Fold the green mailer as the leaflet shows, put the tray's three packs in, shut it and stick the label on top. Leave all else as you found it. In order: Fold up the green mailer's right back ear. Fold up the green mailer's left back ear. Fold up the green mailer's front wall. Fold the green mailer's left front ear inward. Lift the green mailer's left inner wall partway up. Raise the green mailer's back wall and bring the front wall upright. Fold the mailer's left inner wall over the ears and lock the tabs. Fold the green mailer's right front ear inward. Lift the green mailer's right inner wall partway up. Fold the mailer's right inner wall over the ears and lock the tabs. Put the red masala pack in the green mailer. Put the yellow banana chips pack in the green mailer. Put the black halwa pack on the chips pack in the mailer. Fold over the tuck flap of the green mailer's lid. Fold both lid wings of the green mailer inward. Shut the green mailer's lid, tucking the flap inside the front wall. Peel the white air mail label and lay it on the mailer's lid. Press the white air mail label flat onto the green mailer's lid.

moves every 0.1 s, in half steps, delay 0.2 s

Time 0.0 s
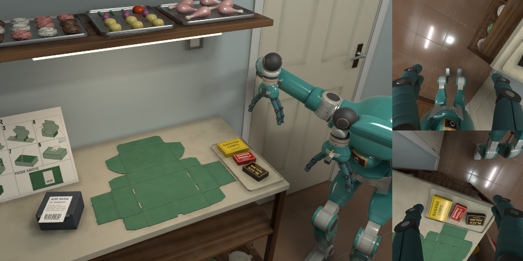C533 R576678565500600500575500434126t500425646i512574647m488574647e585655630 L618690478500600500424500565126t500575645i512426647m488426647e685643447

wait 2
B501502498
B502503496
B504505494
B505506493
B506508491
B507509489
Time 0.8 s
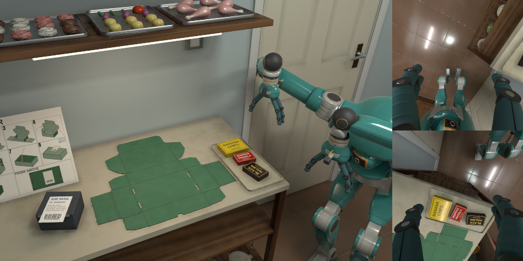C533 R577678565500600500575500433126t500425646i512574647m488574647e586655630 L617690477500600500425500566126t500575645i512426647m488426647e684643445

B508511487
B509512485
B510514484
B511515482
B512517480
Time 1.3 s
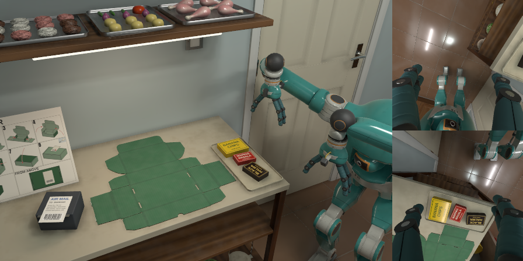C533 R579678564500600500571500430126t500425646i512574647m488574647e591655628 L615690475500600500429500570126t500575645i512426647m488426647e681643440

B513518478
B514519477
B516521476
B517522474
B517523472
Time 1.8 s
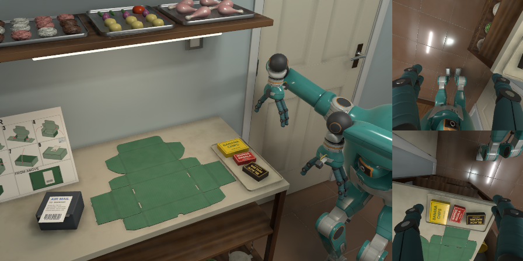C533 R582678562500600500566500424126t500425646i512574647m488574647e599655626 L611690470500600500434500575126t500575645i512426647m488426647e674643431

B518524470
B519526469
B521527468
B522528467
B522529465
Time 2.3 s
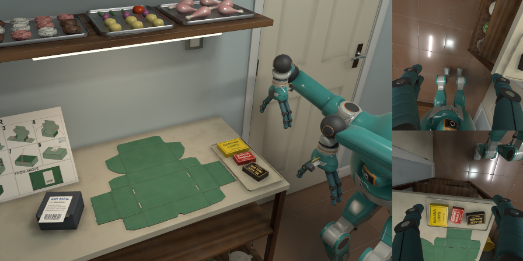C533 R586678560500600500557500418126t500425646i512574647m488574647e609655621 L605690465500600500443500582126t500575645i512426647m488426647e663643419

B523530464
B524531462
B524532461
B525533460
B526533460
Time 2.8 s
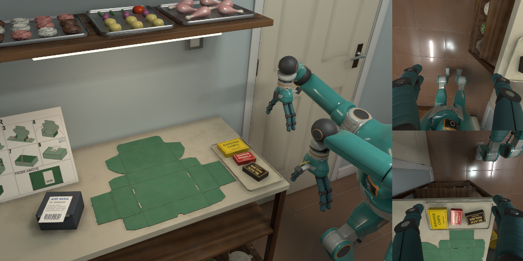C533 R590678556500600500545500411126t500425646i512574647m488574647e622655613 L596690460500600500455500589126t500575645i512426647m488426647e648643406

B527534459
B527535457
B528536456
B528537456
B529537455
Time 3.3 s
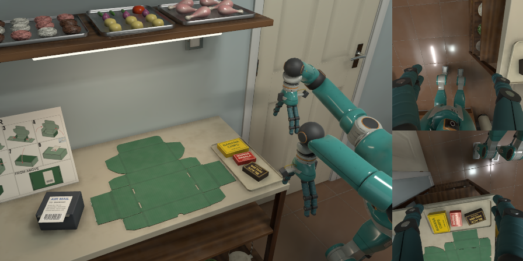C533 R595678551500600500531500405126t500425646i512574647m488574647e635655603 L585690455500600500469500595126t500575645i512426647m488426647e629643394

B529538454
B530538453
B530539453
B531539453
B531539453
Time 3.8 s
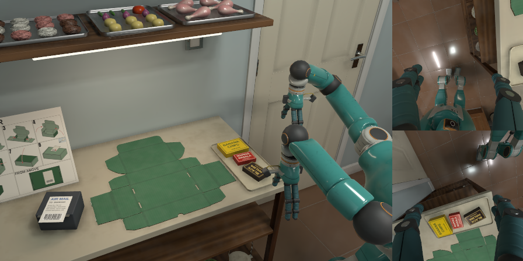C533 R599678544500600500514500401126t500425646i512574647m488574647e647655589 L573690451500600500486500599126t500575645i512426647m488426647e605643385

B531539452
B531540451
B531540451
B531540451
B531540451
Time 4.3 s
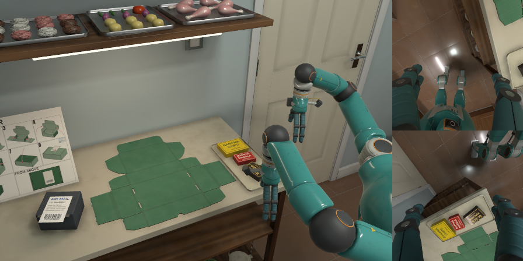C533 R602678537500600500496500400126t500425646i512574647m488574647e657655572 L560690450500600500504500600126t500575645i512426647m488426647e579643379

B532540451
B532540452
B531540452
B531540452
B531540451
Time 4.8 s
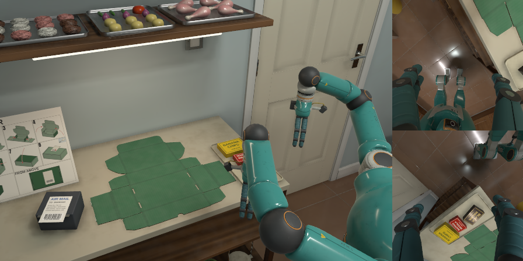C533 R603678530500600500479500402126t500425646i512574647m488574647e664655554 L547690451500600500521500598126t500575645i512426647m488426647e552643378

B531539452
B530539453
B530538453
B530538453
B529537454
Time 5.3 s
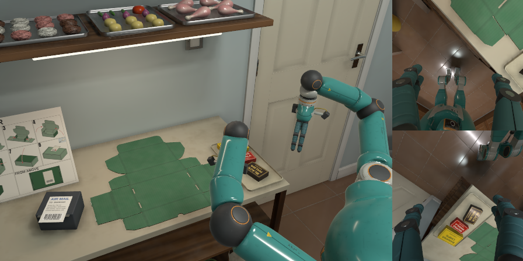C533 R603678521500600500460500408126t500425646i512574647m488574647e667655534 L533690455500600500540500592126t500575645i512426647m488426647e526643381

B529537456
B528537456
B528536457
B527535457
B526534458
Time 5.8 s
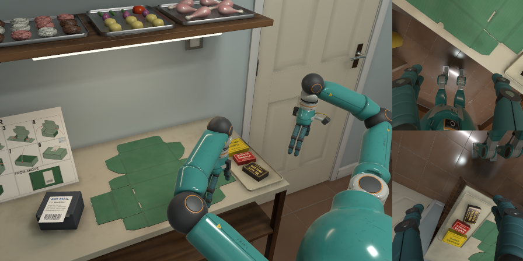C533 R602678514500600500445500416126t500425646i512574647m488574647e667655516 L521690461500600500555500584126t500575645i512426647m488426647e501643389

B526533459
B525533461
B524532462
B524531463
B523530464
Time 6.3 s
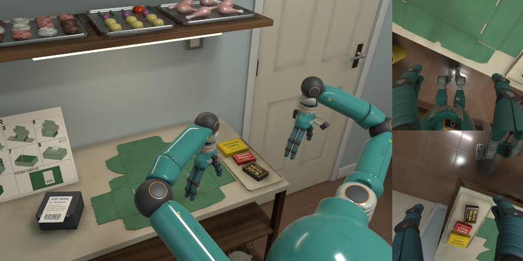C533 R600678508500600500433500426126t500425646i512574647m488574647e665655499 L512690468500600500567500574126t500575645i512426647m488426647e481643400

B522529465
B521527467
B520526468
B519525469
B518524471
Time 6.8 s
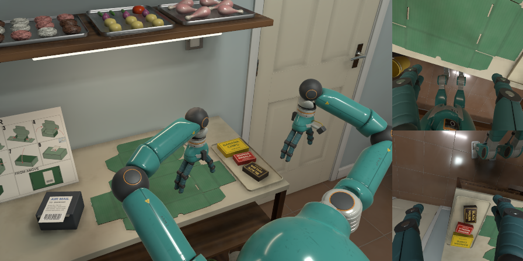C533 R597678503500600500424500435126t500425646i512574647m488574647e660655485 L505690474500600500576500565126t500575645i512426647m488426647e465643412

B517523473
B516522474
B516521475
B515519477
B513518479
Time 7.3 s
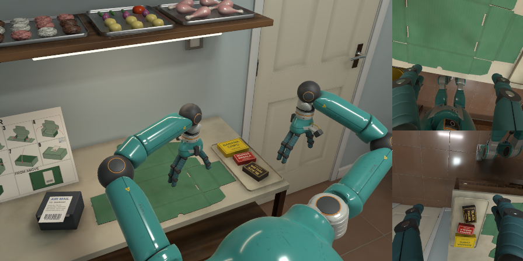C533 R595678499500600500417500444126t500425646i512574647m488574647e656655475 L500690481500600500583500556126t500575645i512426647m488426647e454643423

B512516481
B511515482
B510513484
B509512486
B507511488
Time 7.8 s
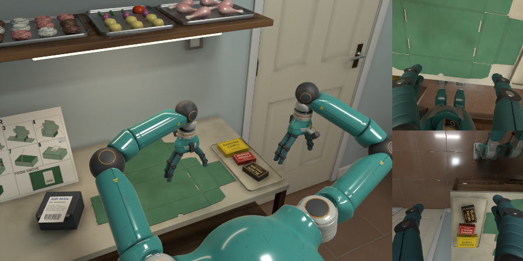C533 R592678497500600500413500450126t500425646i512574647m488574647e651655468 L497690485500600500587500550126t500575645i512426647m488426647e446643432

B506509489
B505507491
B505506493
B504505495
B502503497
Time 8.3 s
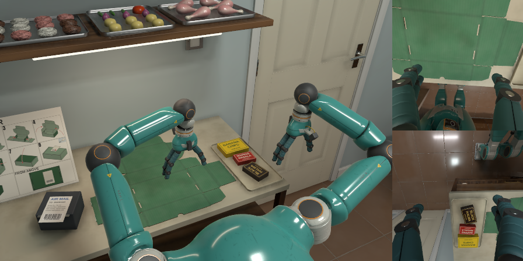C533 R591678495500600500411500454126t500425646i512574647m488574647e649655463 L495690488500600500589500547126t500575645i512426647m488426647e442643437

hold
hold
hold
hold
hold
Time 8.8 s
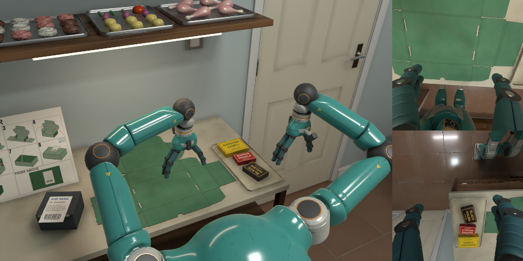C533 R591678495500600500411500454126t500425646i512574647m488574647e648655463 L495690488500600500589500546126t500575645i512426647m488426647e441643438

R500494500 L500494500
R502484499e501484497 L500482500e499496503
R499472498e502468493 L502470499e501490504
R499460498e501462496 L502460499e503480501
R500452500500500500500e497464503 L499452498501500502500e504472501
R500446500503500501500e498456501 L500444500e506462498
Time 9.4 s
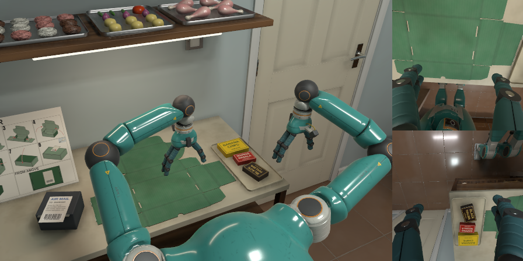C533 R591674495500600500411500454126t500425646i512574647m488574647e648651462 L495686488500600500589500546126t500575645i512426647m488426647e441642438

R500450500e499452496 L500450500e505460496
R502454499e501454496 L500456500e505460494
R500454500e499452496 L500454500e505460494
R500454500e499454496 L502452499502500499500e505458494
R499456498e501456496 L501454497e506458492
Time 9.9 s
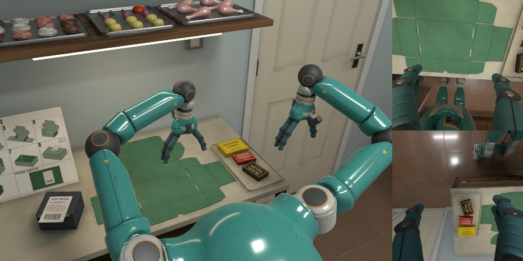C533 R591661495500600501411500454126t500425646i512574647m488574647e647640462 L495673488499600501589500546126t500575645i512426647m488426647e443632438

R501460497e501460496 L499460498e506460492
R502464499e501464497 L500464500e506464494
R500460500e501460497 L500458500e510458493
R500456500502500499500e501456496 L500456500e512456490
R500460500e501454491 L500462500e511458488
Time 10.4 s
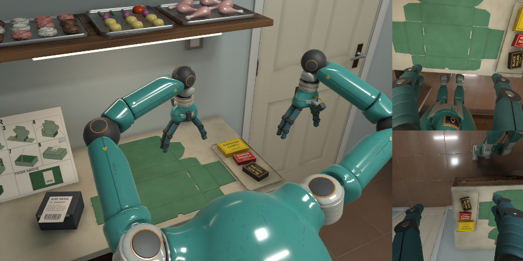C533 R591649494500600501411500454126t500425646i512574647m488574647e647628461 L495661488500600501589500546126t500575645i512426647m488426647e444621436

R500464500e501454491 L500464500e511462488
R500466500e503452489 L500468500e513464488
R498470501e502448487 L500474500e515466487
R499480503498500501500e503446482 L499484503498500501500e517472486
R497496505497500499500e499466490 L497498503497500499500
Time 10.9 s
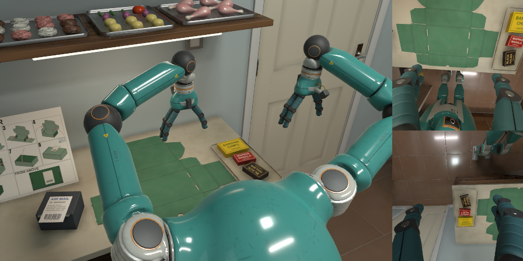C533 R591639494500600502411501454126t500425646i512574647m488574647e647615459 L495650488500600501589500546126t500575645i512426647m488426647e447610433

Re495488497 L499508503
R499506503
hold
hold
hold
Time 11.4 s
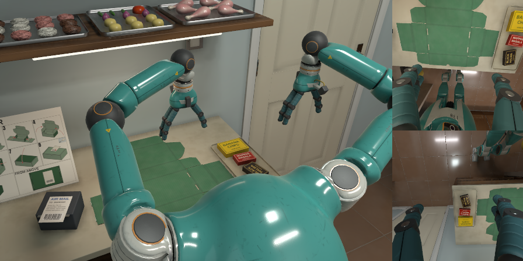C533 R591637495501600500411501454126t500425646i512574647m488574647e647608457 L495650489500600500589500546126t500575645i512426647m488426647e449607431

hold
hold
hold
L500498500
hold
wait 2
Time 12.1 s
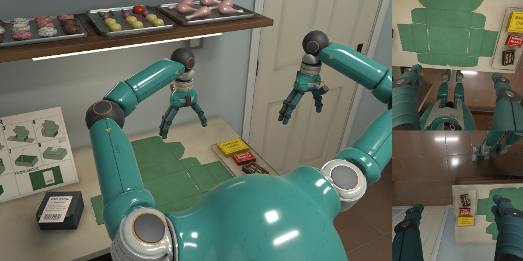C533 R591637495500600500411501454126t500425646i512574647m488574647e647608457 L495649488500600500589500546126t500575645i512426647m488426647e449607431

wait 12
R503500501500498500500
R503500501500496500500
R503502501500494500500
R503502503502492499500
R505504503503490501500
R506504505503488501500
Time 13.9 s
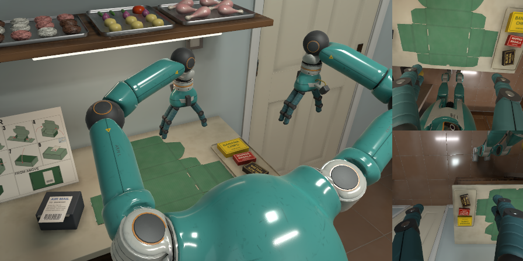C533 R591637495500600500412501453126t500425646i512574647m488574647e648608457 L495649488500600500589500546126t500575645i512426647m488426647e449607431

R506506506503486501500
R506508506502484499500
R508508506504480499500
R508510506504478501500
R509512508504476501500
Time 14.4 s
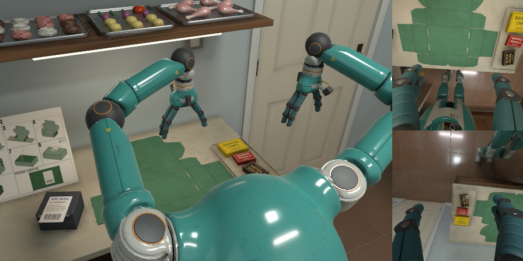C533 R593638497500600503419501442126t500425646i512574647m488574647e649609456 L495649488500600500589500546126t500575645i512426647m488426647e449607431

R507514510503474501500e511512496
R507516510503472501500e510516499
R505518511505470503500e511518501
R505518511505468503500e512518498
R502522512505464503500e508518500
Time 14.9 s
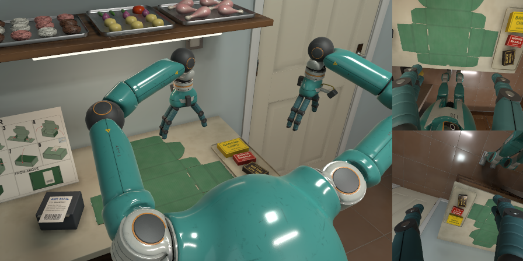C533 R595642499498600505434503425126t500425646i512574647m488574647e651611454 L495649488500600500589500546126t500575645i512426647m488426647e449607431

R500526513503464503500e509522501
R497528511503462503500e506524505
R493526513505458503500e504522507
R489530512505458503500e503526510
R485528513505456503500e501522510
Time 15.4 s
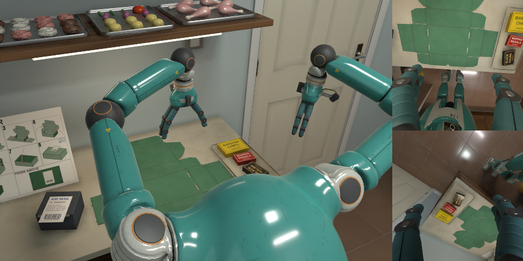C533 R595648502493599508463504407126t500425646i512574647m488574647e653617454 L495649489500600500589500546126t500575645i512426647m488426647e449607431

R481532512505454503500e500526513
R474530512508450504500e497526516
R470530511508450504500e492528521
R468530510507448502500e489526524
R461528508507448502500e489524524
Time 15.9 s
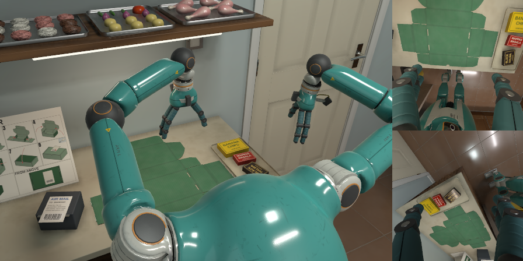C533 R590657506486599508505509401126t500425646i512574647m488574647e653623457 L495649488500600500589500546126t500575645i512426647m488426647e449607431

R458528507509446501500e487522525
R456526505509446501500e485516526
R453524504509446501500e482514529
R451520503511446501500e477512528 Le501504502
R448520501511446501500e475508529
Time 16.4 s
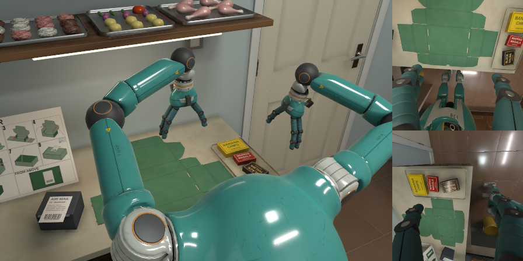C533 R579664508481598507551516416126t500425646i512574647m488574647e650629464 L495649488500600500589500546126t500575645i512426647m488426647e449607431

R449514499513446500500e475502527
R450520495510446499500e475504527
R453512496512448498500e474496525
R455510495512450498500e474490523
R456512493511452496500e474492523
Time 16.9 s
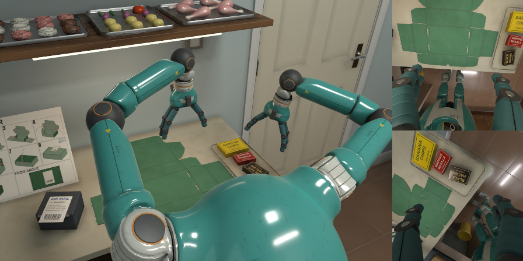C533 R565669507478597506586522454126t500425646i512574647m488574647e643631472 L495649488500600500589500546126t500575645i512426647m488426647e449608431

R458504494511454496500e475488520
R462506493511458496500e473492521
R466508492509460495500e478488517
R470506492509462495500e478486515
R473500494510466497500e479486513
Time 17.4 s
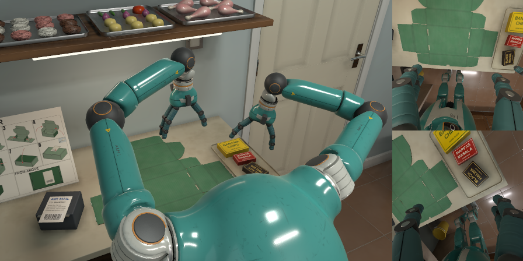C533 R555671506478597507597522494126t500425646i512574647m488574647e636629478 L495649488500600500589500546126t500575645i512426647m488426647e449607431

R477504493509470495500e481490512
R479502494509472495500e484486509
R482500495508476498500e487486506
R486502494505480496500e487488506
R489500497505482496500e489490505
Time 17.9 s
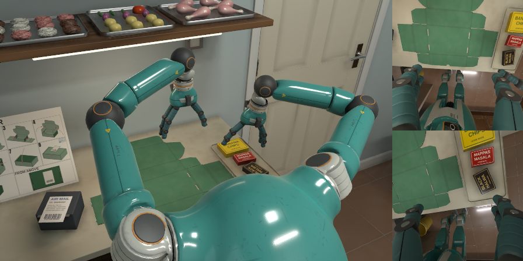C533 R547672504480598509594516530126t500425646i512574647m488574647e630625482 L495649488500600500589500546126t500575645i512426647m488426647e449607431

R491500499504486499500e492490502
R493504498502490499500
R496498499502494499500
hold
hold
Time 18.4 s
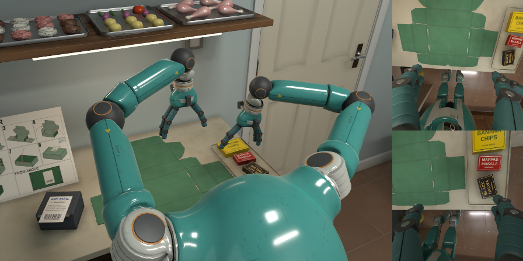C533 R543673503481598510589513545126t500425646i512574647m488574647e628623483 L495649488500600500589500546126t500575645i512426647m488426647e449607431

R498500501t500501500i500499500m500499500 L496502501t500499500i500501500m500501500
R485508507t500509500i500491500m500491500 L479516507503500503500t500491500i500509500m500509500
R471520515t500512500i500488500m500488500 L457534511508500504500t500488500i500512500m500512500
R458528519t500511500i500489500m500489500 L442546516509500503500t500489500i500511500m500511500
R453530523t500508499i500490499m500490499 L435552520510500505500t500492500i500511500m500511500
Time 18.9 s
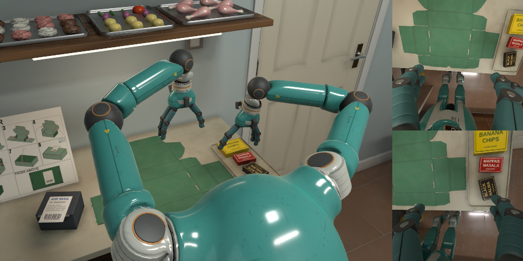C533 R541674504481598510588512545121t500430646i512568647m488568647e626624484 L492651489499600502589500546121t500570646i512432647m488432647e448608431

R453532523t500507500i500489500m500489500 L437556520510500505500t500493500i500511500m500511500
R455534524t500506500i500489500m500489500 L439558521510502505500t500494500i500511500m500511500
R455536524502500499500t500506500i500488500m500488500 L440560523510502505500t500494500i500511500m500511500
R457536524t500507499i500489496m500489496 L440560523510500505500t500494499i500510498m500510498
R457536524t500508500i500489492m500489492 L444562523510500505500t500493500i500504500m500504500
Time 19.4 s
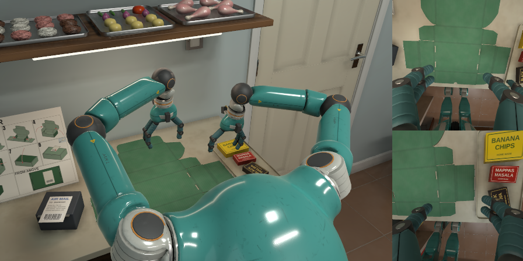C533 R529683510482598510588512545091t500443646i512551647m488551647e615630490 L475666495495599511589500545091t500557646i512449647m488449647e437615427

R460538525t500508500i500487485m500487485 L447564525510500505500t500492500i500504499m500504499
R460540525t500509497i500488487m500488487 L451568526510500505500t500498500
R462540524t500509494i500491492m500491492 L454570527510500505500t500496500i500508499m500508499
R466542525t500509490i500497497m500497497 L459572529510502505500t500499500i500501500m500501500
R468542527t500512486i500498499m500498499 L467572529510502505500t500496499i500499500m500499500
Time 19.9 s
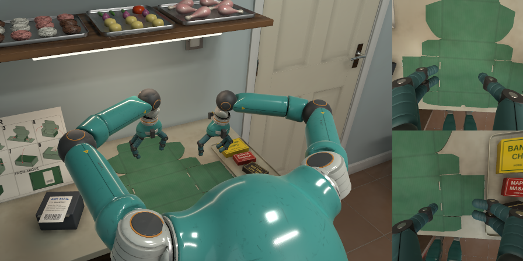C533 R519692516482598510588512545062t500454645i512532634m488532634e603637494 L462682501491598519589500545075t500548646i512456646m488456646e431625425

R474538523t500511490 L476564524510500505500t500493499i500503499m500503499e501528502
R482530516t500507499i500496499m500496499 L485550519509500503500t500498499i500498500m500498500
R492516509t500494505i500499500m500499500 L493526511t500499499
R499506503t500497500 Li500497500m500497500
Rt500501496 L500500500501500502500
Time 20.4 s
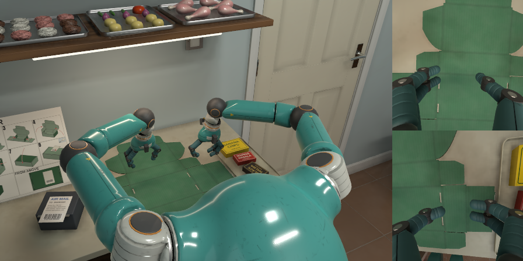C533 R511703523482598510588512545040t500470632i512527630m488527630e594643496 L454700508487595528590500544067t500543645i512459645m488459645e430633425

R500500500
Rt500500499
Rt500504498i500495498m500495498 L501504502
Rt500502499i500501500m500501500 L495530510497500497500
L490562516492500494500
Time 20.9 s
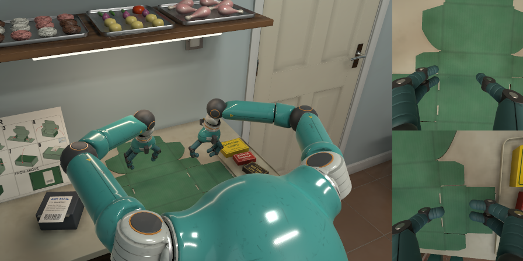C533 R511703523482598510588512545041t500469630i512527630m488527630e594643496 L453700508486595528590500544069t500544644i512457645m488457645e430634425

L489580518488500495500
L490578516491500497500
L496560508495500497500
L500538500
L505520490499500498500
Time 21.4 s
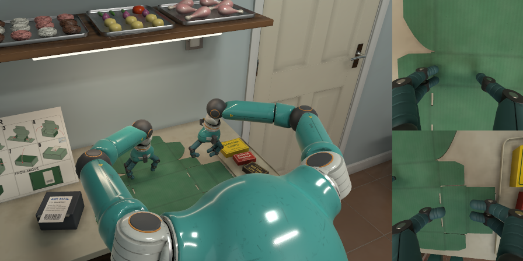C533 R511703523482598510588512545040t500471629i512528630m488528630e593643496 L451717512490597520590500544069t500544644i512457645m488457645e437644429

L511518476497500497500
L517518466m500501502
L520516458497498497500
L521516454496498495500
L520516456496498495500t500501500m500501502
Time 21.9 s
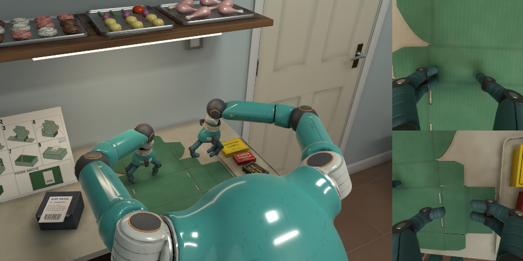C533 R511703523482598510588512545040t500471629i512528630m488528630e593643495 L453719509489598519590501543070t500544644i512457645m488457644e436645429

L516516464496498495500
L514518471496498495500m500501502
L509524481
L505528490m500502503
L504530492
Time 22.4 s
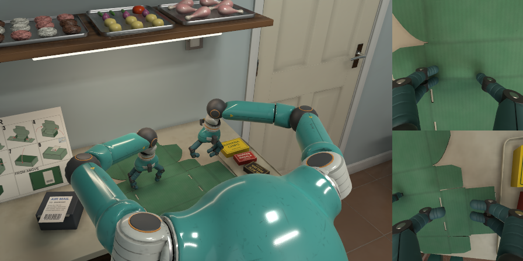C533 R511703523482598510588512545040t500471629i512528630m488528630e593643496 L457719500490598517590502544070t500544644i512457645m488456644e431644425

hold
L503530491498500494500
Lm500503503
Lt500501501
R495502506 L501526491t500504502i500497501m500501504
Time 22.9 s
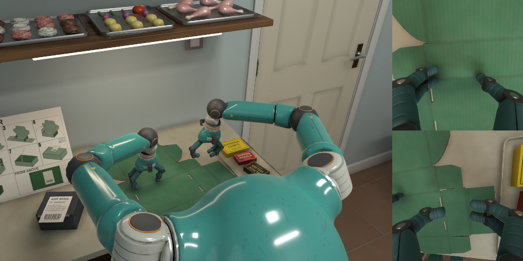C533 R511703523482598510588512545040t500471629i512528630m488528630e593643495 L457719500490598516590502544070t500544644i512457645m488456645e432644426

R478528530500492500500 L501510491m500500504
R460556554500486500500 L501494496500496494500t500502501i500501500m500503503
R456574562500486500500 L488492516503486495500t500499499i500502499
R464576553502490499500 L477494534503478497500t500497499m500503500
R480560529502494499500 L484514528t500498499m500501499
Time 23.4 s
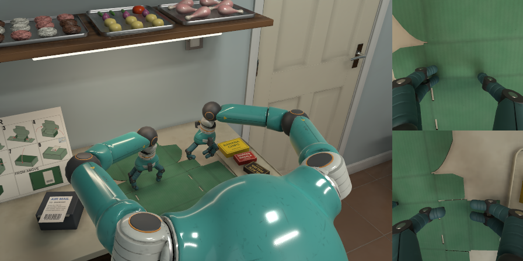C533 R506712530481598508585512551040t500471629i512528630m488528630e587647496 L457718500491599514589502545074t500547646i512456646m488457648e431643426

R490536509 L493532511m500499497
R486516494 L498532501
R477510488
R481506491 L500526500501500497500m500499501
R491504497
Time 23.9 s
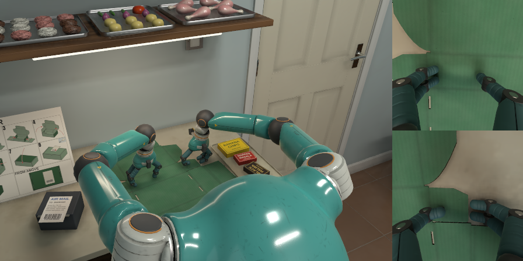C533 R500722534481598508583512554040t500471629i512528630m488528630e576654494 L454719505489598515585501553070t500544644i512457645m488457644e436645428

R493498498502500499500m500497501 Lm500500502
R494490500503500495500m500496501
R492486500506502492500m500495500 Lm500501503
R492484500507502489500m500494499
R491484499509504487500m500493498 Lt500502500
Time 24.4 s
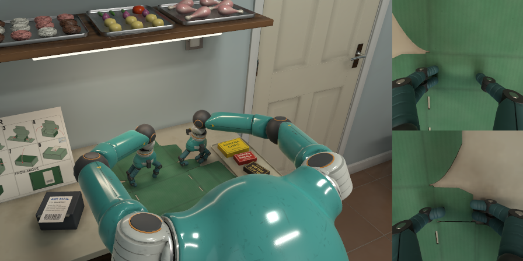C533 R499721533484598510584508554042t500471629i512528630m488532632e574653494 L455719505490598515585501553069t500543644i512457645m488456643e436645428

R489482497510504484500m500492498 Lm500502503
R484480497511504482500m500492498 Lm500502503
R486480496510504484500 Lt500502501m500502504
R504492505496498508500m500491497 L497526499t500502501
R524504518480494529500m500490497 L497526499t500502501
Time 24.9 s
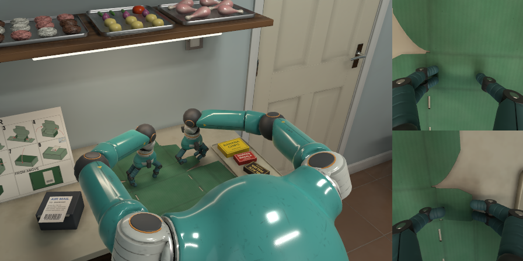C533 R498716533498598519585491551042t500471629i512528630m488532632e568649493 L454719505489598514585502553070t500544644i512457645m488456644e436645428

R532516522478494532500m500491497
R522522516485496526500m500501500
R507524508488496523500m500505501
R499522503488496521500 Lm500501503
R485514492489496518500 Lt500502500
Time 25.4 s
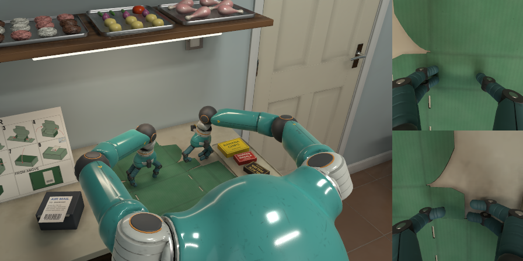C533 R502718535479598507583514554037t500471629i512528630m488522629e579652494 L454719505489598514585502553070t500544645i512457645m488457645e436645428

R472502486490496516500
R475484487486494521500
R482472491480494529500i500499500
R482464489479492534500 Lm500501502
R475462487480496531500i500494499m500495499
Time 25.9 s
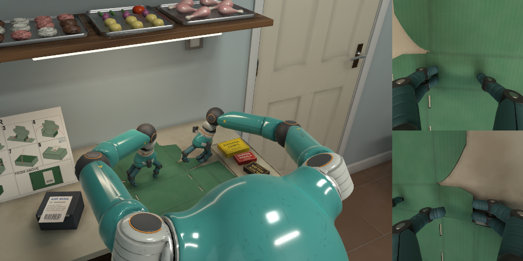C533 R499718533459591494575537554043t500471629i512532631m488531631e583657494 L455719505488598514585503553071t500545645i512457645m488457646e436645429

R464468484488514514500i500493499 Lt500500499
R452478481494532495500i500492499m500494500
R440488475496540487500i500494501m500494500 Lm500504501
R438492477496544487500i500496501m500498500 Lt500499500
R444492482495546489500i500500501m500499501 Lm500504502
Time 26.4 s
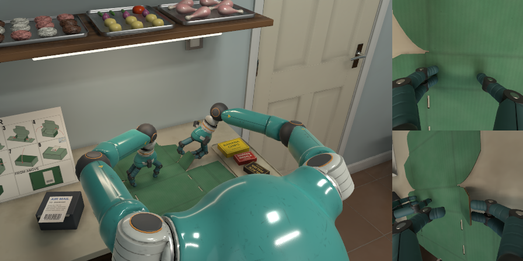C533 R492710530447585492576551540039t500471629i512527630m488528630e586657494 L454719505488598514585503553072t500545644i512457645m488455645e436645429

R448502482493546490500i500503501
R452512486491548490500
R455520489490548488500
R464528492490548482500 Lt500498501
R472534496490548480500 Lm500505502
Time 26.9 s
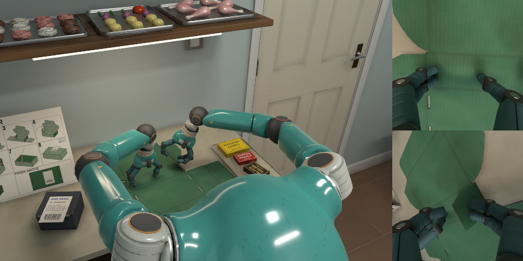C533 R479710525457590507590544500039t500471629i512527631m488528631e575653494 L454719505488598514585502553071t500545644i512457645m488456645e436645429

R479536500490542482500m500500499
R486536502491536484500
R491530505491530486500
R495524506493524490500m500501500 Lm500506502
R497514505496514495500
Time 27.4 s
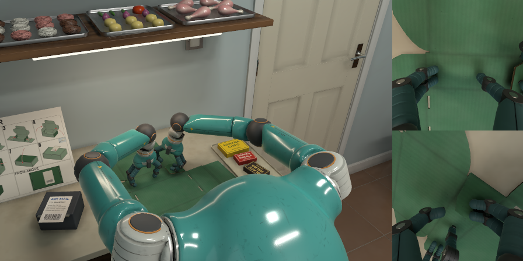C533 R473718524476596512589527462039t500471629i512528631m488527630e558653490 L454719505489598514585502553071t500544644i512457645m488456645e436645428

Lt500498500
Rm500501502 Lm500507502
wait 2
R501484504500498500500m500502503
R508460506 Lm500508502
R517444516499498498500m500501502
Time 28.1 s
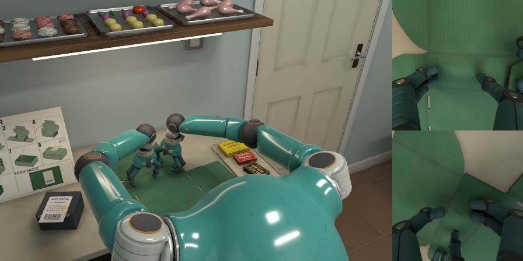C533 R473719525480597511586523454039t500471629i512528631m488527629e552653487 L454719505489598514585502553071t500545645i512457645m488456645e436645428

R527444521497498497500 L497524499t500500501i500497502m500505504
R528446523496500495500m500499499 L497510499
R524450518496496493500t500496501i500504500m500503499 L494492495503500495500t500496497i500505494m500508496
R511450501501476491500t500493506i500513510m500511509 L474478483506500492500t500492491i500512486m500512484
R496456480508456491500t500488513i500511513m500510512 L448464466507502489500t500489485i500513485m500509484
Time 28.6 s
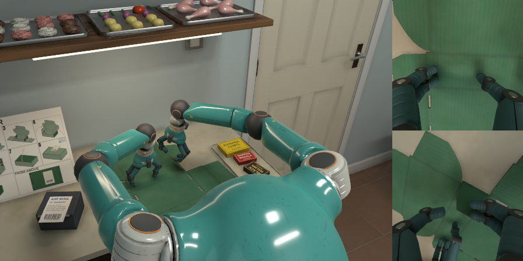C533 R479706528483598510587520455040t500471629i512528631m488529632e557645491 L454718505489598514585502553072t500545645i512455646m488457647e436644428

R483476459512448490500t500488513 L424470450507502489500t500490488i500510490m500506489
R478506448512446490500i500505506m500505506 L412484446507502489500t500493492i500503496m500501496
R478536455510444491500t500496504 L420498452505502490500t500496497i500503499m500502499
R482558468510446491500t500497502 L438510461503502491500t500498503i500504498m500504498
R488572481509446489500t500500499 L459540475t500507505i500502500m500501500
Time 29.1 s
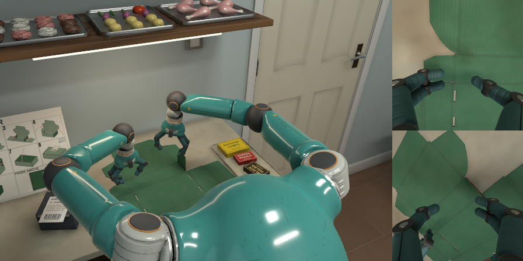C533 R478697522487599511599514491066t500457643i512540644m488540643e556640491 L439711496496598519585493552043t500531630i512470631m488471631e419641414

R493572490509446489500t500501499 L476562484501500497500t500500499
R497564497509446489500 L492558494t500499497i500499501
R498552501507450489500 L500536500
R500546500505468494500 L513518509
R501544497501488497500 L523508514
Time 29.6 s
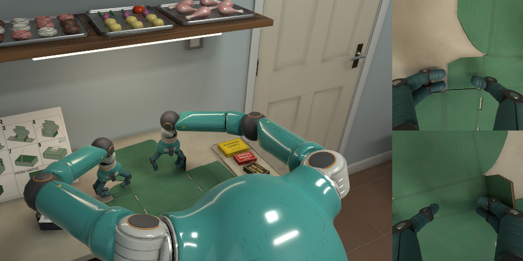C533 R475714517490599514591503541070t500456644i512543645m488543645e552647488 L429721489501598522585488551041t500531630i512472631m488472631e413645406

R502530499
L511506507m500503500
Rm500500502 L508502506496498501500m500506499
L508492506495498506500m500507500
Rm500499503 L508488506494498508500m500508499
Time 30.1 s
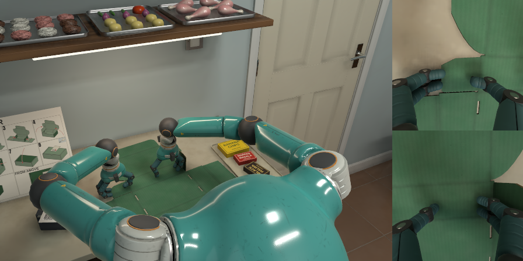C533 R474719517491598516584499554070t500456644i512543645m488544643e550649487 L431722491500598522585488551043t500529629i512472631m488467631e415646408

L509484508493498511500m500510498
L509482510491496513500
Rt500499501m500499504 L512480511490496516500m500511497
L514480512489496518500m500512496
L514482510490496514500m500513496
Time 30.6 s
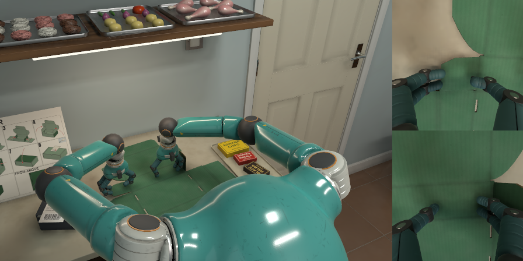C533 R474718517492598515584499554070t500456644i512543645m488544644e550649487 L432719491491598515584499554043t500530629i512472631m488467632e418644413

Rm500499503 L497492499504502492500m500514495
L479504486520506469500m500514495
Rt500499500 L471514482521506466500m500513495
L480520489518504476500
L493526498514504479500m500496502
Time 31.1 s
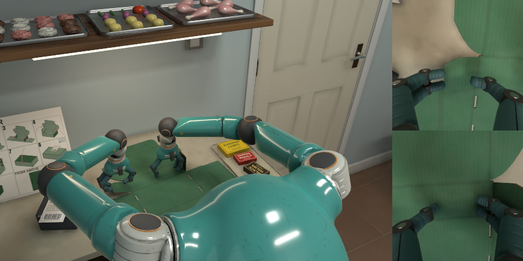C533 R474718517492598516584498554070t500456644i512543645m488543645e549649487 L431716490493598516585498553039t500530629i512472631m488474630e416642411

L501524502514504477500m500492503
L512512511511504482500m500492503
L523500520510504484500e500506500
L522484518514506479500m500498501
L521472514520508469500
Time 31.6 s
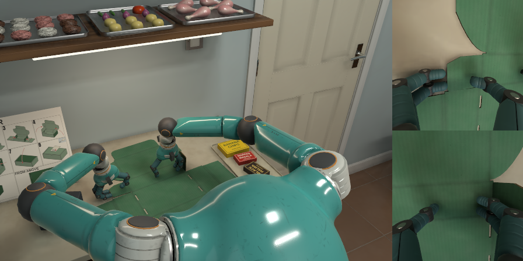C533 R474718517493598516584497554070t500456644i512543645m488543645e549649487 L430721489514595529584473548039t500529629i512472631m488474630e411649401

L521462514521508466500i500506498
Rt500498500 L527458519520504469500i500509498m500507499
L534466527507486483500i500511498m500508499
Rm500495502 L540480534493468498500i500511498m500508499
Rt500497500m500493501 L551488543488458502500i500509498
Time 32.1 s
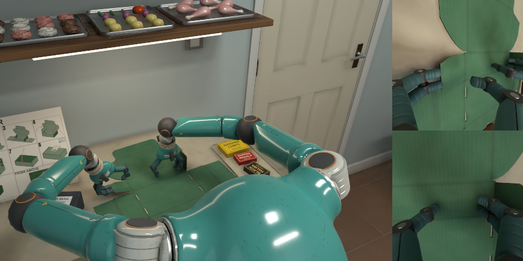C533 R474718517493598516584497554071t500457644i512543645m488547646e550649487 L433713492536583542576448539046t500530629i512466631m488468631e408651394

Rm500492501 L557498547487456500500i500506499m500505502
Rt500497500m500492501 L543494545489454497500i500501500
Rm500492502 L537500539489452497500i500497501m500501501
Rm500491502 L530510537485452498500i500495501
Rt500498501 L528518535483452499500i500496501
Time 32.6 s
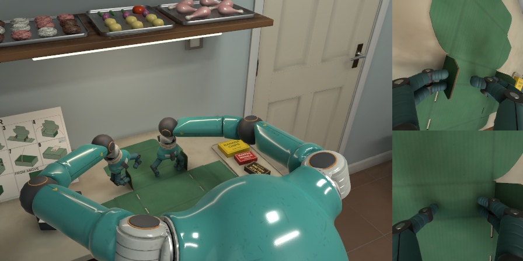C533 R475718517493598516584497554072t500455644i512543645m488546645e550649487 L444709501521587545556452567037t500530629i512477629m488474630e412645405

Rm500490502 L522528531480452498500m500500501
Rt500499501m500489502 L516534524479452498500m500499500
Rm500489501 L508536519479458498500
Rm500488501 L504534513480464498500
L499532509485470498500m500499500
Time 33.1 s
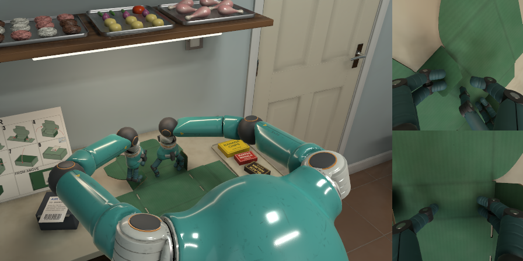C533 R475718517493598516584497554072t500455644i512543645m488546645e550649487 L451713508506593537524463590039t500529629i512473630m488474631e424645419

Rm500487501 L498526507487478498500
L497514503493488498500m500499500
Rm500487501
Rt500500501m500486501 L499508503500498500500m500498501
hold
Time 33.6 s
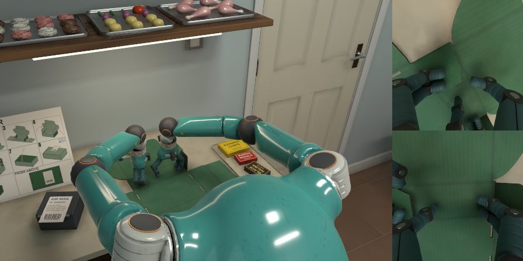C533 R475718517493598516584498554072t500455644i512543645m488546645e550649487 L451720510499597523496477597040t500530629i512473630m488473630e434647427

Rm500485500
Rt500501500
Rm500484500 Lm500497502
hold
Rm500483500 L499504503m500497503
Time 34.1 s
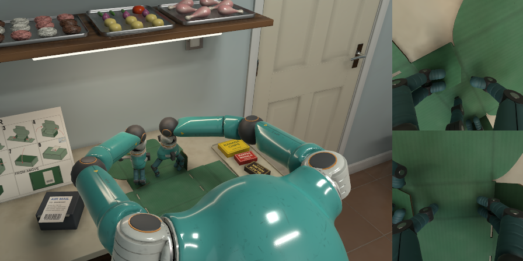C533 R475718517492598516584498554072t500455645i512543645m488545645e550649487 L451720510499597522495478597040t500530629i512473630m488473629e434647427

L497482503500502500500
Rt500502500 L494458500500504500500m500497503
Rm500482500 L481444491
Rt500503500 L470446484496502499500m500500499
R496524495m500482500 L467448483494500500500m500501498
R496520493t500504500m500481500 L476450482492498500500m500502498
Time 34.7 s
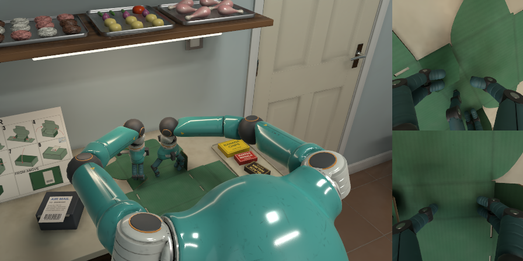C533 R475718517492598516584498554073t500454644i512543645m488545645e550649487 L450714510499597523497477597041t500530629i512473630m488470632e431643425

R497518484 L501458464498490501500
R500518473m500481500 L530464442506482500500
R503518463 L551478421509478503500
R504520459m500487500 L563486413509476503500
R506520458m500491500 L573496410509476503500e477478472
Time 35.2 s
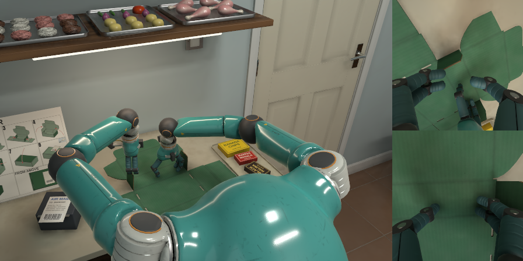C533 R475718516493598516584497554067t500457644i512543645m488541645e551649488 L447700502498598520492480598040t500530629i512473630m488472630e423635418

R506518458m500496501 L575504412509476501500
R505518463t500499500m500499501 L575512410509476501500
R506516471t500497501i500502501m500504503 L575518410509478501500
R505500482t500496502m500506504 L571530411509478503500
R503482491497506503500t500498501i500499500m500506503 L567540412509476503500
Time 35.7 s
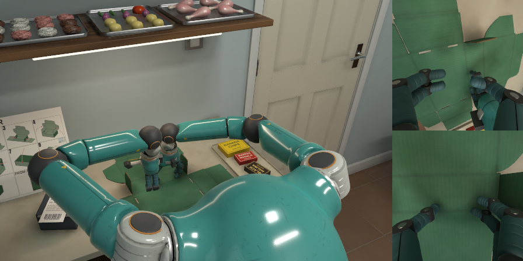C533 R476718507492598516584498554063t500458644i512543645m488532644e554649489 L466698476488595529470468590040t500530629i512473630m488472630e417631411

R503482495494526506500t500500499m500507501 L561550414509476501500e532540536
R505488494488548508500m500506499 L556556418509478501500
R506498492485558507500t500501499m500505498 L543558430504486501500
R505498494485560507500 L532550448
R505500494487560506500 L516530472
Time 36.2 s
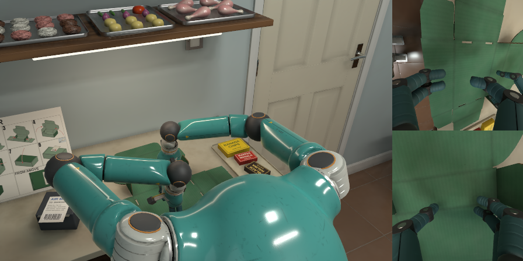C533 R477715504491599513592503538069t500455644i512543645m488540647e556648490 L483708453479591535454459579040t500530629i512473630m488472630e423640419

R504502492487560504500m500501499
R504500492487560504500
R504502492487560504500
R506502494486560502500
R504500492486560502500
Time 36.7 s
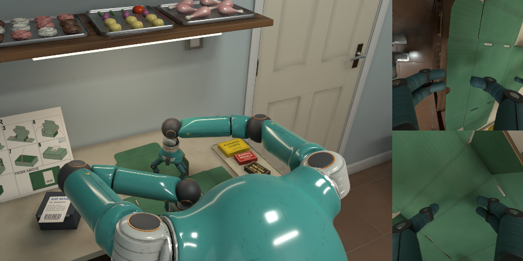C533 R478714502491599506598510483070t500456644i512543645m488543645e557649490 L488714446478591535452459577040t500530629i512472630m488472630e427647421

R504500492487560500500
R506500492487560498500
R505498494487560498500
R505500494487554500500
R503500495492534500500
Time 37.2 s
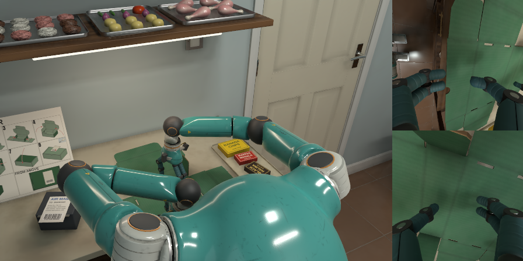C533 R479713500492600498573505432070t500456644i512543645m488543645e559651490 L488714446478591535452459577040t500530629i512472630m488472630e427647421

hold
hold
hold
hold
L502502499
R500504500 L502504499
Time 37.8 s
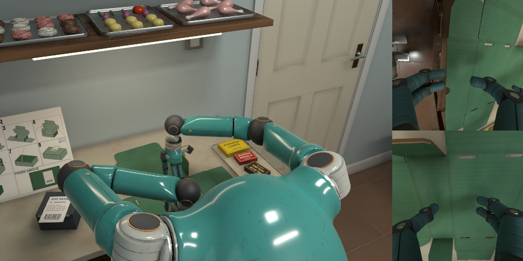C533 R480713499491599495553500415070t500456644i512543645m488543645e559652491 L487714446478591535452459577040t500530629i512472630m488472630e427647421

hold
hold
hold
R506516494500504500500 L509538510505504503500
R513532488500506500500 L515570521510506505500e529544512
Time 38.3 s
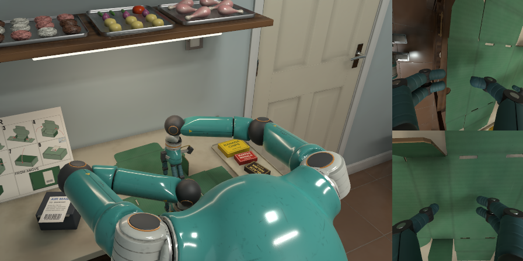C533 R480713499491599495553500415070t500456644i512543645m488543645e559652491 L488715446478591535452459577040t500530629i512472630m488472630e427647422

R510546491499506498500 L506554534508504506500
R503544497 L494514542506502505500
R502538499500500500500 L492492528
L495484512
Ri500499503 L497474505502500499500
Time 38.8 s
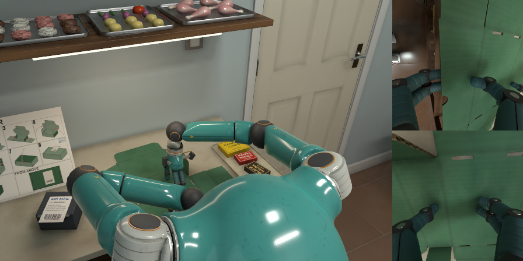C533 R481719497492600495550500413070t500456644i512544643m488543645e560655490 L489724453476588541456453576040t500530629i512472630m488472630e431652423

L499466503504500501500
Ri500499504 L496460508505500503500
L493454513
L488450523e492458500
Rt500500501i500498505 L482454531500500500500m500503499e488454495
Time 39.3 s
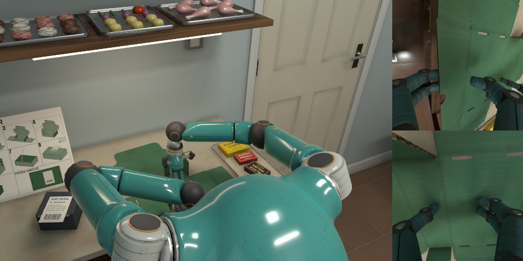C533 R481719497492600495550500413071t500456644i512544643m488543645e560655490 L488718454475587543456451575042t500530629i512471631m488470631e430649424

L476460539499500498500i500503498
L472470546497500497500i500504498m500504499
L471482549492500496500i500505498m500505498
Ri500499504 L470492551492498496500i500505498
Rt500501500 L471504549492500496500m500505498
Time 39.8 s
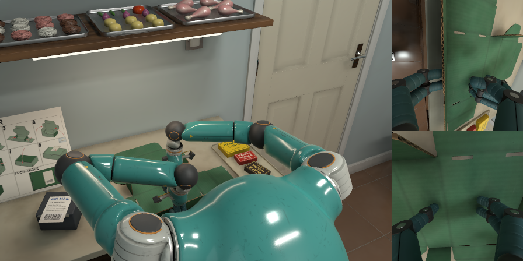C533 R482718497492600494550499414071t500455644i512543645m488543645e560655490 L483707462476587542456452576043t500530629i512470631m488470631e427640422

Ri500499504 L472512546492500494500i500505498
L475520541492500494500i500505499m500505499
L479524534492500496500
Rt500502501i500500504 L486520521
Li500502500
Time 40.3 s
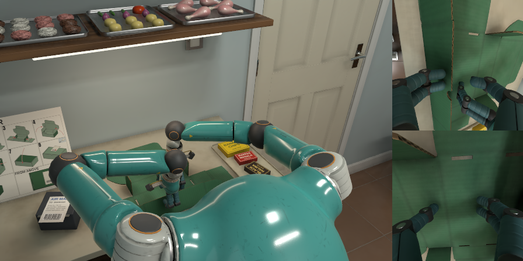C533 R482718497493600494550498414071t500455644i512543645m488543645e559655490 L478709473480591535454459579040t500530629i512473630m488472630e424639420

hold
R502538499t500502500 Li500501501
L495506506i500500501m500502500
L494510508497498499500m500501500
L493514511i500499501
L492512509497500499500m500500501e501498502
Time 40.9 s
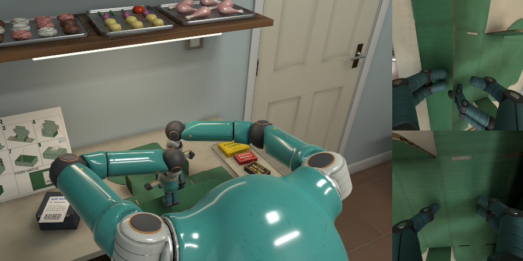C533 R481718497493600494550498414070t500456645i512543645m488543645e559655490 L477710474480592534454460580038t500529629i512474630m488474630e424640419

Li500499501m500500501
Li500498501m500499501
L497508503
Rt500502499i500501503 L507498487m500499501
L518490469497500499500i500498502m500499502
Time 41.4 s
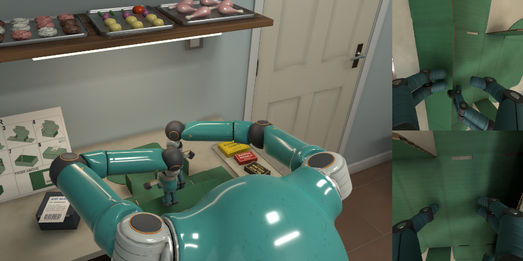C533 R481718497493600494550498414070t500456645i512543645m488543645e559655490 L476711475481593533454462580039t500529629i512473630m488474630e424639420

L524488457492500496500m500498502
Rt500502500 L524490455487500493500t500503500i500496500m500494501
L512478465487500493500t500504500m500494500
Ri500501503 L498462473490502495500m500494500
L481454464487518500500m500498499
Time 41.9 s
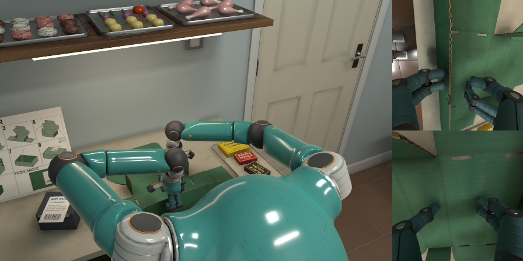C533 R481718497493600493551497414069t500456644i512543645m488543645e559655490 L481708467484594529453467582042t500530629i512471632m488471631e424638419

L469458449484538503500m500501499
Rt500501501 L462468438483550505500e458458446
L459478435481556506500m500501500e458464440
L457488436483558505500e459474435
L456494438485560505500e462480430
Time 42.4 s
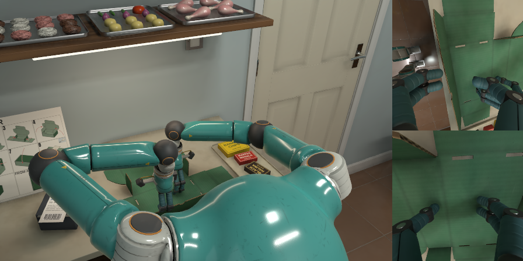C533 R481718497493600493551498414069t500457644i512543645m488543645e559655490 L476697454489597520474477594048t500533629i512468631m488467630e416629410

Rt500499500 L454502439485560505500
L454502441487560504500
L457510442489560505500
L458516446491560505500
L462532457491560505500
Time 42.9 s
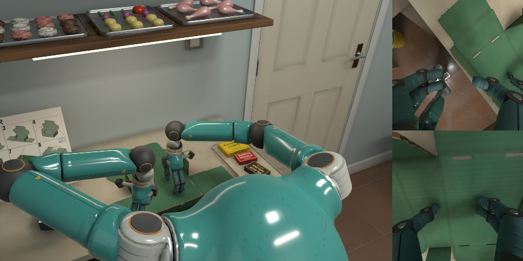C533 R481718497493600494550498414069t500457644i512543645m488543645e559655490 L464695436493599512529490595048t500533629i512468631m488468631e406624391

L466546471494560506500
L470558491496560508500e493518479
Rt500499500 L473564506496556508500
L479568519500536506500
L484566524504512505500
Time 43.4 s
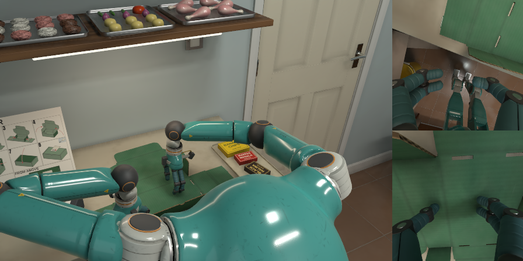C533 R481718497493600494550498414069t500457644i512543645m488543645e559655490 L456703426494599510571497570048t500533629i512468631m488468631e401626377

L486554523508502504500
L489542520508500504500
Ri500501503 L493524513
Rt500498500
hold
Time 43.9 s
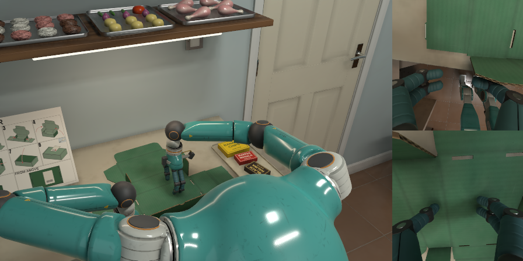C533 R481718497493600494550498414069t500456644i512543645m488543645e559655490 L451720431491598515585500553048t500533629i512468631m488468631e401635380

Ri500502503
hold
hold
L497502505
L495502506
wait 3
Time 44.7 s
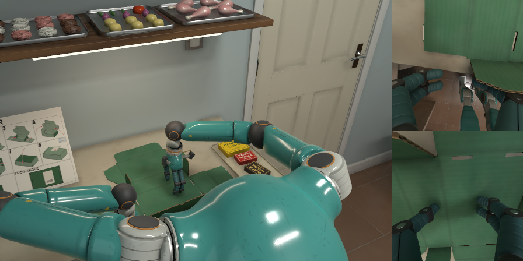C533 R481718497493600493551498414070t500456644i512543645m488543645e559655490 L451721432490598516585500553048t500533629i512468631m488468631e401636380

L477500526525496507500
L460498546547492510500
Rt500498501 L469494541545488497500
L487492531531486480500e493494452
Ri500503503 L496492526525486473500
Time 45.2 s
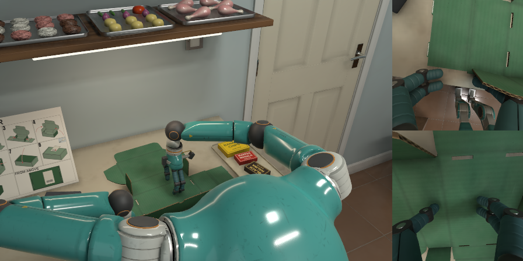C533 R481718497493600493551498414070t500456644i512543645m488543645e559655490 L446720438486592535583491556048t500533629i512468631m488468631e400638375

L499492525520486471500
L507494523509484468500
L514496525495482464500
L520498530488482462500
L522498529485482465500
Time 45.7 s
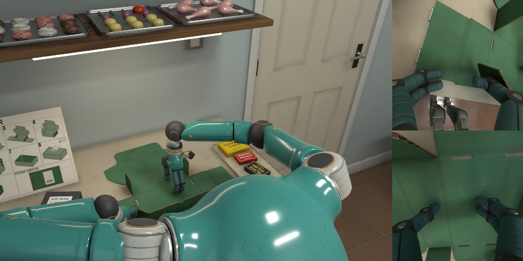C533 R481718497493600494550498414069t500456644i512543645m488543645e559655490 L447718444503587549568462563048t500533629i512468631m488468631e399636365

Rt500498500 L525502526478480477500
L530506524471478488500e509506570
Ri500503503 L532508523469478493500e517506583
L534508521470478497500
L536508516477476507500
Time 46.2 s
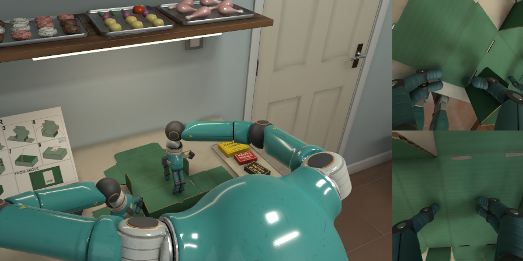C533 R481718497493600494550498414069t500456644i512543645m488543645e559655490 L454718450515593534545463582048t500533629i512468631m488468631e400637375

Rt500498500 L538508509484474517500
L538506507490472522500
L538506507492472521500t500497501i500503500m500503500
L541506504498468515500t500499501i500501500m500502500
L543506503505464509500t500497500i500503499m500503499
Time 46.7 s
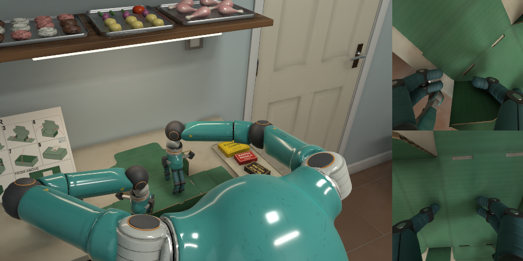C533 R481718497493600494550498414069t500457644i512543645m488543645e559655490 L463719453498598520526481595048t500533629i512468631m488468631e407640395

L540504500504464501500t500494498i500506498m500506499
L534502500503470497500t500496498i500504499m500505499
L522502504503478495500t500496498i500504499m500504499
L513504507501486496500t500499500i500501500m500501500
L502504508501492497500t500498500i500501500m500501500
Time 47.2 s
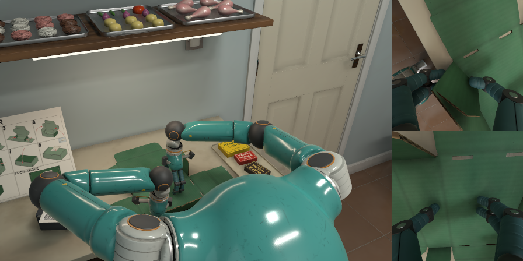C533 R481718497493600494550498414069t500457644i512543645m488543645e559655490 L474720453488597520498480598037t500528628i512474630m488474630e415646408

L500504508t500500501i500500501m500500501
L499504509t500499500i500501500m500501500
L497504511t500501500i500499500m500499500
L497504511t500499499i500501499m500501499e502494506
L499504509
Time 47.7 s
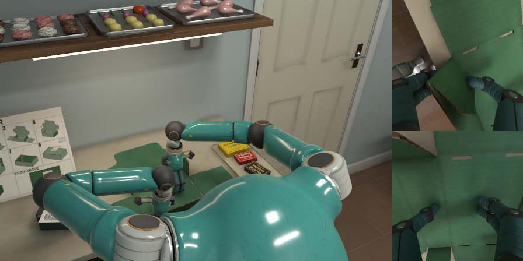C533 R481718497493600494551498414069t500457644i512543645m488543645e559655490 L475720454488597520492479597035t500526629i512474630m488475630e416647409

L497504505t500495499i500504499m500504499
Li500504500m500504500
hold
Lt500497500i500503500m500503500
Lt500497500
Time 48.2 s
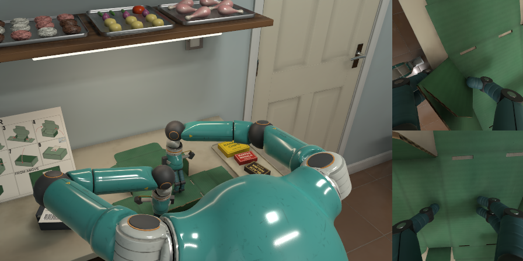C533 R481718497493600494550498414070t500456644i512543645m488543645e559655490 L474721455488597520492479597028t500523628i512478629m488478629e416647410

Li500502500m500502500
Ri500503504
Lt500500501i500501501m500500501
Lm500500501
Lm500501501
Lt500499500i500501500
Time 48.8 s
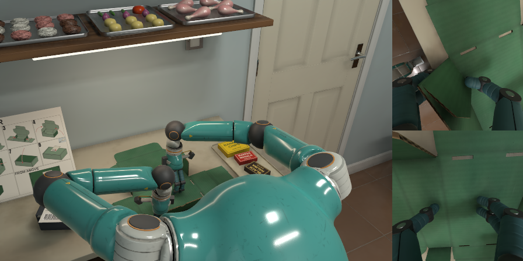C533 R481718497493600493551498414070t500456644i512543645m488543645e559655490 L474721455488597520492479597023t500521628i512480630m488480629e416647410

Lt500498500i500502500
Lt500497499m500502499
Ri500504503 L497500499i500503499
L496500495i500502500m500501500
L496500495t500501500i500500499
L495500497i500498500m500498501
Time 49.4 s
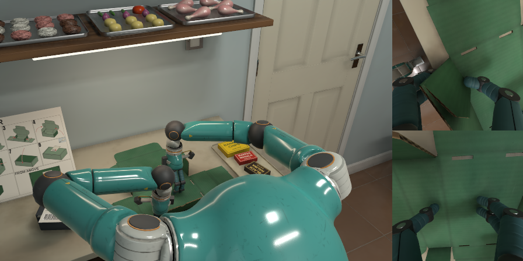C533 R481718497493600493551498414070t500456644i512543645m488543645e559655490 L474721455488597520492479597020t500519628i512481630m488482629e416647410

L491500499498504501500t500503500i500497500m500497500
L487500500498508501500t500501500i500499500m500499500
L479500500497514503500t500501500i500498500m500498500
L473500500497522503500t500503501i500496500m500496500
L460498500495532497500t500511501i500489500m500490500
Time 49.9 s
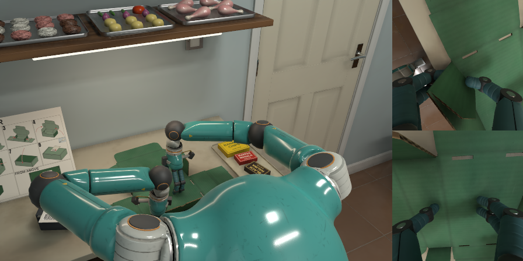C533 R481718497493600493551498414070t500456644i512543645m488543645e559655490 L473720454488597520495479598024t500522629i512480630m488480630e415646408

L449494497495540489500t500507501i500495500m500496500
L450492495500538485500t500510501i500492500m500491500
Ri500504503 L456490493507532483500t500505501
L462488491509528482500i500497500
R502534499t500496502i500507504m500502502 L461486489512528484500t500500499
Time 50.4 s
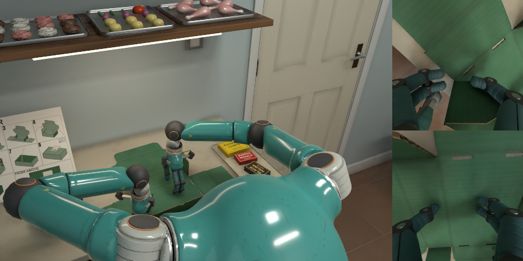C533 R481718497493600493551498414070t500456644i512543645m488543645e559655490 L462719452499598520522481596041t500530630i512471630m488473630e407640396

R502516499t500495502i500508504 L457474484520536490500
R508498493t500498501i500506503m500499500 L452460475526544496500t500496499i500504500m500504500e481454399
R543494462 L450454474512546505500t500498500i500502500m500502500e492448427
R574500435t500503499i500504500 L446456475493542513500t500493499i500506499m500506499
R561522454i500497498 L431470488482540516500t500497500i500501500m500501500
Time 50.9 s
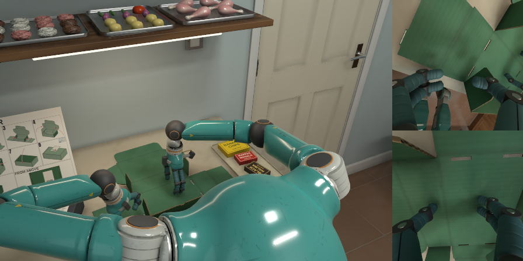C533 R482718497493600494550498414075t500453646i512544648m488545647e560654491 L452712448518593532548463580047t500533629i512469630m488468630e400633372

R524548482i500495497 L416494501479540515500t500493498i500504499m500504499
R506548498 L418534513479540515500t500501501i500500501m500500501
Ri500497501 L433568521481536514500
L460578521487526512500t500503501
Rt500501500i500496503 L481570514492514509500
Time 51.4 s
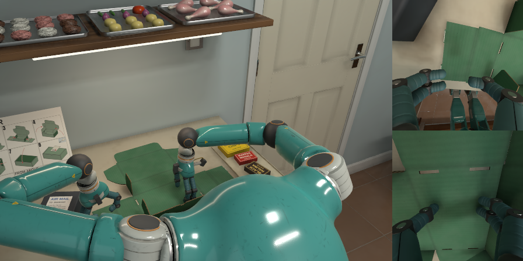C533 R492719488491599495550500414071t500455644i512545643m488543645e572656493 L431709446514598512580482557037t500527629i512473630m488473630e400627370

L494552506
L502532506
Ri500495504 L517514514e503502518
Rm500501500 L530504522
Ri500494504 L525504520i500499500
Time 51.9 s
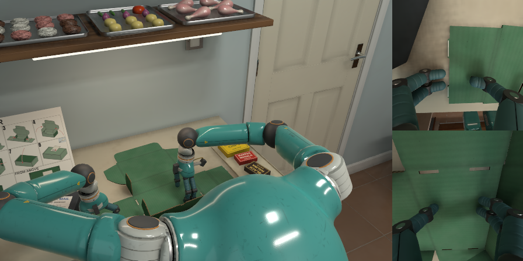C533 R492719488491599495550500414071t500455644i512545643m488543645e572656493 L427723448510599506586488550039t500529630i512473630m488472630e401636379

Ri500494504
Rt500502501i500494505 Li500504500
L511506509i500506500m500506500
Ri500494505 L511500509500502500500i500507500m500507500
Rt500503500 L511494509498502501500i500508500m500508500
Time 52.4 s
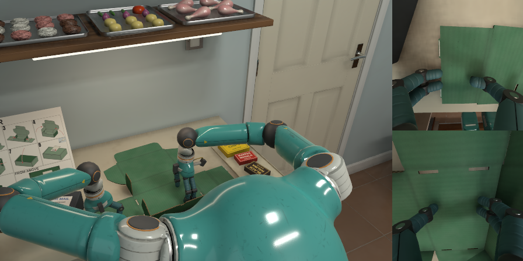C533 R492718488492600494550499414072t500455644i512544644m488543645e572656493 L430723450509599506586489551045t500529630i512467631m488467631e402635382

R503540503i500494504 L511492509497502503500i500509499m500509499
Rt500503500i500493504 L511490509496500508500i500510498m500510498
Rt500503500 L514488510497500509500i500511497m500511497
L514486512495500510500i500511497m500512497
L516486512493500511500i500512496m500512496
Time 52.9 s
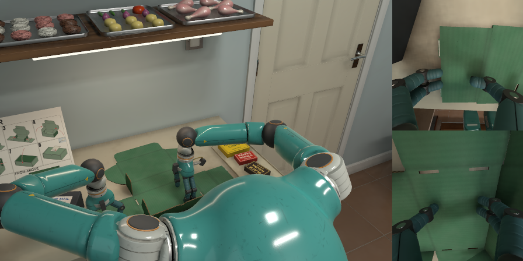C533 R492718488493600494550498414071t500455644i512545645m488543645e571656493 L430721450503600502586496550044t500529630i512467632m488467632e402634384

Ri500492503 L519486513491500513500i500513496m500513496
Rt500504500 L521486514492502515500i500513495m500513495
L524484516490502516500i500513495m500514495
Ri500491503 L526486517490500516500i500514494
L524488518491500513500i500514494m500515494
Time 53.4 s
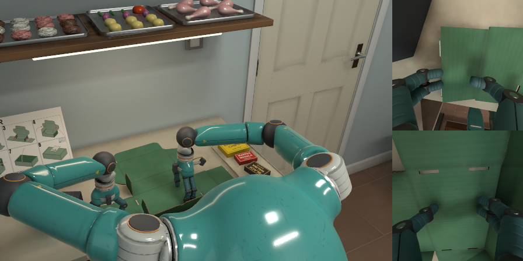C533 R492718488493600493550498414071t500455644i512544645m488543645e571656493 L431717450490599495586511550043t500529630i512468632m488468632e405632391

L509494508501502497500i500515494
Ri500491503 L492500496512502479500i500515494m500516494
L478504490518500469500
L475506487519500467500
Ri500490503 L477520488517500467500i500505498m500505498
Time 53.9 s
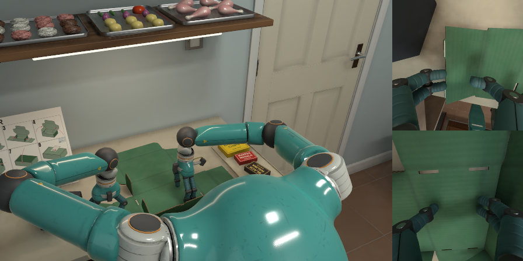C533 R492718488493600493550498414071t500455644i512544645m488543645e571656493 L430714450491599495586510550035t500529630i512477628m488477628e405631392

Rt500504500 L481534491516500472500i500500501m500501500
L488528495510500484500i500492504m500498502
L494510502505500494500i500490505m500492504
Li500491503m500490504
Rt500504500
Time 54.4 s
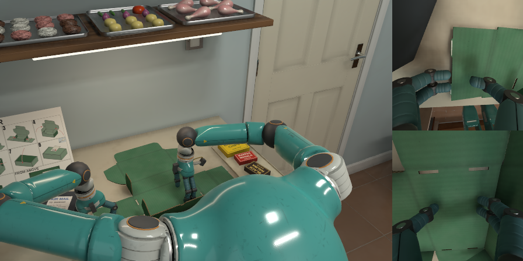C533 R492718488493600493550498414071t500456644i512544645m488543645e571656493 L426719447513599508586485550031t500529630i512479628m488482627e401634376

Ri500489502 Lm500495501
hold
L499504503499500498500
L497514505505500490500
L500522508511500482500
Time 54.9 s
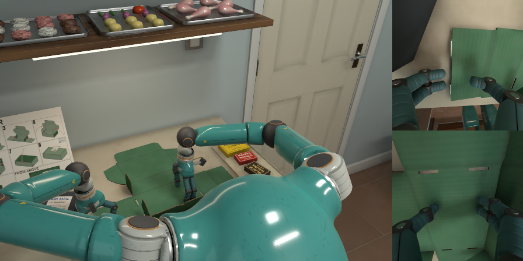C533 R492718488493600493550498414071t500456644i512544645m488543645e571656493 L426719448513599508585484550039t500529629i512472630m488473631e400634376

L515516516511500482500
L530504524508500485500e502506508
Rt500505500 L527502519
Ri500489503 L516504512
L513502509503502491500i500504500m500504500
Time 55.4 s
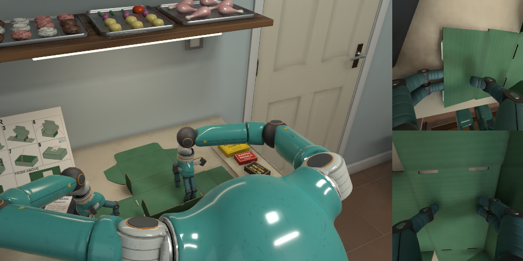C533 R492718488493600494550498414071t500456644i512544645m488543645e571656493 L429721450525595515582470548043t500529630i512469631m488469630e400636374

Rt500504501i500488503 L514498510508502485500i500505500m500505500
L514490510512500479500i500507500m500507500
L517480514514500477500i500508499m500508499
L522470516516502472500i500510499m500510499
L529460518518502469500i500511498m500511498
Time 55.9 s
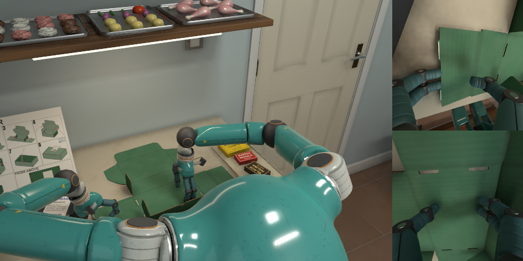C533 R492718488493600494550498414070t500456645i512544645m488543645e571656493 L430719450535591521579459546046t500529630i512466632m488466631e400636371

Rt500504500 L519450515508500485500i500504499m500503499
Ri500487502 L522438516499500503500
L534430523493500511500m500498500
L547430531491500511500i500499500
Rt500503499 L561436540493500511500
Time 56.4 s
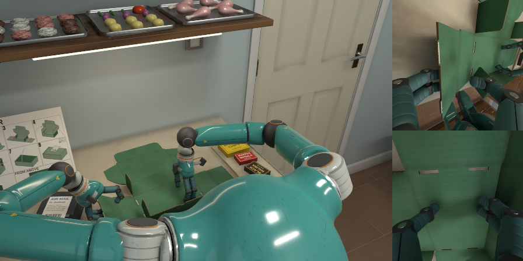C533 R492718488492600494550498414070t500456645i512544645m488543645e571656493 L437705454545585527574447542038t500529630i512474630m488474630e399635368

L568446544494500508500e513472561
L571462547495500506500m500499501e517478568
Ri500487502 L574476548497500505500i500500499
L574490548497500505500
L568500544497500503500
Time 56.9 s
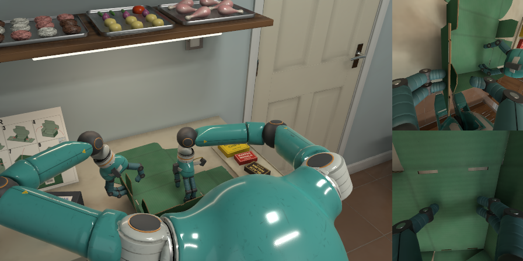C533 R492718487493600493550498414070t500456644i512543645m488543645e571656493 L454691464538590523577456545039t500529630i512473631m488472631e402627382

L542504529
Li500500501m500501499
hold
Rt500503501
hold
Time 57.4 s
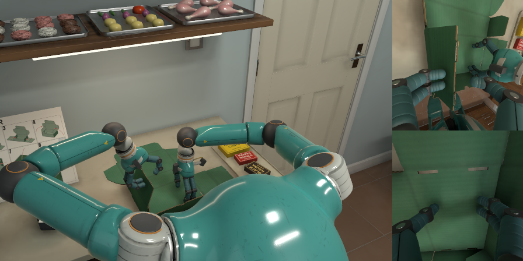C533 R492718487493600493550498414070t500456644i512543645m488543645e571656493 L466690471536591521578458546040t500529630i512472630m488472631e407627395

L499504504
hold
L500506506
Ri500487503 Li500499500
hold
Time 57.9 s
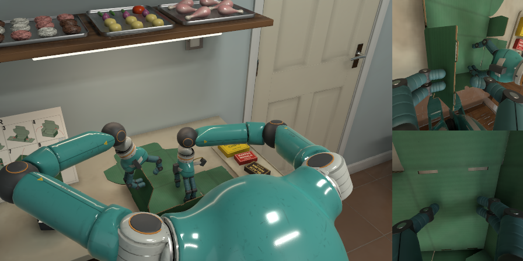C533 R492718487492600494550498414070t500456644i512543645m488543645e571656493 L466690471536591522578458546040t500529630i512472631m488472630e407627395

hold
L476498491
L453490477
L435472466i500501500m500500501
L428460470499500503500t500496500i500504500
L433472508498500515500t500495500i500505500
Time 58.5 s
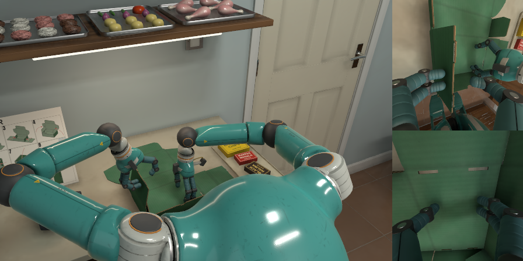C533 R492718488493600493550498414070t500456644i512543645m488543645e571656493 L463689470536591522578458546040t500529630i512471631m488472630e405627391

Ri500487502 L443494553499498530500t500500499i500501500m500501500e517478541
L449510585497496537500t500497498i500502499m500505498
L454516600497494539500t500499500i500502500m500504499
Rt500502500 L478540599500496540500t500498500i500503499m500503499
L502564587500496540500t500494498i500507498m500506498
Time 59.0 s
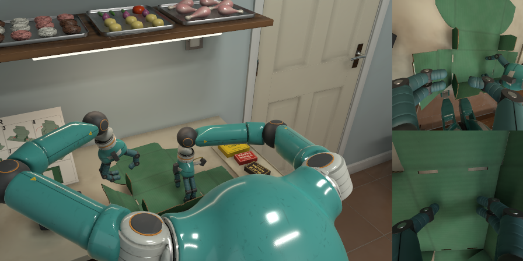C533 R492718487493600494550498414070t500456644i512543645m488543645e571656493 L445684474519596522584472547035t500526629i512475630m488473631e407622392

L505590563499496532500t500501500i500501500m500501500
L496604541501496523500t500496499i500503499m500504499
L491600524502498512500t500502502i500497502m500499502
Ri500488502 L492578515i500498501
Rt500502499 L495544510
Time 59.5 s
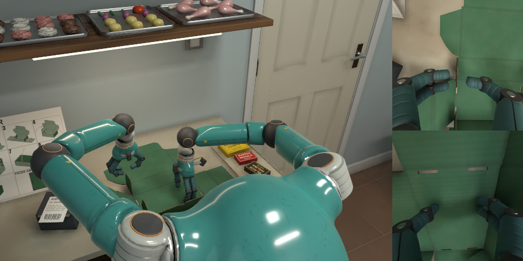C533 R492718487493600493550498414070t500456644i512543645m488543645e571656493 L441701493489597521586499550027t500523628i512479629m488478629e419628414

hold
L499504503
hold
L499504503
Rt500503501
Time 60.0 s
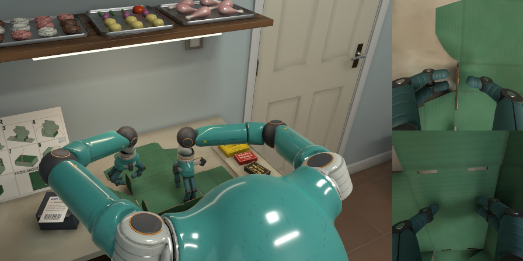C533 R492718487493600493550498414070t500456643i512543645m488543645e571656493 L441712495488597521586500550029t500524630i512477630m488478631e421634416

Lt500494500i500505500m500505500
hold
Lm500505500
Ri500489502 Lt500497500i500505500m500505500
Li500505500m500505500
Lt500498500i500505500m500505500
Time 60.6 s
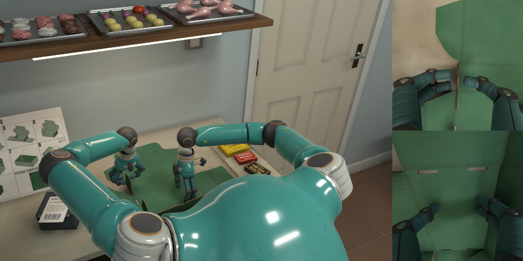C533 R492718487493600493550498414070t500456644i512543645m488543645e571656493 L441712494488597522586500550019t500518630i512482630m488482631e420634416

Lt500497500i500505500m500505500
Lt500496500i500505500m500505500
Lt500496500i500505500m500505500
Lt500496500i500505500m500505500
Ri500488503 Lt500496499i500505500m500505499
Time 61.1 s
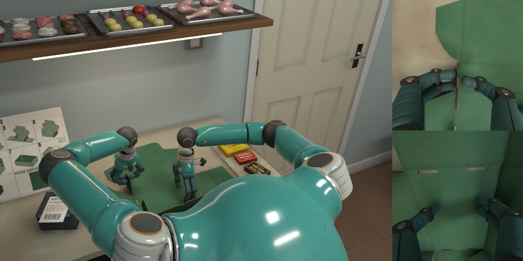C533 R492718487493600494550498414070t500456644i512543645m488543645e571656493 L441712494488597522586500550008t500514630i512489630m488490631e420634416

Lt500496499i500505500m500504499
L501498496501500502500t500500499i500500499m500501500
L503486484503500503500t500495496i500503497m500504497e487478485
Ri500488503 L509482474513500509500t500489492i500508494m500509494
L513486469528500516500t500485490i500511493m500512492
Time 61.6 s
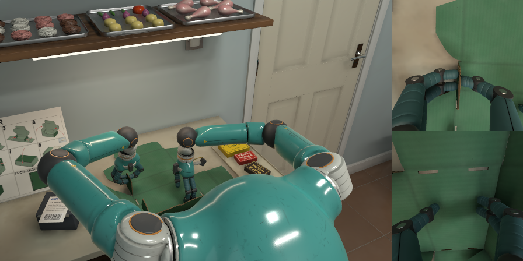C533 R492718488493600493550498414070t500457644i512544645m488543645e571656493 L441711493487597522586500550001t500511630i512493631m488493631e420634416

L518492465539500524500t500487491
L522500462544500526500t500486491i500512494m500512493
L526508461543502524500
L526518461536502522500m500512492
L526528461525500513500t500486490
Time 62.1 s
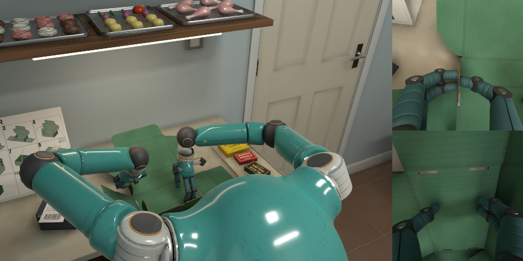C533 R492718487493600493551498414069t500457644i512544645m488543645e571656493 L444707486472584547586501551000t500509629i512494629m488495630e414629408

Ri500487502 L526538461510500505500
R504532505t500498502i500490504m500502501 L520548464
R502514506 L516554472
R506486505498502513500t500498502i500492504 L511550480
R512450505489502531500i500494503 L502534493
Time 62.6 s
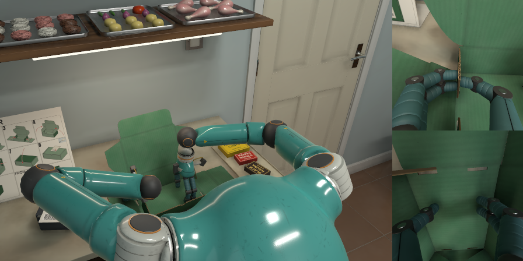C533 R492718487493600493551498414071t500455645i512542646m488544646e571656493 L451711476464568564586499550000t500509628i512494629m488494631e413638406

R523412501481502541500t500499500i500501501
R536392501478500544500i500508498e614474502
R554400511476498543500i500509497
R574420529476500543500
R592460547473500542500
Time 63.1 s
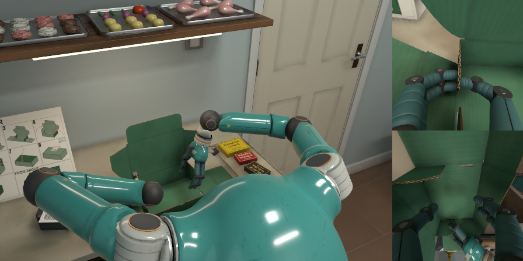C533 R498698487464591480550501413072t500454646i512540649m488545646e591653495 L452715474464569563587499550000t500509628i512494630m488494631e413641407

R599504562473498542500
R587538563473498542500i500501500
R562556552475500541500
R536550535481500533500
R513528515
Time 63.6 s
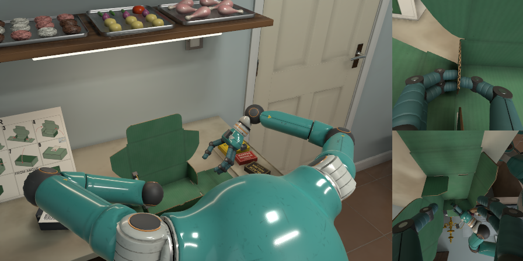C533 R521694500433564461550500413074t500454646i512545647m488545646e622657485 L452715474464569563587500550000t500509628i512494630m488494631e413641407

R501508504
R498504501500500500500
hold
R500504500
Rt500496500i500503500m500503501
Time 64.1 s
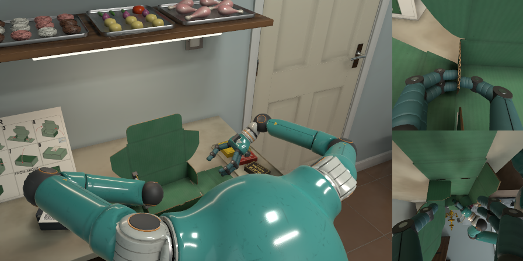C533 R524698503426553458550501413074t500454646i512545647m488545646e625665481 L452715474464569563587499550000t500509628i512494630m488494631e413641407

Rt500482499i500518499m500518500
Rt500463493i500536494m500538494
Rt500455485i500549485m500545487
Rt500462481i500538485m500539483
Rt500477485i500524486m500524486
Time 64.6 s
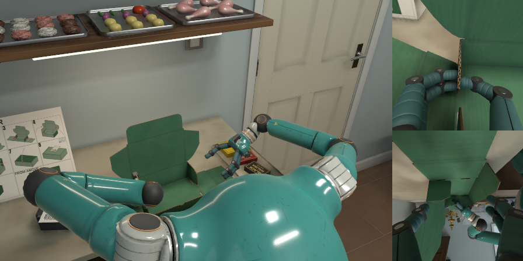C533 R524698503426553458550501413124t500429644i512569645m488571645e625665481 L452715474464569563587499550000t500509628i512494630m488494631e413641407

hold
Rt500495495
Rt500498497i500502498
R490510495
R472522486
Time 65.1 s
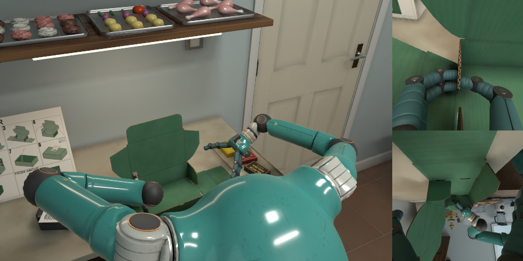C533 R524698503426553458550501413126t500399626i512602629m488602629e625665481 L452715474464569563587499550000t500509628i512494630m488494631e413641407

R459530477
R457532476
R454536472
R447540472
R446540473
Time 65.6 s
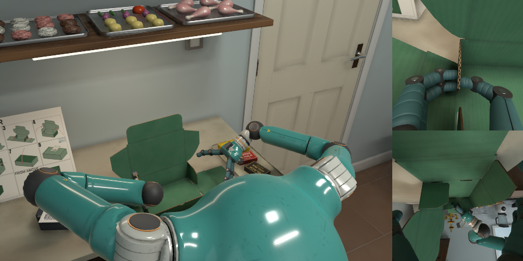C533 R515704498427553458550500413126t500398626i512602629m488602629e621669481 L452715474464569563587499550000t500509628i512494630m488494631e413641407

R450538482
R460538492503500501500t500505504m500494503
R472530504 L501512502t500487492i500514492m500513491
R478520511
R481518514t500499500i500499501m500501500
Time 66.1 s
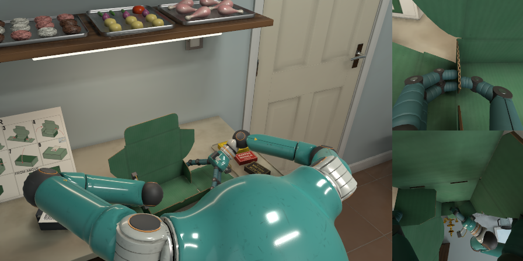C533 R504711492428554456551497414126t500399626i512602628m488599631e612674483 L451715474463569563586500551000t500509628i512492630m488494631e413641406

R483520514t500502502i500496503m500499501
hold
hold
hold
hold
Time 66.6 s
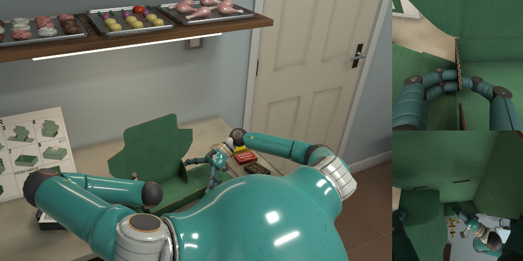C533 R502711495429555456550496413126t500402629i512600630m488596633e609673484 L451715473463569562586500551000t500509629i512492630m488494631e413642406

hold
R509502508498494501500t500501501i500499501
R520488517494490494500t500499500i500501500
R512480524494488494500t500498499i500502499m500502499
R501484525496488493500t500497497i500503498m500504498
R489494520500490494500m500505497
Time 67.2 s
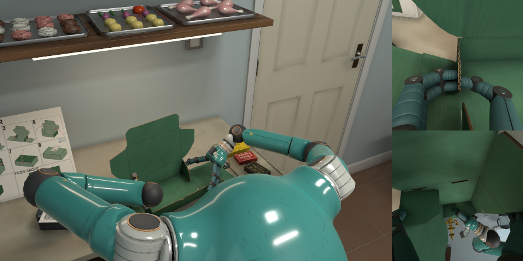C533 R505709497434557452553490416126t500401629i512600630m488595633e608672485 L451716474463569563586500551000t500509629i512493630m488494631e413642407

R483502514503492495500m500504497
R478508496503496495500t500499499m500503498
R473510481503500497500t500499499
R474512477503504497500i500498501m500501499
R477512480504506499500i500496503
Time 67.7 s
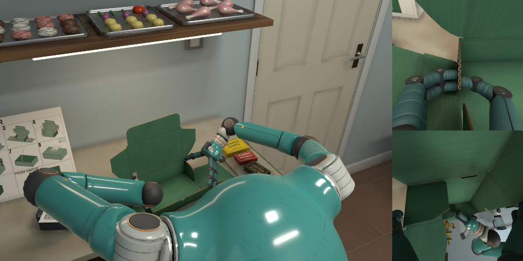C533 R502708500440560447558488420126t500399626i512604627m488601630e599669489 L451716474464569563586500551000t500509629i512494630m488494631e413642407

R485510484i500496503
R491510490502500499500i500497502
Ri500497502 Lt500486490i500515491m500512492
Ri500497502
Ri500498501m500495503
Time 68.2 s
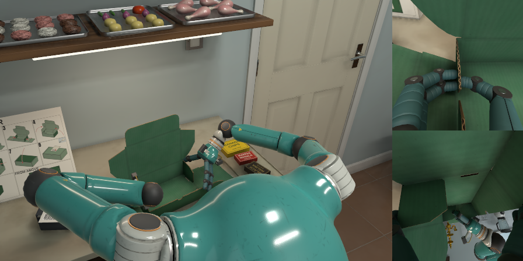C533 R498709496441563450556488418126t500398625i512603628m488602629e598669489 L451716474463569562586500551000t500509629i512493630m488494631e413642406

R496508493503502503500i500500501
R498508492505506503500m500494503
R500508492505508503500i500499501m500494503
R502506493504510501500t500504503i500489509m500498502
R505504494504510501500i500488510
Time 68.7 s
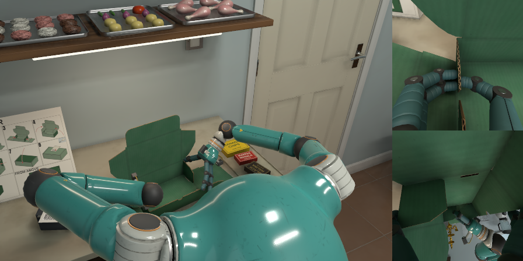C533 R498710496439563452554489416126t500398625i512608624m488595633e600669489 L451716474463569562586500551000t500509629i512493630m488494631e413642406

R505504494505510503500i500492507
Rt500502502i500495504
hold
hold
R501500502497498499500t500501501i500498502
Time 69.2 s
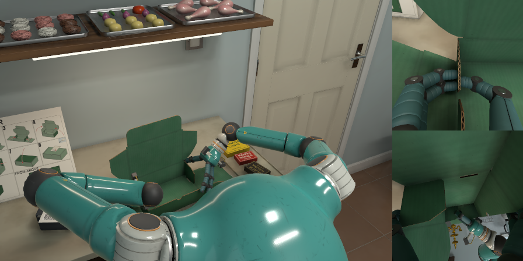C533 R499710495436564457549491413126t500400627i512603628m488594634e604668488 L451716474463569563586500551000t500509629i512493630m488494631e413642407

R503498503495496497500t500499500i500500501m500498500
R503498503497496499500i500501500
Rm500497501
Rt500501500i500499500m500501499
Rt500505503i500496503m500498501
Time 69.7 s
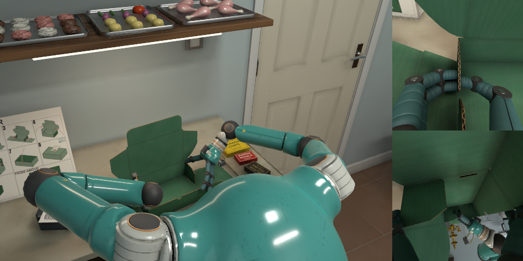C533 R500709495439564454551488415126t500399627i512603629m488592635e603668488 L451716474463569563586500551000t500509629i512493630m488494631e413642407

hold
Ri500496503m500497502
Rt500503503
Rm500498501
Rm500498501
Rt500503502
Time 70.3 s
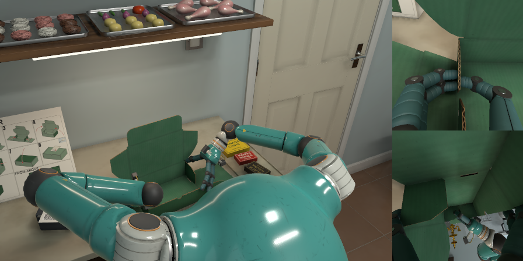C533 R500709495438564454551488415126t500402629i512599631m488589636e603668488 L451716474464569563586500551000t500509629i512493630m488494631e413642407

hold
hold
Rm500498501
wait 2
L501510502
L501512502
R497502503t500501501 L501512502
R494500506i500499500m500498501
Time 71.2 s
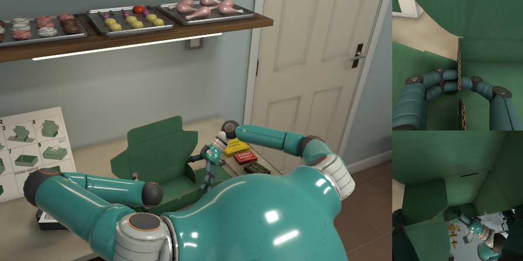C533 R500709495438564454550488415126t500403629i512599631m488588637e603668488 L451716474464569563586500551000t500509629i512493630m488494631e413642407

R492500509m500498502
R493500511m500497502
R492500509
R492500509t500501501m500495503
hold
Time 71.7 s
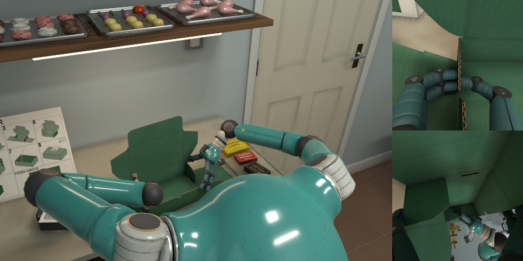C533 R499709497439564454551488415126t500404630i512598631m488588637e601668488 L451716474463569563586500551000t500509629i512493630m488494631e413642407

Ri500499501
R499500503t500501501i500497502
hold
Ri500497502
hold
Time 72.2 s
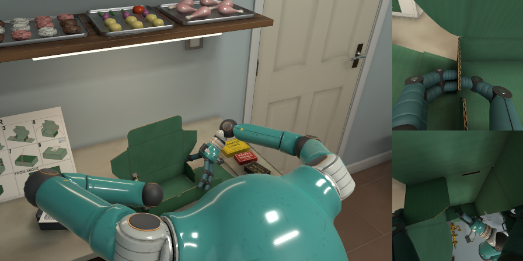C533 R499709498438564454551488415126t500404631i512597632m488586638e600668489 L451716474463569563586500551000t500509629i512493630m488494631e413642407

Rt500502502m500497502
Rt500502501i500498501
R498500501m500497502
Rt500502502i500497502m500496502
Lt500486489m500512493
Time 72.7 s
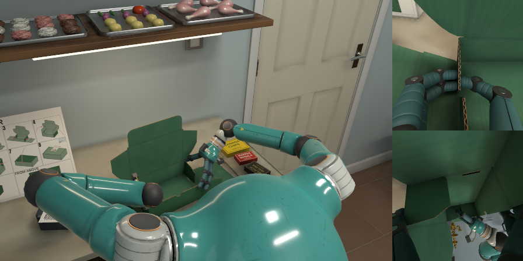C533 R499709498438564454551488415126t500405631i512595633m488585639e600668489 L451716474463569563586499551000t500509629i512493630m488494631e413642407

L500508500
Rt500503502i500498501m500496502 L500504500
Ri500498501 L499498503
L499492503e501486502
Rt500503502i500498501m500496502 L499492503
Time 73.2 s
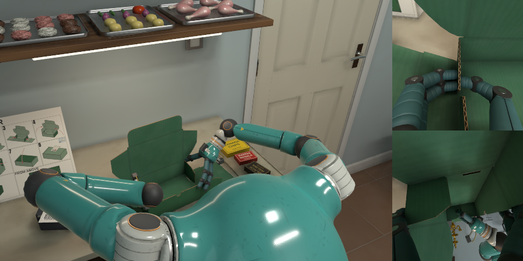C533 R499709498438564454550488415126t500405632i512593635m488584640e600668489 L451716474463569563586500551000t500509629i512494630m488494631e413642407

hold
L501500502t500493495i500507496m500506497
Lt500500499i500501500m500501500
Lt500502500i500499500m500499500
Lt500503500i500497500m500497500
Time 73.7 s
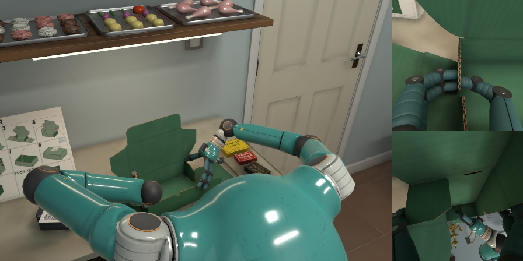C533 R499708498438564455550488414126t500406632i512591636m488584640e600668489 L451715474464569562586500550000t500509629i512494630m488494631e413640407

Lt500503500i500496500m500496500
Lt500507500i500491499m500489499
Lt500510501i500488500m500488499
Ri500498501m500497502 Lt500507500i500491500
hold
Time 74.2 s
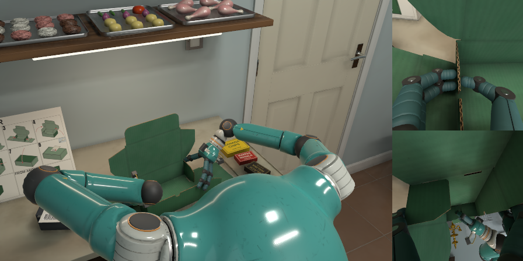C533 R498709498438564454551488415126t500406633i512590636m488583640e600668489 L451715475464569562587500550007t500514629i512489631m488490632e413640407

Lt500501500
Lm500498500
Ri500498502m500497501
L503490495
L509472487
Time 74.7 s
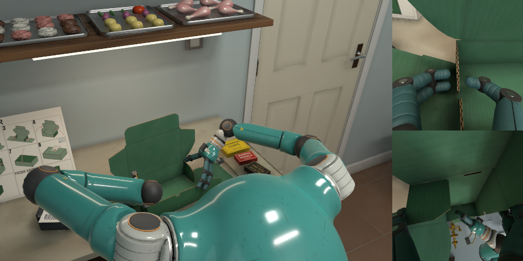C533 R498709498438564454551488415126t500407633i512590636m488584641e600668489 L451715475464569562586500550024t500521629i512480631m488480631e413640407

L513456481
L512452477m500501500
L503446476t500508500i500492500m500492500
L488432476t500510500i500490500m500491500e485448471
L469424468496502495500e470432436
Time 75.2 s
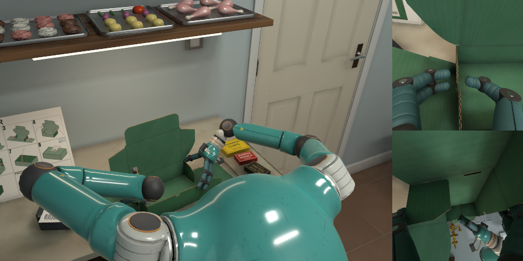C533 R499709498439564454551488415126t500407633i512590637m488583640e600668489 L453707471464569562587500550024t500521629i512480631m488479631e412636405

L448424455491504484500e456424386
L430440444485504471500e456430344
L417462436480506462500e467444318
L412486433480508456500e488464328
L413504435480508456500e501486355
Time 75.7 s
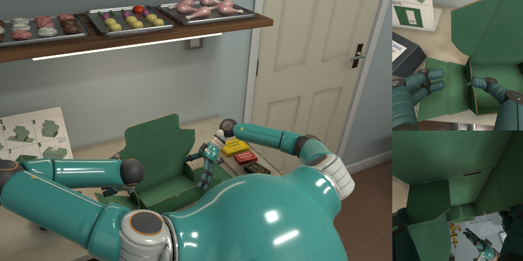C533 R499709498439564454551488415126t500407633i512590637m488583640e600668489 L443689460473577558587494548043t500531629i512470631m488471631e404619382

L416520440480508456500e507500395
Rt500503502i500496502 L423550442478508457500e506506437
L437574451480508456500
L458598467480508456500
L478608482482508464500
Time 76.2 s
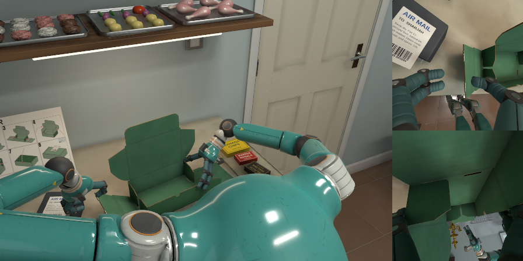C533 R499709498439564454551488415126t500407633i512590637m488583640e600668489 L421692443510590543583468547044t500531629i512470631m488470631e403615348

L494594494492506480500
L502566499
Rm500497502 L503532501500500500500
Rt500504502i500496502m500496502 L502508499
Rt500504503i500495503 L500500500
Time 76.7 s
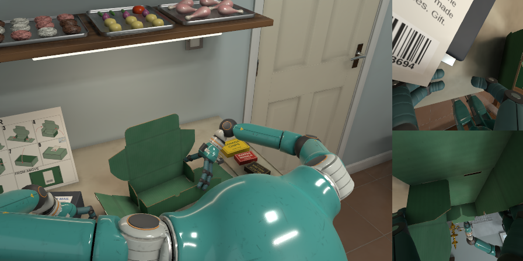C533 R498709498439564454551488415126t500407633i512589637m488583640e600668489 L415716438535588532575453547044t500531629i512470631m488470631e400624356

Rt500504503i500494503m500495502
Rt500504503i500493504m500494503
Rt500505503i500493504m500494503
Ri500493504m500493504 L501498497
Rt500506504i500493504m500493504 L501496497
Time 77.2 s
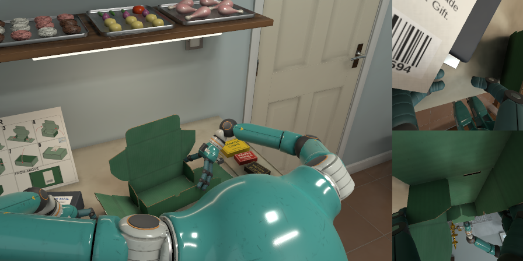C533 R499709498439564454551488415126t500408634i512586638m488582641e600668489 L416717438535588532575453547044t500531629i512470631m488470631e400625357

Rt500506504i500492504m500492504
Rt500507504i500491504m500491503
Rt500508505i500489505m500490504 L500500500
Rm500489504
Rt500508505i500489505 L504502501495500506500
Ri500491504m500490504 L513506502487498519500
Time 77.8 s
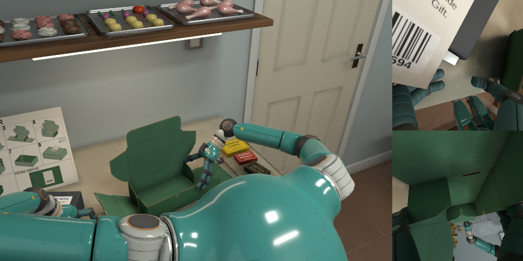C533 R499708498439564454551488415126t500410635i512583640m488580642e600668489 L416717438535588532575453547044t500531629i512470631m488470631e400624356

Rt500506504i500495503m500493503 L523504507488496516500
Rt500504503i500499501m500496502 L526492515503498495500
Ri500501500m500497502 L526486517516502476500
Rt500503502i500502499m500498501 L527484519522504470500
Rt500502502i500502499m500499501 L530480524523504472500
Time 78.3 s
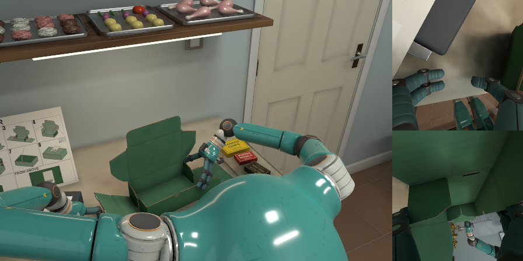C533 R499708498439564454551488415126t500409635i512584639m488581642e600668489 L421716440532590530576457549044t500531629i512470631m488470631e400623359

Rt500502501i500502499 L539474532524502476500
Rt500501501i500502499m500499500 L536476529521502481500
Rm500499500 L519488515
Rt500501501i500501499 L506496505503500497500
Ri500501499m500500501
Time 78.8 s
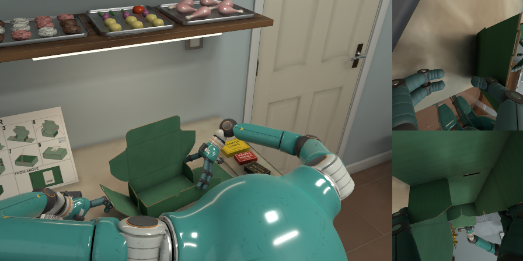C533 R498709498438564454551488415126t500408635i512588637m488582642e600668489 L430710446551574545565433537044t500531629i512470631m488470631e400628356

Rt500502501m500500501
Rm500499500
hold
hold
Rt500503502i500498502m500497502 L524486516506500498500e500492508
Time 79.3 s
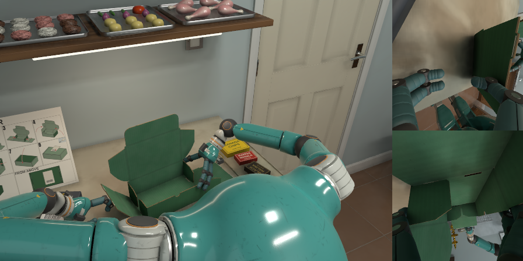C533 R498709498439564454551488415126t500407634i512590636m488584641e600668489 L430710447551573545564433536044t500531629i512470631m488470631e400628356

Rt500504503i500496503m500495503 L550472533511500496500
Rt500505503i500494503m500494503 L561470542513502500500
Ri500494503m500495502 L559478542509500503500
Rt500503502i500497502m500497502 L558486545508500506500
Rt500503502i500497502m500495502 L558492545508500506500
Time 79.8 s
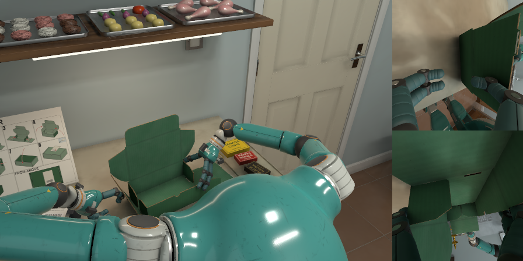C533 R499709498439564454551488415126t500408635i512588637m488583641e600668489 L440705454551570550564430531044t500531629i512470631m488470631e400627359

Rt500509505i500491504m500489504 L557498543508500506500
Rt500518509i500482508m500481507 L552500538506500505500e511478562
Rt500520509i500481508m500480507 L532500523503500503500
Rt500520509i500483507m500479507 L511500509
L503504501500500500500
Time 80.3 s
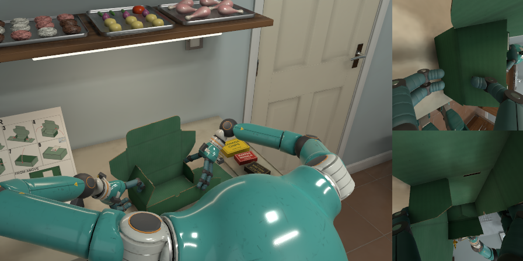C533 R499708498439564454551488415126t500411636i512584639m488582642e600668489 L454703464549569554567431527043t500530629i512470631m488470631e401624373

Ri500484507m500478508 Lt500503502
hold
L504504501
L517510514497500503500t500504503
Rt500517508i500484507 L530516522495500506500t500503503i500501500m500501500
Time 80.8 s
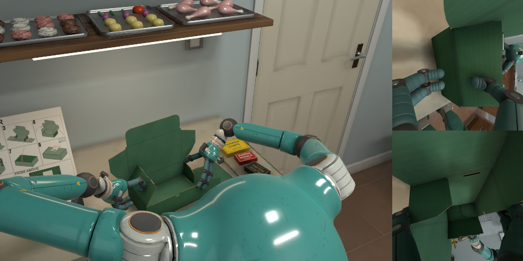C533 R499708498439564454551488415126t500412636i512582640m488581642e600667489 L455703465548568555567431526042t500529628i512470631m488470631e401623375

L529516520493498511500
L520516511488496514500t500504504
L509514503487494519500
Rt500516508i500483507m500479507 L508514504487496519500t500503503
L502510506489496518500i500502500e572436570
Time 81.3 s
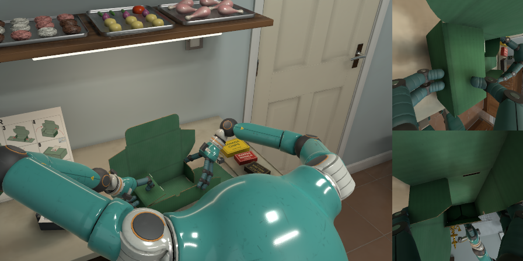C533 R499708498439564454551487415126t500411636i512582640m488580642e600667489 L460706468542575552572438532043t500531629i512470631m488470630e408612389

L499508504493496511500t500501502m500502500e538472536
Lt500500501e515492516
Rt500515508i500483507 Lt500497498i500502499m500502499
hold
Le496506499
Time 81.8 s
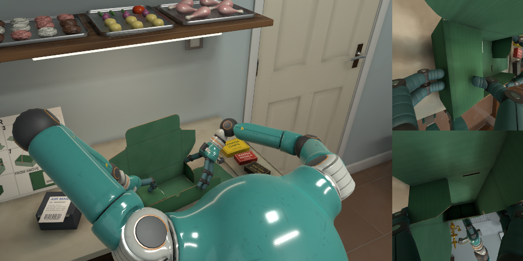C533 R499708498439564454551487415126t500411636i512581640m488580643e600668489 L460707468533581548577447537045t500533631i512470631m488470631e421597403

Rt500515507m500481506
hold
Rt500514507 Lt500498500e492508496
Rt500515508i500482507m500480507 Lm500503500
hold
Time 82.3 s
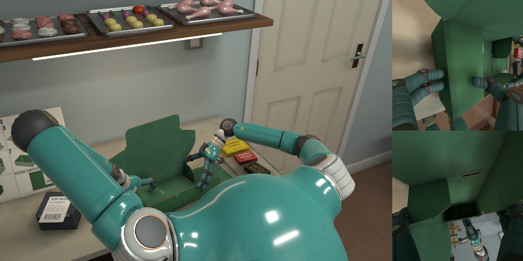C533 R499708498439564453551487415126t500410635i512581641m488579643e600667489 L460707468532582548577448537045t500532629i512470630m488470630e421598402

hold
Le492508496
hold
L503502501
Le492510494
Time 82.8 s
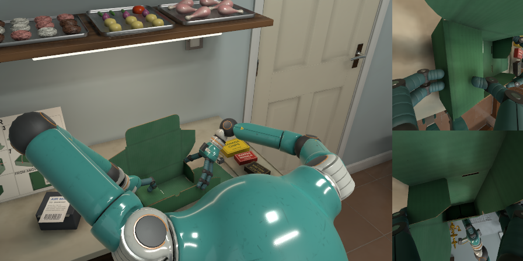C533 R499708498439564453551487415126t500409635i512580641m488579643e600668489 L460707468532582548577448538044t500532630i512471630m488470630e420599402

hold
Rt500515508m500481506 L503504501m500503499
L504514501491496511500e528488531
L506524500479492527500i500502500e578458570
L506526500473490535500e606458586
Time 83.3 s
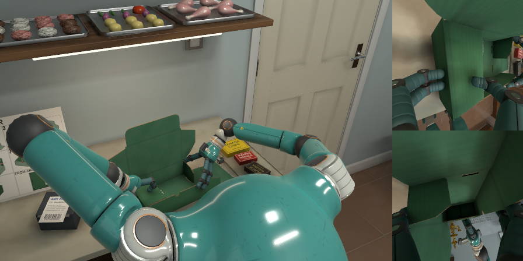C533 R499708498439564453551487415126t500409635i512580641m488579643e600668489 L460708468531583547577449538044t500532630i512471630m488470630e419600401

L504528499474488537500e599476576
L498526494478490532500e576492556
L496526493482494522500e555502542
L494522494488496516500e532510528
Rt500515508i500482507m500482506 L494524494491496511500t500497500i500503500m500503500e510516518
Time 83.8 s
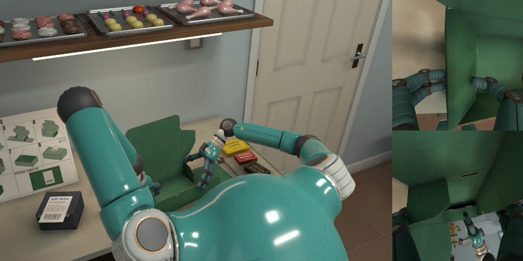C533 R499708498439564453551487415126t500409634i512580641m488579643e600667489 L459713467501595530583483552041t500531629i512472630m488473630e440591418

L494518495494496506500e494518508
L494516495495498504500t500496499e489520505
L494512495i500502500m500502500e483516499
Lt500497500i500502500e480514496
L497504499t500497500i500502500m500502500
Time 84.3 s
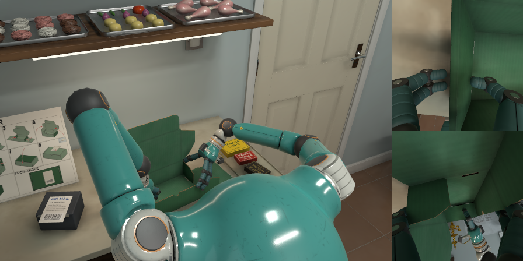C533 R499708498439564453551487415126t500408634i512579641m488579643e600667489 L458717466492597524583493555037t500529628i512475630m488475630e443594421

Lt500496500i500502500m500502500
Lt500495499i500503500m500503500
Lt500494499i500503500m500503500
Lt500494498i500504499m500504499
Rm500483505 Lt500494498i500504499m500504499
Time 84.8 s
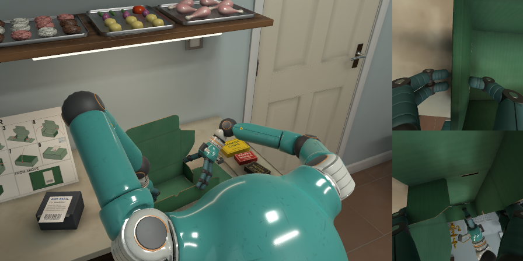C533 R499708498439564453551487415126t500408634i512579641m488579643e600667489 L457718465492597524583493555032t500527629i512478630m488478630e441596421

Lt500493498i500504499m500504499
Lt500493498i500504499m500504499
Lt500492498i500504499m500504499
Rt500516508i500481507m500482506 Lt500493497i500505499m500505499
Lt500493497i500505499m500506499
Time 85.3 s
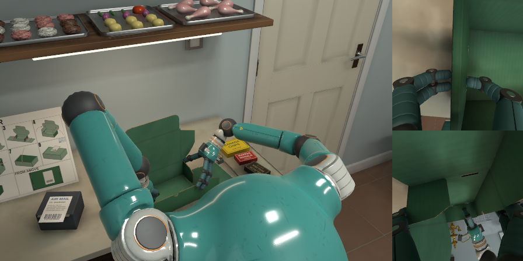C533 R498708498439564453551487415126t500408634i512579641m488579643e600667489 L457718465492597524583493556021t500521628i512483629m488483629e441596421

Lt500493497i500506499m500506499
Lt500493497i500507498m500507498
Lt500492497i500507498m500508498
Lt500492497i500508497m500508497
Lt500492497i500508497m500509497
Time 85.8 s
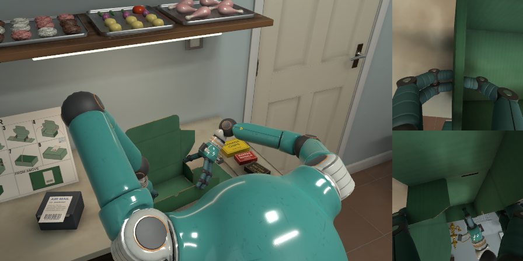C533 R499708498439564453551487415126t500408634i512579641m488578643e600667489 L457718465492597524583493556012t500516627i512486629m488486629e441596421

Lt500493497i500509497m500509497
Lt500493496i500509496m500510496
Ri500480507 Lt500493496i500510496m500510496
Lt500496498i500505498m500505498
Rt500514508i500484506m500485505 Lt500500499i500499500m500499500
Rt500510506i500493503m500491503 Lt500502500i500498500m500498500
Rt500507505i500500501m500496502 Lt500503500i500497499m500497499
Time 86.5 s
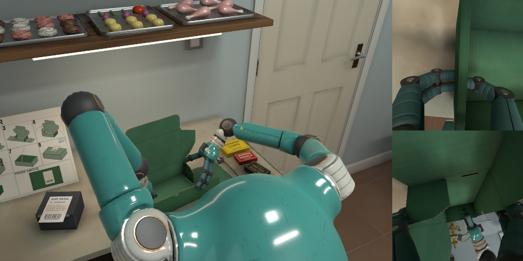C533 R499708498439564453551487415126t500408634i512579641m488578643e600667489 L456718465492597524583493556005t500512628i512489629m488489629e441596421

Rt500506504i500504499m500498501 Lt500504499i500497499m500497499
Rt500512507i500497502m500493503 Lt500505500i500495500m500495500
Rt500520510i500486506m500484506 Lt500506501i500495501m500495501
Rt500521510i500482507m500482506 Lt500506502i500495501m500495501
Ri500482507m500481507 Li500497501m500497501
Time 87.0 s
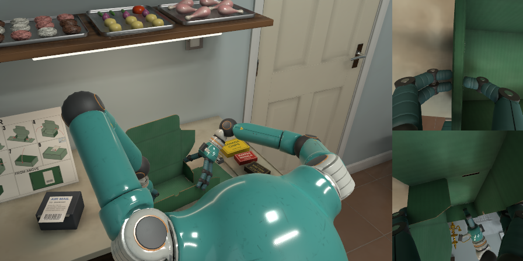C533 R498708498439564454551487415126t500409635i512584639m488581642e600667489 L457718465492597524583493555018t500518628i512483629m488483629e441596421

Li500499501m500499501
Rm500481506 Lt500498501i500504501m500504501
Lt500498500
Li500505500m500505500
Li500505500m500505500
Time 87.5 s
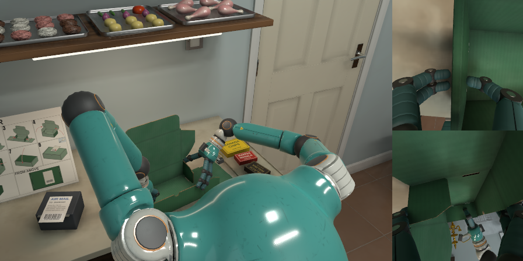C533 R498708498439564454551487415126t500410635i512581640m488580643e600667489 L457718465492597524583493555025t500523630i512480631m488480631e441596421

Lt500497499i500502499m500502499
Lt500491495i500506496m500506496
Lt500485492i500510494m500510494
Rt500518509i500483507 Lt500485491i500511493m500512493
Lt500488494i500512494m500512494
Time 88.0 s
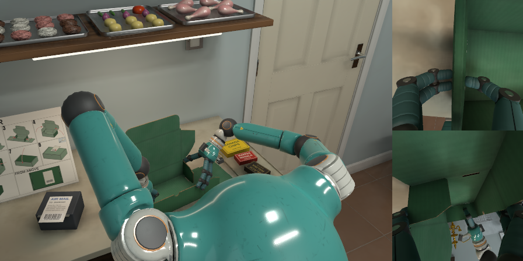C533 R499708498439564454551487415126t500410635i512581640m488580642e600667489 L457718465492597524583493555016t500518628i512485630m488485630e441596421

Lt500493497i500512495m500512495
Lt500493498
Lt500492497i500512495m500513495
Rt500517508i500482507m500480506 Lt500491496i500513494m500513494
Rt500508505i500491504m500490504 Lm500514493
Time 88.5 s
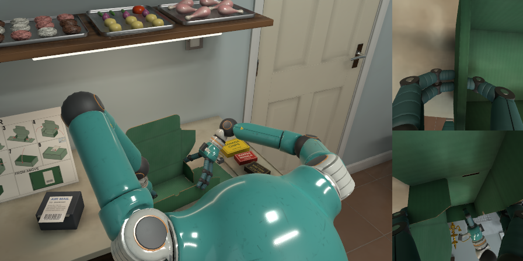C533 R499708498439564454551487415126t500410635i512581640m488580642e600667489 L456718465492597524583493556005t500511626i512489629m488489629e441596421

Rt500500501i500500501m500501500 Li500514492
Rt500499499i500502499m500502499
Rt500499498i500503498m500503498 Lt500490495
Rt500498497i500503498m500504497
Rt500495496i500507497m500511493
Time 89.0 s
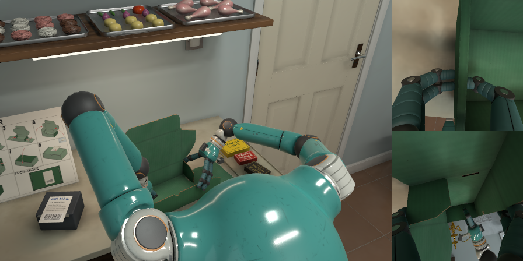C533 R499708498439564454551487415126t500407634i512584639m488582642e600667489 L457718465492597524583493556004t500511627i512490630m488489630e441596421

Rt500494495i500509495m500512492
Rt500494496i500510495m500510494
Rt500496497i500508495
Ri500504497m500503498
R518490511499496504500t500497497i500505496m500507495
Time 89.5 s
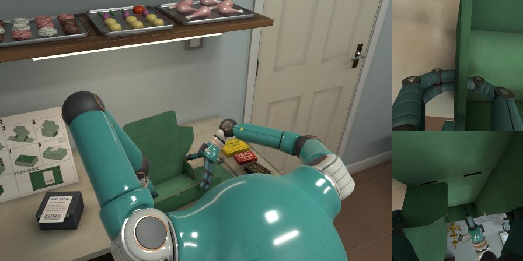C533 R498709498438564454551488415126t500399627i512596633m488594634e600668489 L457718465492597524583493555004t500511628i512490630m488490631e441596421

R548470533495492512500i500504497
R575454552495492516500t500499499
R587444557493496519500t500500499
R571454545494500514500
R534478521
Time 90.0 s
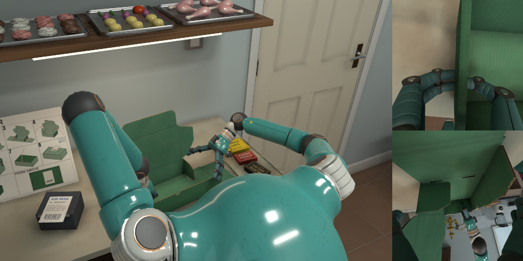C533 R510701506435557450555490417126t500398626i512601630m488600630e605666488 L457718465492597524583493555004t500511628i512490630m488490631e441596421

R506496505t500499499
Lt500490495m500513491
hold
R500500500t500500501i500500501m500501500
Rt500506507i500493506m500494505
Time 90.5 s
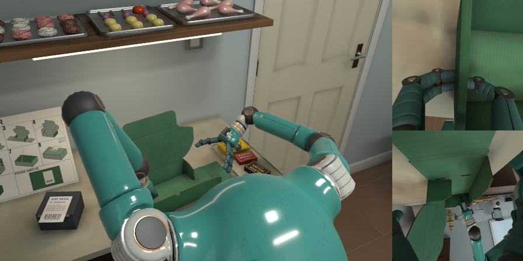C533 R516697510432553449556491417126t500399626i512601629m488600630e610664488 L457718465492597524583493555004t500511628i512490630m488490630e441596421

Rt500516514i500483513m500484512
Rt500523517i500476515m500476515
Rt500521513i500479512m500479512
Ri500486507m500486507
Rt500506503
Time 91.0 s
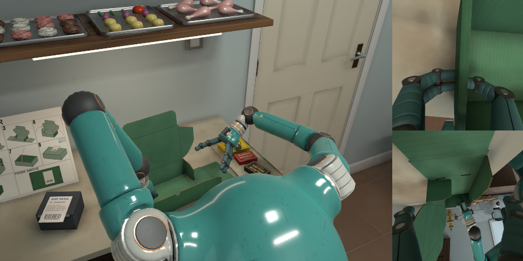C533 R516697510432553449556491417126t500412638i512588640m488588639e610664488 L457718465492597524583493555004t500511628i512490630m488490630e441596421

hold
hold
R499464484519494513500t500508500i500491500m500491500
R491430465539488524500t500512500i500488500m500487500 Lt500491496i500513491m500514490
R457432448546486528500t500511500i500489500m500488500
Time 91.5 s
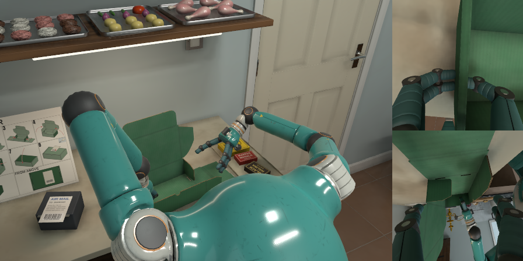C533 R516697510432553449556491417126t500425646i512574647m488574646e610664488 L457718465492597524583493555004t500511628i512490630m488490630e441596421

R414456439546486528500t500509500i500490500m500489500
R386478437548484527500t500507500i500489500m500488500
R379492441548484527500t500506500i500489500m500488500
R378500446548486525500t500506500i500491500m500495500 L500500500
R379502447549488523500t500506500i500496500m500496500
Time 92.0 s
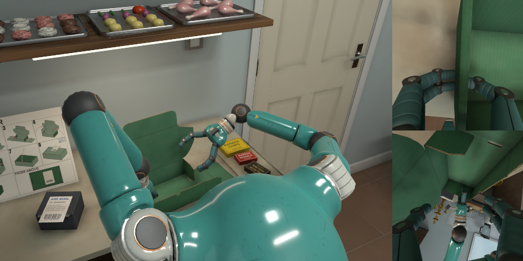C533 R497683495425554463562542434096t500441646i512555647m488554647e611663488 L457718465492597524583493555004t500512628i512490630m488490630e441596421

R377506448551488522500t500507500i500497500
R377508448550488520500t500502500i500495500m500493500
R376508451550488520500i500498500m500499500
R379508454552488518500t500500499m500499500
R397510459553488515500t500512500i500492500m500493500
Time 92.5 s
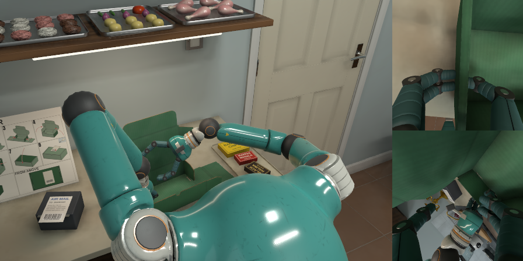C533 R464684481417551478556577470081t500448646i512547647m488547647e589668490 L457718465492597524583493555004t500512628i512491630m488490630e441596421

R421510468548490514500t500503500i500501500m500501500
R458520486530496509500
R487530498511500503500
R504534505
R511530507500500500500
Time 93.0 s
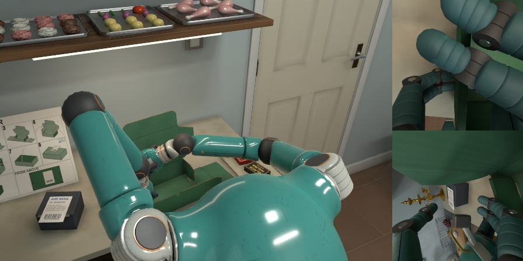C533 R443687473413547489547588505076t500453646i512546647m488546647e568670487 L457718465492597524583493555004t500512628i512491630m488490630e441596421

R514530510 L500502500e489508497
R514540512m500505500 L500506500e484512497
R515548516i500506499m500509499 L500510500e480516496
R514552517i500511499m500514499 L500510500e482516497
R511548515i500515499m500520499 L500510500
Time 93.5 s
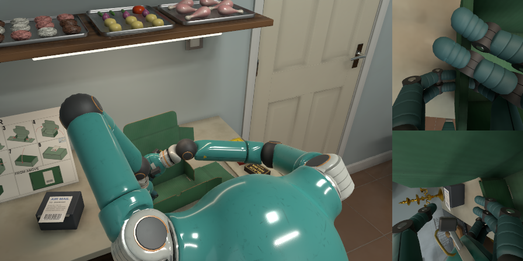C533 R445692474412546489546589506069t500451646i512539647m488536647e571673486 L457718465492597524583493555004t500513629i512491629m488491629e439597421

Ri500520500m500526500
Ri500524500m500532499 Lt500489495i500511493m500511493
Ri500527499m500535498
R507542515i500530499m500538497
Ri500532498m500541496
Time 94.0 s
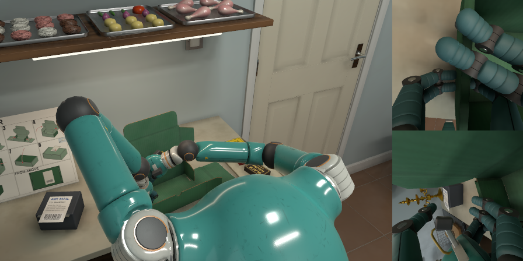C533 R446693474412546489546589506064t500451646i512534646m488530646e572673486 L457719465492597524583493555005t500513629i512491628m488491628e437599420

Ri500534497m500543494
Ri500535496m500544492
Ri500536495m500544490
Ri500536494m500545489
Ri500536494m500545488
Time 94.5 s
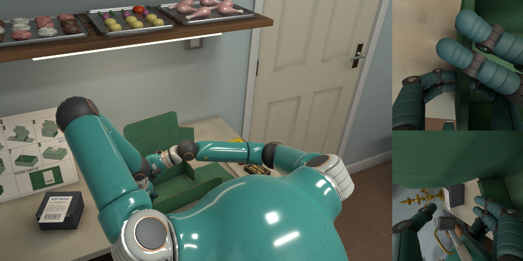C533 R445692474412545489545589506070t500451646i512539647m488537648e571674486 L457719465492597524583493555005t500513629i512491628m488491628e437599420

Ri500536494m500544488
R508536512i500536493m500544487 L501504502
R500512506i500536493 L501498502e487504491
R495492504i500535492m500540487 L501496502
R493478498i500529493m500533489 Lt500488494i500511494m500511494
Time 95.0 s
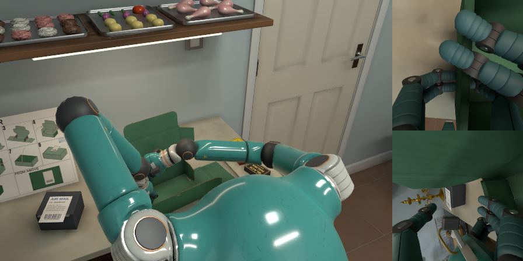C533 R445691474411545489545589506078t500451646i512546647m488546647e571673487 L457719465492597524583493555005t500513629i512492628m488491628e437599420

R482482495i500520494m500522492 L480498498e481504487
R465494496500502500500i500509497m500510497 L458498494502502499500e457510469
R453504496499504498500i500499501m500500501 L443500492500504500500t500487492e453510464
R450506495499506498500i500492502m500494503 L443500491500504500500t500488493i500508494m500510494e478496475
R466506498t500500499i500487503m500489504 L460500493t500494497i500504497m500505497e499486490
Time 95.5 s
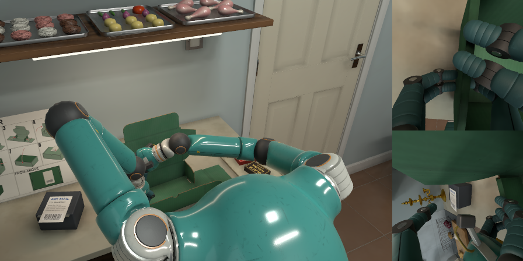C533 R438685473412546490546589506107t500451646i512574642m488577639e564670487 L453718465493597524584493554005t500514630i512493629m488491629e432600417

R487504500t500501500i500481504m500487504 L485502498t500501500i500501500m500499500e504492499
Rt500501500i500482503m500480505 Lt500502500i500499500m500498500
Ri500486502m500482504 L500502500500500500500t500503500i500498500m500496500
Rm500486502 Lt500504500i500496500m500496500
L501504497t500508500i500489500m500490501
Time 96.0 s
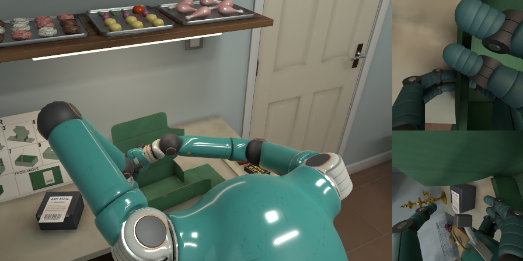C533 R432685472412547492547588505087t500452646i512554646m488559645e557669484 L446718464493597525585493553008t500516630i512491630m488490629e429599413

R500504500t500499500
Lt500503499i500492501m500493501
hold
hold
hold
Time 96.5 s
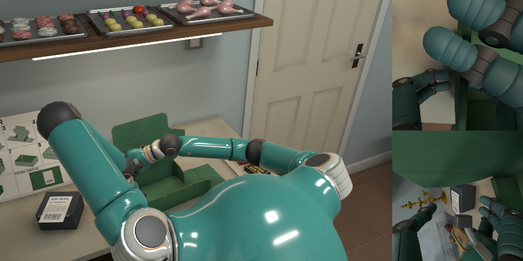C533 R432686472412547492547588505080t500451646i512549647m488549646e557669484 L446718464493597525585493553025t500523630i512481630m488481630e429599413

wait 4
L500504500
hold
hold
hold
Lt500493500i500505500m500505500
hold
Li500505500m500505500
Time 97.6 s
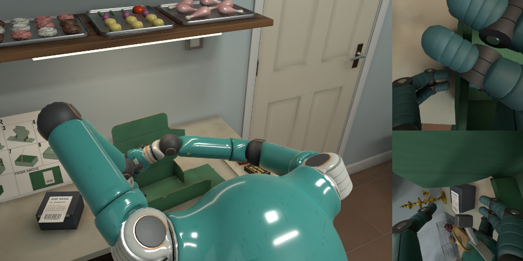C533 R432686472412547492547588505080t500451646i512549647m488549646e557669484 L446718464493597525585493553026t500522629i512480631m488480631e429599413

Lt500497500i500505500m500505500
Lt500498500i500505500m500505500
L499502498t500498500i500505500m500505500
Lt500497500i500505500m500505500
Lt500496500i500505500m500505500
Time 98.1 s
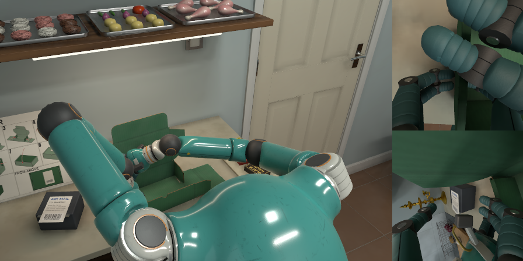C533 R432686472412547492547588505080t500451646i512549647m488549646e557669484 L446718464493597525585493553011t500515630i512487631m488487631e429599414

Lt500501500i500502500m500501500
Lt500497497i500503498m500503498
Lt500491493i500507495m500508495
Lt500485490i500511493m500512493
Li500511493m500511493
Lt500485491i500512493m500512493
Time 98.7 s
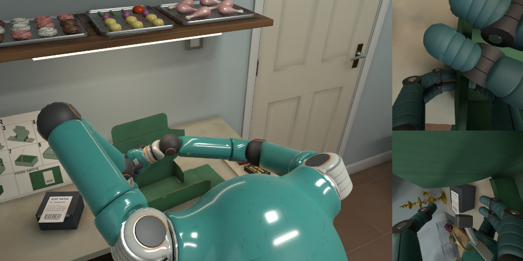C533 R432686472412547492547588505080t500451646i512549647m488549646e557669484 L446719463493597524585493553005t500513629i512491630m488491630e429599413

hold
hold
hold
hold
L500498500
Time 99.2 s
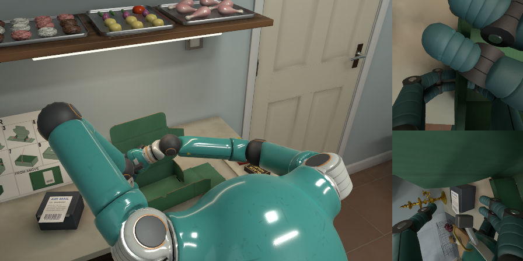C533 R432686472412547492547588505080t500451646i512549647m488549646e557669484 L446719463493597524585493553004t500512629i512491630m488491630e429599414

hold
hold
R497514503
R495526506
R502532506
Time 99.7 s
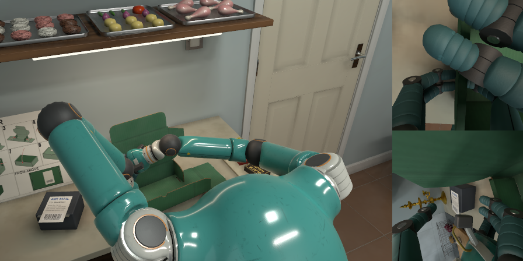C533 R432686472412547492547588505080t500451646i512549647m488549646e557669484 L446718463493597524585493553004t500512629i512491630m488491630e429599414

R508528506
R513530509 L501502502
R514542510 L501506502e489514497
R512550513m500507500 L501508502e483516493
R511554515i500509500m500512500 L500510500e483516493
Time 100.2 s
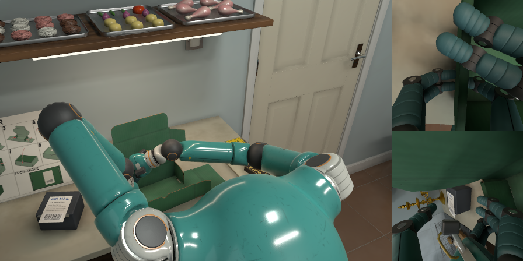C533 R433692473412547491546589504073t500451646i512543647m488540647e559672483 L446719463492597524585493553004t500512629i512491630m488490630e429599414

R509550514i500514500m500519500
Ri500519500m500524500 L500510500
Ri500524499m500530499
Ri500527499m500534498
Ri500530498m500538497
Ri500532498m500540496
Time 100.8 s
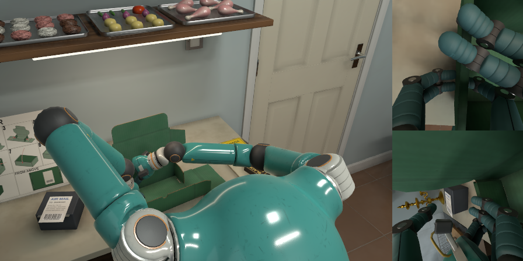C533 R435694473412546491546589504063t500451646i512533646m488529646e561673483 L446719463492597525585493552004t500512629i512491630m488491630e427602413

R502540512i500534497m500542495 L500508500
R498520507501502497500i500535496m500543493 L500502500e507490502
R492496500501504497500i500535496m500543492 L500496500e516482505
R491476497i500533495m500540491 Le511486503
R492468494m500532491 L498496501t500489494i500510495m500510495
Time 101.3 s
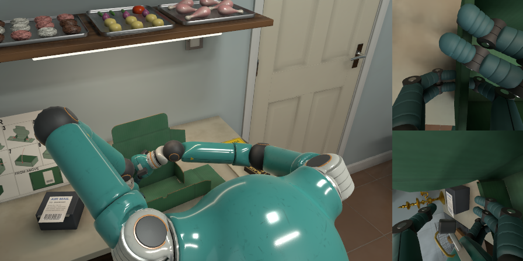C533 R434692473412546491546589504070t500451646i512539646m488538648e560672483 L446719463492597525585493552004t500512629i512491630m488491630e428601413

R496478495m500520493 Lt500496498i500504498m500504498
Ri500506498m500509496 Lt500501500i500499500m500499500
Ri500497501m500500499 Lt500502499i500498499m500498499
Ri500486503m500494502 Lt500503499i500496499m500497499
R501502502i500479504m500490504 Lt500504500i500495500m500496500
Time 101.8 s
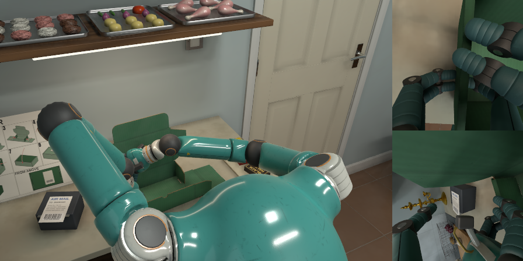C533 R432685472412547493547588504104t500451646i512572642m488574641e557670484 L446718464493597524585493553006t500513630i512491630m488490631e429599413

Ri500481503m500482505 Lt500509501i500490500m500490500
Rm500481504 Lt500506501i500492501
Rm500484503 Lt500504500
Ri500497500m500491501 Lm500498501
hold
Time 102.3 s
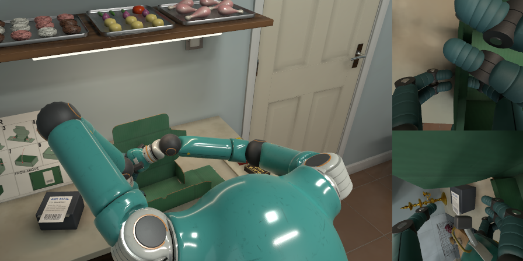C533 R432685473412547493547588504086t500451646i512551646m488557646e557670484 L446718464493597525585493553023t500522630i512482630m488482630e429599413

Li500499500
hold
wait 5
L502504499
hold
L500502500
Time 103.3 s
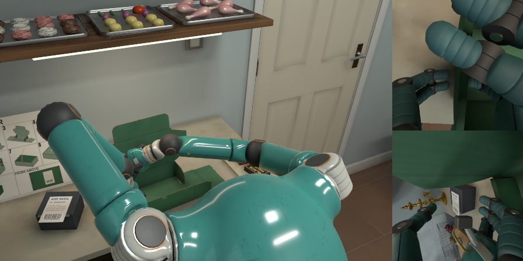C533 R432686473412547493547588504080t500451646i512548646m488549647e557670484 L446718463493597525585493553026t500523629i512479631m488479631e429599413

hold
R504500501i500496500m500496500 Lt500503500i500496500m500496500
R535492510t500508494i500488489m500488490 L500494500500496500500t500512502i500487502m500487502
R570484522501500497500t500509493i500488488m500488489 L500486500500490500500t500515508i500480513m500479513e490498488
R601480529507498483500t500509491i500489486m500488486 L502484499500488500500t500517514i500486513m500486512e488500487
R617482527513494469500t500506493i500496493m500496493 L502486499500490500500i500493509e488500487
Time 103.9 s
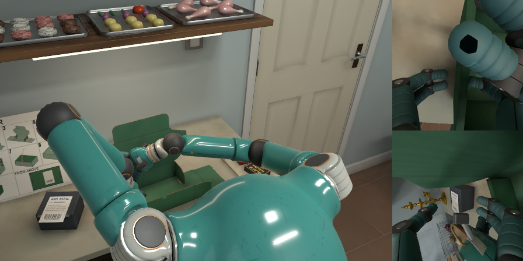C533 R437684474412547493547588504067t500455643i512539642m488540642e560670485 L445717464492597525584493554039t500529631i512472632m488472632e429599413

R624486520515490462500i500498496m500497495 L502488499500494500500i500495504m500496504e488502489
R626492513516488457500t500502497 L500486500e488502487
R628502506515488455500t500501497 L499490498
R625502503514488458500t500502496 L500486500
R624512501512488459500t500503498i500499499m500499499 L500490500t500501500e516480503
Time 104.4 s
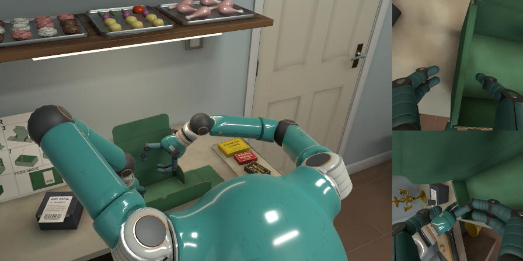C533 R469681480430572496570569518051t500464634i512532631m488532631e581656494 L446714463491597524580493560068t500543644i512457645m488458645e426599410

R622516502512486457500t500503502i500497499m500497499 L501486502501498497500e525470505
R618524501510486457500t500501499i500500499m500501500 L498478501507494489500e493482477
R613532499510486457500i500501500 L496470501515490481500e456502447
R608544496507484456500t500500497 L492468500518488478500e438516429
R601550496508484458500m500501500 L491460505520488477500e441520424
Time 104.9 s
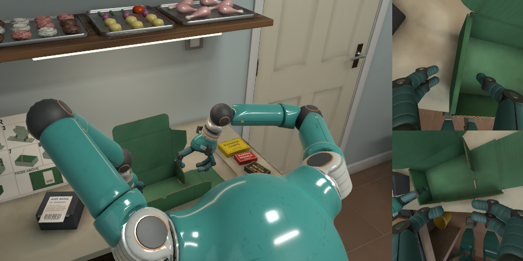C533 R503686480462592499587536533047t500467632i512531630m488531630e597643495 L446709464495596528578486562070t500544644i512457645m488457645e427594407

R593560496508484458500 L492456507520488477500e450522426
R580572500506486458500 L492460509520488475500
R547588509502492474500 L492466509520488475500
R516604518 L494478506516488478500
R496592526 L497486505510492486500
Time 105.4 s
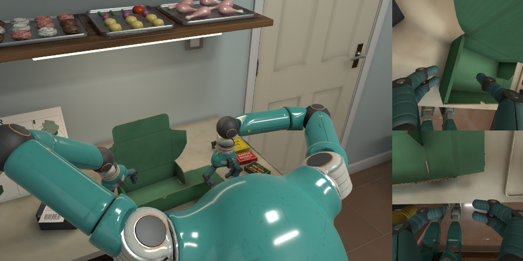C533 R528702480498600503588501547048t500467630i512532630m488532631e602641494 L444698466511589545564459565070t500544644i512457645m488457645e413599388

R487570527
R491538518
R495512506
hold
hold
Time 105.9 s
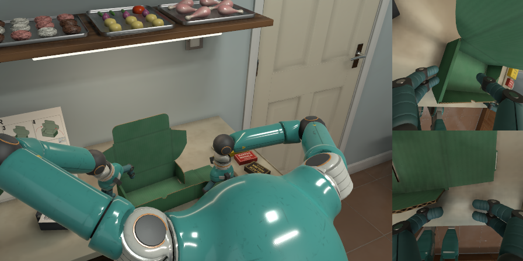C533 R527721485499600502588500547048t500467630i512532630m488532631e601652493 L444695467516584551557450565070t500544644i512457645m488457645e410601382

hold
hold
R500498500
hold
hold
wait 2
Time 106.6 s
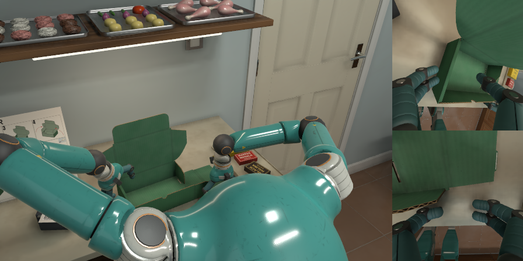C533 R527720485499600502588500547048t500467630i512532630m488532631e601652493 L444695467516584551557450565070t500544644i512457645m488457645e410601382

L501498502502500499500
L502496506504500501500
L503494510506500500500
L504490513508500498500
L505486517510500497500e500500500
L506484519511500496500e500498500
Re497494503 L511480522515502495500e500500500
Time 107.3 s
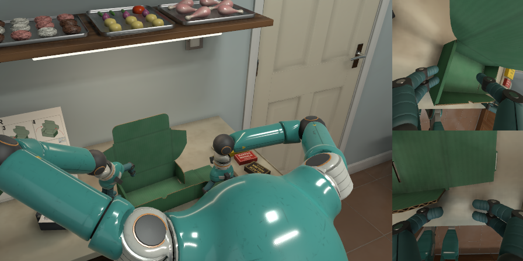C533 R527720485499600502588500547048t500467630i512532630m488532631e601652493 L444694469517582555557447563070t500544644i512457645m488457645e410601382

R500500500 L513478523517502493500e497506497
L518472524517502493500e499502498
R500500500 L522476523516504491500e498504501
L528470523515508489500e497504497
L531472518515510489500e498506501
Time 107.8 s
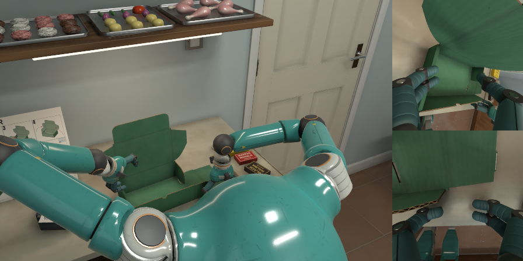C533 R527720485499600502588500547048t500467630i512532630m488532631e601651494 L447689474521574564555437555070t500544644i512457645m488457645e409601382

L534468515515510487500e497504497
L538472507512512486500e494508495
L539474503510516486500e494508495
L541476498509518487500e496506499
L541480491505518488500e497504499
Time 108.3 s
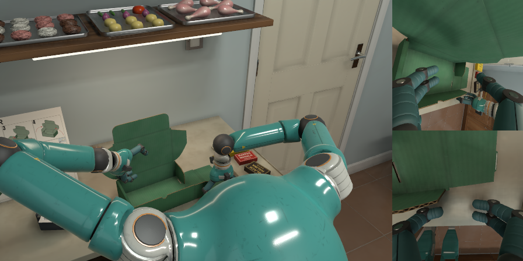C533 R527720485499600502588500547048t500467630i512532630m488532631e601651494 L457680479535561571551424540070t500544644i512457645m488457645e409603382

L541486483501520489500e499500498
Re500504500 L539496477495520491500e497508499
L534496475492520496500e496506495
L528506470489520499500e497506497
Re500504500 L520516469486518502500e496508501
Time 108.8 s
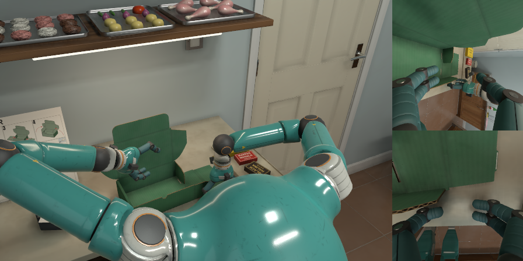C533 R527720485499600502588500547048t500467630i512532630m488532631e601651494 L468675477553554566548418529070t500544644i512457645m488457645e408604382

L512512471487516506500e499502498
L504522472486512509500e497506499
L498528473485510511500e496510499
L488528476484506515500e498506501
L480524481485502519500e500502500
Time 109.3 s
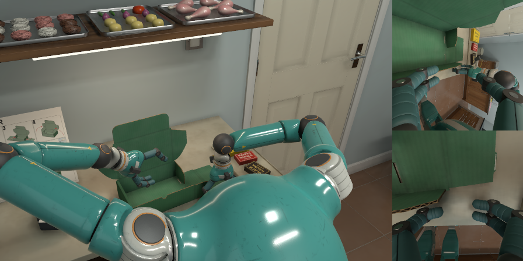C533 R527720485499600502588500547048t500467630i512532630m488532631e601651494 L473678468560563550556423530070t500544644i512457645m488457645e408605381

L474526485487498519500e497504497
L469526489489496520500e497506499
L466522492492494521500e500504500
L464516499494492521500e499500498
L463514501496490520500e500502500
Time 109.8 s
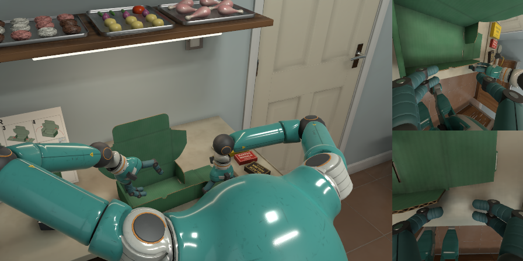C533 R527720485499600502588500547048t500467630i512532630m488532631e601652494 L467686463549577540567437539070t500544644i512457645m488457645e407607381

L463516503495490518500e498504501
L464506507499490517500e500502500
L467506508501490516500e501502502
L471504507500490515500e501500502
L475500508501490510500e500500500
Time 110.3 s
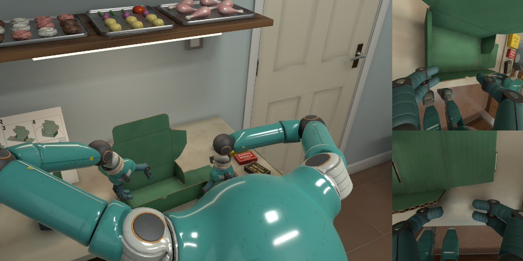C533 R527720485499600502588500547048t500467630i512532630m488532631e601651494 L457690463531586540574451547070t500544644i512457645m488457645e407607380

L479500507502492508500e500504500
L485498505502494508500e499500498
L490500503502496506500
L496504501
hold
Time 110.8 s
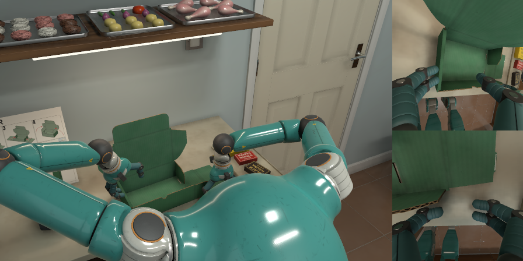C533 R527720485499600502588500547048t500467630i512532630m488532631e601651493 L450690465519588544574458552070t500544644i512457645m488457645e406608380

hold
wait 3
L500498500
hold
hold
hold
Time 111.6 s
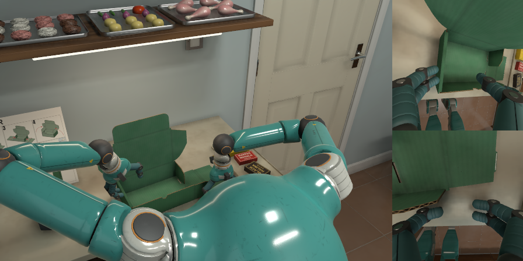C533 R527720485499600502588500547048t500467630i512532630m488532631e601651494 L450691465518588544574458552070t500544644i512457645m488457645e406608380

L524504524492502509500
L546512547483506518500
L555538554479506521500
L548564546479506521500
L534586527479506521500
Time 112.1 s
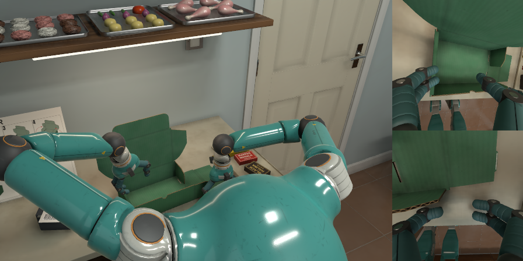C533 R527720485499600502588500547048t500467630i512532630m488532631e601651494 L456692472512592536579469553070t500544644i512457645m488457645e410607390

L519592515481506520500e554536588
L509584508481508520500
R500500506503500501500 L506568505481508520500
R490502535510502514500 L503560501487504512500
R481498560518508526500 L500548500
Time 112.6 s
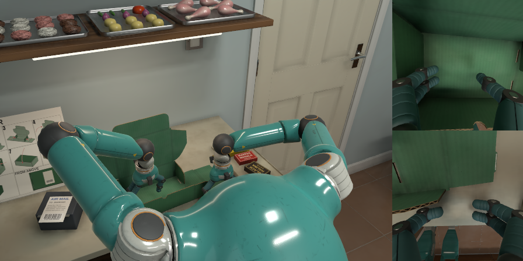C533 R527720485499600503588500547048t500467630i512532630m488532631e601651493 L462715477495598518586495551070t500544644i512457645m488457645e425614416

R479496553512512532500 L497536499m500500501
R477496532497514532500 Lm500501502
R476492524489516531500
R475490520486518529500 Lm500502504
R500504500503496495500 L497502503500500500500t500501500i500501499m500503503
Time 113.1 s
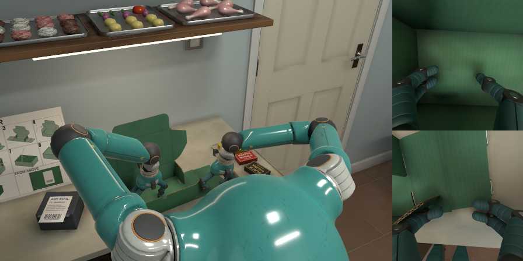C533 R521719496476597509590519539048t500467629i512532630m488532631e608652491 L463719477491599514586501551070t500543643i512457645m488455643e429619422

Rt500499500
Lm500503502
hold
hold
Lm500503501
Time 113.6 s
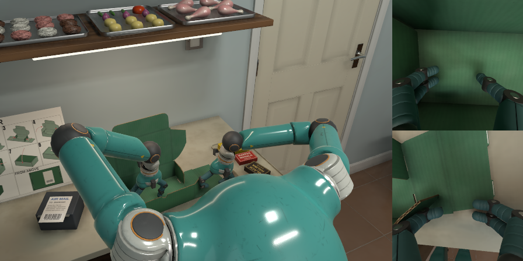C533 R521720496475596509590519539048t500467629i512532630m488532631e610653491 L462719477490599513586502551069t500544644i512458644m488457645e429618422

L500504500
Rt500499500 L500502500
L500500500m500504500
R500500500
Lm500503499
Lm500502499
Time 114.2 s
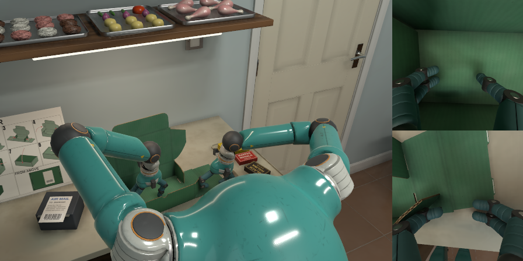C533 R521720496476597509590519539049t500467629i512532630m488532631e610652491 L462718477490599514586502551069t500544643i512458644m488458646e429618422

hold
Lm500499500
Lm500498500
Rt500501500 L500502500i500499501m500497500
L500508500
L500514500t500500501m500498501
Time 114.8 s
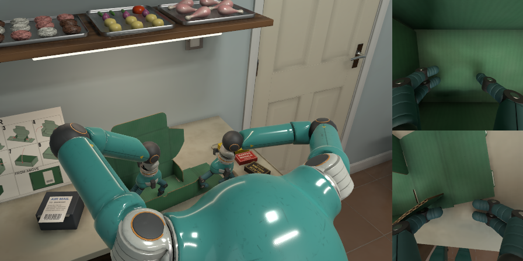C533 R521719496476597509590519539049t500466629i512532630m488532631e610652491 L462718477491599514586501551068t500544643i512458644m488459645e429618421

L500520500m500498501
R497502505499502503500 L499526498m500498502
R484496524493502513500 L497526499m500498502
R474492537488506521500 Lt500501500
R469492528478512515500t500499500
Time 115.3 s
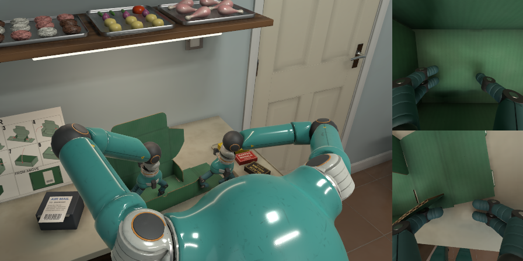C533 R521719497474596509590521538048t500467629i512532630m488532631e610652491 L463719478490598515586501551069t500543644i512457645m488457644e429619422

R466496511468516506500 Lm500499503
R463496501465518502500
R465496496466520498500 Lt500502501
R467502489474522485500 Lt500502501m500499504
R465506482483524474500
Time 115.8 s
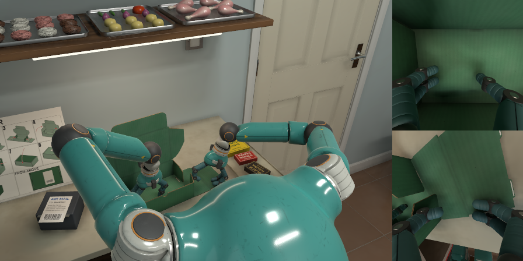C533 R512718500465593489591537519048t500467629i512532630m488532631e606655491 L463719478490599514586501551069t500543644i512457645m488457644e429619422

R466508479486524469500 Lt500503501
R468508478488524468500
R473506473499526471500 Lm500498503
R475506468513526475500
R477504465520526477500 Lt500503500m500498503
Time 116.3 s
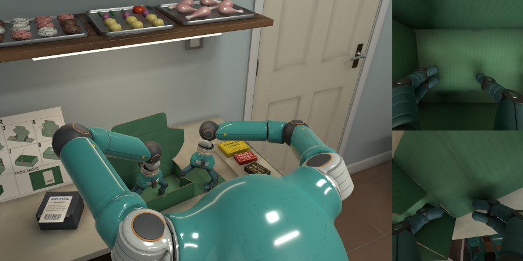C533 R504720494485597480599514493048t500467629i512532630m488532631e589656494 L463719478490599514586502551069t500543644i512457645m488457645e430619422

R476504463518528478500t500503500i500497500m500497500 Lt500504500
R477504461516534485500t500502501i500498500m500498500
R479504460512538492500t500503500i500497499m500497499 Lm500497503
R481502464508536498500t500506499i500494499m500494499
R483500472502530499500t500504498i500496499m500496499
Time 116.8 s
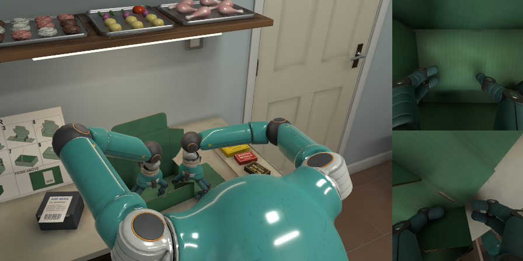C533 R499721484500600498594500466045t500469630i512530630m488531631e574654493 L463719478490599513586502551069t500544644i512457645m488458645e430619422

R486498483500522500500t500504499i500496500m500496500
R489500493500514500500t500501499i500499500m500499500
R492500500t500502500i500499500m500499500 Lm500496503
R493500504498502501500t500499500i500501500
R492502507t500501500i500499500 Lt500504501
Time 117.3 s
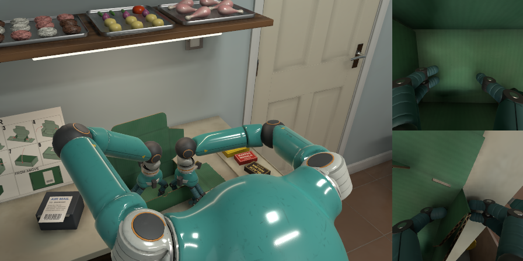C533 R496721478500600500585500447035t500473628i512526629m488526630e569656492 L463719478489599513586502551070t500544644i512457645m488458645e430619423

R492502507t500499500i500501500
R493502504t500501500i500499500
R493502504m500499500
Rt500505499i500496499m500496499 Lt500503500m500496502
Lm500495502
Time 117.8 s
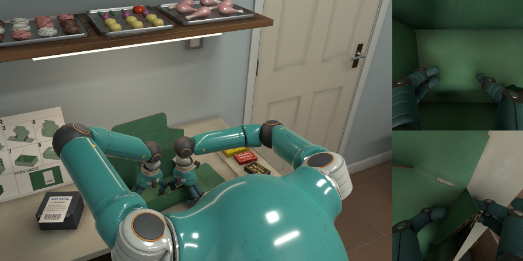C533 R494721479500600499584500446035t500473628i512526629m488526630e568656492 L463719478489599513586502551070t500544645i512457645m488458645e430619422

Ri500496500
Rt500503499i500497500m500497500
hold
Rt500503500i500498500m500497500
Rt500503500i500497500m500497500
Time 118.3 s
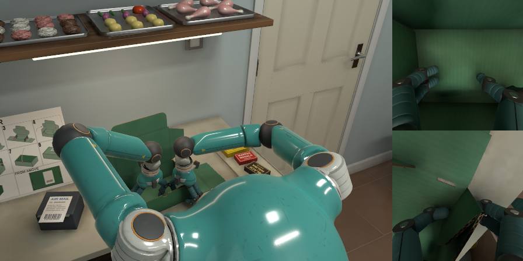C533 R494721480500600500585500447026t500478628i512521629m488521629e568656492 L463719478489599513586502551070t500544644i512457645m488457645e430619423

Rt500503500
Rt500503499i500497500m500498500
Rt500503499m500498500
Lm500495502
Rt500501501i500499501m500499501
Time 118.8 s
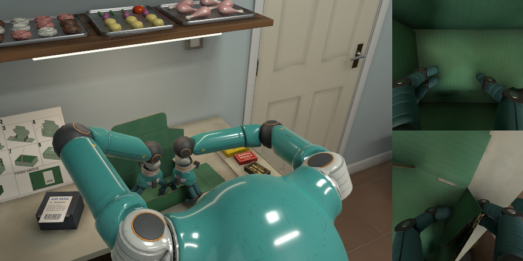C533 R494721480500600500585500447020t500481628i512518629m488518629e568656492 L463719478489599513586502551070t500544644i512457645m488457645e430619422

Rt500500501
Lt500502500
R497502503t500501500i500498500m500499500
R497504505
hold
Rt500502500m500499500 Lt500502500
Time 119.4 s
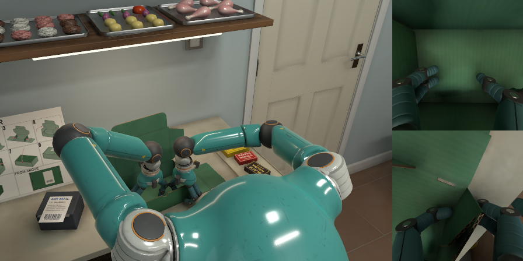C533 R494721480500600500584500447018t500482628i512517630m488516630e568656492 L463719478490599513586502551070t500544644i512457645m488457645e430619423

Ri500497499
Rm500498500
Rt500502499i500496498
Rt500502499m500498499
R499502504t500501500i500498500m500500499 L495530497t500501500
R504502505t500499500i500500501m500501500 L495532497
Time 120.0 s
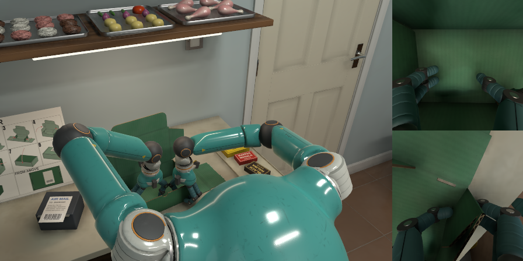C533 R494721480500600500584500446015t500484628i512517630m488515630e568656492 L463719478489599513586502551070t500544644i512457645m488457645e430619423

R506504506t500498500i500502500m500503500 L494534495
R506504505t500499500i500501500m500501501
R504502507500496500500t500499500m500502500
R505500509500492500500
R507496517499488498500t500490501i500509500m500510501
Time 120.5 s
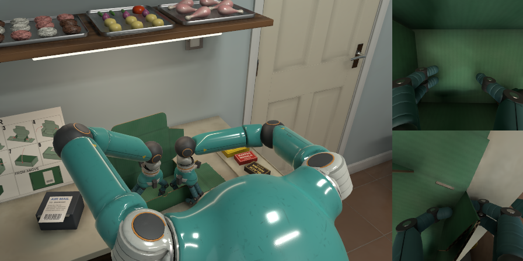C533 R495721480500600500584500446017t500482628i512518630m488516629e569656492 L463719478489599514586502551070t500544644i512457645m488456645e430619423

R511492522499482498500t500490501i500508500m500507501 Lm500497503
R514488533494472502500t500489501i500510500m500508501
R519484542487462506500t500492501i500506500m500505501
R525482547483460512500t500493500i500506500m500507500
R524484543484466517500t500496501m500507500 Lt500501501
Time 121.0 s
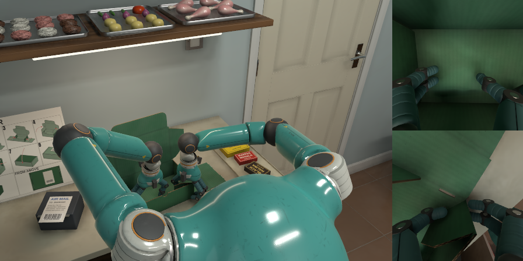C533 R498719485500600498592500460035t500473629i512526630m488523630e573654493 L463719478489599514586502551070t500544644i512457645m488456645e430619423

R523490539486470521500t500498500
R522492537484472524500
R521486535490474522500t500501499
R520482530498474521500
R518480524503474522500 Lm500498503
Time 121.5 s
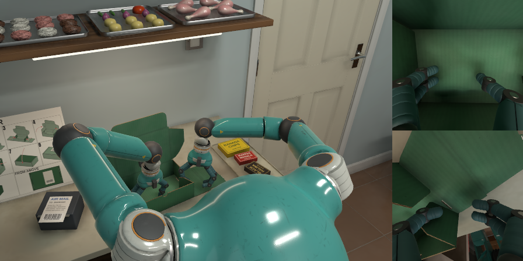C533 R504715494488598484599510487048t500466630i512532631m488531630e587653494 L463719478490599514586502551070t500544644i512457645m488456645e430619423

R517480522505474522500i500499500m500499500
R525478528508472512500t500500501
R536474535512470498500t500505500i500496499m500496499
R539478551516468491500t500504500i500497500m500497500
R536490570520466490500t500504499i500497499m500497499
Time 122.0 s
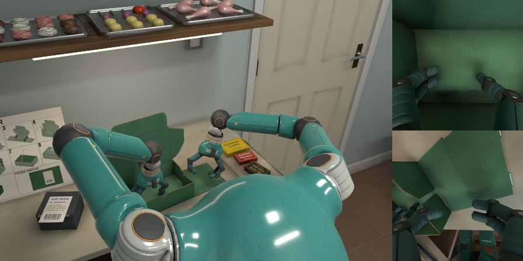C533 R510710501473594479595529511047t500467629i512532631m488531630e598652494 L463719478490599514586502551070t500544644i512457645m488456645e430619422

R529520573520466490500t500509497i500491498m500491498
R521550561520466490500t500501500i500499500m500500501
R514568540514474491500t500498501i500501501m500501501
R507568521509484495500
R500554506505492496500
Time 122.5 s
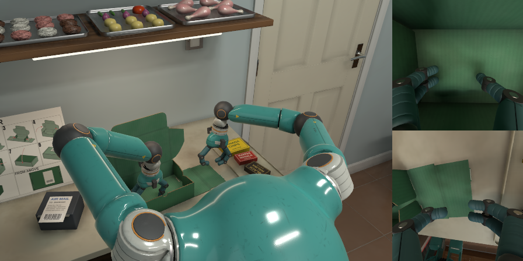C533 R520711517487599490587517547032t500475628i512524629m488524629e597649494 L463719478490599514586502551070t500544644i512457645m488456645e430619422

R498536501
R487522493 Lm500498503
R470510484
R467506483 Lm500499503
Rm500500501 Lm500499503
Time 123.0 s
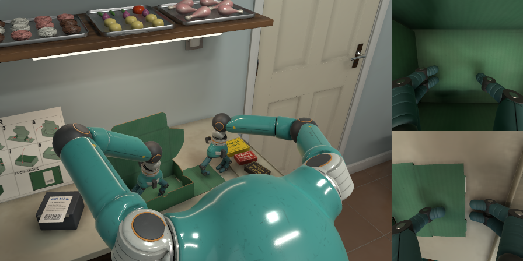C533 R521723519490599493583512554040t500471630i512528630m488527630e595654494 L463719478490599514586502551070t500544644i512457645m488456645e430619423

Lm500499504
Ri500496500m500496500 Lt500501500
R488504495498500501500m500495500
R488498495499500498500i500495500
R487492493503500495500i500494500m500494500
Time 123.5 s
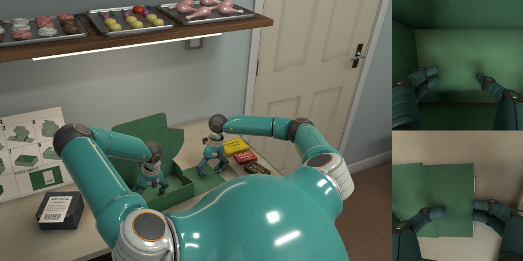C533 R518722518491599494584511554044t500470630i512531631m488532630e592654494 L463719478489598514586502551070t500544644i512457645m488456645e430619423

R488490495505500494500m500493500
R486488496504498492500i500492499m500492499
R486488494505498490500i500492498m500491498
R483488493507500489500i500491498m500491498 Lm500500502
R482488491507500487500i500491497m500490497
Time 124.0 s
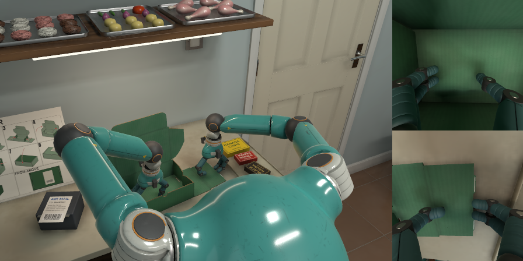C533 R518721518496600497584505554044t500470630i512531632m488532632e590652495 L463719478489598513586503551070t500544644i512457645m488456646e430619423

R480488489509500487500
R478486490510500484500i500490496m500489496
R475486487511498482500
R474488485511498482500i500489495m500488495
R483492493503500495500m500488495 Lt500501501
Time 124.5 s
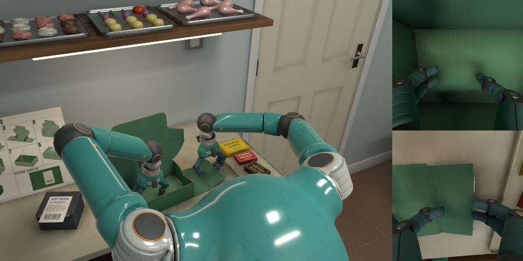C533 R517717517509599506584489553043t500470630i512531632m488531632e583649495 L463719478489598513586503551070t500543644i512457645m488456645e430619423

R501498504490500514500i500489495 Lm500501502
R517502514481500527500i500489496m500488496
R525502520480500531500m500490497
R522512518480500531500i500495498m500494498
R519532515482500529500i500503502m500502501
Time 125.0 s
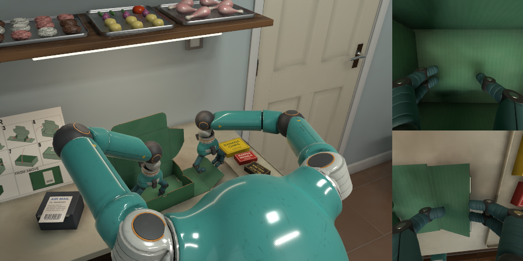C533 R518715518508600505584491554036t500470630i512524629m488524629e585648495 L463719478489599514586502551070t500544644i512457645m488457645e430619422

R514534510486500521500i500507503m500508503 Lm500500503
R504518507i500508503m500508503 Lt500499500
R499504504m500506502
hold
hold
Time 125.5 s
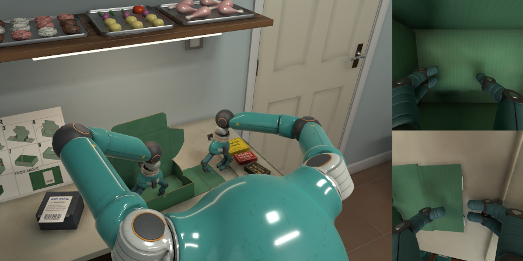C533 R523719520487599491583516554037t500471630i512525630m488525630e597653494 L463719478490599514586502551070t500544644i512457645m488457645e430619422

R495506497501500497500
R493510490503500495500
R492516488503500495500
R494522494
R485520492
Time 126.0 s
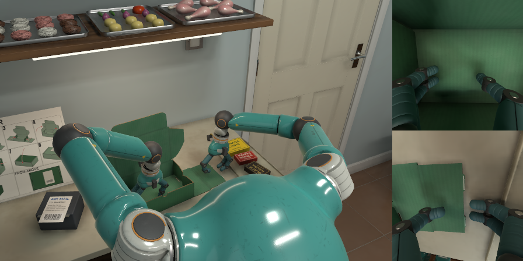C533 R522720519488599493583514554040t500470630i512528630m488527631e597653494 L463719478489599514586502551070t500544644i512457645m488457645e430619423

R470512484e477500501
R469508482
Lm500501503
R485510492
Ri500494500m500494500
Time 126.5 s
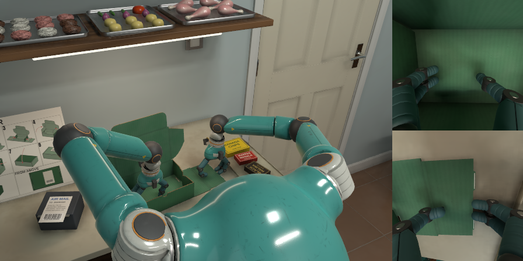C533 R519722516490599494584512554044t500470630i512532631m488532631e594653494 L463719478489598514586502551070t500544644i512457645m488456645e430619423

R486506494498498501500i500493500m500492500
R486498494499498498500i500492500 Lm500502503
R486494494501500496500i500491499m500490499
R485492492503500495500i500490498m500489498 Lt500500501
R483490493506498492500i500489497m500488497
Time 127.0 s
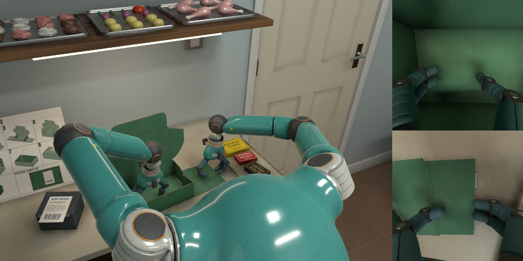C533 R519722516492600495584510554046t500470630i512533632m488533632e592653494 L463719478489599514586502551070t500543644i512457645m488456645e430619423

R482490491506498492500i500488497
R481488491505500490500i500488496m500487496 Lm500503503
R480488489507498487500i500487496
R477488486508498485500i500487495m500486495
R474488485510498484500i500487495m500486495
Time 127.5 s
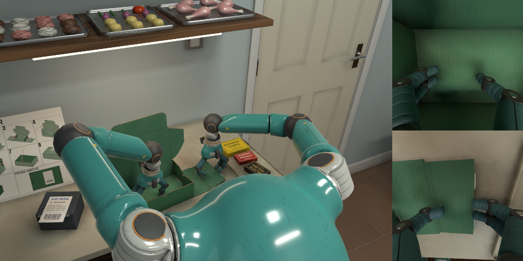C533 R519719516501600500584499554044t500471630i512532632m488532632e589650495 L463719478489599514586502551070t500543644i512457645m488456645e430619422

R472488486510500484500i500486495m500485494 Lt500501500m500504502
R470490484512500484500i500486494
R480494489503498495500m500485494
R498500501490498514500i500486494m500484494 Lt500502500m500505502
R516504512481498527500
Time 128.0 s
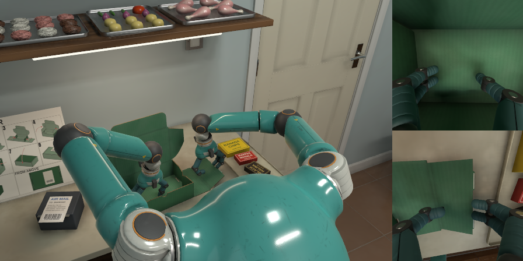C533 R517715515517598511583480552043t500470630i512530631m488531631e579646495 L463719478489598514586502551069t500543644i512457645m488456645e430619422

R524504516478498532500
R522514516480500531500i500494498 Lm500505503
R517532516482500529500i500501501m500498500 Lm500505503
R512534513486500521500i500508504m500508504 Lt500501501m500505503
R507520508i500510504m500511504 Lm500505503
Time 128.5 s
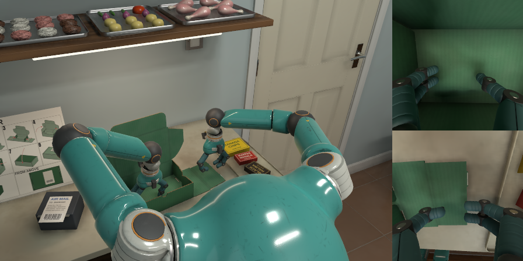C533 R521715517496600498584505554029t500471630i512518626m488517626e593648495 L463719478489599514586502551070t500544644i512457645m488456645e430619422

R499506504i500508503m500510503
hold
hold
R499504503498500501500 Lm500506502
R492512502492500509500
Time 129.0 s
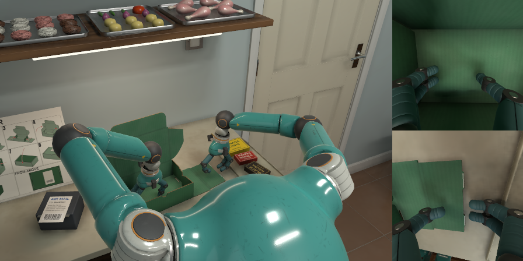C533 R522719519486599491583516554039t500471630i512527630m488526630e598651494 L463719478489598514586502551070t500544644i512457645m488456645e430619422

R486520502488500516500
R474516491489500518500
R465506482491500513500
R472502484494500508500
hold
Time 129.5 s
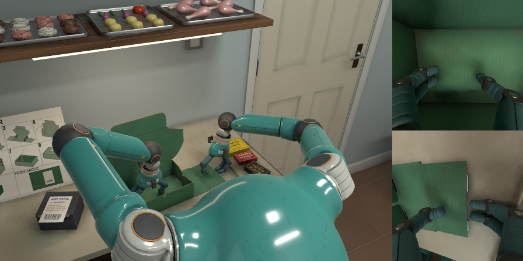C533 R519721518477596485581527552040t500470630i512527630m488528630e599655493 L463719478489599514586502551070t500544644i512457645m488456645e430619422

R485506492495498506500i500495500m500494500 Lm500507502
R485506492494498508500i500493500m500493500
R485502492493500511500i500492500m500491500 Lm500508502
R482496491490500514500i500491500 Lt500502500
R480490489488498516500i500490499m500489500
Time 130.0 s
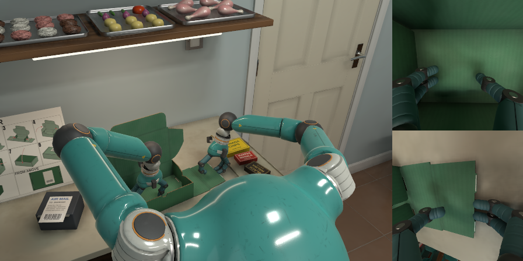C533 R518720517472595483580533551046t500470630i512533631m488534630e599655493 L463719478489598514586502551070t500543644i512457645m488456645e430619422

R477484486487498519500i500489499m500488499 Lt500503500m500509502
R474472483484498524500i500487498m500486498 Lm500509503
R469462482482498529500i500486498m500485498 Lt500503501
R464450478488498516500i500486497m500485497 Lt500504501m500512502
R456442472498498501500i500488498m500487498 L502534499t500505501
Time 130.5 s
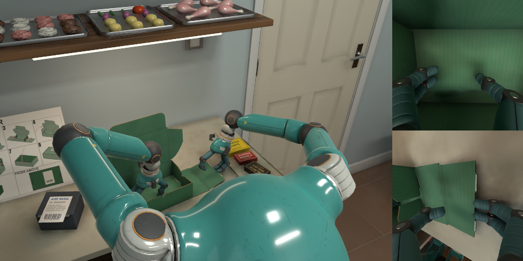C533 R517716516460588475574548547046t500471630i512533632m488534632e603657491 L462719478489598513586503551069t500542643i512457645m488454645e430619422

R446436467504498492500m500491499 Lt500506501m500515501
R447430470505500490500i500497500m500496500 Lt500506501m500515501
R441434466505500490500i500501500m500499500 Lm500515501
R431446461506500492500i500504501m500502501 Lt500505501m500516501
R426462456504500492500i500507501m500504500
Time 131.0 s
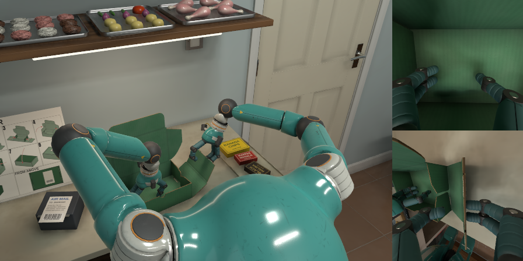C533 R506699509458587473573550547032t500471630i512520629m488519629e598651494 L462719477489598513586503551070t500542644i512457645m488454645e430619422

R424476457i500507501m500504500 Lt500506501m500517501
R426490456501500496500m500504500 Lm500517501
R434500464m500504500 Lm500518501
R481498491501500497500
R530490524m500502501 Lm500519501
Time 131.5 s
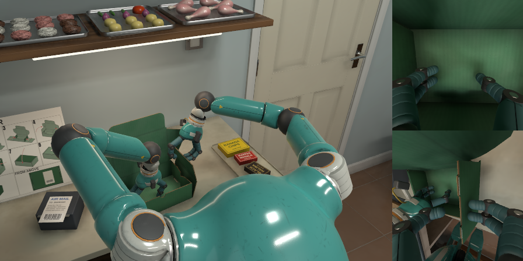C533 R488689497464590476576543549038t500471630i512527630m488525630e581645495 L462719477489598513586503551070t500543644i512457645m488454645e430618422

R562474546
R570466550t500499500i500502500m500503500 Lt500505501
R572488543 Lm500520500
R572518536m500501500
R580528542501500497500t500499500 Lm500520500
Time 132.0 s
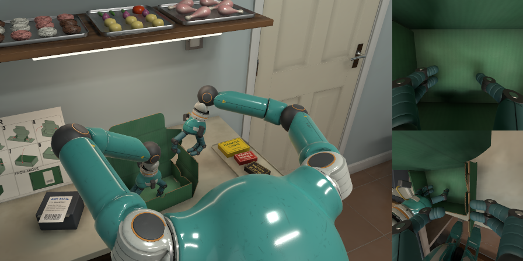C533 R495684502465591477576542549041t500470630i512528630m488529631e587642496 L462719477489598513586503551070t500543644i512457645m488454645e429618422

R589518552505500496500 Lm500521500
R594510559508500493500
R592510561508500493500
R587526559508500493500 Lm500522500
R579548553508502493500
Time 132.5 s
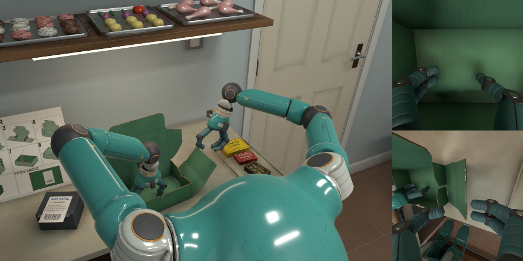C533 R517687513467592481577538551043t500469630i512529630m488530631e604642494 L462719477489598514586502551070t500543644i512457645m488455645e429618422

R554576540510500493500e530512489
R531594526508500493500 Lm500523499
R507588510505500496500
R494570502
R494540500502500499500 Lm500524499
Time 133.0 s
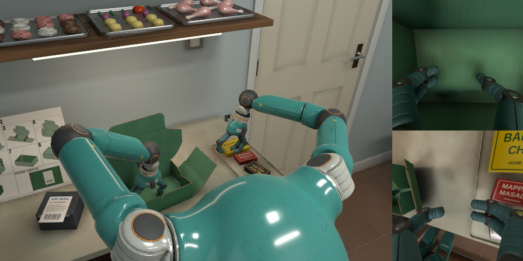C533 R535699524471595488579530553043t500469630i512529630m488530631e614644490 L462719477489598514586502551071t500544644i512457645m488455645e429618422

hold
R499504503
Lt500504501m500524499
hold
Lm500525499
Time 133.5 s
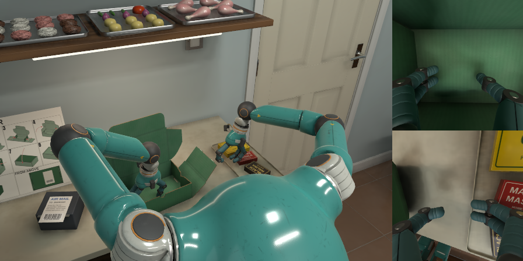C533 R535711524472596490579528554043t500469630i512529630m488530631e614648490 L461719477489598514586502551071t500544644i512457645m488455645e429618422

R497504505
hold
R500504506
Lt500503500
hold
Lm500525498
R488506495499500498500
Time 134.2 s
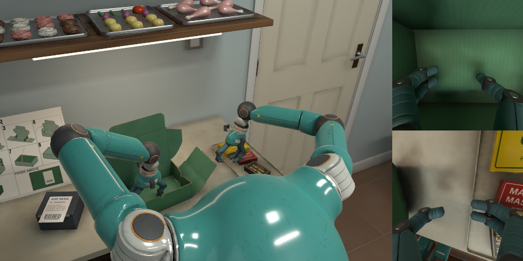C533 R535711524472596490579528554043t500469630i512529630m488530631e613648490 L461719477489598514586502551070t500544644i512457645m488456645e429618422

R468510485501500496500 Lt500502501
R456506478497500503500 Lm500523499
R458494480489498518500 Lm500522499
R465490482482498531500 Lm500520499
R471496486480498536500 Lm500519500
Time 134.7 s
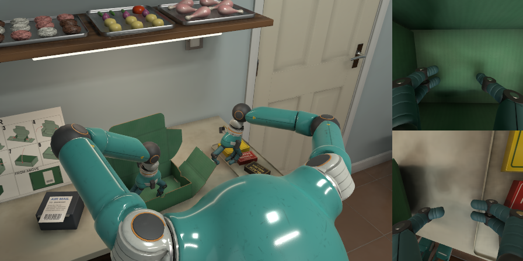C533 R529712521473596490579528554043t500469630i512529630m488530631e610649491 L462719477489598514586502550068t500544644i512457645m488460644e429618422

R471502488480496538500 Lm500518500
R471504488480496538500
R463496482483496534500 Lm500517500
R448482474492498528500
R439474466500498519500 Lm500516501
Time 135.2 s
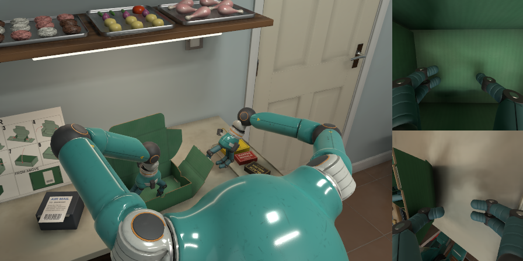C533 R521710516448582475566557549043t500469630i512529630m488530631e613657488 L462719477490598514586502550068t500544644i512457645m488460645e429618422

R437476465503498510500 Lt500503501
R437484465506500506500 Lm500515501
R437492465508500506500 Lm500514501
R439498466508500504500
R439502466508500504500 Lm500514501
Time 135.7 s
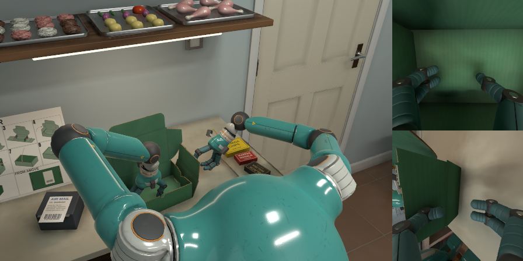C533 R505703506434569472552570549043t500469630i512529630m488530631e610661488 L462719477489598514586502550067t500543644i512457645m488460645e429618422

R444506469 Lm500513501
R454512474504502499500 Lt500504501
R465520482509504487500t500500501i500499500m500499500 Lm500512502
R476526484518508471500t500498502
R487528491526512461500t500500501 Lt500505501m500512502
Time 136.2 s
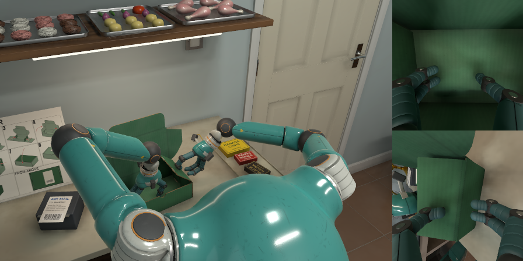C533 R490703498432569476551568553041t500471628i512529630m488530631e602663490 L462719477489598514586502550067t500542644i512457645m488459645e429618422

R494532495526512456500t500502500i500498499m500497499 Lm500511501
R499532498526512456500 Lt500506500
R504536501525512459500 Lt500506500m500510501
R506528506523512466500t500501501i500498500e443476505
R507524508517510474500t500501501m500498500 Lm500509502
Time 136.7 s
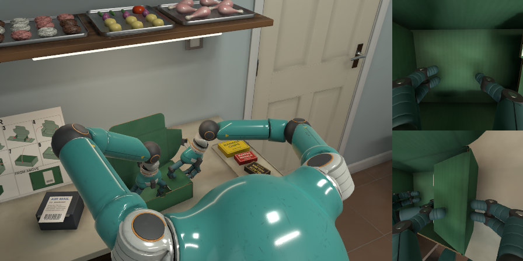C533 R488710495457590498573536558039t500472627i512528630m488528630e588654494 L462719477490598514586502550067t500542644i512457645m488459645e429619422

R509522508512506479500 Lm500508502
R509522510508504485500t500502501i500499500m500498500
R510520512505502490500i500499500 Lm500507502
R507518510503502495500t500503500i500498500 Lt500506500
R507514508501502496500m500499500 Lm500506502
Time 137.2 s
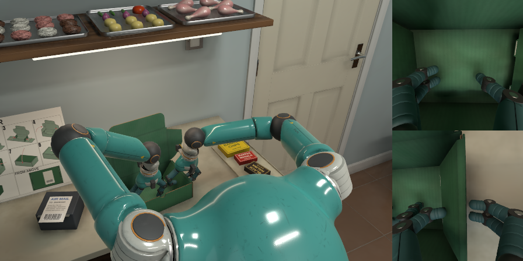C533 R490715496478596514582511556036t500473628i512526630m488526630e577650494 L462719477489598514586502550067t500543644i512457645m488460645e429619422

R504510507t500503500i500498500m500498500
R502506506t500504500i500498500m500497500 L504524499t500509502i500498501m500502504
Rt500504499i500497500 L504508499t500510503i500498502
Rt500505499i500497500m500497500 L499480498t500510502i500496501m500498504
Rt500506498i500497499m500497499 L495448497t500502501m500497503
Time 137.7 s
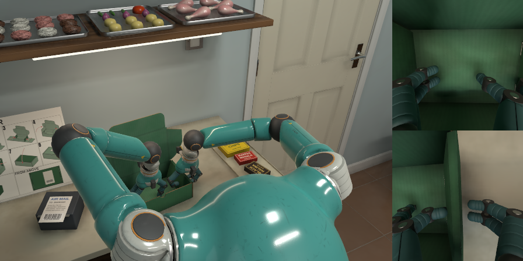C533 R491717497481597516583507556032t500475629i512524629m488524630e576651494 L462719478489599513586503550071t500546644i512456645m488459645e430618422

Rt500505499i500497499m500496499 L489414499508496493500t500497500m500494500
Rt500505498i500496499m500495498 L489398497516492485500m500495498e465442440
Rt500505498i500495499m500494498 L494394502524488476500t500496499e456450426
Rt500506498i500495499m500494498 L502396512532484467500m500498498e454464420
Rt500506498i500495499m500494499 L521416533534482462500
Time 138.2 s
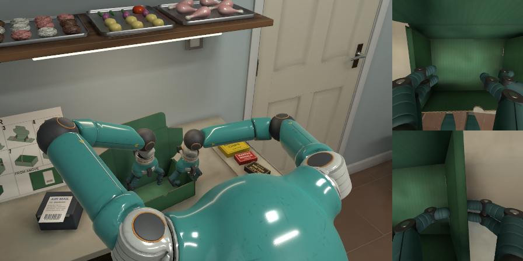C533 R491717498481597516583507556024t500479628i512521629m488521629e577651494 L461702477495598519585494553080t500551646i512453646m488454649e424609413

R501506497500500500500t500507498i500495499m500494499 L549456556534482460500
Rt500508497i500494498m500493498 L567488575534482460500
Rt500509496i500493498m500492497 L574504584533482458500
R501504502t500510495i500492497 L576510583533484456500
Rm500491496 L577514579532486454500
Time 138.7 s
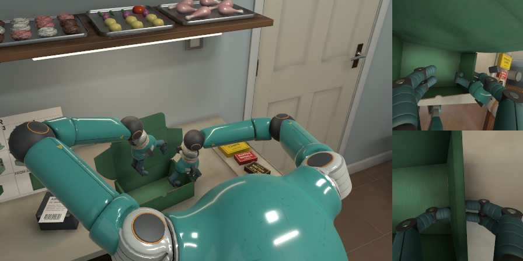C533 R491717497480597516583508556020t500481629i512518630m488519630e577651494 L470683489520585549566451557079t500549645i512453646m488452647e417607404

Rt500511494i500491496m500490496 L569516573531488453500
L557518562531488453500
L536516541524490463500
Rt500512493i500490495m500489495 L512510517513496481500
L502502506
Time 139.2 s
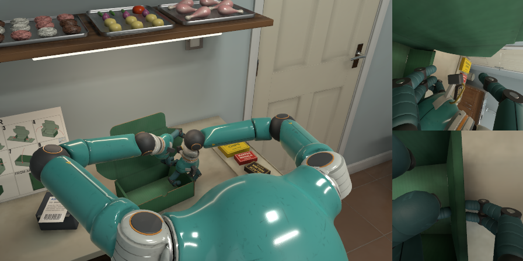C533 R491717497480597516583508556020t500481629i512518630m488519630e577651494 L488684508540557571535418546079t500549645i512453646m488452647e418633413

Rt500514492i500489495m500488494
hold
hold
Rt500515491i500488494m500487494
R501502496 L499506498
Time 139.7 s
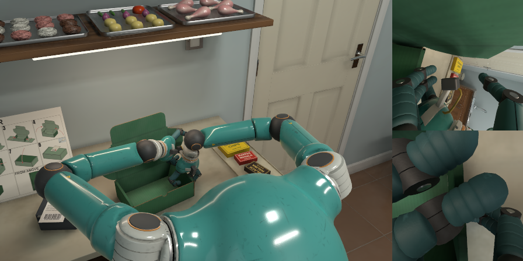C533 R491717497480597516583508556019t500482629i512518630m488518630e577651494 L491685512545546577523411540079t500549645i512453646m488452647e418642412

hold
Rt500514492i500488494m500487494
R499502498
Rt500513493i500489495m500487494
hold
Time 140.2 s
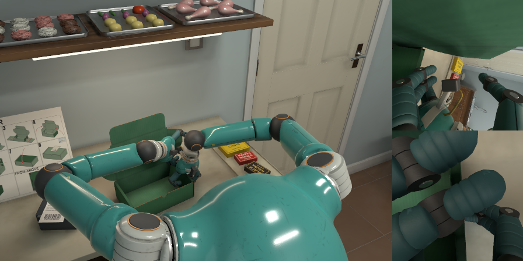C533 R491718497480597516583508556013t500485628i512515629m488516630e577651494 L491685512545546577523411540079t500549645i512453646m488452647e417642412

Rt500509495i500491496m500490495
Rt500508496i500493497m500491496
Rt500507496m500492496
Rt500504498i500497498m500496498
Rt500500499i500500499m500500499
Rt500498500i500502500m500502500
Rt500497500i500503500m500503500
Rt500497500i500503500m500503500
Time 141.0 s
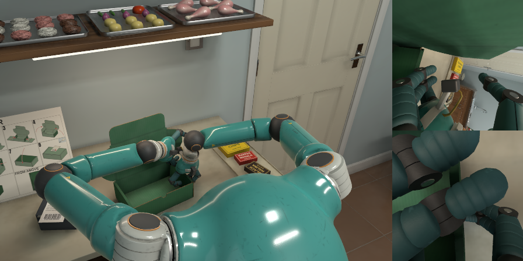C533 R491718497480597516583507556012t500486628i512515630m488515630e577651494 L491686512545546577523411540079t500549645i512453646m488452647e417642412

hold
Rt500498500
Rt500500502i500500501m500500501
Rt500505502i500496501m500496501
Rt500504501
Rt500504500i500495500m500495500
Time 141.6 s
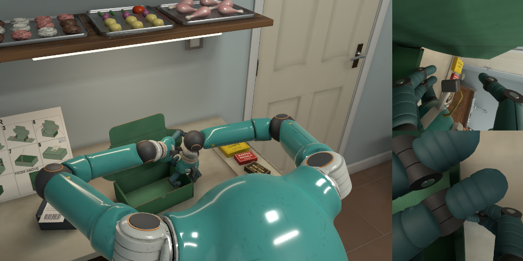C533 R491718497481597516583507556019t500482629i512518630m488519631e577651494 L491686512545546577523411540079t500549645i512453646m488452647e417642412

Rt500499499i500499499m500499499
Rt500505496i500495497m500495497
Rt500512492i500491494m500490494
Rt500515490i500488493m500488493
Rt500514491i500489494
Rt500513492i500489495m500488494
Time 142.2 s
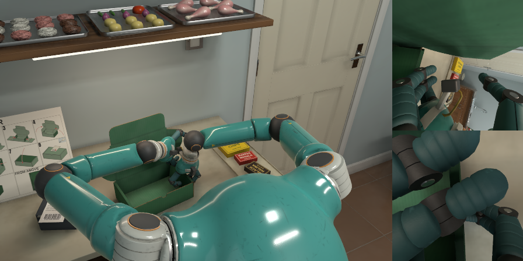C533 R491718497481597516583507556012t500486628i512514630m488515630e577651494 L491686512545546577523411540079t500549645i512453646m488452647e417642412

Rt500511494i500490496m500490496
Rt500511494i500490496
Rm500490496
hold
Rt500512493i500489495m500489495
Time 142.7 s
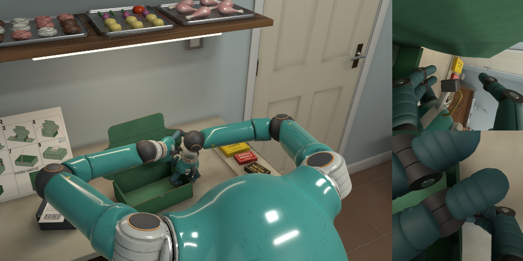C533 R491718497481597516583507556005t500490627i512511629m488512629e577651494 L491686512545546577523411540079t500549645i512453646m488452647e417642412

hold
R500498500
hold
R500498500t500513492i500488494m500489494
hold
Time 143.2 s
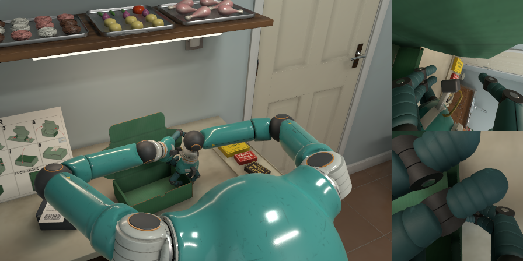C533 R491718497481597516583507556004t500490628i512511630m488511630e577651494 L491686512545546577523411540079t500549645i512453646m488452647e417642412

hold
L498516501
L496532499
L492536496
L490528495
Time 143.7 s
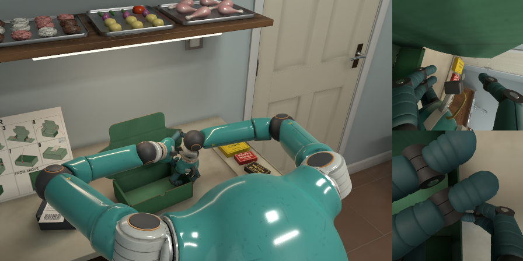C533 R491717497481597516583507556004t500490628i512511630m488511630e577651494 L491688512545546577523411540079t500549645i512453646m488452647e418643412

R500502500 L486532494500500500500e495512491
R500504500 L484540495i500497500m500494500e495518491
R499506503 L480546496m500491499e496528489
R501508502 L480552496i500490500m500486499e496538487
L481548500i500485500m500480499e499536490
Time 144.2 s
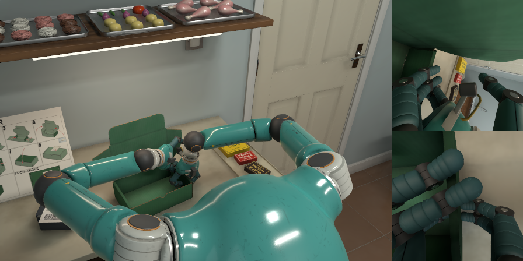C533 R491718497481597517583507556004t500490629i512511630m488511630e577651494 L490693510546545576522411540069t500549645i512461646m488464647e417646410

Li500480501m500474500e500532492
Li500476500m500468499
Li500473500m500464499
Li500470499m500461497
Li500468498m500459496
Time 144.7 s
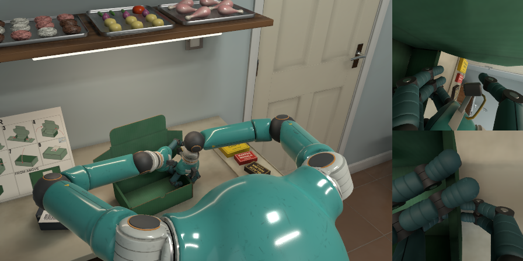C533 R491718497481597517583507556004t500489630i512510629m488511629e577651494 L489694509546545576522411540064t500549645i512466646m488470646e416647409

L485540505i500466497m500457494
R499500503 L491518505499496503500i500465496m500456492
R501494502t500514489m500490495 L496496508499494503500i500464495m500456491
R501492502 L502478508i500467495m500460490
Rt500511492i500492496m500492497 L504468505
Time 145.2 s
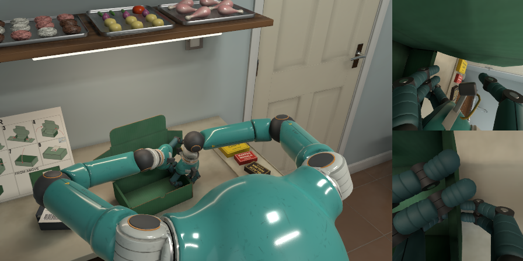C533 R491718497481597516583507556004t500489630i512510629m488511629e576651494 L489692510545546577522411540077t500549645i512455647m488455647e417646410

Rt500504498i500497499m500497499 L502478499m500478492
Rt500499500i500501500m500501500 L499492498i500493497m500489495
Rt500498500i500502500m500502500 Li500502500m500499499
Rt500497499i500504499m500503499 Lt500501500i500510502m500504501
R500502500t500496499i500505499m500504499 Li500519504m500508503
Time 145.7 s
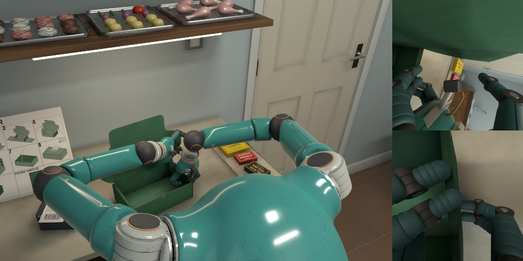C533 R491717497481597516583507556007t500487631i512511630m488512630e577651494 L490686511544546577522411540104t500548645i512428643m488427641e417643411

Rt500490500i500508500m500509500 Li500520503m500516504
Rt500492500i500507501m500507501 Li500515502m500520505
Rt500495500 Lm500517503
Lm500511502
hold
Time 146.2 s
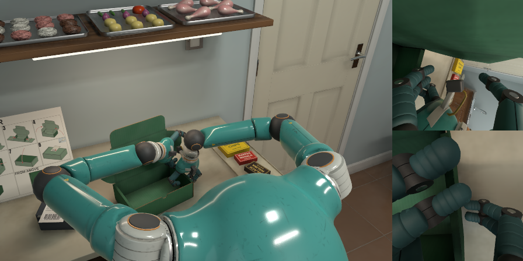C533 R491717497480597516583507556024t500478630i512519630m488520630e577651494 L490686511544546577522411540085t500549645i512450646m488444645e417643411

hold
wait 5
R500504500 L500500500
hold
hold
L500500500
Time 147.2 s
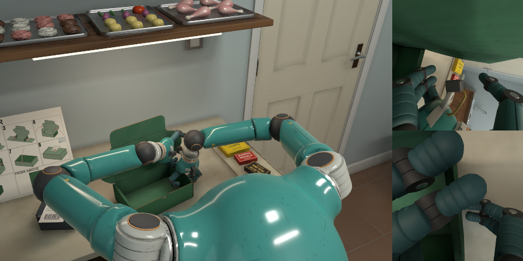C533 R491717497481597516583507556026t500478630i512520630m488521630e577651494 L490686511544546577522411540080t500549645i512452647m488451647e417643411

hold
Rt500497499i500504500m500504500 L497500497t500498500i500504500m500504500
Rt500489501i500513502m500512502 L484496482499500503500t500497500i500505499m500505499
Rt500485506i500517508m500517508 L470488463496502508500m500505499
Rt500487507i500514508 L461484449482506524500t500497500i500503499m500503499
L459484442469508541500t500497499e499366490
L460486437463510549500t500499500i500503499m500502499e515368493
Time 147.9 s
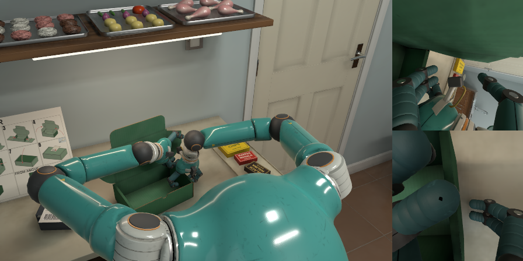C533 R491718497481597516583507556044t500469631i512530633m488530633e577651494 L487685507543548577525412541074t500547645i512456646m488456646e414640407

R502496499t500498502i500502503m500502503 L464498432461512550500t500494500i500505499m500505499e522394497
R502462499t500491509i500510508m500510508 L470506430458514548500t500500499i500499500m500499500e529420506
R506428500t500484508i500511507m500511507 L474526431456516547500t500500499m500498500e533448519
R515398508i500510505m500510505 L478538444455518545500
R528396516t500492502i500508502m500508502 L478554457455518543500i500499500m500499500
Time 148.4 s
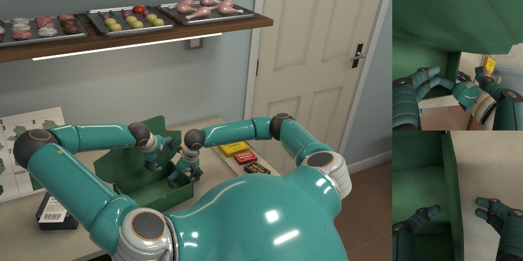C533 R492715497481597516583507556065t500459640i512541642m488541642e577649495 L476684490521582553560446560065t500542645i512460645m488460645e417611406

R546404534 L480552470459516538500
R563418549t500498500m500503500 L486544481465514530500
R580450561497502497500 L493526492480508517500
R588478569492506494500 L499510498494502506500
R593496572491508490500
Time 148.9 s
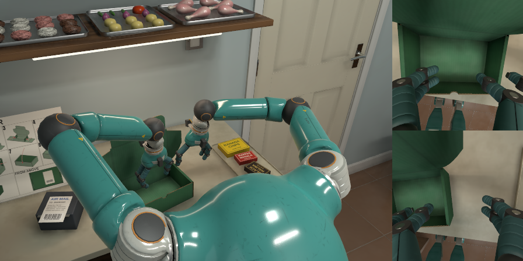C533 R501689504480597516583507556092t500445646i512554647m488554647e588635496 L469696478494598517580495560070t500544644i512457645m488457645e428608417

R595502571491510490500
R597510570491510490500
R599514568491508490500 L500500500
R598520566493508490500
R595524565493510490500
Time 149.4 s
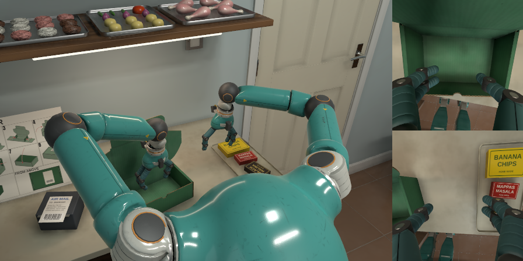C533 R527687522488599510587506549093t500444646i512554647m488554647e605633494 L469697478491599515581499559070t500544644i512457645m488457645e429609418

R594536561491510490500
R587546559491508492500 L500500500
R564556543493506492500
R537556524496506493500
R513538509
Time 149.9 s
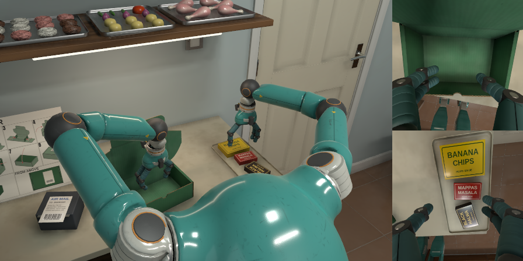C533 R552695539497600501591502542093t500444646i512554647m488554647e613635491 L469697478491598515581498559070t500544644i512457645m488457645e429609418

R503512503
hold
R500500500
L495500497499500498500
L467494483500502487500
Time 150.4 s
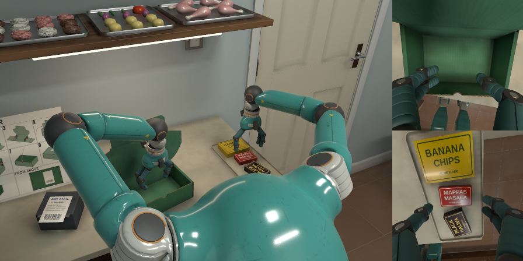C533 R557703542500600499592500539093t500444646i512554647m488554647e612638492 L469697478491598515581498559070t500544644i512457645m488457645e429608418

L437490465499502477500
L424498457500502473500
L430512457500502473500e438520421
L459524475498502482500
L487528493
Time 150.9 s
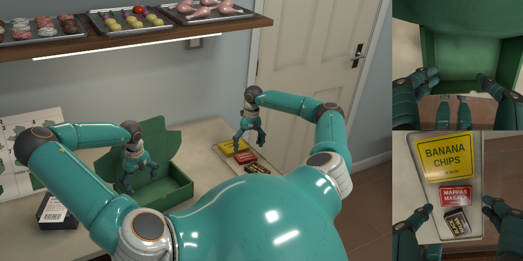C533 R557703542500600500592500539093t500444646i512554647m488554647e612638491 L457696471507599515580486558070t500544644i512457645m488457645e417611405

L501530502500500500500
L503534503
L501534502
L501534502m500500503
hold
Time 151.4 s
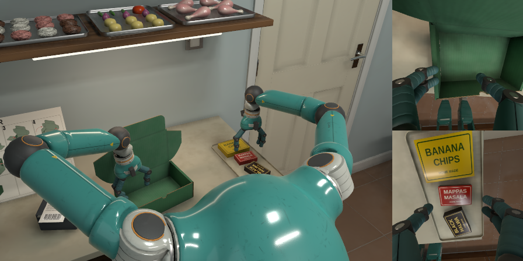C533 R558703542500600500592500539093t500444646i512554647m488554647e612638491 L454699469511598514580483558069t500544644i512457644m488457643e413613401

Li500499502m500499504
Lm500498504
Li500499503m500498505
Ri500501500m500501500 L501526502
R497506503e498494501 L500502500m500498505
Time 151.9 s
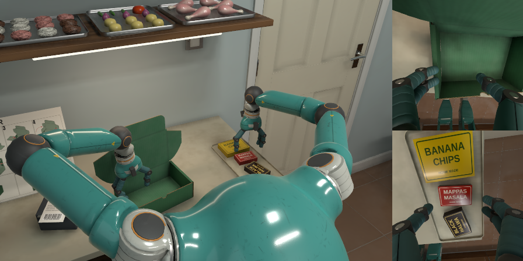C533 R558703542500600500592500539093t500444646i512554647m488554647e612638492 L454700469510599512580485558069t500544644i512458644m488458643e414613402

R494516502 L494478495t500497496i500504495m500504496
R494522502 L491458490t500492492i500511485m500511486
R495526497 L486444483506498494500t500489486i500511485m500511484
R497528497 L481440479506484486500t500490489i500510490m500509490
R497532497 L471440475507468475500t500493493i500508496m500508496
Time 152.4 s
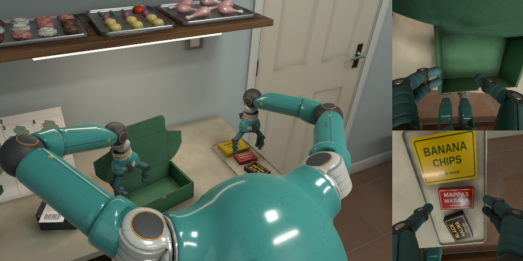C533 R556707542500600500592500539094t500444646i512555647m488555647e611639492 L452693468512598514580482558055t500538639i512466637m488466638e412611398

R497532499 L466442473507454462500i500503499m500503499
R500530500500502500500 L463444469507448454500t500497499i500504500m500504499
R500526500 L461446470503446449500t500498501i500501500m500501500
R500522500t500504500i500497500m500496500 L460446473500446446500t500496500i500502500m500502500
Rt500512498i500489500m500488499 L457450476495450445500t500497500
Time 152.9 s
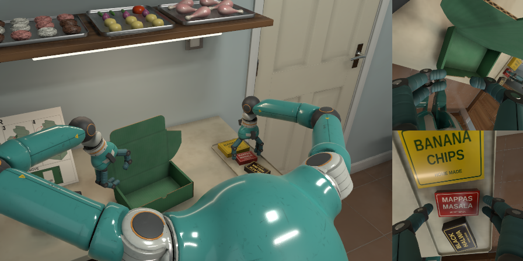C533 R556715542500600500592500539094t500444646i512555647m488555647e610642492 L444677461533590528545458579037t500528629i512474631m488474631e405610376

Ri500489499m500488498 L454450481492452442500
R500502500t500504499i500500499m500499500 L455452497490456440500i500501500m500501500
Rt500500501i500501500m500499501 L457454517487458439500e496510493
Rt500504502i500498501m500496502 L464460540484462436500e496510522
Rt500506502i500494501m500493501 L474468556484466434500
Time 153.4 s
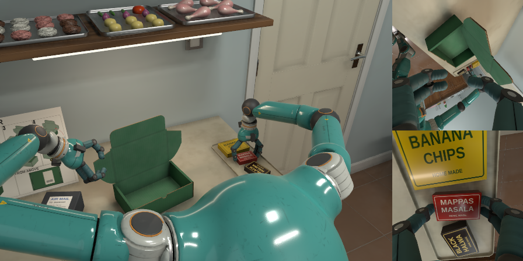C533 R556717542500600500592500538082t500450644i512550646m488550646e610644492 L433662457559567545481458589032t500525629i512476630m488476631e403613357

Rt500506501 L480476565481470433500
Rt500509500i500493500m500491500 L485482565480476437500
L489488558487486458500
L495492545494494481500
L499494525
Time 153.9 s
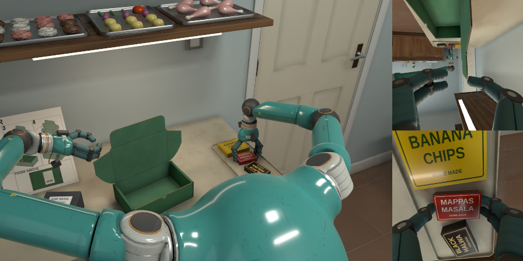C533 R556717542500600500592500538080t500451646i512549647m488548647e610644492 L427654473576536555442497582032t500525629i512476630m488476631e401618368

hold
L498500501500498500500
hold
R500494500
R495460497
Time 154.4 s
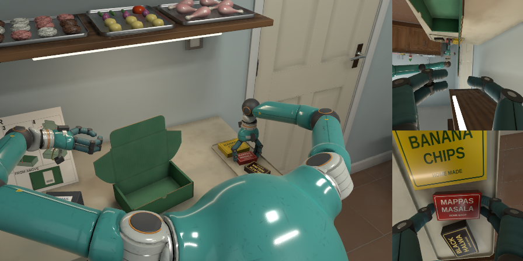C533 R556717542500600500592501538080t500451646i512548647m488548647e610644492 L427653477576533556441501581032t500525629i512476630m488476631e402620374

R487420491500504500500
R468398477500520500500
R445402458500538500500
R420424443500550500500
R403452432498556501500 L500502500
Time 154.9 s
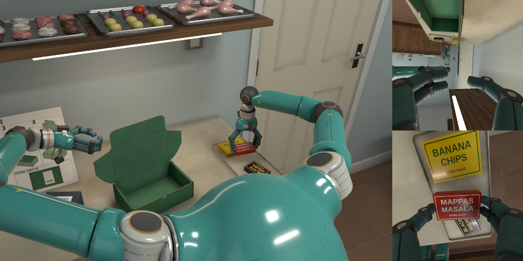C533 R551700538500600500596500529080t500451646i512548647m488548647e611637492 L427653477576533556441501581032t500525629i512476630m488476631e402620374

R395474424498560501500
R392486422499560498500
R389492426500560500500e420496512
R388494428498560501500
R388496428498560501500
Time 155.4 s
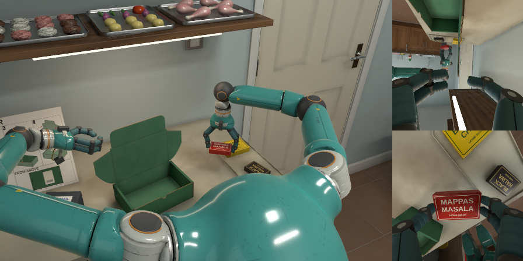C533 R525690519500600500597500477080t500451646i512548647m488548647e598634495 L427653477576533556441501581032t500525629i512476630m488476631e402620374

R386498431500560500500
R384500431501560502500
R385500433501558502500
R387498432498542501500
R388498430498522501500
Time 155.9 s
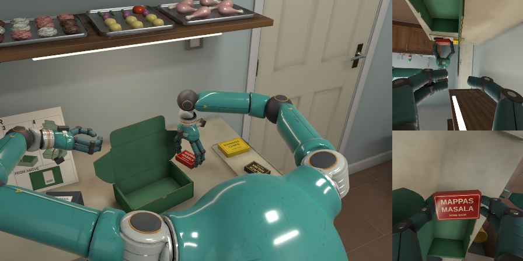C533 R494689500500600500571500429080t500451646i512548647m488548647e571634495 L427653477576533556441501581032t500525629i512476630m488476631e402620374

R390500427501508502500
R389502426
R393512424
R403530430
R436570455
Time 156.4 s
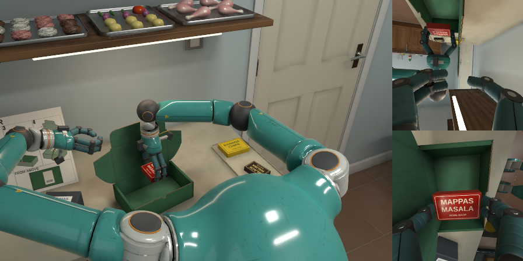C533 R464689481500600499559500419080t500451646i512548647m488548647e542634483 L427653477576533556441501581032t500525629i512476630m488476631e402620374

R471604480
R494608495
R501586502
R503556501
R502532499
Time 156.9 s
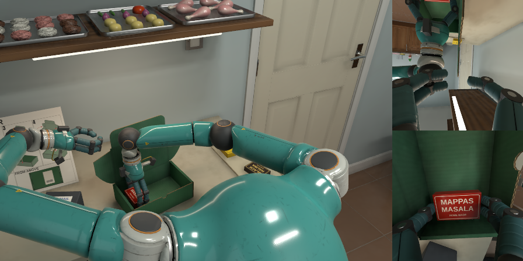C533 R452711472500600499559499419080t500451646i512548647m488548647e527644471 L427653478576533556441501581032t500525629i512476630m488476631e402621374

R499512498
R500504500
hold
hold
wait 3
R500498500
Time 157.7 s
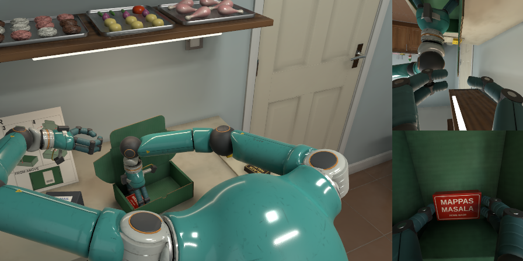C533 R452717472500600500559500419080t500451646i512548647m488548647e527648470 L427653477576533556441501581032t500525629i512476630m488476631e402620374

hold
hold
hold
Rt500504500i500497500m500496500
Rt500501500i500500501m500500501
Rt500498500i500502500m500502500
Rt500497500i500503500m500503500
Rt500496500i500503500m500503500
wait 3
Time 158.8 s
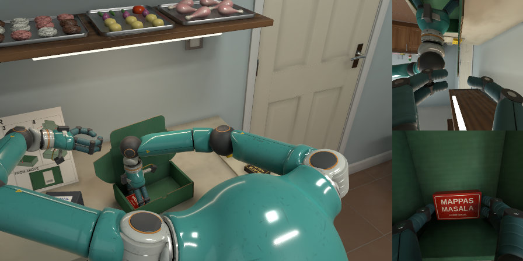C533 R452717472499600500559500419087t500447646i512552647m488552647e527648470 L427653477576533556441501581032t500525629i512476630m488476631e402620374

R500482500
R500450500i500501499m500501499
R500424500t500496499i500504499m500504499
R501412502t500496500
R511410509
R530412522
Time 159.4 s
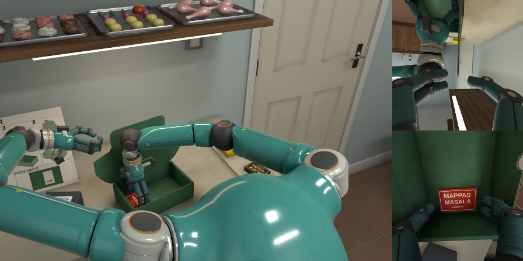C533 R452707472499600500559500419091t500446646i512553647m488553647e527643471 L427653477576533556441501581032t500525629i512476630m488476631e402620374

R557430541
R582462561
R595488571
R600498574499500498500
R600500574499502498500
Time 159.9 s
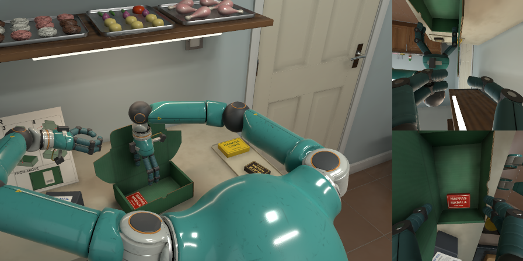C533 R463688481499600500559501419097t500442646i512556646m488556646e539632482 L427653477576533556441501581032t500525629i512476630m488476631e402620374

R600502574499504498500
R600502574499504498500
R600502574500504500500
R601502576500506500500
R599502576499506498500
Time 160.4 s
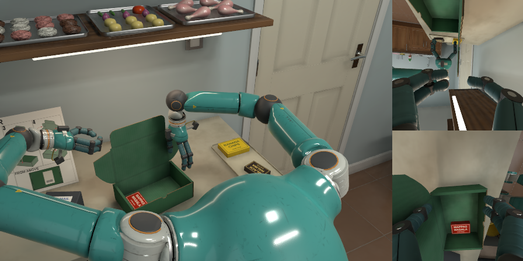C533 R490688501500600500558500418097t500442646i512556646m488556646e565633494 L427653477576533556441501580032t500525629i512476630m488476631e402620374

R595502577499506498500
R589504583500506500500
R585506591500506500500
R580508595500506500500
R576512598502506499500
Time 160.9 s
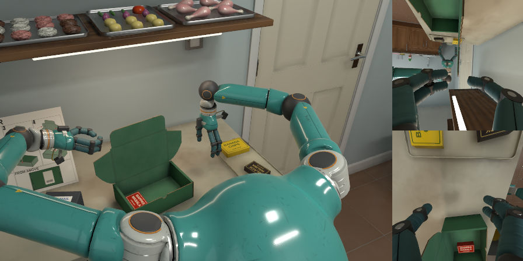C533 R516688522500600500553500415097t500442646i512556646m488556646e587633496 L427653477576533556441501580032t500525629i512476630m488476631e402620374

R573514601501506497500
R571520600501506497500
R568532596502506499500
R556544581
R537554553502504499500
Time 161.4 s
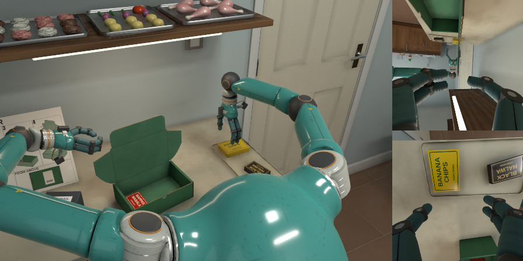C533 R537692548500600499548499412097t500442646i512556646m488556646e590634496 L427653477576533556441501580032t500525629i512476630m488476631e402620374

R517548528
R505524511
hold
hold
hold
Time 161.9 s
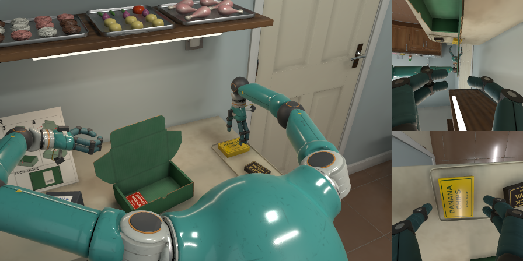C533 R546703561500600499546500411097t500442646i512556646m488556646e583640496 L427653477576533556441501580032t500525629i512476630m488476631e402620374

R492526496t500501500i500499500m500499500
R487552493500498500500
R492564494
R497556499
R500536500
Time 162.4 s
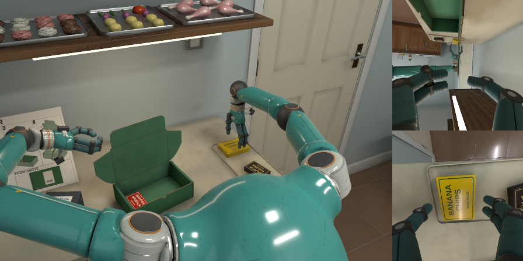C533 R545708560500600500546500411096t500443646i512556646m488556646e582643496 L427653477576533556441501581032t500525629i512476630m488476631e402620374

hold
hold
Rt500504500i500495500m500495500
Rt500512500i500487498m500487498
hold
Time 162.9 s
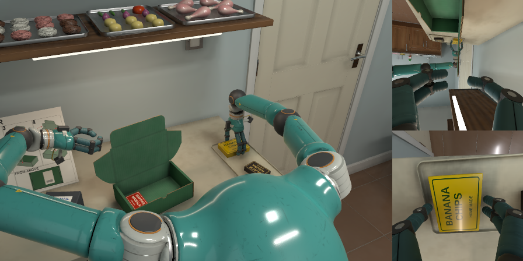C533 R544716560500600500547500411095t500443646i512555646m488555646e580647495 L427653477576533556441501580032t500525629i512476630m488476631e402620374

Rt500509499i500494501m500494501
R500500500t500499500
Rt500502500i500494501m500494501
Rt500506500i500491500m500490500
Rt500508501m500492500
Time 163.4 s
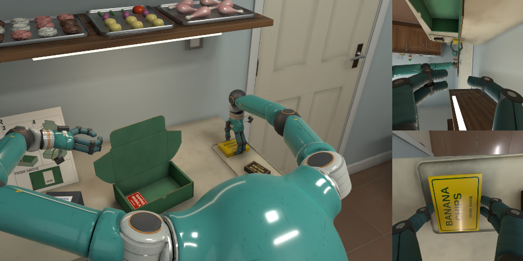C533 R545716560500600500546500411082t500449645i512548646m488548646e581647495 L427653477576533556441501581032t500525629i512476630m488476631e402620374

Rt500511500i500491499m500491499
Rt500511500
hold
Rt500510500
hold
R500494500
R496462495
R490424488
R478402469500496500500
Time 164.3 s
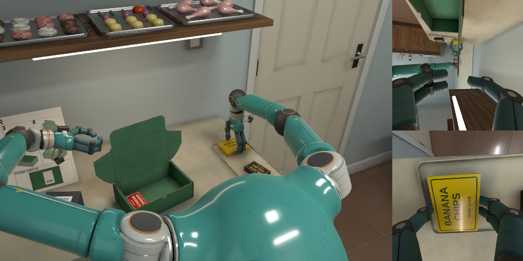C533 R544715560500600500546500411079t500448645i512545646m488545646e581647495 L427653477576533556441501581032t500525629i512476630m488476631e402620374

R464404446498494501500
R447426424498494501500
R437450411498494501500
R430474402498492501500
R425486400500492500500
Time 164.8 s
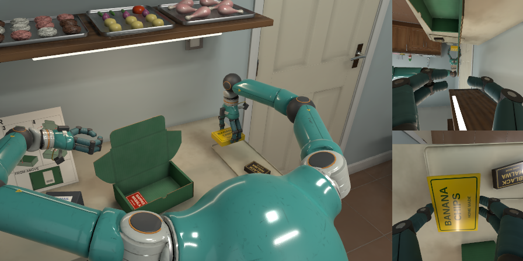C533 R535693547500600500550500413079t500448645i512545646m488545646e590635496 L427653477576533556441501581032t500525629i512476630m488476631e402620374

R421492401500492500500
R418492404498494501500
R413496408498494501500
R408498413498492501500
R404498419
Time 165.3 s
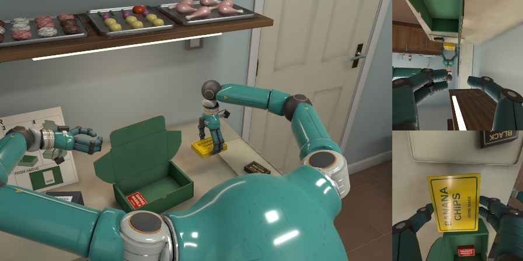C533 R514689520500600500555500417079t500448645i512545646m488545646e587633496 L427653477576533556441501581032t500525629i512476630m488476631e402620374

R400498422498496501500
R399500424
R400502426500498500500
R403512430
R411530435
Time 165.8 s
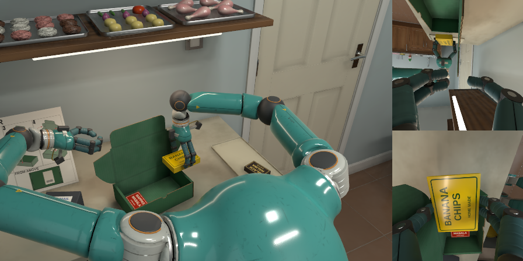C533 R488689499500600499559499419079t500448645i512545646m488545646e565634494 L427653477576533556441501581032t500525629i512476630m488476631e402620374

R443568459
R478602484
R497604499
R500582500
R500552500
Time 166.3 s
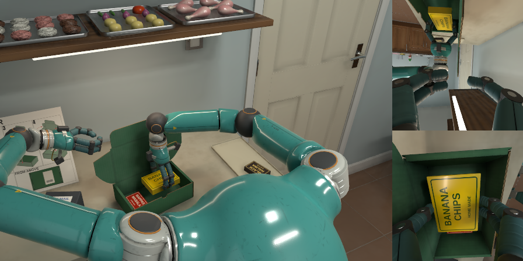C533 R472706487501600499559499419079t500448645i512545646m488545646e547641486 L427653477576533556441501580032t500525629i512476630m488476631e402620374

R500530500
R501510502
hold
R502500499
hold
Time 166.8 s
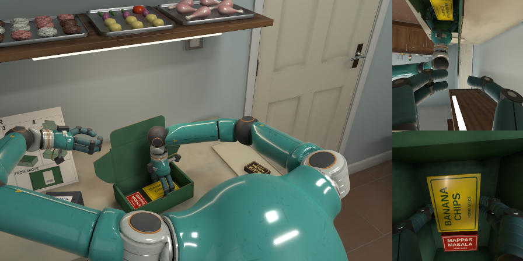C533 R472716487500600500559500420079t500448645i512545646m488545646e547648485 L427653477576533556441501580032t500525629i512476630m488476631e402620374

Rt500508500i500494499m500494499
Rt500503500i500498500m500498500
Rt500499500i500501501m500501501
Rt500498500i500502501m500502501
Rt500497500i500503500m500503500
Ri500503500m500503500
Rt500498500
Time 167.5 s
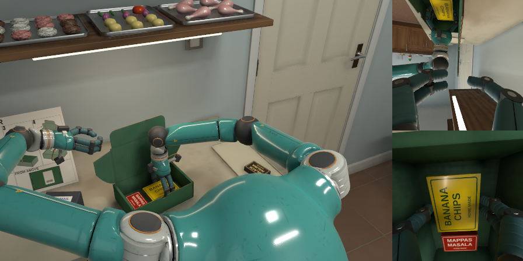C533 R472716487500600500559500419084t500446645i512547646m488547646e547648485 L427653477576533556441501581032t500525629i512476630m488476631e402620374

Rt500502500i500503500m500503500
R500496500t500503500i500502500m500502500
R500468500t500504500i500501500m500501500
R500436500t500499500i500504500m500504500
R498414501t500494500i500507500m500507500
R503410501t500494500
R519408515
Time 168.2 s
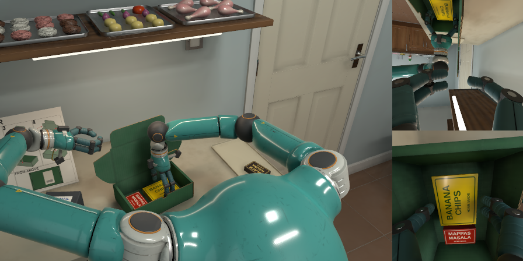C533 R473711487500600500559500419086t500447645i512550646m488551646e547645486 L427653477576533556441501581032t500525629i512476630m488476631e402620374

R539414530
R566446551
R590484566
R600504574
R601504576500498500500
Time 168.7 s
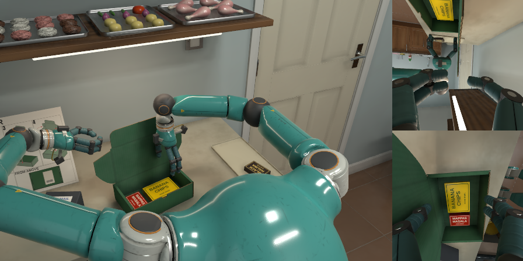C533 R481688494500600500559500420098t500441645i512557646m488557646e556633491 L427653477576533556441501581032t500525629i512476630m488476631e402620374

R602502573
R603502569499496498500
R608504557499494498500
R614506544
R620508530500496500500
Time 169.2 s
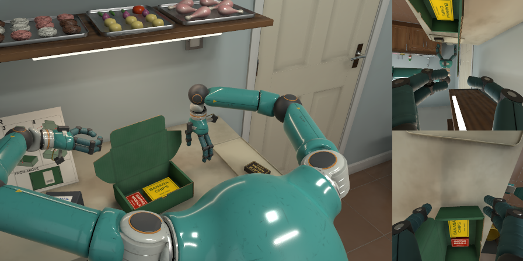C533 R505688512500600500560500420098t500441645i512557646m488557646e581633496 L427653477576533556441501580032t500525629i512476630m488476631e402620374

R623510518500494500500
R624512508
R623516504500496500500
R622526502499496498500e598484459
R613538500499496498500e585484457
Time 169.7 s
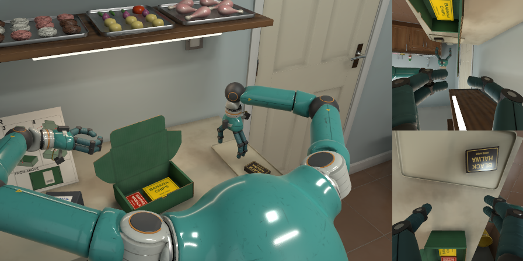C533 R540691521500600500564500423099t500441645i512557646m488557646e610632492 L427653477576533556441501581032t500525629i512476630m488476631e402620374

R582550500500496500500
R548554500
R523538499
hold
hold
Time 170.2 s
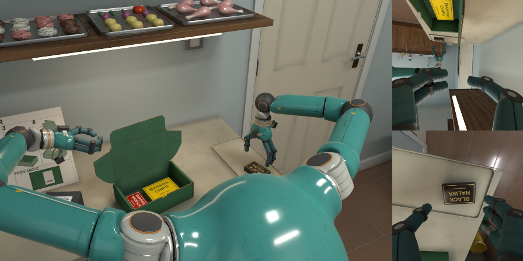C533 R565701521499600500567500426099t500441645i512557646m488557646e629631483 L427653477576533556441501581032t500525629i512476630m488476631e402620374

hold
R497526499
R497554499
R499568498
R500560500500498500500
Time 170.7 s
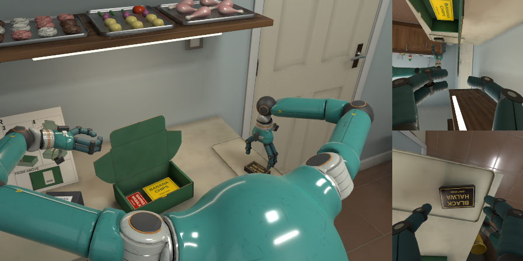C533 R566705521500600500567500426099t500441645i512557646m488557646e630632483 L427653477576533556441501581032t500525629i512476630m488476631e402620374

R500538500
hold
hold
Rt500507500i500495500m500495500
Rt500508500i500488500m500488500
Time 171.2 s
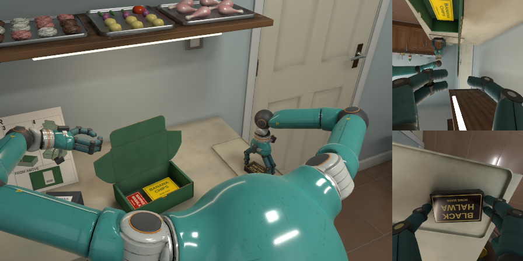C533 R566717521500600500567500426099t500441645i512557646m488557646e628638484 L427653477576533556441501581032t500525629i512476630m488476631e402620374

Rt500509500i500488500m500488500
Rt500501500i500500501m500500501
Rt500505501i500500501m500501501
Rt500509501i500497501m500498501
Ri500494500m500494500
Rt500508500i500492500m500492500
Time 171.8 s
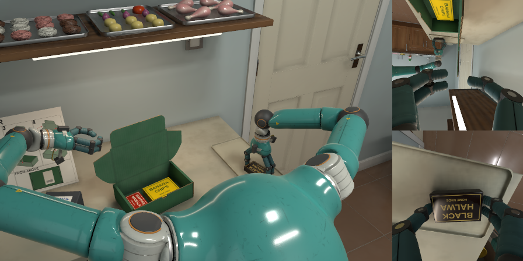C533 R566717521500600500567500426088t500446645i512552647m488552647e628638484 L427653477576533556441501580032t500525629i512476630m488476631e402620374

Rt500508500
Ri500492500m500492500
hold
R500494500
R496460499
R484420497
R463398488500504500500
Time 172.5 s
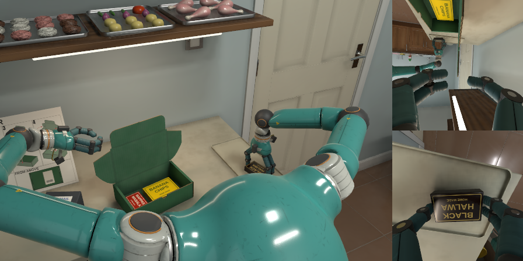C533 R566716520500600500567500426085t500448646i512551647m488551647e628637484 L427653477576533556441501581032t500525629i512476630m488476631e402620374

R439398479500506500500
R410422472500506500500
R389450465e421494537
R379474462497504499500e406502540
R376484463500506500500e396508536
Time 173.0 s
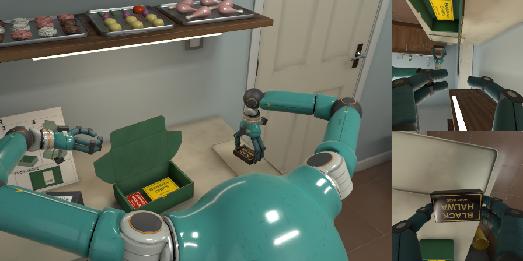C533 R550693516500600500565500424085t500448646i512551647m488551647e622631487 L427653477576533556441501581032t500525629i512476630m488476631e402620374

R375492461500506500500e390512530
R374492464500506500500e386508518
R374496466501506502500e382506510
R374498466501506502500
R374500464
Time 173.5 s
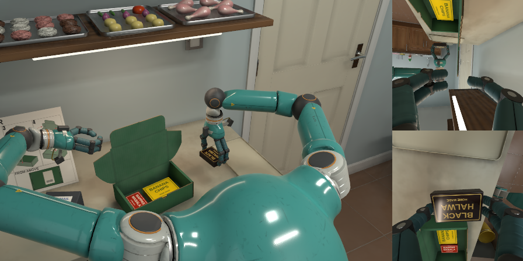C533 R516689506500600500561500420085t500448646i512551647m488550647e594633496 L427653477576533556441500581032t500525629i512476630m488476631e402620374

R375498461
R380498451
R390508444
R415542449
R444578463
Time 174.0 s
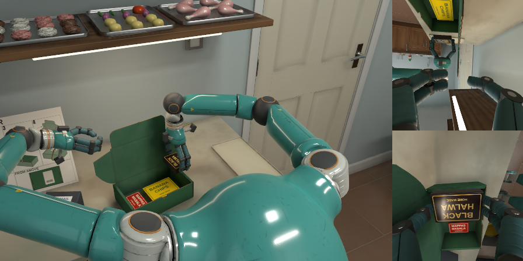C533 R486689496500600500559499419085t500448646i512550647m488550647e561634492 L427653477576533556441501581032t500525629i512476630m488476631e402620374

R476592482
R494580495
R500554500
R500530500
R500510500
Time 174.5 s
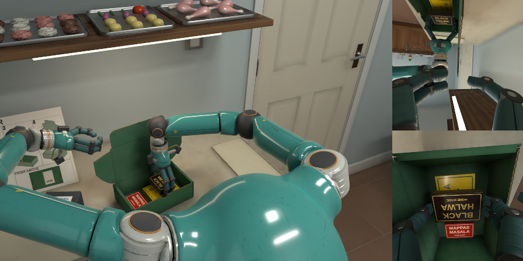C533 R473708487500600500559500419085t500448646i512550647m488550647e548643486 L427653477576533556441501581032t500525629i512476630m488476631e402620374

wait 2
R500500500t500507500i500495500m500495500
Rt500502500i500498500m500498500
Rt500499500i500501500m500501500
Rt500498500i500502500m500502500
Rt500497500i500504500m500504500
Rt500497500i500504500m500504500
Rt500497500i500503500m500503500
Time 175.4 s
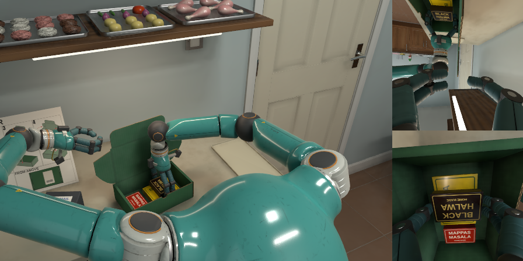C533 R473711487500600500559500419090t500446646i512553647m488553647e548645486 L427653477576533556441501581032t500525629i512476630m488476631e402620374

hold
R500494500
R500468500
R500440500t500506500i500496500m500497500
R502444499t500513498i500489500m500489500
R502464499i500489499m500489499
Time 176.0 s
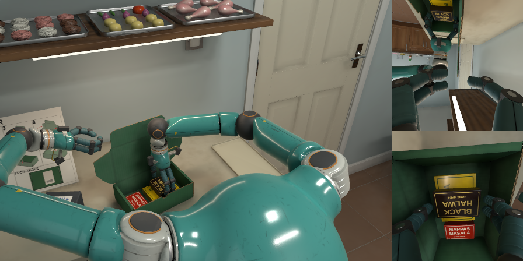C533 R473706487499600500559500419095t500443646i512555647m488555647e548644486 L427653477576533556441501581032t500525629i512476630m488476631e402620374

R500474500t500508498i500489495m500489496
R498470501t500504497i500488488m500488488
R500470500t500504496i500487485m500487485
R501468502t500506493i500489489m500489488
R501468502t500511489i500490494m500490494
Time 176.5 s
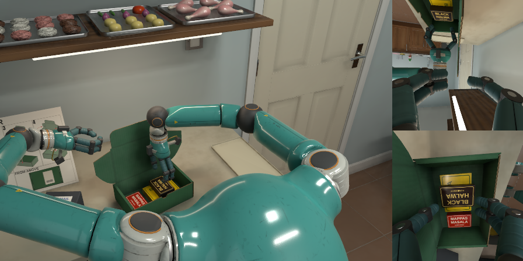C533 R473696487500600500559500419063t500457643i512537639m488537640e548638487 L427653477576533556441501581032t500525629i512476630m488476631e402620374

R501470502t500511489i500497498m500497498
R508474506i500495500m500495500
R516478510t500505497i500497500m500497500
R521482512t500504500m500497500
R523484514t500499503i500499500m500499500
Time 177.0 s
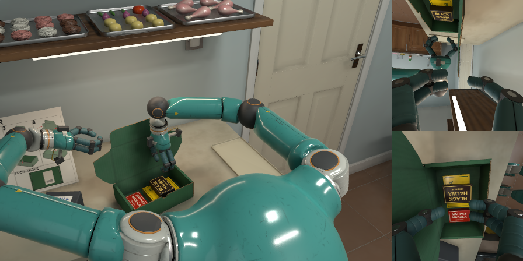C533 R474688488500600500559500419039t500470629i512526631m488526631e549634487 L427653477576533556441501581032t500525629i512476630m488476631e402620374

R523486514t500497502i500497499m500497499
R524486516t500503500i500499500m500499500
R526488515500492500500t500504498
R526488515499482503500i500501500
R524488516498464507500
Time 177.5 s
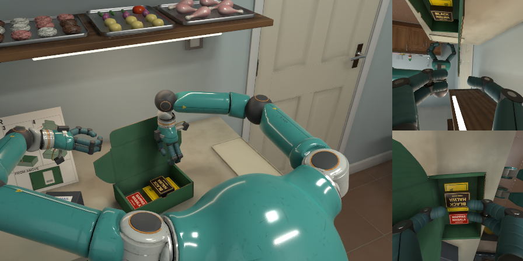C533 R480684492500600500560500420034t500472631i512523630m488523630e555631490 L427653477576533556441501581032t500525629i512476630m488476631e402620374

R524488518499446511500
R526488517501438510500
R526490515502438512500
R526490515504438511500
R526488517505438511500
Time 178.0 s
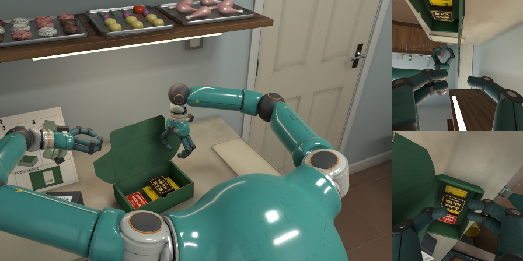C533 R486681496493600498584505447032t500475629i512524630m488523631e565631493 L427653477576533556441501581032t500525629i512476630m488476631e402620374

R524488518506438513500
R524490516506438513500
R524490518508438512500
R524488518509438514500
R524488518510440514500
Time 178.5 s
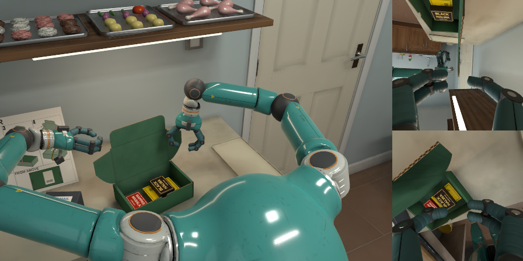C533 R493678501482598496598518507032t500475629i512524630m488523631e576632496 L427653477576533556441501581032t500525629i512476630m488476631e402620374

R523488520512440513500
R521488521513440515500
R521488521513440515500
R520488523515440516500
R518488524517440516500
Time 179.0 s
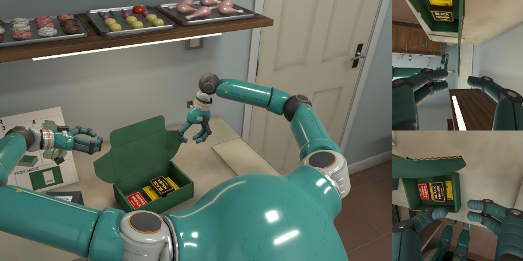C533 R499675506472596493575526560032t500475629i512524630m488523631e587634496 L427653477576533556441501581032t500525629i512476630m488476631e402620374

R514488525519440515500
R508488527519442515500
R503490529522442516500
R499492530522442516500
R492496528522444516500
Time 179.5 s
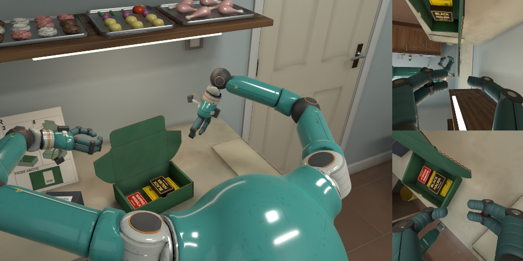C533 R503671513462592491528521594032t500475629i512524630m488523631e593636496 L427653477576533556441501580032t500525629i512476630m488476631e402620374

R485496526524444518500
R480498523527444519500
R477502522527444519500
R476506518526448517500
R476504516526454515500
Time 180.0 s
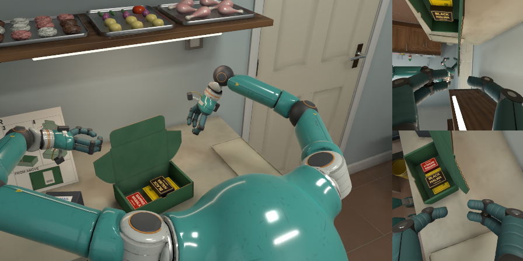C533 R499670520453587489475499597032t500475629i512524630m488523631e592639496 L427653477576533556441501580032t500525629i512476630m488476631e402620374

R479502513518472509500
R483502512
R489502505
R496502501500500500500
hold
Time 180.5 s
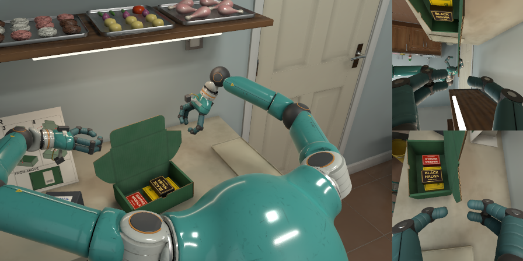C533 R493671524448585488451482585032t500475629i512524630m488523631e587641496 L427653477576533556441501581032t500525629i512476630m488476631e402620374

hold
R484528497497496499500i500499500m500499500 L526510523i500501500m500501500
R466558492497492499500t500504498i500496498m500496498 L550518545499502498500t500496498i500504498m500504498
R461566489t500501500i500499500m500499500 L555524548t500499500i500501500m500501500
R469550493t500505499i500496499m500496499 L545518536t500495498i500504499m500504499e507502529
R484528495t500502501i500498501m500498501 L529510518t500499501i500502501m500502501
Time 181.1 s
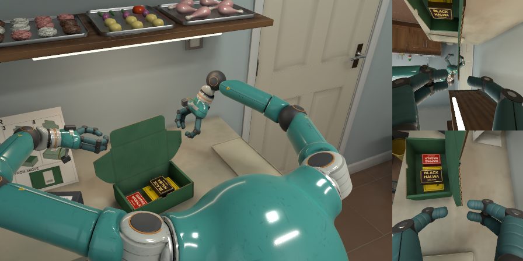C533 R490677522449585485448484584030t500475629i512523630m488522630e583644496 L432655482577533555441501581030t500524629i512477630m488477630e402622378

Rt500503501i500496501m500496501 Lt500497501i500504501m500504501
R499500498t500503501i500496501m500496501 Lt500498501i500504501m500504501
Rt500503500i500495500m500495500 Lt500497500i500505500m500505500
Rt500503500i500495500m500495500 Lt500497500i500505500m500505500
Rt500504500i500495500m500495500 Lt500496500i500505500m500505500
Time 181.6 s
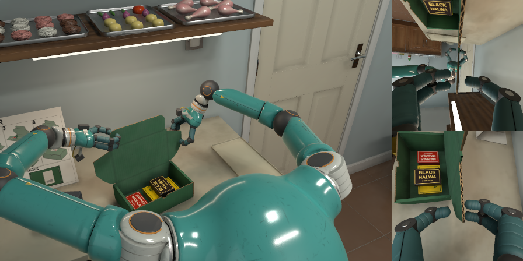C533 R486684521449585485448483583021t500480629i512519631m488518631e580647495 L438658487577533555441501581022t500520629i512481631m488481631e403622382

Ri500495500m500495500 Li500505500m500505500
Rt500504500i500495500m500495500 Lt500496500i500505500m500505500
Rt500504500i500495500m500495500 Lt500496500i500505500m500505500
Rt500504500i500495500m500495500 Lt500496500i500505500m500505500
Rt500504500i500495500m500495500 Lt500496500i500505500m500505500
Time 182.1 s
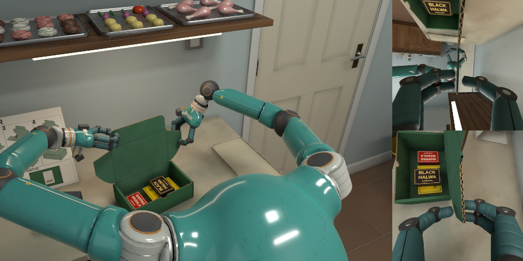C533 R486684521449585485448483583009t500485630i512511631m488511631e580647495 L438658487577533555441501581010t500516629i512489631m488489631e403622382

Rt500504500i500499500m500496500 Lt500496500i500505500m500505500
Rt500505500i500501500 Lt500496500i500499500
Rt500505496i500495497m500496497 Lt500497498i500503498m500503498
Rt500509492i500489493m500491493 Lt500492494i500508495m500507495
Rt500513488i500485491m500487490 Lt500487490i500513492m500511492
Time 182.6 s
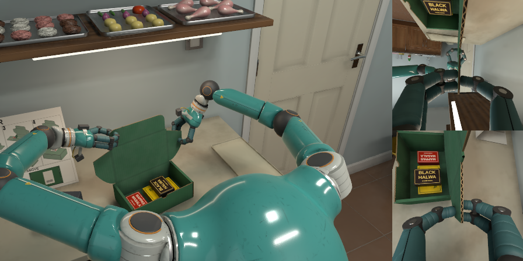C533 R486684521449585485448483584001t500490630i512508631m488506632e580647495 L438658487577533555441501581000t500511630i512493631m488494631e403622382

Rt500514489i500487492 Lt500487490m500512492
Ri500487493m500487493 L499500498506500505500t500486490i500513492m500513492
L505502490530498524500
L512504479557498543500
L517510474573498553500
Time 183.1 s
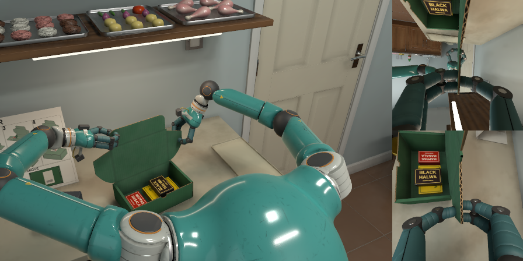C533 R486684521449585485448484584000t500490629i512506630m488505630e580647495 L438658487577533555442499581000t500510629i512495630m488495630e403622382

L516516476575498554500
L515520481575498554500
L512524486573500555500
L511528488573500553500
L508530493573498553500e503610470
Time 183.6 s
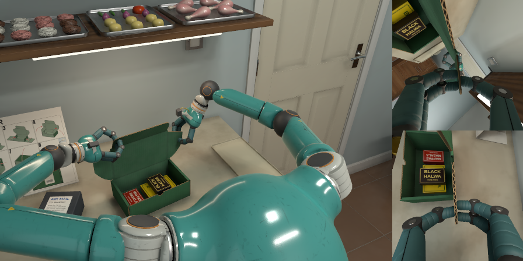C533 R486684521449585485448483584000t500490629i512505630m488504630e580647495 L442660481562523575457431558000t500510629i512493631m488496630e399630365

L505532496575498554500e514628477
L502534499577498554500e527642485
L499534504577498554500i500515491m500511493
L496532508575498554500
L496522508553498536500
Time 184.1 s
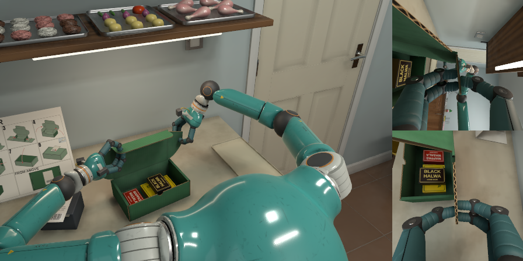C533 R486684522449585485448483584000t500490629i512505630m488504630e581648495 L444667479556498583501400497000t500510629i512493631m488496630e402659357

L499510504523500514500
hold
hold
hold
hold
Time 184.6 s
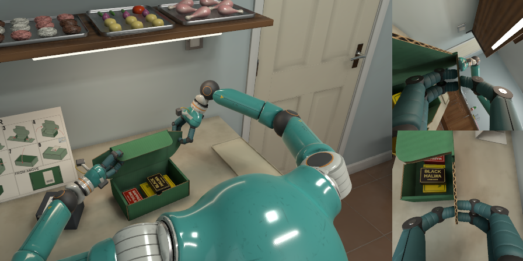C533 R486684521449585485448483584000t500490629i512505630m488504630e580647495 L443671480558483579527412462000t500510629i512493631m488496630e409677359

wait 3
Li500515489
hold
Rt500515489i500490494m500488492 L503500501499500498500
L504490501476500482500
L505476496446500460500
L507466496432502448500
L506466500427502445500
L502468506427500447500
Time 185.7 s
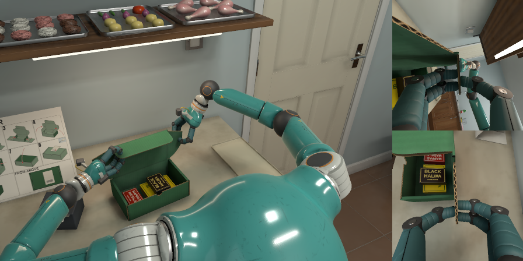C533 R486684521449585485448483584000t500490629i512505630m488504630e580647495 L443668479556494582509401486000t500510629i512494631m488496630e405669357

L496470508430500449500t500486491i500513491m500511494
L494478506448500462500t500493496i500506496m500505497e495408525
Lt500501500i500499500m500501500
Lt500502500i500498500m500499500
L500498500500500500500t500503500i500497500m500497500
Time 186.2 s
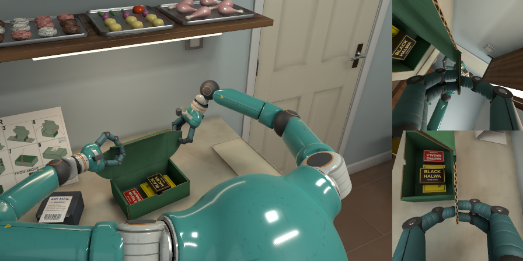C533 R486684521449585485448484584000t500490629i512505630m488504630e580647495 L443662480559516579469414541000t500510629i512494631m488495630e399637361

Lt500504500i500496500m500496500
Lt500509500i500489500m500488500
Lt500511501i500486500m500485500
Lt500508501
Lt500504500
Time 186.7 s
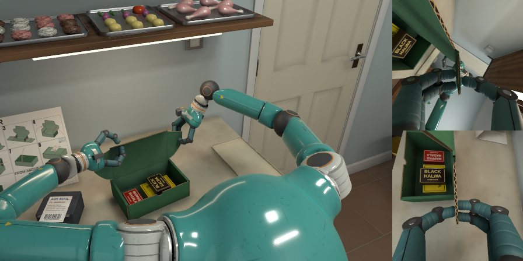C533 R486684521449585485448484584000t500490629i512505630m488504630e580648495 L443662481559516579469414541013t500518630i512487631m488488630e399636362

Li500498500
Lt500500499
hold
L485494478497500499500
L457486442495500497500i500499500
L448484439501504516500t500502500i500498500m500498500
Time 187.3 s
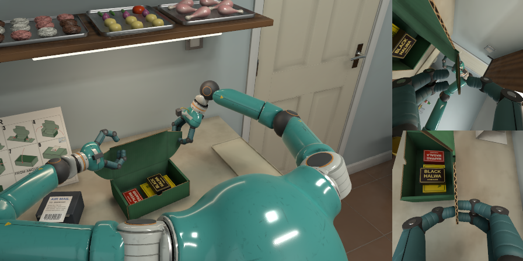C533 R486684521449585485448484584000t500490629i512505630m488504630e580648495 L443662480559516579469414541028t500523629i512478631m488478630e399636362

L462488466513512550500
L472494492522518571500
L471496501524522576500
L468498497522526577500
L469498495522530577500
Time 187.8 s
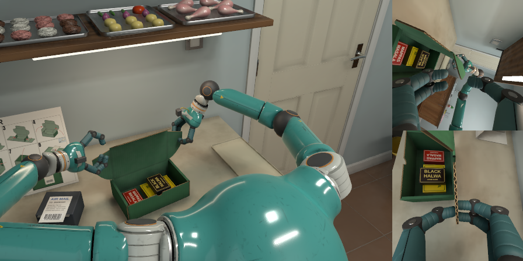C533 R486684521449585485448484584000t500490629i512505630m488504630e580648495 L432659471557531576506406533032t500525629i512476631m488476631e400628353

L472502496521532575500
L470506497519536574500e502484512
L472512498518540570500
L476516497515544569500
L480522498512546567500
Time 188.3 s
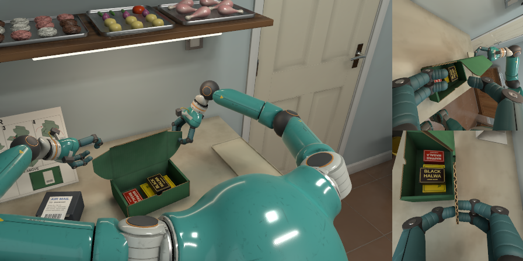C533 R486684521449585485448484584000t500490629i512505630m488504630e580648495 L424660470550552569568427506032t500525629i512476631m488476631e400623355

L484522501512550565500
L488526502511554563500
L494530500509556562500
L498526501508558560500
L500520500505560557500e502496533
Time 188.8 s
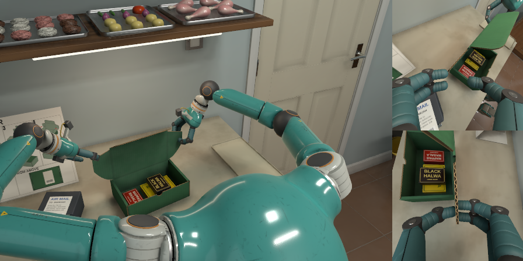C533 R486684521449585485448484584000t500490629i512505630m488504630e580648495 L419667469538574555589486456032t500525629i512476631m488476631e400624361

Ri500491495 L500514500502546541500e503494529
L500506500502522518500
L500500500
hold
hold
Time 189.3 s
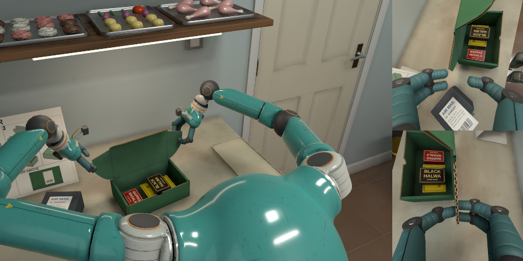C533 R485684521449585485448484584000t500490629i512505630m488504630e580647495 L418671469529584545566517426032t500525629i512476631m488476631e400624368

hold
hold
L500498500
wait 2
L501504504501500502500t500498500i500501500m500501500
L504530526511508509500i500501499
L507556550521514514500t500495499i500504499m500503499
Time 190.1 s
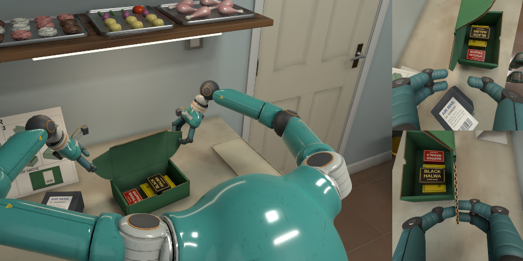C533 R486684521449585485448484584000t500490629i512505630m488504630e580647495 L418671469529584545566517427032t500525629i512476631m488476631e400624368

L512564551516510510500t500499500i500501500m500501500
L513550536t500497499i500503499m500503499
L510528518t500497501i500505501m500504501
hold
Lt500497501i500504501m500504501
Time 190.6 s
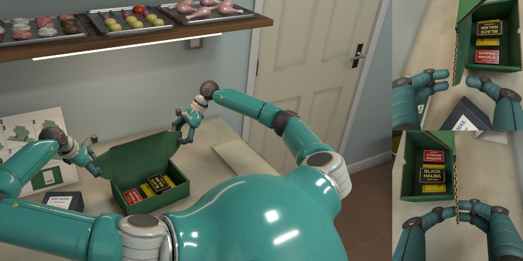C533 R485684521449585485448484584000t500490629i512505630m488504630e580647495 L421683479527581552559529425026t500522629i512478630m488478630e400630374

Lt500497500i500505500m500505500
Lt500497500i500506500m500505500
Lt500497500i500506500m500505500
Lt500497500i500506500m500505500
Lt500496500i500506500m500505500
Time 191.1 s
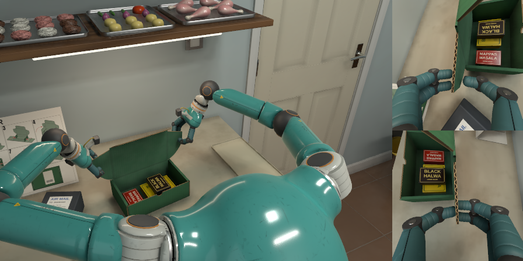C533 R486684521449585485448484584000t500490629i512505630m488504630e580647495 L421684480526581552559529425015t500517630i512486631m488484631e401631375

Lt500496500i500506500m500505500
Lt500496500i500505500m500505500
Lt500496500m500506500
Lt500499499i500502499m500501499
Lt500494495i500507495m500504496
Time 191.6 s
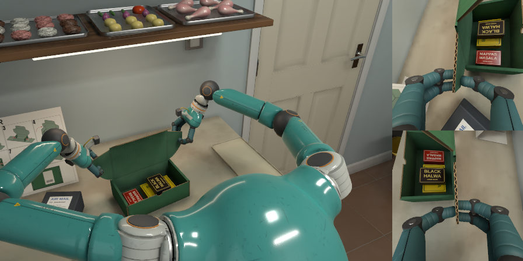C533 R486684521449585485448484584000t500490629i512505630m488504630e580647495 L421684480526581552560529425002t500512630i512494631m488491631e401631375

Lt500489491i500511492m500508494
Lt500486489i500513491m500510493
R502500499499506498500 L500500500497496499500
R506500492492534496500 L505500494483476484500t500486490i500514491m500511494
R509500482484562495500 L511498488470454472500i500514492
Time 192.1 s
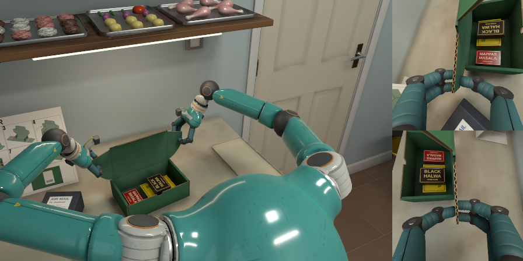C533 R485684521449585485447484583000t500490629i512505630m488504630e580647495 L421684479527581552560528425000t500511629i512494631m488494629e401631375

R511500469475568495500 L524498482473444468500i500513492
R509504462471562501500 L533502477482442470500m500509495e498480482
R502504458468558506500 L536502481492442467500
R495504458466558511500 L540502488496442466500
R489504459465556515500 L542502495499444463500
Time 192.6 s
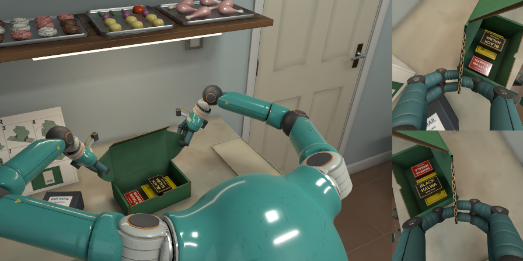C533 R488684516447585496491500600000t500490629i512505630m488505630e589648495 L425685476526585546587500451000t500510629i512496630m488495629e401628375

R484504461465552517500 L542504502503446461500
R477504465467550521500 L540504508507448462500
R473504468470550526500t500516487i500489495m500486492 L538504513512450463500t500484488m500509496
R472504471477548528500 L536504516515452468500
R473506473485542526500t500518484m500486492 L534504515520458475500e496538493
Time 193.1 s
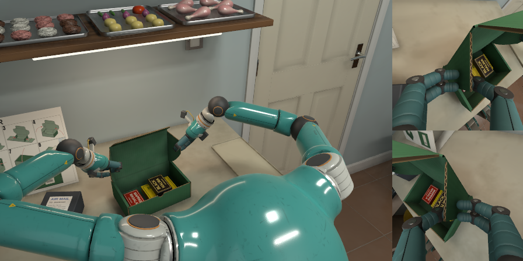C533 R486684507436577502539531587001t500489631i512507630m488506630e596653494 L434685474525576560595469501001t500512631i512494630m488495629e400627368

R483514472499528525500 L532514503526472490500t500482485i500514493m500508497e495568483
R496526468518512526500 L530524489531488507500e497588470
R506534465519500521500i500490497m500487493 L527532479528500510500e500578466
R510544465508492512500 L526542477516506503500
R510554472501488504500t500520483i500491499m500487494 L523552478506512498500t500481484i500513496m500508498
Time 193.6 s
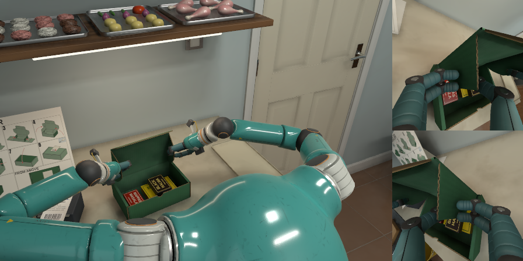C533 R482686502424562520556546568002t500487632i512507629m488506629e601664490 L440686475513562577585453523002t500514632i512494629m488495628e399638363

R510556478501486497500 L517556482500516500500i500511498
R506546486501486496500t500520482i500494503 L513546488499514503500
R500524492 L511522496499508503500t500481482i500508501
hold
Rt500520480m500490495 Lt500480482i500507503m500509496
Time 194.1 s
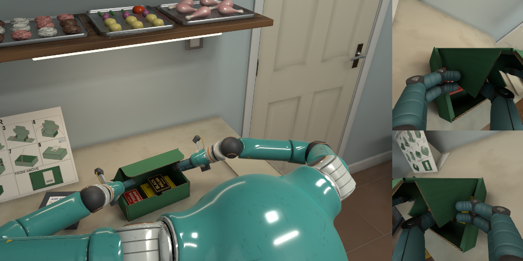C533 R486698496419556520549544575001t500487633i512505626m488505629e608671485 L444698469515555582588454514001t500514632i512496625m488494630e400647357

Rt500520483m500490496
Rt500511492i500497502m500495498 Lt500483484i500504505m500507497
Rt500499500i500499500m500499500 Lt500484485i500502506m500505498
Rt500498500i500501500m500501500 Lt500486486i500500507m500504498
Rt500497499i500503500m500503500 Lt500487488m500503499
Rt500497499i500504501m500505500 Lt500488489
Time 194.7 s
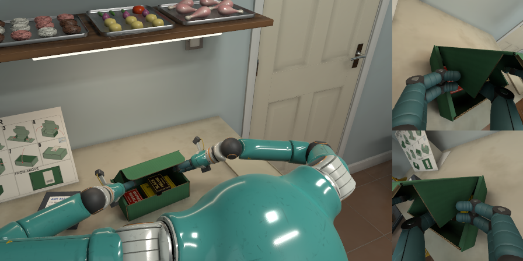C533 R486698495419556519548545575003t500485634i512506626m488504629e609671485 L444698469515555582588454514001t500514632i512496626m488494630e400648357

Rt500494498i500510503m500511501 L507504502t500489490m500503499
Rt500493498i500515504m500513501
R499502503500500500500t500496497i500516504 Lm500502499
Rt500499498i500514503m500506501 Lt500490491
Rt500501498i500502501m500503501 Lm500502500
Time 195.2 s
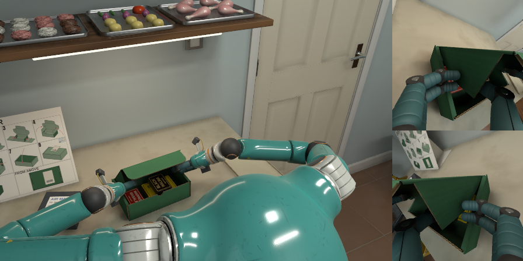C533 R486699495419556518548545576022t500478631i512518629m488516630e608671485 L444698469516555582588455514002t500514632i512496628m488494630e400648358

Ri500496500m500502501
Rt500501500m500502501
hold
hold
R506502492 Lm500501500
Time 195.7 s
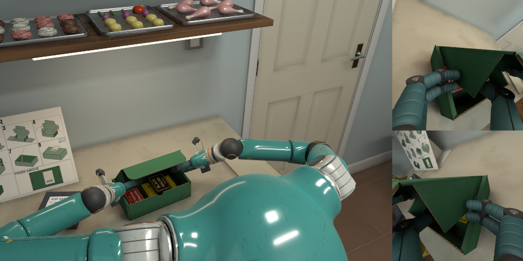C533 R486699495419556518548545576025t500478629i512521630m488520630e608671485 L444698469516555582588455514002t500514632i512495628m488494630e400648358

R514502479i500499500m500501501
R528504468e528500489
R541506462t500498500i500501500m500502501
R549504476t500490501i500510500m500512501
R556498497t500486504i500521509m500525509
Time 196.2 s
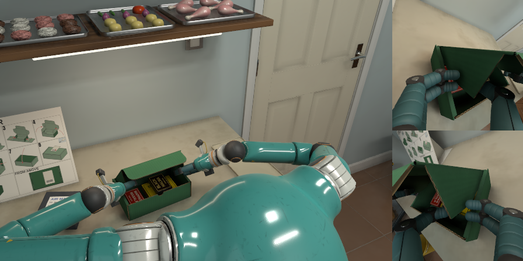C533 R490699490419556518548544576025t500479630i512521631m488520631e611672484 L444698469516555582588455513003t500514632i512495629m488494630e400648358

R559484515495502497500t500484510i500516511m500520511
R563470527486508494500t500487510i500509508m500509508
R554458533469520489500i500504504m500502504
R541444538455534483500t500497503i500502502m500499502
R524436538447544477500t500498502e478432530
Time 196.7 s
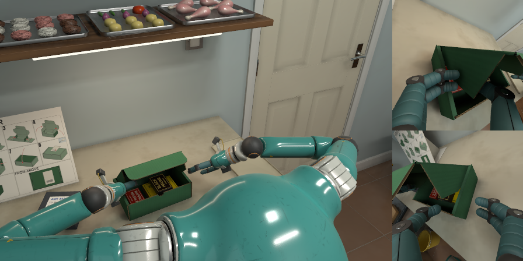C533 R506695492422560518553548570063t500460640i512539641m488541641e626663481 L445699469516555582588455513003t500514632i512495630m488494630e400648358

R510430539446548475500t500500501
R496426535450550474500t500500499
R487424531454554472500t500501499
R471430522458556471500
R455438510460558473500
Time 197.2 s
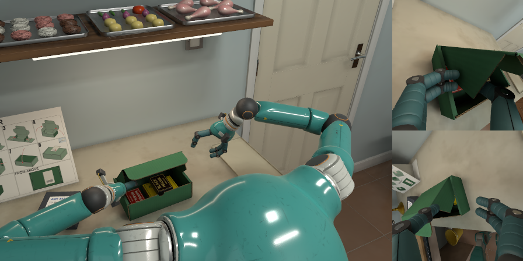C533 R510677502444582513583554514066t500458642i512541642m488541643e618646489 L445699469516555582588455513003t500514632i512495630m488493630e400648358

R441456491466562471500
R433478473470564470500
R429494461473564468500
R428500457477566467500
R429502455484562469500e377454475
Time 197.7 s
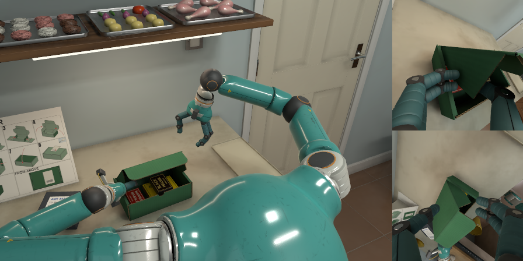C533 R497666500474596505584525451066t500458641i512541642m488541643e586635496 L445699469516555582588455513003t500514632i512495630m488493630e400648358

R433504452489558472500e389446465
R435504453493542479500e407450462
R437506452e427472466
R445506456500504500500
R455504464
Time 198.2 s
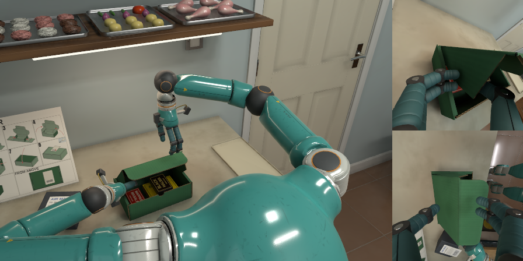C533 R479666487501600500554499416066t500458641i512541642m488541643e554623489 L445699469516555582588455513003t500514632i512495630m488493630e400648358

R470504478
R487502491
hold
hold
R507516496487502493500
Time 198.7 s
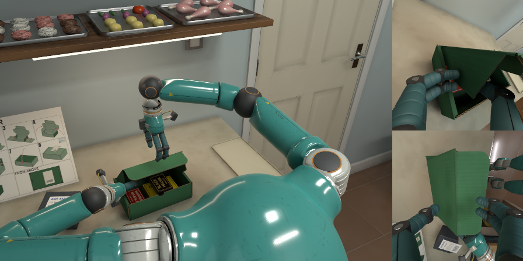C533 R471667480500600500554500416066t500458641i512541642m488541643e544622484 L445699469516555582588455513003t500514632i512495630m488493630e400648358

R514532491474504485500 Lt500492494i500502501m500501501
R516542491469506482500 Lt500497498i500501500
R516540491474506483500e488522495 Lt500501500i500499500m500499500
R512532492494504494500e506502505 Lt500502499i500498500m500497500
R506522492513502507500e523492514 L501500497t500503499i500496500m500496500
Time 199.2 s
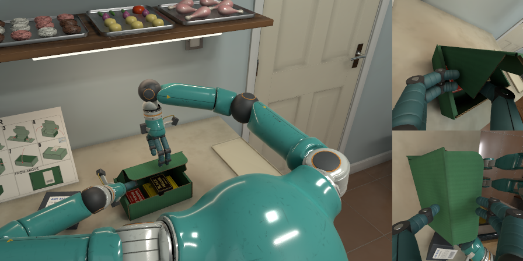C533 R474674478510598482550480416066t500458641i512541642m488541643e542626484 L445699469516555582588455513003t500515633i512495630m488494631e400648358

R505510494513500509500 L506498486t500504499i500495500m500495500
L514502471t500508499i500487500m500488500
L515506455t500505498m500487499e504512459
L506504446t500498498i500495501m500495500e508512443
L471496446494502500500t500504499i500492501m500493500e506474439
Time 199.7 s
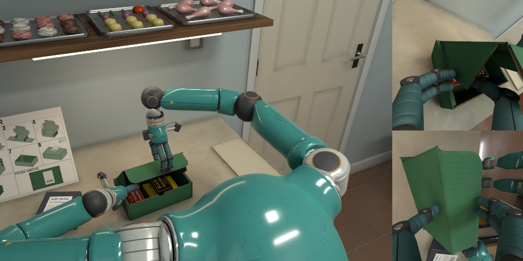C533 R475678477508599487549485414066t500458641i512541642m488541643e545626485 L447699464517555582588455513019t500521631i512486630m488484631e400648356

L438490456487504500500t500512501i500485502m500487502e502422453
Rt500500501 L428482483484502501500t500516507i500477513m500479513
L430478505483502499500t500523515i500474515m500475516
L435476514481502500500t500519513m500482512
L437472532479502500500i500490505m500490505
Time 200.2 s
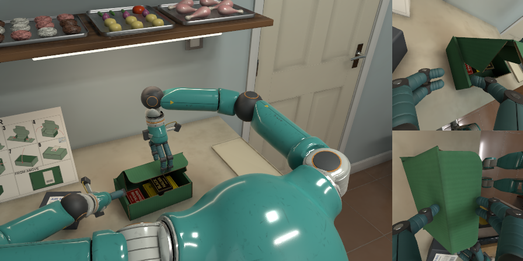C533 R475678477508599487549485414066t500458642i512541642m488541643e545626485 L435697455518563576589456515052t500534634i512465639m488464638e401637344

L440466569472504498500m500497501
L458466601468506497500
Rt500500499 L489474621468506497500t500501500
L520488624466506498500
Rt500500499 L543502619466504500500
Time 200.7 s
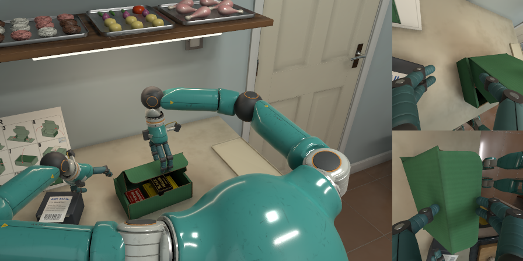C533 R475678477508599487549485414067t500458642i512541642m488541643e545626485 L421689471521578558589460522083t500550645i512450647m488450646e399633360

L563516608471504501500
Rt500501500 L575532594482502502500
L579540574490500503500e554512594
L570540550e539512559
L552540526
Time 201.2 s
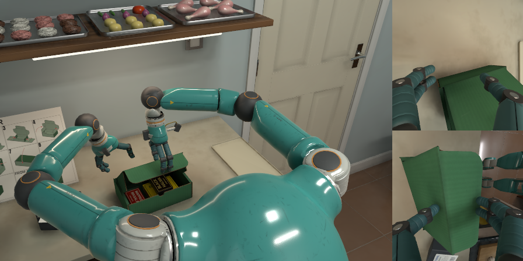C533 R475678477508599486549484414067t500457641i512541642m488541643e545626485 L434692498524590537590465527084t500551646i512450647m488450646e411640402

L527548506
R501504497505500503500t500501501 L510556497
R503512495515500508500 L504560492
R506522492525500513500 L504548492
R505532490533500519500 L503524495
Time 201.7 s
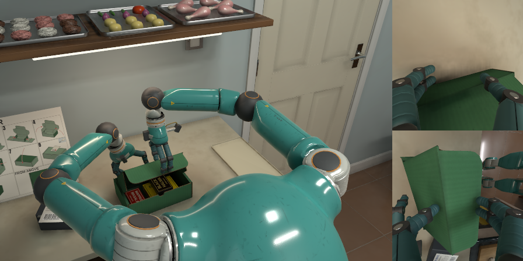C533 R475678477506599489549488414067t500458642i512541642m488541643e546626485 L445706504523590536590466528084t500551646i512450647m488450646e417645410

R503534495534500521500 L500506500
R499530503528500516500
R493528513518500511500
R489526520508500504500m500499500 L500500500
R486526523497500499500
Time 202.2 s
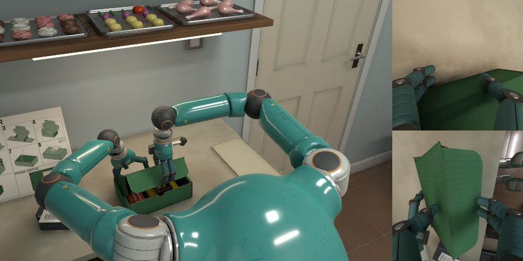C533 R475685476491599515549517415066t500458642i512541642m488542643e552626489 L446711504523590536590466528084t500551646i512450647m488450646e417649410

R485528526492500494500t500500499m500498499
R488526523490500495500
R493516513i500498500m500497499
Rt500501500m500496500
Ri500497500
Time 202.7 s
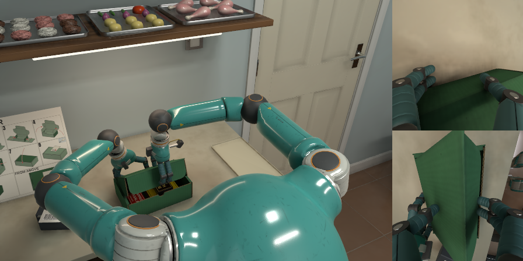C533 R472692482492599513549516414068t500457641i512543642m488543642e551630488 L446711503523590536590466528084t500551646i512450647m488450646e417649410

hold
Ri500497501m500496501
Rt500502501i500497501m500495501
Ri500496501 L498502501
hold
Ri500497500
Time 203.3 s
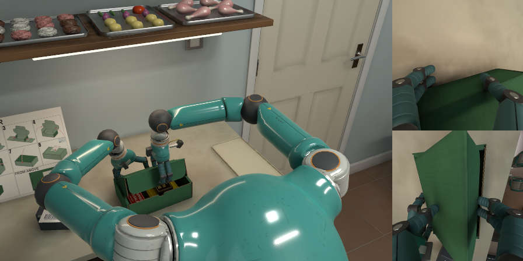C533 R472692482492599513549516414068t500457641i512542643m488542643e551630488 L446711503523590536590466528084t500551646i512450647m488450646e417649410

Rm500496499
hold
R499506503t500502500
R501514502505500503500
R500524500512502505500i500498499
R503526497510502505500
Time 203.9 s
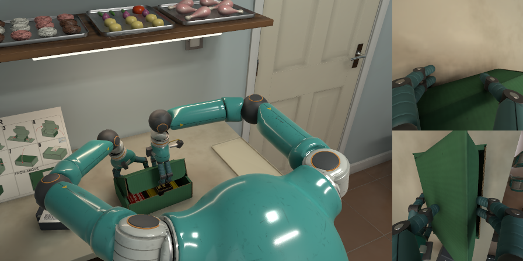C533 R472692482491599514549516414066t500458642i512541643m488541643e551630488 L446711503523590536590466528084t500551646i512450647m488450646e417649410

R506524492
R507522489497500499500
R506520492492500494500m500497499
R503518495479500488500
R502516499469500482500
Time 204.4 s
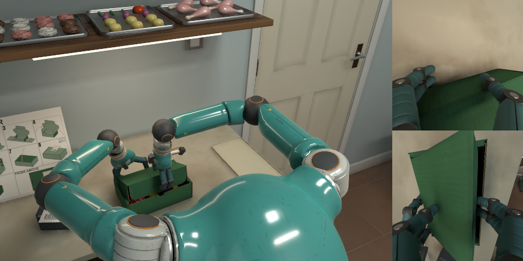C533 R473696480488597520548524415067t500457642i512541643m488541643e552632489 L446711503523590536590466528084t500551646i512450647m488450646e417649410

R500516500467500481500m500497500
R502518499469500482500t500503500
R502518499474500485500t500504500m500496500
R502518499479500488500
R501510497485500492500i500501500m500501500
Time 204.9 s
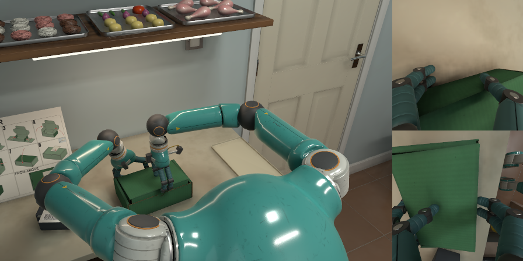C533 R474699479500600499549499413068t500457641i512542642m488542642e548636487 L446711503523590536590466528084t500551646i512450647m488450646e417649410

R503506495
R503496495
R503482495m500502500
R501480497497500499500
Rt500498500
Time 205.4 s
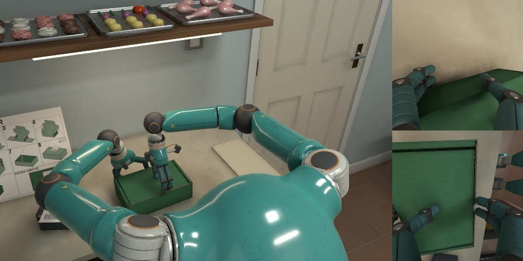C533 R474700479505599490549489413065t500458641i512540642m488540642e546638486 L446711503523590536590466528084t500551646i512450647m488450646e417649410

R500498500
hold
hold
Rt500499500
Lt500501500i500499500m500499500
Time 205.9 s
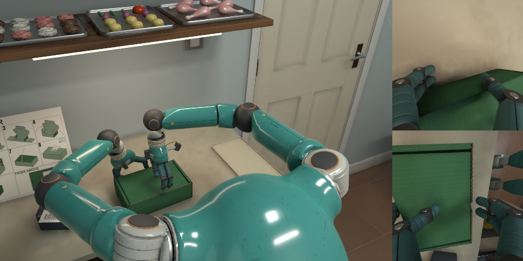C533 R474698478506599489549488414065t500459641i512540642m488541642e546636486 L446711504523590536590466528084t500551646i512450647m488450646e417649410

Lt500506501i500494501m500494501
Lt500513502i500487502m500485502
Lt500520500i500484500m500481500
Lt500519498i500483499m500487500
Lt500511498i500488498m500490498
Lm500494499
hold
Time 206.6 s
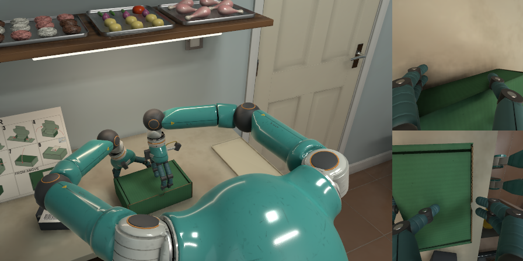C533 R474698478506599489549488414065t500458641i512540642m488541642e545636486 L446711504523590536590466528121t500571646i512433648m488432648e417649410

Li500499500
hold
Le503526497
Le507546496
L500502500e509550495
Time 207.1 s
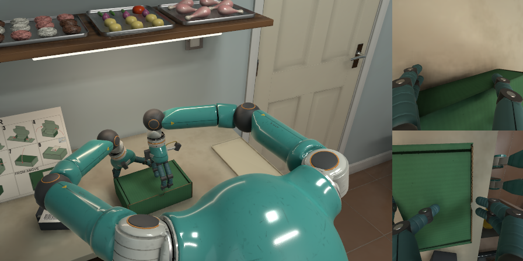C533 R474698478506599489549488414065t500458641i512540642m488541642e545636486 L446711504523590536590466528126t500575645i512426646m488426646e417649410

Le513548496
Le516548497
Le518546498
Le521546500
Le523544501
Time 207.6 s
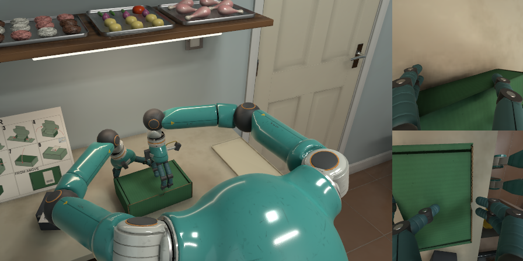C533 R474698478506599489549488414065t500458641i512540642m488541642e545636486 L446711504523590536590466528126t500575645i512426647m488426646e420661409

Le528544504
Le531542505
R501494504501488502500t500505495i500492489m500491489 L496486499t500491500i500508500m500509500
R501482510501468504500t500511489i500488488m500488488 L488462502500500500500t500487500i500512500m500512500
R502472520504454505500t500511489i500489490m500489490 L476436497503504503500t500488500i500511500m500511500
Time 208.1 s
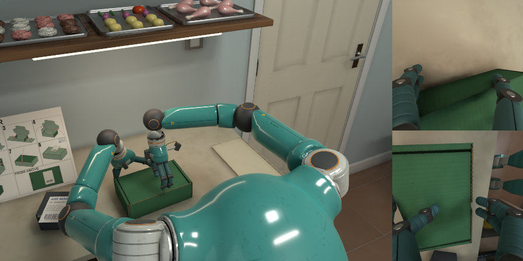C533 R474698478506599489550488414065t500458641i512540642m488541642e545636486 L446711504523590536590466528126t500575645i512426647m488426647e427673409

R505474530504448505500i500491496m500491496 L469426487506510506500t500491500i500511500m500511500
R509480537504448505500t500503497i500496499m500497499 L466428471511518515500t500494500i500511500m500511500
R511482541504448505500t500503499i500496500m500496500 L464432457518528524500t500495500i500511500m500511500e457486455
R513484542503448503500t500503501i500499500m500499500 L461446441520532530500t500495500i500511500m500511500
R513488542503446503500t500498502i500497499m500496499 L462458430520534531500t500494500i500511500m500511500
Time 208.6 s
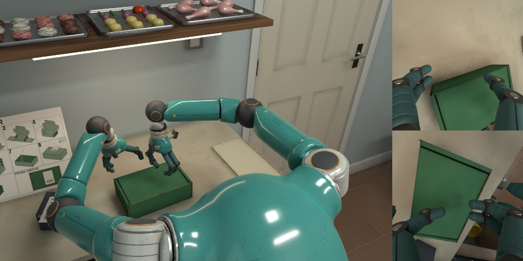C533 R475692486505600494582493443038t500471629i512526631m488526631e547633487 L438694500519590540595472517096t500558646i512445647m488445647e421667407

R514490544505446503500t500503500i500499500m500499500 L464466425520534531500t500493500i500511500m500511500
R516492543505448503500i500499500m500499500 L465476421518534532500t500492500i500511500m500511500
R515494541504448501500t500506497i500498499m500498499 L464482419516534533500t500491500i500512500m500512500
R516494543504448501500t500501499i500501500m500501500 L464486417515532535500t500491500i500512500m500512500e470492396
R516496543504448501500i500501500m500501500 L462490418515532535500t500491500i500511500m500511500
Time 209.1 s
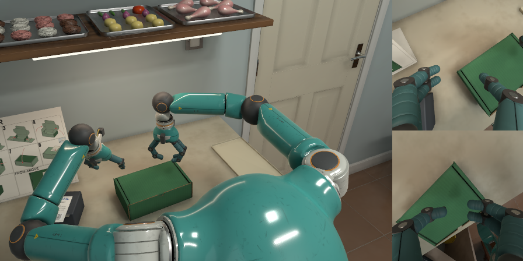C533 R479689498503600500599497489032t500474630i512524630m488524630e551631489 L428684480507585553599502483071t500549646i512461647m488461647e408665386

R516496543504446499500t500499501i500501501m500501501 L460494418515532535500t500491500i500506500m500506500
R514496540506446498500 L458498419514530538500t500488500i500504500m500504500
R512496532506448498500 L456502419512528538500t500488500
R508498520504460499500 L457506423510528539500t500498499i500504499m500504499e509466380
R505500509502480499500 L458508425510528539500t500496499i500506499m500506499e519472387
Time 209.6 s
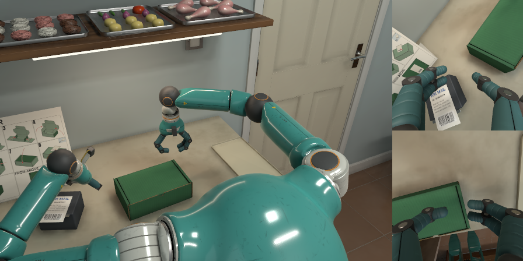C533 R483687509502600505593496537032t500475629i512524631m488524631e555630490 L417681458496577564583538459044t500534646i512473647m488473647e402660355

L456514426511526541500t500497500i500501500m500501500e531494392
L454522424509526541500t500496500i500499500m500498500e541512395
L450526426507524542500e546508400
L449534430507524544500i500498500m500498500e550506411
L451548442507522542500e548514426
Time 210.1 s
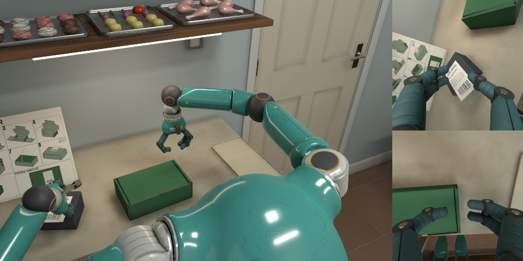C533 R484687511502600507587495549032t500475629i512524631m488524631e556630491 L406684440487568573554566448035t500528645i512476647m488476646e408656324

L454568460504518539500e533510452
L465570482503512529500e511490480
L480564502502506514500e494490506
L491544511e490498514
Le493502513
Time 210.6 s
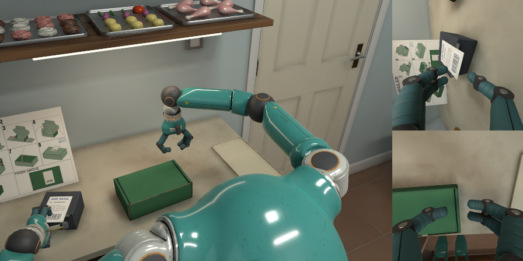C533 R484688511502600507587495549032t500475629i512524631m488524631e556630491 L394697428479558579518582445036t500527645i512474647m488474646e418656308

L498506501
hold
hold
hold
hold
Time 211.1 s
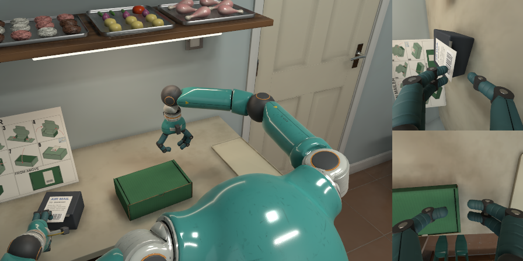C533 R484687511502600507587495549032t500475629i512524631m488524631e556630491 L392703429479557580516582446036t500527645i512474647m488474646e416656310

L502498499
hold
hold
hold
L502500518
L505500536
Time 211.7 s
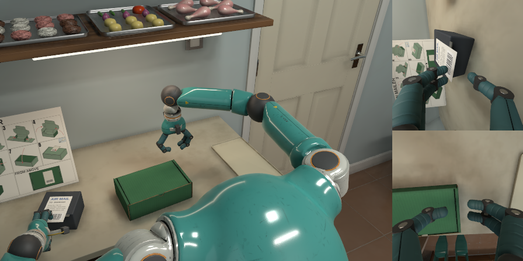C533 R484687511502600507587495549032t500475629i512524631m488524631e556630491 L392703429479557580516582446036t500527645i512474647m488474646e416656310

L502500539
L499500532t500496500i500504500m500504500
L500500519t500495500i500505500m500505500
Lt500495500i500505500
Lt500495500i500505500m500505500
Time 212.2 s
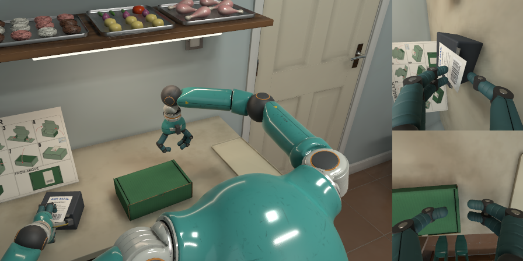C533 R484687511502600507587495549032t500475629i512524631m488524631e556630491 L393703437479557580516582446033t500526645i512475647m488475646e414660316

Lt500495500i500505500m500505500
Lt500495500i500505500
Lt500495500i500505500m500505500
Lt500495500i500505500m500505500
Lt500495500i500505500m500505500
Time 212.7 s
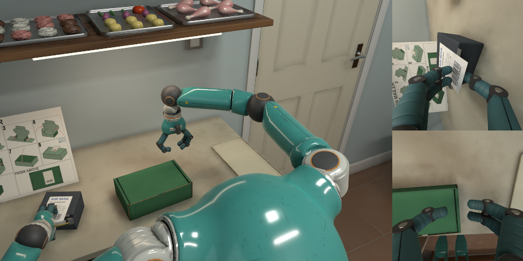C533 R484687511502600507587495549032t500475629i512524631m488524631e556630491 L393703437479557580516582446020t500519645i512482647m488482646e413661317

Lt500495500i500505500m500505500
Lt500495500i500505500m500505500
Lt500495500i500505500m500505500
Lt500495500i500505500m500505500
Lt500499500i500503500m500501500
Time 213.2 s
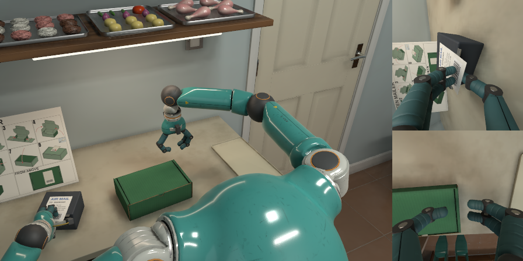C533 R484687511502600507587495549032t500475629i512524631m488524631e556630491 L393703437479557580516582446005t500511645i512489647m488489647e413661317

Lt500497498i500503498m500503498
Lt500493496i500506497m500506497
L498498501t500490495i500508496m500509496
L499490498
L499478496
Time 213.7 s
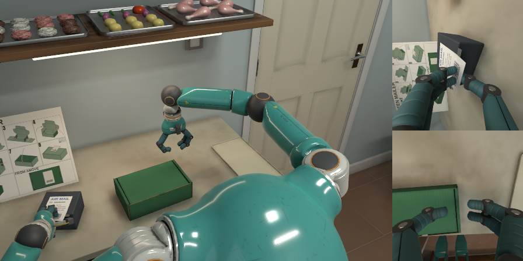C533 R484687511502600507587495549032t500475629i512524631m488524631e556630491 L393703437479557580516582446000t500508645i512491647m488491646e413660317

L500466494i500507497
L501454489
L502448485i500507497
L503440484498498501500e502460485
L518430497496494501500e497472497
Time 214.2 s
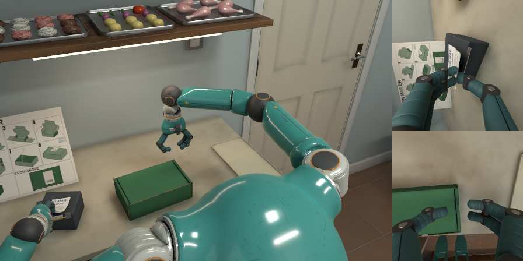C533 R484687511502600507587495549032t500475629i512524631m488524631e556630491 L393695435479557579516582446000t500506644i512493646m488493646e412654315

L533426513494490502500
L542444529497490503500
L544466541497492503500e470458551
L544478547496494501500e468452564
Re500502500 L544480547498494501500e471460568
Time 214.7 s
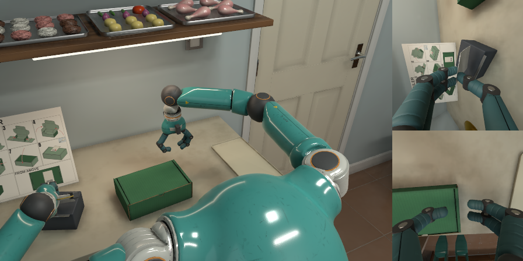C533 R484687511502600507587495549032t500475629i512524631m488524631e556630491 L400679438473559576519581444000t500506644i512493646m488493646e410646318

L538486543499494503500e476478564
L533490540499494503500e478508565
L533496540498496501500
L536500541496496499500
L542492548496494501500
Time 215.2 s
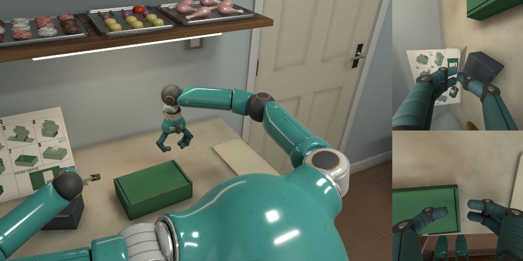C533 R484687511502600507587495549032t500475629i512524631m488524631e556629490 L410675449467560573521580443000t500506644i512493646m488493646e403639335

L561496563496492501500
L579494578497490503500
L596492581495490504500
L609490575493488504500e544508681
R500500500 L616492564493488504500e553464670
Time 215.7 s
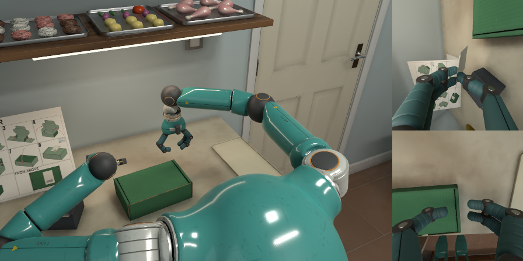C533 R484687511502600507587495549032t500475629i512524631m488524631e556630491 L426674466461562568524578442000t500506644i512493646m488493646e401656366

L620494555495488504500e561436655
L620504549495486504500e575428642
L617510547495486504500e590428627
L600514540494488502500e590438600
L577516531494490502500e577454572
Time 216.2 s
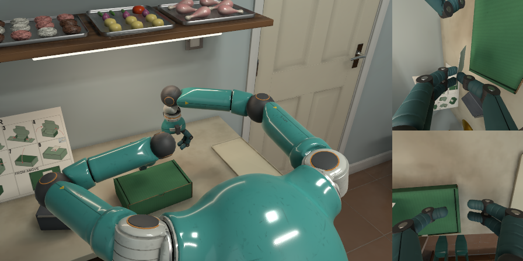C533 R484687511502600507587495549032t500475629i512524631m488524631e556630491 L458673481451564559528576441000t500506644i512493646m488493646e417648410

L541510517496494501500t500494498m500507497e545476538
hold
hold
hold
L499522511501502497500e498496501
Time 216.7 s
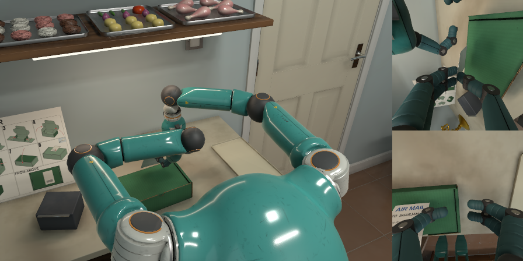C533 R484687511502600507587495549032t500475629i512524631m488524631e556630490 L471676487446565554530574440000t500506644i512493646m488493646e433637427

L500540521e501494502
L500536515501502497500e503494501
L504522501e503492501
L511528482501498497500e505494503
R494504495 L518536471501496497500e511494507
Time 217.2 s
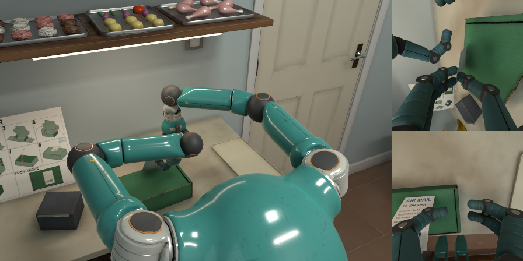C533 R484687511502600507587495549032t500475629i512524631m488524631e556630491 L471682489448565555531574441000t500506644i512493646m488493646e433637427

R471506480 L518538471503496497500e513492509
R443518459 L515544474503496495500e511496509
R420532445 L511542480e513496509
R417544442 L507536487501498497500e513494509
R438554456 L503520495501498497500e508494506
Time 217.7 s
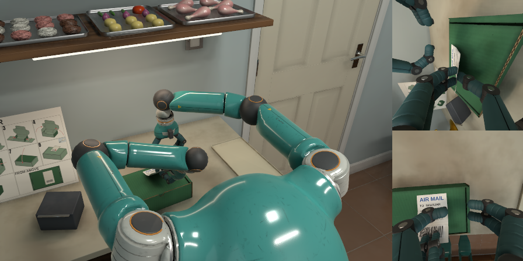C533 R476690505502600507587495549032t500475629i512524631m488524631e550631488 L475693483448566555535575443000t500506644i512493646m488493646e436635429

R467562475 L501508497
R486554490
R495538497 Lt500495498i500506498m500506498
R500522500 Lt500498499i500502499m500502499
Lt500501500i500499500m500499500
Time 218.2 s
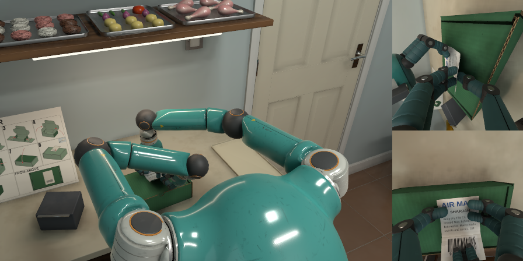C533 R464704497502600507587495549032t500475629i512524631m488524631e537639480 L476696481448566554536574444000t500506644i512493646m488493646e438634430

Lt500502500i500498500m500498500
Rt500499502 Lt500503500i500497500m500496500
Lt500505500i500495500m500495500
Lt500511500i500492500m500492500
Rt500499503 Lt500512500i500493500
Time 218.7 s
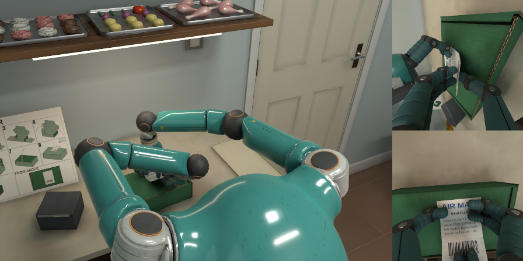C533 R464705497501600507587496549031t500476628i512524631m488524630e536640480 L476697481449566554536574444001t500509644i512491646m488490646e438634430

Lt500511501i500494501m500495501
Rt500498503 Lt500507501
hold
Lm500499500
Rt500497504
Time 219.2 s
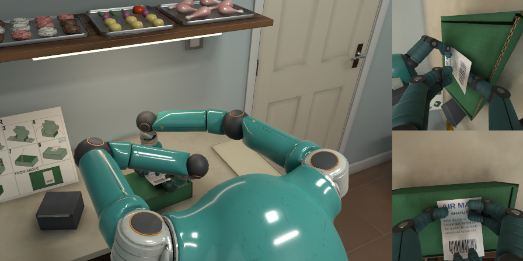C533 R464705497501600507587496549031t500476628i512524631m488524630e537640480 L476697481448566555536574444023t500523646i512482647m488483647e437634430

Lt500499500
hold
L500500500t500498500
Rt500496504 L500500500497500499500t500498500
L501500502489500493500t500497500
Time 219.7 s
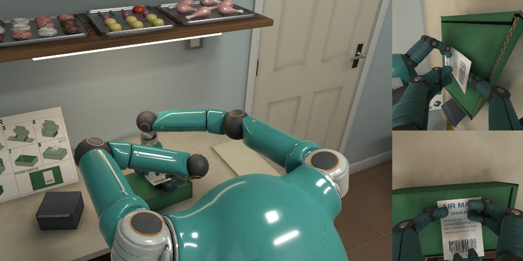C533 R464704497501600507587496549031t500476629i512524631m488524631e537640480 L476696481448566555536574444023t500523646i512482647m488482647e438634430

L499500503479500488500t500498499
L500500500474500485500t500498499
Rt500495504 L501500497475500487500
L507500489479502488500
L511500482484502490500
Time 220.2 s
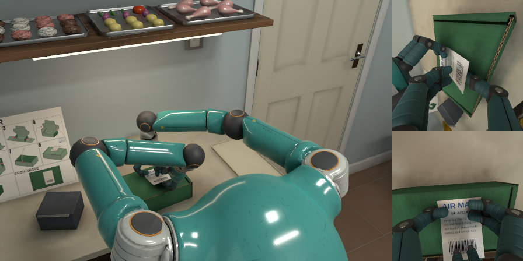C533 R464704497501600507587496549031t500476629i512524631m488524631e537640480 L476697481455578544542562434020t500519645i512482647m488482647e435633429

L517494474
Rt500495504 L514490472
L509494482
Rt500495504 L503498495
hold
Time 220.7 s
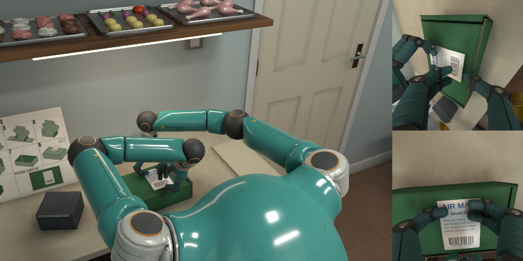C533 R464704497501600507587496549032t500475629i512524631m488524631e537640480 L479696475459584537545553428020t500519645i512482647m488482647e434632428

hold
hold
hold
Rt500494504 L499502503
L497502503
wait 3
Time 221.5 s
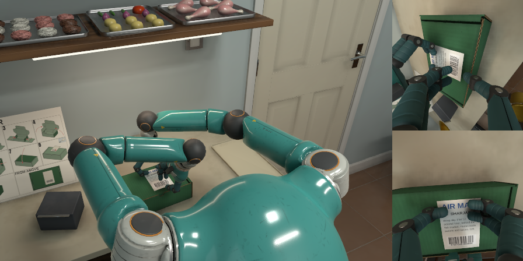C533 R464704497501600507587496549032t500475629i512524631m488524631e537640480 L479696475459583537545553428020t500519645i512482647m488482647e435632428

R502498499 L473492479
R505486496 L443482457
R512486477 L419476448
R520494464t500501500 L408474447
R518514471t500504497 L404476452
R509526487t500505497 L399478458
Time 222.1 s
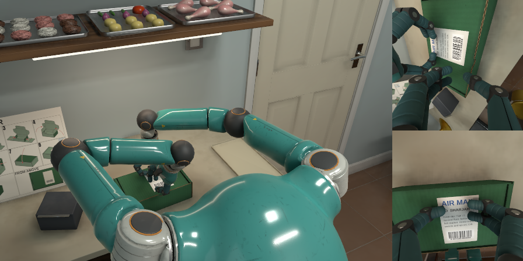C533 R465702495501600507587495549037t500470633i512524631m488524631e539638482 L469693468459583537545554428020t500519645i512482647m488482647e424629420

R501522497t500503497 L394480464
R502510499499498498500t500502499 L392480469
R506496500 L393482472
R507484496 L396482476
R514482479t500500501 L410484480
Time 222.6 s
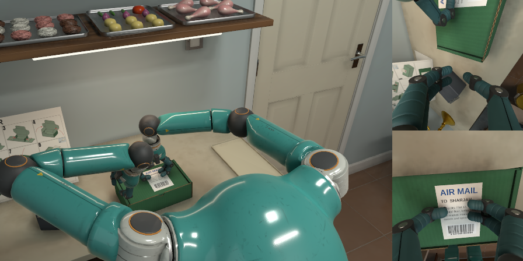C533 R467705491501600507587496549032t500475628i512524631m488524631e541639483 L441686457459584537545554428020t500519645i512482647m488482647e406622391

R520494464 L430488484
R516514472 L462494491
R507526487
R501522497 L499502503
R502506499
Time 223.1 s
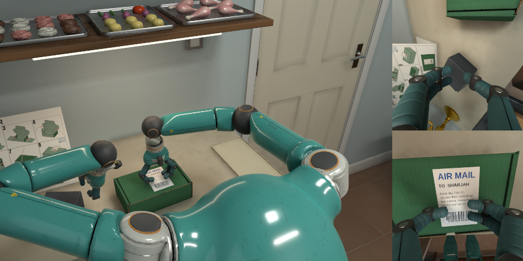C533 R471703485502600507587495550032t500475630i512524631m488524631e544638485 L420682452459583537545554428020t500519645i512482647m488482647e402619371

R504494499t500499501
R505482494
R511482480
R517494467
R515514474
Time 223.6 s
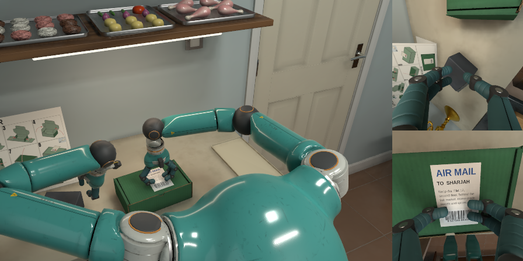C533 R471703484502600507587495550032t500475629i512524631m488524631e545638486 L420683452459583537545554428020t500519645i512482647m488482647e401619371

R507526489
R501522497
R502502499
R510474505
R519444515
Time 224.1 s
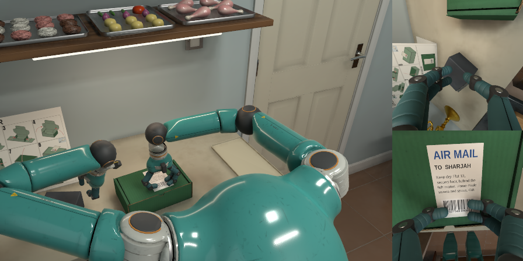C533 R474705480502600507587495550031t500476628i512524631m488524631e547639487 L420682452459583537545554428020t500519645i512482647m488482647e402619371

R535424531
R553426542
R564434551
R570442556
R573446559
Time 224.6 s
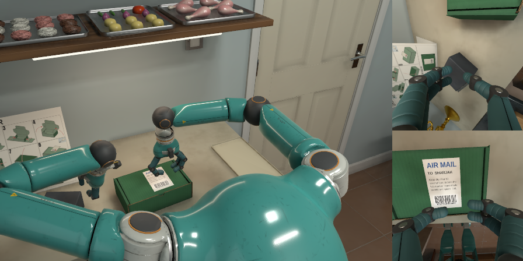C533 R482691485502600507587495550032t500475629i512524631m488524631e555631490 L420682452459583537545554428020t500519645i512482647m488482647e402619371

R573452559
R564464551
R548474540
R525486521
R509496508
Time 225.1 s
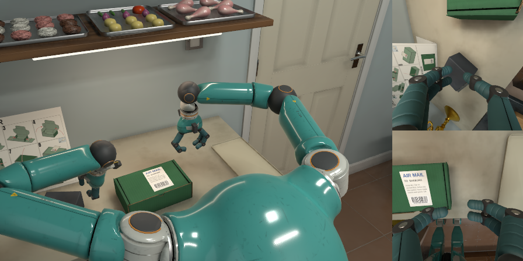C533 R500677501502600507587495550032t500475629i512524631m488524631e574624495 L420683452459583537545554428020t500519645i512482647m488482647e402619371

hold
hold
hold
hold
hold
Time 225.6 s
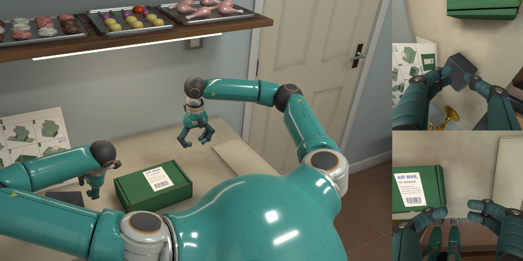C533 R504676503502600507587495550032t500475629i512524631m488524631e577624495 L420683452459583537545554428020t500519645i512482647m488482647e401619371

L502500499
hold
hold
hold
hold
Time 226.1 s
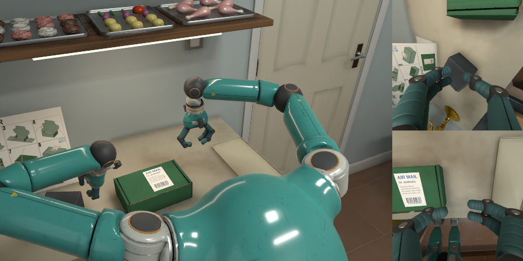C533 R504676503502600507587495550032t500475629i512524631m488524631e577624495 L420683452459583537545554428020t500519645i512482647m488482647e402619371

done
